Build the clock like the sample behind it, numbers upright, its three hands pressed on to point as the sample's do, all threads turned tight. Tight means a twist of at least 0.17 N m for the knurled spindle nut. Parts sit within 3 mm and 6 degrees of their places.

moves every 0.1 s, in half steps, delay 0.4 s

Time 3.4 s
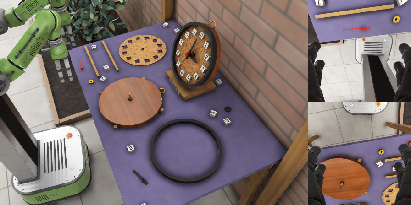C550 R391719485500600500474500597126t518426647i518574647m482574647r482426647e341685433 L383719544500600500526500403126t518574647i518426647m482426647r482574647e312684530

R500502500 L500502500
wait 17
R502502499501500497500 L500502500500498500500
R515498493504500488500 L506504506501488497500
R535494486506500475500 L515506514501474496500
R570486475512500454500 L530510526504452492500
R600480465516500440500 L544514538507430489500
R621476458514500447500e490554495 L559514550509414489500e551528513
R631476456508502461500e497518503 L569512561511406490500e560510516
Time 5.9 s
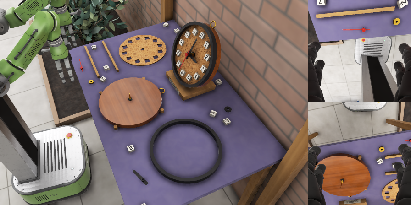C550 R395718483509600503474500597126t518426647i518574647m482574647r482426647e340688432 L384720546502600500535500406126t518574647i518426647m482426647r482574647e314685530

R623480459506502479500 L578504575514408491500e575494522
R605484467 L580490587515416493500
R577490477e566518533 L571472601515422493500e592470535
R548498486e549520522 L558460605515426495500e589460540
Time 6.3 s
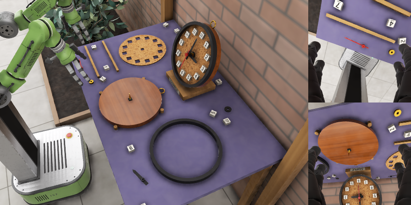C550 R415714477540591511473499596126t518426647i518574647m482574647r482426647e338699431 L394722554506600507575500433126t518574647i518426647m482426647r482574647e320690532

R523498494e525510511 L544456595514432497500
Re507500502 L532458578512444498500
L518470555508462499500
L509482535504476501500
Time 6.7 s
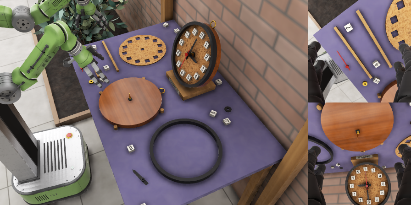C550 R436711471545588513474499597126t518426647i518574647m482574647r482426647e350701438 L410718576500598520600501494126t518574647i518426647m482426647r482574647e343685540

L503492516
L499498504502498499500
hold
hold
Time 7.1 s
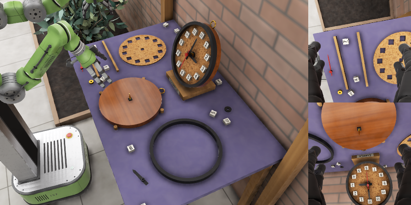C550 R437711471545588513474499597126t518426647i518574647m482574647r482426647e351701439 L415711589493597524597501525126t518574647i518426647m482426647r482574647e354678546

hold
hold
R497502499 L499502498
L499504498
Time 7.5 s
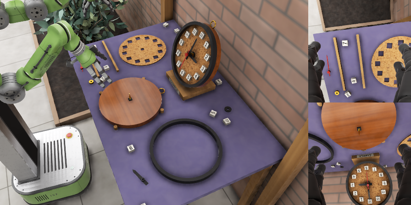C550 R437711471545588513474499597126t518426647i518574647m482574647r482426647e351701439 L416710590493597525597500526126t518574647i518426647m482426647r482574647e354678546

hold
R497502499
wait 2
R515502493499506503500 L502508487495490497500
R536502482497512509500 L509518476488478496500
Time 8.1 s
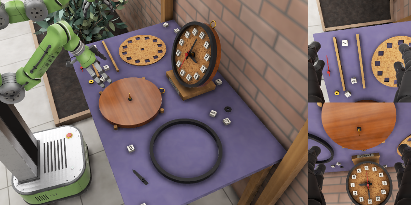C550 R437711470545588513474499597126t518426647i518574647m482574647r482426647e351701438 L416711589493597525597500526126t518574647i518426647m482426647r482574647e354679546

R571500466496524518500 L528526470478458491500
R601502454496536527500 L549528469469440483500
R623502444498544532500 L571520479465424476500
R628500441499544534500 L587510494467416471500
R614498443502540531500 L597498508472412467500
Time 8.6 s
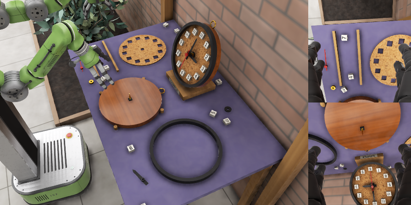C550 R444711467540591507483500599126t518426647i518574647m482574647r482426647e359698441 L418714585493598516591500541126t518574647i518426647m482426647r482574647e356679547

R596498451504534524500 L602490515479410463500
R564498464503524516500 L605484518487412460500
R539498477501516508500 L604480520491414461500
R515500489501508502500 L593482520496424463500
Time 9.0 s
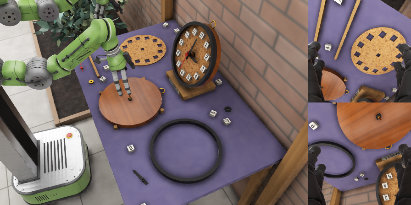C550 R466712456520598498510500600126t518426647i518574647m482574647r482426647e382687444 L433716582507600495561500580126t518574647i518426647m482426647r482574647e364684553

L577484516500436468500
L554490511503456478500
R498502501500500500500 L534492508503472484500
L516498505503486491500
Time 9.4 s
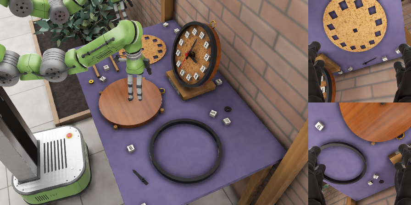C550 R478711450508600498526500597126t518426647i518574647m482574647r482426647e401676443 L458713587536593501497500600126t518574647i518426647m482426647r482574647e374691557

hold
hold
hold
R497500499
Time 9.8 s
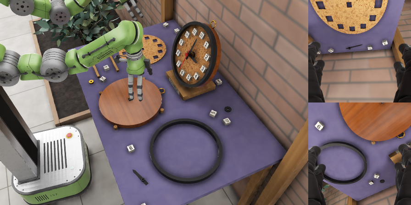C550 R478711450508600498526500597126t518426647i518574647m482574647r482426647e401676442 L467711589545589511475501597126t518574647i518426647m482426647r482574647e375691555

hold
L496500499
Le493478498
hold
L498500501
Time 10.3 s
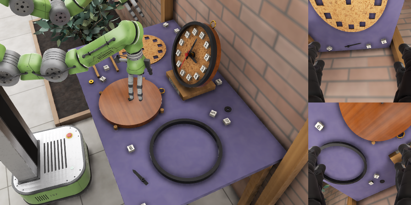C550 R478711450508600498526500597126t518426647i518574647m482574647r482426647e401676443 L467711589545588512474500597126t518574647i518426647m482426647r482574647e375691555

Le495476497
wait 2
R507500489497508492500 L492500484500502500500
R517500475495520485500 L484500465500504500500
R533502453489536474500 L475502437500510500500
R546502436484550465500 L466500410500514500500
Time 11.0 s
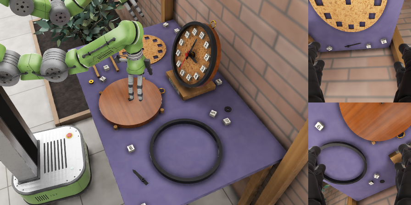C550 R478711450508600498526500597126t518426647i518574647m482574647r482426647e401676442 L467711589545588512474500597126t518574647i518426647m482426647r482574647e375691555

R551502432479554463500 L458500387500516500500
R547502440479550467500 L453502379500518500500
R534502457484536476500 L452502375501518502500
R521500474489522485500 L451502373499518503500
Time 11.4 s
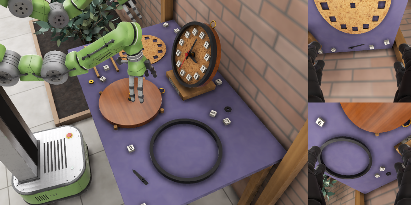C550 R483711445517598492539501592126t518426647i518574647m482574647r482426647e401680442 L464711582546588511477500597126t518574647i518426647m482426647r482574647e373694552

R509500489493510492500 L453502372498518501500
L451502373498520501500
L451502373498520501500
L451502371499520503500
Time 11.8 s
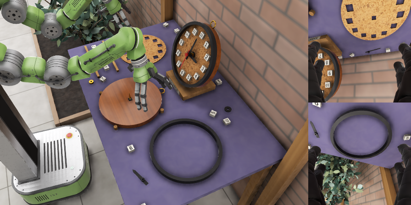C550 R493711432532590471567500574126t518426647i518574647m482574647r482426647e402684442 L455711558547588506489499599126t518574647i518426647m482426647r482574647e365702541

L453502372501520502500
L454502374500520500500
L452502375498518501500
L453500379498518501500
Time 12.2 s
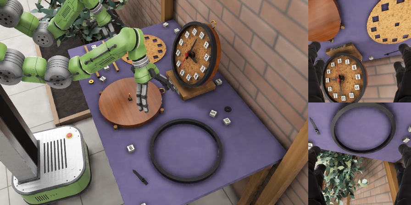C550 R494711430533588467571500571126t518426647i518574647m482574647r482426647e402685443 L446711532547588499502500600126t518574647i518426647m482426647r482574647e357706532

L459500396498516501500
L468502416498514501500
L477502442
L486502465498506501500
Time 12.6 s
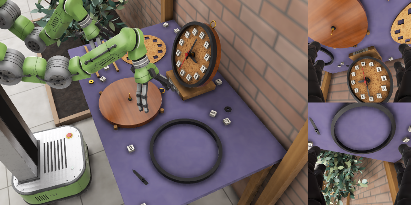C550 R494711431533588467570500571126t518426647i518574647m482574647r482426647e402685443 L436711506546588494515499599126t518574647i518426647m482426647r482574647e352708523

L492500484
L494500496500502500500
hold
L498502501
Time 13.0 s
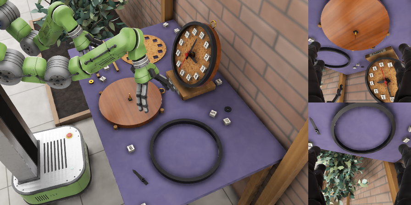C550 R494711430533588467570500571126t518426647i518574647m482574647r482426647e402685443 L429711486546588489524500597126t518574647i518426647m482426647r482574647e349708517

hold
hold
hold
L499502503
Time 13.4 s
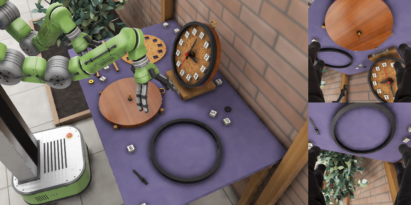C550 R494711431533588467570500571126t518426647i518574647m482574647r482426647e402685443 L429711485545588488526500597126t518574647i518426647m482426647r482574647e349708517

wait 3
R501500496500490500500 L504500513
R504500492500474500500 L513500532
R508502485500450500500 L525500563
R512500479500430500500 L536502589
R514500472500414500500 L544502608
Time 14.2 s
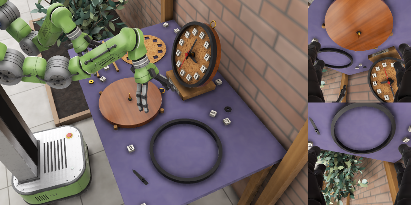C550 R494711431534588467570500571126t518426647i518574647m482574647r482426647e402685442 L429711485545588488526500597126t518574647i518426647m482426647r482574647e349708517

R516500472499408498500 L548500619
R516500473499418498500 L550500625
R514500479502432499500 L552500624
R508500487502452499500 L552500624
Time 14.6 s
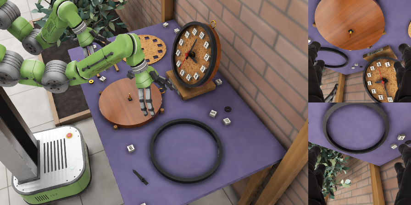C550 R497711427543589483537500593126t518426647i518574647m482574647r482426647e399688435 L435711500545588488526500597126t518574647i518426647m482426647r482574647e353707523

R504500492500470500500 L549500623
R499500496499486498500 L550500625
L550502625
R498500501500500500500 L549500621
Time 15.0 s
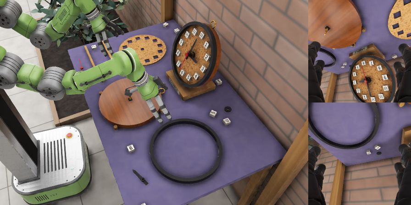C550 R500711423546588506488500599126t518426647i518574647m482574647r482426647e401686429 L445711522545588488526500597126t518574647i518426647m482426647r482574647e358705531

L547500617
L542500602
L534500583
L523500556
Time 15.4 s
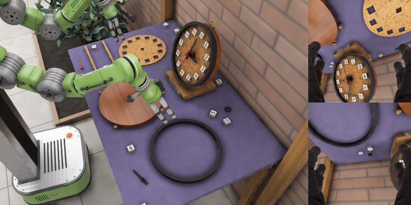C550 R501711422546588513474500597126t518426647i518574647m482574647r482426647e402685426 L457711551545589487526500596126t518574647i518426647m482426647r482574647e368698545

L513500534
hold
L499500503
hold
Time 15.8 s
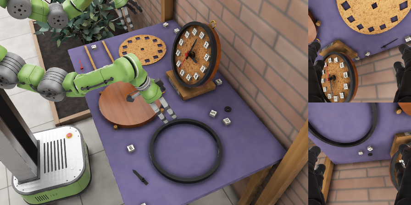C550 R501711423545588513474500597126t518426647i518574647m482574647r482426647e402685426 L465711569545589487526500597126t518574647i518426647m482426647r482574647e374692553

hold
hold
hold
L499500498
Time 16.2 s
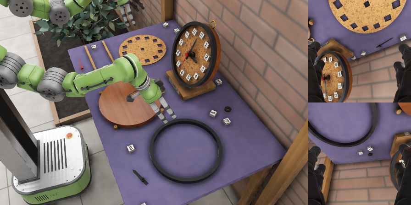C550 R501711423545588513474500597126t518426647i518574647m482574647r482426647e402685426 L467711574545588488526500597126t518574647i518426647m482426647r482574647e375690555

hold
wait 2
L485506494503500508500
L473514488504500518500
L452528476509500533500
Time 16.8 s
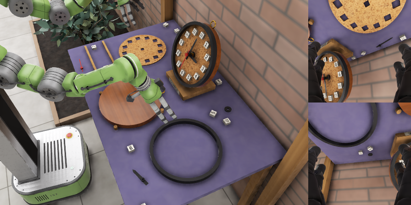C550 R501711423545588513474500597126t518426647i518574647m482574647r482426647e402685426 L467711574545588488526500597126t518574647i518426647m482426647r482574647e375690555

L435540469513500546500
L430540466513500551500
L437536470511500545500
L455526479509500533500
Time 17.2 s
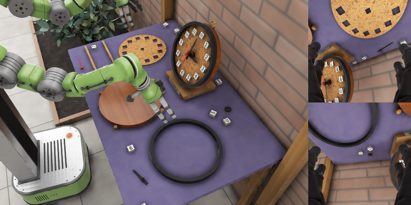C550 R501711423545588513474500597126t518426647i518574647m482574647r482426647e402685426 L463713572538592490526500597126t518574647i518426647m482426647r482574647e375690554

L470518485505500522500
L485508492502500512500
hold
hold
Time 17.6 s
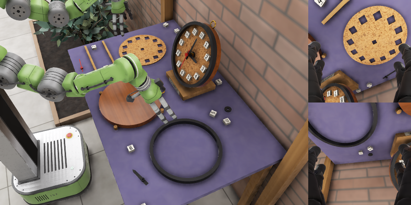C550 R501711423545588513474500597126t518426647i518574647m482574647r482426647e402685426 L449721566505600499526500597126t518574647i518426647m482426647r482574647e377688547

hold
hold
hold
L496502501
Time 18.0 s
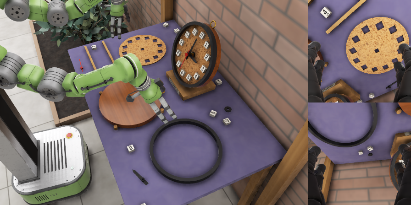C550 R501711423545588513474500597126t518426647i518574647m482574647r482426647e402685426 L447722565500600500526500597126t518574647i518426647m482426647r482574647e377687547

hold
hold
L498500501
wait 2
L496502501502500499500
L496506501504504501500
L495512504509506503500
L494516506514510504500
L492522507519514506500
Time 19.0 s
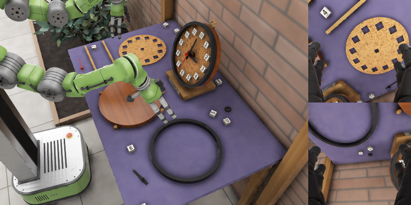C550 R501711423545588513474500597126t518426647i518574647m482574647r482426647e402685426 L447722565500600500526500597126t518574647i518426647m482426647r482574647e377687547

L490524508523520507500
L489526510528524509500
L491526511533526510500
L492524515539532510500
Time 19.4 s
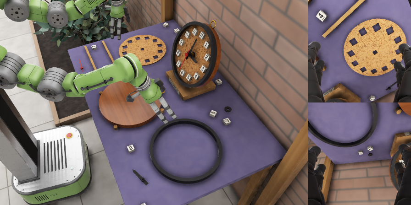C550 R501711423545588513474500597126t518426647i518574647m482574647r482426647e402685426 L446724566498600506530495595126t518574647i518426647m482426647r482574647e377688545

L494520515544536513500
L497514511547542516500
L504508507552546516500
L511500503556550517500
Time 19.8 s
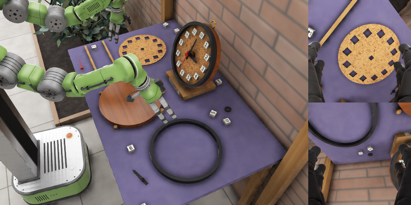C550 R501711423545588513474500597126t518426647i518574647m482574647r482426647e402685426 L445730569494596529548477585126t518574647i518426647m482426647r482574647e374692539

L518490492559556520500
L527480479565560523500
L535472461568564522500
L542466437573570522500
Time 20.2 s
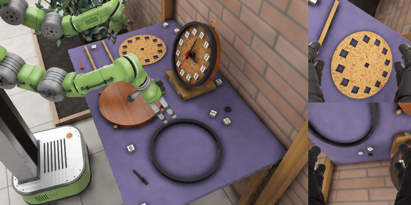C550 R501711423545588513474500597126t518426647i518574647m482574647r482426647e402685426 L445732572497582557571461559126t518574647i518426647m482426647r482574647e371696533

L545462413578574525500
L546458392580574526500
L543456382584572525500
L536454393587566522500e443532500
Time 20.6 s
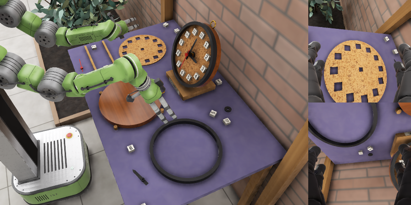C550 R501711423545588513474500597126t518426647i518574647m482574647r482426647e402685426 L453726567522545587592461497126t518574647i518426647m482426647r482574647e361704524

L528448427589556519500
L521442474589542519500
L514440516589530519500
L505450540589520521500
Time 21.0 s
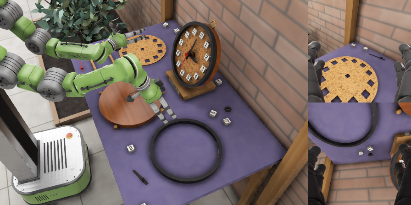C550 R501711422545588513474500597126t518426647i518574647m482574647r482426647e402685426 L463715545562503579579498438126t518574647i518426647m482426647r482574647e350710520

L501474546583516527500
L505510540563518532500
L515550527533526535500
L527582506497538535500
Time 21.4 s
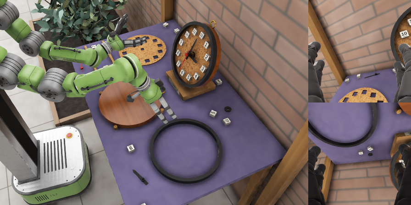C550 R501711422545588513474500597126t518426647i518574647m482574647r482426647e402685426 L468704539581476553558545432126t518574647i518426647m482426647r482574647e343713525

L530596484463546534500
L527590461441550530500
L515572444430554525500e514500510
L504544437426554518500
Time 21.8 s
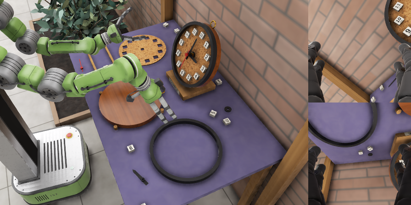C550 R501711423545588513474500597126t518426647i518574647m482574647r482426647e402685426 L472708545594479526531582452126t518574647i518426647m482426647r482574647e336715531

L492514437426554512500
L481490443429552507500
L472466453437552500500
L470446466453550490500e525488517
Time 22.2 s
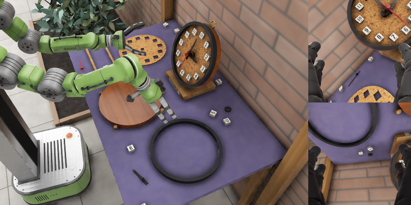C550 R501711423545588513474500597126t518426647i518574647m482574647r482426647e402685426 L477724538600502498498563422126t518574647i518426647m482426647r482574647e337715533

L473436484482546477500
L481440500520538464500
L491454509554532454500
L494472508580532450500
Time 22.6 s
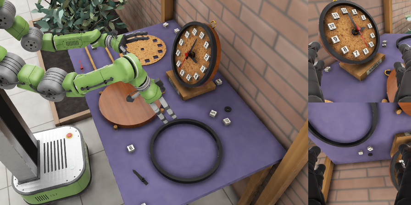C550 R501711423545588513474500597126t518426647i518574647m482574647r482426647e402685426 L472722524591495458459515410126t518574647i518426647m482426647r482574647e341714536

L491496503594538454500
L484522495595544468500
L477542493590546487500
L471556501588546504500
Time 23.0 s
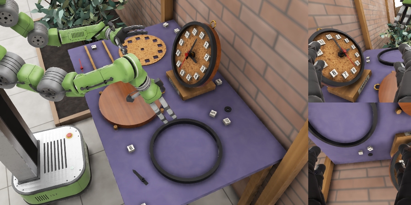C550 R501711423545588513474500597126t518426647i518574647m482574647r482426647e402684426 L468711523573486434444544429126t518574647i518426647m482426647r482574647e351709542

L468560519583540516500
L467554540577530523500
L469542559574522526500
L471526571571518525500
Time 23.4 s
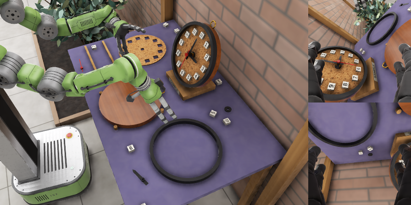C550 R501711423545588513474500597126t518426647i518574647m482574647r482426647e402684426 L464718521549525417444582491126t518574647i518426647m482426647r482574647e362702547

L472510579565514523500
L473500583560508522500
L476488580555504520500
L478482575550502517500
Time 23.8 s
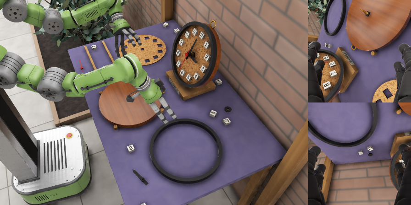C550 R501711423545588513474500597126t518426647i518574647m482574647r482426647e402684426 L458729529528567432436566539126t518574647i518426647m482426647r482574647e368697548

L478476568543500515500
L482474559536500513500
L484474547529498511500
L487480538524498509500
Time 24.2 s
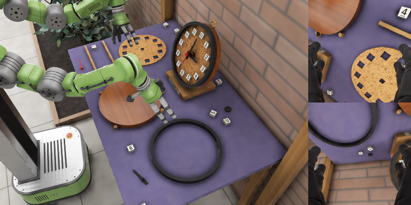C550 R501711423545588513474500597126t518426647i518574647m482574647r482426647e402684426 L451729549511595470432529567126t518574647i518426647m482426647r482574647e374690547

L490484527516498505500
L493490517511500503500
hold
L498500501
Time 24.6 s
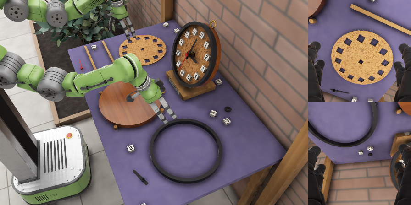C550 R501711423545588513474500597126t518426647i518574647m482574647r482426647e402684426 L448724562502600493429506571126t518574647i518426647m482426647r482574647e376686547

Le493458498
hold
hold
R491502509499500503500
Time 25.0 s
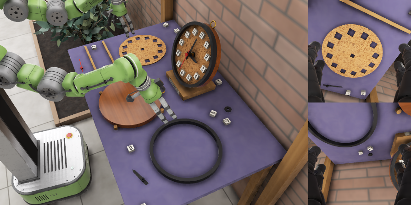C550 R501711423545588513474500597126t518426647i518574647m482574647r482426647e402684426 L447723565500600500429500571126t518574647i518426647m482426647r482574647e376686546

R482506523498500507500
R470512550496500514500
R454518578494500521500
R441524600492500528500
R435524610492500532500
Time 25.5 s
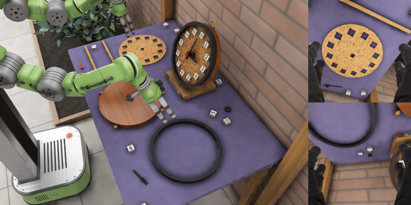C550 R499712424543589512474500597126t518426647i518574647m482574647r482426647e401685427 L447723565500600500429500571126t518574647i518426647m482426647r482574647e376686546

R433526615491500535500
R433526615491500535500
R439524602491500530500
R449520587494500525500
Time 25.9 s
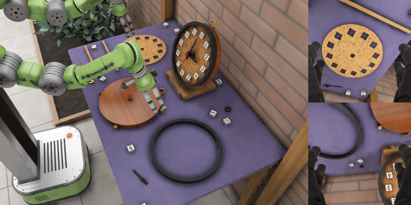C550 R488716443527596507474500597126t518426647i518574647m482574647r482426647e400684437 L447723565500600500429500571126t518574647i518426647m482426647r482574647e376686546

R462516563496498518500
R475510540498498513500
R485506520
hold
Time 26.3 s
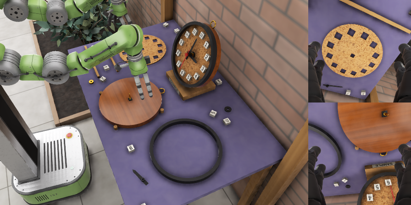C550 R476721464506600501475501597126t518426647i518574647m482574647r482426647e400681448 L447723565500600500429500571126t518574647i518426647m482426647r482574647e376686546

hold
hold
hold
hold
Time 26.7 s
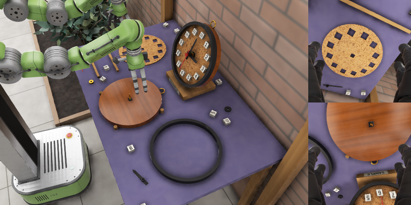C550 R472723470500600500474500597126t518426647i518574647m482574647r482426647e400680451 L447723565500600500429500571126t518574647i518426647m482426647r482574647e376686546

R500502500502500499500
R502502499505498496500
R506504498507496496500
R506506498509494495500e499504490
R510506499510494492500
R512506498511494490500
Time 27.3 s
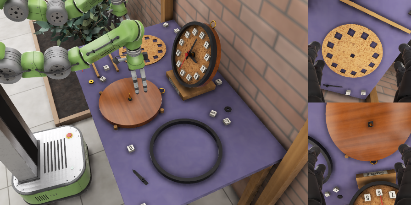C550 R472723470500600501474499596126t518426647i518574647m482574647r482426647e400680450 L447723565500600500429500571126t518574647i518426647m482426647r482574647e376686546

R515508499515492487500e491512486 Le500502500
R517508501516492484500e488514483
R519512500515492480500e482522483
R520516502513494475500e475528487
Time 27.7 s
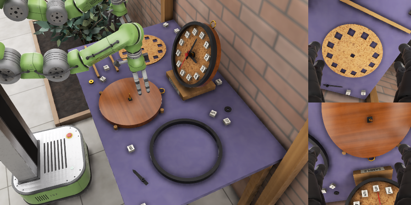C550 R475724470506599508469494595126t518426647i518574647m482574647r482426647e399683448 L447723565500600500429500571126t518574647i518426647m482426647r482574647e376685546

R518520504509496472500e465530491
R516522505504500469500e458534493
R515526506499502466500e451538497
R509528508496504463500e443540500
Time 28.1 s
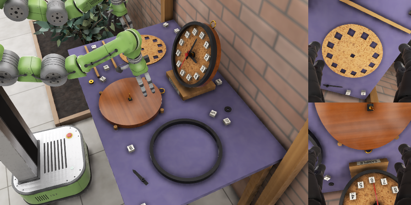C550 R480726470518597519462489592126t518426647i518574647m482574647r482426647e395686445 L447723565500600500429500571126t518574647i518426647m482426647r482574647e376686546

R503526509493504460500e433540501
R497518511490504457500e426538499
R492510513489504453500e421538497
R487500517490502451500e415536492
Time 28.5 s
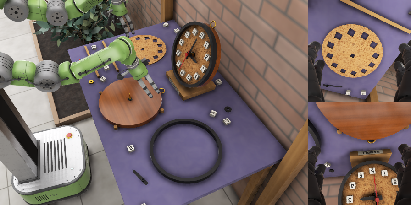C550 R484730471537591520461496592126t518426647i518574647m482574647r482426647e389692444 L447723565500600500429500571126t518574647i518426647m482426647r482574647e376686546

R480490517494498449500e416530488
R476482516494496449500e416524482
R478476509493492448500e421520478
R482468504488488445500e429516477
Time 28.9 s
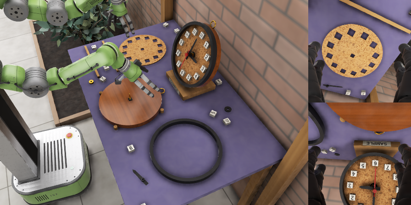C550 R484732474566574512466516593126t518426647i518574647m482574647r482426647e370701444 L447723565500600500429500571126t518574647i518426647m482426647r482574647e376686547

R490460495483486442500e442512477
R499448492474482441500e458510482
R509436491465480438500e475506489
R518422492455478435500e494504496
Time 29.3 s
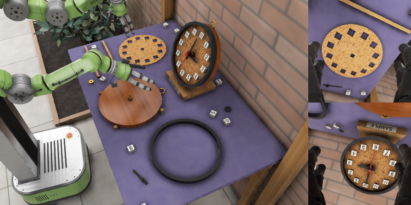C550 R480726477588546513470533589126t518426647i518574647m482574647r482426647e354705440 L447723565500600500429500571126t518574647i518426647m482426647r482574647e376686546

R522412497446478432500e511498501 Le500502500
R522404503437478430500e524498503
R516404511429478431500e533494504 Le500504500
R511412515425478432500
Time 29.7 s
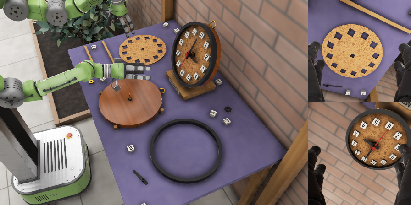C550 R481714476597514519477559577126t518426647i518574647m482574647r482426647e348706437 L447723565500600500429500571126t518574647i518426647m482426647r482574647e376686546

R503428520421478434500
R494450525420478436500
R487476530419476441500
R481500532418472445500
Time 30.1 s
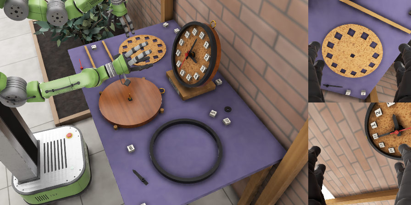C550 R485694478591480536504592539126t518426647i518574647m482574647r482426647e352705438 L447723565500600500429500571126t518574647i518426647m482426647r482574647e376686547

R478522535415470448500
R474544536414466451500
R470562537413462453500
R470576535411458454500
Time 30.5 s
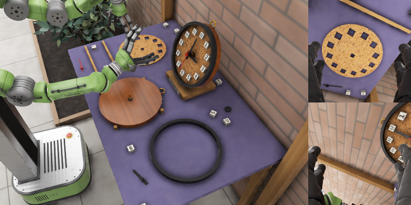C550 R483685485569474568548586483126t518426647i518574647m482574647r482426647e363704437 L447723565500600500429500571126t518574647i518426647m482426647r482574647e377686547

R470584529410452456500
R469588521410448458500
R472586509413444461500
R475580496417442465500
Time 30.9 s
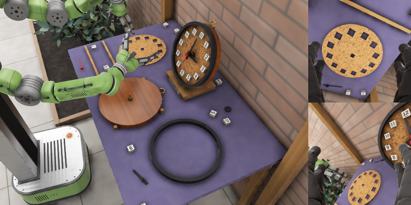C550 R477698494544505590580543459126t518426647i518574647m482574647r482426647e372701436 L447723565500600500429500571126t518574647i518426647m482426647r482574647e377686547

R482568483420442468500
R488556470425444470500
R494540462430446475500
R498524456434448480500
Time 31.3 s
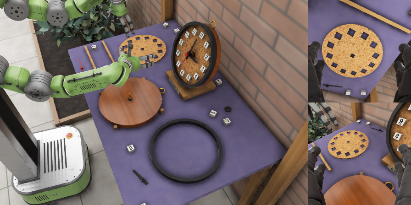C550 R471717496517551584598496482126t518426647i518574647m482574647r482426647e383696438 L447723565500600500429500571126t518574647i518426647m482426647r482574647e376686546

R503512453440454484500
R507502451446458489500
R508494453451462491500
R507486458458468493500
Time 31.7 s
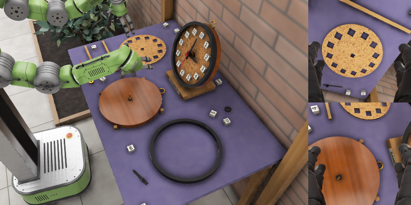C550 R469727489504582557595480522126t518426647i518574647m482574647r482426647e390691442 L447723565500600500429500571126t518574647i518426647m482426647r482574647e376686546

R506484462465474495500
R506482468470478497500
R504484475476482497500
R503486482482488497500e506480511 Le500502500
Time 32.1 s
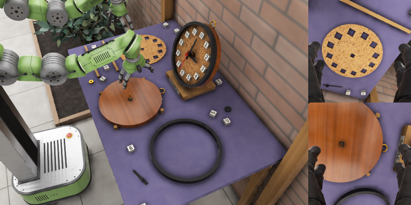C550 R471727477500598521580488558126t518426647i518574647m482574647r482426647e398683448 L447723565500600500429500571126t518574647i518426647m482426647r482574647e376686546

R500492487487492500500
R498496494494496500500
hold
hold
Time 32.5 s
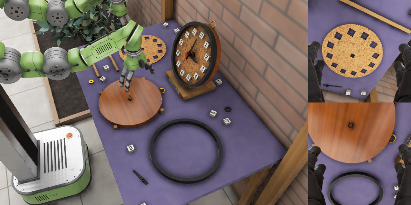C550 R472723471500600503572498570126t518426647i518574647m482574647r482426647e400679450 L447723565500600500429500571126t518574647i518426647m482426647r482574647e376686547

hold
R492510515499492498500t500505500i500495500m500495500r500505500 L496512508502506499500t500494500i500506500m500506500r500494500
R486522534497482497500t500511500i500489500m500489500r500511500 L496528518503516497500t500489500i500511500m500511500r500489500
R474544568496466495500t500511500i500489500m500489500r500511500 L495554535506530492500t500489500i500512500m500512500r500488500e481530506
R466558595495454491500t500509500i500489500m500489500r500511500 L492576551507544489500t500491500i500511500m500511500r500489500
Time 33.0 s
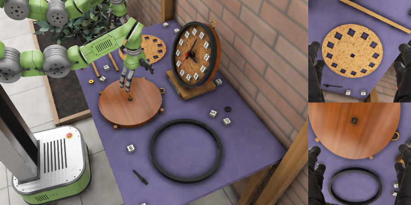C550 R472723470500600500571500571126t518426647i518574647m482574647r482426647e400678451 L447723565500600500429500571126t518574647i518426647m482426647r482574647e377686547

R458570615494444489500t500507500i500489500m500489500r500511500 L490594565508552487500t500494500i500511500m500511500r500489500
R456572620494440487500t500505500i500489500m500489500r500511500 L491596568508556485500t500495500i500511500m500511500r500489500
R454576623496438487500t500505500i500489500m500489500r500511500 L491588562508552485500t500495500i500511500m500511500r500489500
R456576620500440487500t500506499i500489498m500489498r500511498 L492572551506544485500t500493500i500511498m500511498r500489498
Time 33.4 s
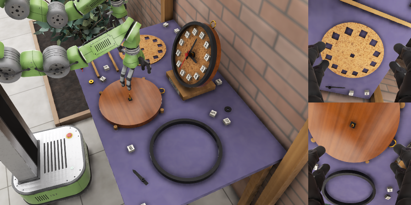C550 R470727477502600499561500579112t518436647i518564647m482564647r482436647e398682454 L447728569503600502438500578111t518564647i518437647m482437647r482563647e375690547

R461568606501446489500t500508500i500489494m500489494r500511494 L494550534504530488500t500492500i500511493m500511493r500489493
R468556589501454489500t500508499i500488488m500488488r500512488 L496532520502518493500t500491500i500512488m500512488r500488488
R477538563501466491500t500509498i500488486m500488486r500512486 L498516507t500491497i500512486m500512486r500488486
R484524539503480495500t500509494i500489490m500489490r500511490 L498506501501502497500t500491493i500511490m500511490r500489490
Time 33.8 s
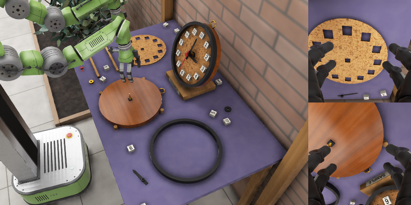C550 R462742501511599496523501597091t518444647i518551647m482551647r482449647e390690464 L446747582513599503471500596090t518556647i518450647m482450647r482550647e367698551

R492512515504492499500t500509491i500490495m500490495r500510495 Lt500491490i500510495m500510495r500490495
R497504503t500510487i500490498m500490498r500510498 Lt500490488i500510499m500510499r500490499
R499500498502500499500t500511490i500494499m500494499r500506499 Lt500489490i500505500m500505500r500495500
Rt500509494i500495500m500495500r500505500 Lt500491494i500505500m500505500r500495500
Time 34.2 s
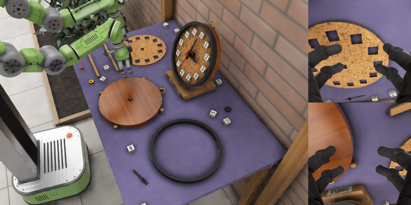C550 R455754521519598501488501599061t518456645i518532634m482532634r482468634e385694471 L445754587518598503486500599059t518543645i518468633m482468633r482532633e364700553

Rt500507498i500496500m500496500r500504500 Lt500493498i500504500m500504500r500496500
Rt500507499 Lt500493500i500503500m500503500r500497500
Rt500506500 L499500498
R499500496t500505500 Lt500495500
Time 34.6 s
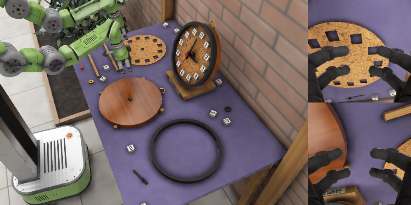C550 R454755523519598503486500599039t518468633i518523631m482523631r482477631e384694471 L445754587519598503486500599038t518531633i518477631m482477631r482523631e364700553

Rt500500499i500498499m500498499r500502499 Lt500500499i500503499m500503499r500497499
R499500498t500504497i500491496m500491496r500509496 Lt500496497i500509496m500509496r500491496
Rt500501500i500498500m500498500r500502500 Lt500499499i500502499m500502499r500498499
Rt500501501i500503501m500503501r500497501 Lt500499501i500497501m500497501r500503501
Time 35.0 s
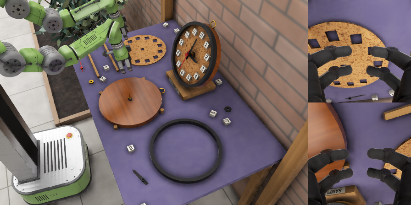C550 R454755523519598503486500599025t518478631i518519631m482519631r482481631e384694470 L445754587519598503486500599025t518522631i518481631m482481631r482519631e364700553

Ri500505502m500505502r500495502 B503499501
B510498506
B521496512
B532494519
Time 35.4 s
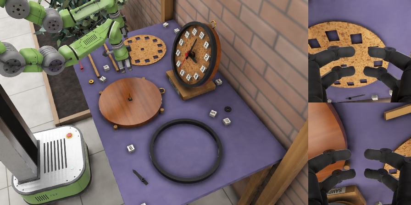C550 R455755523519598503486500599017t518481629i518514628m482514628r482486628e384694470 L445754587519598503486500599017t518519629i518486628m482486628r482514628e364700553

B541493523
B547492526
B549492527
B547492527
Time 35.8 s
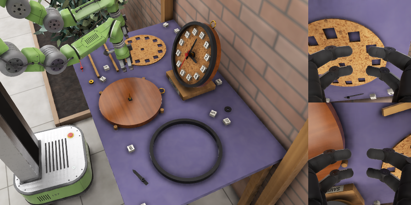C550 R457754525519598503485500599023t518480630i518519630m482519630r482481630e388694472 L447754589519598503484500599022t518520631i518481630m482481630r482519630e367700554

B542493525
L495498497 B535494521
B526495516
B515497509
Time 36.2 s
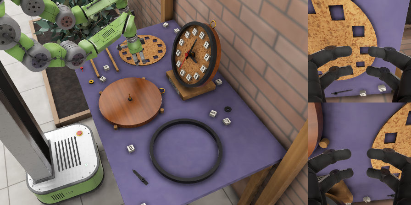C550 R475755539518598505477500597023t518480630i518519630m482519630r482481630e412694482 L459755603518598505476500597022t518520631i518481630m482481630r482519630e383700561

hold
hold
hold
hold
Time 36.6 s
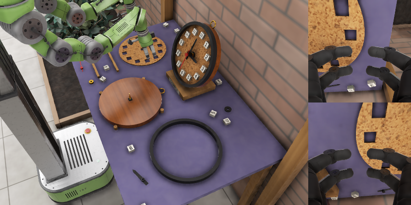C550 R485755549518598505472500596023t518480630i518519630m482519630r482481630e422694487 L466755612518598506471500596022t518520631i518481630m482481630r482519630e390700565

hold
hold
hold
hold
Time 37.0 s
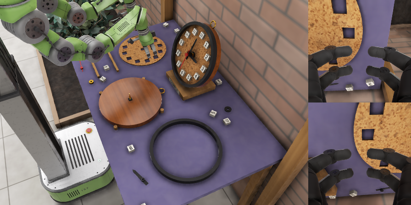C550 R484754550518598506471500596023t518480630i518519630m482519630r482481630e423694487 L465754612518598506471500596022t518520631i518481630m482481630r482519630e390700565

R496520495 L499520496
R498544494 L501544496500502500500
R498568494 L501568496
R499574496 L503574497
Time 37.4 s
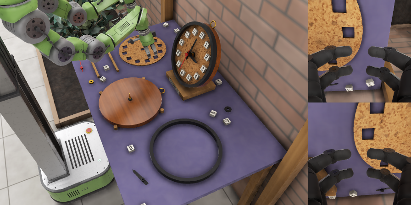C550 R485755550518598506471500596023t518480630i518519630m482519630r482481630e424694487 L466754612518598506471500596022t518520631i518481630m482481630r482519630e391700565

R497564497 L501564497
R497542499t500504500i500498500m500498500r500502500 L499542498t500496500i500502500m500502500r500498500
R497520499t500506500i500495500m500495500r500505500 L497522499t500494500i500505500m500505500r500495500
R497510499t500506500
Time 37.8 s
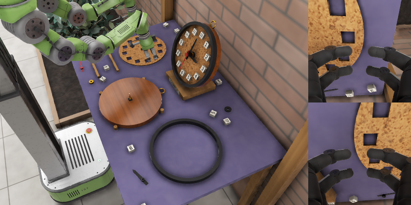C550 R485762549518598505471500596023t518480630i518519630m482519630r482481630e424695487 L466762612518598505471500596022t518520631i518481630m482481630r482519630e391700565

R499506496t500499500i500496500m500495500r500505500 L497506497t500496500i500505500m500505500r500495500
Ri500495500m500495500r500505500 Lt500502500i500501500m500505500r500495500
Ri500499500m500495500r500505500 Li500499500m500505500r500495500
Rt500506497i500491495m500493495r500507495 Lt500498498i500506497m500504498r500496498
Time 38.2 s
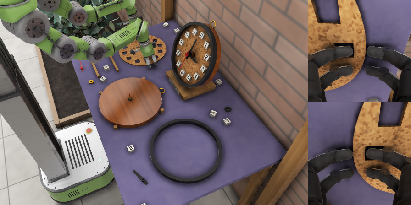C550 R485772549518598506471500596016t518484631i518516630m482516630r482484630e424696488 L466772612518598506471500596016t518515631i518483630m482484630r482516630e392700566

Rt500512493i500483489m500485489r500515489
Rt500514491i500479486m500483487r500517487 L497504499t500496499i500507498m500503498r500497498
R499502498t500512493i500481489m500488493r500512493 L497502499t500496499m500502499r500498499
R499498498t500515492i500478488m500485492r500515492 L497498499
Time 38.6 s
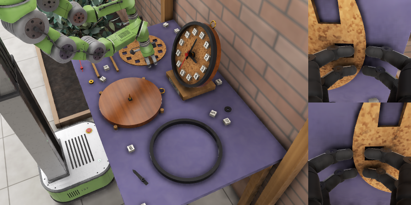C550 R485772549518598506471499596016t518483630i518515631m482511630r482489630e424696488 L466772612518598505471500596016t518516631i518484630m482489630r482511630e392700566

R499490498i500477487m500484491r500516491 L497490499
R499480496r500515491 L497482499t500496498i500506498
R497472499t500512493i500482490m500489493r500511493 L499472498
R497470497t500508495i500488494m500495497r500505497 L499466498t500495497i500509496m500503499r500497499
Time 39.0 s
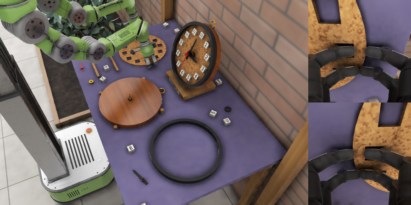C550 R485772549518598506471499596013t518485630i518514630m482506627r482494627e424696488 L466771612518598505471500596013t518515630i518485630m482492628r482508628e392700566

R499468498t500507496i500489495m500496498r500504498 L499466498t500494497i500510495m500504498r500496498
R499470498i500490495m500497498r500503498 L498472501t500493497i500511495m500505498r500495498
R499478498t500506497 L498478501i500512494
R500486500m500498499r500502499 L500484500t500492496i500513494m500505498r500495498
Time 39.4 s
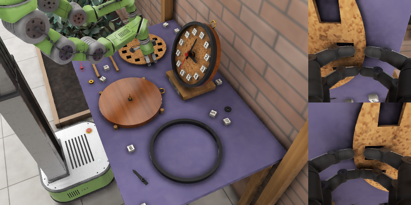C550 R485767549518598506471500596013t518485631i518514631m482506628r482494628e423696487 L466766611518598506471500596012t518514631i518486631m482493628r482507628e391701565

R497494499i500491495 Lt500492495i500514492m500506497r500494497
Lt500493496i500513493m500504498r500496498
Li500512494
Lt500494496i500511494m500503498r500497498
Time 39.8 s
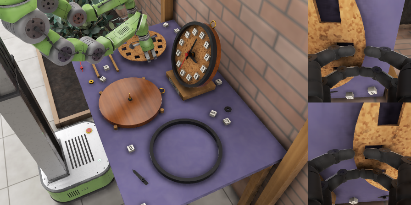C550 R485762549518598506471500596012t518486631i518514631m482506628r482494628e423695487 L466762612518598506471500596012t518513631i518485631m482494628r482506628e391701565

R499500498 L499498496i500510495m500502499r500498499
R499496492 L497496492t500495497
R499492485 L497492484
R501486470500498500500 L494486470500498500500
R501478460500496500500 L494478456r500498499
R501470445500496500500 L493468441500496500500i500509495
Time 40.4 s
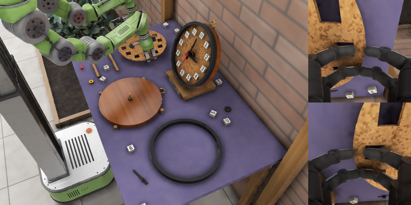C550 R485761549518598506471500596012t518486631i518514631m482506628r482494628e423695486 L466761611518598506471500596012t518514631i518486632m482494628r482506628e391701565

R503464434500496500500 L492462431500494500500t500494496i500511494m500503498r500497498
R503460427500494500500t500507496i500489494m500496498r500504498 L490460425500494500500t500493496i500512493m500504498r500496498
R503458425500494500500t500508495i500487493m500495497r500506497 L491460423500494500500t500492495i500513492m500505497r500494497
R503458425500494500500i500486492m500493496r500507496 L491460421498494501500t500491494i500515491m500507496r500493496
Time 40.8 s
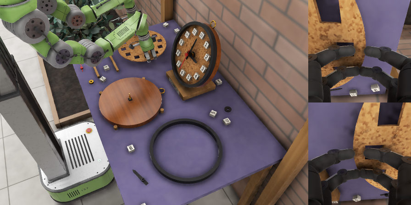C550 R485758543518598506470500595012t518486631i518514631m482506628r482494628e421698481 L466758605518598506470500595012t518514631i518486632m482494628r482506628e388703560

R505460427498494501500t500509494i500485491m500492495r500508495 L491458421498494501500t500490494i500516490m500508495r500492495
R505460427498494501500t500510494i500483490m500491495r500509495 L491458423498494501500
R504460429498494501500i500484490 L492460425
R501464434498494501500r500508495 L492464431500496500500
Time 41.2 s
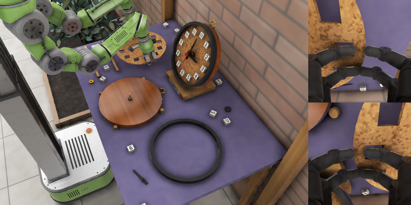C550 R486749528518598507466499594012t518486631i518514632m482506628r482494628e417701471 L464749589519598507466499594012t518514631i518486632m482494628r482506628e384706553

R502468442m500492495 L492468437500496500500
R501474453500496500500i500485491 L494474449499496503500
R503480463 L496480461
R500488475t500509494r500507495 L496488474498498501500
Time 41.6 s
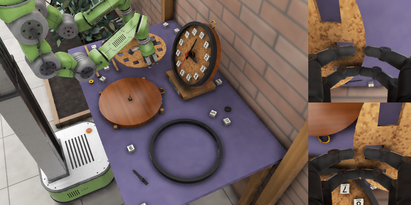C550 R487742515518598508462499593012t518486631i518514632m482506628r482494628e416701466 L462741576518598507463500593012t518514631i518486632m482494628r482506628e382707548

R499492485m500493495e503504495 L497492484
R497496492
L499500496500500500500
hold
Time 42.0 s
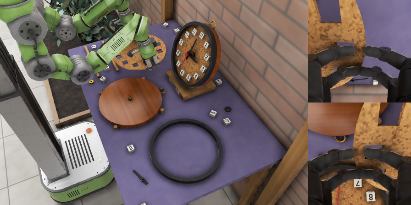C550 R487736505518598509460499591012t518486631i518514632m482506628r482494628e414701462 L461736565518598508460500592012t518514631i518486632m482494628r482506628e382706544

hold
hold
hold
R498502501 L498500501
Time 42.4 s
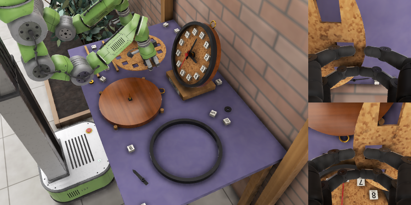C550 R488735503518598508460499591012t518486631i518514632m482506628r482494628e414701462 L461735563518598508459500591012t518514631i518486632m482494628r482506628e382706544

hold
Lt500491495i500515491m500507496r500493496
L497500499
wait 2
B495500500
B483500499
B467500499
B455500498
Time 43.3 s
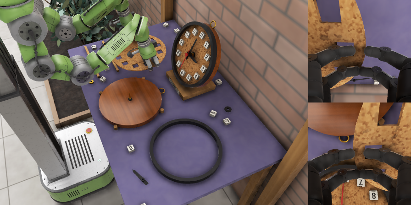C550 R488735503518598508460500591012t518486631i518514632m482506628r482494628e414701462 L461735563518598508459500591012t518514632i518486632m482494628r482506628e382706544

B452500499
B460500499
B476499499
hold
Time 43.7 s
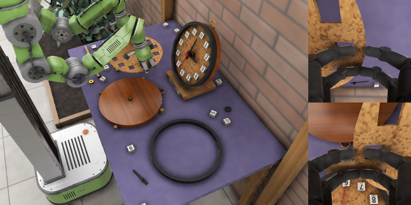C550 R478735498517598508460500592012t518486631i518514632m482506628r482494628e404701457 L452735558517598508460500591012t518514632i518486632m482494628r482506628e371706539

R513510506
hold
hold
hold
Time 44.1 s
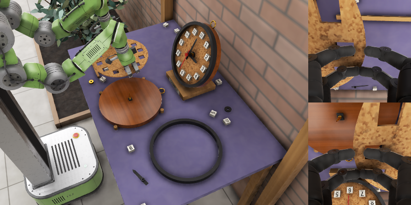C550 R465734492518598508460500592012t518486631i518514632m482506628r482494628e393701451 L439734552518598508460500592012t518514632i518486632m482494628r482506628e361706534

hold
hold
hold
hold
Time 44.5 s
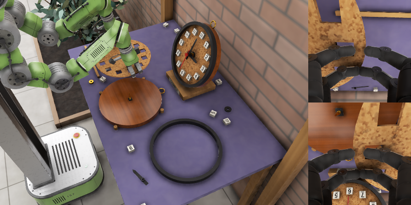C550 R467735493518598508460500592012t518486631i518514632m482506628r482494628e394701452 L441734553518598508460500592012t518514632i518486632m482494628r482506628e362706534

hold
hold
R497508499e500510500 L497510499e500510500
R497526499e500526500 L497526499e500526500
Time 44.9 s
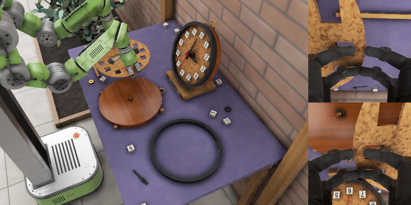C550 R467735493517598508460500592012t518486631i518514632m482506628r482494628e394701452 L441735553517598508460500592012t518514632i518486632m482494628r482506628e362706534

R498544501e500540500 L498544501e500540500
R500554500e497548499 L500554500e497546499
R499556498e497548499 L499556498e497548499
R497552499e497548499 L497550499e497548499
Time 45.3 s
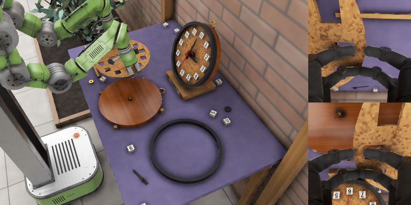C550 R467737493518598508460500592012t518486631i518514632m482506628r482494628e394704452 L441737553518598508460500592012t518514632i518486632m482494628r482506628e361708534

R497546499e500546500 L497546499e500548500
R498540501e503546501 L498540501e503546501
R498530501e503538501 L498530501e504538501
Re503520501 Le503520501
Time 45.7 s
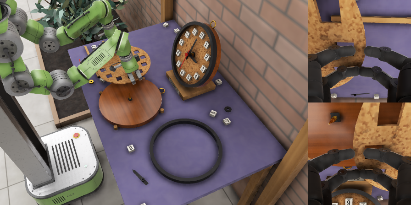C550 R467748493518598508460500592012t518486631i518514632m482506628r482494628e393713452 L441748553518598508460500592012t518514632i518486632m482494628r482506628e361718534

hold
hold
hold
hold
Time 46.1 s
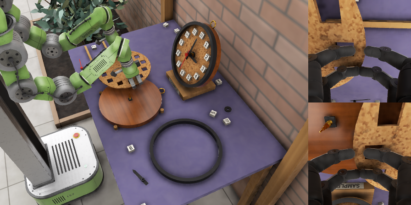C550 R467755493518598508460500592012t518486631i518514632m482506628r482494628e394721452 L441754553518598508460500592012t518514632i518486632m482494628r482506628e362726534

R502498493 L502498493
R504492486 L504494486
R509486476 L509486476
R512482466 L511480465
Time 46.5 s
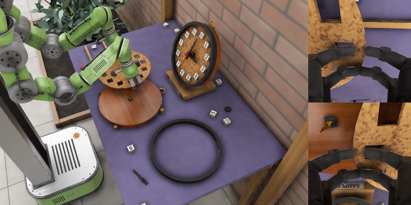C550 R467754493518598508460500592012t518486631i518514632m482506628r482494628e394721452 L441754553518598508460500592012t518514632i518486632m482494628r482506628e362726534

R515478451 L516476448
R516476435 L516478435
R517480425 L517482425
R513486420t500510493i500484490m500492495r500508495 L513486420
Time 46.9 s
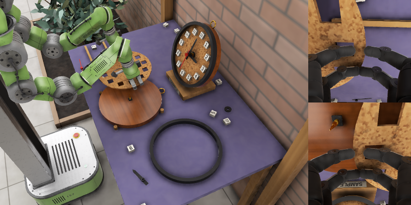C550 R469752489518598508460500592012t518486631i518514632m482506628r482494628e395720451 L443751548518598508460500592012t518514632i518486632m482494628r482506628e364724533

R513492418 L513490418
R511494418 L511492418
R511496420 L511496420
R510500423 L510500423
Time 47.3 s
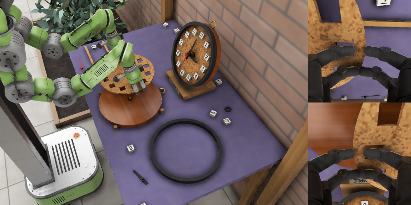C550 R473747474518598509460499592012t518486631i518514632m482506628r482494628e395719446 L447747534517598508460499592012t518514632i518486632m482494628r482506628e367721528

R508506430 L509506432
R506510443 L506510443
R504518461 L504518461
R501524478 L501526478
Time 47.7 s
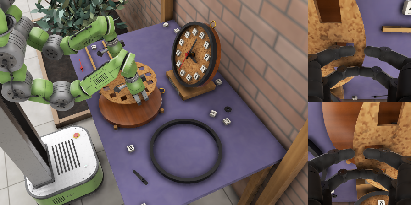C550 R476747457518598509460499592012t518486631i518514631m482506628r482494628e396718441 L449746517517598508460499592012t518514632i518486632m482494628r482506628e370719522

R499530492 L499532492
R497532499 L497534499
R497534499 L496534501
R498532501 L498532501
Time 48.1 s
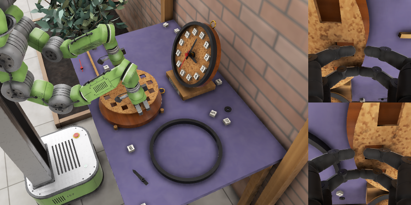C550 R477749449517598509460499592012t518486631i518514631m482506628r482494628e396719439 L451749508517598508460499592012t518514632i518486632m482494628r482506628e371718519

R498532501e494520500 L498532501e496504501
R498530501 L498530501
R498524501 L496524501
R498514501 L496514501
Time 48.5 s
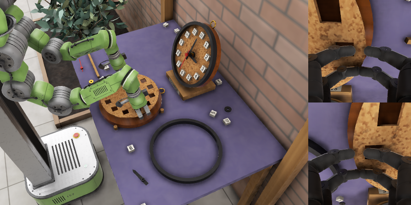C550 R477757448517598508460499592012t518486631i518514631m482506628r482494628e394723439 L451757508517598508460500592012t518514632i518486632m482494628r482506628e369721519

R496508499 L496508501
hold
hold
Lt500492495i500515490m500506496r500494496
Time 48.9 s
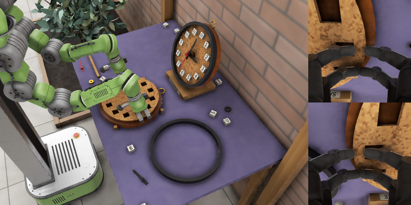C550 R477761448517598508460499592012t518486631i518514631m482506628r482494628e393725439 L451761508518598508460500592012t518514632i518486632m482494628r482506628e368722519

hold
R498502501 L498502501
R499504503 L496504501
R499506503 L496506501
R498506501 L498506501
R498508501e500498500 L498508501e502512499
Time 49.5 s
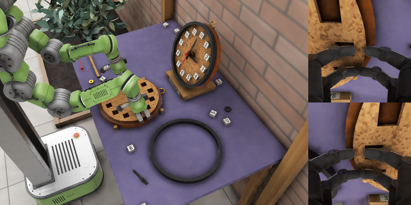C550 R477762448518598508460499592012t518486631i518514631m482506628r482494628e393725439 L451762508518598508460500592012t518514632i518486632m482494628r482506628e368722519

R498508501e498502501 L498508501e502510499
R498510501 L498510501
R500506500 L498508501i500516489m500507496r500493496
hold
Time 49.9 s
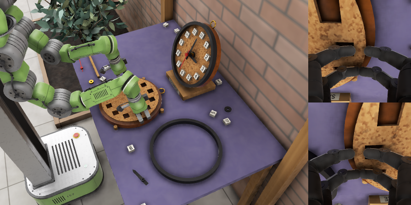C550 R477763448518598508460499592012t518486631i518514631m482506628r482494628e393726439 L451763508518598508460500592012t518514632i518486632m482494628r482506628e367723519

R497504499
Rm500491495 Lt500491495i500517489m500508495r500492495
Lt500490495m500509495
Rt500508495i500488493m500493496r500507496 Lt500493496i500514492m500507496r500493496
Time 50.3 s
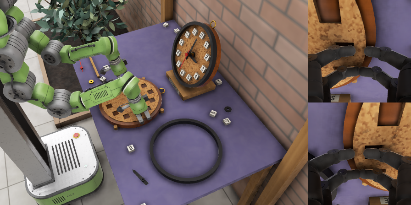C550 R477764448518598508460499592012t518486631i518514631m482506628r482494628e392726439 L451764508518598508460500592012t518514631i518486631m482494628r482506628e367724519

Rt500503499i500496498m500498499r500502499 Lt500497499i500505498m500502499r500498499
R498502501t500499500i500501500m500501500r500499500 L498502501t500501500i500499500m500499500r500501500
Rt500498500 Lt500502500
Rt500497500i500502500m500502500r500498500 Lt500503500i500498500m500498500r500502500
Rt500497500i500503500m500503500r500498500 Lt500503500i500497500m500497500r500503500
Rt500495500i500506500m500508500r500492500 Lt500505500i500494500m500492501r500508501
R497496499t500497499m500509501r500490501 L498496501t500503499m500491501r500509501
R498490501i500502500m500508502r500491502 L498492501i500498499m500492501r500508501
R498482501 L498482501m500495501r500505501
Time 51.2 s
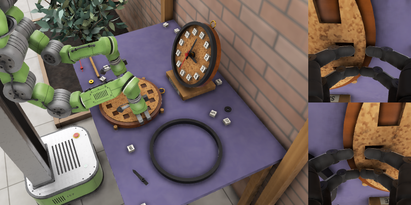C550 R477765448517598508460499592016t518483631i518515631m482508628r482492628e392726439 L451764508517598508460500592016t518516632i518484631m482492628r482508628e367724519

R498476501t500501500m500503501 L497476499m500497501r500503501
R497470499 L499470498
R498470501 L500470500
R498474501 L498472501
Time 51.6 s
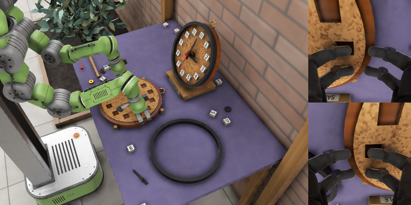C550 R477763448518598508460500592024t518480630i518520631m482518630r482482630e393726439 L451762508518598508460500592023t518520631i518480631m482482630r482517630e367724519

R498480501 L498480501
R500488500 L497490499
R500496500
hold
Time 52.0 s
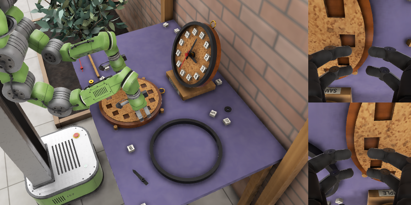C550 R477757448518598508460500592023t518481630i518519631m482519630r482481630e394724439 L451757508518598508460500592023t518520631i518480631m482481630r482519630e369722519

hold
hold
hold
L497502503
hold
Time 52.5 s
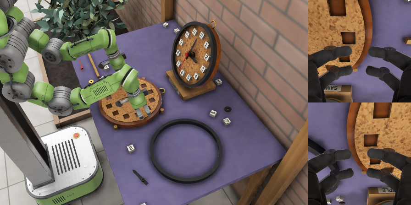C550 R477755448518598508460499592023t518481630i518519631m482519630r482481630e395723439 L451755508518598508460500592023t518520631i518480631m482481630r482519630e369721519

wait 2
R494504483t500496500i500503499m500504500r500496500 L490502514t500503500i500497500m500496500r500504500
R489506461 L481502532
R480510427499498503500 L463504559500502500500i500497500
R474514397497498505500i500502500 L447506583499504503500
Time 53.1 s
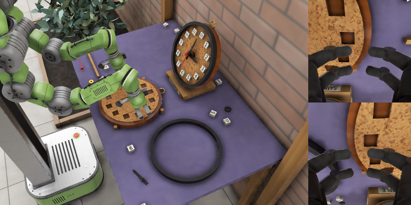C550 R477755448518598508460499592023t518481630i518519631m482519630r482481630e395723439 L450755508518598508460500592023t518520631i518480631m482481630r482519630e369721519

R471518381496500506500 L435508604
R471518381r500499500 L432508613501504502500
R475516401497500503500 L429510616501504502500
R482516426497500503500 L427510617499504504500
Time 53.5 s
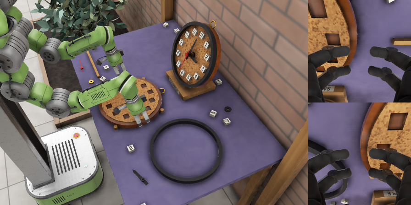C550 R474757435516598508459499591030t518477630i518522630m482523630r482478630e392723435 L444755519517598507461500592029t518523631i518477631m482477630r482523630e362724524

R489520455 L429510616
R494522477 L430510618501504504500
R497514492 L430510618
R497506499 L429508616501504502500
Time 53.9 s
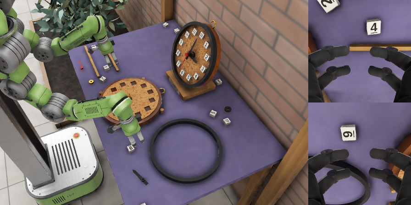C550 R469760415514599507459499591030t518477630i518523630m482523630r482477630e391724431 L431757540517598506464501593029t518523631i518477631m482477630r482523630e353727529

L433508609501504502500
L439510601501502504500
L451512582501502504500
L465516560
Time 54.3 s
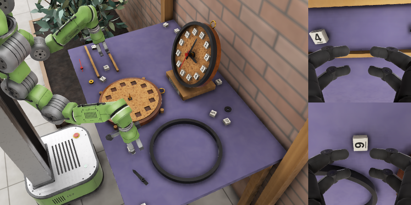C550 R468763411513599506459500591030t518477630i518523630m482523630r482477630e391725430 L417758564515599505466500594030t518523631i518477631m482477630r482523630e344728533

L477518539
L486516521
L494510508
hold
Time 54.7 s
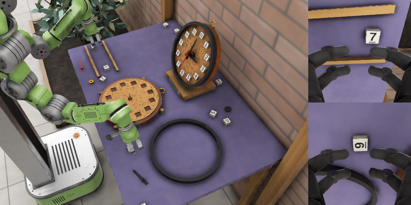C550 R468763411513599506460500591030t518477630i518523630m482523630r482477630e391725430 L405760584514599504468501595030t518523631i518477631m482477630r482523630e341729538

L500502500
hold
R500504500 L500504500
R498514501500498500500 L499516498
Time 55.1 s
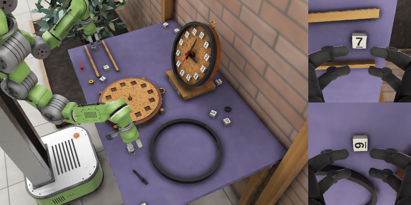C550 R468763411513599506460500591030t518477630i518523630m482523630r482477630e391725430 L403762587513599505468500595030t518523631i518477631m482477630r482523630e341730538

R497524503 L499526498500498500500
R497530503 L499530498
R498526501t500503500i500498500m500497500r500503500 L500528500t500496500i500503500m500502500r500498500
R498518501t500505500i500495500m500495500r500505500 L498518501t500493500i500505500m500505500r500495500
Rt500505500 L498510501t500494500i500505500
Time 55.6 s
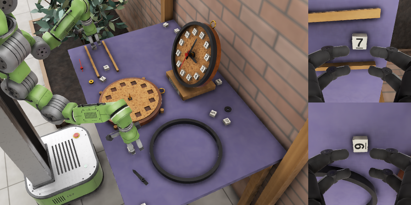C550 R468765411513599506459500591030t518477630i518523630m482523630r482477630e390726430 L403765587513599505468500595030t518523631i518477631m482477630r482523630e340731537

R498504501i500495500m500495500r500505500 Li500505500m500505500r500495500
Rt500502500i500495500m500496500r500505500 Lt500503500i500501500m500502500r500498500
Rt500498500i500499500m500499500r500501500 Lt500500498i500504498m500503498r500497498
Rt500500499i500496498m500497498r500503498 Lt500499498i500505497m500503498r500497498
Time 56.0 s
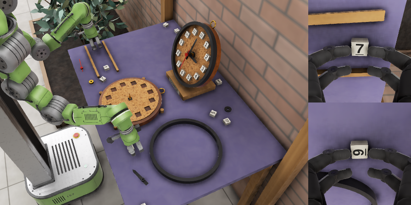C550 R468769411513599506459500591024t518480630i518520630m482520630r482480630e389727431 L403769587513599505467500595021t518518631i518480631m482480630r482520630e340732537

R500500500t500502498i500495497m500497498r500503498 L500500500t500496498i500505498m500504498r500496498
R500496500t500504498i500495498m500495498r500505498 L498494501i500505499m500504499r500496499
R500488500t500505498i500494498m500496499 L498488501t500495498i500507498m500504499r500496499
R497482499t500506498i500492498m500496499r500504499 L497482499t500494498i500509497m500504499r500496499
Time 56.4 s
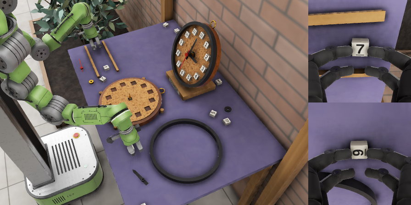C550 R468769411513599506459500591021t518481630i518517630m482516630r482484630e389727431 L403769587513599505467500595020t518519630i518482630m482484629r482516629e339732537

R497478499t500507498i500491497m500496499r500504499 L500478500t500493498i500510496m500504499r500496499
R499476498t500507497i500489495m500495498r500504498 L500476500t500492497i500511495m500504499r500496499
R500478500t500508496i500487494m500495498r500505498 L500480500t500491496i500513494m500504499r500496499
R500484500t500507496i500488494m500497499r500502499 L497484499t500492496i500512494r500498499
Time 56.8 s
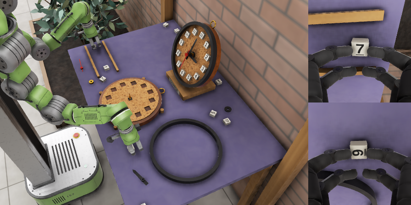C550 R468767411513599506459500591020t518481630i518517631m482511628r482489628e390726430 L403767587513599505467500595020t518518630i518482631m482489628r482511628e340731537

R498492501t500506497i500490495m500501501r500499501 L498490501t500494497i500510496m500499501r500501501
Rt500505498i500492497m500503502r500497502 Li500508497m500497502r500503502
Rt500504498i500493497m500504502r500497502 Lt500496498i500507497m500496502r500504502
Ri500494497r500497502 Li500506497m500496502r500504502
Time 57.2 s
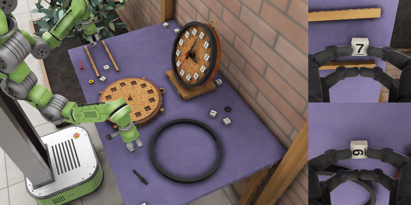C550 R468762411513599506459500591020t518482631i518517631m482507627r482493627e390725430 L403762587513599505467500595019t518518631i518482631m482493627r482507627e341730538

R499500503500498500500t500503498m500503501r500497501 Lt500497498m500496501r500504501
R495494516500490500500i500495498m500502501 Li500505498m500497501r500503501
R491486537500476500500t500503499m500502501r500498501 Lt500498499
R485472568500456500500 Lt500497499
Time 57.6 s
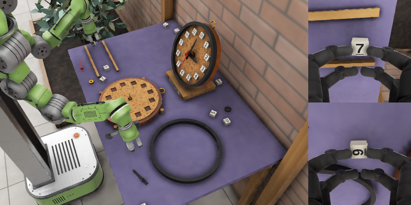C550 R468762411513599506459500591020t518482631i518517632m482510629r482490629e391725430 L403761587513599505467500595019t518518631i518482632m482489629r482511629e341729538

R478462598501440502500i500496498 Lt500495498i500507497m500502499r500498499
R475458620501432502500e483464525 Lt500494497i500508496m500504499r500496499e500502500
R474458631501430502500 Lm500504498r500496498
R472460638501436502500 Li500509496m500502499
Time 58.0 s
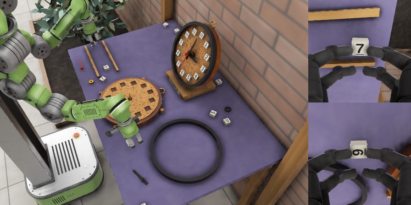C550 R467759416512599507448500586020t518482632i518517632m482512629r482488630e390724431 L403761587513599505467500595019t518518631i518482632m482487630r482513629e341729538

R473466640501446502500i500495498 Lt500495497i500508496m500499500r500501500
R473476640503454501500t500503498 Lt500496497i500506497m500498501r500502501
R471488642503456501500 L499502498t500496498r500503502
R468504644503448501500m500499500r500501500 Lt500497498i500505497m500498501
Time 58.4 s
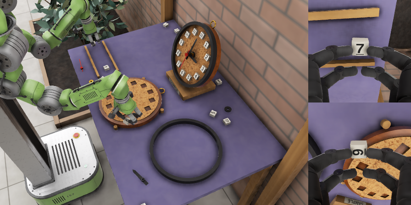C550 R461750445506599511412500548020t518482632i518517632m482512630r482487630e386717437 L403761587513599505467500595019t518518632i518482632m482490628r482510628e341730538

R467516642501440502500t500504498i500494497r500501499
R467526635501432502500i500493497m500498499r500502499
R468534625503432501500 Lt500496498i500506498
R472538598503442501500i500494497 Lt500495497i500507497m500501499r500499499
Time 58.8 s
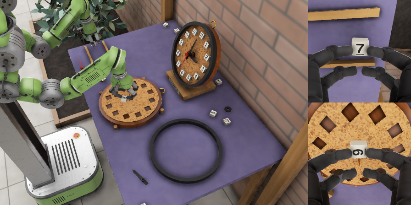C550 R455746474502599512401500516020t518482632i518517632m482512630r482487630e387714444 L403762587513599505467500595019t518518631i518482632m482488629r482512629e341730538

R479538570503456501500m500501500r500499500 Lm500502499r500498499
R489534542503474501500t500503498
R494530521502488499500i500495498m500501501 Lt500494497i500509496m500502499r500498499
Rm500501501r500499501
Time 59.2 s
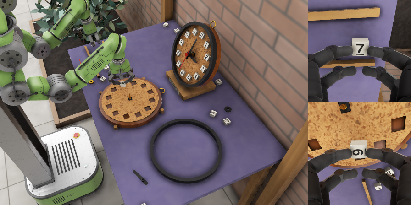C550 R448753499495599511405498470020t518482632i518517632m482511629r482489629e391716452 L403762587513599505467500595019t518518631i518482631m482488629r482512629e341730538

R498506501 Lt500495498
Rt500504498i500494497m500499500r500501500 Li500508496
R499502498 Li500507497m500499501r500501501
Rr500501500 Lt500496498m500498501
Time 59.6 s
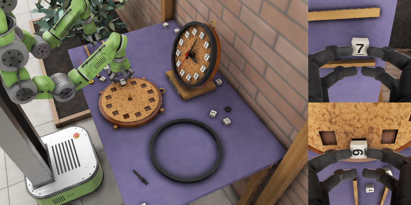C550 R447758505493599510409498458020t518482631i518517632m482512630r482488629e392719455 L403762587513599505467500595019t518518631i518482631m482490628r482510628e341730538

Rt500503499i500495498m500501500 Li500506497r500502501
Rr500499500 Lt500497498i500505498m500498501r500502501
R499502498 Lm500498501r500502501
hold
Ri500496498r500499500 Lt500496498
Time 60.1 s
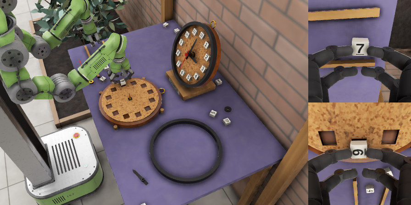C550 R447758505493599511409498459020t518482631i518517632m482511630r482489630e392719455 L403762587513599505467500595019t518518632i518482631m482489628r482511629e341730538

Lt500495498i500507497m500501500r500499499
Lm500502499r500498498
R498500501i500495497r500501500 Li500508496m500503499r500497498
R496500501m500499500 Lm500502499r500498499
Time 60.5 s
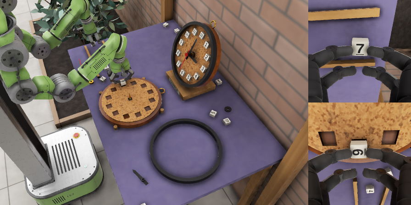C550 R447758505493599511409498459020t518482632i518517632m482512630r482488630e392719455 L403762587513599505467500595019t518518631i518482632m482487629r482513630e341730538

hold
Rt500504498 Li500507497r500501501
Ri500495498 Lt500496498m500499501
Rm500501500 Li500506497m500498501r500502501
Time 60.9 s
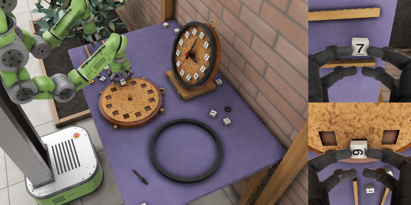C550 R447758505493599511409498459020t518481632i518517631m482512630r482488630e392719455 L403762587513599505467500595019t518518632i518482632m482489629r482510628e341730538

Rt500503498r500499500 Lt500497498i500505498r500502501
Ri500496498 Lm500498501r500502501
hold
R498504501i500495498 Lm500499500
Rt500504498i500494498m500499500r500501500 Lt500496498i500506497m500500499r500500499
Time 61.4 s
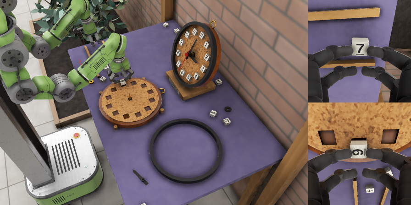C550 R447758505493599511409498459020t518482632i518517631m482512630r482488630e392719455 L403762587513599505467500595019t518518632i518482632m482489629r482511629e341730538

R498506501i500493497m500498499r500502499 Lm500501499r500499499
R497510499t500505498 Lt500495497i500507496m500502499r500498499
R497514499 Lt500494497i500509496m500503499r500497499
R499514498t500504498i500494497
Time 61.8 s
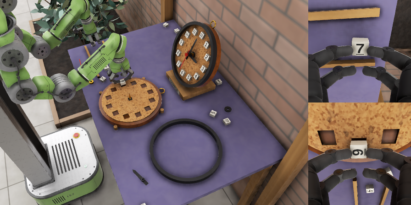C550 R447759505493599511409498459020t518482632i518517632m482512630r482487630e392719455 L403762587513599505467500595019t518518631i518482632m482487629r482513629e341730538

R500512500m500501501r500499501
R499512498t500503498i500495498 Lt500495497i500508496
R497510499t500502499i500497499m500501500r500499500 Lt500495498i500507497m500499501r500501501
Rt500501500i500499500m500499499r500501499 Lt500496498i500506497m500498501r500502501
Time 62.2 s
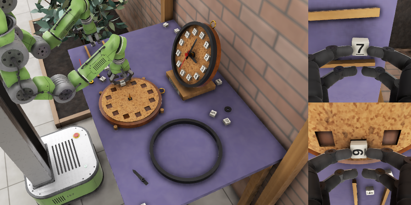C550 R447761506493599511409498459020t518482632i518517632m482511629r482489629e392720455 L403762587513599505467500595019t518518631i518482632m482490628r482510628e341730538

R497502499t500499500i500501500m500500499r500500499 Lm500497501r500503501
Rt500498500i500502500m500502500r500498500 Lt500497498i500505498
R500498500t500497500i500503500m500503500r500497500 Lm500498501r500502501
R500492500t500496500i500504500m500504500r500496500
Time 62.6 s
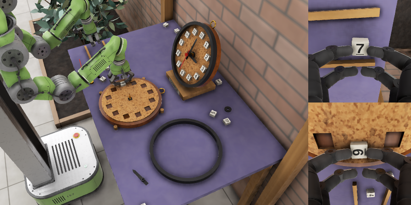C550 R447762505494599511409499459020t518482632i518517632m482511629r482488629e391721454 L403762587513599505467500595019t518518632i518482632m482489629r482511629e341730538

R499484498t500495500i500505500m500509501r500491501 Lt500496498i500506497m500501500r500499500
R497478499t500498499i500503499m500509501 Lt500495498i500507497m500502499r500498499
R497474499m500507501r500493501
R498474501 Li500507496
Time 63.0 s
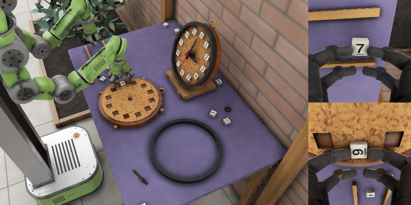C550 R447761506493599511409498459026t518479632i518520632m482514629r482486629e392721455 L403762587513599505467500595019t518518631i518482632m482487630r482513630e341730538

R500482500
R499492498 Lt500496498i500507497
Li500506497m500499500r500501500
hold
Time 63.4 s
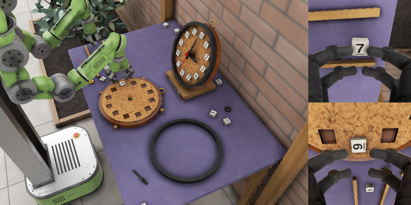C550 R447757505494599511409499459031t518476631i518523631m482522630r482478630e392719455 L403762587513599505467500595019t518518632i518482632m482489629r482511629e341730538

hold
R504498482500510500500 L503500484500514500500
R514494460500522500500e491486480 L511498465500530500500e499502496
R525488424502538499500 L522496432500556500500i500507497m500501500r500499500e496504487
R535484396503554501500e490494476 L530496406500578500500e496500482
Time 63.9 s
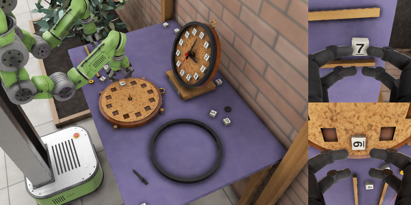C550 R447755505493599511409498459031t518477631i518523631m482523630r482477630e392717455 L403762587513599505467500595019t518518632i518482631m482488629r482512629e341730538

R541482375504566501500 L535496385500594500500
R544482365504574499500 L542494379500602500500
R544484361504578499500 L543494376498606501500i500506497m500499500
R542486362502582499500 L543494376498606501500r500501500
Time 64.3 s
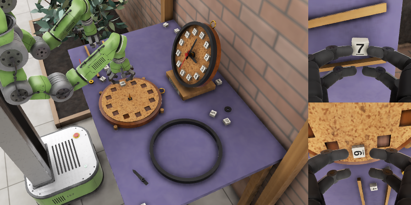C550 R450754498495599512404499472031t518477631i518523631m482523630r482477630e391715451 L406761580514599502488500599019t518518632i518482631m482488629r482512629e341730537

R542488360501586497500 L542494374498606501500i500505498
R542490360501590497500 L542494374498606501500
R539494358501594496500 L542492374498604501500i500506497
R537498359501598496500 L542492374498604501500
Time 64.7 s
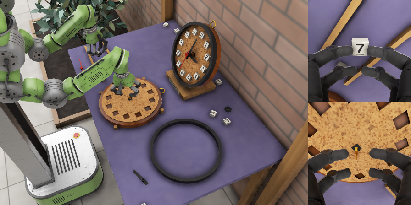C550 R459750471502599517403498523031t518477631i518523631m482523630r482477630e388715442 L414760556511599493555499583019t518518632i518482631m482489629r482511629e342729533

R535504360501604496500 L544492374497606499500t500496497i500507497m500501500r500499500
R535508360498606494500 L544492374497606499500
R534510360496602495500 L544492374498606501500
R533510358496594495500 L543492376498602501500t500495498
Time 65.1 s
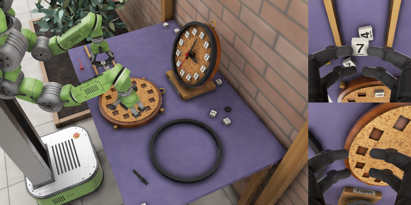C550 R469747438515598512442498582031t518477631i518523631m482523630r482477630e388714435 L424758526501599488599500513019t518518632i518482632m482488629r482512629e353724529

R533512358496586495500 L537494391497590499500
R535514358496580495500 L530494408497576499500
R535514360496574495500 L521496436497554499500
R534514360494568496500 L513496462497532499500t500496498i500506497r500501500
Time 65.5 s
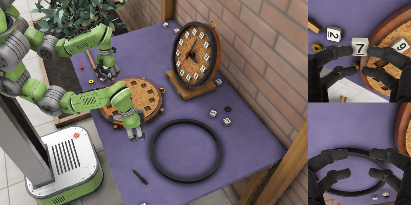C550 R476749409522598499511499599031t518477631i518523631m482523630r482477630e394713429 L433756500491599490581501441019t518518631i518482632m482489629r482511629e368717519

R534514360495562497500 L505500484497514499500m500499500
R533514365495556497500 Lt500497498
R530510380495548497500 Li500505498r500501501
R524508401495538497500 Lt500496498i500506497
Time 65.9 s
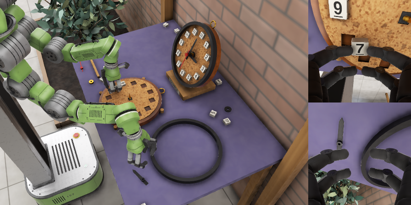C550 R482751383520597488557499582031t518477631i518523631m482523630r482477630e402710422 L438755484487599495546501411019t518518632i518482632m482489629r482511629e376714512

R516506429495526497500 L496500501i500507497m500501500r500499500
R510504454495516497500 Le494466500
R505502477497508499500
Le496466499
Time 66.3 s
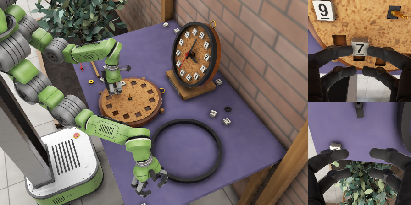C550 R489754355514597479585500553031t518477631i518523631m482523630r482477630e415703409 L439755482487599494540500408019t518518632i518482632m482488629r482512629e377714510

Li500506497e496466499
Lm500499500r500501500e496466499
Li500505498
hold
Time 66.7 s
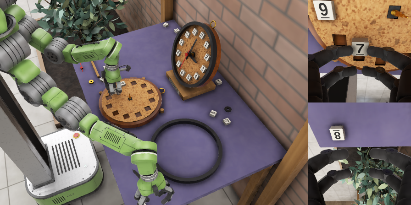C550 R491755344511596475591500541031t518477631i518523631m482523630r482477630e421698402 L439755482487599494541500409019t518518632i518482632m482489629r482512629e377714511

R499498503
Li500506497
R499498503 Lr500499500
Li500507497m500501500
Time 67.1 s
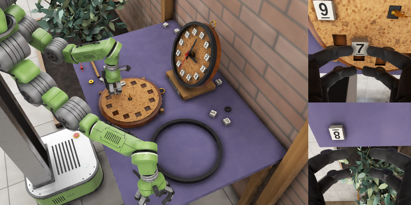C550 R492755344511596475591500541031t518477631i518523631m482523630r482477630e421698402 L439755482487599494541500409019t518518632i518482632m482488629r482512629e377714511

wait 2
B496500500
Li500506497m500499500r500501500 B484501500
Lt500497498i500505497 B472502500
R489496499 B469502500
B478501500
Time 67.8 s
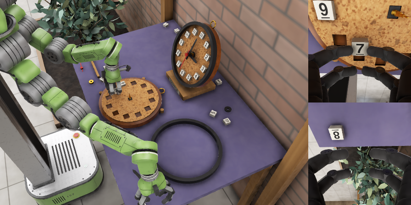C550 R492755344511596475591500541031t518477631i518523631m482523630r482477630e421697402 L439755482487599494541500409019t518518632i518482632m482489629r482511629e377714511

Lt500495497i500506497m500501500r500499499
Lt500494497i500507497r500498499
Li500508497m500502499
hold
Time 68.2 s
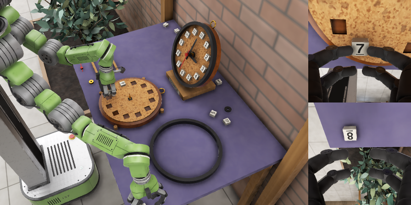C550 R481754340512596475591500541031t518477631i518523631m482523630r482477630e410698399 L428755478488599494541500409019t518518632i518482631m482488629r482512629e366714507

hold
Lt500496497i500507496m500499500
Lt500496498i500507497m500499501r500501501
Li500506497m500498501
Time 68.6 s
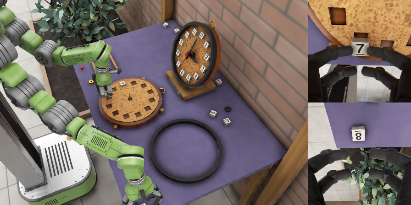C550 R482756341511596475591500541031t518477631i518523631m482523630r482477630e410698399 L429755478487599494541500409019t518518631i518482632m482489629r482511628e367714507

Lr500502501
Lt500497498
R496500501
R496514501 L497498499
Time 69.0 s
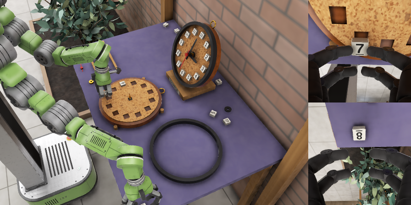C550 R481755340511596475591500541031t518477631i518523631m482523630r482477630e410698399 L428755478487599494541500409019t518518631i518482632m482489629r482511629e366714507

R496532501 L499500498t500496498i500507497m500501500r500499500
R494548502 L499512498t500495498r500498499
R494554502 L498524501i500508496m500502499
R496546501 L499520503
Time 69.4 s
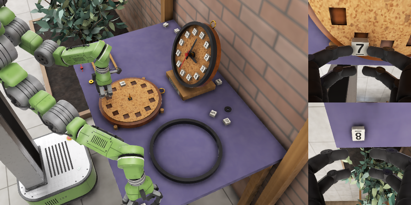C550 R481755340511596475591500541031t518477631i518523631m482523630r482477630e410698399 L428755478487599494541500409019t518518631i518482632m482488629r482512629e366714507

R498530501t500504500i500497500m500498501r500502501 Li500507497
R498516501t500506500i500495500m500496501r500504501 Lt500496498m500499500r500501500
R497508503i500495500m500495500r500505500 Li500506497m500499501
Rt500504500i500495500m500495500r500505500 Lm500498501r500502501
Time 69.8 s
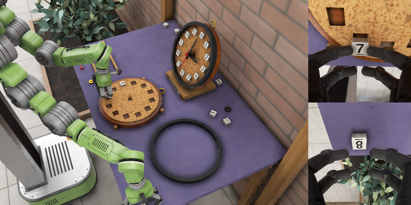C550 R481765340511596475591500541031t518477631i518523631m482523630r482477630e410701399 L429758477487599494541500409019t518518632i518482632m482489629r482511629e366715507

Rt500499500i500496500m500495500r500505500
R498502501t500500498i500496497m500497498r500503498
Rt500501498i500495497m500497498r500503498
R498498501t500505498i500494498m500496498r500504498 Lr500499500
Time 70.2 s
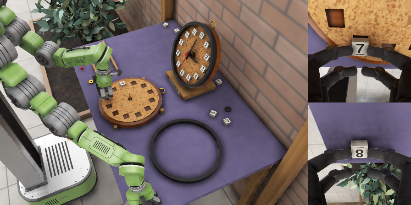C550 R481768340511596475591500541022t518482631i518519631m482519631r482480631e410701399 L429758478487599494541500409019t518518632i518482632m482489628r482511629e366716507

R496494501i500494498m500496498r500504498 Lm500501500
R498486501t500506498i500492497m500495498r500505498 Li500507497
R498480501t500507497i500490495m500495498r500505498
R498474501t500505498i500492497m500499500r500501500 Li500506497
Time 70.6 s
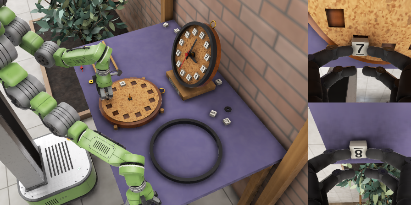C550 R481768341511596475591500541021t518481630i518517630m482515629r482485629e410701399 L429758478487599494541500409019t518518632i518482632m482488629r482512629e366716507

R498474501i500493497m500501501r500499501 Lm500499500r500501500
R498478501i500494498m500502502r500498502
R498482501t500504498m500502502r500498502
R496490501i500495498m500502501r500498501
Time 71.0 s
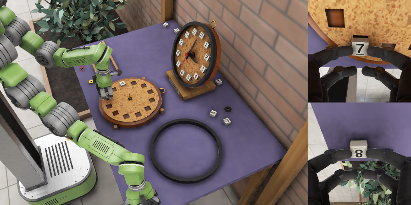C550 R481765341511596475591500541020t518481631i518517631m482509627r482491627e410701399 L429758478487599494541500409019t518518632i518482632m482488629r482512629e366716507

Rt500503498 Lm500501500r500499500
Li500507497
Lt500495497r500499499
hold
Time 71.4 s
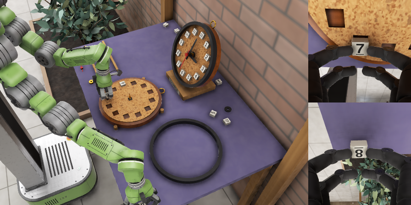C550 R481761341511596475591500541020t518482631i518517632m482511629r482489629e409700399 L429758478487599494541500409019t518518632i518482632m482488629r482512629e366716507

L497502499t500496498i500506497
L496504499r500501500
L496508499
L498512501
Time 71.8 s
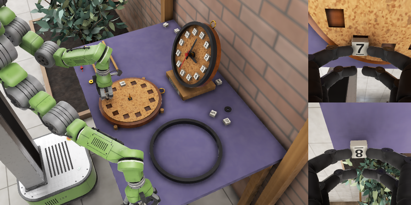C550 R481761341511596475591500541020t518482631i518517632m482512629r482488629e409700399 L429758478487599494541500409019t518518632i518482632m482488629r482512629e366716507

L498514501
L498514501
L498512501
L498510501t500497498i500505498
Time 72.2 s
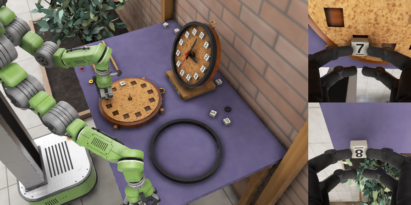C550 R481761341511596475591500541020t518482631i518517632m482512629r482488629e409700399 L428759477487599494541500409019t518518632i518482632m482489629r482512629e366716507

Lt500499499i500502499
Lt500501500i500499500m500499500
Li500498500m500498500r500502500
Lt500502500i500497500m500497500r500503500
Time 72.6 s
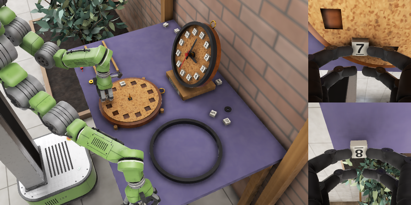C550 R481761341511596475591500541020t518482631i518517632m482512629r482488629e409700399 L429761477487599494541500409019t518518632i518482632m482489629r482512629e366717507

L496494501t500506500i500494500m500491501r500508501
L498486501t500505499i500496499m500491501r500509501
L498480501t500503499r500507501
L498476501m500496501r500504501
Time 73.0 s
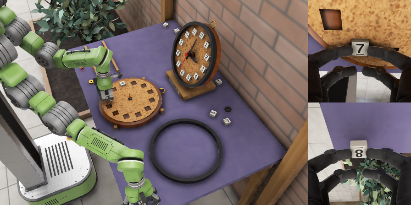C550 R481761341511596475591500541020t518482631i518517632m482512629r482488629e409700399 L429762477487599494541500409021t518519631i518481632m482487629r482513629e366717507

L499474503t500499500
L499476503
L498486501
hold
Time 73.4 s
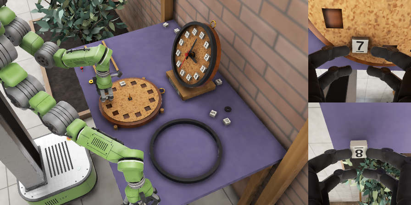C550 R481761341511596475591500541020t518482631i518517632m482512629r482488629e409700399 L428759477487599494541500409031t518524631i518477631m482479630r482522630e366716507

hold
hold
R494498521499496498500 L494500519500496500500
R492494545499490498500 L490496541500492500500
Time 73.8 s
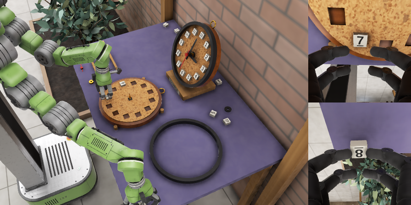C550 R481761341511596475591500541020t518482631i518517632m482512629r482488629e409700399 L429755477487599494541500409030t518523631i518477631m482477631r482522630e367714506

R484492579500484500500 L485492577500482500500
R480488606500480500500 L481488608500474500500
R476488630500476500500i500494497 L478488630500468500500
R475484641501472502500t500504498i500493496m500499499r500501499 L477486638500466500500
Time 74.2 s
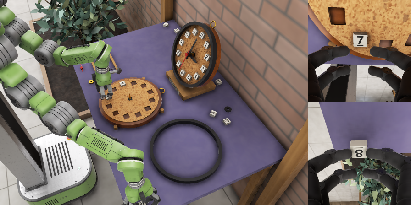C550 R480761343512596475590499543020t518482631i518517632m482512629r482488629e407702402 L428755480487599494542500409030t518523631i518477631m482477631r482523630e365713508

R475486645501474502500i500492496r500502499 L475484641500466500500
R477486645501476502500t500505498i500491496m500497499r500503499 L475484641502466499500
R477486645503478501500t500506498m500497499r500503499 L475486641503466501500
R479486646503480501500t500506497i500491495e460512549 L476486643503466501500
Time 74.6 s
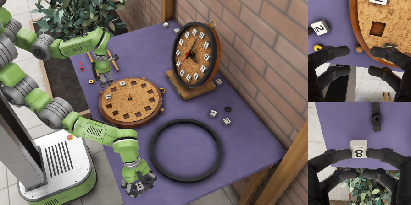C550 R477758362516596476584499554020t518482631i518517631m482512629r482488629e400708412 L425752498489599492556499417030t518523631i518477631m482477631r482523630e359712517

R481486645503484501500t500505497i500492496r500500499 L478486642503466501500
R484486647501488502500t500504498i500493497m500502501r500498501 L478486638502466499500
R484486647i500494497m500503501r500497501 L480488623502470499500
R484488647503494501500t500503499i500495498m500504502r500497502e492494522 L483490601502476499500e501478535
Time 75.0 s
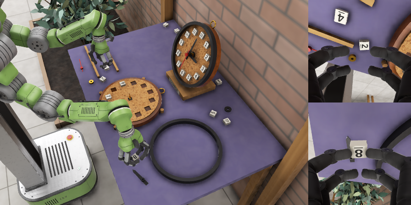C550 R472755395519596480572500569020t518481632i518517631m482509628r482491628e386712427 L420748531491599488577499436030t518523631i518477631m482477631r482523630e351707529

R479490646503484501500i500496498r500497501e498500520 L488494571503482501500e503480527
R470492645502472499500t500503498 L491496543503488501500e503490516
R458498640502458499500 L496498520
R449502637503444501500t500504498i500494498m500499500r500501500
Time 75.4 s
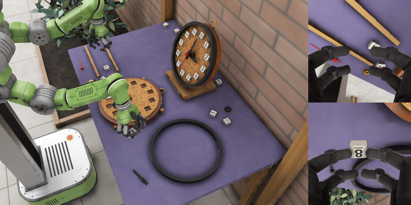C550 R469752422521596480568501574020t518481632i518517631m482510628r482489628e382712433 L416746555494599487588499453030t518523631i518477631m482477631r482523630e351705536

R441506633501430502500t500505497i500492496m500497498r500503498
R435510629501418502500t500506497i500491496m500496498r500504498
R433514621501412502500
R434520613503414501500 L497502499
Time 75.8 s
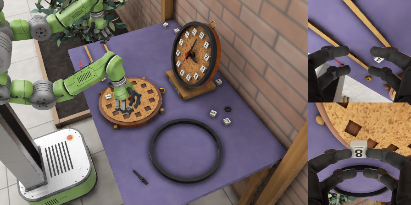C550 R462749455525596486549500587020t518481631i518517631m482513630r482487629e376713440 L415744566495599487592500461030t518523631i518477631m482477631r482523630e351702541

R444524590503428501500t500505497i500492496m500501500
R459526566503446501500t500504498i500493497r500499501
R476528542501466502500i500494497m500502501r500498501
R489526523501482502500t500503498m500503501r500497501
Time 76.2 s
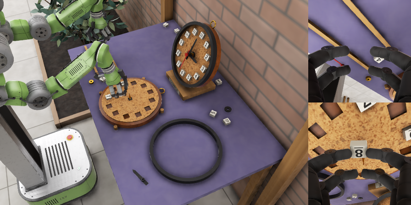C550 R449751481528596501493501600020t518482631i518517631m482509628r482490628e370715441 L415744566495599487592500461030t518523631i518477631m482477631r482523630e351702540

R494516508m500502501r500498501
Ri500495498r500498501
R497502499502500499500
Rt500504498
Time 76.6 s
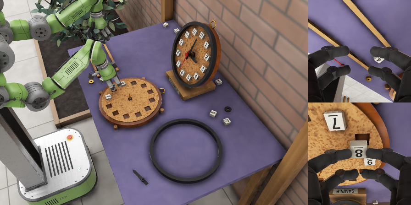C550 R442756493526596510462501592020t518482631i518517631m482510628r482490628e368717441 L415744566495599487592500461030t518523631i518477631m482477631r482523630e351702540

hold
hold
hold
hold
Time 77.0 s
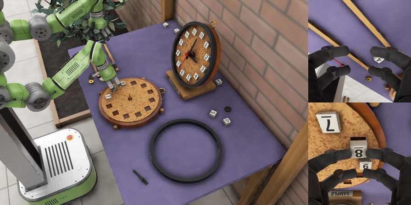C550 R442757495525596511459500591020t518481631i518517631m482512629r482487629e368718441 L415744566495599487592500461030t518523631i518477631m482477631r482523630e351702540

R499502498
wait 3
R499504498
R500506500
R500508500
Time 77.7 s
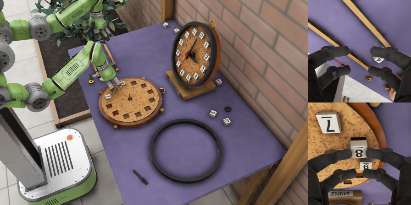C550 R442758494525596511459500591020t518482631i518517632m482512629r482487629e368718441 L415744566495599487592500461030t518523631i518477631m482477631r482523630e351702540

R500510500
R497514499
R497514499
R497514499
R500512500t500502499i500496498
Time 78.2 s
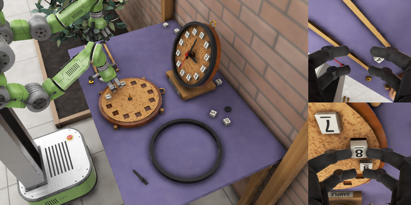C550 R442759494525596511459500591020t518482631i518517632m482512629r482487629e368718441 L415744566495599487592500461030t518523631i518477631m482477631r482523630e351702540

Rt500501500i500498499
R497502499t500499500i500501500
Ri500502500m500502500r500498500
R500500500t500498500i500503500m500503500r500497500
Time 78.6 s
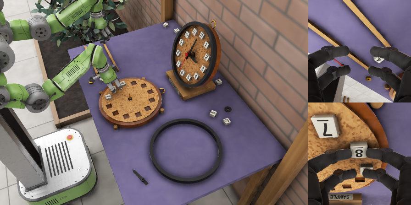C550 R442761494525596511459500591020t518482631i518517632m482512629r482487629e367719441 L415744566495599487592500461030t518523631i518477631m482477631r482523630e351702540

R500494500t500497500i500503500m500504500r500497500
R499486498t500495499i500506500m500508500r500493500
R497480499t500497500i500504500m500507501r500493501
R497476499t500499500m500506501r500494501
R498476501i500500499
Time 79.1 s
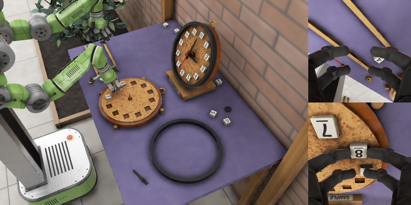C550 R442761495525596511459500591024t518480631i518519631m482514629r482485629e367719441 L415744566495599487592500461030t518523631i518477631m482477631r482523630e351702540

R500478500m500502501
R499488498
hold
R497500499
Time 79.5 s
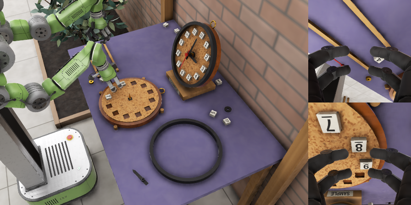C550 R442757494525596512459500591031t518476631i518523631m482521630r482478630e368718441 L415744566495599487592500461030t518523631i518477631m482477631r482523630e351702540

hold
R499500498 L499502496500498500500
R506500485500502500500 L503506482500488500500
R513498468500504500500 L504512463499474498500
R527494441500508500500 L510522427499450498500
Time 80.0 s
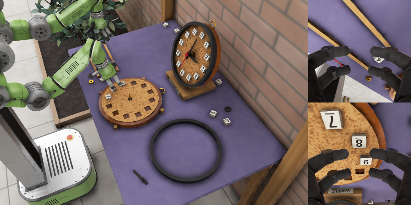C550 R442754494525596511459500591030t518477631i518523630m482523631r482478630e368717442 L415744566495599487592500461030t518523631i518477631m482477631r482523630e351702540

R541492413500514500500 L514530396500426500500
R551490393499518498500 L519536374500410500500
R554492383499518498500 L521540367500404500500
R554494379499518498500 L520540369498404501500
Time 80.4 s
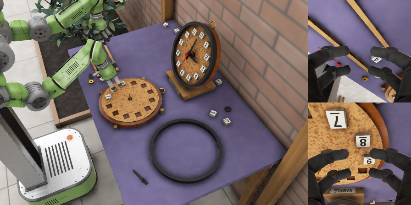C550 R444754490525596511461500592030t518477631i518523630m482523631r482478630e368717440 L416746561497599487596499474030t518523631i518477631m482477631r482523630e349704537

R556498378498518501500 L516538379497412499500
R556504378498518501500 L513534401499428498500
R557506380497518499500 L511530427499446498500
R555508380497520499500 L506526456497466499500
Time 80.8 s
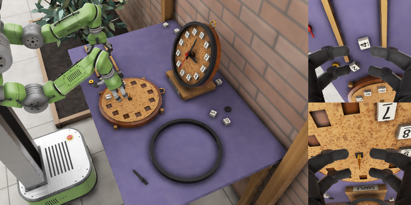C550 R453752471526596509470499595030t518477631i518523630m482523631r482478630e369716438 L419752538504599488596500528030t518523631i518477631m482477631r482523630e344707530

R554510385497520499500 L503524476497482499500
R546512398499516498500 L499516492
R538510418499512498500
R527508442497510499500
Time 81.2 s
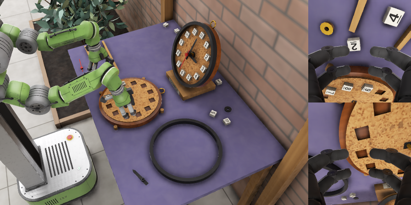C550 R466752443527596505484499599030t518477631i518523630m482523631r482478630e378715434 L423760516511599492566499575030t518523631i518477631m482477631r482523630e340709523

R516506465497506499500 L498502501
R508502485
hold
hold
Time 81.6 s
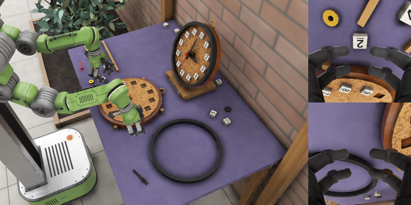C550 R475754425527596503494499600030t518477631i518523630m482523631r482478630e384715431 L423762515511599492562500578030t518523631i518477631m482477631r482523630e340710523

hold
hold
L499514498
L501528497
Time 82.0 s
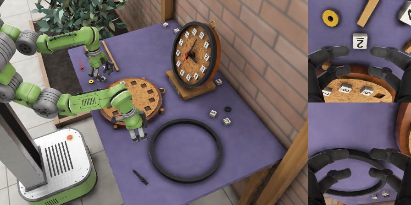C550 R477755420527596501496500600030t518477631i518523630m482523631r482478630e386714429 L423762515511599491562500578030t518523631i518477631m482477631r482523630e340710523

L502532499
L500528500500500500500t500497500i500503500m500503500r500497500
L498520501t500495500i500505500m500505500r500495500
Lt500495500i500505500m500505500
Li500505500m500505500r500495500
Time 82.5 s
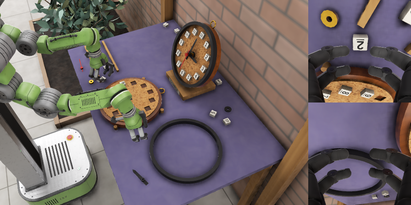C550 R477755420527596501496500600030t518477631i518523630m482523631r482478630e386714429 L424765514511599491562500578030t518523631i518477631m482477631r482523630e340711523

Lt500498500i500504500m500504500r500496500
Lt500501499i500502499m500502499r500498499
Lt500499498i500505497m500504497r500497498
hold
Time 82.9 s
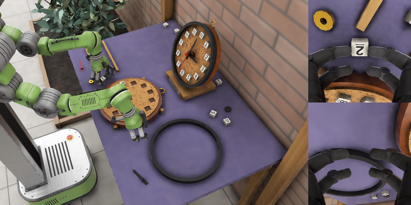C550 R477755420527596501496500600030t518477631i518523630m482523631r482478630e386714429 L424769514511599491562500578021t518518631i518481631m482481631r482519630e340712523

L498496501t500495498i500507497m500505498r500495498
L498488501t500494498m500505499r500495499
L498482501t500493497i500509497m500505499r500495498
L499478498t500492497i500511496m500504499r500495499
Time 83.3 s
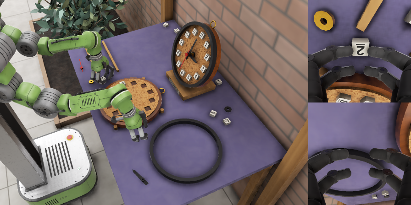C550 R477755420527596501496500600030t518477631i518523630m482523631r482478630e386714429 L424769514511599491562500578020t518519630i518483630m482486629r482515629e340712523

L499476498t500491496i500513495m500504498r500495498
L498478501t500492496m500503499r500497499
L498482501t500494497i500510496m500500501r500500501
Lt500495497i500508496m500498502r500503502
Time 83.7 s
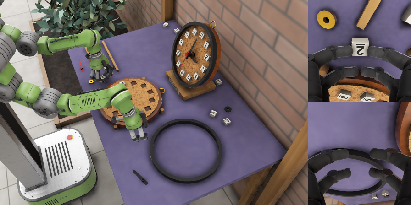C550 R477755420527596501496500600030t518477631i518523630m482523631r482478630e386714429 L424765514511599491562500578020t518518631i518482631m482492627r482508627e340711523

Li500507497m500497502
Lt500496498i500506497m500497501r500504501
Lm500497501r500503501
R499502503 L497500499500498500500t500497498i500505497m500497501r500503501
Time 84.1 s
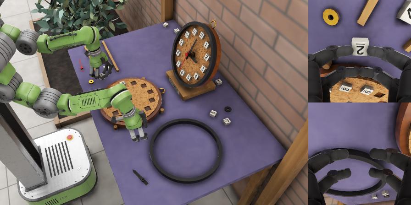C550 R477755420527596501496500600030t518477631i518523630m482523631r482478630e386714429 L424761514511599491562500578019t518518632i518483632m482493628r482508628e340710523

R504502518501494502500 L489494487500488500500i500505498
R511504539499488504500 L475486470500474500500t500497499i500504498
R520508573499476509500 L454474444500450500500r500501501
R528510602498466513500e553488527 L436462420500428500500t500498499e448488488
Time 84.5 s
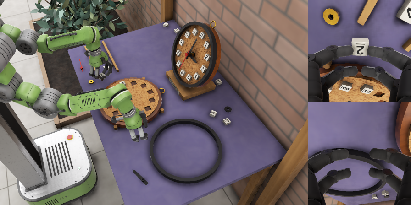C550 R477755420527596501496500600030t518477631i518523630m482523631r482478630e386714430 L424761514511599491562500578019t518518632i518483632m482489629r482511629e340710523

R532508608498464513500 L425454407500414500500e452490489
R528508596497468511500 L423452401498410501500e465490491
R519506570498476507500 L430456410498416501500t500497498i500505498e484492489
R511504547497484505500 L438464422499426503500m500501500r500499499e497494486
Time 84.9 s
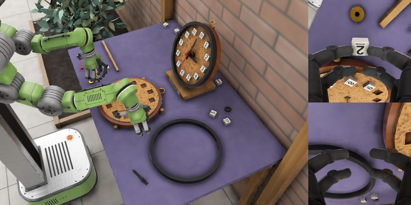C550 R481756434521598504481500598030t518477631i518523630m482523631r482478630e393712433 L416756504514599496533499594019t518518632i518483632m482488630r482513630e333708521

R505502522499492503500 L454474444499446503500t500496498i500506497e504496486
L471484463499466503500r500498499e505496490
L485494482
L494498494500496500500r500499500
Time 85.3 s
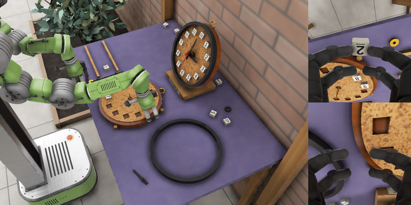C550 R486758450513599505463500593030t518477631i518523630m482523631r482478630e402709438 L401747486514599504475500597019t518518631i518483632m482488630r482513630e327706519

R498502501
Lt500497498i500505497r500501500
Lm500499500
Lt500497499i500505498r500502501
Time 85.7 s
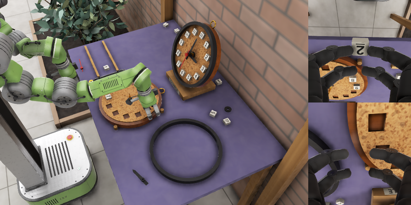C550 R486757450513599505462500593030t518477631i518523630m482523631r482478630e402709439 L397744481513599506460500592019t518518632i518483632m482489629r482511629e328706517

Lr500501500 B502499500
Lt500496498i500506498m500501500r500499500 B507495500
B516490500
Lr500499500 B525484500
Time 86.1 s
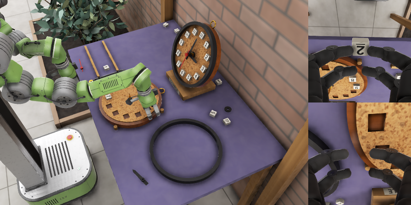C550 R486758450513599505462500593030t518477631i518523630m482523631r482478630e402709439 L397744481513599506460500592019t518518631i518483631m482488630r482512629e328706518

Li500505497 B534479499
Lt500497498m500499500r500501500 B541474499
Li500505498 B548470500
Li500504498 B553467500
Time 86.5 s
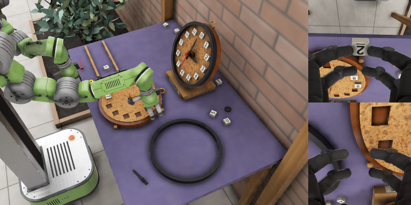C550 R492757450514599505462501593030t518477631i518523630m482523631r482478630e409709438 L403744480514599506460500592019t518518632i518483632m482489629r482511629e335706517

B557464500
Li500505498 B559463499
Lm500501500r500499500 B560462500
Lt500496498i500506497 B560463499
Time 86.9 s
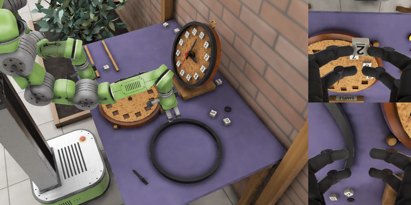C550 R515757446513599505462500593030t518477631i518523630m482523631r482478630e431709434 L426744476513599506460500592019t518518631i518483632m482488630r482512629e357706513

B558463500
B554466499
B549469500
Lt500497499m500499500r500501500 B544473499
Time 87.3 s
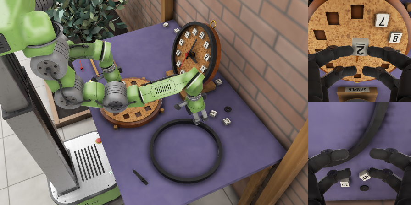C550 R544758441513599505462500593030t518477631i518523630m482523631r482478630e460709430 L456744472513599506461500592019t518518631i518483632m482489630r482512629e386706509

Li500505498 B537477500
R496498501 B529482500
B520487500
B511493500
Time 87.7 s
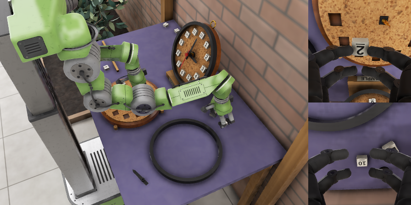C550 R566758438513599505463500593030t518477631i518523630m482523631r482478630e480709427 L478745468513599506461500592019t518518631i518483632m482489629r482511629e405706506

L494500500
hold
hold
hold
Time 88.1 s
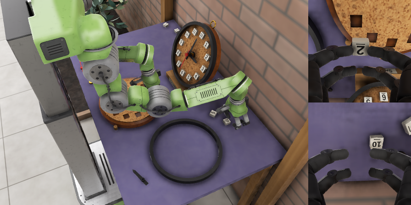C550 R579758436513599505463500593030t518477631i518523630m482523631r482478630e494709424 L491745466513599506461500592019t518518632i518483632m482488630r482512629e420706504

hold
hold
hold
hold
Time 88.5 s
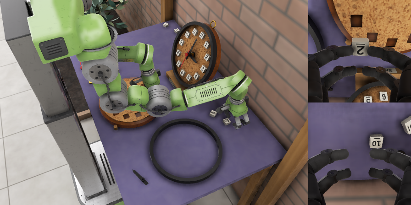C550 R579757436513599505463500593030t518477631i518523630m482523631r482478630e495709424 L490744466513599506461500592019t518518632i518483632m482488630r482512629e421706503

R494504515 L492510494
R489508531 L486522490
R487512542 L478534484
R487514542 L473540482
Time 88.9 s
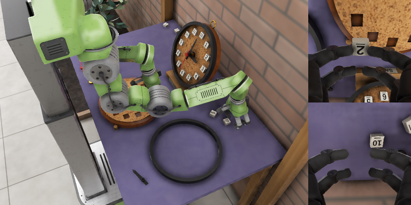C550 R579758436513599505463500593030t518477631i518523630m482523631r482478630e496709424 L491744466513599506461500592019t518518632i518483632m482488630r482512629e421706503

R489520531 L478544484
R494522515 L489544491
R497516503 L494536496
L497526499
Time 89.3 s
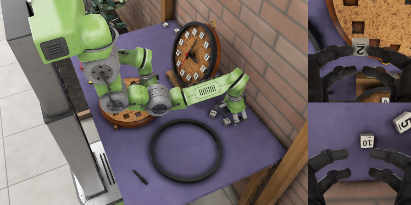C550 R577760443513599505463501593030t518477631i518523630m482523631r482478630e494710427 L487750463513599506461500592019t518518632i518483632m482488630r482512629e419708504

hold
L498506501
hold
R500502500
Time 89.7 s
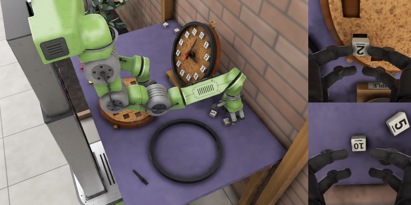C550 R577763445513599505463500593030t518477631i518523630m482523631r482478630e493711427 L486757462513599506461500592019t518518632i518483632m482488630r482512629e418711505

R500504500 L500500500500498500500
R500514500500498500500 L500502500
R502526499500496500500 L500506500500498500500
R502532499 L500510500
R500528500t500504500i500497500m500497500r500502501 L500512500
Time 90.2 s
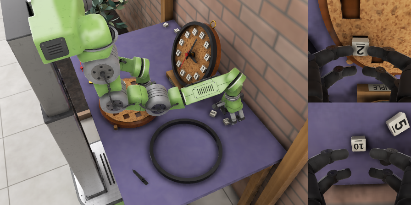C550 R577763445513599505463500593030t518477631i518523630m482523631r482478630e494711427 L486758462513599506461500592019t518518632i518483632m482488630r482512629e418711505

R498518501t500506500i500495500m500495500r500504501 L498514501
Rm500495500r500505500 L498514501
R498502501t500503500i500495500m500495500r500505500 L498514501
Rt500499499i500499499m500499499r500502499 L498512501t500497499i500504498
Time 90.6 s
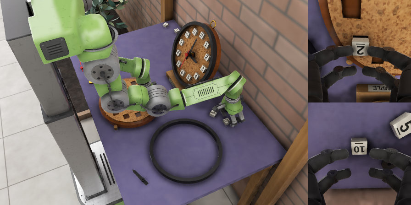C550 R577768445513599505461500592030t518477631i518523630m482523631r482478630e494712427 L486759462513599506459500591019t518518632i518483632m482488630r482512629e418712505

Rt500501498i500495498m500496498r500504498 Lt500499499i500501499
Lt500501500i500499500
R500500500t500503499i500494498m500495498r500505498 Lt500502500i500498500m500498500r500502500
R500496500t500504499i500494498m500496499r500504499 L498500501t500503500i500497500m500497500r500503500
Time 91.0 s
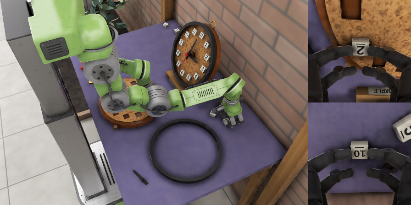C550 R577769445513599505461500592021t518482631i518519631m482517631r482483631e494713427 L486762462513599506459500591019t518518632i518483632m482488630r482512629e418713505

R498488501t500506498i500492497m500496498r500504498 L498494501t500504500i500495500m500492501r500507501
R498480501t500507497i500491496m500496498r500504498 L500488500t500504500m500491501r500509501
R497476499t500508497i500489496m500495499r500505499 L500480500t500502499i500497499
R497476499 L498476501m500496500
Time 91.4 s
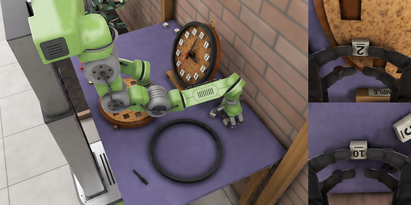C550 R577769445513599505461500592020t518481630i518517630m482513628r482487629e494713427 L486762462513599506459500591022t518520632i518482632m482487630r482513629e418713505

R497480499t500509495i500487494m500496499r500504499 L497476499m500498500
R498484501t500507496i500489495m500499500r500501500 L497478499
Rt500506497i500491496m500502501r500498501 L498486501
R500498500t500505498i500493497m500504502r500496502
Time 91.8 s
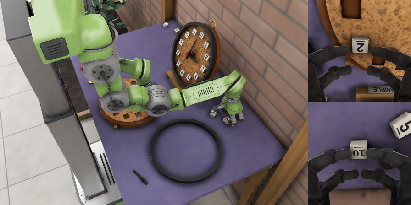C550 R577765445513599505461500592020t518482631i518517631m482509627r482491627e494712427 L486759462513599506459500591030t518524631i518478631m482479631r482521630e418712505

Rt500504498i500494497m500504502r500496502
R498500501t500503498m500504502r500496502
R494500502i500496498m500503501r500497501 L499502503500498500500
R478500505t500502498 L497500518500488500500
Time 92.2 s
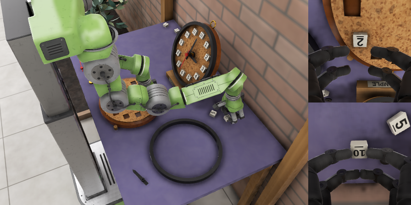C550 R577762445513599505461500592020t518482631i518517631m482508627r482492628e494710427 L486755462513599506460500591030t518524631i518477631m482477631r482523631e418710505

R458500512r500498500 L496498539500472500500
R432498518t500503499r500499500 L495496573499452498500
R411496525t500505498i500493497m500498499r500502499 L494494603500434500500e468496525
R389496533t500506497i500490495m500495498r500505498e453510497 L493492625500422500500e467500521
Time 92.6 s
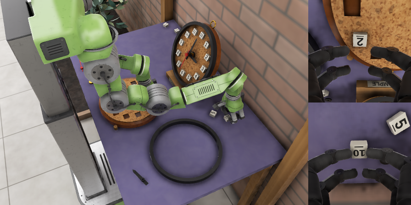C550 R577762445513599505461500592020t518482631i518518631m482512629r482488630e493711427 L486755463513599506458500591030t518524631i518477631m482477631r482523631e418710505

R375496537t500507497r500506498e453512499 L497494636502414499500e471500514
R368498540502498499500r500504498e391518482 L499496642502414499500e479506507
R366498540t500506497i500491496m500500499r500501500 L503496642502418499500
R367496544t500504498i500493497m500502501r500498501 L508496643502424499500
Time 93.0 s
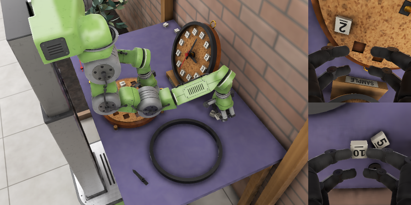C550 R564761448513599505461501592020t518482631i518517631m482512629r482487629e483714427 L485754476510599509433500574030t518524631i518477631m482477631r482523631e414709509

R370496547i500494497m500503502r500496502 L511500642503430501500
R372498551t500503498m500503502 L520502643503438501500
R375498554i500495498m500503501r500497501 L524508642504448501500
R377496560i500496498r500498501 L527510643504460499500
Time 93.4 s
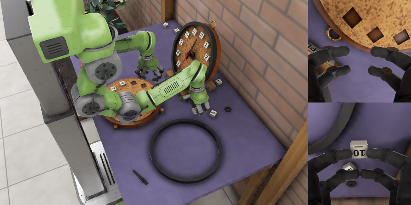C550 R538760457514599506460501592020t518482632i518517631m482508628r482492627e461717423 L485752505504599513403500523030t518524631i518477631m482477631r482523631e409709510

R379496568t500502498 L521512640504470499500
R384494576 L497510638504476499500
R391494583t500503498i500494497m500499499r500501499 L468508633504482499500
R394492588t500505498i500492496m500497499r500503498 L434506619502488499500
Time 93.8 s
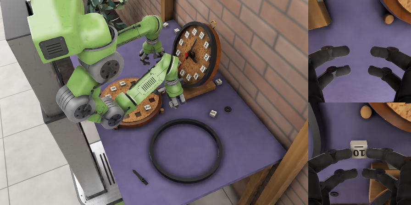C550 R509758468514599505460501592020t518482631i518517631m482512629r482488629e445714413 L489753538496599513403499475030t518524631i518477631m482477631r482523631e420708512

R399492589t500506497i500491495m500496498r500504497 L412504603502492499500e478518511
R412490584i500490495m500496498r500504498 L406502578502494499500e471520501
R429492577501498502500m500498499r500502499 L414500558
R451498563i500491496 L438498535
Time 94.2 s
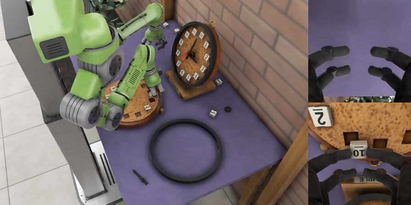C550 R486756484514599505460501592020t518482631i518517631m482512629r482488629e449711412 L486755566494599512408499460030t518524631i518477631m482477631r482523631e425709519

R471510546t500505498i500492496m500501501r500498501 L460502520
R487520525t500504498i500493497m500503502r500497502 L482500508
R496522512i500494497r500497502
R499516503t500503498i500495497m500503501r500497501 L500500500
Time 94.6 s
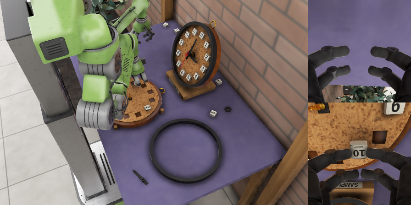C550 R469754500514599505460501592020t518482631i518517631m482508627r482492627e452709424 L468755581494599512410500456030t518524631i518477631m482477631r482523631e420712519

Ri500496498r500498501
Rt500503499m500502501r500498501
Rt500504498i500495498m500501500r500500501
Rt500505498i500493497m500498499r500502499
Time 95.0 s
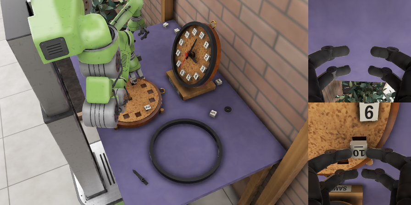C550 R467758505514599505460501592020t518482631i518517631m482511629r482489629e452710427 L464754582494599513410500456030t518524631i518477631m482477631r482523631e419712518

Rt500505497i500492496r500503498
hold
L501502497
hold
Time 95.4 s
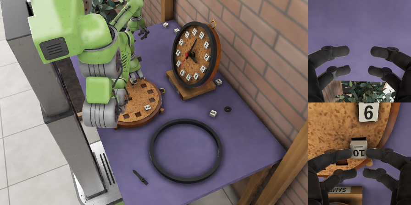C550 R467758505513599506460500591020t518482631i518517631m482513629r482487630e452710427 L465754583494599513410500456030t518524631i518477631m482477631r482523631e419712518

hold
Rt500505498i500493497r500500501
hold
R499504498r500499501
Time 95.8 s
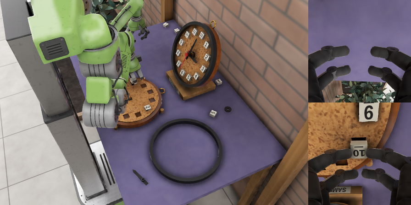C550 R467758505513599506460500591020t518482631i518517631m482510629r482490628e452710427 L465754582494599513410500456030t518524631i518477631m482477631r482523631e419712518

R499506498t500504497i500494497m500501500
R501508497t500503498m500502501r500498501
R502508499i500495498
R500510500
R500512500
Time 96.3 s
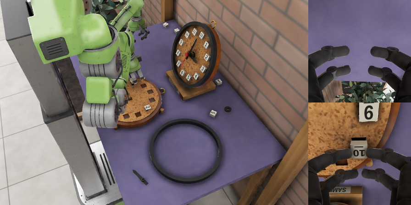C550 R467758505513599506460500591020t518482632i518517631m482510629r482490629e452710426 L465754582494599513410500457030t518524631i518477631m482477631r482523631e419712518

R499512498t500504498i500494497r500500499
R499510498m500499499
R497510499r500501499
R499512498t500505498i500492497m500498499r500502500
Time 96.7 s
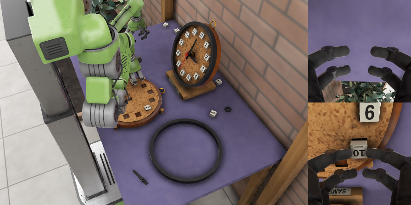C550 R467760505513599506460500591020t518482631i518517631m482512629r482488630e452711426 L465754582494599513410500457030t518524631i518477631m482477631r482523631e419712518

R500512500t500502499i500496498m500499500r500501500
R500504500t500500499i500499500m500501501r500499500
Rt500499500i500501500m500502501r500498500
Rt500498500i500502500m500503500r500497500
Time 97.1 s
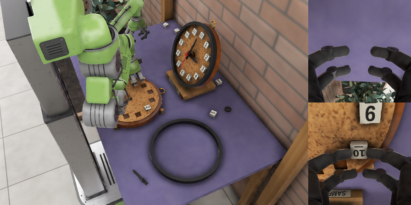C550 R467762505513599506460500591020t518482631i518517631m482512629r482488629e452712426 L465754582494599513410500456030t518524631i518477631m482477631r482523631e419712518

R500498500t500497500i500503500m500504500r500497500
R500492500t500497500i500504500m500504500r500496500
R500484500t500496500i500505500m500508501r500492501
R499478498t500498500i500503500m500508501r500492501
R499474498r500494501
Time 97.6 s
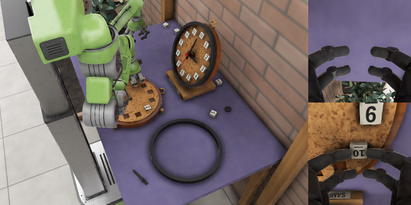C550 R467762505513599505460500591022t518481631i518518631m482512629r482488629e452712426 L465754582494599513410500457030t518524631i518477631m482477631r482523631e419712518

R499476498r500497501
R500482500
hold
hold
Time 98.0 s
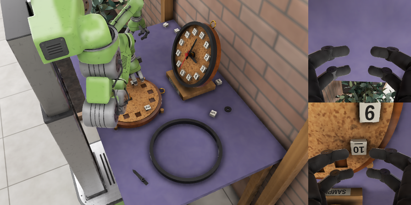C550 R467759505513599506460500591030t518477631i518523631m482520630r482480630e452710426 L465754582494599513410500457030t518524631i518477631m482477631r482523631e419712518

hold
R511500490500496500500 L509506491500512500500
R531500479498490501500 L520510479497528499500
R561498461499482503500 L538518462496554499500
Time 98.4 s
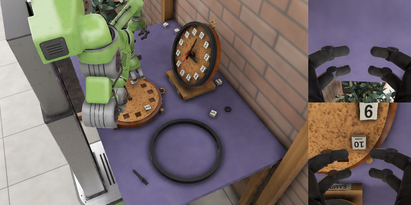C550 R467755505513599506460500591031t518476631i518523631m482523630r482478630e452709427 L465754582494599513410500456030t518524631i518477631m482477631r482523631e419712518

R585496446497474505500 L554524446493576498500
R604496432497468505500e498514475 L565526436491592499500e500508494
R613496427495466504500 L568524431490600501500
R616496425495464504500 L563516430491604503500
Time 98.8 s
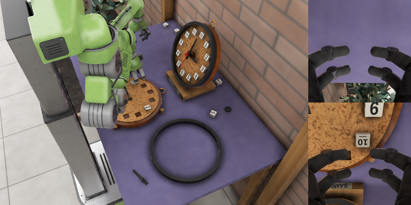C550 R470755503513599506457501590031t518476631i518523631m482523630r482478630e452709425 L467755581495599513406500465030t518524631i518477631m482477631r482523631e419712518

R616494425495464504500 L556502429491602503500
R616494425495464504500 L553486417492594503500
R618494425494464502500e520498515 L548468404493584504500e520498496
R617494427494464500500 L541460406495562504500
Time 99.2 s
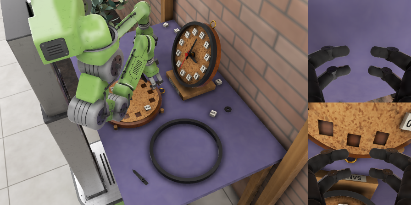C550 R490754491508600506439500579031t518476631i518523631m482523630r482478630e452711420 L479760568501600508403499526030t518524631i518477631m482477631r482523631e420715516

R615494428492464501500 L532462418497542503500
R601494437492468503500 L520472441499524503500e508472493
R580496448494474500500 L511482463498512501500e504478494
R556498465496482499500 L505492484e502488499
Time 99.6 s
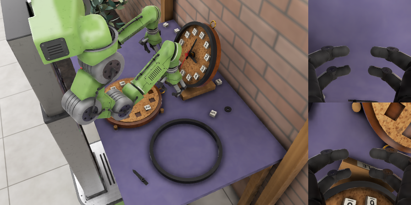C550 R517752473502600505419499558031t518476631i518523631m482523630r482478630e459711425 L492756548501600502446499584030t518524631i518477631m482477631r482523631e424714515

R535500478497490499500 L500500494e500496500
R516498491
hold
R500500500499500498500
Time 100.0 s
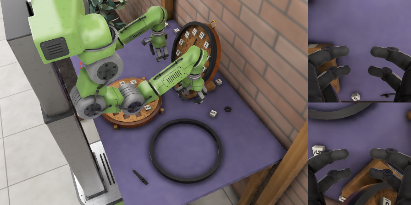C550 R536751461499600501408499539031t518476631i518523631m482523630r482478630e470709428 L496751537500600501460499592030t518524631i518477631m482477631r482523631e425710514

hold
hold
R498502501
hold
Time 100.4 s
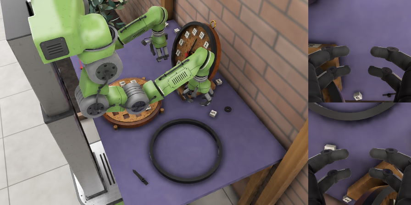C550 R539751459500600500407500537031t518476631i518523631m482523630r482478630e472709428 L496750537500600500460500592030t518524631i518477631m482477631r482523631e425710514

R498502501
R498502501
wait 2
Rt500504502i500499502m500499503r500500502
Rt500519508i500497510m500495512r500503511
Rt500537510i500493519m500491520r500506520
Rt500549502i500487520m500488519r500513521
Rt500546491i500489513m500490513r500511513
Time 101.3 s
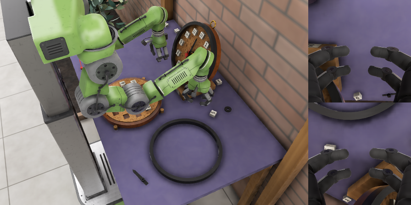C550 R539751460500600500407500537030t518477631i518523631m482523631r482477631e472710429 L496750537500600500460500592030t518524631i518477631m482477631r482523631e425710514

Rm500491505r500510504
Rt500521486i500486500r500505500
Rt500512491i500484500r500504500
Rt500510491
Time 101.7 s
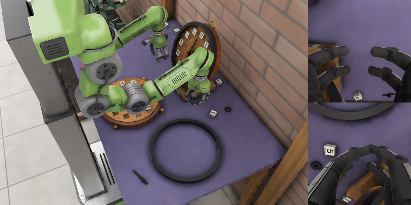C550 R539751460500600500407500537000t519519645i518527656m482516655r482484655e472710429 L496750537500600500460500592030t518524631i518477631m482477631r482523631e425710514

R507500496498506501500t500511490i500484500 L496500508500494500500t500493500i500506500m500506500r500495500
R523500488496518501500t500513488i500488500 L493498523500486500500t500488500i500511500m500511500r500489500
R546498479494540502500t500515487 L490494547499466503500t500498499i500502499m500502499r500498499
R568498471493568504500t500515486 L491490575495442504500t500498498i500504497m500504497r500495497
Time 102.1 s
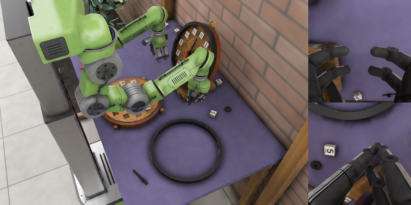C550 R539751460500600500407500537000t519523644i518534658m482510656r482489656e472710429 L496750537500600500460500592030t518524631i518477631m482477631r482523631e425710514

R578494470494588506500t500518483i500490500 L498490589489422506500t500500501i500504500m500504500r500496500
R574494475495602504500t500516485 L510494587484410508500t500498501i500504501m500504501r500496501
R563496485498606501500t500517483i500490500 L524500572477406508500t500497501i500503502m500503502r500497502
R551498494500608500500 L537506553470406504500t500496500i500503501m500502501r500498501
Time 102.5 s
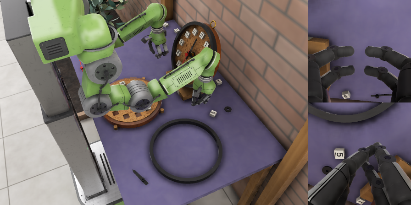C550 R548750456497600497421500561000t519522643i518533658m482510656r482491656e480706430 L494749546499600498439501580018t518517630i518483629m482484629r482517629e427707517

R542498505499608504500t500512487i500490500e546470504 L552512535461410498500t500498498i500504498m500504498r500496498e541478560
R537502523501606510500t500513486 L566518522455414492500t500499500i500501500m500501500r500499500e532494557
R538508544507604521500i500491500 L581524515449418481500t500499500i500503499m500503499r500497499
R537512561516602530500t500514486e575466511 L590530510448420471500t500497498i500506497m500506497r500494497e504508524
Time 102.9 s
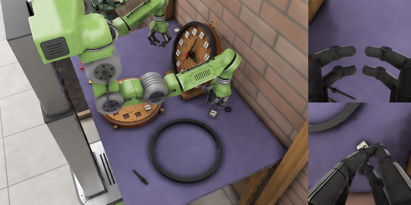C550 R562749452492600499483500599000t519523641i518534658m482510656r482491656e493697431 L499749561500598481403505525010t518513631i518488631m482488631r482512631e437698528

R534516577527596535500t500513487i500492500 L598534503449424460500t500499500i500499500m500499500r500501500
R531520593540590537500 L603534499452428451500
R527520599547582533500i500493500 L596530498460436448500
R520522592549570526500 L583528496470446453500
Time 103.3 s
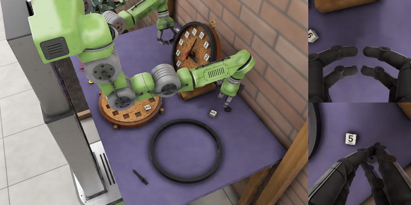C550 R568750459483598509547500588000t519522641i518533658m482510656r482491656e502690433 L513752564524587458405512471005t518512630i518490630m482490630r482510630e442697537

R515518575542552518500t500512488 L564524496479460461500
R509514552532534508500i500493500 L543518496488472470500r500500501
R504510530520518502500t500511489 L524512496494484481500
R500506513510508499500t500512489 L509508495499492492500
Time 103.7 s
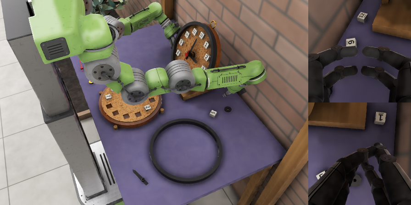C550 R575754479476585547590501544000t519522640i518533658m482510656r482491656e515686433 L535757565568558456436519426006t518511630i518489630m482489630r482511630e440704539

R499502503504502499500t500511490
R497502499t500512489 L499502496
Rt500511490i500494500
Rt500512490i500494499
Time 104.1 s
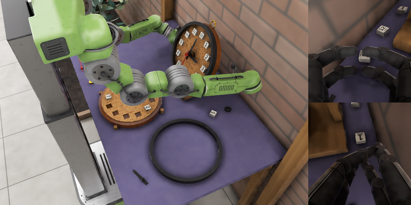C550 R577756490483572567597500524000t519522640i518534658m482510656r482491656e514691432 L544759565584541465454522414006t518511630i518489630m482489630r482511631e438712536

Rt500511491
Rt500512490i500492499 L499500496499500498500
R497500499t500512490i500491498
Rt500513490
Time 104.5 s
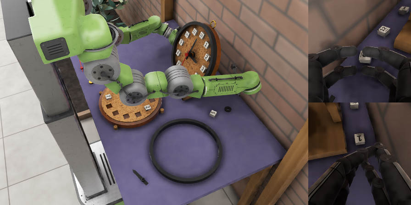C550 R577756489484572567597500524000t519521640i518534658m482510656r482491656e514692432 L544760565584541466454522414006t518511630i518489630m482489630r482511631e438712535

Rt500510492i500494498
Rt500511491i500491498
R499500503t500508493i500489499 L499500498
R494500519t500506494e496508508 L509502491
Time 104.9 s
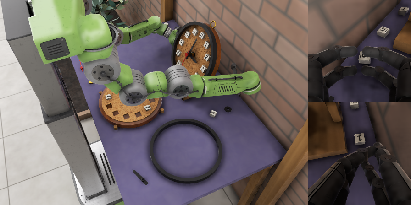C550 R577756489484572567597500524000t519522640i518532658m482510656r482491656e514692432 L544760564585540465454522414006t518511630i518489630m482489630r482511631e438712535

R489502537t500506494 L522502482
R485502556t500508492 L537502471
R483498569t500506494i500490500 L546500466
R478500575t500507494 L548504461
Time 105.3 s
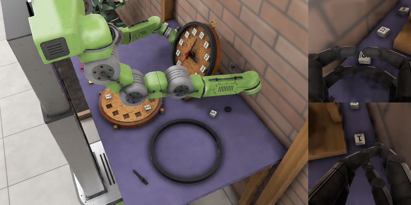C550 R577756491484572567597500524000t519525638i518533656m482510656r482491656e514692433 L545760564585540465454522414006t518511630i518489630m482489630r482511631e438712535

R480502572t500508492 L547504463
R484514558t500507493 L533518472
R488526540i500489500 L518528484
R494532521t500509491i500490500 L504532494500500500500
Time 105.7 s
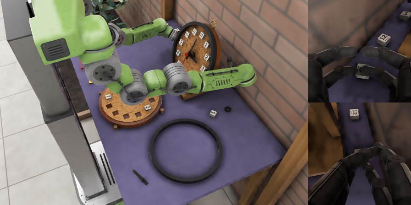C550 R573756504483572567597500524000t519525638i518532657m482510656r482491656e512693439 L554760557585540465454522414006t518511630i518489630m482489630r482511631e442712534

R497530505i500489500 L499524498
R499518492t500507493i500490500 L489514506
R502508480t500507493 L479506513
R505500471t500509492i500491499 L470506518e487496506
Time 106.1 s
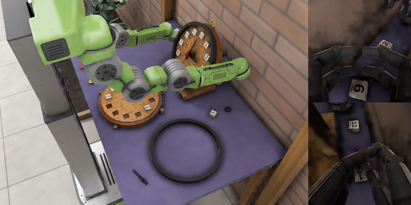C550 R571759513483572567597500524000t519524638i518533657m482510656r482491656e512693443 L559764553585541465454522414006t518511630i518489630m482489630r482511631e446713534

R507502464e496526480 L465506522e493494504
R508502461t500508494i500491499 L461506523r500501500e483498506
R508504460t500507494i500489499 L462506525e480506504
R510496461t500507494i500490499 L462506525e482504504
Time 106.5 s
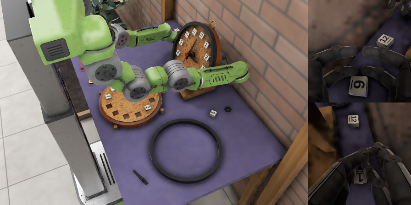C550 R571762511484572567597500524000t519524638i518533657m482510656r482491656e513694443 L557766555585540465454522414006t518511630i518489630m482489630r482510631e446713534

R506502462t500509492i500489499 L462506525e483504506
R508502461t500510490 L465506522
R508502461t500507493i500488499 L473504515r500502500
R508500461t500507493i500490500 L487500504
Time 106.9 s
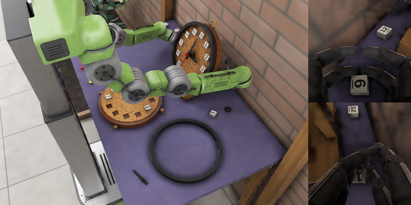C550 R574762503484572568597500524000t519525638i518532657m482510656r482491656e512698439 L550766560585540466454522414006t518511630i518489630m482489630r482510630e442713535

R506500462t500508493i500489500 L497494499r500502501
R506500468t500506494i500488499 L501484496
R503500478t500507494i500488499 L501472497r500500501
R499496492t500508493i500490499 L499464498r500499500
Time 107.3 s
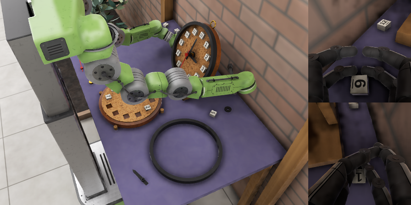C550 R575762495484572567597500524000t519525637i518533656m482510656r482491656e513697435 L544766564585541465454522414006t518511630i518489630m482489630r482510630e439713536

R497490503t500507494 L500460500
R497480505t500507493i500490500 L497466499
R499472503t500508493i500488499 L497476499
R497466499t500506494i500490500 L497488499
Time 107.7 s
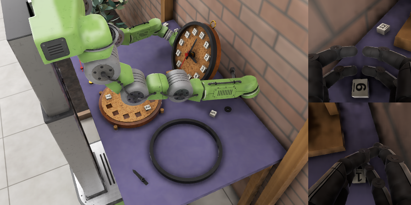C550 R577762490484572567597500524000t519525637i518532657m482510656r482491656e514697432 L545762564585541465454522414006t518511630i518489630m482489630r482512631e439713535

R497462499t500507494i500488499
R498466501t500508493
R498476501i500490499
Ri500489499
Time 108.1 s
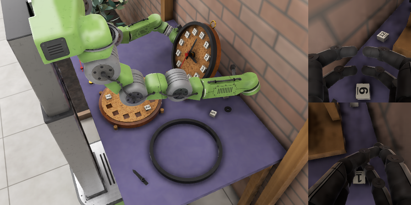C550 R577756490484572567597500524000t519525637i518533657m482510656r482491656e513696432 L545755564585541465454522414006t518511630i518489630m482489630r482511631e437711534

R499496498t500506495i500490499
Rt500507494i500489499
Ri500488499
Rt500507493i500489500
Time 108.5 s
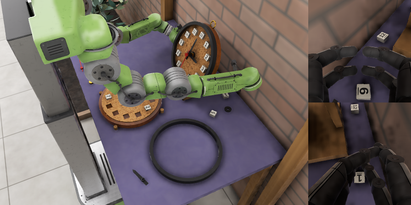C550 R577751490484572567597500524000t519526637i518533656m482510656r482491656e512694432 L545755564585541465454522414006t518511630i518489630m482489630r482511631e437711534

Rt500506494
hold
R497500499t500508493 L498500501
Rt500508493i500489499
Rt500507494
hold
Rt500508494i500488499
R494500494496502499500t500506495i500490499 L494504502502502506500t500506501i500494501m500494501r500506500
R485498482486502496500t500506494i500489500e478512499 L487508504507506515500t500512501i500489501m500488501r500512500
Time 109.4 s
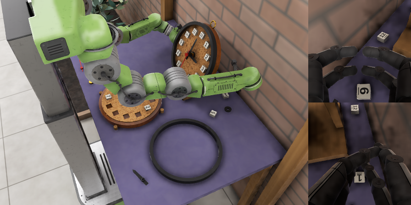C550 R576751490484572567597500524000t519526637i518533657m482510656r482491656e512694432 L545755564585541465454522414006t518511630i518489630m482489630r482511631e437711534

R484498463472500492500t500508492i500488499 L480508509513512525500i500489500
R487496443461498490500t500506494i500489500 L474510511517516532500i500493500m500493500
R501494434459492490500 L472512511520518534500
R516492440465480491500t500508493 L476512510521520531500t500500499
R523488450472460491500t500510491i500488499 L480512511521522531500
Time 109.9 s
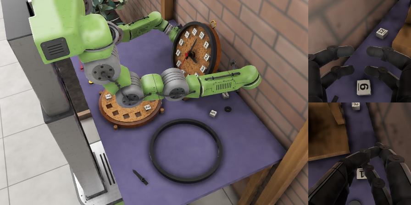C550 R575751486486579560597500523000t519526637i518533657m482510656r482491656e508695432 L542756565579550464448521417025t518521631i518480631m482480631r482520631e439708536

R516482461473436488500t500508493i500489499 L480512511521524531500
R506478468473420484500i500488499 L478510509524528528500
R497476473476412478500t500507494i500489499 L478510509526534527500
R492476477480408477500t500506495i500487498 L478508509530542528500
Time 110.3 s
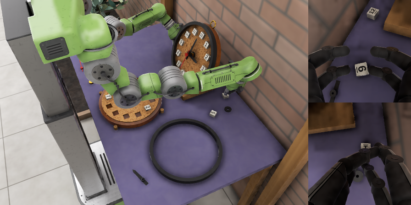C550 R577749473486592537593499537000t519526637i518534657m482510656r482491656e511690433 L537759567560571463433519429029t518523630i518477631m482477631r482523631e443703539

R491478478484410476500i500489499 L478506509534550527500
R491482480488420477500t500507494i500489499 L479508507540558525500
R491486484494434481500e469540502 L481508506542566520500e523490494
R492488488495448485500t500505495i500489500 L483506506543576515500
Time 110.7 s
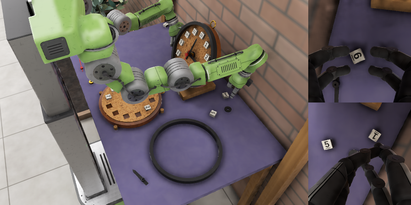C550 R578745467485598511555499584000t519526637i518533656m482510656r482491656e513687438 L532762570536587466415515450029t518523630i518477631m482477631r482523631e451697542

R492494490497462491500t500507493 L485506505543584509500
R496494493500476494500t500506494 L491500503542590501500
Ri500487499 L492502501540592493500
Rt500506495i500489499 L497500497534596489500
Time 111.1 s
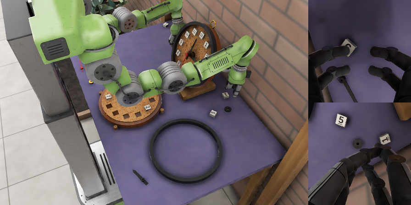C550 R577742464496600501512499599000t519527637i518533656m482510656r482491656e508692438 L528764572513597480401511491029t518523630i518477631m482477631r482523631e456695541

Rt500506495i500488499 L503498495527598487500
Ri500487498 L513494494518594485500
Rt500507494i500488499 L520494491513590487500
Ri500489499 L524492490507584489500
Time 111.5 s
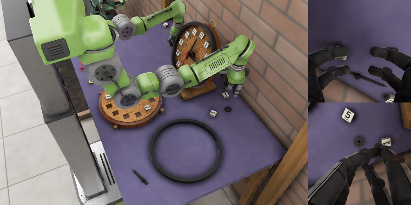C550 R576740462500600500497500600000t519526637i518533656m482510656r482491656e505696438 L526764573510599506422504562029t518523630i518477631m482477631r482523631e452703532

L528492489504576492500
Ri500489500 L528490491503566495500
Rt500505495 L524494490501558497500
L520494491499552498500
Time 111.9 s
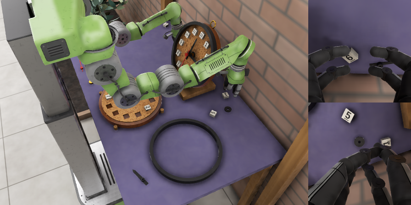C550 R576741463500600500498500600000t519527637i518533656m482510656r482491656e505696438 L530762571523597505475501597029t518523630i518477631m482477631r482523631e449708531

L518496492499546498500
L515498493499538498500
Rt500506495i500487499 L513502494499534498500
Ri500489499 L511504494499528498500
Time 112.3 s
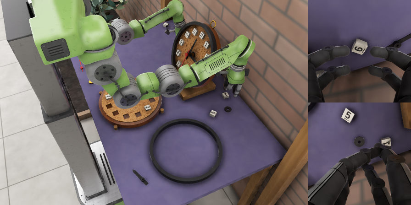C550 R576741463500600500498500600000t519526637i518534656m482510656r482491656e505696438 L536761569526597495519500598029t518523630i518477631m482477631r482523631e453706534

Rt500507495 L509510495499522498500
Rt500506495i500487499 L505510496499514498500
Ri500489499
Rt500505495i500489500
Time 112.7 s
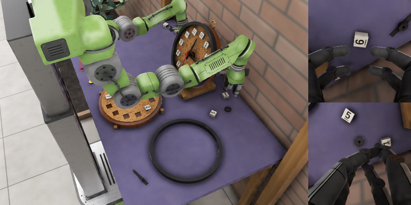C550 R576741463500600500498500600000t519526637i518533656m482510656r482491656e505696438 L539760568525596489541500591029t518523630i518477631m482477631r482523631e456704536

Ri500487499
Ri500488500
Rt500501498i500492500m500503500r500497500
Rt500476513i500507501m500520502r500480502
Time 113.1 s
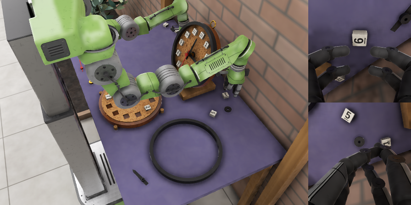C550 R576741463500600500498500600000t519526637i518534656m482510656r482491656e505696438 L540762567524596486548500587029t518523630i518477631m482477631r482523631e458704537

Rt500443520i500528496m500543499r500457499
Rt500415511i500542490m500555492r500445492
Rt500424497i500537489m500546489r500454489
Rt500452490i500522492
Ri500508496
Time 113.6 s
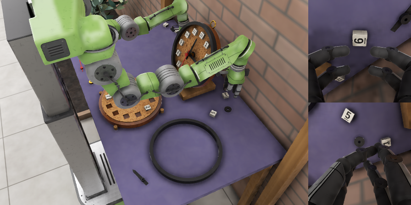C550 R576741463500600500498500600009t519513645i518537657m482520657r482480657e505696438 L540762567524596486548500588029t518523630i518477631m482477631r482523631e458704537

Rt500494497i500501499r500495498
Rt500500499i500499499
Ri500499500 L500508500
Rt500501500 L499522498
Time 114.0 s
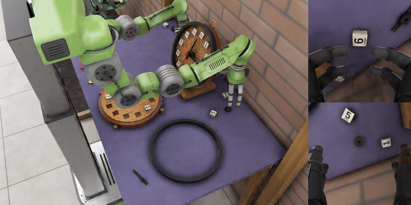C550 R576741463500600500498500600126t519424648i518577647m482572647r482428647e505696438 L540762567524596487548500588029t518523630i518477631m482477631r482523631e458704537

L499530498500502500500
Rt500501500i500499500 L497532499
L498522501t500495501i500505500m500505500r500495500
L497514499
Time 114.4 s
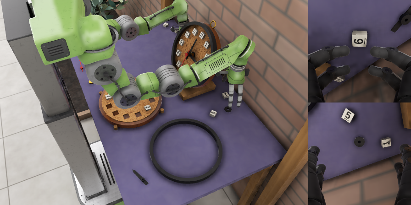C550 R576740463500600500498500600126t519424647i518576647m482574647r482426647e505696438 L540763567524596486548500588029t518523630i518477631m482477631r482523631e458704537

Rt500501500i500499500 Lt500496500i500505500m500505500r500495500
Lt500497500i500505500m500505500r500495500
Lt500500499i500503499m500502499r500497499
Lt500499498i500505497m500504497r500496497
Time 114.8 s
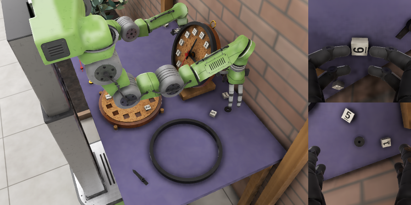C550 R576741463500600500498500600126t519425647i518575647m482574647r482426647e505696438 L540768567524596486549500587023t518519631i518480631m482480631r482520631e458706537

hold
L500498500t500496498i500506498m500504498r500496498
L500492500t500495498i500506498m500504499r500496499
L498484501t500494498i500507498m500504499r500496499
L497478499i500509496m500504499r500496499
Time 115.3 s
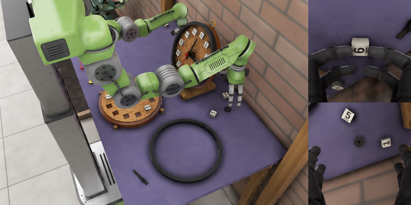C550 R576741463500600500498500600126t519426647i518574647m482574647r482426647e505696438 L540768567524596486549500587020t518519630i518483630m482485629r482515629e458706537

L497476499t500496499i500506498m500500501r500500501
L497476499t500496498
L498480501r500502501
L500486500t500497498i500505498m500498501r500502501
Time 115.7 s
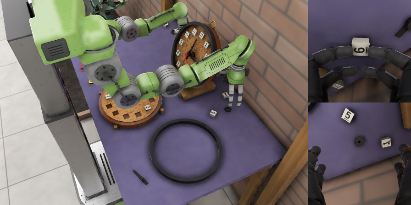C550 R576741463500600500498500600126t519426647i518574647m482574647r482426647e505696438 L540766567524596486549500587020t518518631i518483631m482490627r482510628e458705537

Lt500497499r500502501
Lm500498501
L497502499
hold
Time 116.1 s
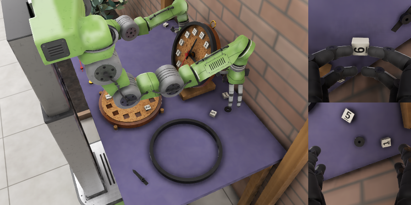C550 R576741463500600500498500600126t519426647i518574647m482574647r482426647e505696438 L540761567524596486549500587020t518518631i518483631m482489628r482511628e458703537

R501508497499500496500t500505500i500495500m500494500r500505500 L489500499
R506518492500500494500t500511500i500489500m500489500r500511500 L477500501
R513538481500500487500t500511500i500489500m500488500r500511500e497512497 L451502504e465526491
R525560468501502478500t500509499i500490499m500489499r500511499 L422500507
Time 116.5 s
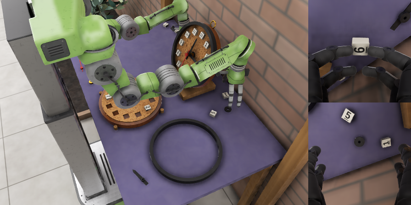C550 R576741463500600500498500600126t519426647i518574647m482574647r482426647e505696438 L540761567524596486549500587020t518518631i518483631m482488629r482512629e458703537

R530574463501502472500t500506500i500490500m500489500r500511500 L407502506
R528574463499502473500t500505500i500490500m500488500r500511500 L410500507m500501499
R523558469499500477500t500506500i500489500m500487500r500512500 L426502506t500496498i500506497r500499499
R516542480499500484500t500507500i500489500m500488496r500511498 L449502504i500507497m500502499r500498499
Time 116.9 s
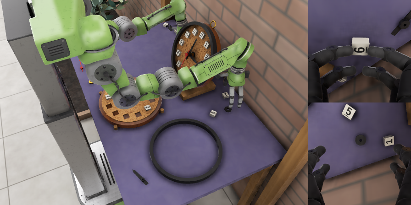C550 R578744461504600500498500600111t519436647i518563647m482563647r482436647e504698437 L535761568524596486549500587020t518518631i518483631m482487629r482512629e454706536

R509524489501500489500t500508500i500489495m500488491r500512493 L473502503t500495497i500508496m500502499
Rt500508500i500489490m500487485r500512487 L490502501i500507496
Rt500509497i500488484m500489488r500512486 Lt500497499i500505498m500499501r500501501
Rt500509493i500489488m500490493r500510491e505518503 Lm500498501r500502501
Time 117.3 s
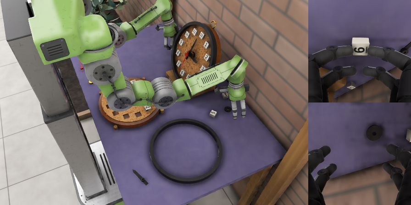C550 R585759453522598500499500600088t519446647i518549647m482547646r482452647e498710432 L516761569525596487549500587020t518518631i518483631m482488629r482512629e440712531

Rt500509490i500490494m500497498r500503496 L497500499
Rt500511487i500497498m500496499r500503499e505512503 Lt500497498
Rt500511491i500496500r500504500
Rt500509495m500498500r500504500
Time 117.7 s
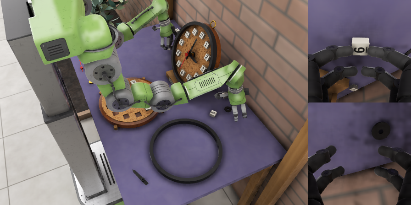C550 R586761453525597500499500600061t518457645i518533634m482530632r482468633e497712432 L515761570524596486549500587020t518518631i518483631m482489629r482511629e439712531

Rt500503501i500498500r500501500
Rt500496503i500495498m500495498r500505498
R497496499t500495500i500500499m500499500r500501500e500498500 L500494500e500496500
R497482499t500501497i500501500m500501500e502486499 L500482500e500484500
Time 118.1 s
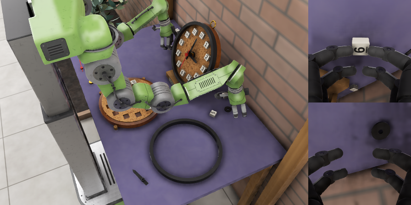C550 R586761453525597500499500600040t518470632i518527631m482526630r482473631e497713432 L514761569524596486549500587020t518519631i518483631m482488629r482512629e439712531

R499464498e503474501 L497464499e500470500
R500460500r500499500e503468501 L497460499e500466500
R497470499t500503500e502470499 L497468499e500470500
R497474499t500503500e500470500 L499474498e500472500
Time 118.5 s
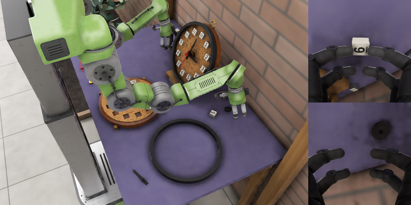C550 R586760453525597500499500600040t519469633i518524630m482524630r482476630e497712432 L515760570524596486549500587020t518519631i518483631m482488629r482512629e439710531

R497472499e500470500 L500474500e500470500
R498470501e500470500 L500472500e500470500
R498472501e500470500 L497472499e499470498
R500470500e502468499 L497470499e499470498
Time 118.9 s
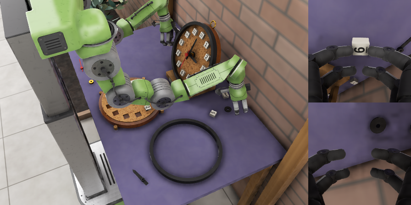C550 R586753452525597500499500600037t518473631i518525630m482525630r482475631e497706432 L514753569524596486549500587020t518519631i518483631m482488629r482512629e439704531

R499472498e500470500 L498470501e500470500
R497472499e500470500 L498472501e500472500
R497478499e500472500 L499476498e499472498
R498488501e500478500 Le497478499
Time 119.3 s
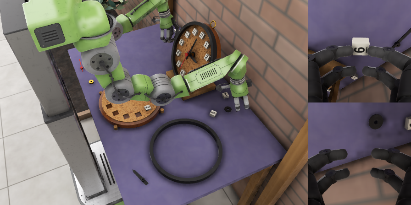C550 R586747453525597500499500600035t518474631i518525630m482525630r482475631e497701432 L514747569524596486549500587020t518519631i518483631m482488629r482512629e439699531

hold
hold
R499500498
L498500501
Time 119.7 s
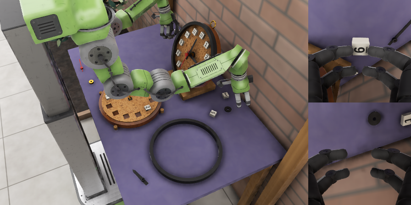C550 R586741453525597500499500600035t518475631i518525630m482526630r482475631e497694432 L515741569524596486549500587020t518519631i518483631m482488629r482512629e439692531

R497502499 L497500497500498500500
R494514506 L489498478500486500500
R491534516 L481496456502470499500
R486564528500502500500 L470494430502454499500
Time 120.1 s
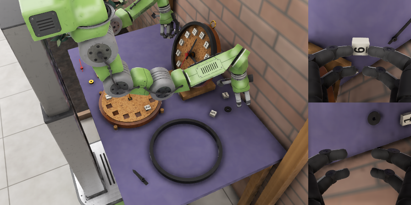C550 R586741453525597500499500600035t518475631i518525630m482525630r482475631e497693432 L515741569524596486549500587020t518519631i518483631m482488629r482512629e439692531

R481584538 L465492408500440500500i500505497m500501500r500499500
R481584538 L456492388498426501500t500496498i500506497r500499499
R485572532500500500500 L449492373498416501500i500507496m500502499r500498499
R492552520 L445492367500412500500t500495498i500508496m500502499r500498499
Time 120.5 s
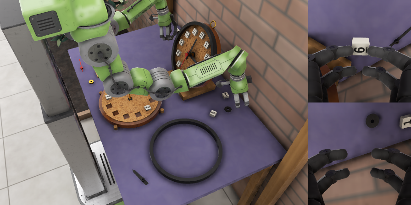C550 R585748456524597500499500600035t518475631i518525630m482526630r482475631e496695433 L511740562527596492531499595020t518519631i518483631m482488629r482512629e432694524

R494536508 L444494369499410498500t500495497m500502499r500498499
L444496375499412498500r500498499
R498506501 L446498381497416499500r500499500e466480511
L446500387498418501500t500496498i500507497m500499500r500501500e492490515
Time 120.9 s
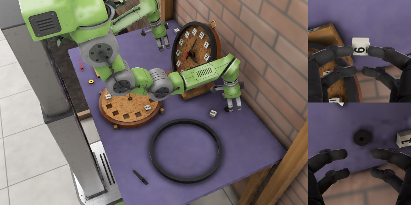C550 R582763462524597499500501600035t518475631i518525630m482526630r482475631e495698436 L502738537527596508475499597020t518519631i518483631m482489628r482511629e413693510

Re500500500 L444502390498416501500i500506497r500502501e511492513
L439506394498416501500m500498501e522490508
Re500500500 L432512398498414501500e524486503
Re500502500 L423518408498414501500e521488499
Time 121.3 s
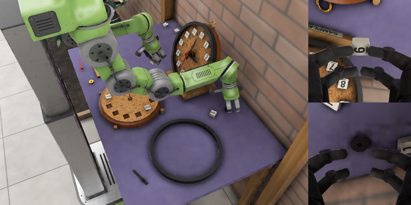C550 R581765463524597500500500600035t518475631i518525630m482526630r482475631e495698436 L490737513519596522424500565020t518519631i518483631m482490628r482510628e404690511

L408530419498416501500e508496504
L393540432498420501500e492504513
L382546438499434503500m500501500e483510525
L379544439497452503500r500499500e483510531
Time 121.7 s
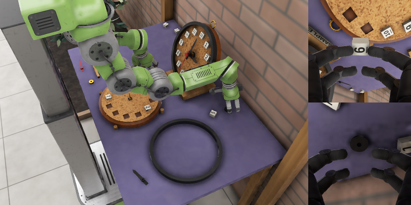C550 R582765463524597500500500600035t518475631i518525630m482526630r482475631e495698436 L476739493504596529400501509020t518519631i518483631m482488629r482511629e407687513

L382542444499474503500e490510533
L394540449499488503500e499508530
Re500494500 L415540459e506512519
L442540471m500499500r500501500
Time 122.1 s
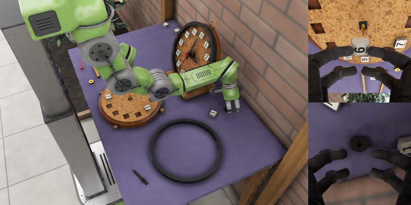C550 R582765463524597500500500600035t518475631i518525630m482526630r482475631e495699436 L456746481492596528406502466020t518519631i518483631m482489629r482511629e406688515

L466536482t500497498i500505497
L482530491
L492516496i500504498r500501501
Lm500499500
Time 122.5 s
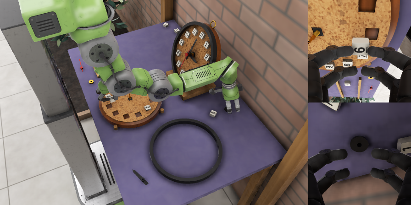C550 R582765463524597500500500600035t518475631i518525630m482526630r482475631e495698436 L436754471490596527409502459020t518519631i518483631m482489629r482511629e406691522

hold
Lr500501500
R500504500 L498504501
R502516499 L496506499
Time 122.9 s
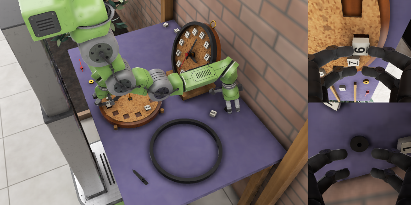C550 R582765463524597500500500600035t518475631i518525630m482526630r482475631e495699436 L434758470489596526409501459020t518519631i518483631m482488629r482512629e406692522

R502528499 L496506499i500505498
R500532500 L497510499r500499500
R500526500t500503500i500497500m500497500r500503500 L500512500
R500518500t500505500i500495500m500495500r500505500 L498514501
R500508500r500505500 L498514501
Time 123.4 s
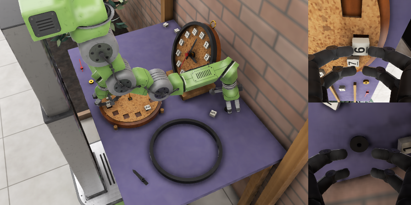C550 R582767462524597500500500600035t518475631i518525630m482526630r482475631e495699436 L433758470489596526409500459020t518519631i518483631m482488629r482513629e406692522

R497504499t500503500i500495500m500495500r500505500 L497514499
Rt500499500i500499500m500499500r500501500 L500514500t500498499i500504498
Rt500501498i500495498m500497498r500503498 L498508501t500499500i500501500
Rr500503498 Lt500501500i500499500m500499500r500501500
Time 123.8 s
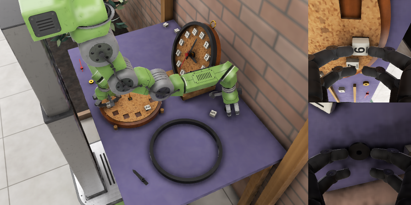C550 R582771463524597500500500600030t518477631i518523630m482523630r482477631e496699436 L433760470489596526409500459020t518519631i518483631m482488629r482512629e406693522

R499500498t500504498i500494498m500496498r500505498 Lt500502500m500498500r500502500
R499496498t500504499 L499500498t500503500i500498500m500497500r500503500
R500488500i500493499m500497500 L499494498t500503500i500497500m500497500r500503500
R498482501t500504499i500493498m500497500r500502499 L500488500t500504500i500494500m500493500r500508500
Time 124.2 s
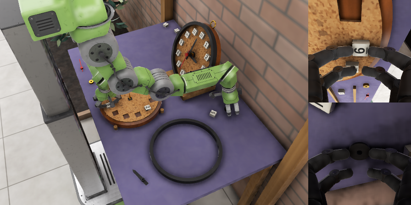C550 R582772463524597500500500600028t518478630i518521630m482519629r482481630e496699436 L433762470489596526409500459020t518519631i518483631m482488629r482512629e406694522

R498476501t500503500i500496499m500500501r500500501 L500480500t500502500i500496500m500493501r500508501
R498474501t500503499 L498476501r500507501
R500478500 L497476499m500497501
R500484500 L498480501t500499500m500498501
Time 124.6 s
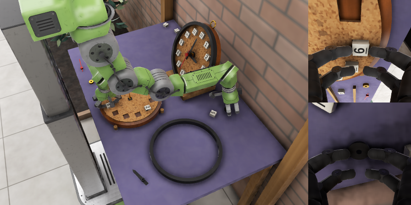C550 R582770462524597500500500600026t518479630i518520630m482515628r482485628e496699436 L433761470488596526409500459026t518522631i518480631m482484629r482515629e406693522

Rr500499500 L500488500
hold
hold
hold
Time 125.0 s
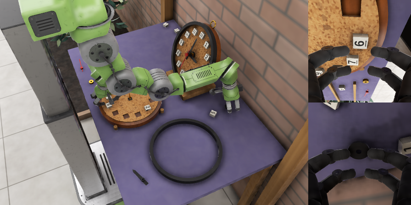C550 R582765463524597500500500600025t518479631i518520631m482515629r482485629e495698436 L433756469489596526409500459031t518524631i518477631m482478630r482522630e406690522

hold
R485492488500502500500 L509504514503502501500
R470482474500504500500 L522504535507506502500
R441470456500508500500 L542506564509510503500
R415460446500512500500r500501500 L559506588512514504500
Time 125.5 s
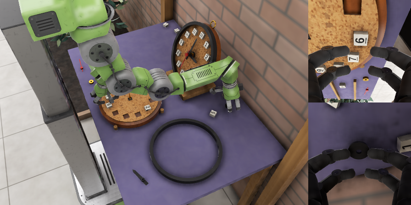C550 R582764463524597500500500600025t518479631i518520631m482516629r482484629e495698436 L433754470489596526409500459030t518523631i518477631m482477630r482523630e406690522

R390454448500514500500t500503499i500495498m500499500 L571508607516516505500e473522494
R375454459500516500500t500504498i500494497r500502499 L578508615518520504500e476534485
R363462482499516503500m500498499r500502499 L582508620518524503500
R358472505499516503500t500506498i500492497m500496499r500504499 L581506623515526501500
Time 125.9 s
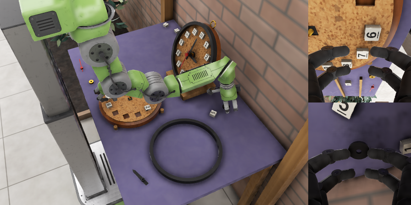C550 R574760456524597499504500600025t518479631i518520631m482516629r482484629e483702430 L440755479488594531407500463030t518523631i518477631m482477630r482523630e402691522

R361484532499514503500m500497499 L579504623515526501500
R365492551499512503500t500505498i500493497m500499500r500501500 L579506623515528499500
R370500566499510503500i500494498m500502501r500499501 L579504623515532499500
R373506574501508502500t500504498r500497501 L579504623514534497500
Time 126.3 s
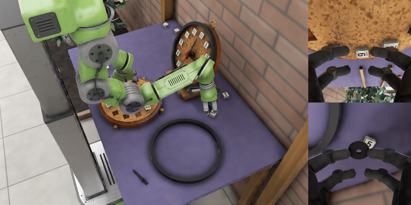C550 R551751450525597497514500599025t518479631i518520631m482515629r482486629e465706425 L454756500488591541403499475030t518523631i518477631m482477630r482523630e399696519

R373508576501508504500t500503499i500495498m500503501r500497501 L578502626511536496500
R370508573501510504500m500502501 L576502627509538497500
R366506566501510502500m500502501r500498501 L576500627509540497500
R364506554501510502500t500502499i500496499 L576500627509542495500
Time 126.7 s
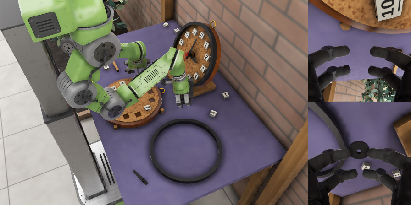C550 R524748459525597494522501597025t518479631i518520631m482512628r482488628e448704417 L470757526495587550400499493030t518523631i518477631m482477630r482523630e398705513

R363502531501508504500e514484479 L576500627507542496500e522506497
R370500509501508504500e515484474 L574500627505542496500
R392502494501508502500 L575500629506544498500
R418508489499506503500 L575500631505546496500
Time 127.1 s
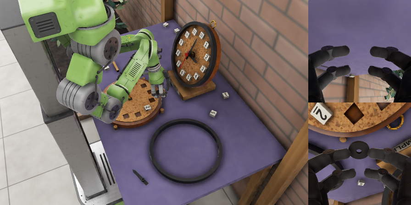C550 R497749473524597492529501596025t518479631i518520631m482515629r482485629e447700411 L486758552509584554402499518030t518523631i518477631m482477630r482523630e404710509

R446516490499504504500 L575500629503546497500
R466518494m500501500 L573498630503546497500
R484514497501502502500 L570498627501548497500
L565500620501546497500
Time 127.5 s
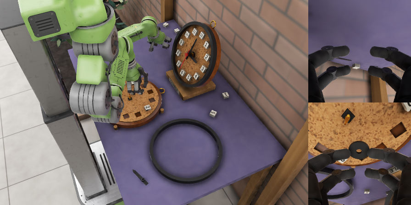C550 R470749476524597491535500594025t518479631i518520631m482516630r482485630e451696405 L503758581528582550413499550030t518523631i518477631m482477630r482523630e420711515

L554500598501538497500
L542504575501528497500
Re500498500 L528510547502518499500e532480553
L518510528502510499500
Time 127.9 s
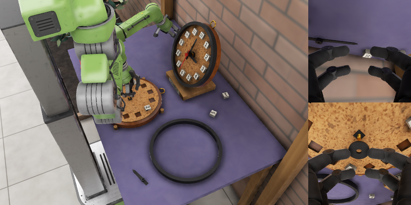C550 R464751475523597491536500593025t518479631i518520631m482516630r482485630e452696404 L518758607543581539434500575030t518523631i518477631m482477630r482523630e436705533

L508508510500506500500
hold
hold
hold
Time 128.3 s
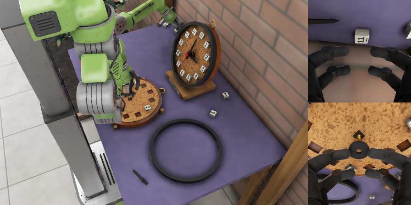C550 R464751475522597491536500593025t518479631i518520631m482517630r482485630e452695404 L526760621550581531449499586030t518523631i518477631m482477630r482523630e444700545

hold
hold
hold
hold
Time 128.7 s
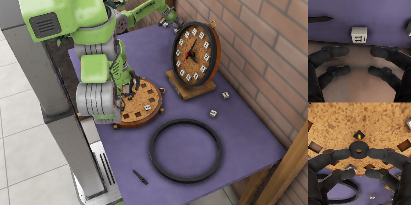C550 R464751475522597491536501593025t518479631i518520631m482517630r482485630e452695404 L527760622551581530450500587030t518523631i518477631m482477630r482523630e444700546

hold
L504514501
R500504500 L507528502
R500508500 L507534502
R500510500 L502530499t500497500i500503500m500503500r500498500
R497510499 L499518498t500495500i500505500m500505500r500495500
R497510499 L497508499t500495500i500505500
R497518499 Li500505500m500505500r500495500
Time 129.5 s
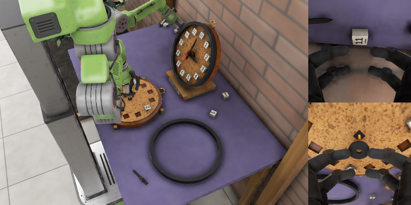C550 R464751475522597491536500593025t518479631i518520631m482517630r482485630e452695404 L528763622551581530450500587030t518523631i518477631m482477630r482523630e445699547

R499528498 Lt500502500i500501499m500501500r500499500
R499538498 Lt500500499i500504498m500503499r500498499
R499542498 Lt500497497i500507496m500505497r500495497
R499536498 L499500498t500495497i500509496m500508496r500493496
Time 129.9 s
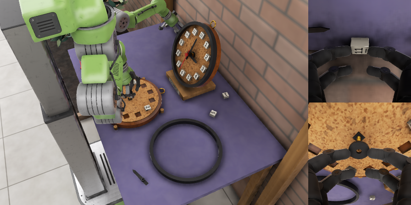C550 R464753475522597491536501593025t518479631i518520631m482517630r482485630e452696404 L528767622551581530450500587022t518519631i518480631m482481630r482519630e446699548

R500524500t500502499i500497499 L499496498t500497498i500504498m500503498r500497498
R500512500t500501500i500499500 L499488498t500494498i500507497m500503499r500497499
Rt500499500i500501500 L500480500t500496499i500505499m500499501r500501501
Rt500498500i500502500m500502500r500498500 L500476500
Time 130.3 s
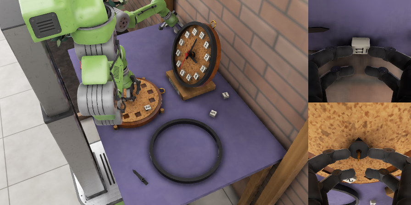C550 R464761475522597490537501593025t518479631i518520631m482517630r482485630e452699404 L528767623551581530450499587020t518519630i518483630m482486629r482515628e446699548

R497500499t500497500i500503500m500503500r500497500 L499476498
R497494499t500495499i500506499m500508500r500491500 L499478498r500500501
R499488498t500497499i500504499 L497484499
R499476498m500505501 L498490501
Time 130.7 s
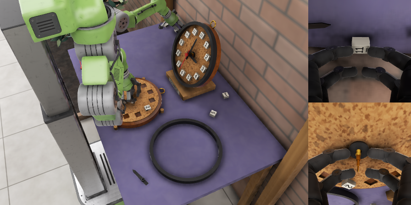C550 R464763475522597491536501593025t518479632i518520632m482517630r482485630e452699404 L528764623551581530450500587020t518519630i518482630m482489627r482512627e446699548

R500466500r500497501
R498458501
R499456498m500501500 L499502498
R499464498
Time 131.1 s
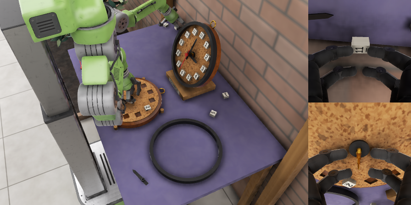C550 R464761475522597491536501593035t518474631i518525631m482523630r482478630e452699404 L528760622551581530450499587020t518519631i518483631m482488628r482513628e445699547

R500474500e499498504 Le500498500
hold
R500496500
hold
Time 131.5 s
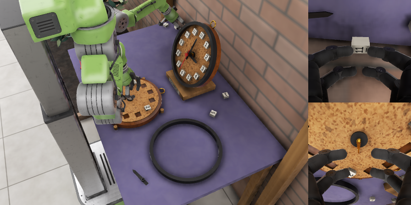C550 R464752475522597491536500593036t518474630i518525631m482525631r482475631e452695404 L528759623551581530450500587020t518519631i518483631m482488628r482512629e445699547

hold
hold
hold
L480500490
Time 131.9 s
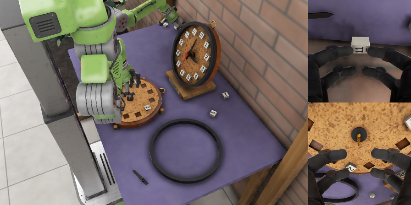C550 R464749475522597491536500593036t518474630i518525631m482525631r482475631e452695404 L528759622551581530450500587020t518519631i518483631m482488628r482512629e445699547

L460500482
L453502478
L460500482t500496498i500507497m500501500r500499499
L475502489t500495497i500508496m500502499r500497498
Lt500497498i500505497m500500501r500501500
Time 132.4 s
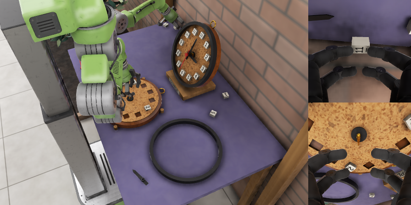C550 R464749475522597491536501593036t518474630i518525631m482525631r482475631e452695404 L526759621551581530450499587020t518519631i518483631m482488628r482512629e444700546

Li500505498r500501501
Lm500499501
B499499500
B494494500
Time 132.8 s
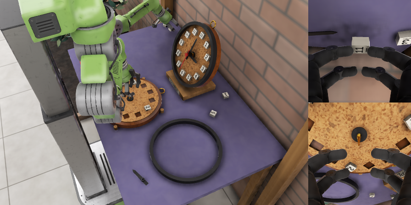C550 R464749475522597491536501593036t518474630i518525631m482525631r482475631e452695404 L519759618551581530450499587020t518519630i518483631m482489628r482511627e438704541

B484483500
B473471499
L496492489502498499500 B465462499
B462459499
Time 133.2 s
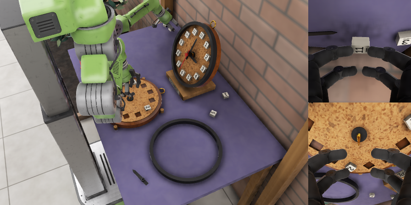C550 R464749474522597491536501593036t518474630i518525631m482525631r482475631e451695403 L519760618551581529450500587020t518519630i518483631m482488629r482512629e437704540

B463460499
B467465499
B476475499
B488488500
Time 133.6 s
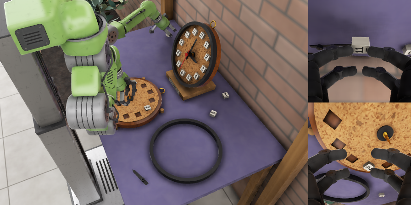C550 R457749455522597491537500593036t518474630i518525631m482526631r482475631e445695385 L512759599551581530450499586020t518519630i518483631m482488629r482512629e431704521

hold
hold
hold
hold
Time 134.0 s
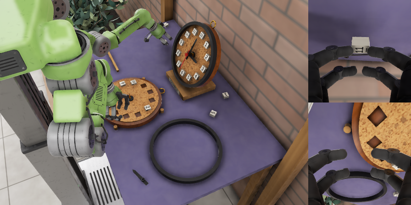C550 R452749441522597491537500593036t518474630i518525631m482526631r482475631e440695372 L508758584551581530450499586020t518519630i518483631m482488629r482512629e427704508

hold
hold
hold
hold
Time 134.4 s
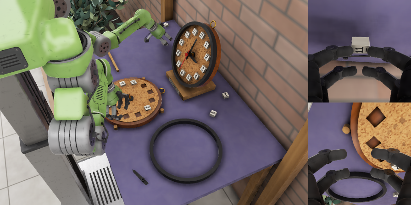C550 R453749443522597490537501593036t518474630i518525631m482526631r482475631e439695371 L508760586550581530450500586020t518519630i518483631m482488629r482512629e426704508

hold
hold
R516504497500494500500t500501500r500501500 L492498484500492500500
R537506498500486500500t500503500i500496499m500496499r500504499 L486496465500484500500
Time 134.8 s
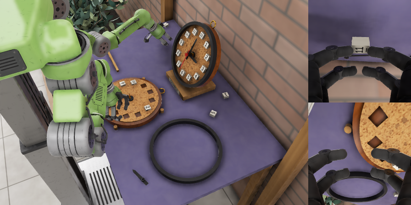C550 R452749442522597491537501593036t518474630i518525631m482526631r482475631e439695371 L508759585551581530450499586020t518519630i518483631m482488629r482512629e426704507

R570508502501474502500i500498500m500498500r500502500 L475496432500468500500
R600510503501464502500t500502499i500497499m500497499r500503499 L467494406500454500500
R623514503503452503500t500504499i500494498m500494498r500506498 L457492384500444500500t500496498i500507497m500501499r500499499
R635514506503442503500t500499500i500499500m500499500r500501500 L454488374500438500500t500495498i500508496m500502498r500497499
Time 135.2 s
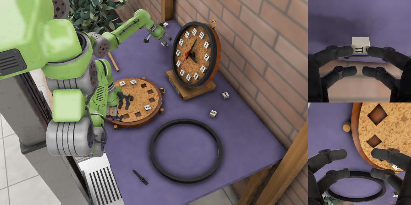C550 R456750442522597492533501595034t518475630i518525630m482525630r482476631e438696371 L506759582549581533445499584020t518519630i518483631m482488629r482512629e424705504

R640514510501434502500t500499501i500502501m500501501r500498501 L453488372500436500500i500509495m500503498r500497498
R642514514501428502500 L454488374500436500500t500494497i500510495m500504498r500496498
R640514521499422503500i500502501 L452490375500436500500t500493496i500511494
R640514523499416503500 L451490373500434500500i500510495
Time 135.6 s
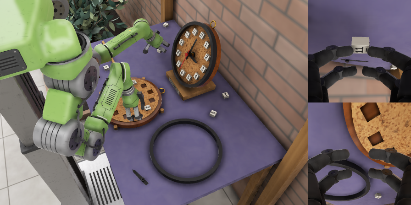C550 R476752443520598498507500600026t518479630i518520629m482520629r482480629e435701373 L499757564536581546422500563020t518519630i518483631m482489628r482512628e417709490

R640514527499418503500 L453490372500434500500t500494497m500500501r500500501
R640514527498424501500 L454490374499434503500i500508496m500498501r500502501
R638514530498440501500 L457494384499440503500t500496498i500507497m500497502r500503502
R637514530498458501500 L461496397499446503500t500497498i500505497m500496501r500504501
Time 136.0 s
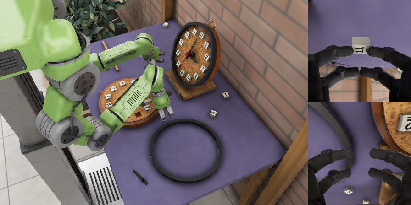C550 R508755447514599509449500586030t518477631i518523631m482522630r482477631e444706390 L487754534510581558401500516020t518519631i518483631m482493626r482508626e407709479

R630512530499476498500 L468506418499456503500i500504498m500496501r500503501
R619512528 L475514439499468503500
R594514522 L484522463498480501500t500495498i500506498m500501500r500499500
R571514516499500498500 L490524482498490501500t500494497i500509496m500504498r500496498
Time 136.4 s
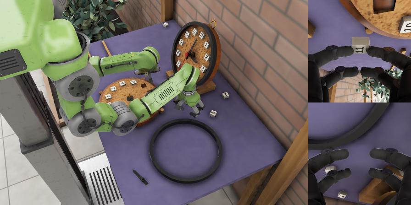C550 R537758453507599512417499556031t518477631i518523631m482522630r482477631e468703404 L478752511485581557403501474020t518519631i518483631m482490628r482511628e410706477

R544516511 L496516493498496501500
R524516509 L497508497498498501500t500496498i500506497m500499500r500501500
R508512504501500497500 Lt500498499i500505498m500497502r500504502
Li500504498m500496502
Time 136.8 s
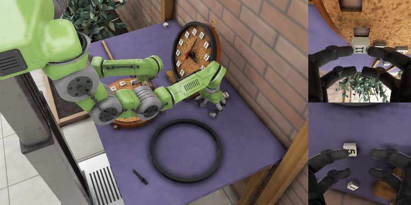C550 R557761458506599512415499552031t518477631i518523631m482522630r482477631e486694412 L474755502476581554409500459020t518518631i518483631m482489628r482511628e412703476

hold
hold
R499514503500502500500 L501502502t500495498i500507498m500502500r500498500
R501526502 L501502504m500503500
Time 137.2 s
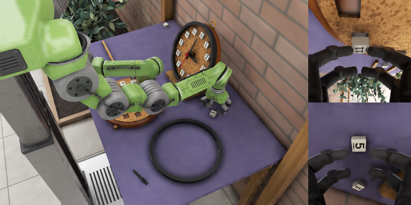C550 R561763459507599512415500552031t518477631i518523631m482522630r482477631e490692414 L474756502475581553409500458020t518519631i518483631m482488628r482512628e413703476

R501530502500502500500
R500526500t500504500i500497500m500497500r500503500
R497518499t500506500i500495500m500495500r500505500 Lt500496498m500499500
Ri500495500r500505500 Li500506497r500501500
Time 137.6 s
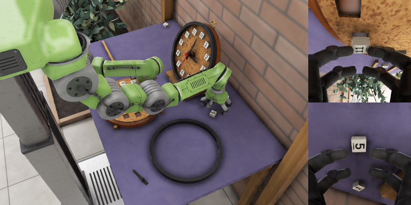C550 R561764459507599512415500553031t518477631i518523631m482522630r482477631e490692414 L474756502475581553409500458020t518518631i518483631m482488629r482512629e413703476

Rt500503500i500495500m500495500r500505500
R498502501t500502500i500496500m500496500r500504500
Rt500499499i500498499m500499499r500502499
Rt500502497i500494496m500496497r500505497
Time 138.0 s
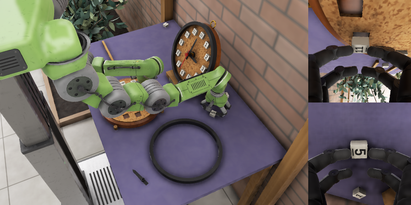C550 R561769459507599512415500553023t518481631i518520631m482519630r482481631e491691415 L474756502475581553409500458019t518518631i518483632m482489629r482511629e413703476

R497500499t500505497i500490495m500493496r500508496
R499494498t500506497m500492496r500507496
R500486500t500508496i500488495m500493497r500507497
R497482499t500509496m500495499
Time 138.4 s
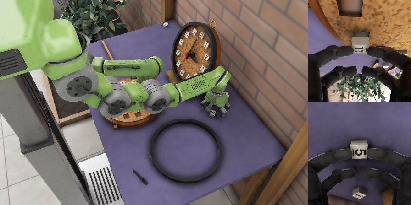C550 R561769459507599512415500553021t518482631i518518631m482515630r482485630e491691415 L474756502475581553409500458019t518518631i518483632m482489629r482512629e413703476

R497478499r500503500
R500474500m500499501
R500478500t500506497i500490496m500501501r500499501
R497484499t500505498i500492497m500503502r500497502
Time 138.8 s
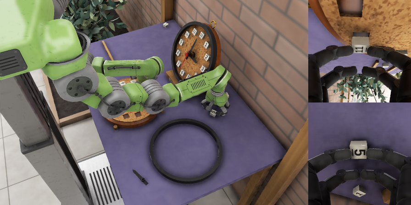C550 R561767459507599512415500553020t519481631i518517631m482507626r482493626e490692415 L474756502475581553409500458019t518518631i518483632m482489629r482512629e413703476

R497490499t500504498i500494498m500504502r500496502
Ri500495498m500504502r500496502
Rt500503498
Ri500496498m500502501r500498501
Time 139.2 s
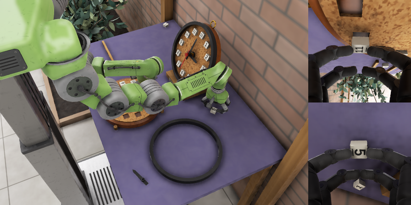C550 R561762459507599512415500553020t519482631i518517631m482508627r482492627e490691414 L474756502475581553409500458019t518518631i518483632m482489629r482512629e413703476

Rt500502499m500502501r500498501
L497504499
Rr500499500 L497506499500502500500
Rt500504498i500495498m500499499r500501499 L497508499
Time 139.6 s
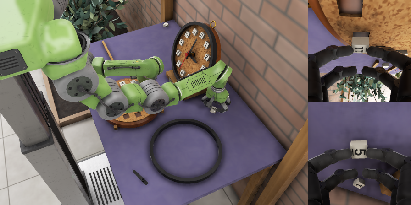C550 R561761459507599512415500553020t519482631i518517631m482511629r482489629e490691414 L474756502475581553409500458019t518518631i518483632m482489629r482512629e413703476

Rt500505498i500494498m500498499r500502499 L497510499
Rt500505497i500493497m500497498r500503498 L497512499
Rt500505497i500492496 L497512499
L498512501
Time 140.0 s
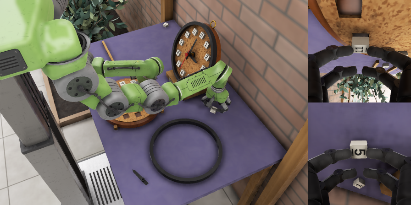C550 R561761459507599512415500553020t519481631i518517631m482513630r482487630e490691414 L474757502476581554409500459019t518518631i518483632m482489629r482512629e413704476

Rt500504498 L498512501t500497499i500505498
Ri500493497m500500501r500500501 Lt500499499i500502499
L497502499t500501500i500499500
Rm500501501r500499501 Li500498500m500498500r500502500
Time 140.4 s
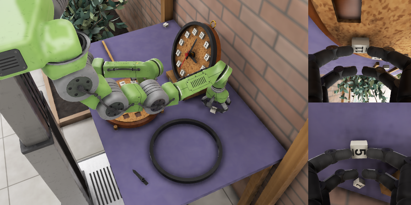C550 R561761459507599512415500553020t519482631i518518632m482510628r482490628e490691414 L474759502476581553409500459019t518518631i518483632m482489629r482512629e413704476

Rt500503498i500494497m500502500 L497500499t500502500i500497500m500497500r500503500
Ri500495498m500502501r500498501 L497496499t500503500i500497500m500496500r500504500
Rt500502499i500496498m500502501r500498501 L497488499t500506500i500495500m500492501r500507501
L497480499t500503499m500492501r500508501
Rt500503499i500495498 L500474500i500498499r500506501
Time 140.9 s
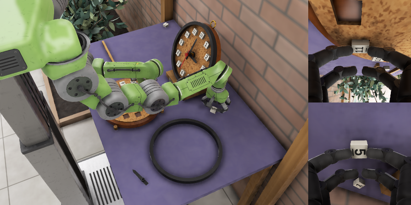C550 R561761459507599512415500553020t519482631i518517632m482511629r482490629e490691414 L474760502476581553409500459021t518519631i518482631m482488629r482513629e413705476

L500474500t500499500m500496501r500504501
Rt500504498i500495497m500499499r500501499 L498478501
L497488499
Ri500494497
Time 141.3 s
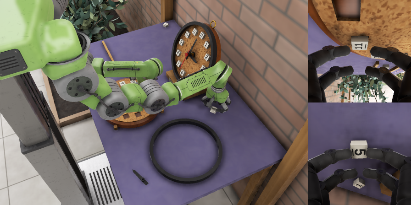C550 R561761459507599512415500553020t519482631i518517631m482512630r482488630e490691414 L474757502476581553409500459030t518524631i518477632m482481629r482519629e412704476

Rm500498499r500501499
Rt500505497i500493497r500502499
hold
hold
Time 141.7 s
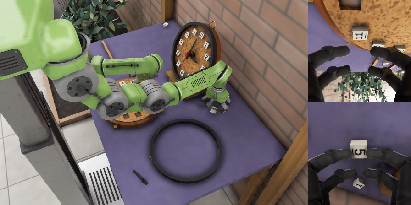C550 R561761459507599512415500553020t519482631i518517631m482512629r482489629e490691414 L474753502476581553409500459030t518523631i518477631m482477630r482523630e413702476

Rt500504498
Rr500499500
Ri500494497m500501501r500499501 L496502499
Rt500503498r500498501
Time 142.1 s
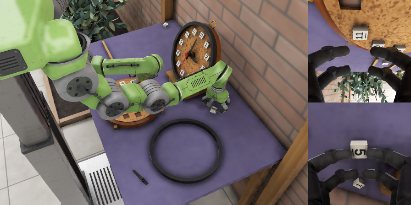C550 R561761459507599512415500553020t519482631i518517631m482510628r482490628e490691414 L474753502476581553409500459030t518523631i518477631m482477630r482523630e413702476

Ri500495498m500502501
hold
R489500497500508500500 L499500509500496500500
R471500495500520500500e469526489 L496502525500488500500
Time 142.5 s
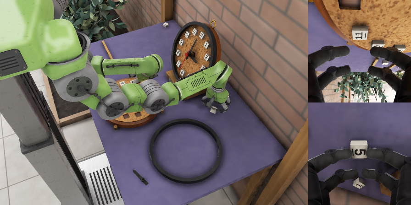C550 R561761459507599512415500553020t519482631i518517631m482511629r482490628e490691414 L474753502476581553409500459030t518523631i518477631m482477630r482523630e412702476

R437500489500540500500t500504498i500494497m500499499r500501500e438548478 L490502554500472500500
R402498484500562500500i500493497m500498499 L484504590500456500500e534502520
R374496481500580500500 L480504618501442497500
R358496478500592500500 L477506634502434499500
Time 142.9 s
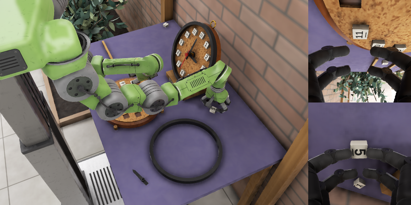C550 R559761459508599512419500559020t519482631i518517631m482512629r482489629e487693413 L474753504474581552410500456030t518523631i518477631m482477630r482523630e413702476

R352494480501594502500 L477506640502432499500
R351494482499592503500 L478504642502432499500
R352492486499588503500i500494497m500501500r500499500 L478504632501436497500
R351490489501586502500t500503499i500495498m500502501 L482502616501444497500
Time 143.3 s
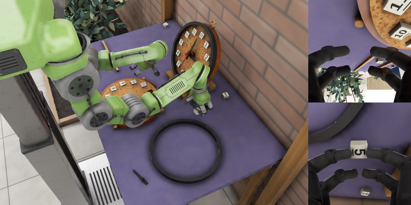C550 R540760455513599507451500587020t519482631i518517631m482511628r482489629e472702408 L470754523459581541429500430030t518523631i518477631m482477630r482523630e419702480

R349488491501580504500 L485502587502458499500
R351486495501574504500t500503498 L490500558502474499500e526484553
R351486497499572503500t500504498i500494497m500499500 L493502530502486499500
R349488497499570503500
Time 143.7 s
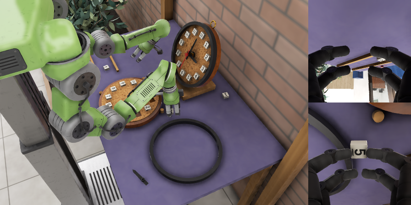C550 R509758452515599498514500599020t519482631i518517631m482511628r482489629e450705397 L466755550444581517469499405030t518523631i518477631m482477630r482523630e434695496

R354492498501564504500r500501500
R359494501501558504500 L499500498
R378502501499550504500e503482489
R403514501499538503500 L500502500
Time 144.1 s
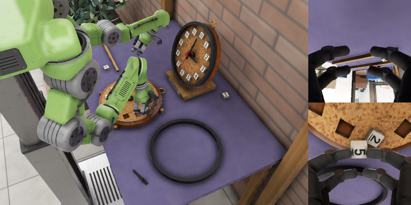C550 R475754451512599491567499574020t519482631i518517631m482511629r482489629e439699385 L464755561441581507487500401030t518523631i518477631m482477630r482523630e441690509

R436524498499526503500m500501500r500499500
R464528499501514502500t500503498i500495497
R483522499501506502500i500495498
R493512498
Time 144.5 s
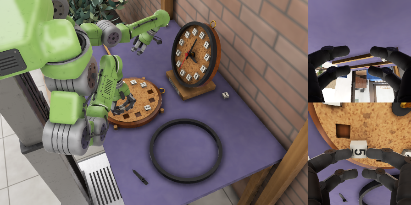C550 R450754451508599488588498547020t519482631i518517631m482511629r482489629e439695381 L464755561442581508487500401030t518523631i518477631m482477630r482523630e441691509

Rt500504498i500494498m500499500r500501500
R499502498501500502500t500505498i500494497
Ri500493497
Rt500504498i500494497
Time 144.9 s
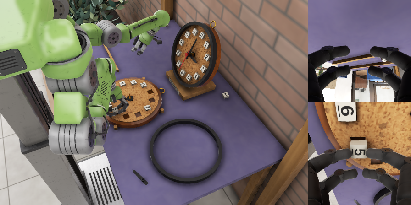C550 R446758451507599487591499541020t519481631i518517631m482512629r482488629e439696382 L464755561442581508487500401030t518523631i518477631m482477630r482523630e441691509

R498504501m500501500r500499500
R498506501t500503498i500495497
R498508501i500495498
R498510501
R499512498t500504498i500494497
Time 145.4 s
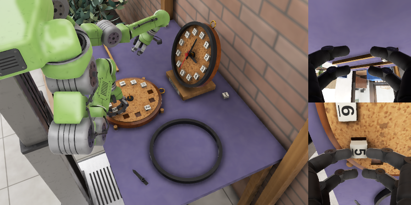C550 R446758450506599488591500541020t519482631i518517631m482511629r482489629e439696381 L464755561442581508487500401030t518523631i518477631m482477630r482523630e441691509

R499514498m500499500r500501500
R500514500
R500514500
R499510498t500502499i500497499
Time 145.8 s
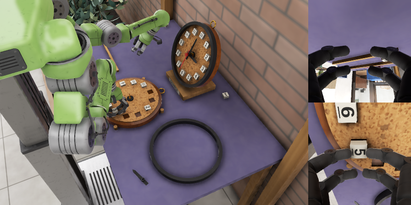C550 R445759451506599488591500541020t519482631i518517631m482512629r482488629e439696382 L464755561442581508487500401030t518523631i518477631m482477630r482523630e441691509

Rt500501500i500500501m500501500r500499500
R497502499t500499500i500501500m500502500r500498500
Rt500498500i500502500m500503500r500497500
R499498498t500497500i500503500m500503500r500497500
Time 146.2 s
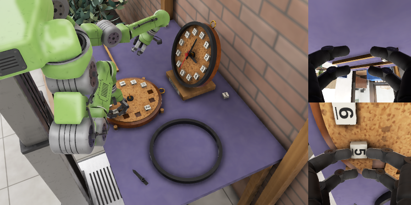C550 R446762451506599488591500541020t519482631i518517631m482511629r482489629e439697382 L464755561442581508487500401030t518523631i518477631m482477630r482523630e441691509

R499492498t500496500i500504500m500504500r500496500
R500484500t500496500i500505500m500508501r500492501
R498478501i500503499m500508501r500492501
R497476499t500499499m500506501r500494501
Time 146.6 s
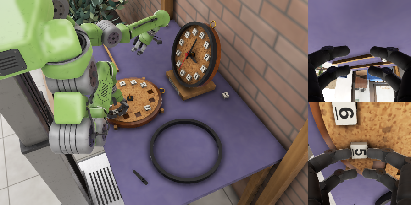C550 R445762451506599488591500541023t519480631i518518631m482513629r482487629e439697382 L464755561442581508487500401030t518523631i518477631m482477630r482523630e441691509

R499476498
R499482498t500501500r500498501
hold
hold
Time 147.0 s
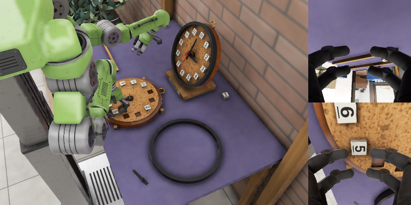C550 R446759451506599488591500541031t519476631i518523631m482520630r482481630e439696382 L464755561442581508487500401030t518523631i518477631m482477630r482523630e441691509

hold
hold
hold
hold
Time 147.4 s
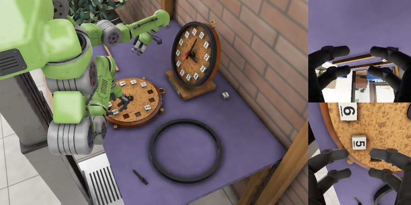C550 R445755451506599488591500541030t519477631i518523631m482522630r482477631e439694381 L464755561442581508487500401030t518523631i518477631m482477630r482523630e441691509

R499502498
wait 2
R517504488500504500500 L509490501499512498500
R539504477500510500500 L520478504499528496500
R566504459500520500500 L535458505498554494500
R591504444499528498500 L549442507497574492500
R610504432499534498500 L557430506495590491500
R620504424499538498500e472512492 L560424503493600492500e484514476
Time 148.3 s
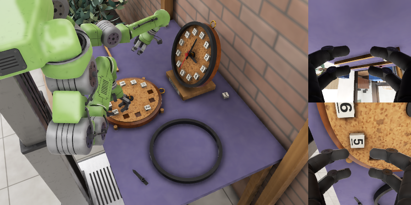C550 R449755449505599487593500538030t519477631i518523631m482522630r482477631e439694380 L466753561444582513478500403030t518523631i518477631m482477630r482523630e440691507

R624504423499540498500 L556424498492604494500
R626504422499540498500 L554426492492604494500
R625504420499542496500 L546432480491604497500
R625504418499544496500 L541436465489604499500
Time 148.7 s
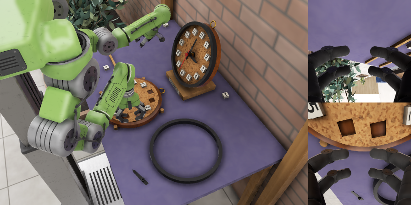C550 R471756436502599487599500516030t519477631i518523631m482522630r482477631e434695376 L478739563465586538426500432030t518523631i518477631m482477630r482523630e435696499

R621500415499546496500 L530444439490604501500
R618496412497550499500 L522450415491602503500
R611486402497560499500 L513462388491596505500
R598472396497570497500e573490511 L510470372491588505500
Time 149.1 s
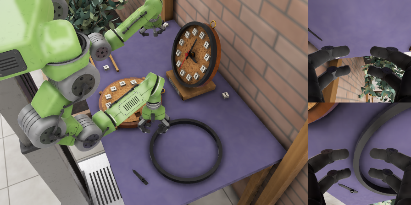C550 R496757420497599487599501485030t519477631i518523631m482522630r482477631e435697383 L489724560500589545400500501030t518523631i518477631m482477630r482523630e428698494

R579452389497578497500 L508480365492576507500e476508472
R559436387497582497500 L504486366492566507500e485510473
R538432399499576498500e528474491 L501494382494552508500e484502476
R525436416499566498500 L499498401496542506500
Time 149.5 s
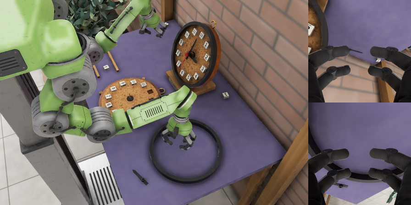C550 R518754400492599489584501446030t519477631i518523631m482522630r482477631e449696389 L494715538526591531423500564030t518523631i518477631m482477630r482523630e420699487

R512456441498546501500 L500502430497528503500
R505470465498528501500 L498502456497516503500
R501486485498514501500 L499502479497508503500
Re500484500 Le502498499
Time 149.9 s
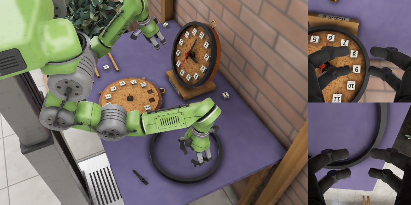C550 R528741380488599495545500411030t519477631i518523631m482522630r482477631e459689385 L495712513532593517454499589030t518523631i518477631m482477630r482523630e416700482

hold
hold
hold
B504506500
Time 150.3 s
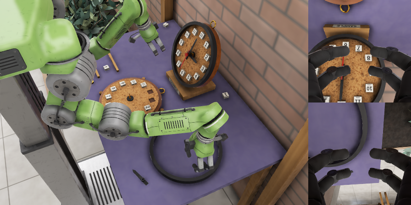C550 R529736375487599496532500405030t519477631i518523631m482522630r482477631e461686384 L495712507532594514461500592030t518523631i518477631m482477630r482523630e415699481

B510515500
B518527501
B525537501
B531546502
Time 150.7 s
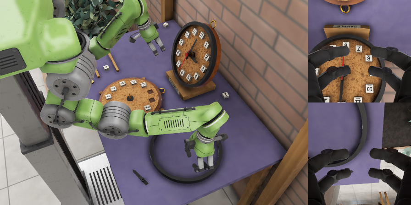C550 R529736375487599495532500405030t519477631i518523631m482522630r482477631e461685385 L495712507531594514461500592030t518523631i518477631m482477630r482523630e415699482

B535551502
B536554502
B536554501
B535552501
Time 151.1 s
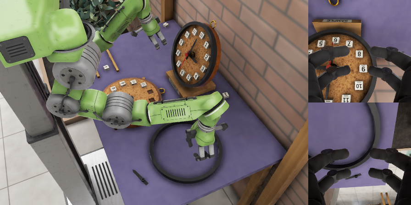C550 R531736389487599496533500405030t519477631i518523631m482522630r482477631e463685396 L497712521531594514461500592030t518523631i518477631m482477630r482523630e417699493

B531546501
B526540501
B520530501
B513519501
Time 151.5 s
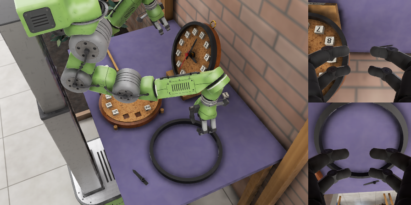C550 R537736417487599495533500406030t519477631i518523631m482522630r482477631e468685422 L502712549531594514460500592030t518523631i518477631m482477630r482523630e422699519

R497502492 B506508500
hold
hold
hold
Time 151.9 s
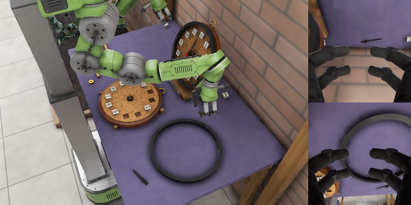C550 R540736436487599495533499406030t519477631i518523631m482522630r482477631e472685442 L505712568531594513460500592030t518523631i518477631m482477630r482523630e425699539

hold
hold
R498506501 L498506501
R497518499e500516500 L497518499e500516500
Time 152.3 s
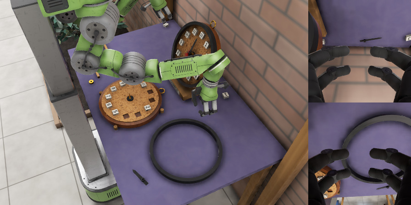C550 R540737435487599495533500406030t519477631i518523631m482522630r482477631e472685445 L505712567531594514460500592030t518523631i518477631m482477630r482523630e426699541

R499534498e500532500 L499534498e500532500
R500548500e500544500 L500548500e500544500
R500554500e500548500 L500554500e497550499
R498552501e500550500 L498554501e497550499
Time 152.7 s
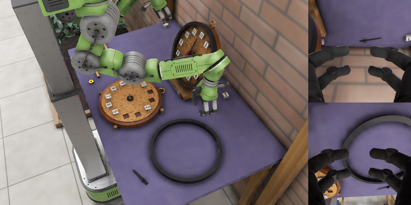C550 R540738436487599495533500406030t519477631i518523631m482522630r482477631e472686445 L505714568531594514460500592030t518523631i518477631m482477630r482523630e426700541

R498548501e500548500 L498548501e500548500
R498546501e500546500 L497544499e500546500
R497540499e500542500 L497538499e503542501
R500524500e500528500 L498524501e503528501
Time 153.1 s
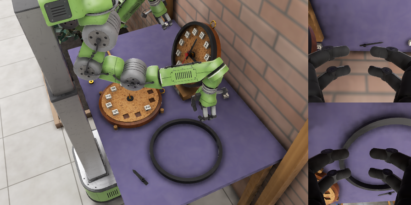C550 R540747436487599495533500406030t519477631i518523631m482522630r482477631e472693445 L505723568531594514460500592030t518523631i518477631m482477630r482523630e426707541

R500508500
hold
hold
hold
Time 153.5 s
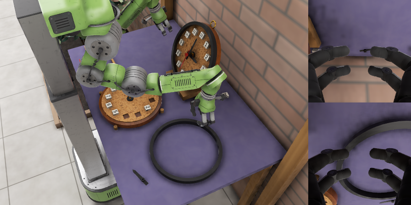C550 R540756436487599495533500406030t519477631i518523631m482522630r482477631e472704445 L505731568531594514460500592030t518523631i518477631m482477630r482523630e426718541

hold
L509502503
L522500508
L534500512
L541498516
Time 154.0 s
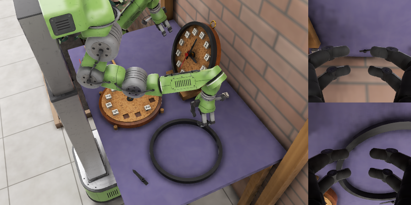C550 R540756436487599495533500406030t519477631i518523631m482522630r482477631e472704445 L505731568531594514460500592030t518523631i518477631m482477630r482523630e426718541

L536498513
L524498509
L509500503
L503502501
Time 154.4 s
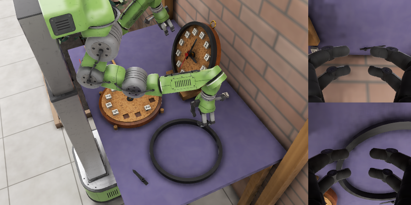C550 R540756436487599495533500406030t519477631i518523631m482522630r482477631e472704445 L509731569531594514460500592030t518523631i518477631m482477630r482523630e430718543

hold
hold
Lr500500501
Lt500488503i500502505m500502505r500498505
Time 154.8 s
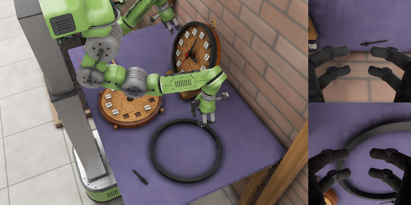C550 R540756436487599495533500406030t519477631i518523631m482522630r482477631e472704445 L515731572531594514460500592030t518523631i518477631m482477630r482523630e435716544

Lt500472510i500507517m500507517r500493517
Lt500457508i500512522m500511522r500489522
Lt500450496i500508518m500508518r500492518
Li500510507m500510508r500490507
Lt500477488i500512501
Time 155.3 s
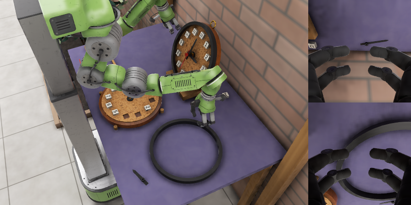C550 R540756436487599495533500406030t519477631i518523631m482522630r482477631e472704445 L515731572531594514460500592023t518516633i518477634m482478634r482522634e435716544

Lt500486490i500516500m500505500r500495500
Lt500490492i500516500m500504500r500496500
L498502501500498500500t500489491i500515500r500498500
L502506499497490505500t500487489i500512500
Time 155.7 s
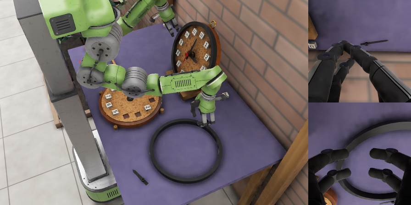C550 R540756436487599495533500406030t519477631i518523631m482522630r482477631e472704445 L515731572531594514460500592000t518477644i518469657m482486656r482514655e435716544

L506512500491476511500t500486488i500512499
L515520499481454519500t500486488i500511500m500499500
L519530500473434526500t500485487i500512500
L523536501465422527500t500481483m500499500
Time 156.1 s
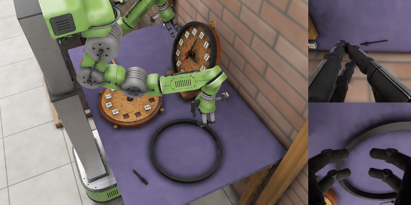C550 R540756436487599495533500406030t519477631i518523631m482522630r482477631e472704445 L515731572531594514459500591000t518479645i518468658m482490656r482510655e436716544

L524540503457414523500t500483484i500510500m500501500
L520542504453412516500t500487487i500509500
L518542503449410511500t500486485
L518542503448410501500
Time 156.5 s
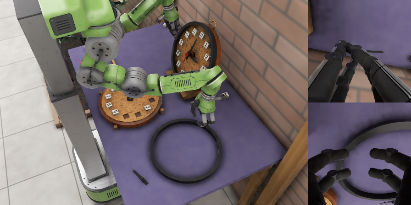C550 R540756436487599495533500406030t519477631i518523631m482522630r482477631e472704445 L517735571515598509434503575000t518480644i518469658m482490656r482509655e442708546

L518544503449410492500t500488487i500509500
L515546501450410483500t500487486i500508500
L513544500454412475500t500486486
L510540499463422472500t500484484
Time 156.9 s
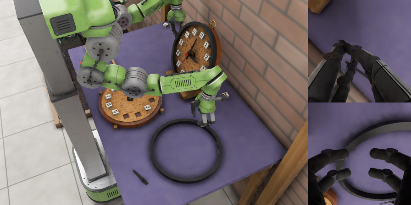C550 R540756436487599495533500406030t519477631i518523631m482522630r482477631e472704445 L522743571504598481402508521000t518479642i518467658m482491656r482509655e450698554

L508534499472436473500t500488488i500507500
L506524498482454478500t500487487
L502516499491470486500i500507500
L501508497497486492500t500488488
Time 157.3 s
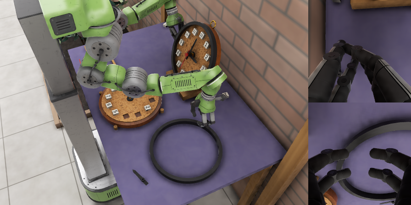C550 R540756436487599495533500406030t519477631i518523631m482522630r482477631e472704445 L527752571537583458415512449000t518479640i518467658m482491656r482509655e437708554

L499506498499496496500
Lt500488489i500507500
L498502501t500490490
L499502498t500490491i500506500
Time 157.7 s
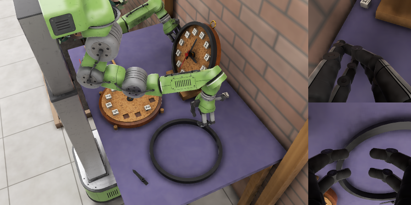C550 R540756436487599495533500406030t519477631i518523631m482522630r482477631e472704445 L529755571558573463434514426000t518479640i518467658m482491656r482509655e430713550

L509502491500504500500
L525502479500508500500t500490492
L542500469500512500500
L552502460500514500500
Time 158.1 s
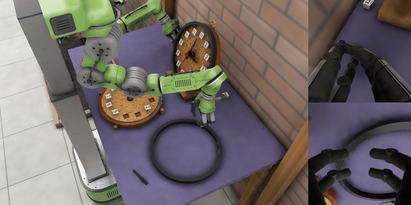C550 R540756436487599495533500406030t519477631i518523631m482522630r482477631e472704445 L529756571559572464436515425000t518479640i518467658m482491656r482509655e429713549

L556502454500516500500t500490492i500507499
L555500450500518500500
L552500447500518500500i500508499
L551500445500516500500t500487490i500509498
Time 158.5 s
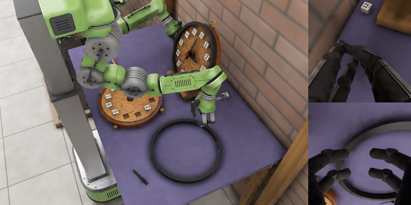C550 R540756436487599495533500406030t519477631i518523631m482522630r482477631e472704445 L536756566557572460431515429000t518479640i518467658m482491656r482509655e435712551

L551500445499516498500t500489492i500507498
L549500444501518497500t500490492
L546500442502518499500t500492493i500510498e551488496
L546500441500518500500t500493493i500512499
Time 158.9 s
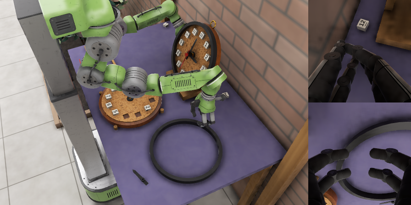C550 R540756436487599495533500406030t519477631i518523631m482522630r482477631e472704445 L547756555551572453423514438000t518480641i518467658m482491656r482509655e446709552

L543502439500516500500t500492493
L539504441499516498500t500494494i500510500
L528516451499512498500
L518524466500508500500t500492492i500511500
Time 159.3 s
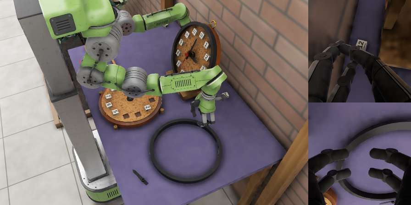C550 R540756436487599495533500406030t519477631i518523631m482522630r482477631e472704445 L556756545546572448417515447000t518475638i518467656m482491656r482509655e455707552

L507530483500504500500t500494494i500510500
L501526496t500492492
L494518506t500494494i500511500
L489506516500496500500t500493493i500510500
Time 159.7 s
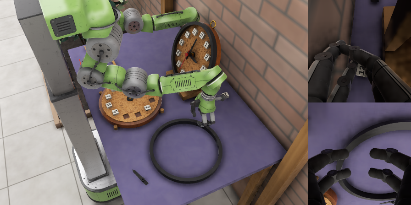C550 R540756436487599495533500406030t519477631i518523631m482522630r482477631e472704445 L565758532539572443411514457000t518475638i518467657m482491656r482509655e466703550

L485500520500494500500t500491492
L484500522500494500500t500493494i500510499
L482502527500492500500i500509499
L477502533500490500500t500491492i500509499
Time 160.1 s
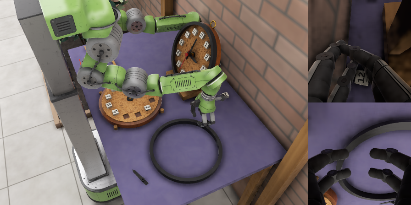C550 R540756436487599495533500406030t519477631i518523631m482522630r482477631e472704445 L565763531538572442410514458000t518476638i518467657m482491656r482509655e467704550

L473500534502490499500i500510499
L472500535500490500500t500493494
L472502535500490500500i500512499
L473502534500490500500t500492492
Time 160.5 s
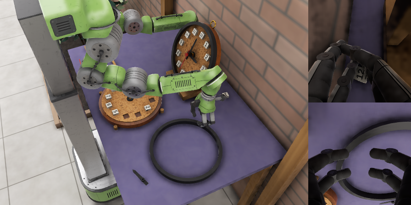C550 R540756436487599495533500406030t519477631i518523631m482522630r482477631e472704445 L562763537542572444413514453000t518476638i518468657m482491656r482509655e462706551

L472502535500490500500i500510500
L471500533500490500500t500493494
L468500532500490500500t500493494i500512499
L468502532500492500500t500492493i500511499
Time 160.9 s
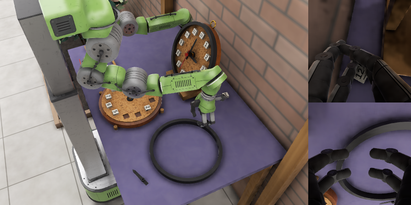C550 R540756436487599495533500406030t519477631i518523631m482522630r482477631e472704445 L557762543545572447416514448000t518475638i518468657m482491656r482509655e456708552

L468502532500492500500
L470502531500490500500t500490490i500511499
L468502530500490500500t500493493
L468502530500490500500i500510500
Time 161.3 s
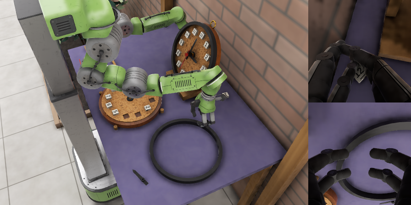C550 R540756436487599495533500406030t519477631i518523631m482522630r482477631e472704445 L551762551549572451421514441000t518475638i518468657m482491656r482509655e448711553

L468500530500490500500t500492493i500511500
L467502528500490500500t500494495i500512499
L465502527500490500500t500493494i500512499
L465502527500490500500t500492493i500510499
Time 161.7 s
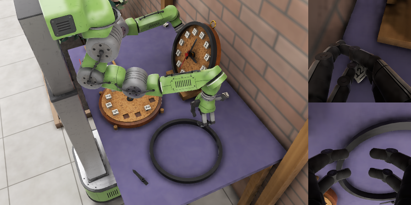C550 R540756436487599495533500406030t519477631i518523631m482522630r482477631e472704445 L546763557552572454424515437000t518474637i518467656m482491656r482509655e443712552

L465500527500490500500t500493494i500511499
L466502526500490500500t500493494i500510500
L471502520500492500500t500492493i500511500
L476502516500494500500t500494494i500512499
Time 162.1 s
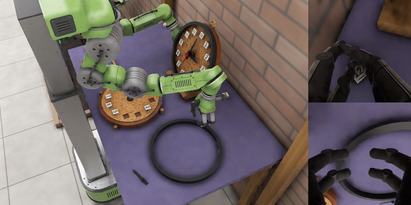C550 R540756436487599495533500406030t519477631i518523631m482522630r482477631e472704445 L539763563555572458429515431000t518475638i518468657m482491656r482509655e437714552

L479500513500496500500i500512499
L483500512500496500500t500492493i500511499
L493496504t500494495
L501494497500500500500t500493495
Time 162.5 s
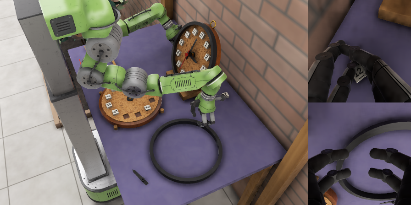C550 R540756436487599495533500406030t519477631i518523631m482522630r482477631e472704445 L532763569558572462434515426000t518474637i518466657m482491656r482509655e430715550

L504494494t500492494i500512498
Li500510499
Lt500491491i500511499
Lt500494494i500511500
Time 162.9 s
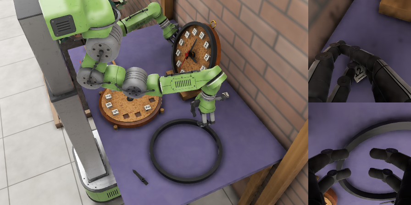C550 R540756436487599495533500406030t519477631i518523631m482522630r482477631e472704445 L529762571559572464436515424000t518475637i518467657m482491656r482509655e429715549

L498500501t500494494
L498490501
L500476500i500513499
L500464500t500493493i500511499
L499460498t500495495i500511499
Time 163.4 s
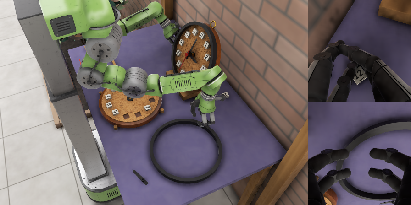C550 R540756436487599495533500406030t519477631i518523631m482522630r482477631e472704445 L530761570559572464436515425000t518473637i518466656m482491656r482509655e429715549

L497468499t500493494i500513499
L497478499i500512499
L498488501t500494495i500511499
Lt500494494
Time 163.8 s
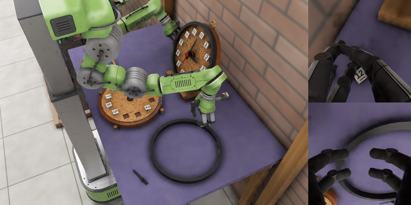C550 R540756436487599495533500406030t519477631i518523631m482522630r482477631e472704445 L530756570559572464436515425000t518474637i518467656m482491656r482509655e429714549

Lt500493493i500511500
Lt500491491
L500502500500502500500t500494494
L500500500503510503500i500513499
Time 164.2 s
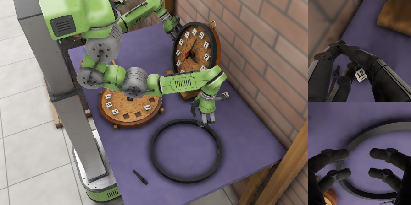C550 R540756436487599495533500406030t519477631i518523631m482522630r482477631e472704445 L530751570559572464436515425000t518474637i518466656m482491656r482509655e429712550

L500500500507522508500t500493494
L503498501514544516500t500491492i500511499
L504500501522564522500t500494495i500511499
L506496500531578523500t500493495i500513498
L506496498537584523500i500512499
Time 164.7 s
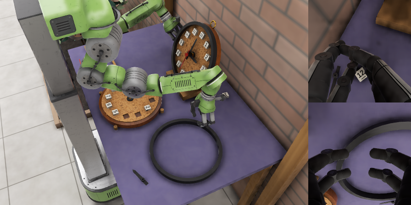C550 R540756436487599495533500406030t519477631i518523631m482522630r482477631e472704445 L530751570554574461430515430000t518474637i518467656m482491656r482509655e432711551

L505496496542588518500t500494495i500511499
L504496494544588511500t500494494
L502496493543586503500i500512500
L500498494541584497500
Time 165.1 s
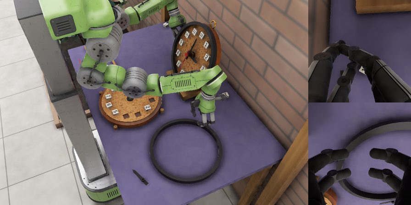C550 R540756436487599495533500406030t519477631i518523631m482522630r482477631e472704445 L530751570519589458403511477000t518473637i518466656m482491656r482509655e451701559

L498500494536574494500i500512500
L499500496528560491500
L499500496520542491500i500512499
L497500497513526494500t500494495i500513499
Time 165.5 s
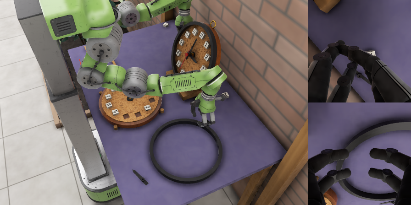C550 R540756436487599495533500406030t519477631i518523631m482522630r482477631e472704445 L530751570497599483409504541000t518473637i518466656m482491656r482509655e460698554

Li500511499
Li500512499
L500502500500500500500t500491492i500511499
Lt500494495i500513498
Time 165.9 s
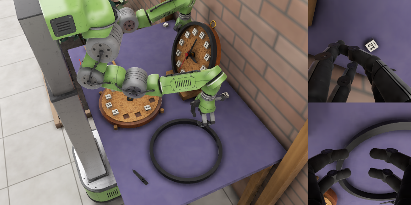C550 R540756436487599495533500406030t519477631i518523631m482522630r482477631e472704445 L531750569499600499426500567000t518473637i518466656m482491656r482509655e458702550

Li500514498e500514500
Li500512499
Lt500495495
Lt500496496i500514500m500496501
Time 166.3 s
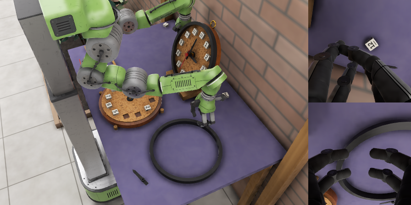C550 R540756436487599495533500406030t519477631i518523631m482522630r482477631e472704445 L531751570500600500428500569000t518473636i518466656m482491656r482509655e458703550

Lt500511506i500505501m500487502r500510502
Lt500542518i500484500m500467500r500532501
Lt500574518i500463493m500449495r500551496
Lt500586503i500456488m500448489r500553490
Lt500565491i500469490m500463490r500538490
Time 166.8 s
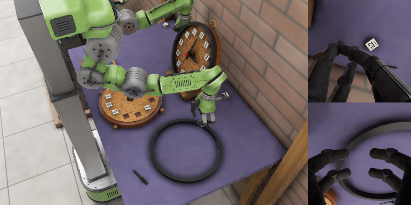C550 R540756436487599495533500406030t519477631i518523631m482522630r482477631e472704445 L531751569500600500428500569000t518473637i518466656m482491656r482509655e458704550

Lt500533490m500481493
Lt500510496i500496499
Lt500501499
L497500503500498500500t500496499i500505500m500502499r500498499
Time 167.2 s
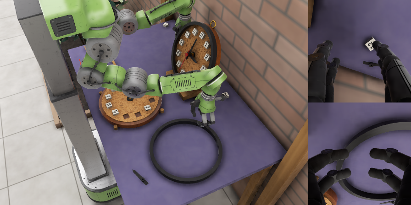C550 R540756436487599495533500406030t519477631i518523631m482522630r482477631e472704445 L531751569500600500428500569110t518558654i518431650m482439652r482561652e458704550

L491502516500488500500t500490499i500511500m500508499r500492499
L482504535500476500500t500488500i500512500m500511500r500489500
L465506566500454500500t500490500i500508499m500511500r500489500
Re500498500 L452508596499434498500t500492500i500509499m500511500r500488500e474508536
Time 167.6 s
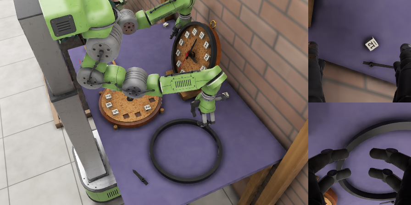C550 R540756436487599495533500406030t519477631i518523631m482522630r482477631e472704445 L531751569500600500428500569126t518576647i518423647m482427647r482574647e458704550

L439516615499424498500t500494500i500509499m500511500r500489500e470510542
L434522623500424500500t500494500i500510500m500511500r500489500e471506546
L442524629500418500500t500493500i500512500m500511500r500489499e482496552
L455524631500412500500t500493499i500512499m500511495r500489495e497490560
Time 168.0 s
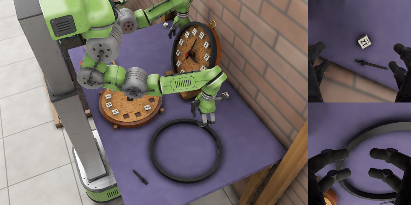C550 R540756436487599495533500406030t519477631i518523631m482522630r482477631e472704445 L526751579500600500414500550110t518563647i518437647m482439647r482561647e454704554

L471522630500408500500t500492500i500512495m500512491r500488490
L484520621500410500500t500492500i500512489m500512485r500487485
L491520600502424499500t500491497i500513485m500511488r500488488
L494520576502442499500t500491493i500511489m500511493r500489494
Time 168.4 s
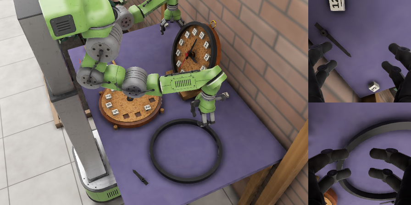C550 R540756436487599495533500406030t519477631i518523631m482522630r482477631e472704445 L514756605500600499400500494088t518554647i518450647m482453647r482547646e451704565

L497520547502464499500t500491490i500510495m500509498r500492499
L498516526504480499500t500488488i500508499m500504500r500495500
L499512509501492497500t500489491m500503500r500497500
Lt500491495m500502500
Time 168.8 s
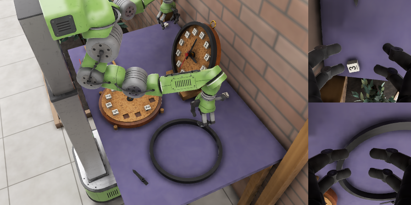C550 R540756436487599495533500406030t519477631i518523631m482522630r482477631e472704445 L510760628500600498420499440059t518543645i518467634m482469632r482530631e454698578

L500502500502500499500t500494498
Lt500498501
L499500498t500497500
L499502498
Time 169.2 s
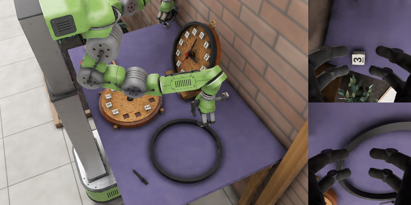C550 R540756436487599495533500406030t519477631i518523631m482522630r482477631e472704445 L510763634501600499429500430038t518530633i518476631m482475631r482524631e455698580

L499514498t500498499
L502526499
L500530500500502500500
L500526500t500498500i500503500m500503500r500497500
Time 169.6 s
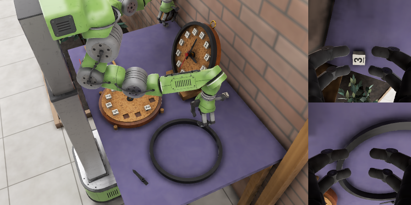C550 R540756436487599495533500406030t519477631i518523631m482522630r482477631e472704445 L510763634501600499429501429031t518524631i518477631m482477631r482523631e455698580

L499518498t500496500i500505500m500505500r500495500
L497510499t500496500i500505500m500505500r500495500
Lt500496500i500505500m500505500r500495500
Li500504500m500504500r500496500
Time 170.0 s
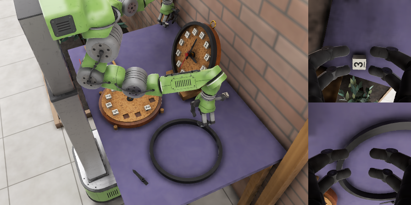C550 R540756436487599495533500406030t519477631i518523631m482522630r482477631e472704445 L511767634501600499429500430030t518523631i518477631m482477631r482523631e455699580

Lt500497500m500500499r500500499
Lt500502499i500501499m500502499r500498499
L499500498t500500499i500504498m500505498r500495498
L499494498t500499498i500505497m500507497r500493497
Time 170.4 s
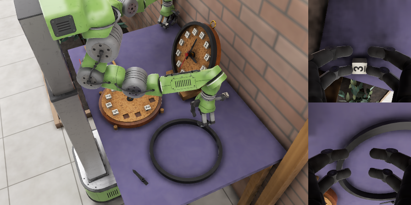C550 R540756436487599495533500406030t519477631i518523631m482522630r482477631e472704445 L511769634501600499428500430020t518519631i518482631m482482631r482519631e455700580

L497488499
L498480501t500498499i500503498m500508496r500492496
L498476501t500498500i500503499m500509496r500491496
L499476498t500498500i500503499m500510496r500490496
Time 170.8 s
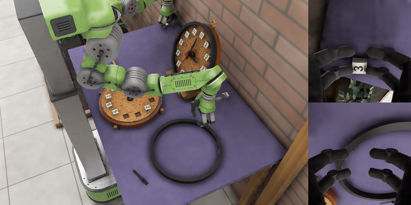C550 R540756436487599495533500406030t519477631i518523631m482522630r482477631e472704445 L511769634501600499429500430014t518517630i518487629m482482631r482518631e455700580

L499478498t500498499i500503499m500510495r500490495
L497482499t500498499i500503499m500511495r500489495
L498490501i500502499m500512494r500488494
Lt500501503i500493504m500503500r500497500
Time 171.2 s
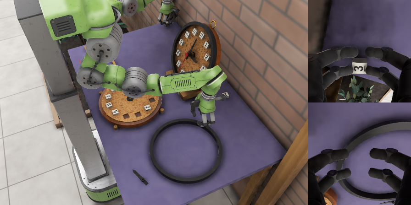C550 R540756436487599495533500406030t519477631i518523631m482522630r482477631e472704445 L511764634501600499429501430008t518515629i518491627m482482631r482518631e455698580

Lm500504500r500496500
Lm500505499r500495499
hold
Lm500506498r500494498
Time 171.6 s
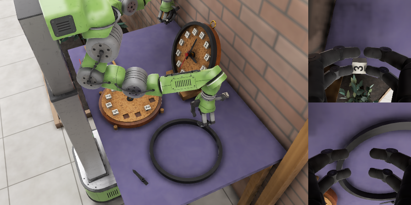C550 R540756436487599495533500406030t519477631i518523631m482522630r482477631e472704445 L511762634501600499428500430004t518513628i518493627m482482631r482518631e455697580

L499500498m500506497r500494497
L499500496m500507497r500493497
Lm500507496r500493496
Lm500508496r500492496
hold
Lm500509495r500491495
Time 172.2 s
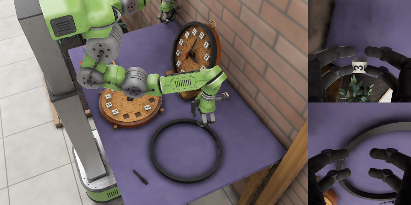C550 R540756436487599495533500406030t519477631i518523631m482522630r482477631e472704445 L511762634501600499429500430013t518515631i518486631m482482632r482518632e455697580

L497500492
L494500477500504500500m500510495r500490495
L489498449500510500500m500510494r500490494e480528465
L483498417500516500500m500511494r500489494e466540442
L479500391500520500500m500511493e456544426
L475500375500524500500m500512493r500488494
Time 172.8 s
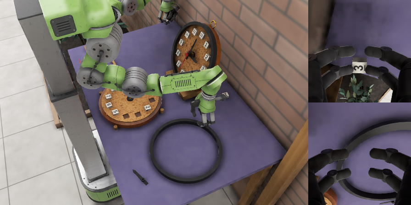C550 R540756436487599495533500406030t519477631i518523631m482522630r482477631e472704445 L511762633501600499428500430013t518515631i518486631m482482632r482518632e454698579

L473500370498524501500r500488493
L475500369498524501500m500513493r500487493
L477500379498524501500m500513492r500487492
L479500398498520501500m500514492r500486492
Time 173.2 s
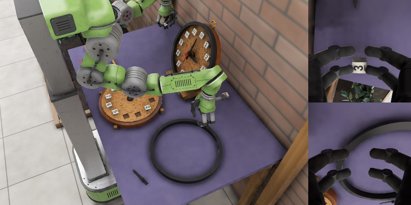C550 R540756436487599495533500406030t519477631i518523631m482522630r482477631e472703445 L507761615502600500421501439013t518515631i518486631m482482632r482518632e445707564

L485500423498514501500
L489502449499510503500m500515492
L495502472m500515491r500485491
L498502488498502501500m500516491
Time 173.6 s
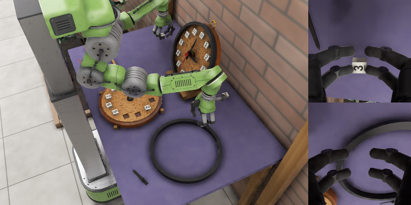C550 R540756436487599495533500406030t519477631i518523631m482522630r482477631e472703445 L503761589502600500411502454013t518515631i518486631m482482632r482518632e434711550

Lr500484491
Lm500517490r500484490
Lr500483490
Lm500518490 B497496500
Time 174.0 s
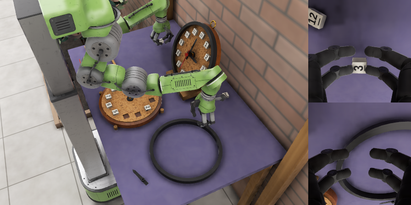C550 R540756436487599495533500406030t519477631i518523631m482522630r482477631e472704445 L501761580501600500409501459013t518515631i518486631m482482632r482518632e432711547

Lm500518489r500482489 B489488500
Lm500519489 B479476500
B469465500
Lm500520488r500481488 B464458500
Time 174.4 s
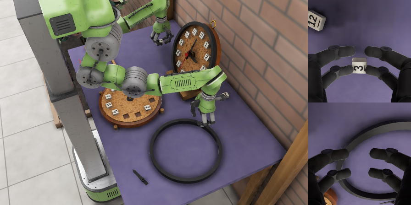C550 R540756436487599495533500406030t519477631i518523631m482522630r482477631e472704445 L501761580501600499409501459013t518515631i518486631m482482632r482518632e432711547

B463458500
Lr500480487 B466462500
Lm500521487 B474471501
B485483501
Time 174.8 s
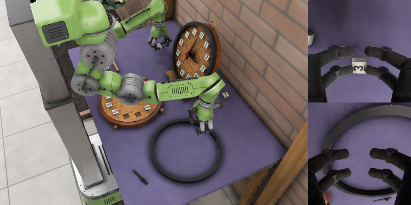C550 R535756420487599495533500406030t519477631i518523631m482522630r482477631e467704428 L495761563501600499409501459013t518515631i518486631m482482632r482518632e426711530

Lm500522486r500479486
hold
Lm500523486
Lm500523485r500478485
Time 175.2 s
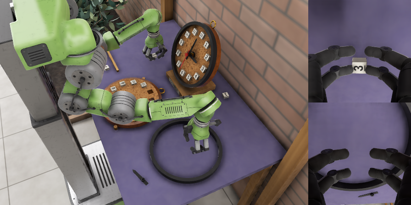C550 R530756403487599496534500406030t519477631i518523631m482522630r482477631e462704414 L490760547501600500409501459013t518515631i518486631m482482632r482518632e422711516

hold
Lm500524485r500477485
Lm500524484r500477484
Lm500525484r500476484
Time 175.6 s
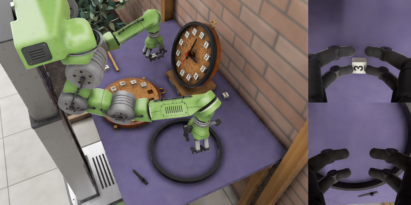C550 R530756404487599495534500406030t519477631i518523631m482522630r482477631e462704412 L491761548501600499409501459013t518515631i518486631m482482632r482518632e421711515

Lr500476484
Lm500525483r500476483
L499500496m500526483r500475483
L494498483m500526482r500475482
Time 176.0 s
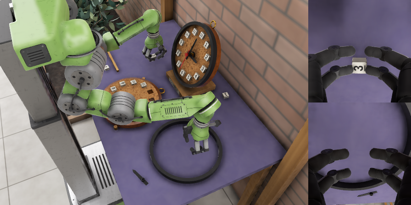C550 R530756404487599495534500406030t519477631i518523631m482522630r482477631e462704412 L490761547501600499409501459013t518515631i518486631m482482632r482518632e421711514

L492496463m500527482
L484490427
L480484395m500527481r500474481
L476482371m500528481
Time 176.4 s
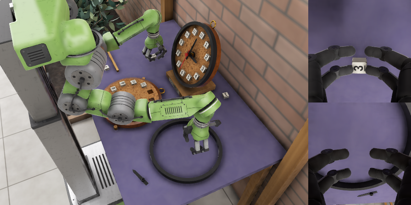C550 R530756404487599495534500406030t519477631i518523631m482522630r482477631e462704412 L490760546501600499409501459013t518515631i518486631m482482632r482518632e421711514

L474482359r500473481
L472484353m500528480r500473480e459490478
L473486355e470498485
L472488353r500472479e482498489
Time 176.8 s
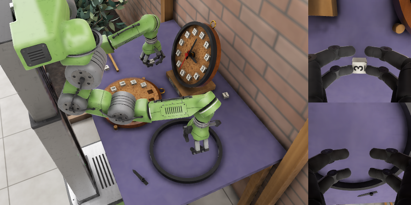C550 R530756404487599495534500406030t519477631i518523631m482522630r482477631e462704412 L487758530502600500409501459013t518515631i518486631m482482631r482518632e415710509

L472492353e495500491
L472494353e505498490
L472498353m500528479r500472478e516496484
L472502358
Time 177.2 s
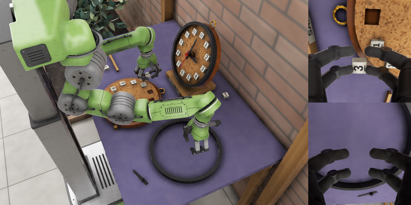C550 R530756404487599495534500406030t519477631i518523631m482522630r482477631e462704412 L482754500502600500409502459013t518515631i518486631m482482631r482518632e406708504

L474506365
L480514389
L485522417
L490528451
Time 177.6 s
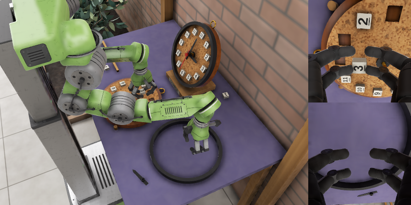C550 R530756404487599495534500406030t519477631i518523631m482522630r482477631e462704412 L476753467502600500409501459013t518515631i518486631m482482631r482518631e408707500

L494528477
L499518492
hold
hold
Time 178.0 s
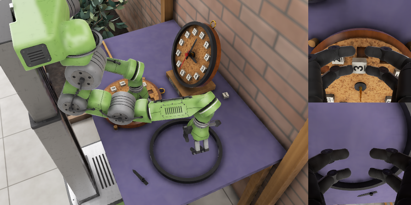C550 R530756403487599495534500406030t519477631i518523631m482522630r482477631e462704412 L472757449501600500409501459013t518515631i518486631m482482631r482518631e412707495

L498502501
hold
hold
hold
L499502503
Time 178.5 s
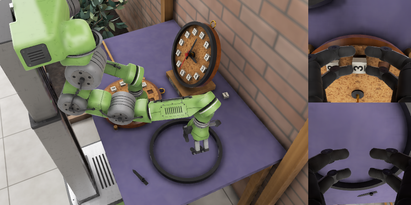C550 R530756404487599495534500406030t519477631i518523631m482522630r482477631e462704412 L472759447501600499409501459013t518515631i518486631m482482631r482518631e412708495

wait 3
L498492501
L498482501
hold
L498502501
L500514500
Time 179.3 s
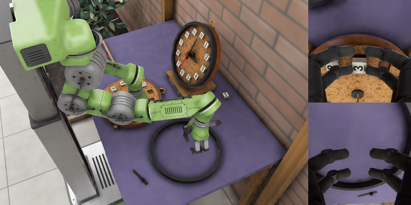C550 R530756404487599495534500406030t519477631i518523631m482522630r482477631e462704412 L472759448501600499409501459013t518515631i518486631m482482631r482518631e411708495

L500518500
L498514501
L498508501
hold
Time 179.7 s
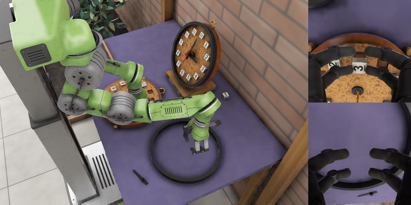C550 R530756404487599495534500406030t519477631i518523631m482522630r482477631e462704412 L472757448501600499409501459013t518515631i518486631m482482631r482518631e411707495

hold
L499502498500502500500
L499506498
L499510498
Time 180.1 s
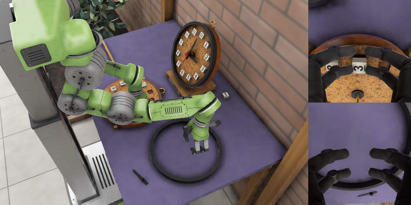C550 R530756404487599495534500406030t519477631i518523631m482522630r482477631e462704412 L472759448501600499409501459013t518515631i518486631m482482631r482518631e411708495

L498512501
L498512501
L498512501
L500512500
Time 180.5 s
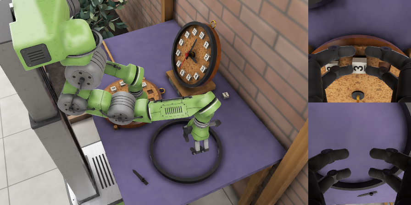C550 R530756404487599495534500406030t519477631i518523631m482522630r482477631e462704412 L472760447501600499408501460013t518515631i518486631m482482631r482518631e412708495

L500512500
L500508500
Lm500529479
hold
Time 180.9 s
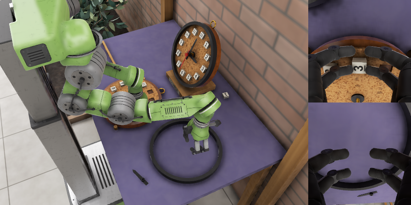C550 R530756404487599495534500406030t519477631i518523631m482522630r482477631e462704412 L472762447501600499409501460013t518515631i518486631m482482631r482518631e411709495

hold
Lt500506500i500493500m500523481r500477481
Lt500512500i500488500m500517483r500483483
L498504501m500516484r500485484
Lm500514487r500486487
Lm500513489r500487490
Lm500512491r500488492
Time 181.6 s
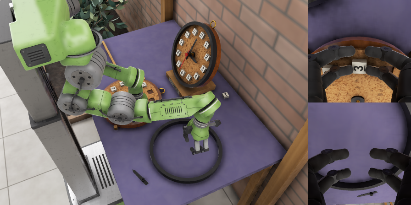C550 R530756404487599495534500406030t519477631i518523631m482522630r482477631e462704412 L472763447501600499409501460019t518518631i518482631m482482631r482518630e411709495

Lm500511493r500489494
Lm500510495r500490495
Lm500509496r500492496
Lm500508497r500493497
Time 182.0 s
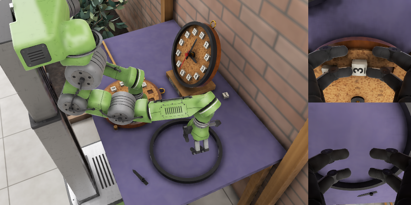C550 R530756404487599495534500406030t519477631i518523631m482522630r482477631e462704412 L472763447501600499408501460036t518526631i518474631m482481626r482519626e411709495

Lm500506498r500494498
Lm500505499r500496499
Lm500503500r500497500
Lm500502501r500498501
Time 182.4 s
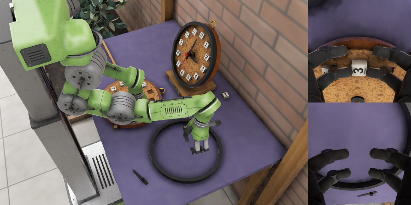C550 R530756404487599495534500406030t519477631i518523631m482522630r482477631e462704412 L472763447501600499409501460037t518527631i518474631m482481626r482519626e411709495

Lm500500501r500500501
Lm500498502r500502501
Lm500497502r500503502
Lm500494502r500506502
Lm500494502r500506502
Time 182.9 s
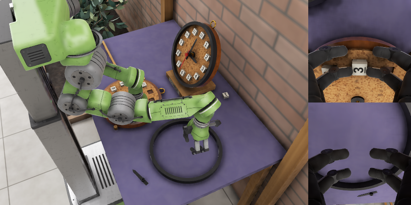C550 R530756404487599495534500406030t519477631i518523631m482522630r482477631e462704412 L472763447501600499409501460037t518527631i518474631m482482627r482519627e411709495

Lm500495501
hold
hold
Lr500501500
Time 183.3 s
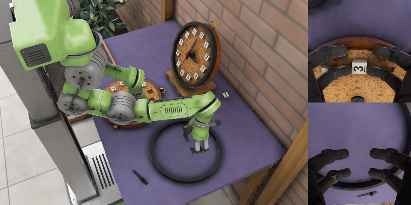C550 R530756404487599495534500406030t519477631i518523631m482522630r482477631e462704412 L472763447501600499409501460037t518527631i518474631m482479629r482522629e411709495

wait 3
L498494501
L498486501
L500478500
L500476500e503494497
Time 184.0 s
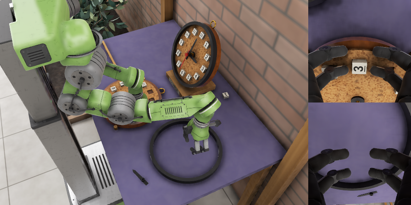C550 R530756404487599495534500406030t519477631i518523631m482522630r482477631e462704412 L472763447501600499409501460037t518527631i518474631m482474631r482526630e411709495

L498476501e503494497
L498478501e501494497
hold
L500496500
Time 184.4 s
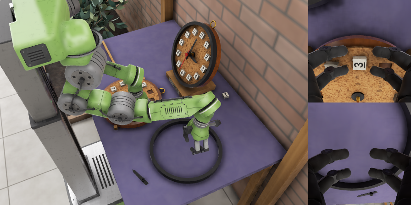C550 R530756404487599495534500406030t519477631i518523631m482522630r482477631e462704412 L472759447501600499408501460037t518527631i518474631m482474631r482526630e412708495

hold
hold
R509504509498486501500 L501500516
R524506522498470501500 L506498536
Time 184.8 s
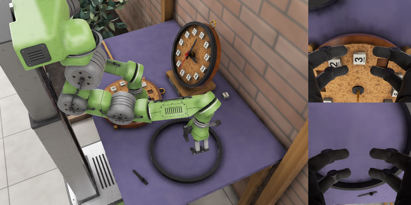C550 R530756404487599495534500406030t519477631i518523631m482522630r482477631e462703412 L472756447501600499409501460037t518527631i518474631m482474631r482526630e412707495

R542510539496446499500 L513494571
R558514553493426498500 L518490599
R568516566492410496500 L524486623
R574514570492402496500 L525484631
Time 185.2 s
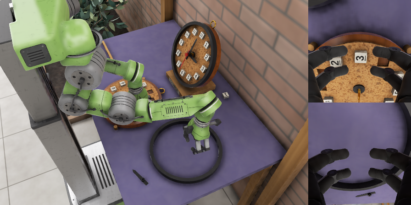C550 R532756405487599493543499410030t519477631i518523631m482522630r482477631e464704413 L473755451501600499409501460037t518527631i518474631m482474631r482526630e411707496

R575514574494396494500 L527484637
R575514574493394492500e516514518 L527484637e501506510
R571514575495396491500 L527484637
R570512576497396491500 L527484637
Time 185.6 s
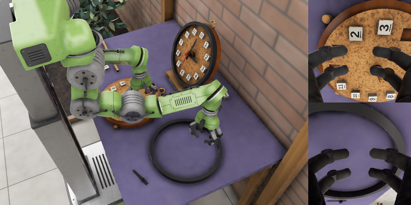C550 R544759416494598484581496442030t519477631i518523631m482522630r482477631e471707416 L477753470501600498409500460037t518527631i518474631m482474631r482526630e408707501

R568510577499394490500 L527484637
R564510578501394489500 L525484633
R561506581503394489500 L522486617
R558504584504396488500 L519488595
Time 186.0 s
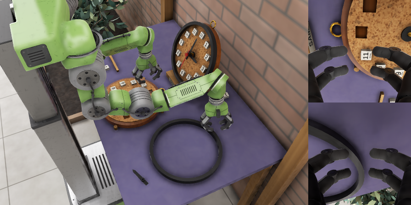C550 R562762433514597482597490522030t519477631i518523631m482522630r482477631e479711424 L483748502501600498408500460037t518527631i518474631m482474631r482526630e408707504

R552500592507396489500 L512492568
R546496599508398491500 L508496542
R533490607508406493500 L503500520
R520488609508422493500 L500500506
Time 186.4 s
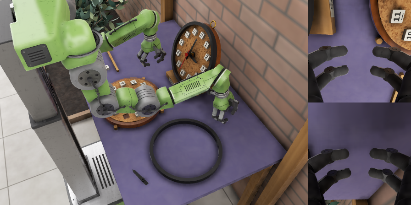C550 R575763450528596499555485582030t519477631i518523631m482522630r482477631e484712428 L488745526501600498409500460037t518527631i518474631m482474631r482526630e416705508

R506488595507444496500
R497494573506464498500
R494504546504478499500
R496512527502488499500
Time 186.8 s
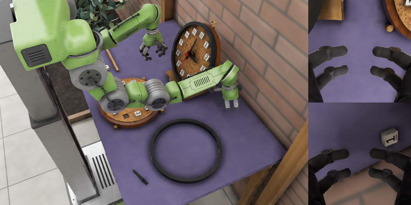C550 R582762473525594521493480598030t519477631i518523631m482522630r482477631e494706433 L489745532501600499408500460037t518527631i518474631m482474631r482526630e418705510

hold
R499502503
hold
hold
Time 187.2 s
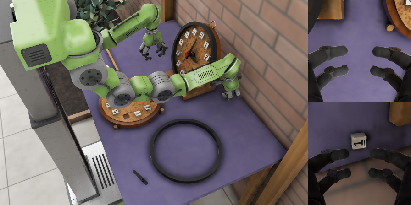C550 R582762484521594528474478594030t519477631i518523631m482522630r482477631e497703437 L489745532501600499408501460037t518527631i518474631m482474631r482526630e418705510

R500514500
R500528500500498500500
R499534498
R499526498t500503500i500497500m500498501r500503500
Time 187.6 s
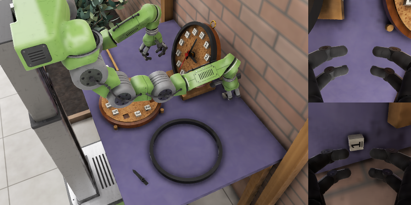C550 R582762484521594528474478594030t519477631i518523631m482522630r482477631e497703437 L489745532501600499409501460037t518527631i518474631m482474631r482526630e418705510

R498516501t500506500i500495500m500496501r500505500
R498508501i500495500m500495500r500505500
Ri500495500m500495500r500505500
R499502498t500498499i500499499m500499499r500501499
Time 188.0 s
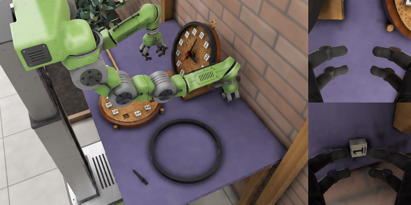C550 R582768484521594528473478594029t519478631i518523631m482522630r482478631e498704437 L489745532501600499409501460037t518527631i518474631m482474631r482526630e418705510

Rt500501498i500495498m500496498r500504498e495516497
R497502499i500495497
R497498499i500496498
R498494501t500504499i500493498m500496499r500504499
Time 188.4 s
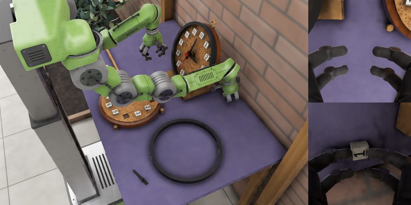C550 R582769485521594528473478594022t519482631i518519631m482517631r482483631e498704438 L489745532501600499409501460037t518527631i518474631m482474631r482526630e418705510

R498488501t500505498m500495498r500504498
R498480501t500506497i500491497m500495498r500505498
R499476498t500508497i500490496m500495498r500505498
R497476499i500488495m500496499r500505499
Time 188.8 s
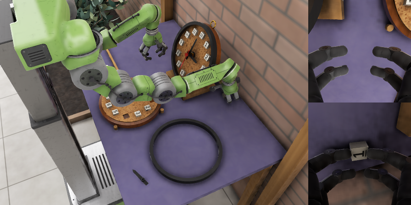C550 R582769484521594528473478594021t519481630i518518630m482514629r482486629e498705437 L489745532501600499409501460037t518527631i518474631m482474631r482526630e418705510

R499478498t500509496i500487494m500496499r500504499
R498482501
R500490500t500506497i500490495m500501501r500499501
Rt500505497i500492496m500503501r500497501e497508499
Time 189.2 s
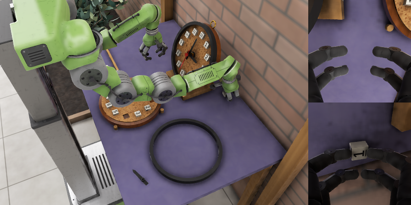C550 R582764484521594528473478594021t519482631i518518631m482508627r482492627e498704437 L489745532501600499409501460037t518527631i518474631m482474631r482526630e418705510

Rt499504498i500493497m500504502r500496502
Ri500494497m500504502r500496502
Rt500503499i500495498m500504502r500496502 L498502501t500497500i500503500m500503500r500497500
Rt500502499 L499506515500508500500t500498499i500503499m500502499r500498499
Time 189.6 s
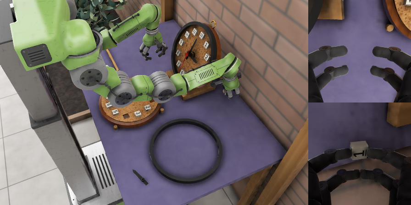C550 R582762485521594528473478594021t519482631i518518631m482507627r482493627e498704437 L489745532501600499409501460037t518527631i518474631m482474631r482526630e418705510

Ri500496498r500498501 L499510536502520499500t500496498i500506498m500506498r500494498
Ri500495498 L510518568504546501500t500500499i500501500m500501500r500499500e527508523
Rt500505498i500493497m500498499r500502499 L520526592507572502500t500498499i500504499m500504499r500496499
Rt500506497i500491496m500496498r500504498 L538530595506592500500t500500501i500499501m500499501r500501501
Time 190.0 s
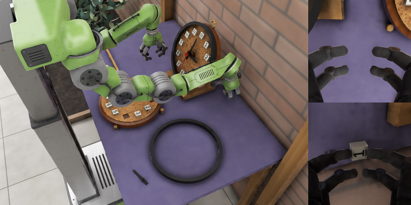C550 R582762484521594528473478594021t518482631i518518632m482512630r482488629e498704437 L489745533501600499408501461033t518525631i518476631m482475630r482525630e419705510

Ri500490495m500495497r500505497 L551530584508602499500i500502500m500502500r500498500
Rm500497498r500503498 L561526570509604497500i500498501m500498501r500501501
R497500499i500491495 L569524561509606495500r500501501
Rt500505498i500492496m500501501r500499501 L578524558508606493500
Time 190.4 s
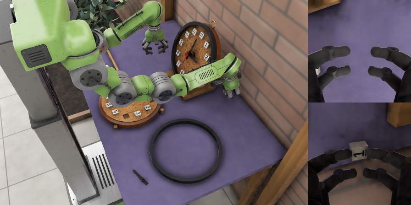C550 R582762484521594528473478594021t518482631i518518632m482512629r482488629e498704437 L492749547500600501400500497028t518523629i518479630m482479629r482522629e423707514

Rt500504498m500502502r500498502 L584524556508606491500
Ri500493497m500503502r500497502 L584520550506600492500
Rt500503498i500494497m500503501r500497501 L580518545504590492500
Ri500495498m500503501 L567518537504574492500
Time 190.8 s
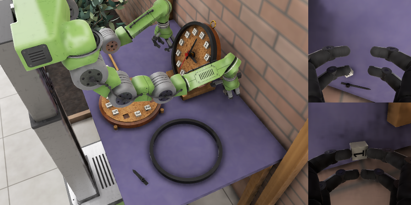C550 R582762485521594528473478594021t518482631i518518632m482508627r482491627e498704437 L506754562504600504425500566029t518523631i518478630m482477630r482522630e436712523

Rt500502499r500498501 L551518527504556492500
Rt500503498i499494497m500501500r500499500 L533518516502536493500
Rt500505498i499492496m500498499r500502499 L520518508501522496500
Rt500506497i499491495m500496498r500504498 L509514501
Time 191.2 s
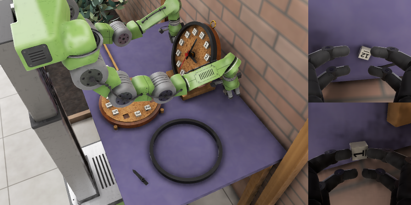C550 R582762485521594528473478594021t518482631i518518632m482511629r482488629e498704437 L523759572510599501483501598030t518523631i518477631m482477630r482523631e449709532

Ri499489495m500495498r500505498 L502506499501504497500
Ri499489495 L499500498
Ri499490495m500499500r500501500
Rt501505498i499492496m500502501r500498501
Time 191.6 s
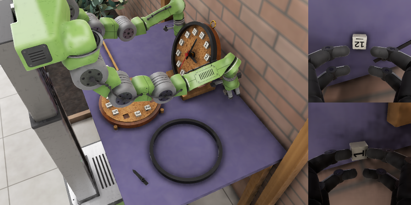C550 R582762485521594528473478594021t518482631i518518632m482512629r482488629e498704437 L530762576513599499507500600030t518523631i518477631m482477630r482523631e455704537

Rt501504498i499493496m500503501r500497501
Ri499494497m500504502r500496502
Rt500503498i499495497 L499500498
Ri499495498r500497501
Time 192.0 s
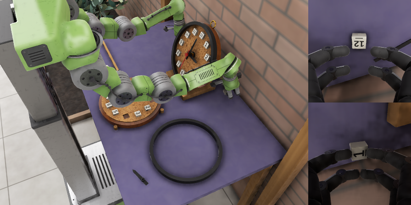C550 R582762485521594528473478594021t518482631i518518632m482508628r482492628e498704437 L530763576514599499507500600030t518523631i518477631m482477630r482523631e455705537

Ri499495498
Ri499494497r500500499
Rt500505498i499492496m500498499r500503499
Rt500506498i499490495m500496498r500504498 L497508499
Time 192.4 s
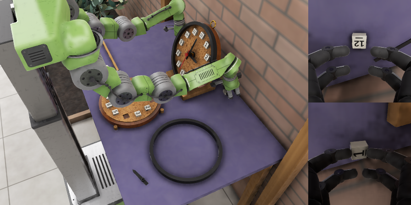C550 R582762485521594528473478594021t519482631i518518632m482512630r482488629e498704437 L530762576514599499507500600030t518523631i518477631m482477630r482523631e455705537

Rt500507497i499489494m500496497r500505498 L499522496
Rt500506497i499490495r500503499 L499530496
Rt500505497i499491495m500499500r500501500 L499528498
Rt500504498i499492496m500502502r500498501 L498522501t500494500i500505500m500505500r500495500
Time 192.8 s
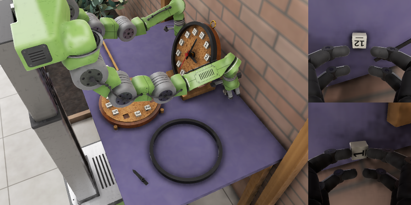C550 R582762485521594528473478594021t519482631i518518632m482511629r482489629e498704437 L530763576514599499507500600030t518523631i518477631m482477630r482523631e455705537

Ri499493496m500503502r500497501 L498512501
Rt499503498i499494497m500503501r500496501 L497506499i500505500m500505500r500495500
Ri499495497m500503501r500497501 L497502499500498500500t500498500i500505500m500505500r500495500
Rt500503499i500495498 Lt500501499i500502499m500501499r500498499
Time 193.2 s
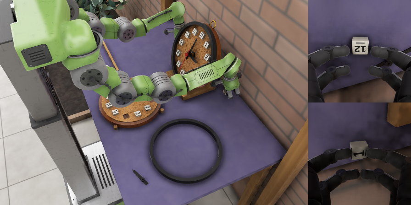C550 R582762485521594528473478594021t519482631i518518631m482508627r482492628e498704437 L530768575514599499507500600030t518523631i518477631m482477630r482523631e455706536

Rt500504498i499494497m500501500r500500501 Lt500499498i500505497m500504498r500496497
Rt500506498i499491496m500497499r500503499 L499502498
Rt500506497i499490495m500496498r500504498 L499498498t500496498i500506498m500504498r500496498
Ri499490495 L497490499t500495499m500504499r500496499
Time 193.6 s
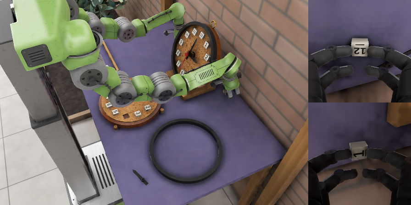C550 R582762485521594528473478594021t518481631i518518631m482512629r482488629e498704437 L530769575514599499507500600020t518518631i518482631m482483630r482516631e455706536

Rt500504498i499493497m500501501r500499501 L497484499t500494498i500507498m500504499r500496499
Rt500503498i499494497m500503501r500497501 L498478501t500493497i500509496m500504499r500496499
Ri499494497 L500474500t500492497i500511495m500505499r500495499
Ri499494497r500498501 L498476501i500513495m500505499r500495499
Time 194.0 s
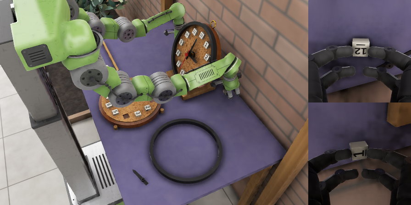C550 R582762485521594528473478594021t518482632i518518631m482509628r482491628e498704437 L530768575514599499507500600020t518519630i518483630m482487628r482512628e455706536

Ri499494497 L499480498
L499486498t500493497i500511495m500501500r500500501
Lt500494497i500509495m500498501r500502501
Lt500495497i500507496m500496501r500503501
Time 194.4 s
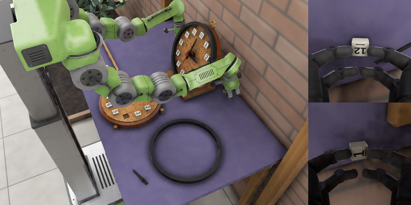C550 R582762485521594528473478594021t518481631i518518631m482512629r482488629e498704437 L530764575514599499507500600020t518518631i518482631m482492627r482507627e455705536

Lt500496498i500506497m500496502r500504502
Lm500496502
L488498496t500497499i500505498r500503502
L473492488m500498501
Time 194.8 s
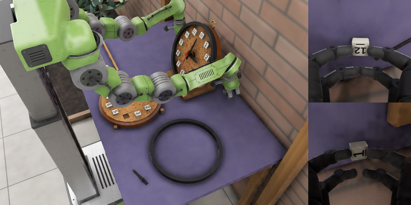C550 R582762485521594528473478594021t518481631i518518631m482512629r482488629e498704437 L530762575514599499506500600019t518518632i518483632m482492628r482508628e455704536

L448484471500498500500i500504498r500502500
L418474451500496500500t500498498m500499500
L398470428500492500500m500499500r500501500
L394470409498490501500
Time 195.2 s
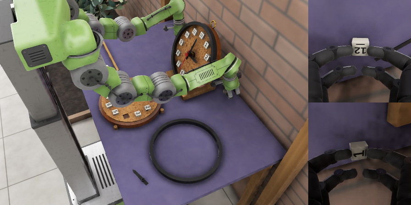C550 R582762485521594528473478594021t518481631i518518631m482512629r482488629e498704437 L528761574514599499507500600019t518518632i518483632m482488630r482512630e453706535

L405474391499486503500t500495498i500506497m500502499r500498499e411534430
L418482375499484503500t500494497i500509496m500504498r500496498e418526430
Re498502501 L434490366499482503500t500493497m500505498r500495498
L446496358497480503500t500494497
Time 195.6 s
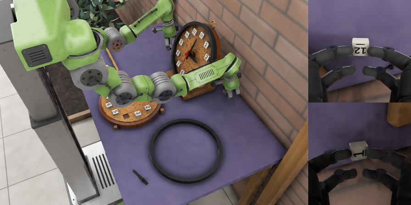C550 R582762485521594528473478594021t518481631i518518631m482512629r482488629e498704437 L512756564515599501502499600020t518518631i518483632m482487630r482513630e441714528

L458500354497476503500m500501500r500499500
L466502353496474501500t500496498i500507497m500498501r500502501
L474506353498474501500i500506497m500497501r500503501
L482512356498474501500t500497498m500497501r500503501
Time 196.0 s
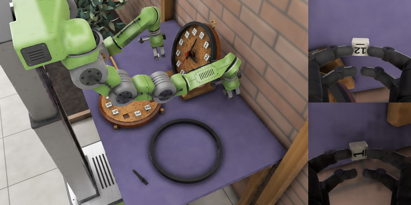C550 R582762484521594528473478594021t518481631i518518631m482512629r482488629e498704437 L496752538515599503490498600019t518518631i518483632m482490628r482509628e422720513

L488518375496476501500i500505497m500497501r500503501
L492524401496480501500i500505498
L494528432498486501500i500504498
L497530461
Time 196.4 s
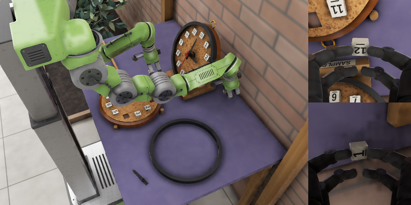C550 R582762485521594528473478594021t518481631i518518631m482512629r482488629e498704437 L490752505514599506470498595019t518518631i518483632m482489629r482511629e410719504

L498524482497498499500t500496498i500507497m500501500r500498500
Lt500495498i500508496m500503499r500497499
Li500509496r500497499
Li500508496
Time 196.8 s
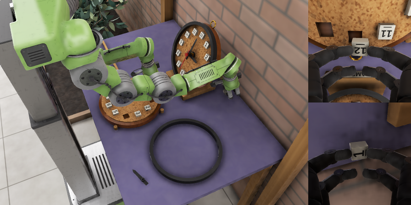C550 R582762485521594528473478594021t518481631i518518631m482512629r482488629e498704437 L489757490512599507460499592019t518518631i518483632m482487629r482512629e409719502

Li500507497r500501500
L497502499t500496498i500506497m500498501r500502501
Rt500504499i499494497 L497504497t500497498i500505497
Ri499494497 L497508497i500505498m500497501r500502501
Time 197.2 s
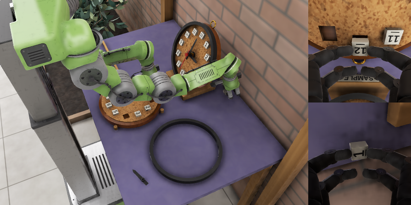C550 R582762485521594528473478594021t518481631i518518631m482512629r482488629e498704437 L489758489513599506460500592019t518518632i518483632m482489629r482510629e409719502

Ri499494497 L497510499i500504498
Ri499494497 L498510501
Ri499494497 L498512501i500505498
Ri499494497 L497512499t500496498i500506497m500502499r500499499
Ri499494497 L497512499t500495498i500507497m500503499r500498499
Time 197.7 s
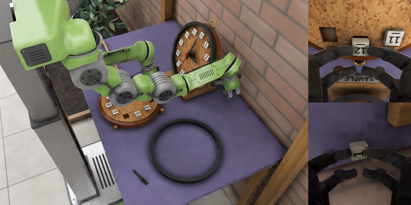C550 R582762485521594528473478594021t518481632i518518631m482512629r482488629e498704437 L489759489513599506460500592019t518518631i518483632m482488630r482511629e409720502

Ri499494497 L499510498t500497499i500504499m500501500r500499500
Ri499494497 L498504501t500501500i500501500m500499501r500501501
Ri499494497 Li500499500m500497501r500502501
Ri499494497 Lt500502500i500498500m500496500r500503500
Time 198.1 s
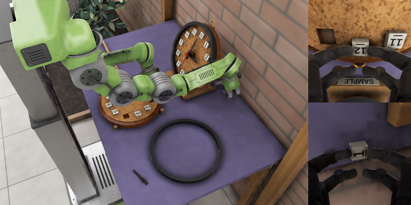C550 R582762485521594528473478594021t518481632i518518631m482512629r482488629e498704437 L489761489513599506460500592019t518518631i518483632m482487629r482512629e408721502

Ri499494497 L497498499t500503500i500497500m500496500r500504500
Ri499494497 L497492499t500504500i500495500m500494500r500507500
Ri499494497 L499484498i500495499m500493500r500509500
Ri499494497 L500476500t500502499m500494501r500507501
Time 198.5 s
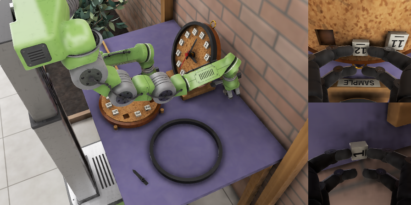C550 R582762484521594528473478594021t518481632i518518631m482512629r482488629e498704437 L489762489513599506460500592020t518519631i518483632m482487630r482512630e408721502

Ri499494497 L497474499i500499499
Ri499494497 L498476501e506494498
Ri498494497 L497482499m500499500e506496498
Ri498494497 Lt500499500e504498499
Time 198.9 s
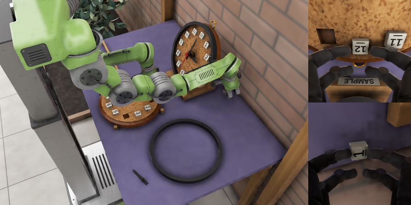C550 R582762485521594528473478594021t518481632i518518631m482512629r482488629e498704437 L489759489513599506460500592029t518523631i518478631m482480630r482520630e409719502

Ri498494497
Rt500504498i498494497
Ri498494497
Ri498494497
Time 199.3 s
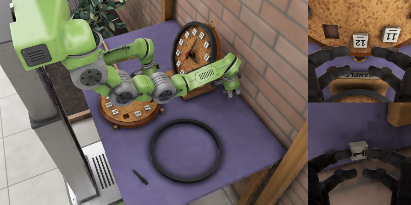C550 R582762485521594528473478594021t518481632i518518631m482512629r482488629e498705437 L489755489513599506460500592031t518524630i518477631m482478631r482522630e409718502

Ri498494497
Ri498494497
Ri498494497 L496502501
Ri498494497
Ri498494497
Ri498494497
R497500497i498494497
R494494483i498494497
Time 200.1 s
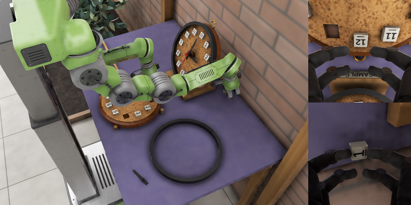C550 R582762485521594528473478594021t518481632i518518631m482512629r482488629e498704437 L488755489513599506460500592030t518523630i518477631m482477631r482522630e409718502

R489486466i498494497
R484476444i498494497
R479470431i498494497
R484476440i498493497m500499500r500501500
R489486460t500505497i498492496m500498499r500502499
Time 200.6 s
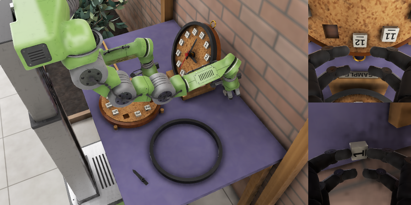C550 R581760481521594528473478594021t518481632i518518631m482512629r482488629e496706436 L488755489513599506460500592030t518523630i518477631m482477631r482522630e409718502

R496492480500500500500t500506497i498491496m500497499r500503499
Rt500504498i498494497m500500501r500499500
Ri498494497m500502501
Ri498494497m500502501
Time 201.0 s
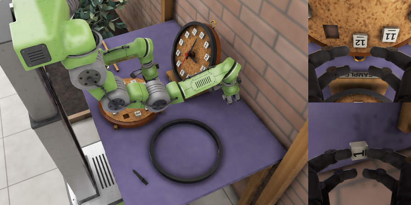C550 R578755470521594528473478594021t518482632i518518631m482511629r482489629e492709430 L488755489513599506460500592030t518523630i518477631m482477631r482522630e409718502

Ri498494497
Ri498494497
R496500501i498494497
Ri498494497
Ri498494497
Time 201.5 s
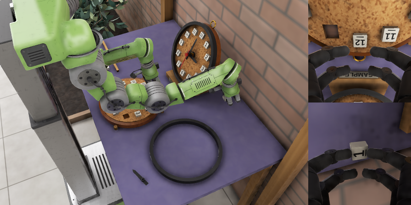C550 R578755469521594528473478594021t518482632i518518631m482512629r482488629e492709429 L488755489513599506460500592030t518523630i518477631m482477631r482522630e409718502

Ri498494497
Ri498494497
Ri498494497
Ri498494497 B498497500
Ri498494497 B493490500
Ri498494497 B486479499
Ri498494497 B478467499
Ri498494497 B472458498
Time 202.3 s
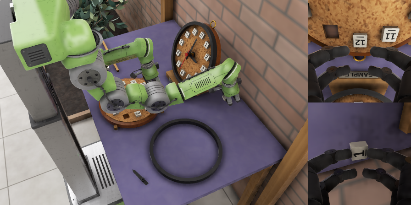C550 R578755469521594528473478594021t518482632i518518631m482512629r482488629e492709429 L488755489513599506460500592030t518523630i518477631m482477631r482522630e409718502

Ri498494497 B467451498
Ri498494497 B465447498
Ri498494497 B463445498
Ri498494497 B464447498
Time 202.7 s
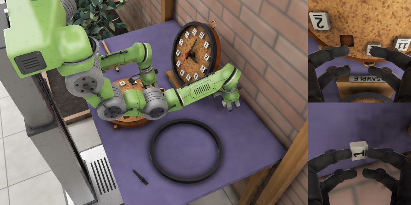C550 R575755454521594528473478594021t518482632i518518631m482512629r482488629e489709414 L486755475513599505461500592030t518523630i518477631m482477631r482522630e407718487

Ri498494497 B467451498
Ri498494497 B471457498
Ri498494497 B477466499
Ri498494497 B484476499
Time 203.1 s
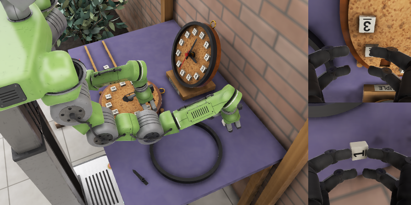C550 R571755426521594528474478594021t518482632i518518631m482512629r482488629e484709387 L481755447513599506461500592030t518523630i518477631m482477631r482522630e402718461

Ri498494497 L499502504 B492487500
Ri498494497
Ri498494497
Ri498494497
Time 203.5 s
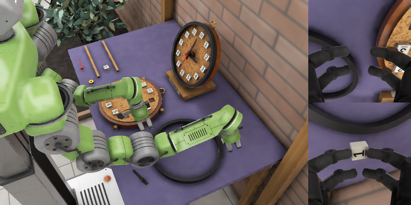C550 R568755409521593529474477594021t518482632i518518631m482512629r482488629e481709372 L478755430513599506461500592030t518523630i518477631m482477631r482522630e400718446

Ri498494497
Ri498494497
Ri498494497
Ri498494497
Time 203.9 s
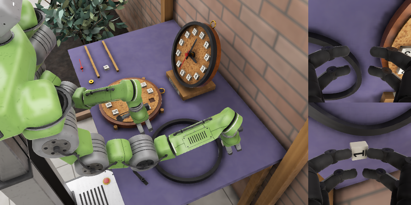C550 R567755407521594528474478594021t518482632i518518631m482512629r482488629e481709368 L478755428513599505461500592030t518523630i518477631m482477631r482522630e399718442

Ri498494497
Ri498494497
Ri498494497
R494500502500498500500i498494497 L499500503500496500500
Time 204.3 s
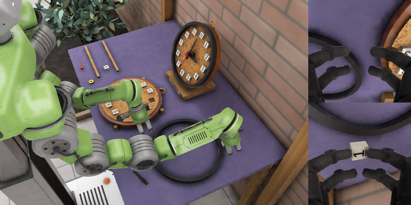C550 R567755407521594528474478594021t518482632i518518631m482512629r482488629e481709368 L478755428513599506461500592030t518523630i518477631m482477631r482522630e399718442

R485500511500492500500i498494497 L497500518500484500500
R468500525500482500500i498494497 L498498539500468500500
R442500547500464500500i498494497 L497494566500444500500
R419498567500450500500i498494497 L496490590500424500500
R405498582500440500500i498494497 L492490610502408499500
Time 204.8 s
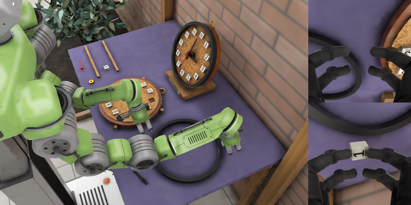C550 R567755407521594528474478594021t518482632i518518631m482512629r482488629e481709368 L478755428513599506461500592030t518523630i518477631m482477631r482522630e399718442

R397498589500436500500i498493497m500499500r500501500 L492490621502400499500
R393498590500434500500t500505497i498493496m500499499r500502499 L487490626502398499500
R394498592501432502500i498492496m500498499 L482488630502396499500e521482518
R394498592501432502500i498491496r500502499 L475490635502398499500
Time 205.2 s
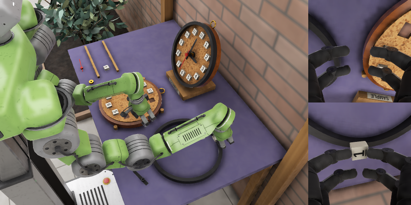C550 R556754416515594532453478586021t518482632i518518631m482512629r482488629e476711370 L478754441510599509430500571030t518523630i518477631m482477631r482522630e399716443

R394498592501432502500i498491496m500498499 L470490638502400499500
R394498592501432502500i498491496 L461494635502410499500
R394498592501432502500i498492496 L449494633502418499500
R394498592501434502500i498492496m500501500 L434500625502430499500
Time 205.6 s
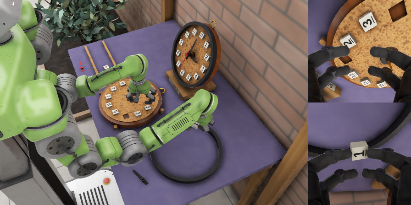C550 R535754434499594535420479556021t518482631i518518631m482511629r482489629e470713376 L475751467501599513400500507030t518523630i518477631m482477631r482522630e402711446

R395498590500436500500t500504498i498493497m500501501r500499501 L421502617502436499500
R400500586500438500500i498493497m500502501 L410508610503432501500e494500532
R410504576500444500500i498493497r500498501 L403514602503424501500
R427512560501456502500i498494497 L394522594503414501500
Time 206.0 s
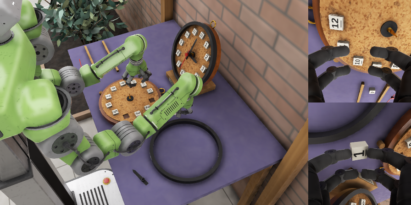C550 R510753456481594529403478507021t518482631i518518631m482509628r482490628e466709388 L466749498492599510421499439030t518523630i518477631m482477631r482522630e406705455

R449516542503468501500t500503498i498494497 L391526585503406501500
R470524523503482501500i498494497 L391530570503406501500
R487522511502492499500t500504498i498493497r500501500e498500507 L399530557503412501500e482504529
R496514501t500505498i498492496m500499500r500501499 L418530544503426501500
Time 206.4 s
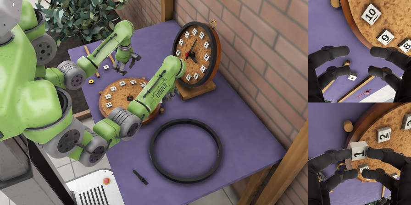C550 R490753473471594518409478466021t518482631i518518631m482511629r482489629e463705401 L447752520487599504461499408030t518523630i518477631m482477631r482522630e404704462

Ri498491496m500498499r500502499 L439528533503444501500
Ri498491496 L462524519503464501500
Ri498491496 L478520509502480499500
Rt500504498i498493497m500501501r500499500 L491512503
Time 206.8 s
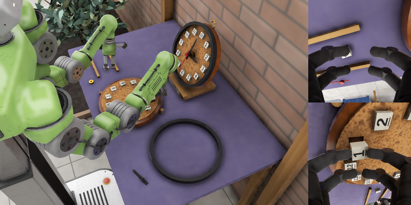C550 R484758478468594515414478455021t518482631i518518631m482511629r482489629e462705404 L425758534487599496525499403029t518523630i518477631m482477631r482522630e401704468

Ri498494497m500503501r500498501
Ri498494497
Ri498494497
Ri498494497
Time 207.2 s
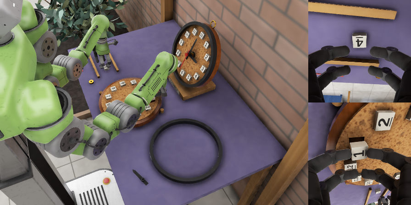C550 R485758478468594515413478455021t518481631i518518631m482510628r482490628e462705404 L418762538488599493547499412029t518523630i518477631m482477631r482522630e399705470

Ri498494497
Ri498494497 L501500497
R499502496i498494497
Ri498494497
Ri498494497
Ri498494497
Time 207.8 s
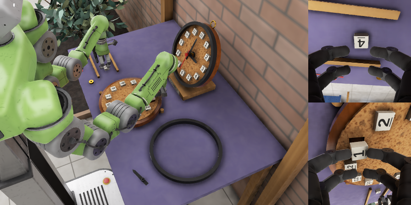C550 R485758477468594515413478455021t518482631i518518631m482512629r482488629e462705404 L418762538488599493547500412029t518523630i518477631m482477631r482522630e399705470

Ri498494497
Ri498494497m500499500 L499508496500496500500
R499504498500502500500i498494497 L500522494500492500500
R499508498i498494497 L500530494500492500500
R499512498i498494497 L499528496
R497512499i498494497 L499520496t500495500i500505500m500505500r500495500
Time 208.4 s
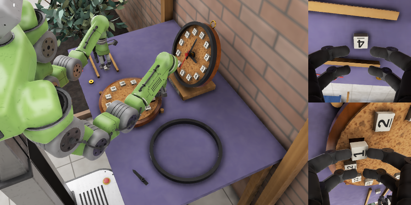C550 R485758477468594515413478455021t518482631i518518631m482512629r482488629e462705403 L418762538488599493547500412029t518523630i518477631m482477631r482522630e400705470

R497512499i498494497 L499512498
R499512498i498494497 Li500505500m500505500r500495500
R499512498i498494497 Lt500497500i500505500m500505500r500495500
R499510498t500502499i499497499 Lr500497500
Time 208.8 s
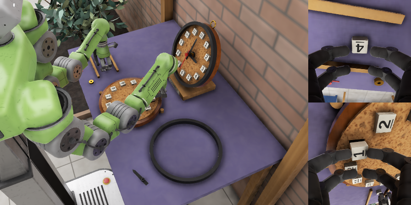C550 R485760477468594515413478456021t518482631i518518631m482512629r482488629e462706403 L418768538488599493551500414029t518522630i518477631m482477631r482522631e399707470

R499504498t500499500i500501500 Lt500500499i500503498m500502499r500498499
Rm500501500r500499500 Lt500498497i500507496m500505497r500495497
Rt500498500i500502500m500502500r500498500 L497498499t500495496i500511494m500508495r500492495
R499496498t500497500i500503500m500503500r500497500 L499490498i500509495
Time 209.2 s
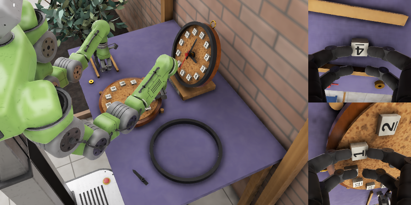C550 R485762477468594515413478456021t518482631i518518631m482512629r482488629e462706403 L419769538488599493551500414020t518518631i518482631m482483631r482517631e399707470

R499490498t500495500i500504500m500504500r500496500 L499484498t500491497i500512495m500506498r500493498
R497482499t500495500i500504500m500509501r500491501 L499478498t500491496
R497476497t500498500i500502499 L497476499m500503500
R499474498m500506501r500494501 L499476498t500493496i500511495m500501500r500499500
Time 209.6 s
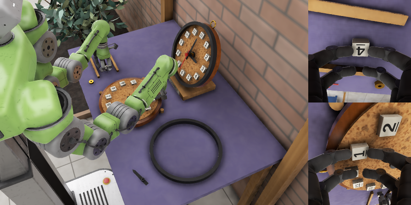C550 R485762477468594515413478456023t518481631i518519632m482513629r482487629e462706403 L418768538488599493551500414020t518519630i518483630m482490627r482510627e399707470

R499476498t500501500 L499480498t500494497i500509496m500499501r500502501
R499482498 L499488498t500495498i500508497m500497502r500503502
Lt500496498i500506497m500496502r500504502
Lt500497498i500505498r500504502
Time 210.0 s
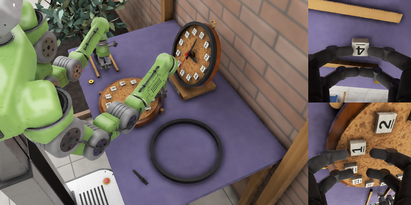C550 R484758477469594516413478456032t518476631i518523631m482521630r482479630e462705403 L418764538488599493551500414019t518518631i518483631m482493627r482506627e399705470

L499500498m500497501
Lt500498499i500504498m500497501r500503501
R504502488 L509498491500508500500
R509502472 L527496480500522500500
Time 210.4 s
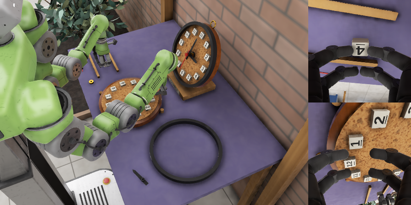C550 R484755477468594516413478456031t518477631i518523631m482522630r482478630e462704403 L418761538488599493551500414019t518518631i518483631m482490628r482509629e399704470

R524500439 L552490466500538500500t500496498i500505498m500501500r500499500
R538500405 L573484453502554499500t500495498i500507497m500503499r500497499e515508474
R551502380 L594482439500570500500t500494497m500504498r500496498e517510469
R555502368e502528423 L607480429500582500500t500495497i500508496
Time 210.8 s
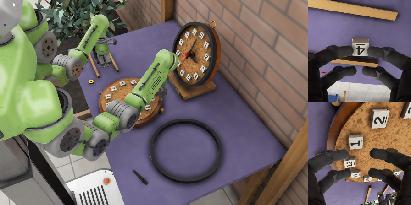C550 R485755477468594515413478456031t518477631i518523631m482522630r482478630e462704403 L419761537488599493549500413020t518519631i518483631m482487629r482512630e400704469

R551502374 L614478424500588500500i500507497m500501500r500499500
R545504388 L613480420500592500500t500496498i500506497m500499501r500501501
R534500417e499484460 L612478418497596499500t500497498m500498501r500502501e515502487
R522502444e499480473 L609480415497598499500i500505498m500497501r500503501
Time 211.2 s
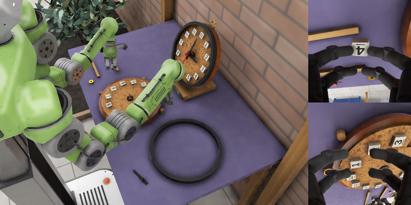C550 R494755456469594516413478456031t518477631i518523631m482522630r482478630e462710388 L436758527486599499507500400019t518518631i518483632m482490628r482510628e404705463

R511502471e500486487 L599482412497600499500t500498499i500504498
Re501496496 L585488408498600501500m500498501
L554494410497594499500t500497499i500505498
R497500499 L520500413497588499500t500496498i500506498m500501500r500499500
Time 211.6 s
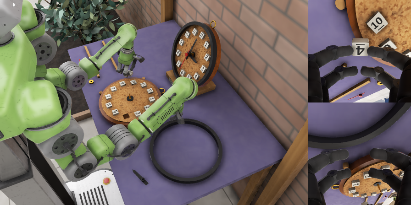C550 R502755437469593516413478456031t518477631i518523631m482522630r482478630e462710380 L457754513487599508451500413019t518518631i518483632m482490629r482510629e407706459

R497500499 L487506411497588499500t500495497i500507497m500503499r500498499
L468508403500594500500
L459510396500600500500t500496498
L457508396498602501500i500506497m500500499
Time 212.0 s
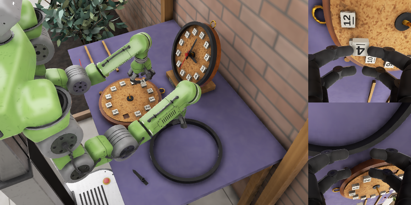C550 R503755433468594516413478456031t518477631i518523631m482522630r482478630e462709378 L475751494494599513406499465020t518519631i518483631m482487630r482512629e411709454

Re500498500 L458508404496596501500m500499500r500501500e431524483
L461510416498588501500t500497499m500498501r500501501
L468516430499574503500i500505497
L475520445499558503500i500505498r500501501
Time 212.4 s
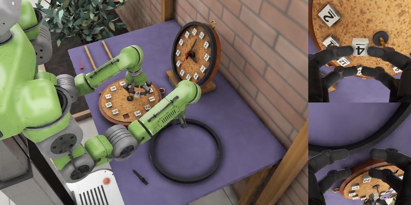C550 R503755433468594516413478456031t518477631i518523631m482522630r482478630e462708378 L471751475505599515405500532019t518518631i518483632m482490629r482510629e397714446

L483526461498540501500t500497498i500504498
L491526478498522501500m500499500r500501500
L495520491498510501500
hold
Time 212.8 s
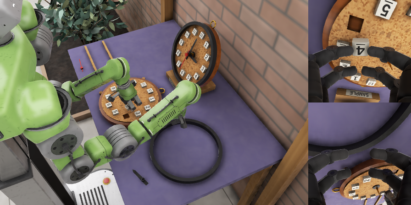C550 R503755433468594516413478456031t518477631i518523631m482522630r482478630e462708378 L463754455512599509447499585019t518519632i518483631m482488629r482511629e383719444

Lt500496498i500506498m500501500r500499500
L499502498500498500500t500495498i500507497m500502499r500498499
L499502498m500503499r500497499
Lm500502499r500498499
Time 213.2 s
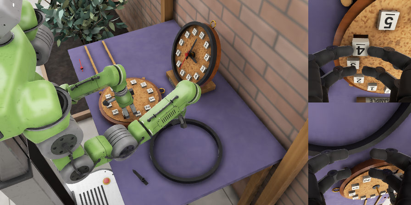C550 R503755433468594516413478456031t518477631i518523631m482522630r482478630e462708378 L461758451513599506460500592020t518519631i518483631m482488629r482512629e380721444

Lt500496498i500506497m500499500r500501500
L498502501t500497498
L499504503500502500500i500505498m500498501r500502501
L499508503i500504498
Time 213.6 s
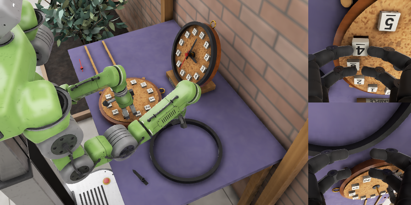C550 R503755433468594516413478456031t518477631i518523631m482522630r482478630e462708378 L461758451512599506460500592019t518518631i518483632m482489629r482511629e380721444

L500512500i500505498
L499514498
L497514499
L497514499i500505497
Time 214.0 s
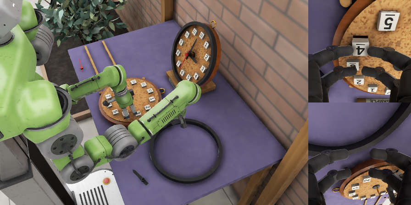C550 R503755433468594516413478456031t518477631i518523631m482522630r482478630e462708378 L461759451512599506461500592019t518518631i518483632m482488629r482512629e380721444

L500512500
L500510500t500499499i500502499
Lt500501500i500500501
L497500499i500499500m500499500r500501500
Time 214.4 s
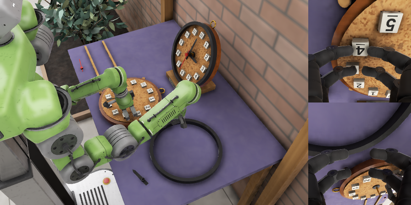C550 R503755433468594516413478456031t518477631i518523631m482522630r482478630e462708378 L461761451512599506461500592019t518518631i518483632m482488629r482512629e380722444

Lt500502500i500498500m500498500r500502500
L500498500t500503500i500497500m500497500r500503500
L500492500t500506500i500494500m500491501r500510501
L500484500t500503500m500491501
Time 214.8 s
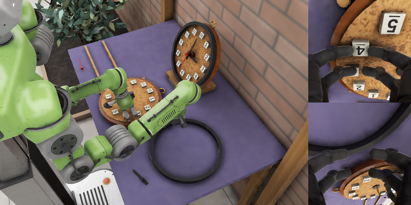C550 R503755433468594516413478456031t518477631i518523631m482522630r482478630e462708378 L461762451512599506461500592020t518519631i518483632m482488629r482512629e380722444

L497476499i500497499
L499474498r500503500
L499476498
L500484500r500501500
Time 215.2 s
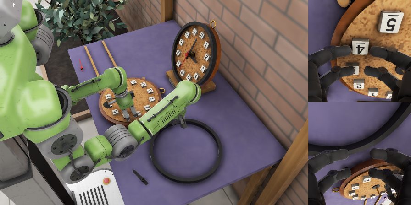C550 R503755433468594516413478456031t518477631i518523631m482522630r482478630e462708378 L461760451512599506461500592030t518524631i518478632m482481630r482520630e380721444

Lt500499499
hold
hold
hold
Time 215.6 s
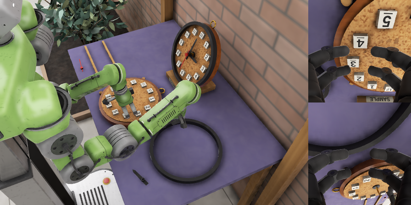C550 R503755433468594516413478456031t518477631i518523631m482522630r482478630e462708378 L461755451513599506461500592031t518524631i518477631m482477630r482522630e381720444

hold
hold
L498502501
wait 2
R499502496499502498500t500502499i500499500 L501502497i500501500
R503502484497512492500m500499500r500501500 L516502497500504500500t500499500m500501500r500499500
R508502468492528488500t500504498i500495498m500496498r500505498 L536504494499508503500t500497499i500505498m500505498r500495498
R520504439485552480500t501500500i500499500m500499500r500501500 L571506491499516504500t500499500i500501500m500501500r500499500
R528508415477574474500t500502500i500495499m500496499r500504499 L601508487497524505500t500498500i500504499m500504499r500496499
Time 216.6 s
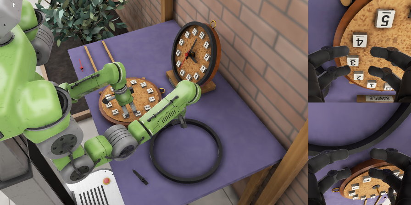C550 R503755433469594516413478456030t518477631i518523631m482522630r482478630e462708378 L461755452512599506461500592030t518523630i518477631m482477630r482523630e381719444

R534508398471590476500t500500501i500500501m500500501r500500501 L626508485497528505500t500499501i500500501m500500501r500500501
R539508394471598482500t500501500i500497500m500498500r500503500 L636510484498530507500t500499500i500503500m500502500r500498500
R541508394478604491500i500501501m500501501r500499501 L640510483498532507500i500499501m500499501r500501501
R541508396486608496500 L640510483500532506500
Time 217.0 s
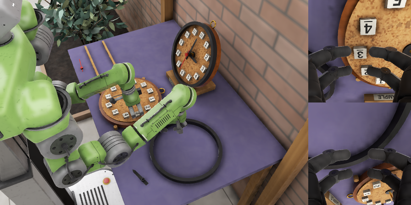C550 R507756422487598514401488490025t519479630i518520630m482520629r482480630e454712371 L474756450510599504471499596025t518521630i518480630m482480630r482520630e396719444

R535508396492608501500t500500501 L633508483499530504500
R527508398496608501500 L623508484499528503500t500500501
R515510405498600501500 L599510488501522502500
R503512413500590500500 L575514490500516500500
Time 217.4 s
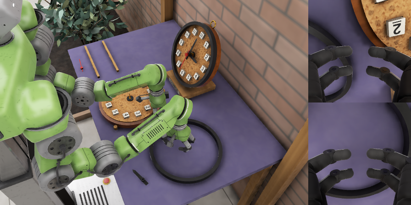C550 R516757400500600502420499560023t519480630i518519631m482519630r482481630e449712364 L503758447503600501492499600023t518520630i518480631m482481630r482520630e426714445

R495514428500574500500 L544518494500510500500
R492516446498556501500 L524518496499506498500
R492520465498536501500 L508514499501504497500
R495522478500522500500
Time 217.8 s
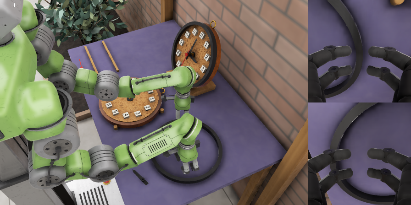C550 R520759380500600501479499598024t518480631i518520631m482520630r482480630e447710359 L524760444499600500508500600024t518520631i518480631m482480631r482520631e448705444

R497514491
R497504497
R497500499497500499500
hold
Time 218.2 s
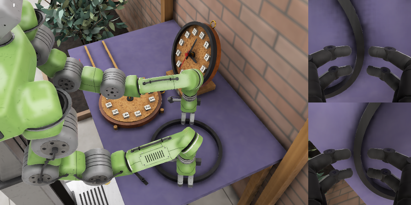C550 R519762371500600501510499599024t518480631i518520631m482520630r482480630e444711356 L527763444500600501512499599024t518520631i518480631m482480631r482520631e451704444

R498502501
R498504501 L498504501
R497516503 L498516501
R497530505 L498530501
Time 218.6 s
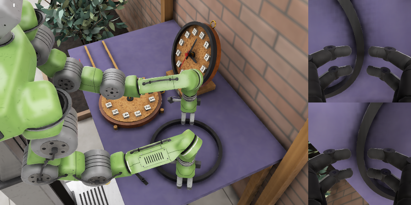C550 R519763371500600500512500599024t518480631i518520631m482520630r482480630e444711356 L527763444500600501511499599024t518520631i518480631m482480631r482520631e450704444

R497536505 L496536501
R499530503t500503500i500497500m500498500r500503500 L497532499t500497500i500503500m500503500r500497500
R498520501t500506500i500495500m500495500r500505500 L497522499t500495500i500505500m500505500r500495500
R497510499i500495500r500505500 Lt500495500i500505500m500505500r500495500
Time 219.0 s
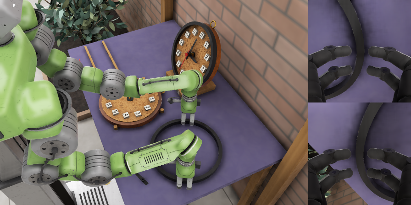C550 R519765371500600500511500599024t518480631i518520631m482520630r482480630e444712356 L527765444500600501511499599024t518520631i518480631m482480631r482520631e450705444

Rt500504500i500495500m500495500r500505500 Lt500496500i500505500m500505500r500495500
Rt500503500i500495500m500495500r500505500 L498502501t500497500i500505500m500505500r500495500
Rt500498500 L498502501t500497500i500505500m500504500r500496500
Rt500501498i500495497m500496498r500505497 Lt500500498i500503498m500503498r500497498
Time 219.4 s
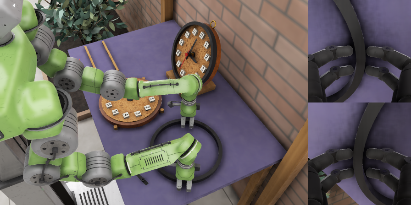C550 R519770372500600500511500599016t519484631i518516631m482517630r482484631e444714356 L527770444500600501511499599017t518516631i518483631m482483631r482517631e450706444

Rt500506495i500490493m500491494r500510493 Lt500497496i500508495m500508495r500492495
Rt500509494i500486490m500487491r500515490 Lt500493494i500513491m500513491r500487491
Lt500492495i500514491m500514491r500486491
Rt500507496i500486492r500514492 Lt500493496i500513492m500514492r500486492
R498496501 L498496501
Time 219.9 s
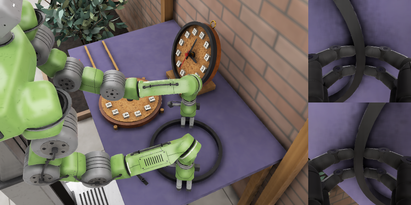C550 R519770372500600500511500599011t519486630i518512631m482513630r482487631e444714356 L527770444500600501511499599010t518514630i518487631m482487631r482513631e450706444

R498492501 L498490501
R497486499 L498484501
R497480499500498500500 L497480499
R497474499 L497474499
R498470501 L498470501
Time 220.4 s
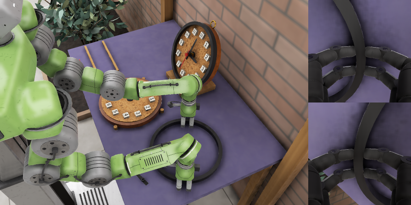C550 R519770372500600500512500599009t519487629i518512630m482512630r482487630e444714356 L527770444500600501511499599009t518513629i518488630m482488630r482513630e450706444

R498470501 L498468501
R497472499 L498472501
R497478499 L498478501
R497484499 L498486501
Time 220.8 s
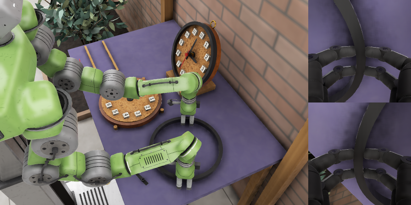C550 R519765371500600500511500599009t519487629i518512630m482512630r482487630e444712356 L527765444500600501511499599009t518513629i518488630m482488630r482513630e450705444

L498492501
hold
hold
hold
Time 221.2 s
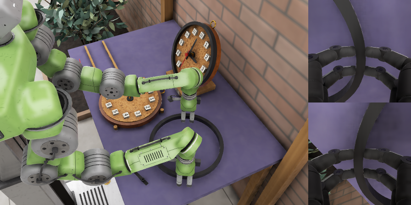C550 R519760372500600500511500599009t519487629i518512630m482512630r482487630e444710356 L527760444500600501511499599009t518513629i518488630m482488630r482513630e450703444

R494498508 L496498508
R491494518 L491496518t500494497r500486491
R488492527 L488492527
R484490533 L484490535
R477486546 L478486547
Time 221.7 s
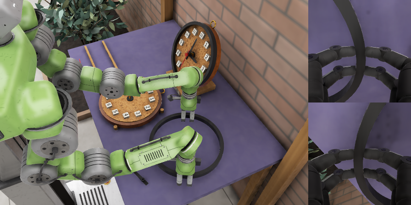C550 R519760372500600500511500599009t519487629i518512630m482512630r482487630e444709356 L527759444500600501511499599009t518513629i518488630m482488630r482513630e450703444

R472484560 L472482560
R464480569 L464480569
R460480570 L460480570
R458480569 L458480569
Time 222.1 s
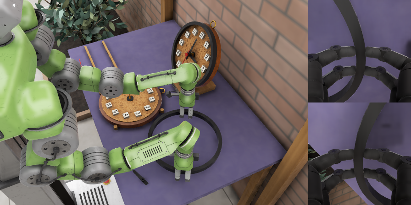C550 R517758377500600500511500599009t519487629i518512630m482512629r482487630e443708357 L525758449500600500511500599009t518513629i518488630m482488630r482513630e449704446

R455480568 L455480568
R450482565 L452482564
R447482562 L447482562
R443484557e492488503 L443484557e468518519
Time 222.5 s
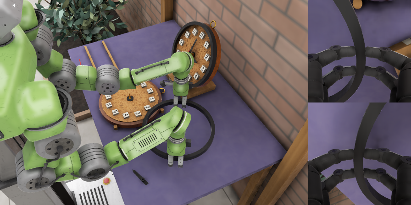C550 R510754390500600500511500599009t519487629i518512630m482512629r482487630e441706359 L519754462501600500511500599009t518513629i518488630m482488630r482513630e443705452

R437486552e492496503 L437486552e461512515
R433490546e488534502 L433492546e454498509
R430492542e487538500 L432492542e449488506
R429498540e494524500 L429498540e449490504
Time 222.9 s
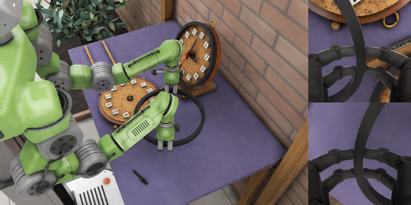C550 R499750405500600499511501599009t519487629i518512630m482512629r482487630e438702360 L508749477501600500511500599009t518513629i518488630m482488630r482513630e435707457

R430498544 L430496544
R431504546 L432504548
R432508550 L434508549
R437512551 L437512551
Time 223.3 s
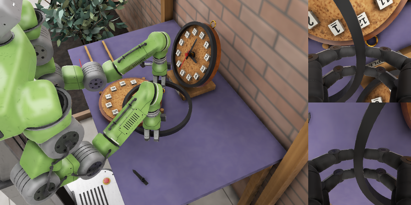C550 R486747415501600500511500599009t519487629i518512630m482512629r482487630e435707360 L494747487501600500511499599009t518513629i518488630m482488630r482513630e424707459

R440516554 L438516554
R442522553 L442522553
R447528551 L447528551
R455532542 L455532542t500494498i500514492m500514491r500485491
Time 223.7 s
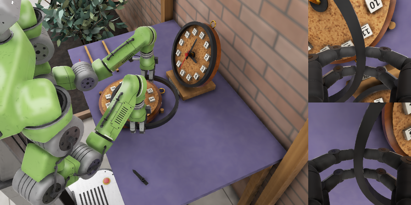C550 R473748423501600500511500599009t519487629i518512630m482512629r482487630e434706361 L482748496501600500511500599009t518513629i518488630m482488630r482513630e417708459

R465534533 L465534533
R476534523 L476534523
R485530513 L485530513
R493524504 L493522504
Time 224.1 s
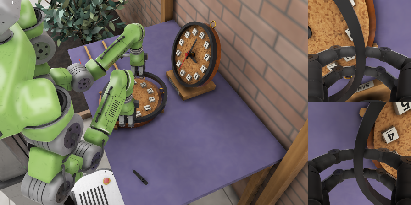C550 R460753436500600499511501599009t519487629i518512630m482512629r482487630e434708366 L469753508501600500511500599009t518513629i518488630m482488630r482513630e411712461

R498516501 L498516501
hold
R499504498
hold
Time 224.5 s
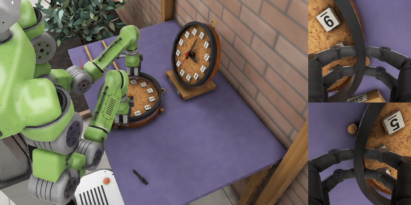C550 R456759440500600499511501599009t519487629i518512630m482512629r482487630e433710368 L464759512500600500511500599009t518513630i518488630m482488630r482513630e409715462

hold
R497502499 L497502499
R497504499 L496504499
R497506499 L496506499
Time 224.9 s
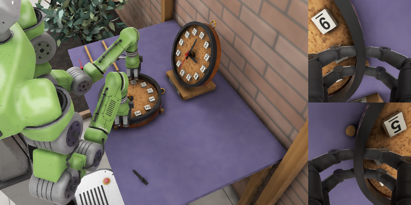C550 R456761440500600500511500599009t519487629i518512630m482512629r482487630e433710368 L464761513500600501511499599009t518513630i518488630m482488630r482513630e409716462

R497508499 L497508499
R497508499 L500508500
R500508500 L500508500
R500510500 L500508500
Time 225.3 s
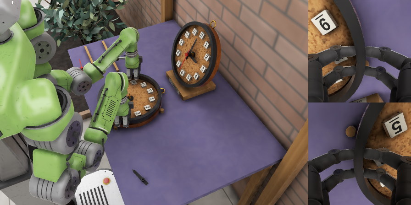C550 R456761440500600500511500599009t519487629i518512630m482512629r482487630e433711368 L464761513500600501511499599009t518513630i518488630m482488630r482513630e409716461

R499510498 L499510498
R499510498 L499508498
R499508498 L499508498
hold
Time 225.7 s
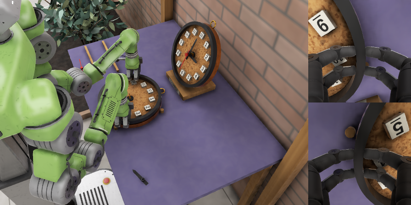C550 R456763440500600500511500599009t519487629i518512630m482512629r482487630e433711368 L464763513500600501511499599009t518513630i518488630m482488630r482513630e409717461

hold
Rt500505497i500488492m500490494r500513492 Lt500495498i500512493m500512493r500487492
Rt500502499i500495497m500495498r500506497 L499506498500500500500t500498499i500505497m500505497r500494497
Rt500499500i500500501m500501500r500500501 Lt500501500i500499500m500499500r500500501
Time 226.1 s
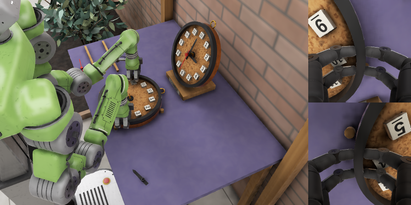C550 R456764440501600500511499599009t519487629i518512630m482512629r482487630e433712367 L464763513500600500511500599009t518513630i518488630m482488630r482513630e409717461

Ri500501500r500499500 Lr500501500
Rt500498500i500502500m500502500r500498500 Lt500502500i500498500m500498500r500502500
R497504499t500498500i500502499m500503500r500498499 Lt500502500i500497500m500498500r500503500
R499500498t500495500i500505500m500505501r500495500 L499500498t500505500i500494500m500495500r500505500
R499494498i500507500m500507501r500495500 L499494498i500492501m500495500r500505500
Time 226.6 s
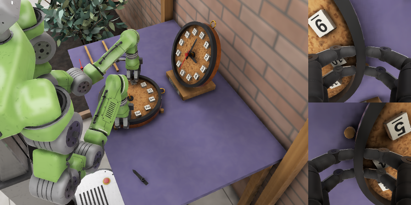C550 R456764440501600500511499599011t519486630i518513631m482513629r482486631e433712367 L464764513500600500511500599011t518514630i518487630m482487630r482514631e409717462

R499484498i500505500m500508501 L499484498m500496500
R497476499t500499501m500503501 L499476498i500497500
R497472499 L497470499t500501500
R500470500 L497470499i500501500m500499500
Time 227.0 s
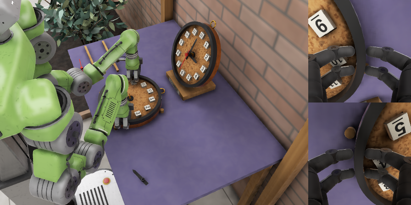C550 R456763440500600500511500599020t519482630i518517630m482517630r482482630e433712367 L464763513500600500511500599020t518519630i518482630m482483630r482518630e409717461

R500472500 L500474500
R499480498 L500480500
R499490498
L499498498
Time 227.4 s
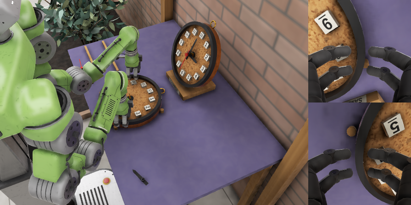C550 R455758440500600500511500599024t519480631i518520630m482521631r482480630e433710368 L464758513500600500511500599024t518520630i518479630m482481630r482520631e409715462

L499500498
hold
hold
hold
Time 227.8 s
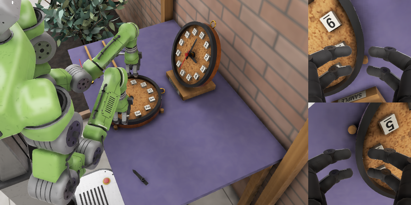C550 R455754440500600500511500599024t519480631i518520630m482520631r482480630e434707368 L464754513500600500511500599024t518520630i518480631m482480630r482520631e409713462

R497498499 L499498498
R497486499e499482498 L499486498e500482500
R500468500e499464498 L500468500e500464500
R500452500e500450500 L500452500e500448500
R499446498e500446500 L497446499e500446500
R499444498e499446498 L497442499e500446500
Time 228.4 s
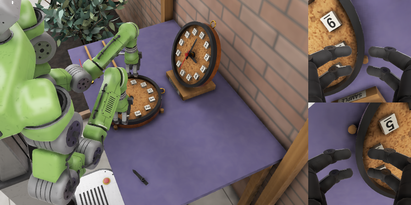C550 R455754440500600500511500599024t519480631i518520630m482520631r482480630e433707368 L464754513500600500511500599024t518520630i518480631m482480630r482520631e410713462

R499448498e500448500 L499448498e500448500
R500458500e500454500 L499458498e500454500
R500474500e499466498 L499474498e500468500
hold
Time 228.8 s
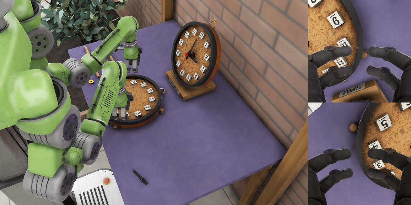C550 R455745440500600500511500599024t519480631i518520630m482520631r482480630e434698368 L464745513500600500511500599024t518520630i518480631m482480630r482520631e410703462

R497500499
hold
hold
R499500498
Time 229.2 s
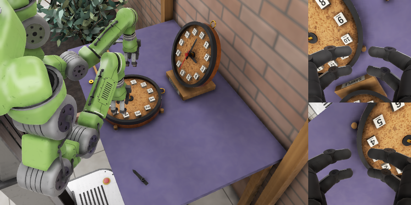C550 R456736440500600500511500599024t519480631i518520630m482520631r482480630e434688368 L464736513500600500511500599024t518520630i518480631m482480630r482520631e409694462

B498500500
B489500500
B473501501
B457501502
L488494496 B447501502
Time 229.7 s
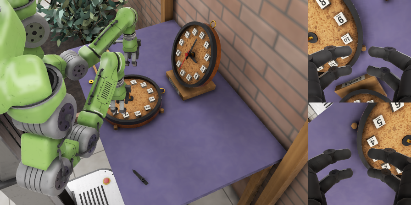C550 R455736440500600500511500599024t519480631i518520630m482520631r482480630e433688368 L464736513500600500511500599024t518520630i518480631m482480630r482520631e409694462

B444501502
B449501502
B460501501
B476501500
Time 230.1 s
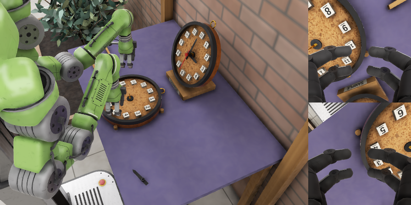C550 R445736436500600500510500599024t519480631i518520630m482520631r482480630e419688362 L453736509499600500511500599024t518520630i518480631m482480630r482520631e395694456

hold
hold
hold
hold
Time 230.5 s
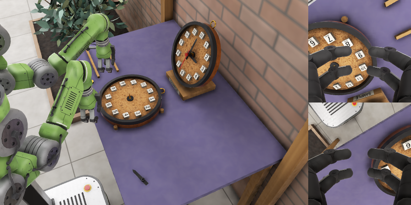C550 R426735429501600500510500600024t519480631i518520630m482520631r482480630e405688357 L433735501501600501511499599024t518520630i518480631m482480630r482520631e381694451

hold
hold
hold
hold
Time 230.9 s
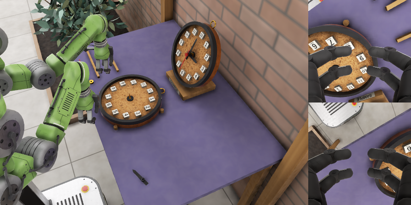C550 R425736429500600500510500599024t519480631i518520630m482520631r482480630e403688356 L433736501500600500511500599024t518520630i518480631m482480630r482520631e379694450

hold
hold
R511506488500498500500i500499500m500499500r500501500 L494504500500486500500t500501500i500498500m500498500r500502500
R525514473500494500500 L488510502500468500500
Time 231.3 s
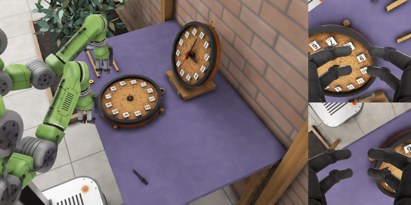C550 R424736428500600500510500600024t519480631i518520630m482520631r482480630e403688356 L432735501500600500511500599024t518520630i518480631m482480630r482520631e379694450

R551526449500488500500m500499500 L479516507500444500500r500501500
R573538429500482500500 L473522509500420500500
R590544415500480500500 L468528511500404500500
R596546409499478498500 L464530512502396499500
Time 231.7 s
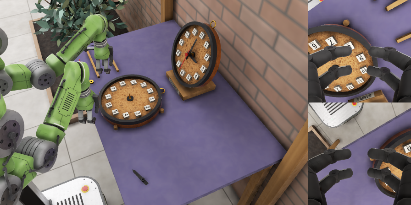C550 R425736428500600500509500600024t519480631i518520630m482520631r482480630e403688356 L432736501500600500507500600024t518520630i518480631m482480630r482520631e378694450

R597548406499476498500 L462530513500392500500
R597548406499476498500 L464530512500392500500
R599548406499476498500 L464530512500392500500
R600548408499478498500e506514498 L464530512502392499500e485506492
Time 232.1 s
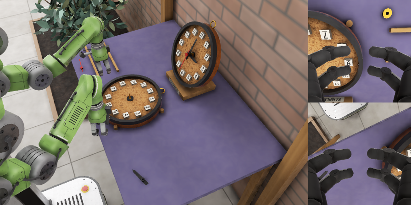C550 R439743415499600500498500600023t519480631i518519630m482519631r482481630e403693349 L427740503500600500456500590026t518521630i518478631m482478630r482521631e375694449

R597546411499478498500 L464532512500392500500
R589542418499480496500 L465532514500392500500
R572540432499482496500 L464530512500392500500
R553536449499488496500 L464528512502394499500
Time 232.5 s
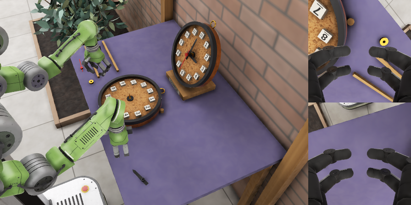C550 R460752396499600501481499598023t519480631i518519630m482519631r482481630e403699345 L420746506500600500406500534026t518521630i518478631m482478630r482521631e372693447

R534530468499492498500 L466528511500400500500
R518522484 L468526511500406500500
R506514494 L472524509501416502500
L473522509501426502500
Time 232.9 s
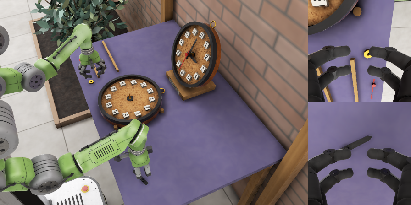C550 R477761379499600501467499595023t519480631i518519630m482519631r482481630e408701346 L413752509500600500409500458026t518521630i518478631m482478630r482521631e369693446

R500502500 L477520508502436499500
L481520506502444499500
L485520505500452500500
L487520504500460500500
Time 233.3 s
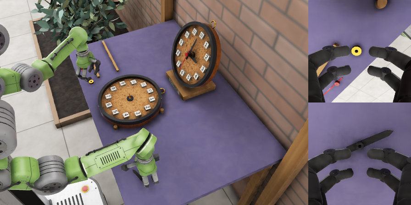C550 R482766375500600501464499593023t519480631i518519630m482519631r482481630e411703346 L405758511500600500461500408026t518521630i518478631m482478630r482521631e367692445

L489522504500470500500
L492520503502478499500
L496512499
L497506499
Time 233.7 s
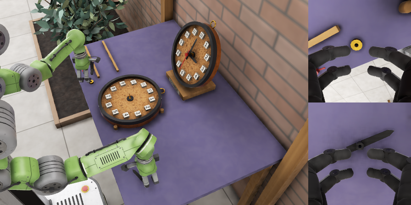C550 R482766375500600500464500593023t519480631i518519630m482519631r482481630e411703346 L402762513500600500499500400026t518521630i518478631m482478630r482521631e366693445

L500502500500500500500
hold
hold
hold
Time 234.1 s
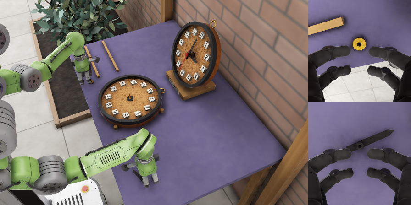C550 R482766375500600500464500593023t519480631i518519630m482519631r482481630e411703346 L400765513500600500513500401026t518521630i518478631m482478630r482521631e366693445

hold
R497514499 L496514501500508500500
R496528499 L496528501500516500500
R496532499 L496532501
R498526501t500503500i500498500m500497500r500502500 L498526501500506500500t500497500i500503500m500503500r500497500
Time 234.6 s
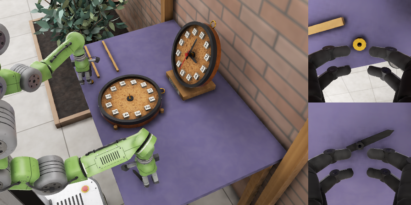C550 R482766375500600500464500593023t519480631i518519630m482519631r482481630e411703346 L401765513500600500513500401026t518521630i518478631m482478630r482521631e366693445

R500518500t500505500i500496500m500495500r500505500 L500518500t500495500i500505500m500505500r500495500
Ri500496500m500495500 L499510498i500505500r500495500
Rt500504500i500495500m500495500r500505500 Lt500497500i500505500m500505500r500495500
Rt500503500i500496500m500496500r500504500 Lt500501500i500503499m500502499r500498499
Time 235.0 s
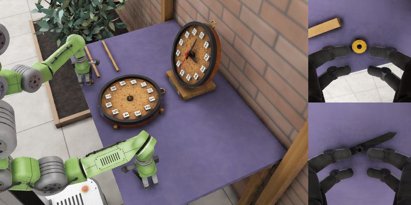C550 R482770375500600500464500593023t519480631i518519630m482519631r482481630e411704346 L400769514500600500506500400026t518521630i518478631m482478630r482521631e366695446

Rt500501500i500499500m500499500r500500501 Lt500499499i500506497m500504498r500496498
Rt500501498i500497498m500496498r500503498 Lt500498498
Rt500503497i500493496m500493496r500507496 L500500500t500496498i500506497m500504498r500496498
L500496500i500506498m500503499
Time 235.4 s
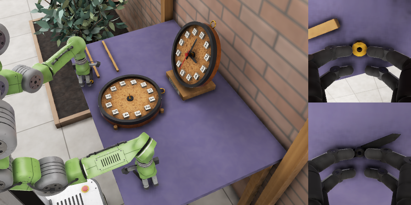C550 R482772375500600500464500593012t519486631i518514630m482513631r482487630e411704346 L400771514500600500505500400020t518517631i518482631m482484630r482516631e366695446

R497500499t500501499i500497499m500498499r500502499 L500490500
R497496499t500503499i500495499m500498500r500502500 L499482498t500495498i500507498m500502500r500498500
R499490498t500504499i500494498m500497500r500503500 L499478498t500493498i500509497m500503500r500497500e499500496
R499484498t500505498i500493497m500496499r500504499 L500476500t500493497i500510496m500503499r500496499
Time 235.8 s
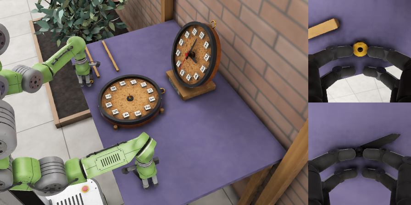C550 R482772375500600500464500593009t519487629i518512629m482508628r482492628e411704346 L400771514500600500505500400019t518518630i518483630m482487628r482512628e366695446

R499478498t500506498i500491496m500495498r500505498 L498478501t500492496i500512494m500504498r500496498
R500476500t500505498i500493497m500497499r500503499 L498482501t500493496i500511494m500502499r500498499
R498480501t500504499i500494498m500499500r500501500 Lt500494497i500509496m500499501r500501501
R500484500t500503498i500495498r500500501 L499498498t500495498i500508497m500497502r500503502
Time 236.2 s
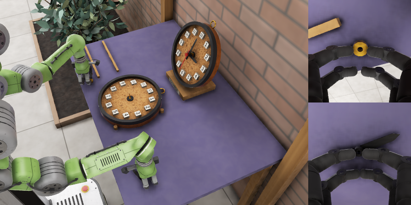C550 R482770375500600500464500593009t519487630i518512630m482506628r482493628e410704346 L400767514500600500505500400018t518517631i518483632m482490628r482509628e366695445

R499492498t500502498i500496498m500501500 Lt500496498i500507497m500496502r500504502
R499498498t500502499i500497498m500501500r500499500 Li500506497
Rr500499500 Lt500497498i500505497m500497501r500503501
Rt500501500m500500501 Li500505498
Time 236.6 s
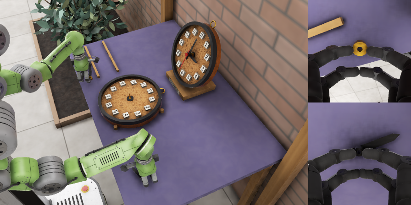C550 R482765375500600500464500593008t519488631i518512631m482506629r482493629e410703346 L400764514500600500505500400018t518517631i518483632m482492627r482508627e366694445

Ri500498499m500501501
Lt500497499i500504498m500499501r500501501
R498502501r500499501 Li500505497m500500501
Lt500496498i500506497m500501500r500499500
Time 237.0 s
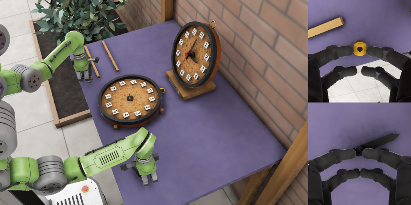C550 R482764375500600500464500593008t519487631i518512631m482508629r482492629e410703346 L400764514500600500505500400018t518517631i518483632m482488629r482511629e366694445

hold
R500502500
hold
hold
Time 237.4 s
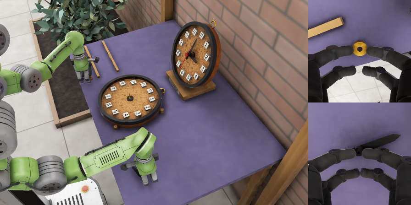C550 R482764375500600500464500593008t519487631i518511631m482508630r482492629e410703346 L400764514500600500505500400018t518517631i518483632m482487630r482512630e366694445

L513496489500496500500i500505498
L530488477500490500500t500497498
L559474457500482500500m500499500r500501500
L583464439500474500500
L602460426500470500500
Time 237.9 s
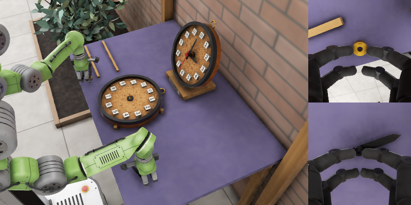C550 R482764375500600500464500593008t519487631i518511631m482508630r482491630e411703346 L400764514500600500505500400018t518517631i518483632m482488630r482511630e366694445

L611462421499466498500
Re500498500 L614466418499466498500t500496498i500507497m500502499r500498499e532488500
L614470418499466498500t500495498e541494503
L612476418497466499500e548490505
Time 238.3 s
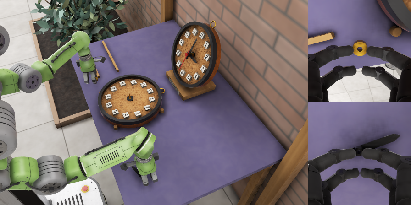C550 R482764375500600500464500593008t519487631i518511631m482508630r482491630e411703346 L411759506500600500517500401018t518517631i518483632m482487630r482512630e367691443

L604482425497468499500
L587492437499474498500t500496498
L565500453499480498500i500506497m500499500r500501500
L540510470499488498500t500497498i500505497m500498501r500502501
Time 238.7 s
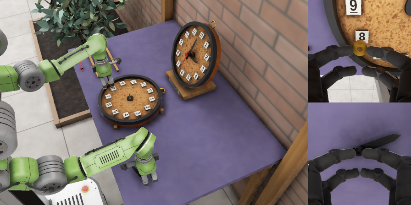C550 R482764375500600500464500593008t519487631i518511631m482508630r482491630e411702346 L437751487500600501542501409018t518517631i518483632m482489629r482511629e376687443

L522514484499494498500
L508512493i500505498
L501504497i500505498
hold
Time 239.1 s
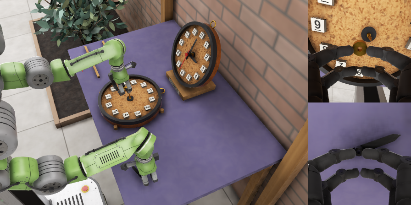C550 R482765375500600500464500593008t519487631i518511631m482508630r482491630e411702346 L454749475500600500557501418018t518517632i518483632m482489629r482511629e385685443

Li500506497m500501499r500499499
Lt500496498i500507497
L498502501m500502499r500498499
L497504499
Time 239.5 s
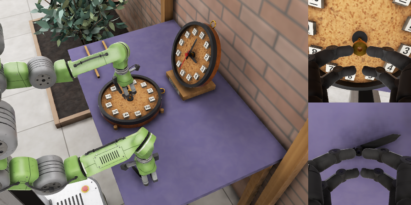C550 R482765375500600500464500593008t519487631i518511631m482508630r482491630e411702346 L456751474500600500559500419018t518517631i518483632m482487630r482512630e385685443

L497506499t500495498
L499508498
L500510500t500496498
L498512501i500506497m500499501r500501501
L498524501t500497498r500502501
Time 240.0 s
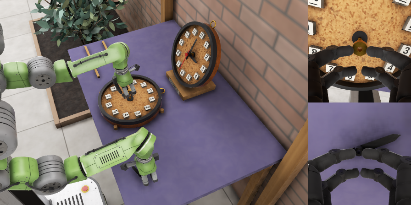C550 R482765375500600500464500593008t519487631i518511631m482508630r482491630e411702346 L456751474500600500559500419018t518517631i518483632m482489629r482511629e385686443

L497536499i500505497m500498501
L497540499i500505498
L499534498t500498499
L500520500
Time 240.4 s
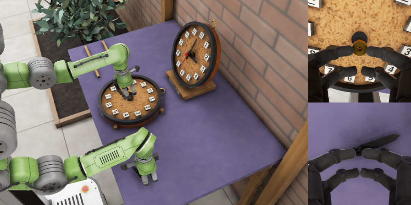C550 R482765375500600500464500593008t519487631i518511631m482508630r482491630e411702346 L456753474500600500558500419018t518517631i518483632m482489629r482510629e385686443

Lt500497498
Lt500496498i500507497m500502499r500499499
Lt500495498r500498499
L498504501500506500500t500494497i500509496m500504498r500496498
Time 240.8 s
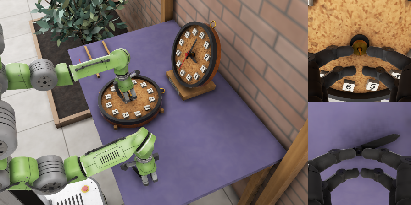C550 R482765375500600500464500593008t519487631i518511631m482508630r482491630e411702346 L456760474500600500558500419018t518517631i518483632m482487630r482512629e386689443

L496504506500546500500t500492496i500512494m500506497r500494497
L494504513500590500500
L495504516500614500500t500493496i500511495m500502499r500498499
L499504517501620502500t500494497i500510496m500499501r500501501
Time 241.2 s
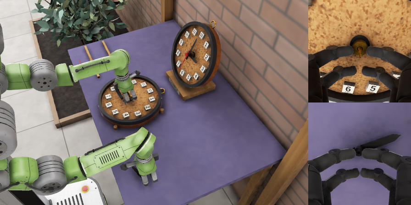C550 R482764375500600500464500593008t519487631i518511631m482508630r482491630e411702346 L456761474500600500559500419018t518517631i518483631m482488629r482511629e385689443

L504504518501622502500t500495497i500509496m500497501r500502501
L508504516501620502500t500496498i500507497m500497502r500503502
L511504513500620500500i500506498m500497502r500503502
Re500498500 L512504511500620500500t500497498m500497501r500503501e516518509
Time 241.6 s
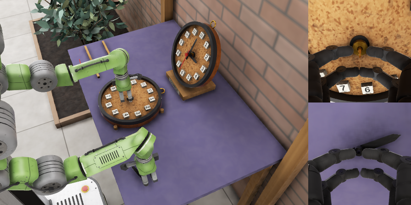C550 R482764375500600500464500593008t519487631i518511631m482508630r482491630e411702346 L455761476501600501500501400018t518517631i518483631m482493627r482507627e385691444

L515504506501620502500i500505498m500497501r500503501
L516504503501622502500t500497499
L516504499501622502500t500496498i500507498m500501500r500499500
L516504497500620500500t500494497i500510496m500505498r500496498
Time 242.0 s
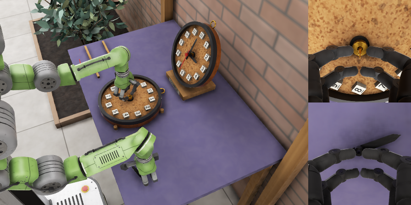C550 R482764375500600500464500593008t519487631i518511631m482508630r482491630e411702346 L456761480501600500432501426018t518517631i518483631m482490629r482510629e387693446

L515504493500618500500t500493496i500512495m500506497r500494497
L513504489500620500500t500493497i500511495
L510504486500620500500i500510495m500501499r500498499
L508504485500620500500t500494498i500509496m500499501r500501501
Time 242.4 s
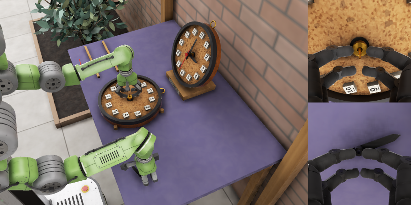C550 R482765375500600500464500593008t519487631i518511631m482508630r482491630e411702346 L460761481500600500401500514018t518517631i518483631m482488629r482511629e391695447

L504504482500618500500t500495498i500508497m500497502r500503502
L502504480500620500500t500496498i500507497m500497502r500504502
L497504480500620500500t500497498i500506497m500497501
L494504481500620500500i500505498m500497501r500503501
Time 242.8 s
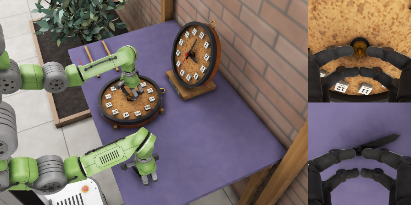C550 R482765375500600500464500593008t519487631i518511631m482508630r482491630e411702346 L463761479500600500436500577018t518517631i518483631m482492627r482507627e393697447

L490504482500618500500t500497499
L486504484500618500500m500499500r500501500
L483504487500620500500t500495498i500508497m500502499r500497499
L482504489500620500500t500494497i500509496m500504498r500496498
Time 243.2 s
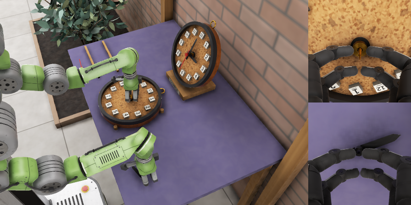C550 R482765375500600500464500593008t519487631i518511631m482508630r482491630e411702346 L464761475500600500526500596018t519517631i518483631m482489629r482511629e393699446

L481504494500620500500t500493497i500510496m500505498r500495498
L482504496498610501500t500495498i500507497m500502499r500498499
L487502498498570501500t500498499i500503499m500499500r500501500
L493502498500530500500t500501500i500499500m500496501r500503501
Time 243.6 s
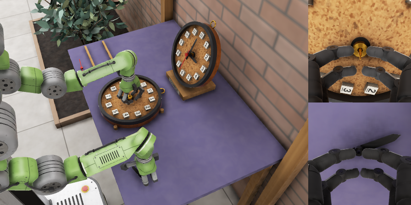C550 R482765375500600500464500593008t519487631i518511631m482508630r482491630e411702346 L462761473500600501590500544017t519517631i518484631m482489629r482510629e390703444

L497504499500506500500t500502500m500496501r500504501
L497502499t500503500i500497500m500496501r500504501
Lt500504500i500497500m500496501r500504501
Lt500504500i500495500m500493501r500507501
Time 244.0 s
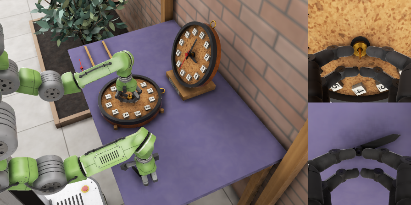C550 R482764375500600500464500593008t519487631i518511631m482508630r482491630e411702346 L459761472500600500599500484017t519517631i518484631m482491628r482508628e388704443

Lt500502500i500497500m500493501r500508501
hold
Lt500499500m500497501r500504501
hold
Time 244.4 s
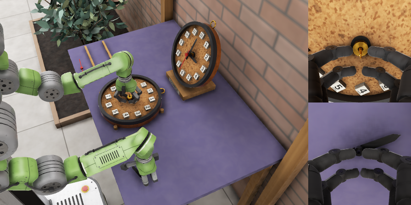C550 R482765375500600500464500593008t519487631i518511631m482508630r482491630e411702346 L459761472500600500598500481022t519520631i518481631m482487629r482512629e387704443

hold
hold
L506502500500454500500
L513502500500408500500
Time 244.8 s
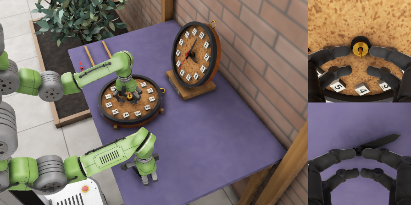C550 R482765375500600500464500593008t519487631i518511631m482508630r482491630e411702346 L459761472500600500598500481026t519521631i518479631m482480630r482520630e387704443

Re500498500 L516502503500386500500e515492506
L515502506499386498500
L513500508499386498500
L512498511500384500500
L507500515500384500500
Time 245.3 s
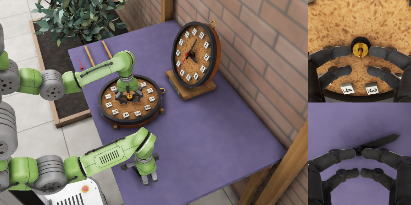C550 R482764375500600500464500593008t519487631i518511631m482508630r482491630e411702346 L461761472500600500597500522026t519521631i518479631m482480630r482521630e389703444

L505502515500386500500
L501502516500386500500
L497502518502386499500
L493500517502384499500
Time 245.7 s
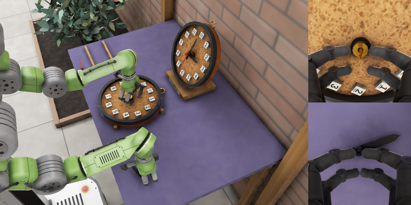C550 R482764375500600500464500593008t519487631i518511631m482508630r482491630e411702346 L464761475500600500541500591026t519521631i518479631m482480630r482521630e392700445

L490502514500384500500
Re500498500 L489500512500386500500e495496504
L487500511500386500500
L484500508500384500500
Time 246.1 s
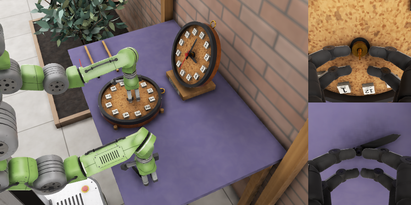C550 R482765375500600500464500593008t519487631i518511631m482508630r482491630e411702346 L464761478500600500461500592026t519521631i518479631m482480630r482521630e393697447

L480502504500384500500
L479502501500386500500
L482502497500386500500
L483500493502386499500
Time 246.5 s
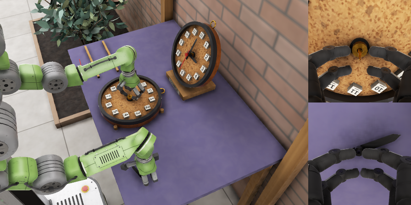C550 R482765375500600500464500593008t519487631i518511631m482508630r482491630e411702346 L462761480500600500410500543026t519521631i518479631m482480630r482521630e392696447

L484502491502384499500
L485502488500384500500
Re500498500 L489502485500386500500e487496492
L492500484500386500500
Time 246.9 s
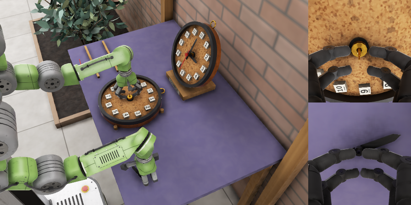C550 R482765375500600500464500593008t519487631i518511631m482508630r482491630e411702346 L458761481500600500407500464026t519521631i518479631m482480630r482521630e389694447

L494500483499386498500
L498502482499384498500
L503502482500384500500
L505502484500384500500
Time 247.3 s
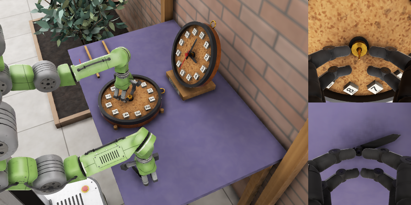C550 R482765375500600500464500593008t519487631i518511631m482508630r482491630e411701346 L455761478500600500463500407026t519521631i518479631m482480630r482521630e387692445

L508500487500392500500
L505502490500432500500
L501500496500472500500
hold
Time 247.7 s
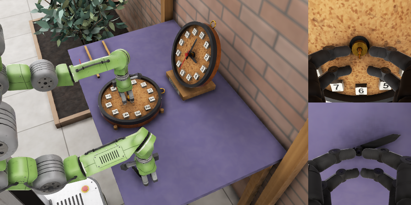C550 R482765375500600500464500593008t519487631i518511631m482508630r482491630e411701346 L456761474500600500553500415026t519521631i518479631m482480630r482521630e386689443

hold
L499504503500516500500t500496500i500503499m500503500r500498500
L497506505500530500500t500494500i500506499m500505500r500495500
L497504505500524500500
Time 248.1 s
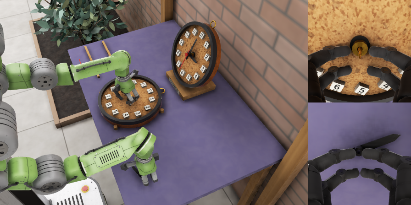C550 R482765375500600500464500593008t519487631i518511631m482508630r482491630e411701346 L457761473500600500576500435026t519521631i518479631m482480630r482521630e386687443

L497502503500518500500t500501500i500505500m500504500r500495500
L494502506500550500500t500499499i500503499m500503499r500498499
L491504511500590500500t500497498i500504498m500504498r500497498
L494504515500614500500t500495498i500505498m500504498r500496498
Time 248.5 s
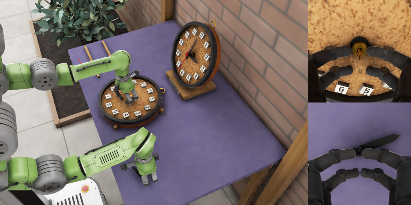C550 R482765375500600500464500593008t519487631i518511631m482508630r482491630e411701346 L456762473500600500567500426019t519517631i518482630m482483630r482518630e386688443

L497504518500620500500i500505498
L501504516500622500500
L504504518500622500500
L508504516500620500500i500506498
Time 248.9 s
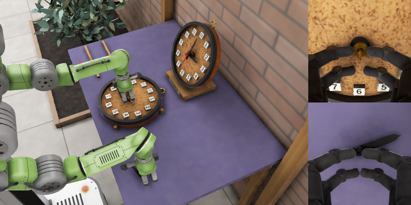C550 R482764375500600500464500593008t519487631i518511631m482508630r482491630e411701346 L455762476500600500518500402018t519517630i518483630m482487629r482513629e386690444

L511504513501620502500
L514504510501620502500
L517504507500622500500
L518504503500622500500
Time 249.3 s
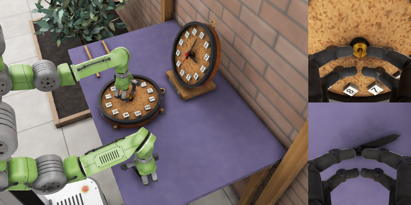C550 R482764375500600500464500593008t519487631i518511631m482508630r482491630e411701346 L456762479501600500446500416018t519517631i518483630m482489628r482511628e387692445

L516504499500620500500
L517504494500620500500
L516504491500622500500
L513504487502622499500
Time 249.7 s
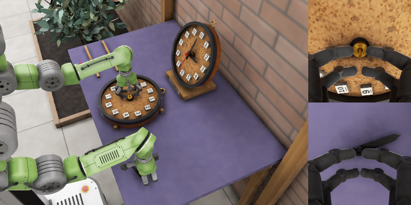C550 R482764375500600500464500593008t519487631i518511631m482508630r482491630e411701346 L459762481500600500401500486018t519517631i518483630m482489628r482511628e390693447

L510504486502622499500
L507504483500620500500
L504504482500620500500
L500504481500622500500
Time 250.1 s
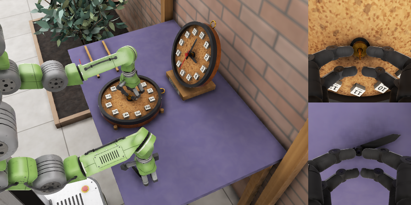C550 R482765375500600500464500593008t519487631i518511631m482508630r482491630e411701346 L463762480500600500425500566018t519517631i518483630m482489628r482511628e393695448

L496504480500620500500
L490504482500620500500
L489504485500622500500
L485504488500622500500
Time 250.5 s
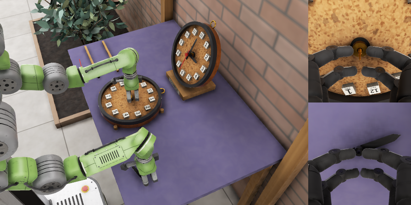C550 R482765375500600500464500593008t519487631i518511631m482508630r482491630e411701346 L464762476500600500502500600018t519517631i518483630m482489628r482511628e394697447

L482504491500622500500
L481504494498620501500t500497499
L480504498498614501500t500498499i500505498
L487504500500572500500t500499500i500502500
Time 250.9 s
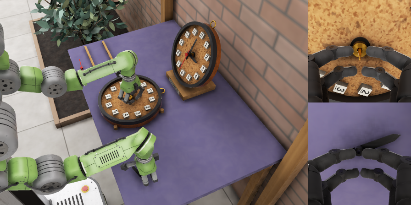C550 R482764375500600500464500593008t519487631i518511631m482508630r482491630e411701346 L462762473500600501584500555018t519517631i518483631m482489628r482511628e391701444

L494504500500530500500t500501500i500499500m500499500r500501500
Lt500501500i500498500m500498500r500502500
Lt500502500i500497500m500497500r500503500
Lt500503500i500497500m500497500r500503500
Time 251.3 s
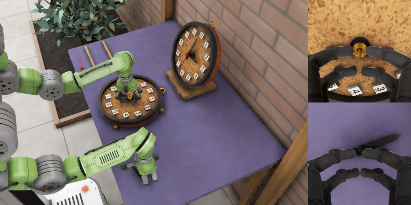C550 R482764375500600500464500593008t519487631i518511631m482508630r482491630e411701346 L459762472500600500599500485018t519517631i518483630m482489628r482511628e388703443

Lt500505500i500496500m500496500r500504500
Lt500503500i500498500m500496500r500505500
Lt500501500m500495501r500505501
Li500501500m500496502r500504502
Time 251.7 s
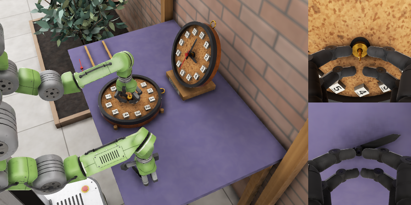C550 R482765375500600500464500593008t519487631i518511631m482508630r482491630e411701346 L459762472500600500598500482023t519519631i518480631m482486628r482514628e388703443

Lt500499500m500497502
Lm500498501r500502501
hold
hold
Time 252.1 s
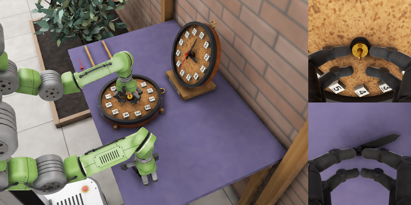C550 R482764375500600500464500593008t519487631i518511631m482508630r482491630e411701346 L459762472500600500598500482027t519522630i518478631m482482629r482518629e388703443

L506500500500454500500
L513500500500408500500
L516500503500386500500
L515502506502386499500
L514500510502386499500
L510502511500384500500
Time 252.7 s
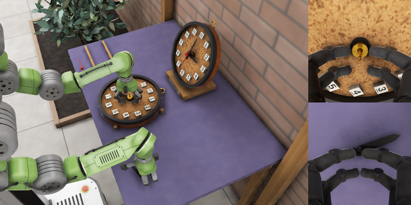C550 R482764375500600500464500593008t519487631i518511631m482508630r482491630e411701346 L460762472500600500600500503026t519521630i518479630m482479630r482521630e388703443

L507500515499384498500
L505502515499384498500
L501500516500386500500
L499500517500386500500
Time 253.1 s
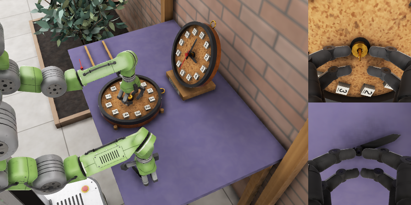C550 R482765375500600500464500593008t519487631i518511631m482508630r482491630e411701346 L463762474500600500558500581026t519521630i518479630m482479630r482521630e392699445

L495500516502386499500
L490502514500384500500
L487502513500384500500
L485500511500386500500
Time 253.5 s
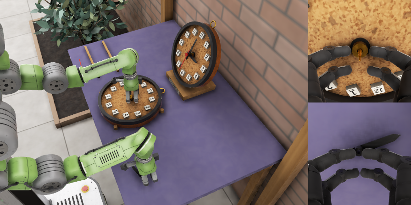C550 R482765375500600500464500593008t519487631i518511631m482508630r482491630e411701346 L464762477500600500490500600026t519521630i518479630m482479630r482521630e393696446

L484500508500386500500
L482500504500386500500
L481502500500384500500e485498494
L480502498500384500500
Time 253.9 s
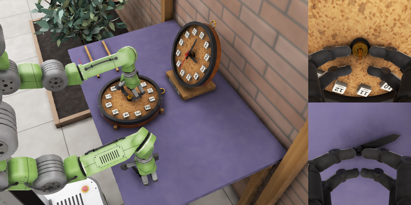C550 R482765375500600500464500593008t519487631i518511631m482508630r482491630e411701346 L463762480500600500420500560026t519521630i518479630m482479630r482521630e393694448

L481502494500386500500
L484500491500386500500
L487500487502384499500
L489502485500384500500
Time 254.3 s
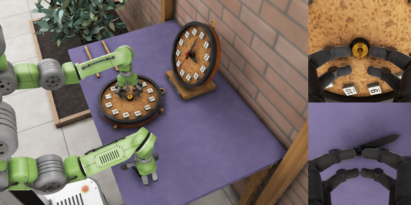C550 R482765375500600500464500593008t519487631i518511631m482508630r482491630e411701346 L458762481500600500404500472026t519521630i518479630m482479630r482521630e390692447

L490502482500386500500
L494502483500386500500
L499502484500386500500
L503502482500386500500
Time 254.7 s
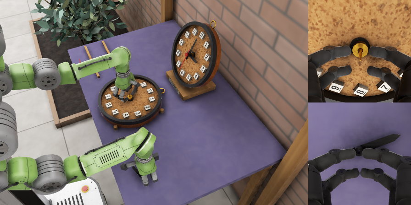C550 R482765375500600500464500593008t519487631i518511631m482508630r482491630e411701346 L456762479500600500446500416026t519521630i518479630m482479630r482521630e388690446

L507500483500384500500
L508500485500392500500e505490496
L506500492500430500500e504496499
L501502497500472500500e500500500
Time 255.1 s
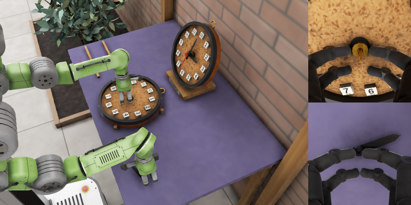C550 R482765375500600500464500593008t519487631i518511631m482508630r482491630e411701346 L456762475500600500534500406026t519521630i518479630m482479630r482521630e386686444

hold
hold
L501500496500478500500t500497500i500503500m500503500r500498500
L504500494500456500500t500495500i500505500m500505500r500496500
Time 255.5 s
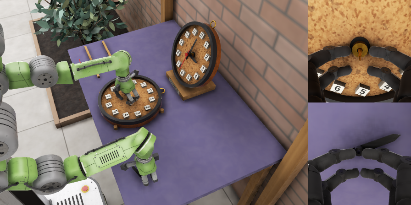C550 R482765375500600500464500593008t519487631i518511631m482508630r482491630e411701346 L457762473500600500576500435026t519521630i518479630m482479630r482521630e387685444

L504500494500464500500t500495500i500505500r500496500
L499502498500494500500t500501500i500502500m500504500r500496500
L493504504500546500500t500500499i500503498m500502499r500498499
L488504508500590500500t500498498i500506497m500504498r500496498
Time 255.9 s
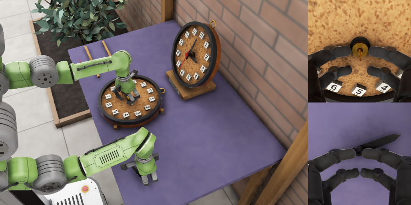C550 R482764375500600500464500593008t519487631i518511631m482508630r482491630e411701346 L457762473500600500585500448021t519519631i518481631m482482630r482519630e388684444

L487502513500614500500
L490502514500618500500t500497499i500506498m500504498r500497499
L495502516500620500500
L499502517500620500500m500502500r500498500
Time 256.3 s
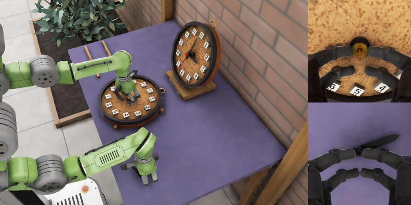C550 R482765375500600500464500593008t519487631i518511631m482508630r482491630e411701346 L457762473500600500576500435020t519518630i518482630m482485630r482516630e388684444

L503502516500620500500i500506498
Re500498500 L505502515500620500500e509520508
L509504514500620500500
L512504511500618500500i500507498
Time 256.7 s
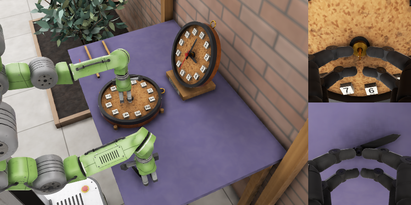C550 R482764375500600500464500593008t519487631i518511631m482508630r482491630e411701346 L455762476500600500503500400018t519517630i518483630m482489628r482513628e386687444

L515504508501620502500
L516504505501620502500
L516504499500620500500i500506498
L516504497500620500500
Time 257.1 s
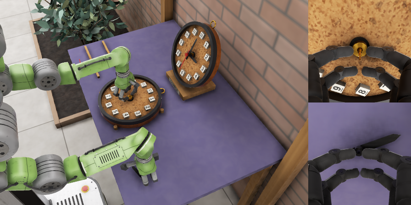C550 R482764375500600500464500593008t519487631i518511631m482508630r482491630e411701346 L457762480501600500420500440018t519517630i518483630m482490628r482511628e388691446

L515504493500620500500t500497499
L513504489500620500500
L510504486500618500500
L509504484502618499500
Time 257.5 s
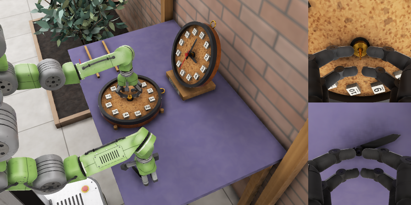C550 R482765375500600500464500593008t519487631i518511631m482508630r482491630e411701346 L460762481500600500401500511017t519517630i518484630m482490628r482511628e391692447

L504504482502620499500
L502504480500620500500
L498504482500620500500
L494504481500618500500
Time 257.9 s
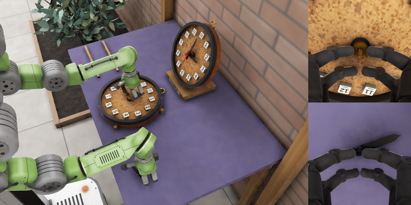C550 R482765375500600500464500593008t519487631i518511631m482508630r482491630e411701346 L464762479500600500442500582017t519517630i518484630m482490628r482511628e393694448

L490504482500620500500
L487504485500620500500
L485504488500620500500
L482504491500618500500
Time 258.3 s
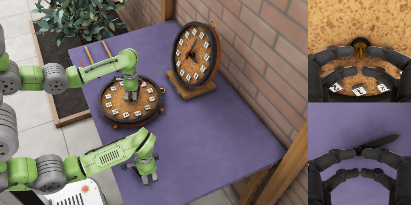C550 R482765375500600500464500593008t519487631i518511631m482508630r482491630e411701346 L464762475500600500523500597017t519517630i518484630m482490628r482511628e393697446

L481504494500618500500
L482504497500612500500t500498499i500505498
L487504500500574500500t500499500i500502500
Lt500501500i500499500m500499500r500501500
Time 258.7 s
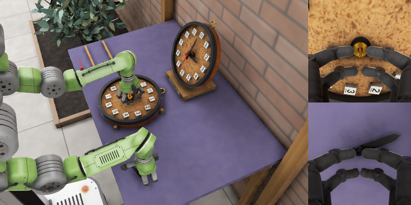C550 R482764375500600500464500593008t519487631i518511631m482508630r482491630e411701346 L462762472500600500589500546017t519517630i518484630m482490628r482511628e390700444

Lt500502500m500498500r500502500
Lt500503500i500497500m500497500r500503500
Lt500503500i500496500m500497500r500503500
Lt500503500i500495500m500496500r500504500
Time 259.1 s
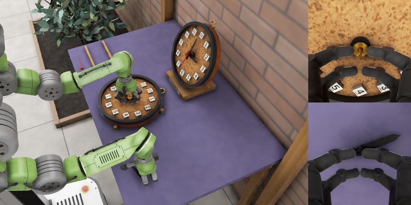C550 R482764375500600500464500593008t519487631i518511631m482508630r482491630e411701346 L459762472501600501599500484017t519517630i518484630m482490628r482511628e387703443

L499500498500500500500i500497500m500494501r500505501
Lt500501500i500499500m500494501r500505501
Lm500495501r500504501
Lt500499500m500497501r500503501
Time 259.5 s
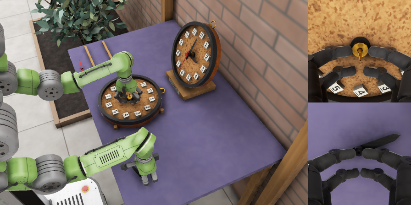C550 R482765375500600500464500593008t519487631i518511631m482508630r482491630e411701346 L459762472500600500599500484024t519520630i518481630m482487628r482514628e387703443

Lm500498501
Lr500501501
hold
hold
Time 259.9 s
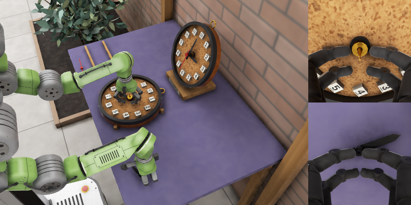C550 R482765375500600500464500593008t519487631i518511631m482508630r482491630e411701346 L459762472500600500599500484027t519522630i518479630m482480630r482520629e387703443

L504502501500454500500
L513502502500408500500
L516500503500386500500
L515500506500386500500
L514500510500386500500
L511502513500384500500
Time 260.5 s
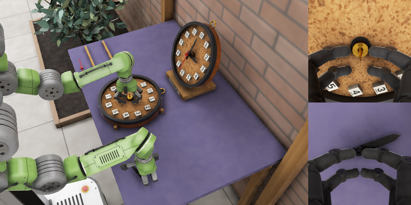C550 R482764375500600500464500593008t519487631i518511631m482508630r482491630e411701346 L460762472500600500599500515026t519521630i518479630m482479630r482521630e389701444

L507502515500386500500
L505500515502386499500
L501500516502384499500
L497500516499386498500
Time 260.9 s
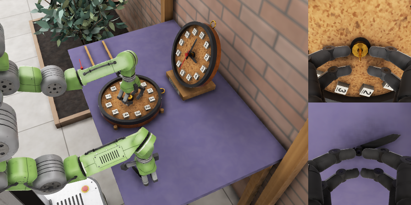C550 R482765375500600500464500593008t519487631i518511631m482508630r482491630e411701346 L463762474500600500556500583026t519521630i518479630m482479630r482521630e392698445

L492502515499386498500
L491502516500384500500
L487502513500384500500
L485500511500386500500
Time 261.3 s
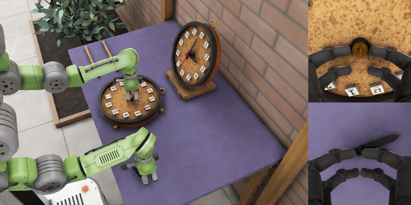C550 R482765375500600500464500593008t519487631i518511631m482508630r482491630e411701346 L464762477500600500478500598026t519521630i518479630m482479630r482521630e394695447

L483500506500386500500
L482500504500384500500
L481502500500384500500
L480502498500384500500
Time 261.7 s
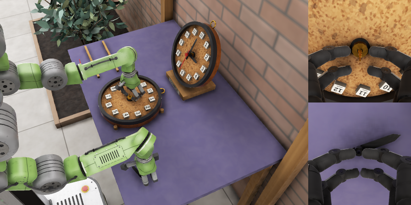C550 R482765375500600500464500593008t519487631i518511631m482508630r482491630e411701346 L462762480500600500419500558026t519521630i518479630m482479630r482521630e393693448

L483500493500386500500
L484500491500386500500
L487502485500386500500
L489502485500386500500
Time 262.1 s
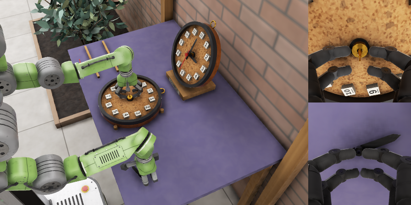C550 R482765375500600500464500593008t519487631i518511631m482508630r482491630e411701346 L459762481500600500402500480026t519521630i518479630m482479630r482521630e390690447

L492502484500384500500
L494502483500386500500
L498502482500384500500
L503500482500384500500
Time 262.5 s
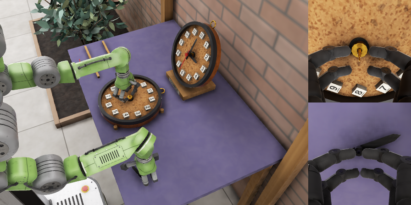C550 R482765375500600500464500593008t519487631i518511631m482508630r482491630e411701346 L456762478500600500457500410026t519521630i518479630m482479630r482521630e387687445

L507500483500384500500
L508502487500392500500
L506502492500432500500
L503500497500472500500
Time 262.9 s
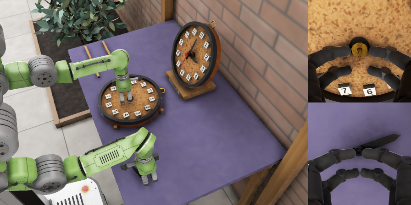C550 R482765375500600500464500593008t519487631i518511631m482508630r482491630e411701346 L455762475500600500527500404026t519521630i518479630m482479630r482521630e386685444

hold
hold
L496502499500512500500t500497500i500502500m500502500r500497500e496508499
L494502502500518500500t500495500i500505500m500504500r500495500
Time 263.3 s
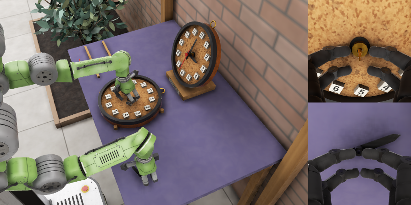C550 R482765375500600500464500593008t519487631i518511631m482508630r482491630e411701346 L457762473500600500577500437026t519521630i518479630m482479630r482521630e388682444

L496502501500514500500m500504500
L499500503500514500500t500502500i500505500m500504500r500495500
L494502506500550500500t500500499i500502499m500502499r500498499
L491502511500592500500t500498499i500504498m500504498r500496498
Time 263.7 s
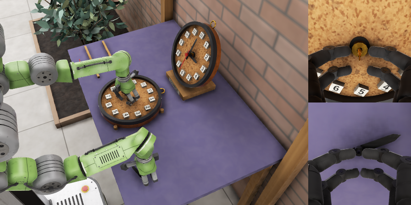C550 R482765375500600500464500593008t519487631i518511631m482508630r482491630e411702346 L456762473500600500574500433022t519518630i518480630m482481630r482519630e387683444

L492502515500616500500t500496499i500505498m500504498r500496498
L495502516500622500500
L499504517500622500500i500506498
L503504516500622500500t500496498i500507497m500502499r500498499
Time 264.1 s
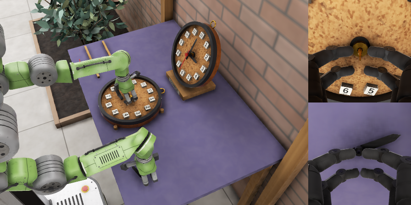C550 R482764375500600500464500593008t519487631i518511631m482508630r482491630e411702346 L456762474500600500546500411019t519518630i518483630m482485629r482515630e387684444

L507504515500622500500i500508497m500502499r500498499
L511504513500622500500t500496498i500509496m500503499r500497499
L514504510501622502500
L515504506501622502500t500494498i500510496m500503499r500497499
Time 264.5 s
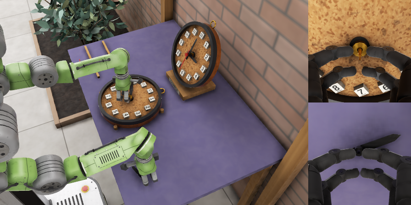C550 R482764375500600500464500593008t519487631i518511631m482508630r482491630e411702346 L455762478500600500473500404018t519517630i518483630m482488628r482511628e387686445

L515504501500622500500t500494497i500511495m500503499r500497498
L516504497500622500500t500491496i500514494m500505498r500495498
L516504492500622500500m500505498
L515504489500622500500r500496499
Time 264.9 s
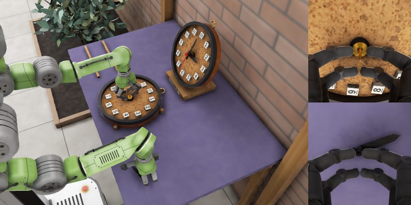C550 R482764375500600500464500593008t519487631i518511631m482508630r482491630e411702346 L458762481500600500409500459018t519517630i518483630m482491627r482509627e389688447

L512504485500622500500t499492497i500513495m500501500r500499500
L509504482500622500500t499494498i500510496m500499501r500501501
L506506481500622500500t500495498i500508497m500497502r500503502
L502506480500622500500t500496498i500507497m500497502r500504502
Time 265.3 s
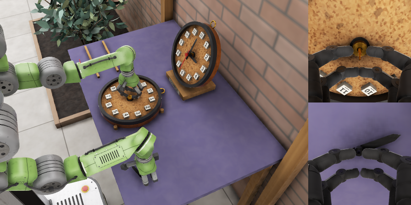C550 R482765375500600500464500593008t519487631i518511631m482508630r482491630e411702346 L462762481500600500415500552018t519517630i518483631m482493627r482506627e393691448

L497506480500622500500t500497498i500506497m500496501
L493506479500622500500t500497499i500505498m500497501r500503501
L489506480500622500500m500497501
L488506483500622500500m500499500
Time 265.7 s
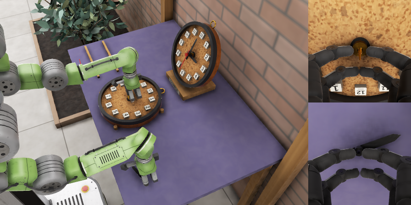C550 R482765375500600500464500593008t519487631i518511631m482508630r482491630e411702346 L464762478500600500474500597018t518517631i518483631m482491628r482508628e394693447

L485506486500622500500t500496498i500507497m500502499r500499499
L482506489500622500500t500495498i500508497r500498499
L478506492500622500500
L480506496500614500500t500497499i500506498
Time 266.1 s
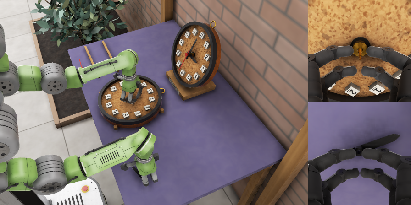C550 R482765375500600500464500593008t519487631i518511631m482508630r482491630e411702346 L464762474500600500557500582018t518517631i518483631m482488629r482511629e392696445

L485504499498572501500t500499499i500502499m500499500r500501500
L494504500498528501500t500501500i500499500
Lt500501500i500498500m500497501r500503501
L497504499t500502500i500497500m500497500r500503500
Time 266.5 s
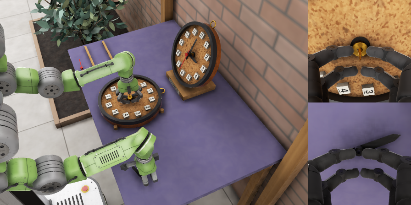C550 R482765375500600500464500593008t519487631i518511631m482508630r482491630e411702346 L460762472500600501600500500018t518517631i518483631m482490628r482509628e388700443

Lt500503500i500497500m500496500r500504500
Lt500505500i500496500m500493500r500507500
Li500498500m500494501r500507501
Lt500501500m500495502r500506502
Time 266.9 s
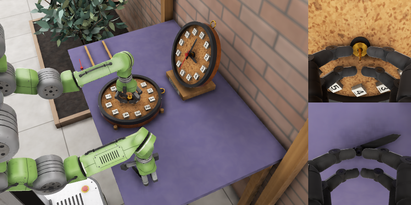C550 R482765375500600500464500593008t519487631i518511631m482508630r482491630e411702346 L459762472500600500599500487021t518518631i518482631m482488629r482512629e387701443

Lt500499500
Lm500498501
Lt500499500
hold
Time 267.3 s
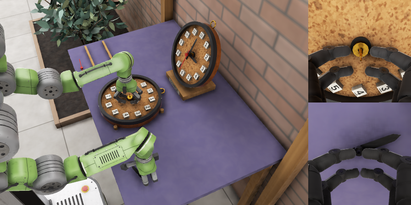C550 R482764375500600500464500593008t519487631i518511631m482508630r482491630e411702346 L459762472500600500599500488028t518523631i518479631m482482629r482518629e387701443

hold
L506502500500456500500
L513502502500410500500
L516500503500386500500
L515500508502384499500
L512500511502384499500
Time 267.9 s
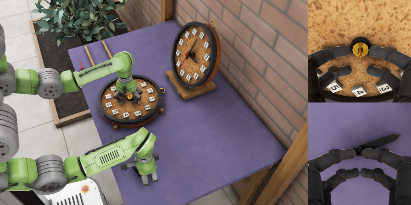C550 R482764375500600500464500593008t519487631i518511631m482508630r482491630e411702346 L459762472500600500600500498027t518521631i518479631m482479630r482520630e388700443

L510500511500386500500
L507502515500386500500
L505500515500386500500
L499502517500384500500
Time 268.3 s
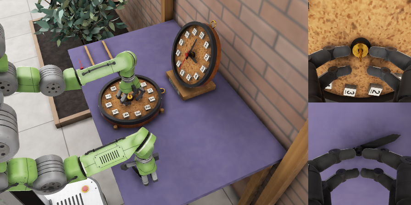C550 R482765375500600500464500593008t519487631i518511631m482508630r482491630e411702346 L463762473500600500570500572027t518521631i518479631m482479630r482520630e391697445

L497500518501384497500
L493500517502384499500
L490500514500386500500
L487502511500386500500
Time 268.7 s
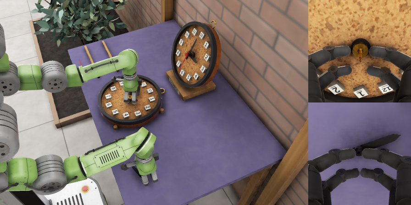C550 R482765375500600500464500593008t519487631i518511631m482508630r482491630e411702346 L464762477500600500495500600027t518521631i518479631m482479630r482520630e394693447

L484502509500386500500
L484502508500384500500
L482500504500384500500
L480502498500386500500
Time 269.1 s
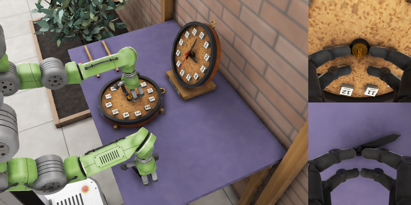C550 R482765375500600500464500593008t519487631i518511631m482508630r482491630e411702346 L462762480500600500423500564027t518521631i518479631m482479630r482520630e393690448

L482500496502386499500
L483502493502384499500
L484500491500386500500
L485502486500386500500
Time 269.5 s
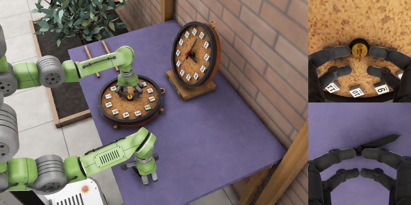C550 R482765375500600500464500593008t519487631i518511631m482508630r482491630e411702346 L460762481500600500400500498027t518521631i518479631m482479630r482520630e392689448

L489502485500386500500
L492502484500384500500
L496500482499384498500
L500502481500384500500
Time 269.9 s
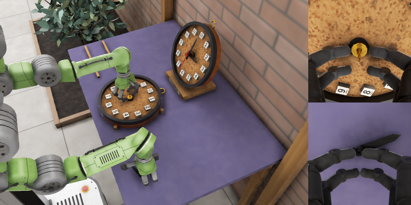C550 R482765375500600500464500593008t519487631i518511631m482508630r482491630e411702346 L456762479500600500433500425027t518521631i518479631m482479630r482520630e389686446

L503502482500386500500
L508500485500384500500
L508500487500392500500
L506500492500430500500
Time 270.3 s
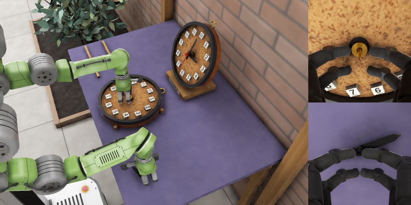C550 R482765375500600500464500593008t519487631i518511631m482508630r482491630e411702346 L455762476500600500510500400027t518521631i518479631m482479630r482520630e387683445

hold
hold
hold
Re500498500 L497506503500524500500e495522497
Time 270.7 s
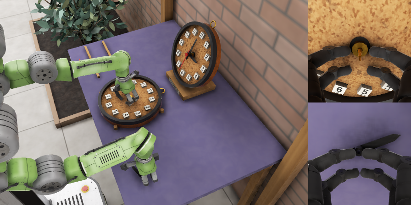C550 R482765375500600500464500593008t519487631i518511631m482508630r482491630e411702346 L457762473500600500579500438027t518521631i518479631m482479630r482520630e388679444

L496508506500544500500t500497500i500503500m500503500r500497500
L495508504500536500500t500495500i500505500m500505500r500495500
Lt500495500i500505500
Lt500501500i500505500m500504500r500496500
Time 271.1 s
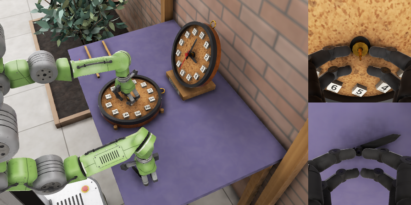C550 R482764375500600500464500593008t519487631i518511631m482508630r482491630e411702346 L457762473500600500579500438027t518521631i518479631m482479630r482520630e388679444

Lt500498498i500506497m500504498r500496498
Lt500494496i500511494m500509495r500491495
Lt500490494i500515491m500512492r500488492
Lt500491495i500514492m500510494r500490494
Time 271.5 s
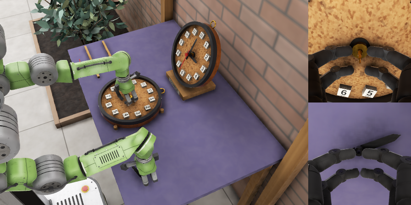C550 R482765375500600500464500593008t519487631i518511631m482508630r482491630e411701346 L456763474500600500565500424020t519518631i518482631m482484630r482516630e388683444

L500500500502510499500t500489495i500517492m500507497r500493497
L496500506500550500500
L494500513500594500500
L495502516500618500500t500491496i500515492m500504499r500496499
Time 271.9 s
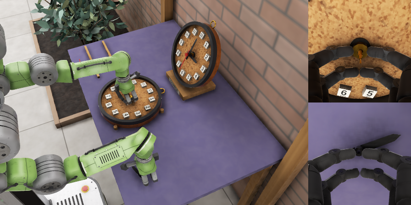C550 R482765375500600500464500593008t519487631i518511631m482508630r482491630e411701346 L456763474500600500565500424018t519517630i518483630m482493625r482507625e388683444

L497502518500624500500t500493497i500512494m500501500r500499500
L502502518500624500500t500495497i500510495m500499501r500501501
L506502517500624500500t500496499i500508497m500497502r500503502
L509502514500624500500t500497499i500506497m500496502r500504502
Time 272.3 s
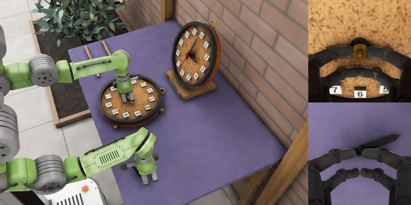C550 R482764375500600500464500593008t519487631i518511631m482508630r482491630e411701346 L455763476500600500515500401018t519517630i518483631m482493626r482506626e387684445

L513502513500624500500i500505498m500496502r500504502
L515502508500624500500t500497499r500504502
L516502505500624500500r500502501
L517502501500624500500t500495498i500508496m500501499r500499499
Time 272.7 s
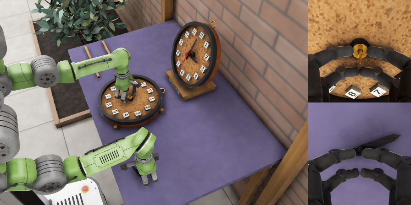C550 R482764375500600500464500593008t519487631i518511631m482508630r482491630e411701346 L457763480500600500433500426019t519518631i518483631m482491628r482509628e388687446

L518502496500624500500t500494497i500509496m500503498r500496498
L516502492502624499500t500493496i500511494m500505497r500494497
L515502489500624500500t500492496i500512494
L512500485500624500500t500493497m500503499
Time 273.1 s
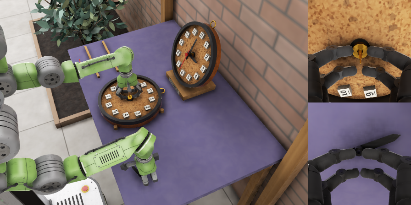C550 R482765375500600500464500593008t519487631i518511631m482508630r482491630e411701346 L460763481500600500400500504019t519518631i518483631m482489629r482512629e392689448

L509500484500624500500i500511495m500501500r500499500
L504502482500624500500t500494497i500509495m500500501r500501500
L500502481500624500500t500495497i500508496m500499501r500502501
L496502480500624500500t500496498i500507497m500497501r500503501
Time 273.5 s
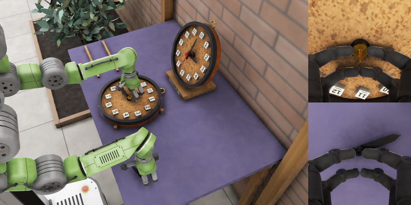C550 R482765375500600500464500593008t519487631i518511631m482508630r482491630e411701346 L463763479499600500432500573018t519517631i518483631m482493627r482507627e393691448

L494502483500616500500i500506498m500497502r500503502
L494502489500574500500t500497499m500497502
L496502495499530498500i500506497m500499500
Lt500496499i500507497
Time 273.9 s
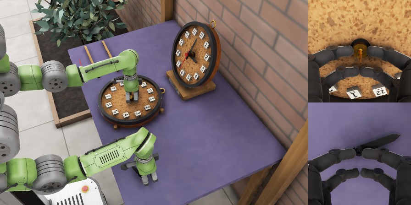C550 R482765375500600500464500593008t519487631i518511631m482508630r482491630e411701346 L464763475500600501524500597018t519517631i518483631m482492628r482508628e393695446

L500502500t500495498r500500499
Lt500492496i500511495m500504498r500495497
Lt499484491i500523486m500515490r500484489
Lt499477484i500533474m500525480r500475480
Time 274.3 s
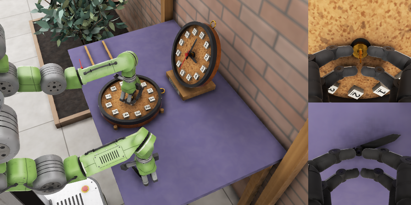C550 R482765375500600500464500593008t519487631i518511631m482508630r482491630e411701346 L464763474500600500554499584019t519518631i518483631m482490628r482510629e392696445

Lt500474480i500536468m500525478r500475478
Lt501473480i500538468m500526479r500475479
hold
Lt502473479i500538467m500526478
Li500538466
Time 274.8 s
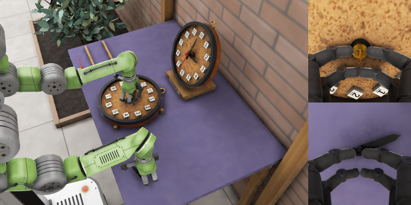C550 R482765375500600500464500593008t519487631i518511631m482508630r482491630e411701346 L463763474500600500554499584018t517517631i518483631m482494626r482505625e392696445

hold
hold
hold
L498502494500522500500
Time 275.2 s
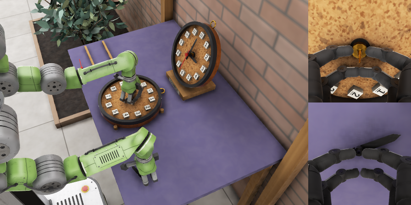C550 R482764375500600500464500593008t519487631i518511631m482508630r482491630e411701346 L464763474500600501554499584017t517515632i518482632m482494627r482505626e392696445

L495502491500544500500
L494502489500554500500
L493502492500552500500
L496502493500534500500
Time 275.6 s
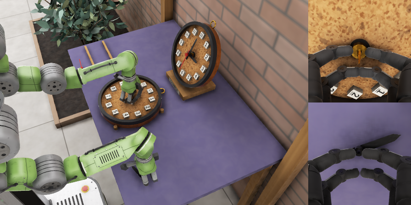C550 R482764375500600500464500593008t519487631i518511631m482508630r482491630e411701346 L463763474500600500555500583017t516515632i518482632m482494627r482505626e392696445

hold
hold
L496502495500522500500
L494502494500544500500
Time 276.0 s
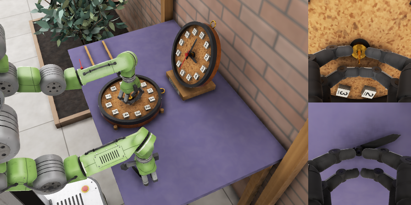C550 R482765375500600500464500593008t519487631i518511631m482508630r482491630e411701346 L463763473500600500580500560017t516515632i518482632m482494627r482505626e391698445

L491502492500554500500
L489502493500552500500t502475478i499539465r500474477
L492502496500534500500i499539465
Li499539465
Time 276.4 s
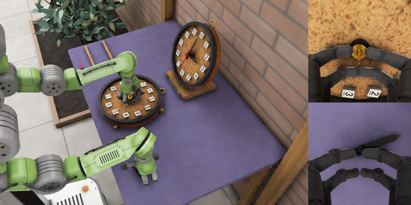C550 R482765375500600500464500593008t519487631i518511631m482508630r482491630e411701346 L462763473500600500587500550017t516515632i518482632m482494627r482505626e390698444

L497502499500504500500i499539465
Li499539465
Lt500480485i499533476m500521484r500479484
Lt500492496i499514494m500508496r500492496
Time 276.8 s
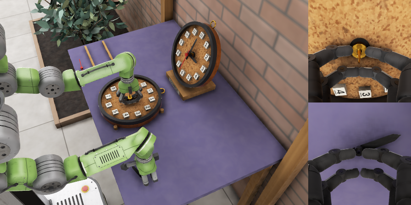C550 R482765375500600500464500593008t519487631i518511631m482508630r482491630e411701346 L461763472500600500597500523017t518515631i518482632m482494627r482505626e389699444

Lt500501500i500500501m500501500r500499500
Li500499501m500499500r500501500
Lt500501500i500498500m500498500r500502500
Lt500502499i500498499m500498499r500502499
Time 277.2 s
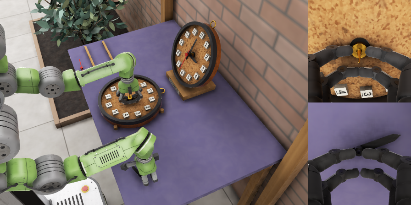C550 R482765375500600500464500593008t519487631i518511631m482508630r482491630e411701346 L461763472500600500597500523017t518516632i518483632m482494627r482505627e389699444

Lt500505499i500495499m500493500r500507500
Lt500507499i500491499m500489502r500512502
Lt500504499i500494499m500489503r500511503
Lt501500500i500499499m500492502r500508503
Lt500498500i500503499
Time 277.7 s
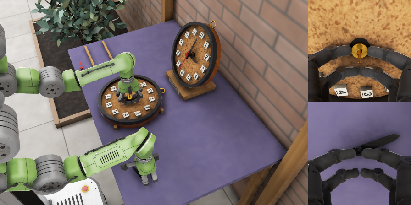C550 R482765375500600500464500593008t519487631i518511631m482508630r482491630e411701346 L461763472500600500597500523023t518519631i518480632m482492627r482508627e389699444

Lt500498500i500505500m500498501
hold
Li500502500r500501500
hold
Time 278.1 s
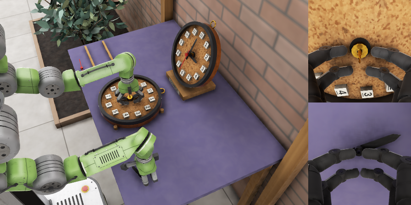C550 R482765375500600500464500593008t519487631i518511631m482508630r482491630e411701346 L461763472500600500597500522034t518524631i518474631m482481630r482519630e389699444

hold
L497494499
L497486499
L497476499
L500470500
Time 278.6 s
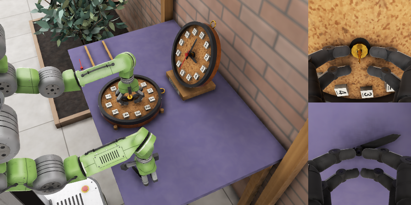C550 R482765375500600500464500593008t519487631i518511631m482508630r482491630e411701346 L461763472500600500597500522028t518522631i518478631m482479631r482521630e389699444

L500466500
L500464500
L497468499
L497476499
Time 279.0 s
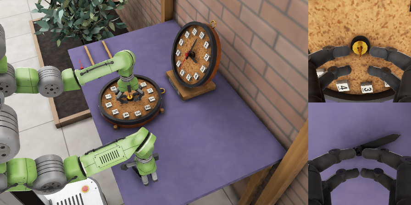C550 R482765375500600500464500593008t519487631i518511631m482508630r482491630e411701346 L461759472500600500597500522027t518522631i518478631m482479631r482521630e389698444

L497488499
hold
hold
R487498504500488500500 L485500507
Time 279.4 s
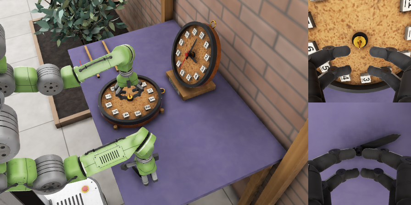C550 R482765375500600500464500593008t519487631i518511631m482508630r482491630e411701346 L461752472500600500597500522027t518522631i518478631m482479631r482521630e389695444

R472494511500472500500 L468500517
R448486521500450500500 L446500527
R428480530500430500500 L435502532
R411476538500414500500 L444502527
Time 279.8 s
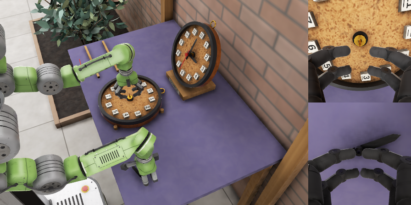C550 R481764375500600500462500592008t519487631i518511631m482508630r482491630e410701346 L460751472500600500597500522027t518522631i518478631m482479631r482521630e389695444

R406474542500406500500 L462502519
R403472545500402500500 L482500508
R403472545501400502500
R403472543501400502500
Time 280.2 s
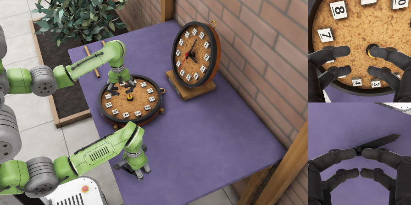C550 R468760381500600500424500566008t519487631i518511631m482508630r482491630e401701343 L449751478500600500597500522027t518522631i518478631m482479631r482521630e381697443

R401474544501400502500
R401474546499400503500
R401474546499400503500
R401472546501400502500
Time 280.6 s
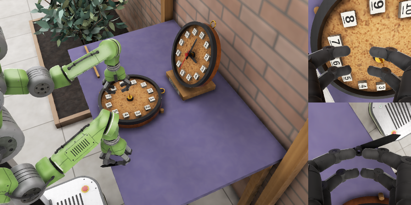C550 R448754391501600500400501501008t519487631i518511631m482508630r482491630e394700336 L447751479500600500597500522027t518522631i518478631m482479631r482521630e379697443

R401472546501402502500
R403474543499402503500
R406474542499404503500
R418478538501416502500
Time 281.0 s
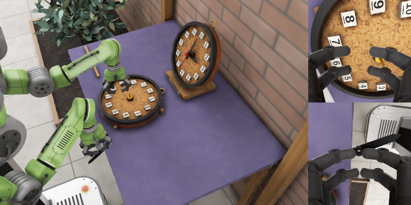C550 R430749399501600500419501442008t519487631i518511631m482508630r482491630e393699332 L447751479500600500597500522027t518522631i518478631m482479631r482521630e379697443

R432482531501432502500
R453488522501454502500
R471492514499472503500
R485498507499486503500
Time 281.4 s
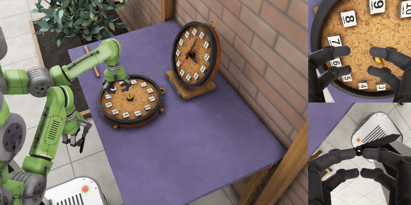C550 R409742408501600500480500402008t519487631i518511631m482508630r482491630e398698334 L447751479500600500597500522027t518522631i518478631m482479631r482521630e379697443

hold
hold
hold
B502502500
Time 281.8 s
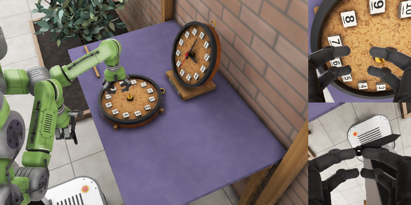C550 R402740412500600499505499400008t519487631i518511631m482508630r482491630e399697338 L447751479500600500597500522027t518522631i518478631m482479631r482521630e379697443

B508506500
B517513500
B527520500
B535527500
B542532501
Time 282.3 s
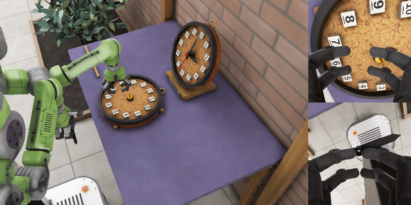C550 R402740412500600500505500400008t519487631i518511631m482508630r482491630e399697338 L447751480500600500597500522027t518522631i518478631m482479631r482521630e379697443

B547537501
B552539500
B554541500
B555542500
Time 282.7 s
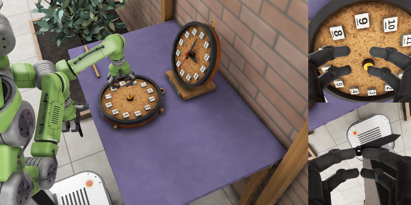C550 R408740422500600500505500400008t519487631i518511631m482508630r482491630e405697349 L452751490500600501597500522027t518522631i518478631m482479631r482521630e385697454

B554542501
B552540500
B547536500
B542532500
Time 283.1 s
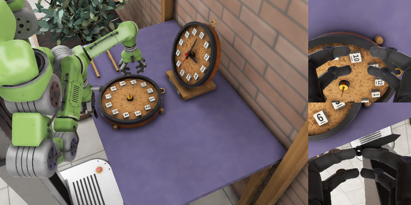C550 R423740449500600500505500400008t519487631i518511631m482508630r482491630e421697378 L467751517500600500597500523027t518522631i518478631m482479631r482521630e402697483

B535527501
R498500494502500499500 B528521501
B519514500
B510507500
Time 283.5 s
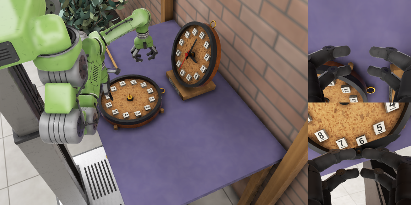C550 R436740472500600499505499400008t519487631i518511631m482508630r482491630e433697400 L480751540500600500597500523027t518522631i518478631m482479631r482521630e414697505

hold
hold
R497502497
hold
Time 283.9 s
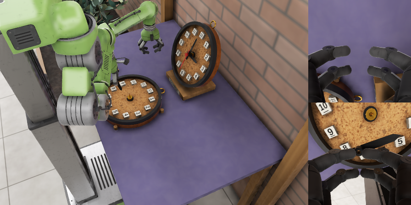C550 R442740484500600500505500400008t519487631i518511631m482508630r482491630e439697409 L486752552500600500597500523027t518522631i518478631m482479631r482521630e419697515

hold
hold
hold
hold
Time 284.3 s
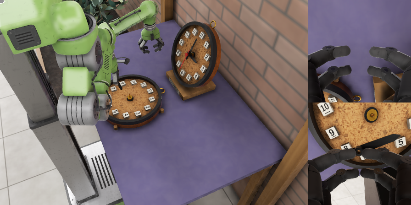C550 R442740483500600500505500400008t519487631i518511631m482508630r482491630e439697409 L486751551500600500597500523027t518522631i518478631m482479631r482521630e419697515

R499504498 L499504498
R500516500e500514500 L500514500e500514500
R500532500e500530500 L500532500e500530500
R500546500e500544500 L498548501e500542500
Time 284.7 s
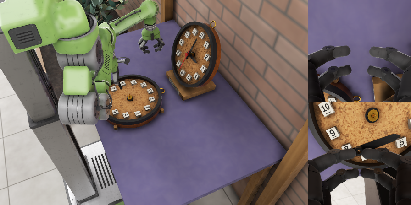C550 R442740484500600500505500400008t519487631i518511631m482508630r482491630e439697409 L486751552500600500597500523027t518522631i518478631m482479631r482521630e419697515

R500552500e500548500 L500554500e500546500
R497554499e500548500 L499552498e500548500
R497546499e500544500 L499544498e500546500
R500530500e501534502 L499528498e500536500
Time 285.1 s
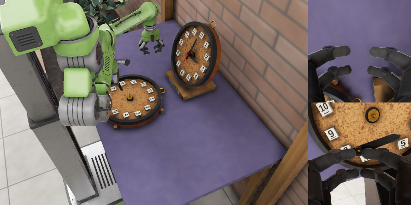C550 R442745484500600500505500400008t519487631i518511631m482508630r482491630e439703409 L486756552500600500597500523027t518522631i518478631m482479631r482521630e419702515

R500512500 L500512500
hold
hold
hold
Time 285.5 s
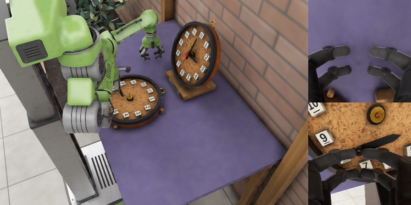C550 R442754484500600500505500400008t519487631i518511631m482508630r482491630e439712409 L486765552500600500597500523027t518522631i518478631m482479631r482521630e419711515

hold
R510496492
R523490486
R537484477
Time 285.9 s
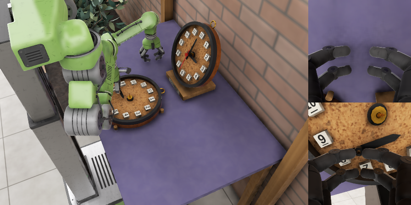C550 R442755484500600500505500400008t519487631i518511631m482508630r482491630e439712409 L486766552500600500597500523027t518522631i518478631m482479631r482521630e419712515

R547480472
R546482474
R537490479
R521504487
R510514492
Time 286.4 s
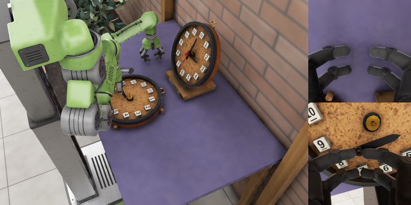C550 R448752480500600500505500400008t519487631i518511631m482508630r482491630e438711407 L486766552500600500597500523027t518522631i518478631m482479631r482521630e419712515

R503514497
hold
R498502501500502500500
hold
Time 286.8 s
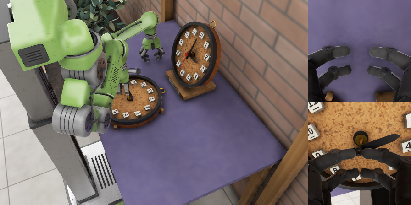C550 R454751477500600500505500400008t519487631i518511631m482508630r482491630e437711405 L486766552500600500597500523027t518522631i518478631m482479631r482521630e419712515

hold
R500504500
R502504499
hold
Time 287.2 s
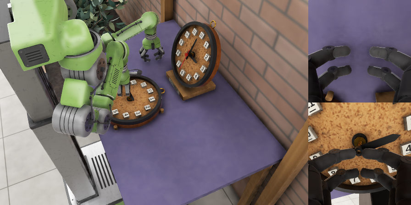C550 R455752477500600500505500400008t519487631i518511631m482508630r482491630e437711405 L486766552500600500597500523027t518522631i518478631m482479631r482521630e419712515

hold
hold
R498504501
hold
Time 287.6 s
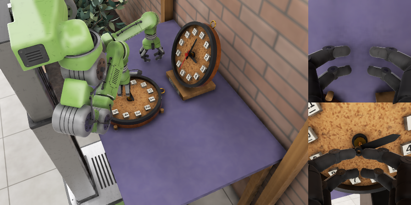C550 R455752477500600500504500400008t519487631i518511631m482508630r482491630e437711405 L486766552500600500597500523027t518522631i518478631m482479631r482521630e419712515

R499506498
R499508498
R499510498
R500510500
R500510500
R498510501
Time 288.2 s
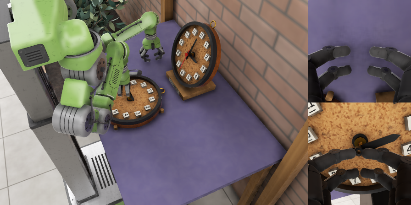C550 R455753477500600500504500400008t519487631i518511631m482508630r482491630e437712405 L486766552500600500597500523027t518522631i518478631m482479631r482521630e419712515

R498510501
R499512498
R499514498t500501499i500499500
R500514500
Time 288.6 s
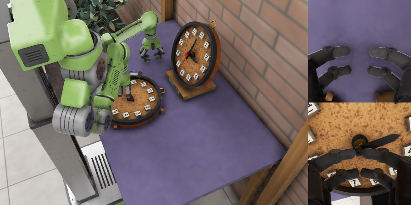C550 R455754477500600500504500400008t519487631i518511631m482508630r482491630e437713405 L486766552500600500597500523027t518522631i518478631m482479631r482521630e419712515

R500512500
R500514500i500498499
R497516499
R498518501
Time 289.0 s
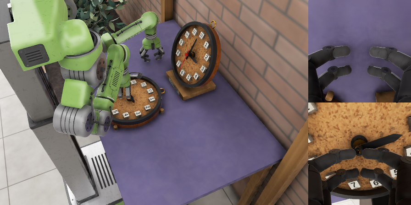C550 R455756476500600500504500400008t519487631i518512631m482508630r482491630e437714404 L486766552500600500597500523027t518522631i518478631m482479631r482521630e419712515

hold
R500506500
L498502501
hold
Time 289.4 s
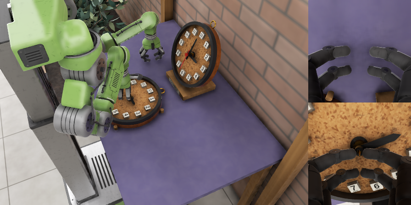C550 R455759476500600500504500400009t519488630i518512631m482508630r482491630e437715404 L486766552500600500597500523027t518522631i518478631m482479631r482521630e419712515

Rt500502500i500495499m500498499r500502499
Rt500503499i500493498m500496498r500504498
hold
R500508500500502500500
hold
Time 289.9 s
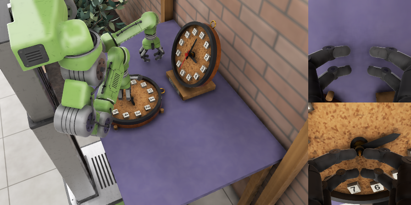C550 R455759477500600500504500400009t519488630i518513630m482508630r482492630e437715404 L486766552500600500597500523027t518522631i518478631m482479631r482521630e419712515

R500514500
R500520500
R500526500
R499530498
R499532498t500503500i500490498m500497498r500503498
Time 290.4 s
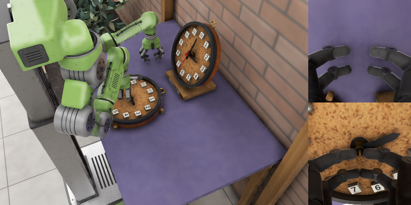C550 R455759477501600501503501400009t519489630i518513630m482506629r482493629e437716404 L486766552500600500597500523027t518522631i518478631m482479631r482521630e419712515

R499530498
R499528498t500504500i500489498m500495497r500505497
R499530498
Rt500505500i500487498m500494497r500506497
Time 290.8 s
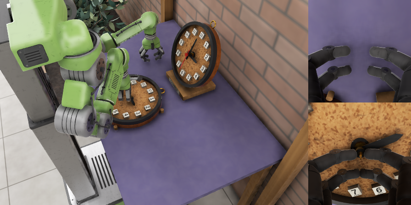C550 R455761477502600501503501400010t519489628i518514628m482506629r482493629e437716404 L486766552500600500597500523027t518522631i518478631m482479631r482521630e419712515

Rt500505499i500486497m500493496r500507496
hold
Rt500506499i500484497m500492495r500508495
R499530498
R499534498t500507499i500483496m500490494r500510494
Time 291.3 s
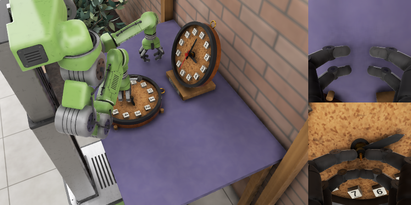C550 R455761477503600501503501400010t519490627i518515627m482506629r482494629e437717404 L486766552500600500597500523027t518522631i518478631m482479631r482521630e419712515

R499538496t500508498i500482495
R499540496i500481495m500489493r500511493
hold
R499538496t500509498i500479495m500488492r500512492
Ri500479494m500487491r500513491
R499536496i500478494m500486491r500514491
R499526496t500510497i500477493m500486490r500515490
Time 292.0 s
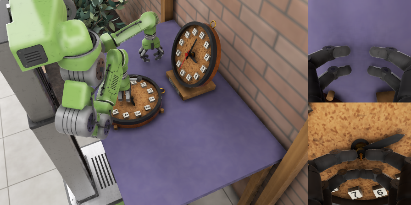C550 R455762477503600501503501400010t519490626i518516626m482506629r482494629e437717404 L486766551500600500597500523027t518522631i518478631m482479631r482521630e419712515

R499512496t500509498i500480495m500488492r500512492
R499504496t500507499i500483496m500491495r500509495
R499496498t500506498i500486496m500494496r500506496
R499494498499498504500t500504498i500489497m500496498r500504498
R500496500t500503499i500491497m500498500r500502499
R498496501t500503499i500493497m500499500r500501500
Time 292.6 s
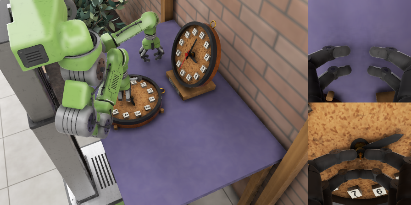C550 R455761477502600501503500400009t519489628i518514629m482505628r482494628e437717404 L486766552500600500597500523027t518522631i518478631m482479631r482521630e419712515

R498494501t500502499i500494497m500501500r500500499
R500494500t500501499i500495498m500501500r500499500
R500494500t500501499
Ri500496498m500501500
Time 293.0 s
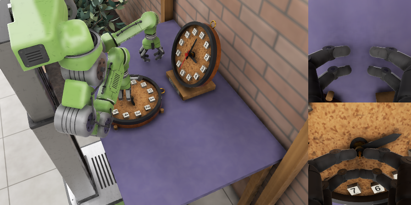C550 R455760477500600500503500400008t519489630i518513631m482506629r482493629e437715404 L486766552500600500597500523027t518522631i518478631m482479631r482521630e419712515

Rt500499501i500500499m500504502r500496502
Ri500502501m500504501r500496501
Rr500497501
Rm500502500r500498500
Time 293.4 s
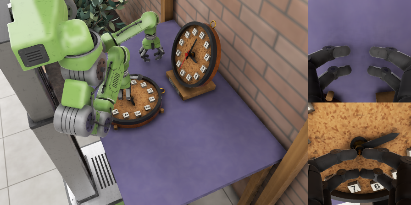C550 R455758477500600500504500400005t519489630i518510630m482507629r482492629e437715404 L486766552500600500597500523027t518522631i518478631m482479631r482521630e419712515

Rt500494500i500506500m500507500r500493500
R500500500t500493500i500508500m500508500r500492500
R500496500t500494500
R498490501
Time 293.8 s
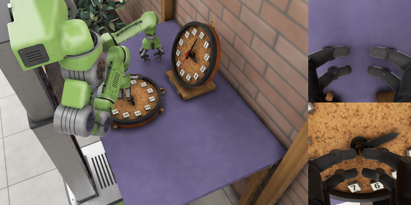C550 R455758477500600500504500400007t519488631i518511631m482511630r482489630e437715404 L486766552500600500597500523027t518522631i518478631m482479631r482521630e419712515

R497484499i500501500r500499500
R499478498
R500476500
R500476500
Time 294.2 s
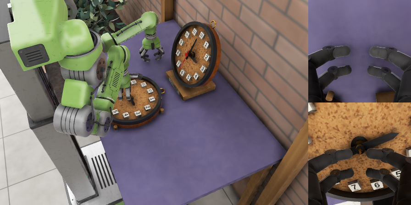C550 R455757477500600500504500400021t519482631i518518631m482518630r482481630e437714404 L486766552500600500597500523027t518522631i518478631m482479631r482521630e419712515

R499486498
hold
hold
R500502500 L513500508497488499500t500499500i500501500m500501500r500499500
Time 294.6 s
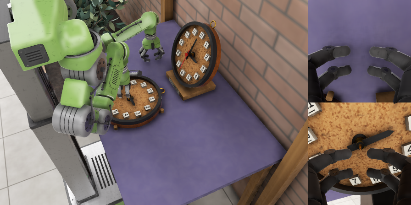C550 R455752477500600500504500400022t519481631i518519631m482519630r482481631e437711405 L486766552500600500597500523027t518522631i518478631m482479631r482521630e419712515

L530498522495474497500i500502499m500502499r500498499
L559496544490452495500t500496499i500506498m500506498r500495498
L582494561487430492500t500499500i500501500m500501500r500499500
L601492574485414488500t500497499i500504499m500504499r500496499
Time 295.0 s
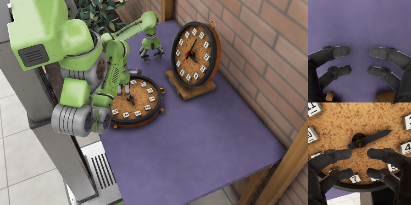C550 R455751477500600500504500400022t519481631i518519631m482519630r482481631e437710405 L486766552500600500597500523027t518522631i518478631m482479631r482521630e419712515

L606490578487406485500t500500501i500499501m500499501r500501501
R497502499 L609490582487404481500r500501501
L609488580491404478500m500498501
L603490575497408478500
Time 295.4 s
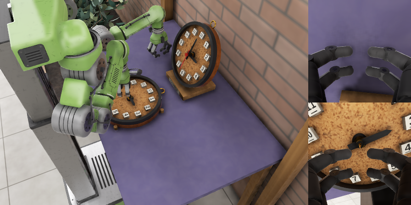C550 R455751477500600500504500400022t519481631i518519631m482519630r482481631e437710405 L503765563506599492576500565021t518519630i518482630m482482630r482518630e434705527

L596492567499416479500
L579498554503432482500
L558502540504448486500
L535510524503466491500
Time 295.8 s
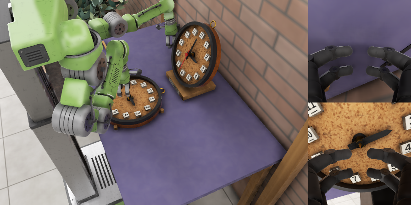C550 R455751477500600500504500400022t519481631i518519631m482519630r482481631e437710405 L525762580524597495519501598022t518519631i518481631m482482630r482519630e448697539

L521514512502480493500
L508512506
hold
L499502498502500499500
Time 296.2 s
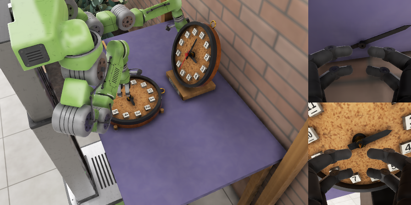C550 R455751477500600500504500400022t519481631i518519631m482519630r482481631e437710405 L538762589532594506480500598022t518519631i518481631m482481630r482519630e455692542

L499500498
hold
hold
hold
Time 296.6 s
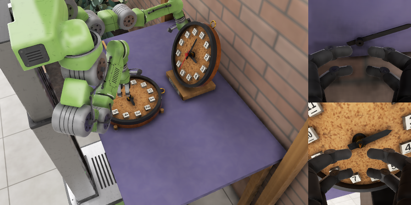C550 R455751477500600500504500400022t519481631i518519631m482519630r482481631e437710405 L540764590533594508476500597022t518519631i518481631m482481630r482519630e456692542

L504514501
L507528502
L504532501
L502528499500498500500t500496499i500503500m500503500r500497500
L500516500t500494499i500505500m500505500r500495500
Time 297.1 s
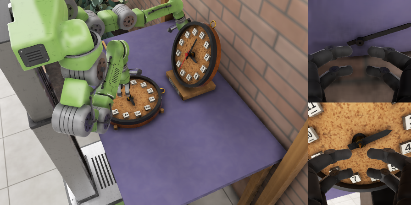C550 R455751477500600500504500400022t519481631i518519631m482519630r482481631e437710405 L540764590533594508476500597022t518519631i518481631m482481630r482519630e456692543

L499508498t500495500i500505500
Lt500497500i500505500m500505500r500495500
Lt500498500
L498502501t500501499i500503498m500502499r500498499
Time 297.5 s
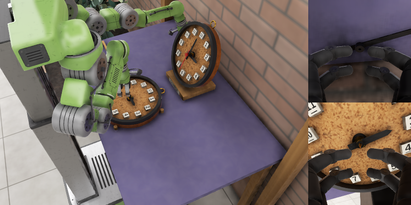C550 R455751477500600500504500400022t519481631i518519631m482519630r482481631e437710405 L541770591533594508476500597019t518517631i518482631m482483630r482518630e458692544

Lt500499498i500505496m500504497r500496497
Lt500498498i500507496m500505497r500495497
Lt500495498i500507497m500506497r500494497
L499498498
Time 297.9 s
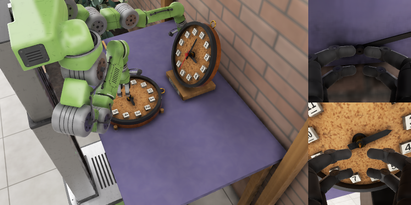C550 R455751477500600500504500400022t519481631i518519631m482519630r482481631e437710405 L541770590533594508476500597011t518513631i518486631m482488630r482512630e458692544

L499494498t500494498i500507498m500504499r500496499
L499486498i500508497
L497480499t500494498i500509496
L497478499t500495498i500508497m500502500r500498500
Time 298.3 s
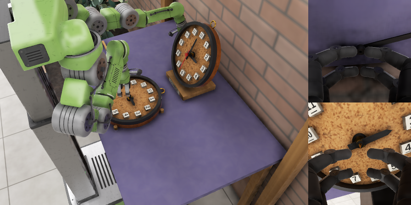C550 R455751477500600500504500400022t519481631i518519631m482519630r482481631e437710405 L541770591533594508476500597009t518513629i518488629m482493627r482507627e458692544

L497478499t500496498i500506497m500501500r500499500
L500478500t500497499i500505498m500500501r500501501
L499482498t500498499i500504498m500499501
L497490499r500501501
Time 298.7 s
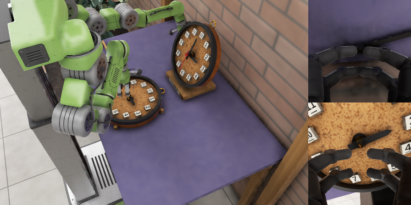C550 R455751477500600500504500400022t519481631i518519631m482519630r482481631e437710405 L541767591533594509476500597008t518512630i518488631m482494628r482507628e458692543

Li500503499m500498501r500501501
Li500502499
Lt500499499r500501500
R502502499500502500500 L497500497500502500500m500499500r500501500
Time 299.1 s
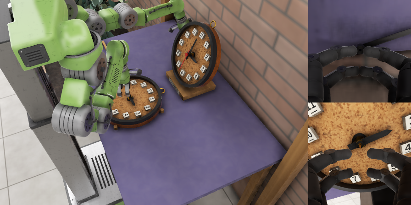C550 R455751477500600500504500400022t519481631i518519631m482519630r482481631e437710405 L541763591533594508476500597008t518513631i518488631m482493629r482508629e457691543

R513502496500508500500 L487500487500506500500r500501500
R532504489500516500500 L472498473499514503500m500499500
R561508482500532500500 L450498451499524504500
R589510477500544500500 L433494432499534504500r500501500
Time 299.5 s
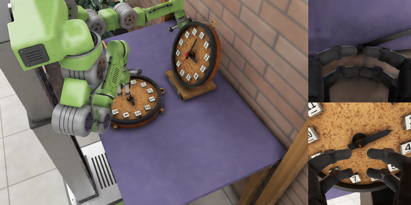C550 R455751477500600500504500400022t519481631i518519631m482519630r482481631e437710405 L541763591533594508476500597008t518512631i518488631m482491630r482508630e457691543

R612512469499552498500 L418496411498542507500
R623512463499554498500 L413492403499546509500
R628510460499552498500 L412492394499548509500
R627508458499546498500 L417490391499548509500
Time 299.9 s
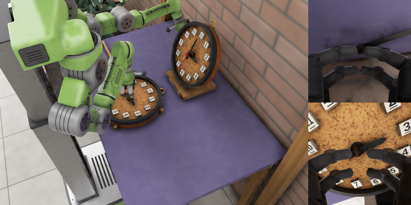C550 R464752474499600500487500401022t519481631i518519631m482519630r482481631e436711407 L534762584532595504488500599008t518513631i518488631m482490630r482509630e448698537

R627504451499538496500 L420490387499546509500
R623502446499528496500e553510533 L426488385499544509500
R617498434501520496500e556512523 L433486381499540509500
R606496420501516496500 L440484377500538506500
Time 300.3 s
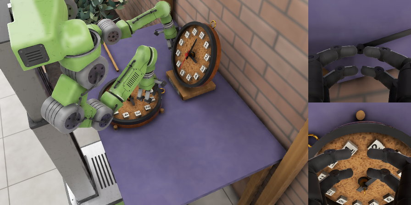C550 R490754467498600500452499412022t519481631i518519631m482519630r482481631e440712415 L516760563527596495520499598008t518513631i518488631m482490630r482510630e432705524

R588498403499526498500 L451480371500534506500e449506456
R566502394497542499500 L464478367500534506500e463504466
R542506398499550496500e512498492 L479478366501540508500e485508473
R523508412499548496500e501500483 L489478365503546508500e504500480
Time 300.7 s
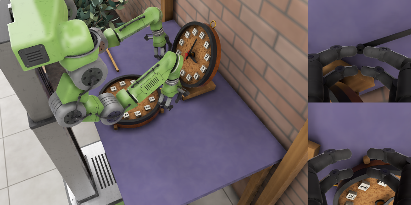C550 R514754455499600501436500423022t519481631i518519631m482519630r482481631e451713420 L502757540520597489547500588008t518513631i518488631m482490630r482510630e418706512

R511508437497538499500e498502488 L501480363503554508500e523490480
R504504461497526499500e498502494 L511478363505562509500e543480477
R500504481e497502497 L520480365507568508500e560478472
Re497502499 L528480368506568506500
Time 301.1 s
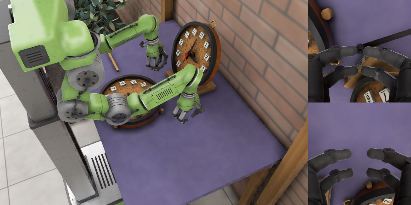C550 R527754434499600501417500444022t519481631i518519631m482519630r482481631e455713417 L495753513513598487569501573008t518513631i518488631m482490630r482510630e413708506

R500502500500500500500 L528482387506562504500
L525486410505552503500
R498500501 L519492437504540501500
L512494460503526501500
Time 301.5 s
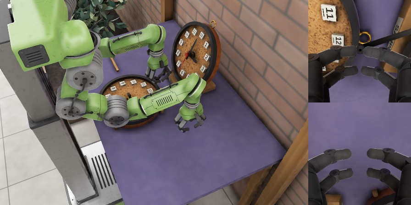C550 R528755427500600500409500458022t519481631i518519631m482519630r482481631e455713416 L497748488503599488591502542008t518513631i518488631m482490630r482510630e420705502

L504498482500512500500
L500500494
hold
hold
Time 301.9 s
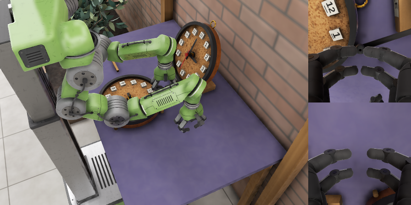C550 R528755427500600500409500458022t519481631i518519631m482519630r482481631e455713416 L502745469497600493600504506008t518513631i518488631m482490630r482510630e432700494

hold
B499500500
B494503500
B483508500
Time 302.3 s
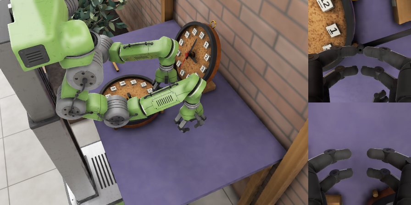C550 R528755427500600500409500458022t519481631i518519631m482519630r482481631e455713416 L503745467496600493600504500008t518513631i518488631m482490630r482510630e433700493

B470514500
B458520500
B449524500
B444527500
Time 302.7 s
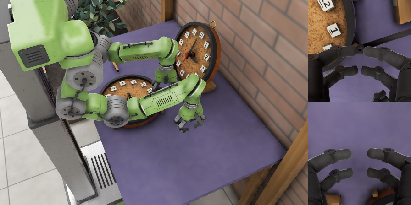C550 R527756427499600500409499458022t519481631i518519631m482519630r482481631e454713416 L502745467496600493600504500008t518513631i518488631m482490630r482510630e433700493

B441528500
B442528500
B445526500
B451523500
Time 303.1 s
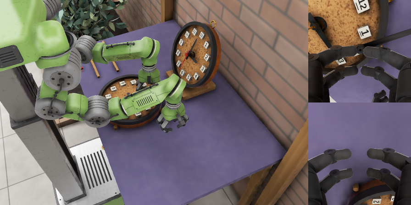C550 R506755428500600500409500458022t519481631i518519631m482519630r482481631e436713416 L481745467496600493600504500008t518513631i518488631m482490630r482510630e415700494

B459519500
B470514500
B482508500
hold
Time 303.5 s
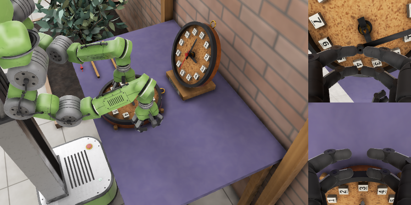C550 R477755429500600500409500458022t519481631i518519631m482519630r482481631e404713417 L452745468497600493600503501008t518513631i518488631m482490630r482510630e383700495

hold
hold
hold
hold
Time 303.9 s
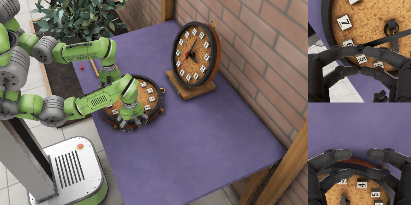C550 R467755429500600500409500458022t519481631i518519631m482519630r482481631e395713418 L442745468497600493600503501008t518513631i518488631m482490630r482510630e373700495

hold
hold
hold
L511504503
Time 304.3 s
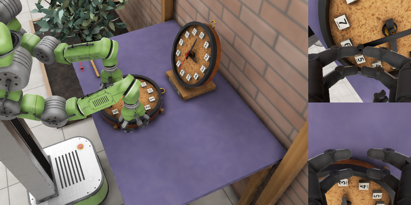C550 R468755429500600500409500458022t519481631i518519631m482519630r482481631e395713417 L443745468496600493600504501008t518513631i518488631m482490630r482510630e374700495

L527506506
L548512511
L565514516
L565518516
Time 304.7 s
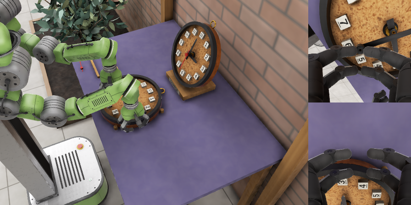C550 R468755429500600500409500458022t519481631i518519631m482519630r482481631e395713417 L444745468496600493600504500008t518513631i518488631m482490630r482510630e374700495

L551518513
L530520507
L511520503
L500514500
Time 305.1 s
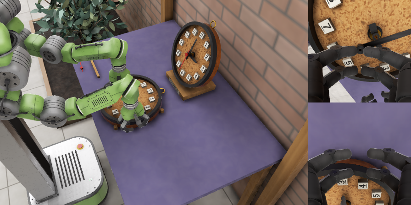C550 R468755429500600500409500458022t519481631i518519631m482519630r482481631e395713417 L455748471495600493600505500008t518513631i518488631m482490630r482510630e385699494

hold
hold
hold
L497502499
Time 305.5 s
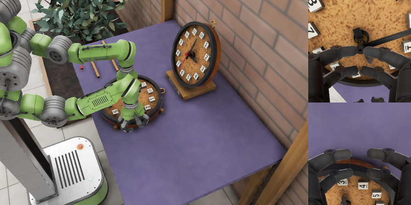C550 R468755429500600500409500458022t519481631i518519631m482519630r482481631e395713417 L460751472496600493600504501008t518513631i518488631m482490630r482510630e388700494

L497504499
hold
hold
hold
hold
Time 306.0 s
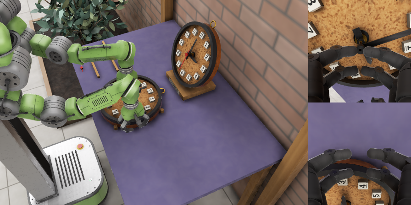C550 R468755429500600500409500458022t519481631i518519631m482519630r482481631e395713417 L460751472496600493600504501008t518513631i518488631m482490630r482510630e388700494

hold
L498500501
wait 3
L498502501
L498504501
L498506501
L498506501
L498508501
L498508501
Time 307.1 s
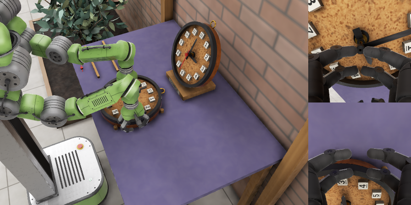C550 R468755429500600500409500458022t519481631i518519631m482519630r482481631e395713417 L460752472496600493600504501008t518513631i518488631m482490630r482510630e388700494

L500508500
L499510498
L497512499
L498512501
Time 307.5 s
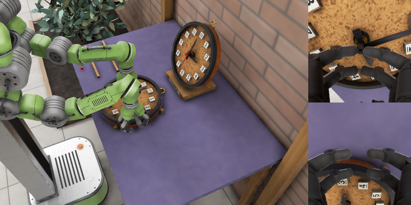C550 R468755429500600500409500458022t519481631i518519631m482519630r482481631e395713417 L459753472496600493600504500008t518513631i518488631m482490630r482510630e387701494

L496514501
L496518501m500501500r500499500
L496518501t500498500i500504499m500502499r500498499
Lt500497499i500506498m500504498r500496498
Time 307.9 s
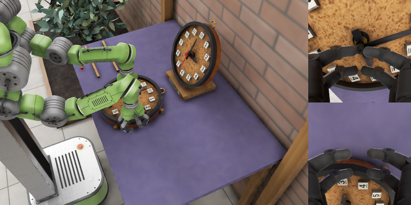C550 R468755429500600500409500458022t519481631i518519631m482519630r482481631e395713417 L460754472497600493600503501008t518513630i518488630m482490630r482510630e387701494

Lt500495498i500506497m500504498r500496498
Lt500496499
Lt500497499i499505498m500501500r500499500
Lt500495498i499509496m500503498r500497498
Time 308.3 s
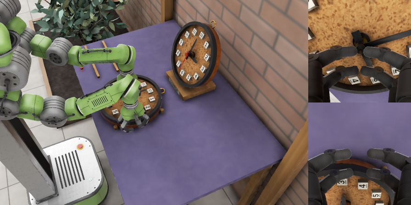C550 R468755429500600500409500458022t519481631i518519631m482519630r482481631e395713417 L460756472496600494600504500008t518513630i518488630m482491629r482509629e387702494

Lt500494497m500504497r500496497
L498506501t500493497i499511495m500506497r500494497
Li499512494
L498510501t500492496i499513493m500506497r500493497
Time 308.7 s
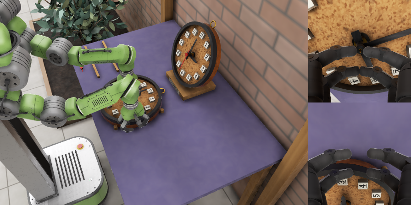C550 R468755429500600500409500458022t519481631i518519631m482519630r482481631e395713417 L460756472497600493600503501008t518512630i518488631m482493629r482507629e387702494

L496516501m500507496
L496522501t500491495i499515492m500508495r500492495
L496526501
L496532501i499517492m500509495r500491495
L496534501t500490496i500518492m500510494r500490494
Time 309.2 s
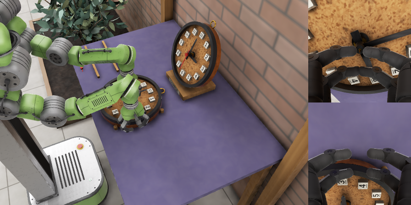C550 R468755429500600500409500458022t519481631i518519631m482519630r482481631e395713417 L460756472497600494600503501008t518512630i518488630m482494628r482506628e387702494

L494536502
L494538502t500490496i500520492m500512493r500489493
L494538502t500489496i500520491m500512492r500488492
hold
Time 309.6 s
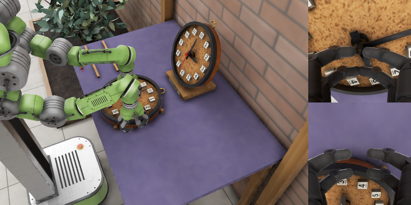C550 R468755429500600500409500458022t519481631i518519631m482519630r482481631e395713417 L460757472498600494600502501009t518511628i518486629m482494628r482506628e388703494

Lt500489496i500522491m500513492r500487492
Lt500488495i500523490m500514490r500486491
hold
L494532502i500524489m500515489r500485490
L494522502t500489496i500523491m500513491r500487492
L494512502t500491498i500519494m500509494r500491495
L494506502t501493498i500516495m500507496r500493496
L494504502t501494498i500513496m500504497r500496498
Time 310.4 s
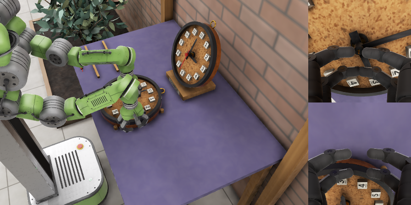C550 R468755429500600500409500458022t519481631i518519631m482519630r482481631e395713417 L460758472498600495600502501009t518511627i518485628m482495628r482506628e388703494

L496502501t500496499i500510497m500502499r500498500
L496500501t500496499i500508497m500501500r500499500
L496498501t500497499i500506498m500501500r500501501
L498498501i500505498m500499500r500501500
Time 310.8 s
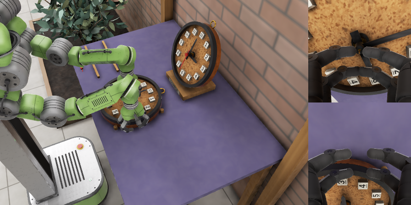C550 R468755429500600500409500458022t519481631i518519631m482519630r482481631e395713417 L460757472497600494600503501008t518512630i518487630m482494628r482506628e387702494

L498496501t500497498i500504498m500499500r500501500
L498494501t500498499r500501500
Li500503498m500499501
Lr500501501
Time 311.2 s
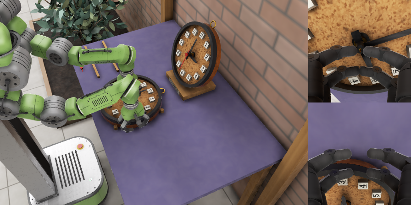C550 R468755429500600500409500458022t519481631i518519631m482519630r482481631e395713417 L460756472496600493600504500008t519512631i518488631m482493629r482507629e387702494

Lt500501500i500497500m500496501r500503501
Li500497501
Lt500504501i500494501m500494501r500506501
L498500501t500507500i500492500m500491500r500509500
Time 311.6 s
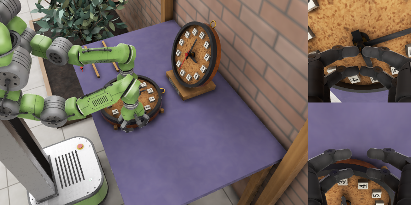C550 R468755429500600500409500458022t519481631i518519631m482519630r482481631e395713417 L460755472496600493600504501003t519511630i518491630m482492630r482508629e387702494

L498496501i500493500m500493500r500508500
L498490501t500504500
L498484501
L498478501
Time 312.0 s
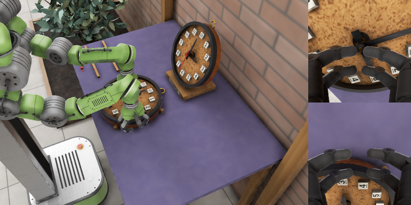C550 R468755429500600500409500458022t519481631i518519631m482519630r482481631e395713417 L460755472496600493600504501013t519515631i518486630m482486631r482514630e387702494

L498476501
L497476499
L497482499
L498490501
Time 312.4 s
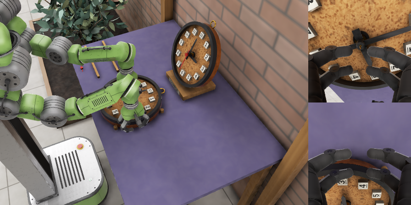C550 R468755429500600500409500458022t519481631i518519631m482519630r482481631e395713417 L460752472496600493600504500021t519519631i518481630m482481631r482519630e387700494

hold
hold
hold
L495502516500484500500
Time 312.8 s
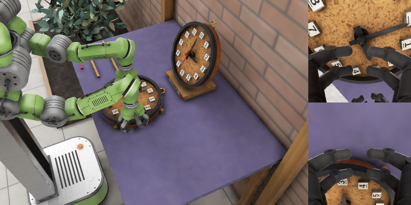C550 R468755429500600500409500458022t519481631i518519631m482519630r482481631e395713417 L460748472496600493600504501022t519519631i518481630m482481631r482519630e388698494

L490500539500466500500
L482500565502442499500
L476500586502424499500
L469502603502408499500
L466502614503398501500
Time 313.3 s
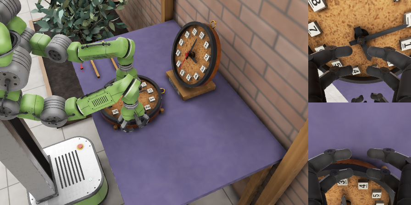C550 R468755429500600500409500458022t519481631i518519631m482519630r482481631e395713417 L459748474497600493600504508022t519519631i518481630m482481631r482519630e386698496

L465502615503394501500
L463502616503394501500
Re500498500 L459502613503392501500e463512529
L458502613503392503500e469514527
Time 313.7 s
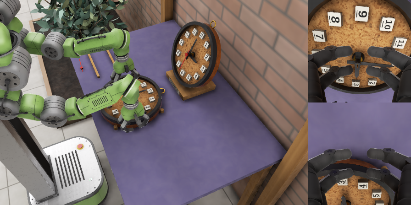C550 R468755429499600500409500458022t519481631i518519631m482519630r482481631e395713417 L455748490501600493585503553022t519519631i518481630m482481631r482519630e379699502

L457504611501392504500e473514526
Re500498500 L454504610501394502500e476512523
L451506607501394502500e478510522
Re500496500 L446506604501392504500e480508521
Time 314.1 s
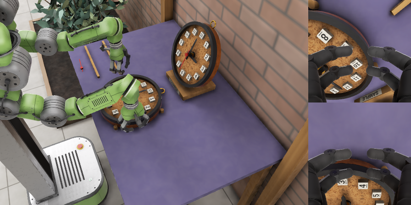C550 R468755429500600500409500458022t519481631i518519631m482519630r482481631e395713417 L447748517505600497514503599022t519519631i518481630m482481631r482519630e368700510

L441508602501392504500e479506520
L436510599501392504500
L428510595501394502500
L421512592501394502500
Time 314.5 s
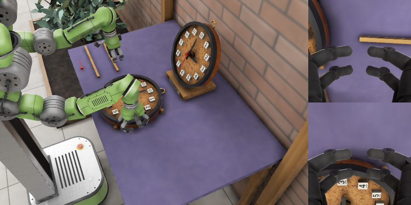C550 R468755429499600500409500458022t519481631i518519631m482519630r482481631e395712417 L438748537505600499450503586022t519519631i518481630m482481631r482519630e364702514

L415516585501392502500
L408518583501392502500
L400522580500394500500
L392524574500394500500
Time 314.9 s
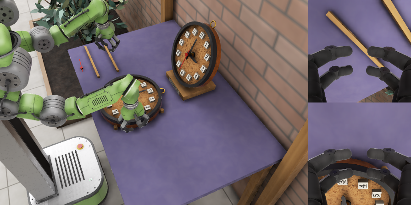C550 R468755429500600500409500458022t519481631i518519631m482519630r482481631e395712417 L423750560502600501401502517022t519519631i518481630m482481631r482519630e358701518

L386526570500394500500
L382528564501396502500
L391526553500408500500
L406524540500424500500
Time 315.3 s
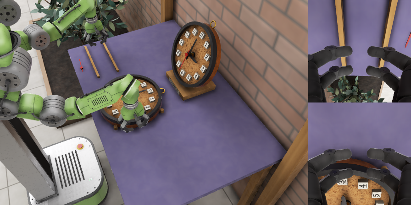C550 R468755429500600500409500458022t519481631i518519631m482519630r482481631e395712417 L404754577500600501418501443022t519519631i518481630m482481631r482519630e351700520

L431518527500448500500
L457512516501468502500
L480506509501484502500
hold
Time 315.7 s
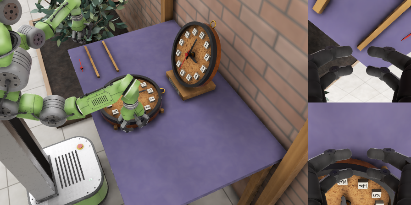C550 R468755429500600500409500458022t519481631i518519631m482519630r482481631e395712417 L383758589500600500467500406022t519519631i518481630m482481631r482519630e347700521

hold
hold
hold
hold
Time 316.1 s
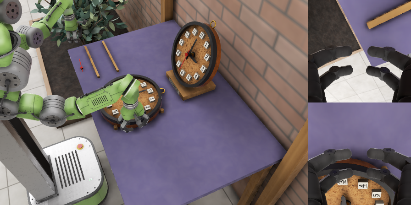C550 R468755429500600500409500458022t519481631i518519631m482519630r482481631e395712417 L373761593500600500495500400022t519519631i518481630m482481631r482519630e345700521

L501502497
hold
hold
L500502500
hold
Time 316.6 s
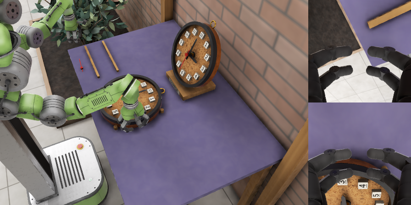C550 R468755429500600500409500458022t519481631i518519631m482519630r482481631e395712417 L373761593500600500495500400022t519519631i518481630m482481631r482519630e345701521

B500499500
B498493500
B496481500
B492466499
B489453499
B487444498
B487440498
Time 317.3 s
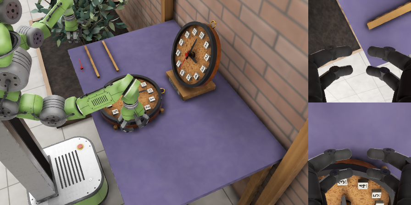C550 R468755428500600500409500458022t519481631i518519631m482519630r482481631e395712417 L373761592500600500495500400022t519519631i518481630m482481631r482519630e346701520

B486439498
B487442499
B488448499
B490458499
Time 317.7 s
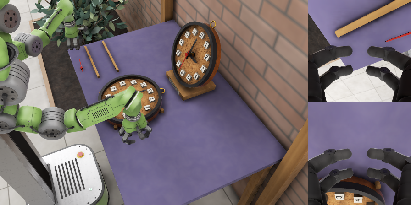C550 R472755406500600500409500458022t519481631i518519631m482519630r482481631e399712392 L378761571500600500494500400022t519519631i518481630m482481631r482519630e351701496

B493470499
B497484500
hold
hold
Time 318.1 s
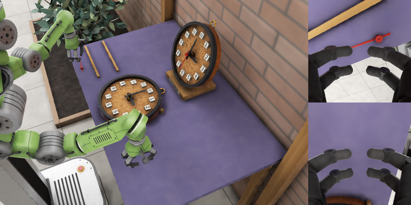C550 R476755385500600500409500459022t519481631i518519631m482519630r482481631e403712374 L382761549500600500494500400022t519519631i518481630m482481631r482519630e354701478

hold
hold
hold
L497512497 B500500500
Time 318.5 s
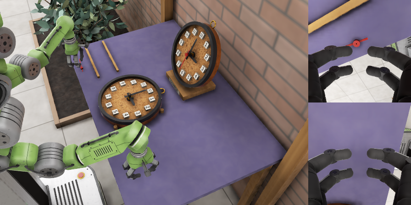C550 R478755376500600501409500459022t519481631i518519631m482519630r482481631e404712366 L384760541500600500494500400022t519519631i518481630m482481631r482519630e356701470

L492528501
L490542501
L492544501
L496538499502500499500
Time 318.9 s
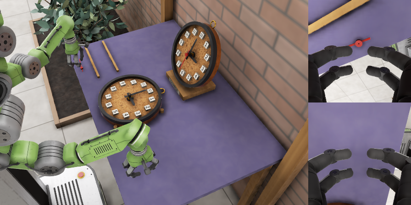C550 R478755377500600500409500459022t519481631i518519631m482519630r482481631e404712366 L384761541500600500494500400022t519519631i518481630m482481631r482519630e356701470

L497526499t500496500i500503500m500503500r500497500
L499516498t500494500i500505500m500505500r500495500
L499510498m500505500
Lt500496500i500505500m500505500r500495500
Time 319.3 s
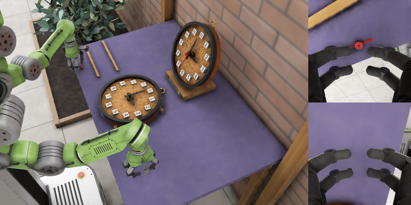C550 R478755377500600500409500459022t519481631i518519631m482519630r482481631e404712366 L383768542500600499494499400022t519519631i518481630m482481631r482519630e355703470

Lt500501499i500502499m500502499r500498499
Lt500499498i500505497m500505497r500495497
hold
Lt500497499
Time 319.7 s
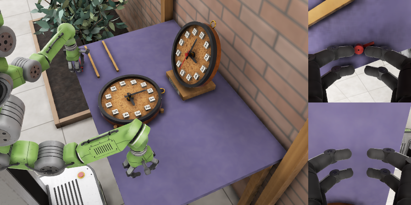C550 R478755377500600500409500459022t519481631i518519631m482519630r482481631e404712366 L383772542500600500494500400012t519513631i518485630m482486631r482515630e355705470

Li500504499m500502500r500498500
L500500500t500497499i500505499m500503500r500497500
L500496500t500496498i500506498m500503499r500497499
L500490500t500494498i500508497m500504499r500496499
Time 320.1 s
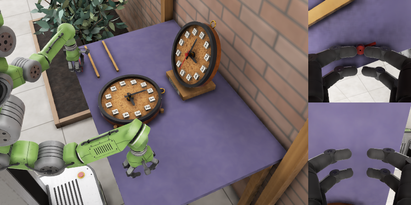C550 R478755377500600500409500459022t519481631i518519631m482519630r482481631e404712366 L383772542500600500494500400009t519513629i518488629m482490628r482511628e355705470

L497482499t500493497i500509496m500505498r500495498
L497478499t500494498i500508496m500503499r500497499
L498476501t500496498i500507497m500501500r500499500
L500480500t500497498i500506497m500499501r500501501
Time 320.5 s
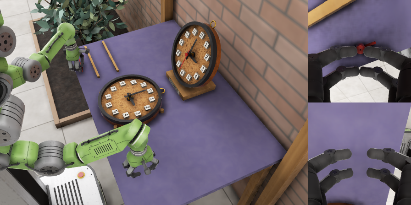C550 R478755377500600500409500459022t519481631i518519631m482519630r482481631e404712366 L383771542500600500494500400008t519513630i518488630m482493628r482508628e355705470

L500484500i500504498r500502501
L499492498t500498499m500498501r500502501
L499498498i500503498
Lt500499499m500498501r500501501
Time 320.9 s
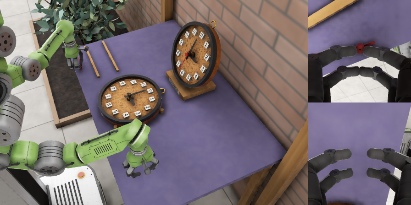C550 R478755377500600500409500459022t519481631i518519631m482519630r482481631e404712366 L382766542500600501494501400008t519512631i518488631m482494628r482507628e355703469

Li500502499r500501501
L500500500500502500500r500502501
L508498493500512500500m500499500
L522494482500528500500
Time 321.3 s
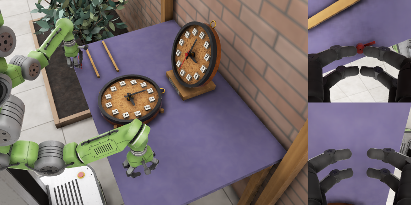C550 R478755377500600500409500459022t519481631i518519631m482519630r482481631e404712366 L383764542500600500494500400008t519512631i518488631m482492629r482509629e355702469

L540488468500554500500
L556482458500578500500t500499500
L567480448500594500500
L572480444500602500500
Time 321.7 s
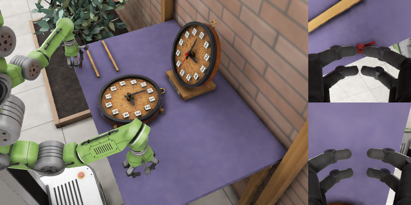C550 R478755377500600500409500459022t519481631i518519631m482519630r482481631e404712366 L385763540500600500485500401008t519512631i518488631m482491630r482511630e355702469

L572482444498604501500
L569482448498606501500
L565484449498606501500
L565486449497606499500
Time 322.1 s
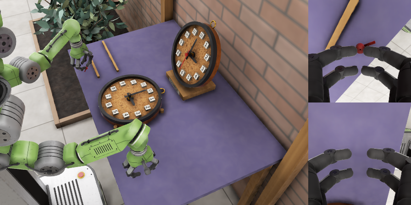C550 R478755377500600500409500459022t519481631i518519631m482519630r482481631e404712366 L396760532500600501436501423008t519513631i518488631m482490630r482511630e356702466

L561488450497604499500
L559488451498604501500
L556490454500606500500
L554492454497606499500
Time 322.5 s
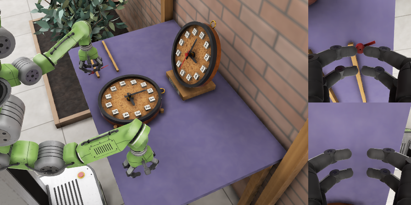C550 R478755377500600500409500459022t519481631i518519631m482519630r482481631e404712366 L412755519500600501400500498008t519513631i518488631m482490630r482511630e359702464

L551494456497606499500
L551494456498606501500
L552496453500606500500
L553494451500606500500
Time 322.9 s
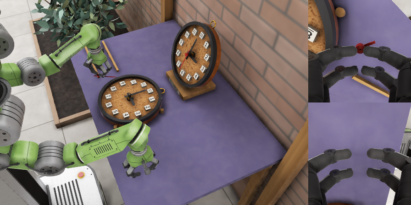C550 R478755377500600500409500459022t519481631i518519631m482519630r482481631e404712366 L424753510500600501426499567008t519513631i518488631m482490630r482511630e363704464

L553494449499604498500
L551494445497604499500
L552496441498606501500
L553494438500606500500
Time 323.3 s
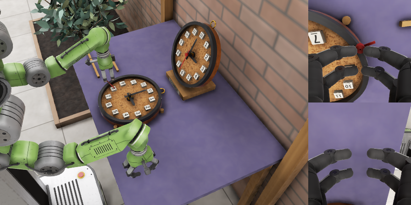C550 R478755377500600500409500459022t519481631i518519631m482519630r482481631e404712366 L435752500499600501493499600008t519513631i518488631m482490630r482511630e369706465

L553494436500602500500
L551496437499596498500
L544498443497584499500
L535500454500570500500
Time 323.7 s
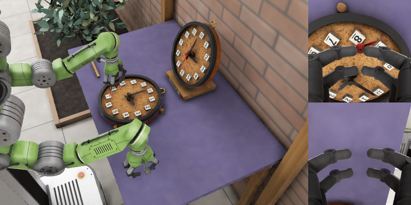C550 R478755377500600500409500459022t519481631i518519631m482519630r482481631e404712366 L445751490499600500556500583008t519513631i518488631m482490630r482511630e374706464

L526504464500556500500
L522506470499544498500
L514510479497530499500
L508512487499520498500
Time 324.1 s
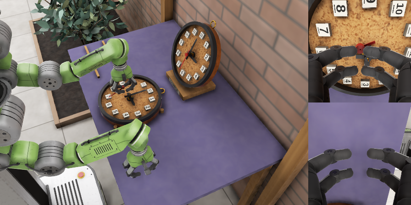C550 R478755377500600500409500459022t519481631i518519631m482519630r482481631e404712366 L455749477499600501595501532008t519513631i518488631m482490630r482511630e382707462

L504510494500510500500
hold
hold
hold
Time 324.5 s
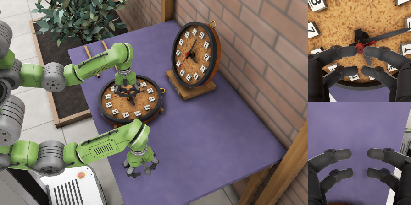C550 R478755377500600500409500459022t519481631i518519631m482519630r482481631e404712366 L459751472499600500600501504008t519513631i518488631m482490630r482511630e386709460

hold
hold
L496500501
hold
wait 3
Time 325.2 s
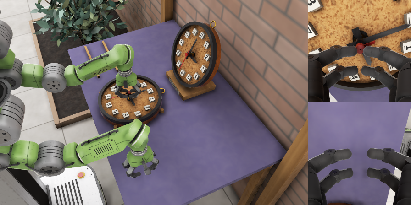C550 R478755377500600500409500459022t519481631i518519631m482519630r482481631e404712366 L460752471499600501600501501008t519513631i518488631m482490630r482511630e386709460

L500504500500502500500
hold
hold
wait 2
L498504501
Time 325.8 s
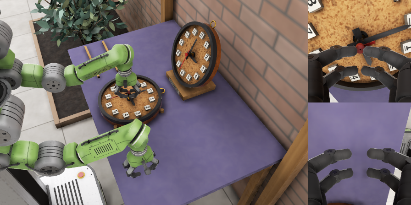C550 R478755377500600500409500459022t519481631i518519631m482519630r482481631e404712366 L460752472499600501600501500008t519513631i518488631m482490630r482511630e387709460

L498506501
L498508501500498500500
L500508500
L499508498
L497508499
L497510499t500499499
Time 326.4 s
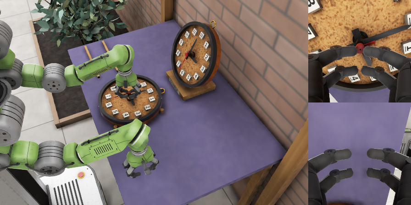C550 R478755377500600500409500459022t519481631i518519631m482519630r482481631e404712366 L460752472499600501600501500008t519513631i518488631m482490630r482511630e387710460

hold
hold
hold
Lt500494497i500509495m500507496r500493496
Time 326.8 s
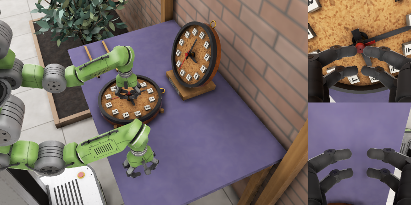C550 R478755377500600500409500459022t519481631i518519631m482519630r482481631e404712366 L460754472499600501600501501008t519512631i518488631m482490630r482511630e386711460

L498504501t500488493i500518489m500516490r500484490
Lt500482487i500527480m500523483r500477482
Lt500481486i500528478m500521484r500479483
L498506501t500480485i500529477m500521484r500478483
hold
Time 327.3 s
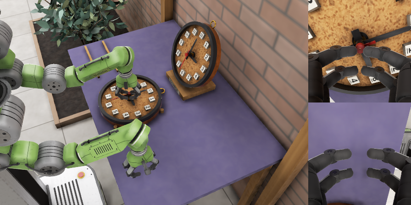C550 R478755377500600500409500459022t519481631i518519631m482519630r482481631e404712366 L460754472499600501600501501008t519512630i518488631m482492629r482510629e386711460

L498510501i500530477
L498516501
L498522501
L498526501
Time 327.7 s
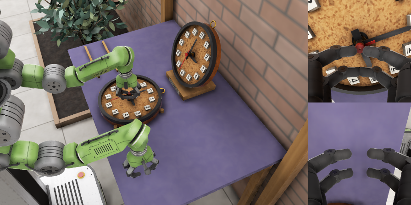C550 R478755377500600500409500459022t519481631i518519631m482519630r482481631e404712366 L460754472499600501600501501008t519512630i518488631m482495627r482506627e386711460

L498532501
L496536501
L496536501t499481488i500531479
L496538501
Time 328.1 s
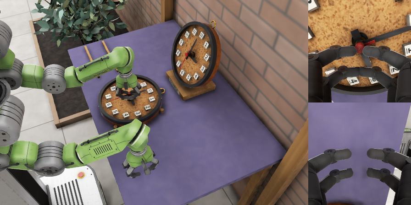C550 R477755377500600500409500459022t519481631i518519631m482519630r482481631e404712366 L460755472500600502600500501008t519512630i518487630m482495627r482506628e386711460

hold
L496538499495502504500
hold
hold
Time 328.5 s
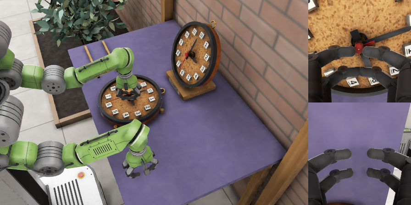C550 R477755377500600500409500459022t519481631i518519631m482519630r482481631e404712366 L460755472501600503600499501009t519511629i518486629m482495627r482506628e386712460

L496526499t500492496i500514494m500510494r500490494
L496516499t500500501i500502501m500501500r500499500
L496510499t500499500
L496502499
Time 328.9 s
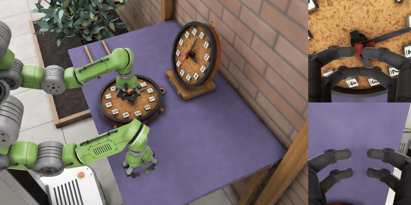C550 R477755377500600500409500459022t519481631i518519631m482519630r482481631e404712366 L460755472501600503600499502009t518511628i518486629m482495627r482506628e386712460

L496498499t500499500
L497496499
L497496499i500501500
L497494499
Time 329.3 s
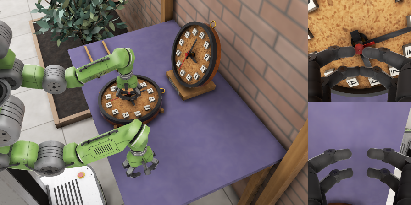C550 R478755377500600500409500459022t519481631i518519631m482519630r482481631e404712366 L460755472499600502600500501009t518511628i518486629m482494628r482507629e386711460

L498494501
L498494501t500499500i500501500m500497500r500502500
Lt500500501i500502500m500496501r500503501
Lt500501502i500501501m500496502
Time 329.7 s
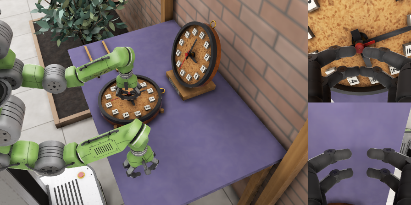C550 R478755377500600500409500459022t519481631i518519631m482519630r482481631e404712366 L460755472499600501600501501009t518512629i518487630m482494628r482507629e387711460

Lm500497502r500503502
hold
Lt500503501i500498500m500496501r500504501
L498500501t500508500i500493500m500491500r500508500
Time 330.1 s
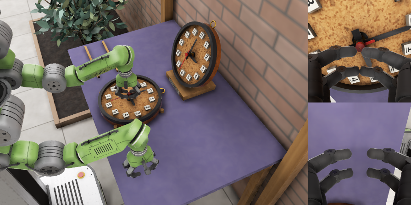C550 R478755377500600500409500459022t519481631i518519631m482519630r482481631e404712366 L460753472499600501600501501006t518510629i518488630m482492629r482509629e387710460

L498498501i500493500m500492500
L497492499
L499488498
L499480498
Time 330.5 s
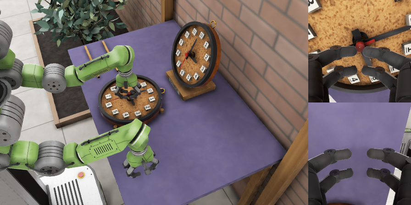C550 R478755377500600500409500459022t519481631i518519631m482519630r482481631e404712366 L460753472499600501600501501009t518513631i518487630m482488630r482512631e387710460

L498476501
L498476501
L498478501
L498486501
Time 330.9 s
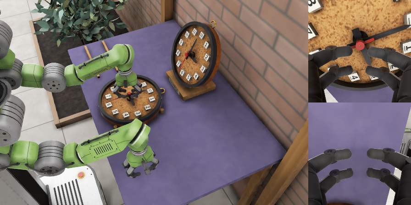C550 R478755377500600500409500459022t519481631i518519631m482519630r482481631e404712366 L460751472499600501600501501022t518519630i518481631m482481630r482519630e387709460

hold
hold
hold
R509494501t500495500i500505500m500505500r500495500e500502500 L494500515t500505500i500495500m500495500r500506500e495492504
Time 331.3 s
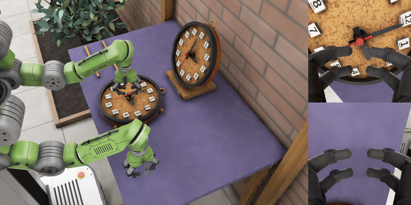C550 R478755377500600500409500459022t519481631i518519631m482519630r482481631e404712366 L460746472499600501600501501022t518519630i518481631m482481630r482519630e387705460

R520484504t500489500i500511500m500511500r500489500e509502501 L487498538t500510501i500489500m500489500r500511500e491488511
R542470507t500486504i500516505m500516505r500484505e518500503 L478498573t500514504i500484505m500484505r500516505e489492523
R558460508t500486509i500518512m500518512r500482512 L469496603t500514509i500482512m500482512r500518512
R562454509t500485515i500515514m500515514r500485514 L464494626t500516515i500485514m500485514r500515514
R556458509t500481511i500518510m500517510r500483510 L461492635t500515511i500482510m500483510r500518510
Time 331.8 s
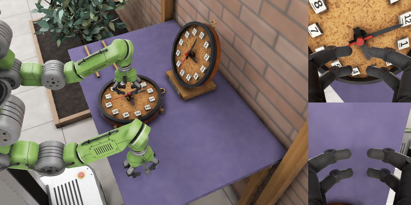C550 R479754377500600500409500459027t519478631i518521631m482521630r482479631e406712366 L459745474499600501600501501027t518522630i518479631m482479630r482521630e386704461

R538472506t500481506i500517505m500517505r500483505 L459492636t500516506i500483505m500483505r500517505
R522482503t500481502i500518502m500518502r500482502 L458492632t500517502i500482502m500482502r500518502
R509492501t500482499i500518500m500518500r500482500 L463492618t500520500i500482500m500482500r500518500
Rt500485500i500517500m500517500r500483500 L470494599t501518500i500483500m500483500r500517500
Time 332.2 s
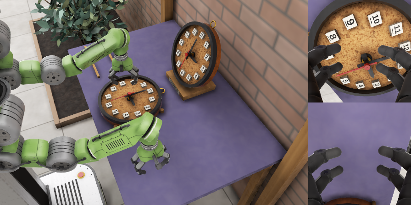C550 R490746379499600500409499459069t519458644i518543644m482543644r482457644e419705368 L453744496499600500600501501068t518542643i518457644m482457643r482543644e385703470

Rt500489500 L478496568t501512500
Rt500495500 L487496542t500506500
Ri500501500r500499500 L493498517i500499500
L497500505
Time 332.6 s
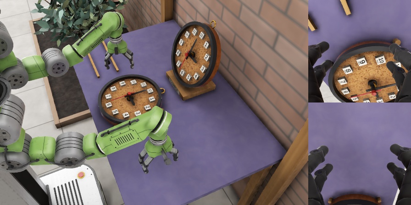C550 R495743379499600500409499459110t519437647i518563647m482562647r482438647e423703369 L446743519499600500600501501108t518561647i518437647m482438647r482563647e385702478

L497502499
hold
hold
hold
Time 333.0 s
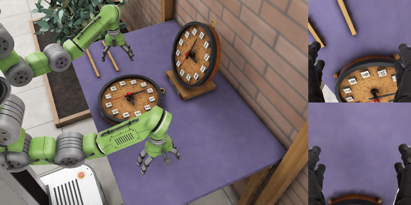C550 R495742380500600500409500459126t519426647i518574647m482574647r482426647e423704369 L443742530499600500600501501126t518574647i518426647m482426647r482574647e386702484

hold
hold
hold
hold
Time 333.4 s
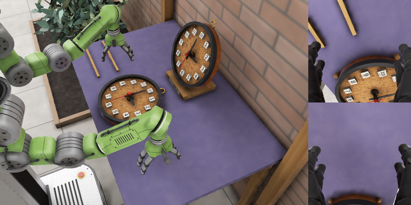C550 R495743380500600500409500459126t519426647i518574647m482574647r482426647e423704369 L443742530499600501600501501126t518574647i518426647m482426647r482574647e386702483

hold
hold
hold
hold
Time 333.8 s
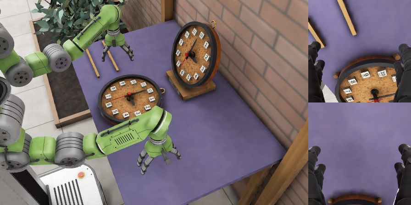C550 R495743380500600500409500459126t519426647i518574647m482574647r482426647e423704369 L443742530499600501600501501126t518574647i518426647m482426647r482574647e386702483

done
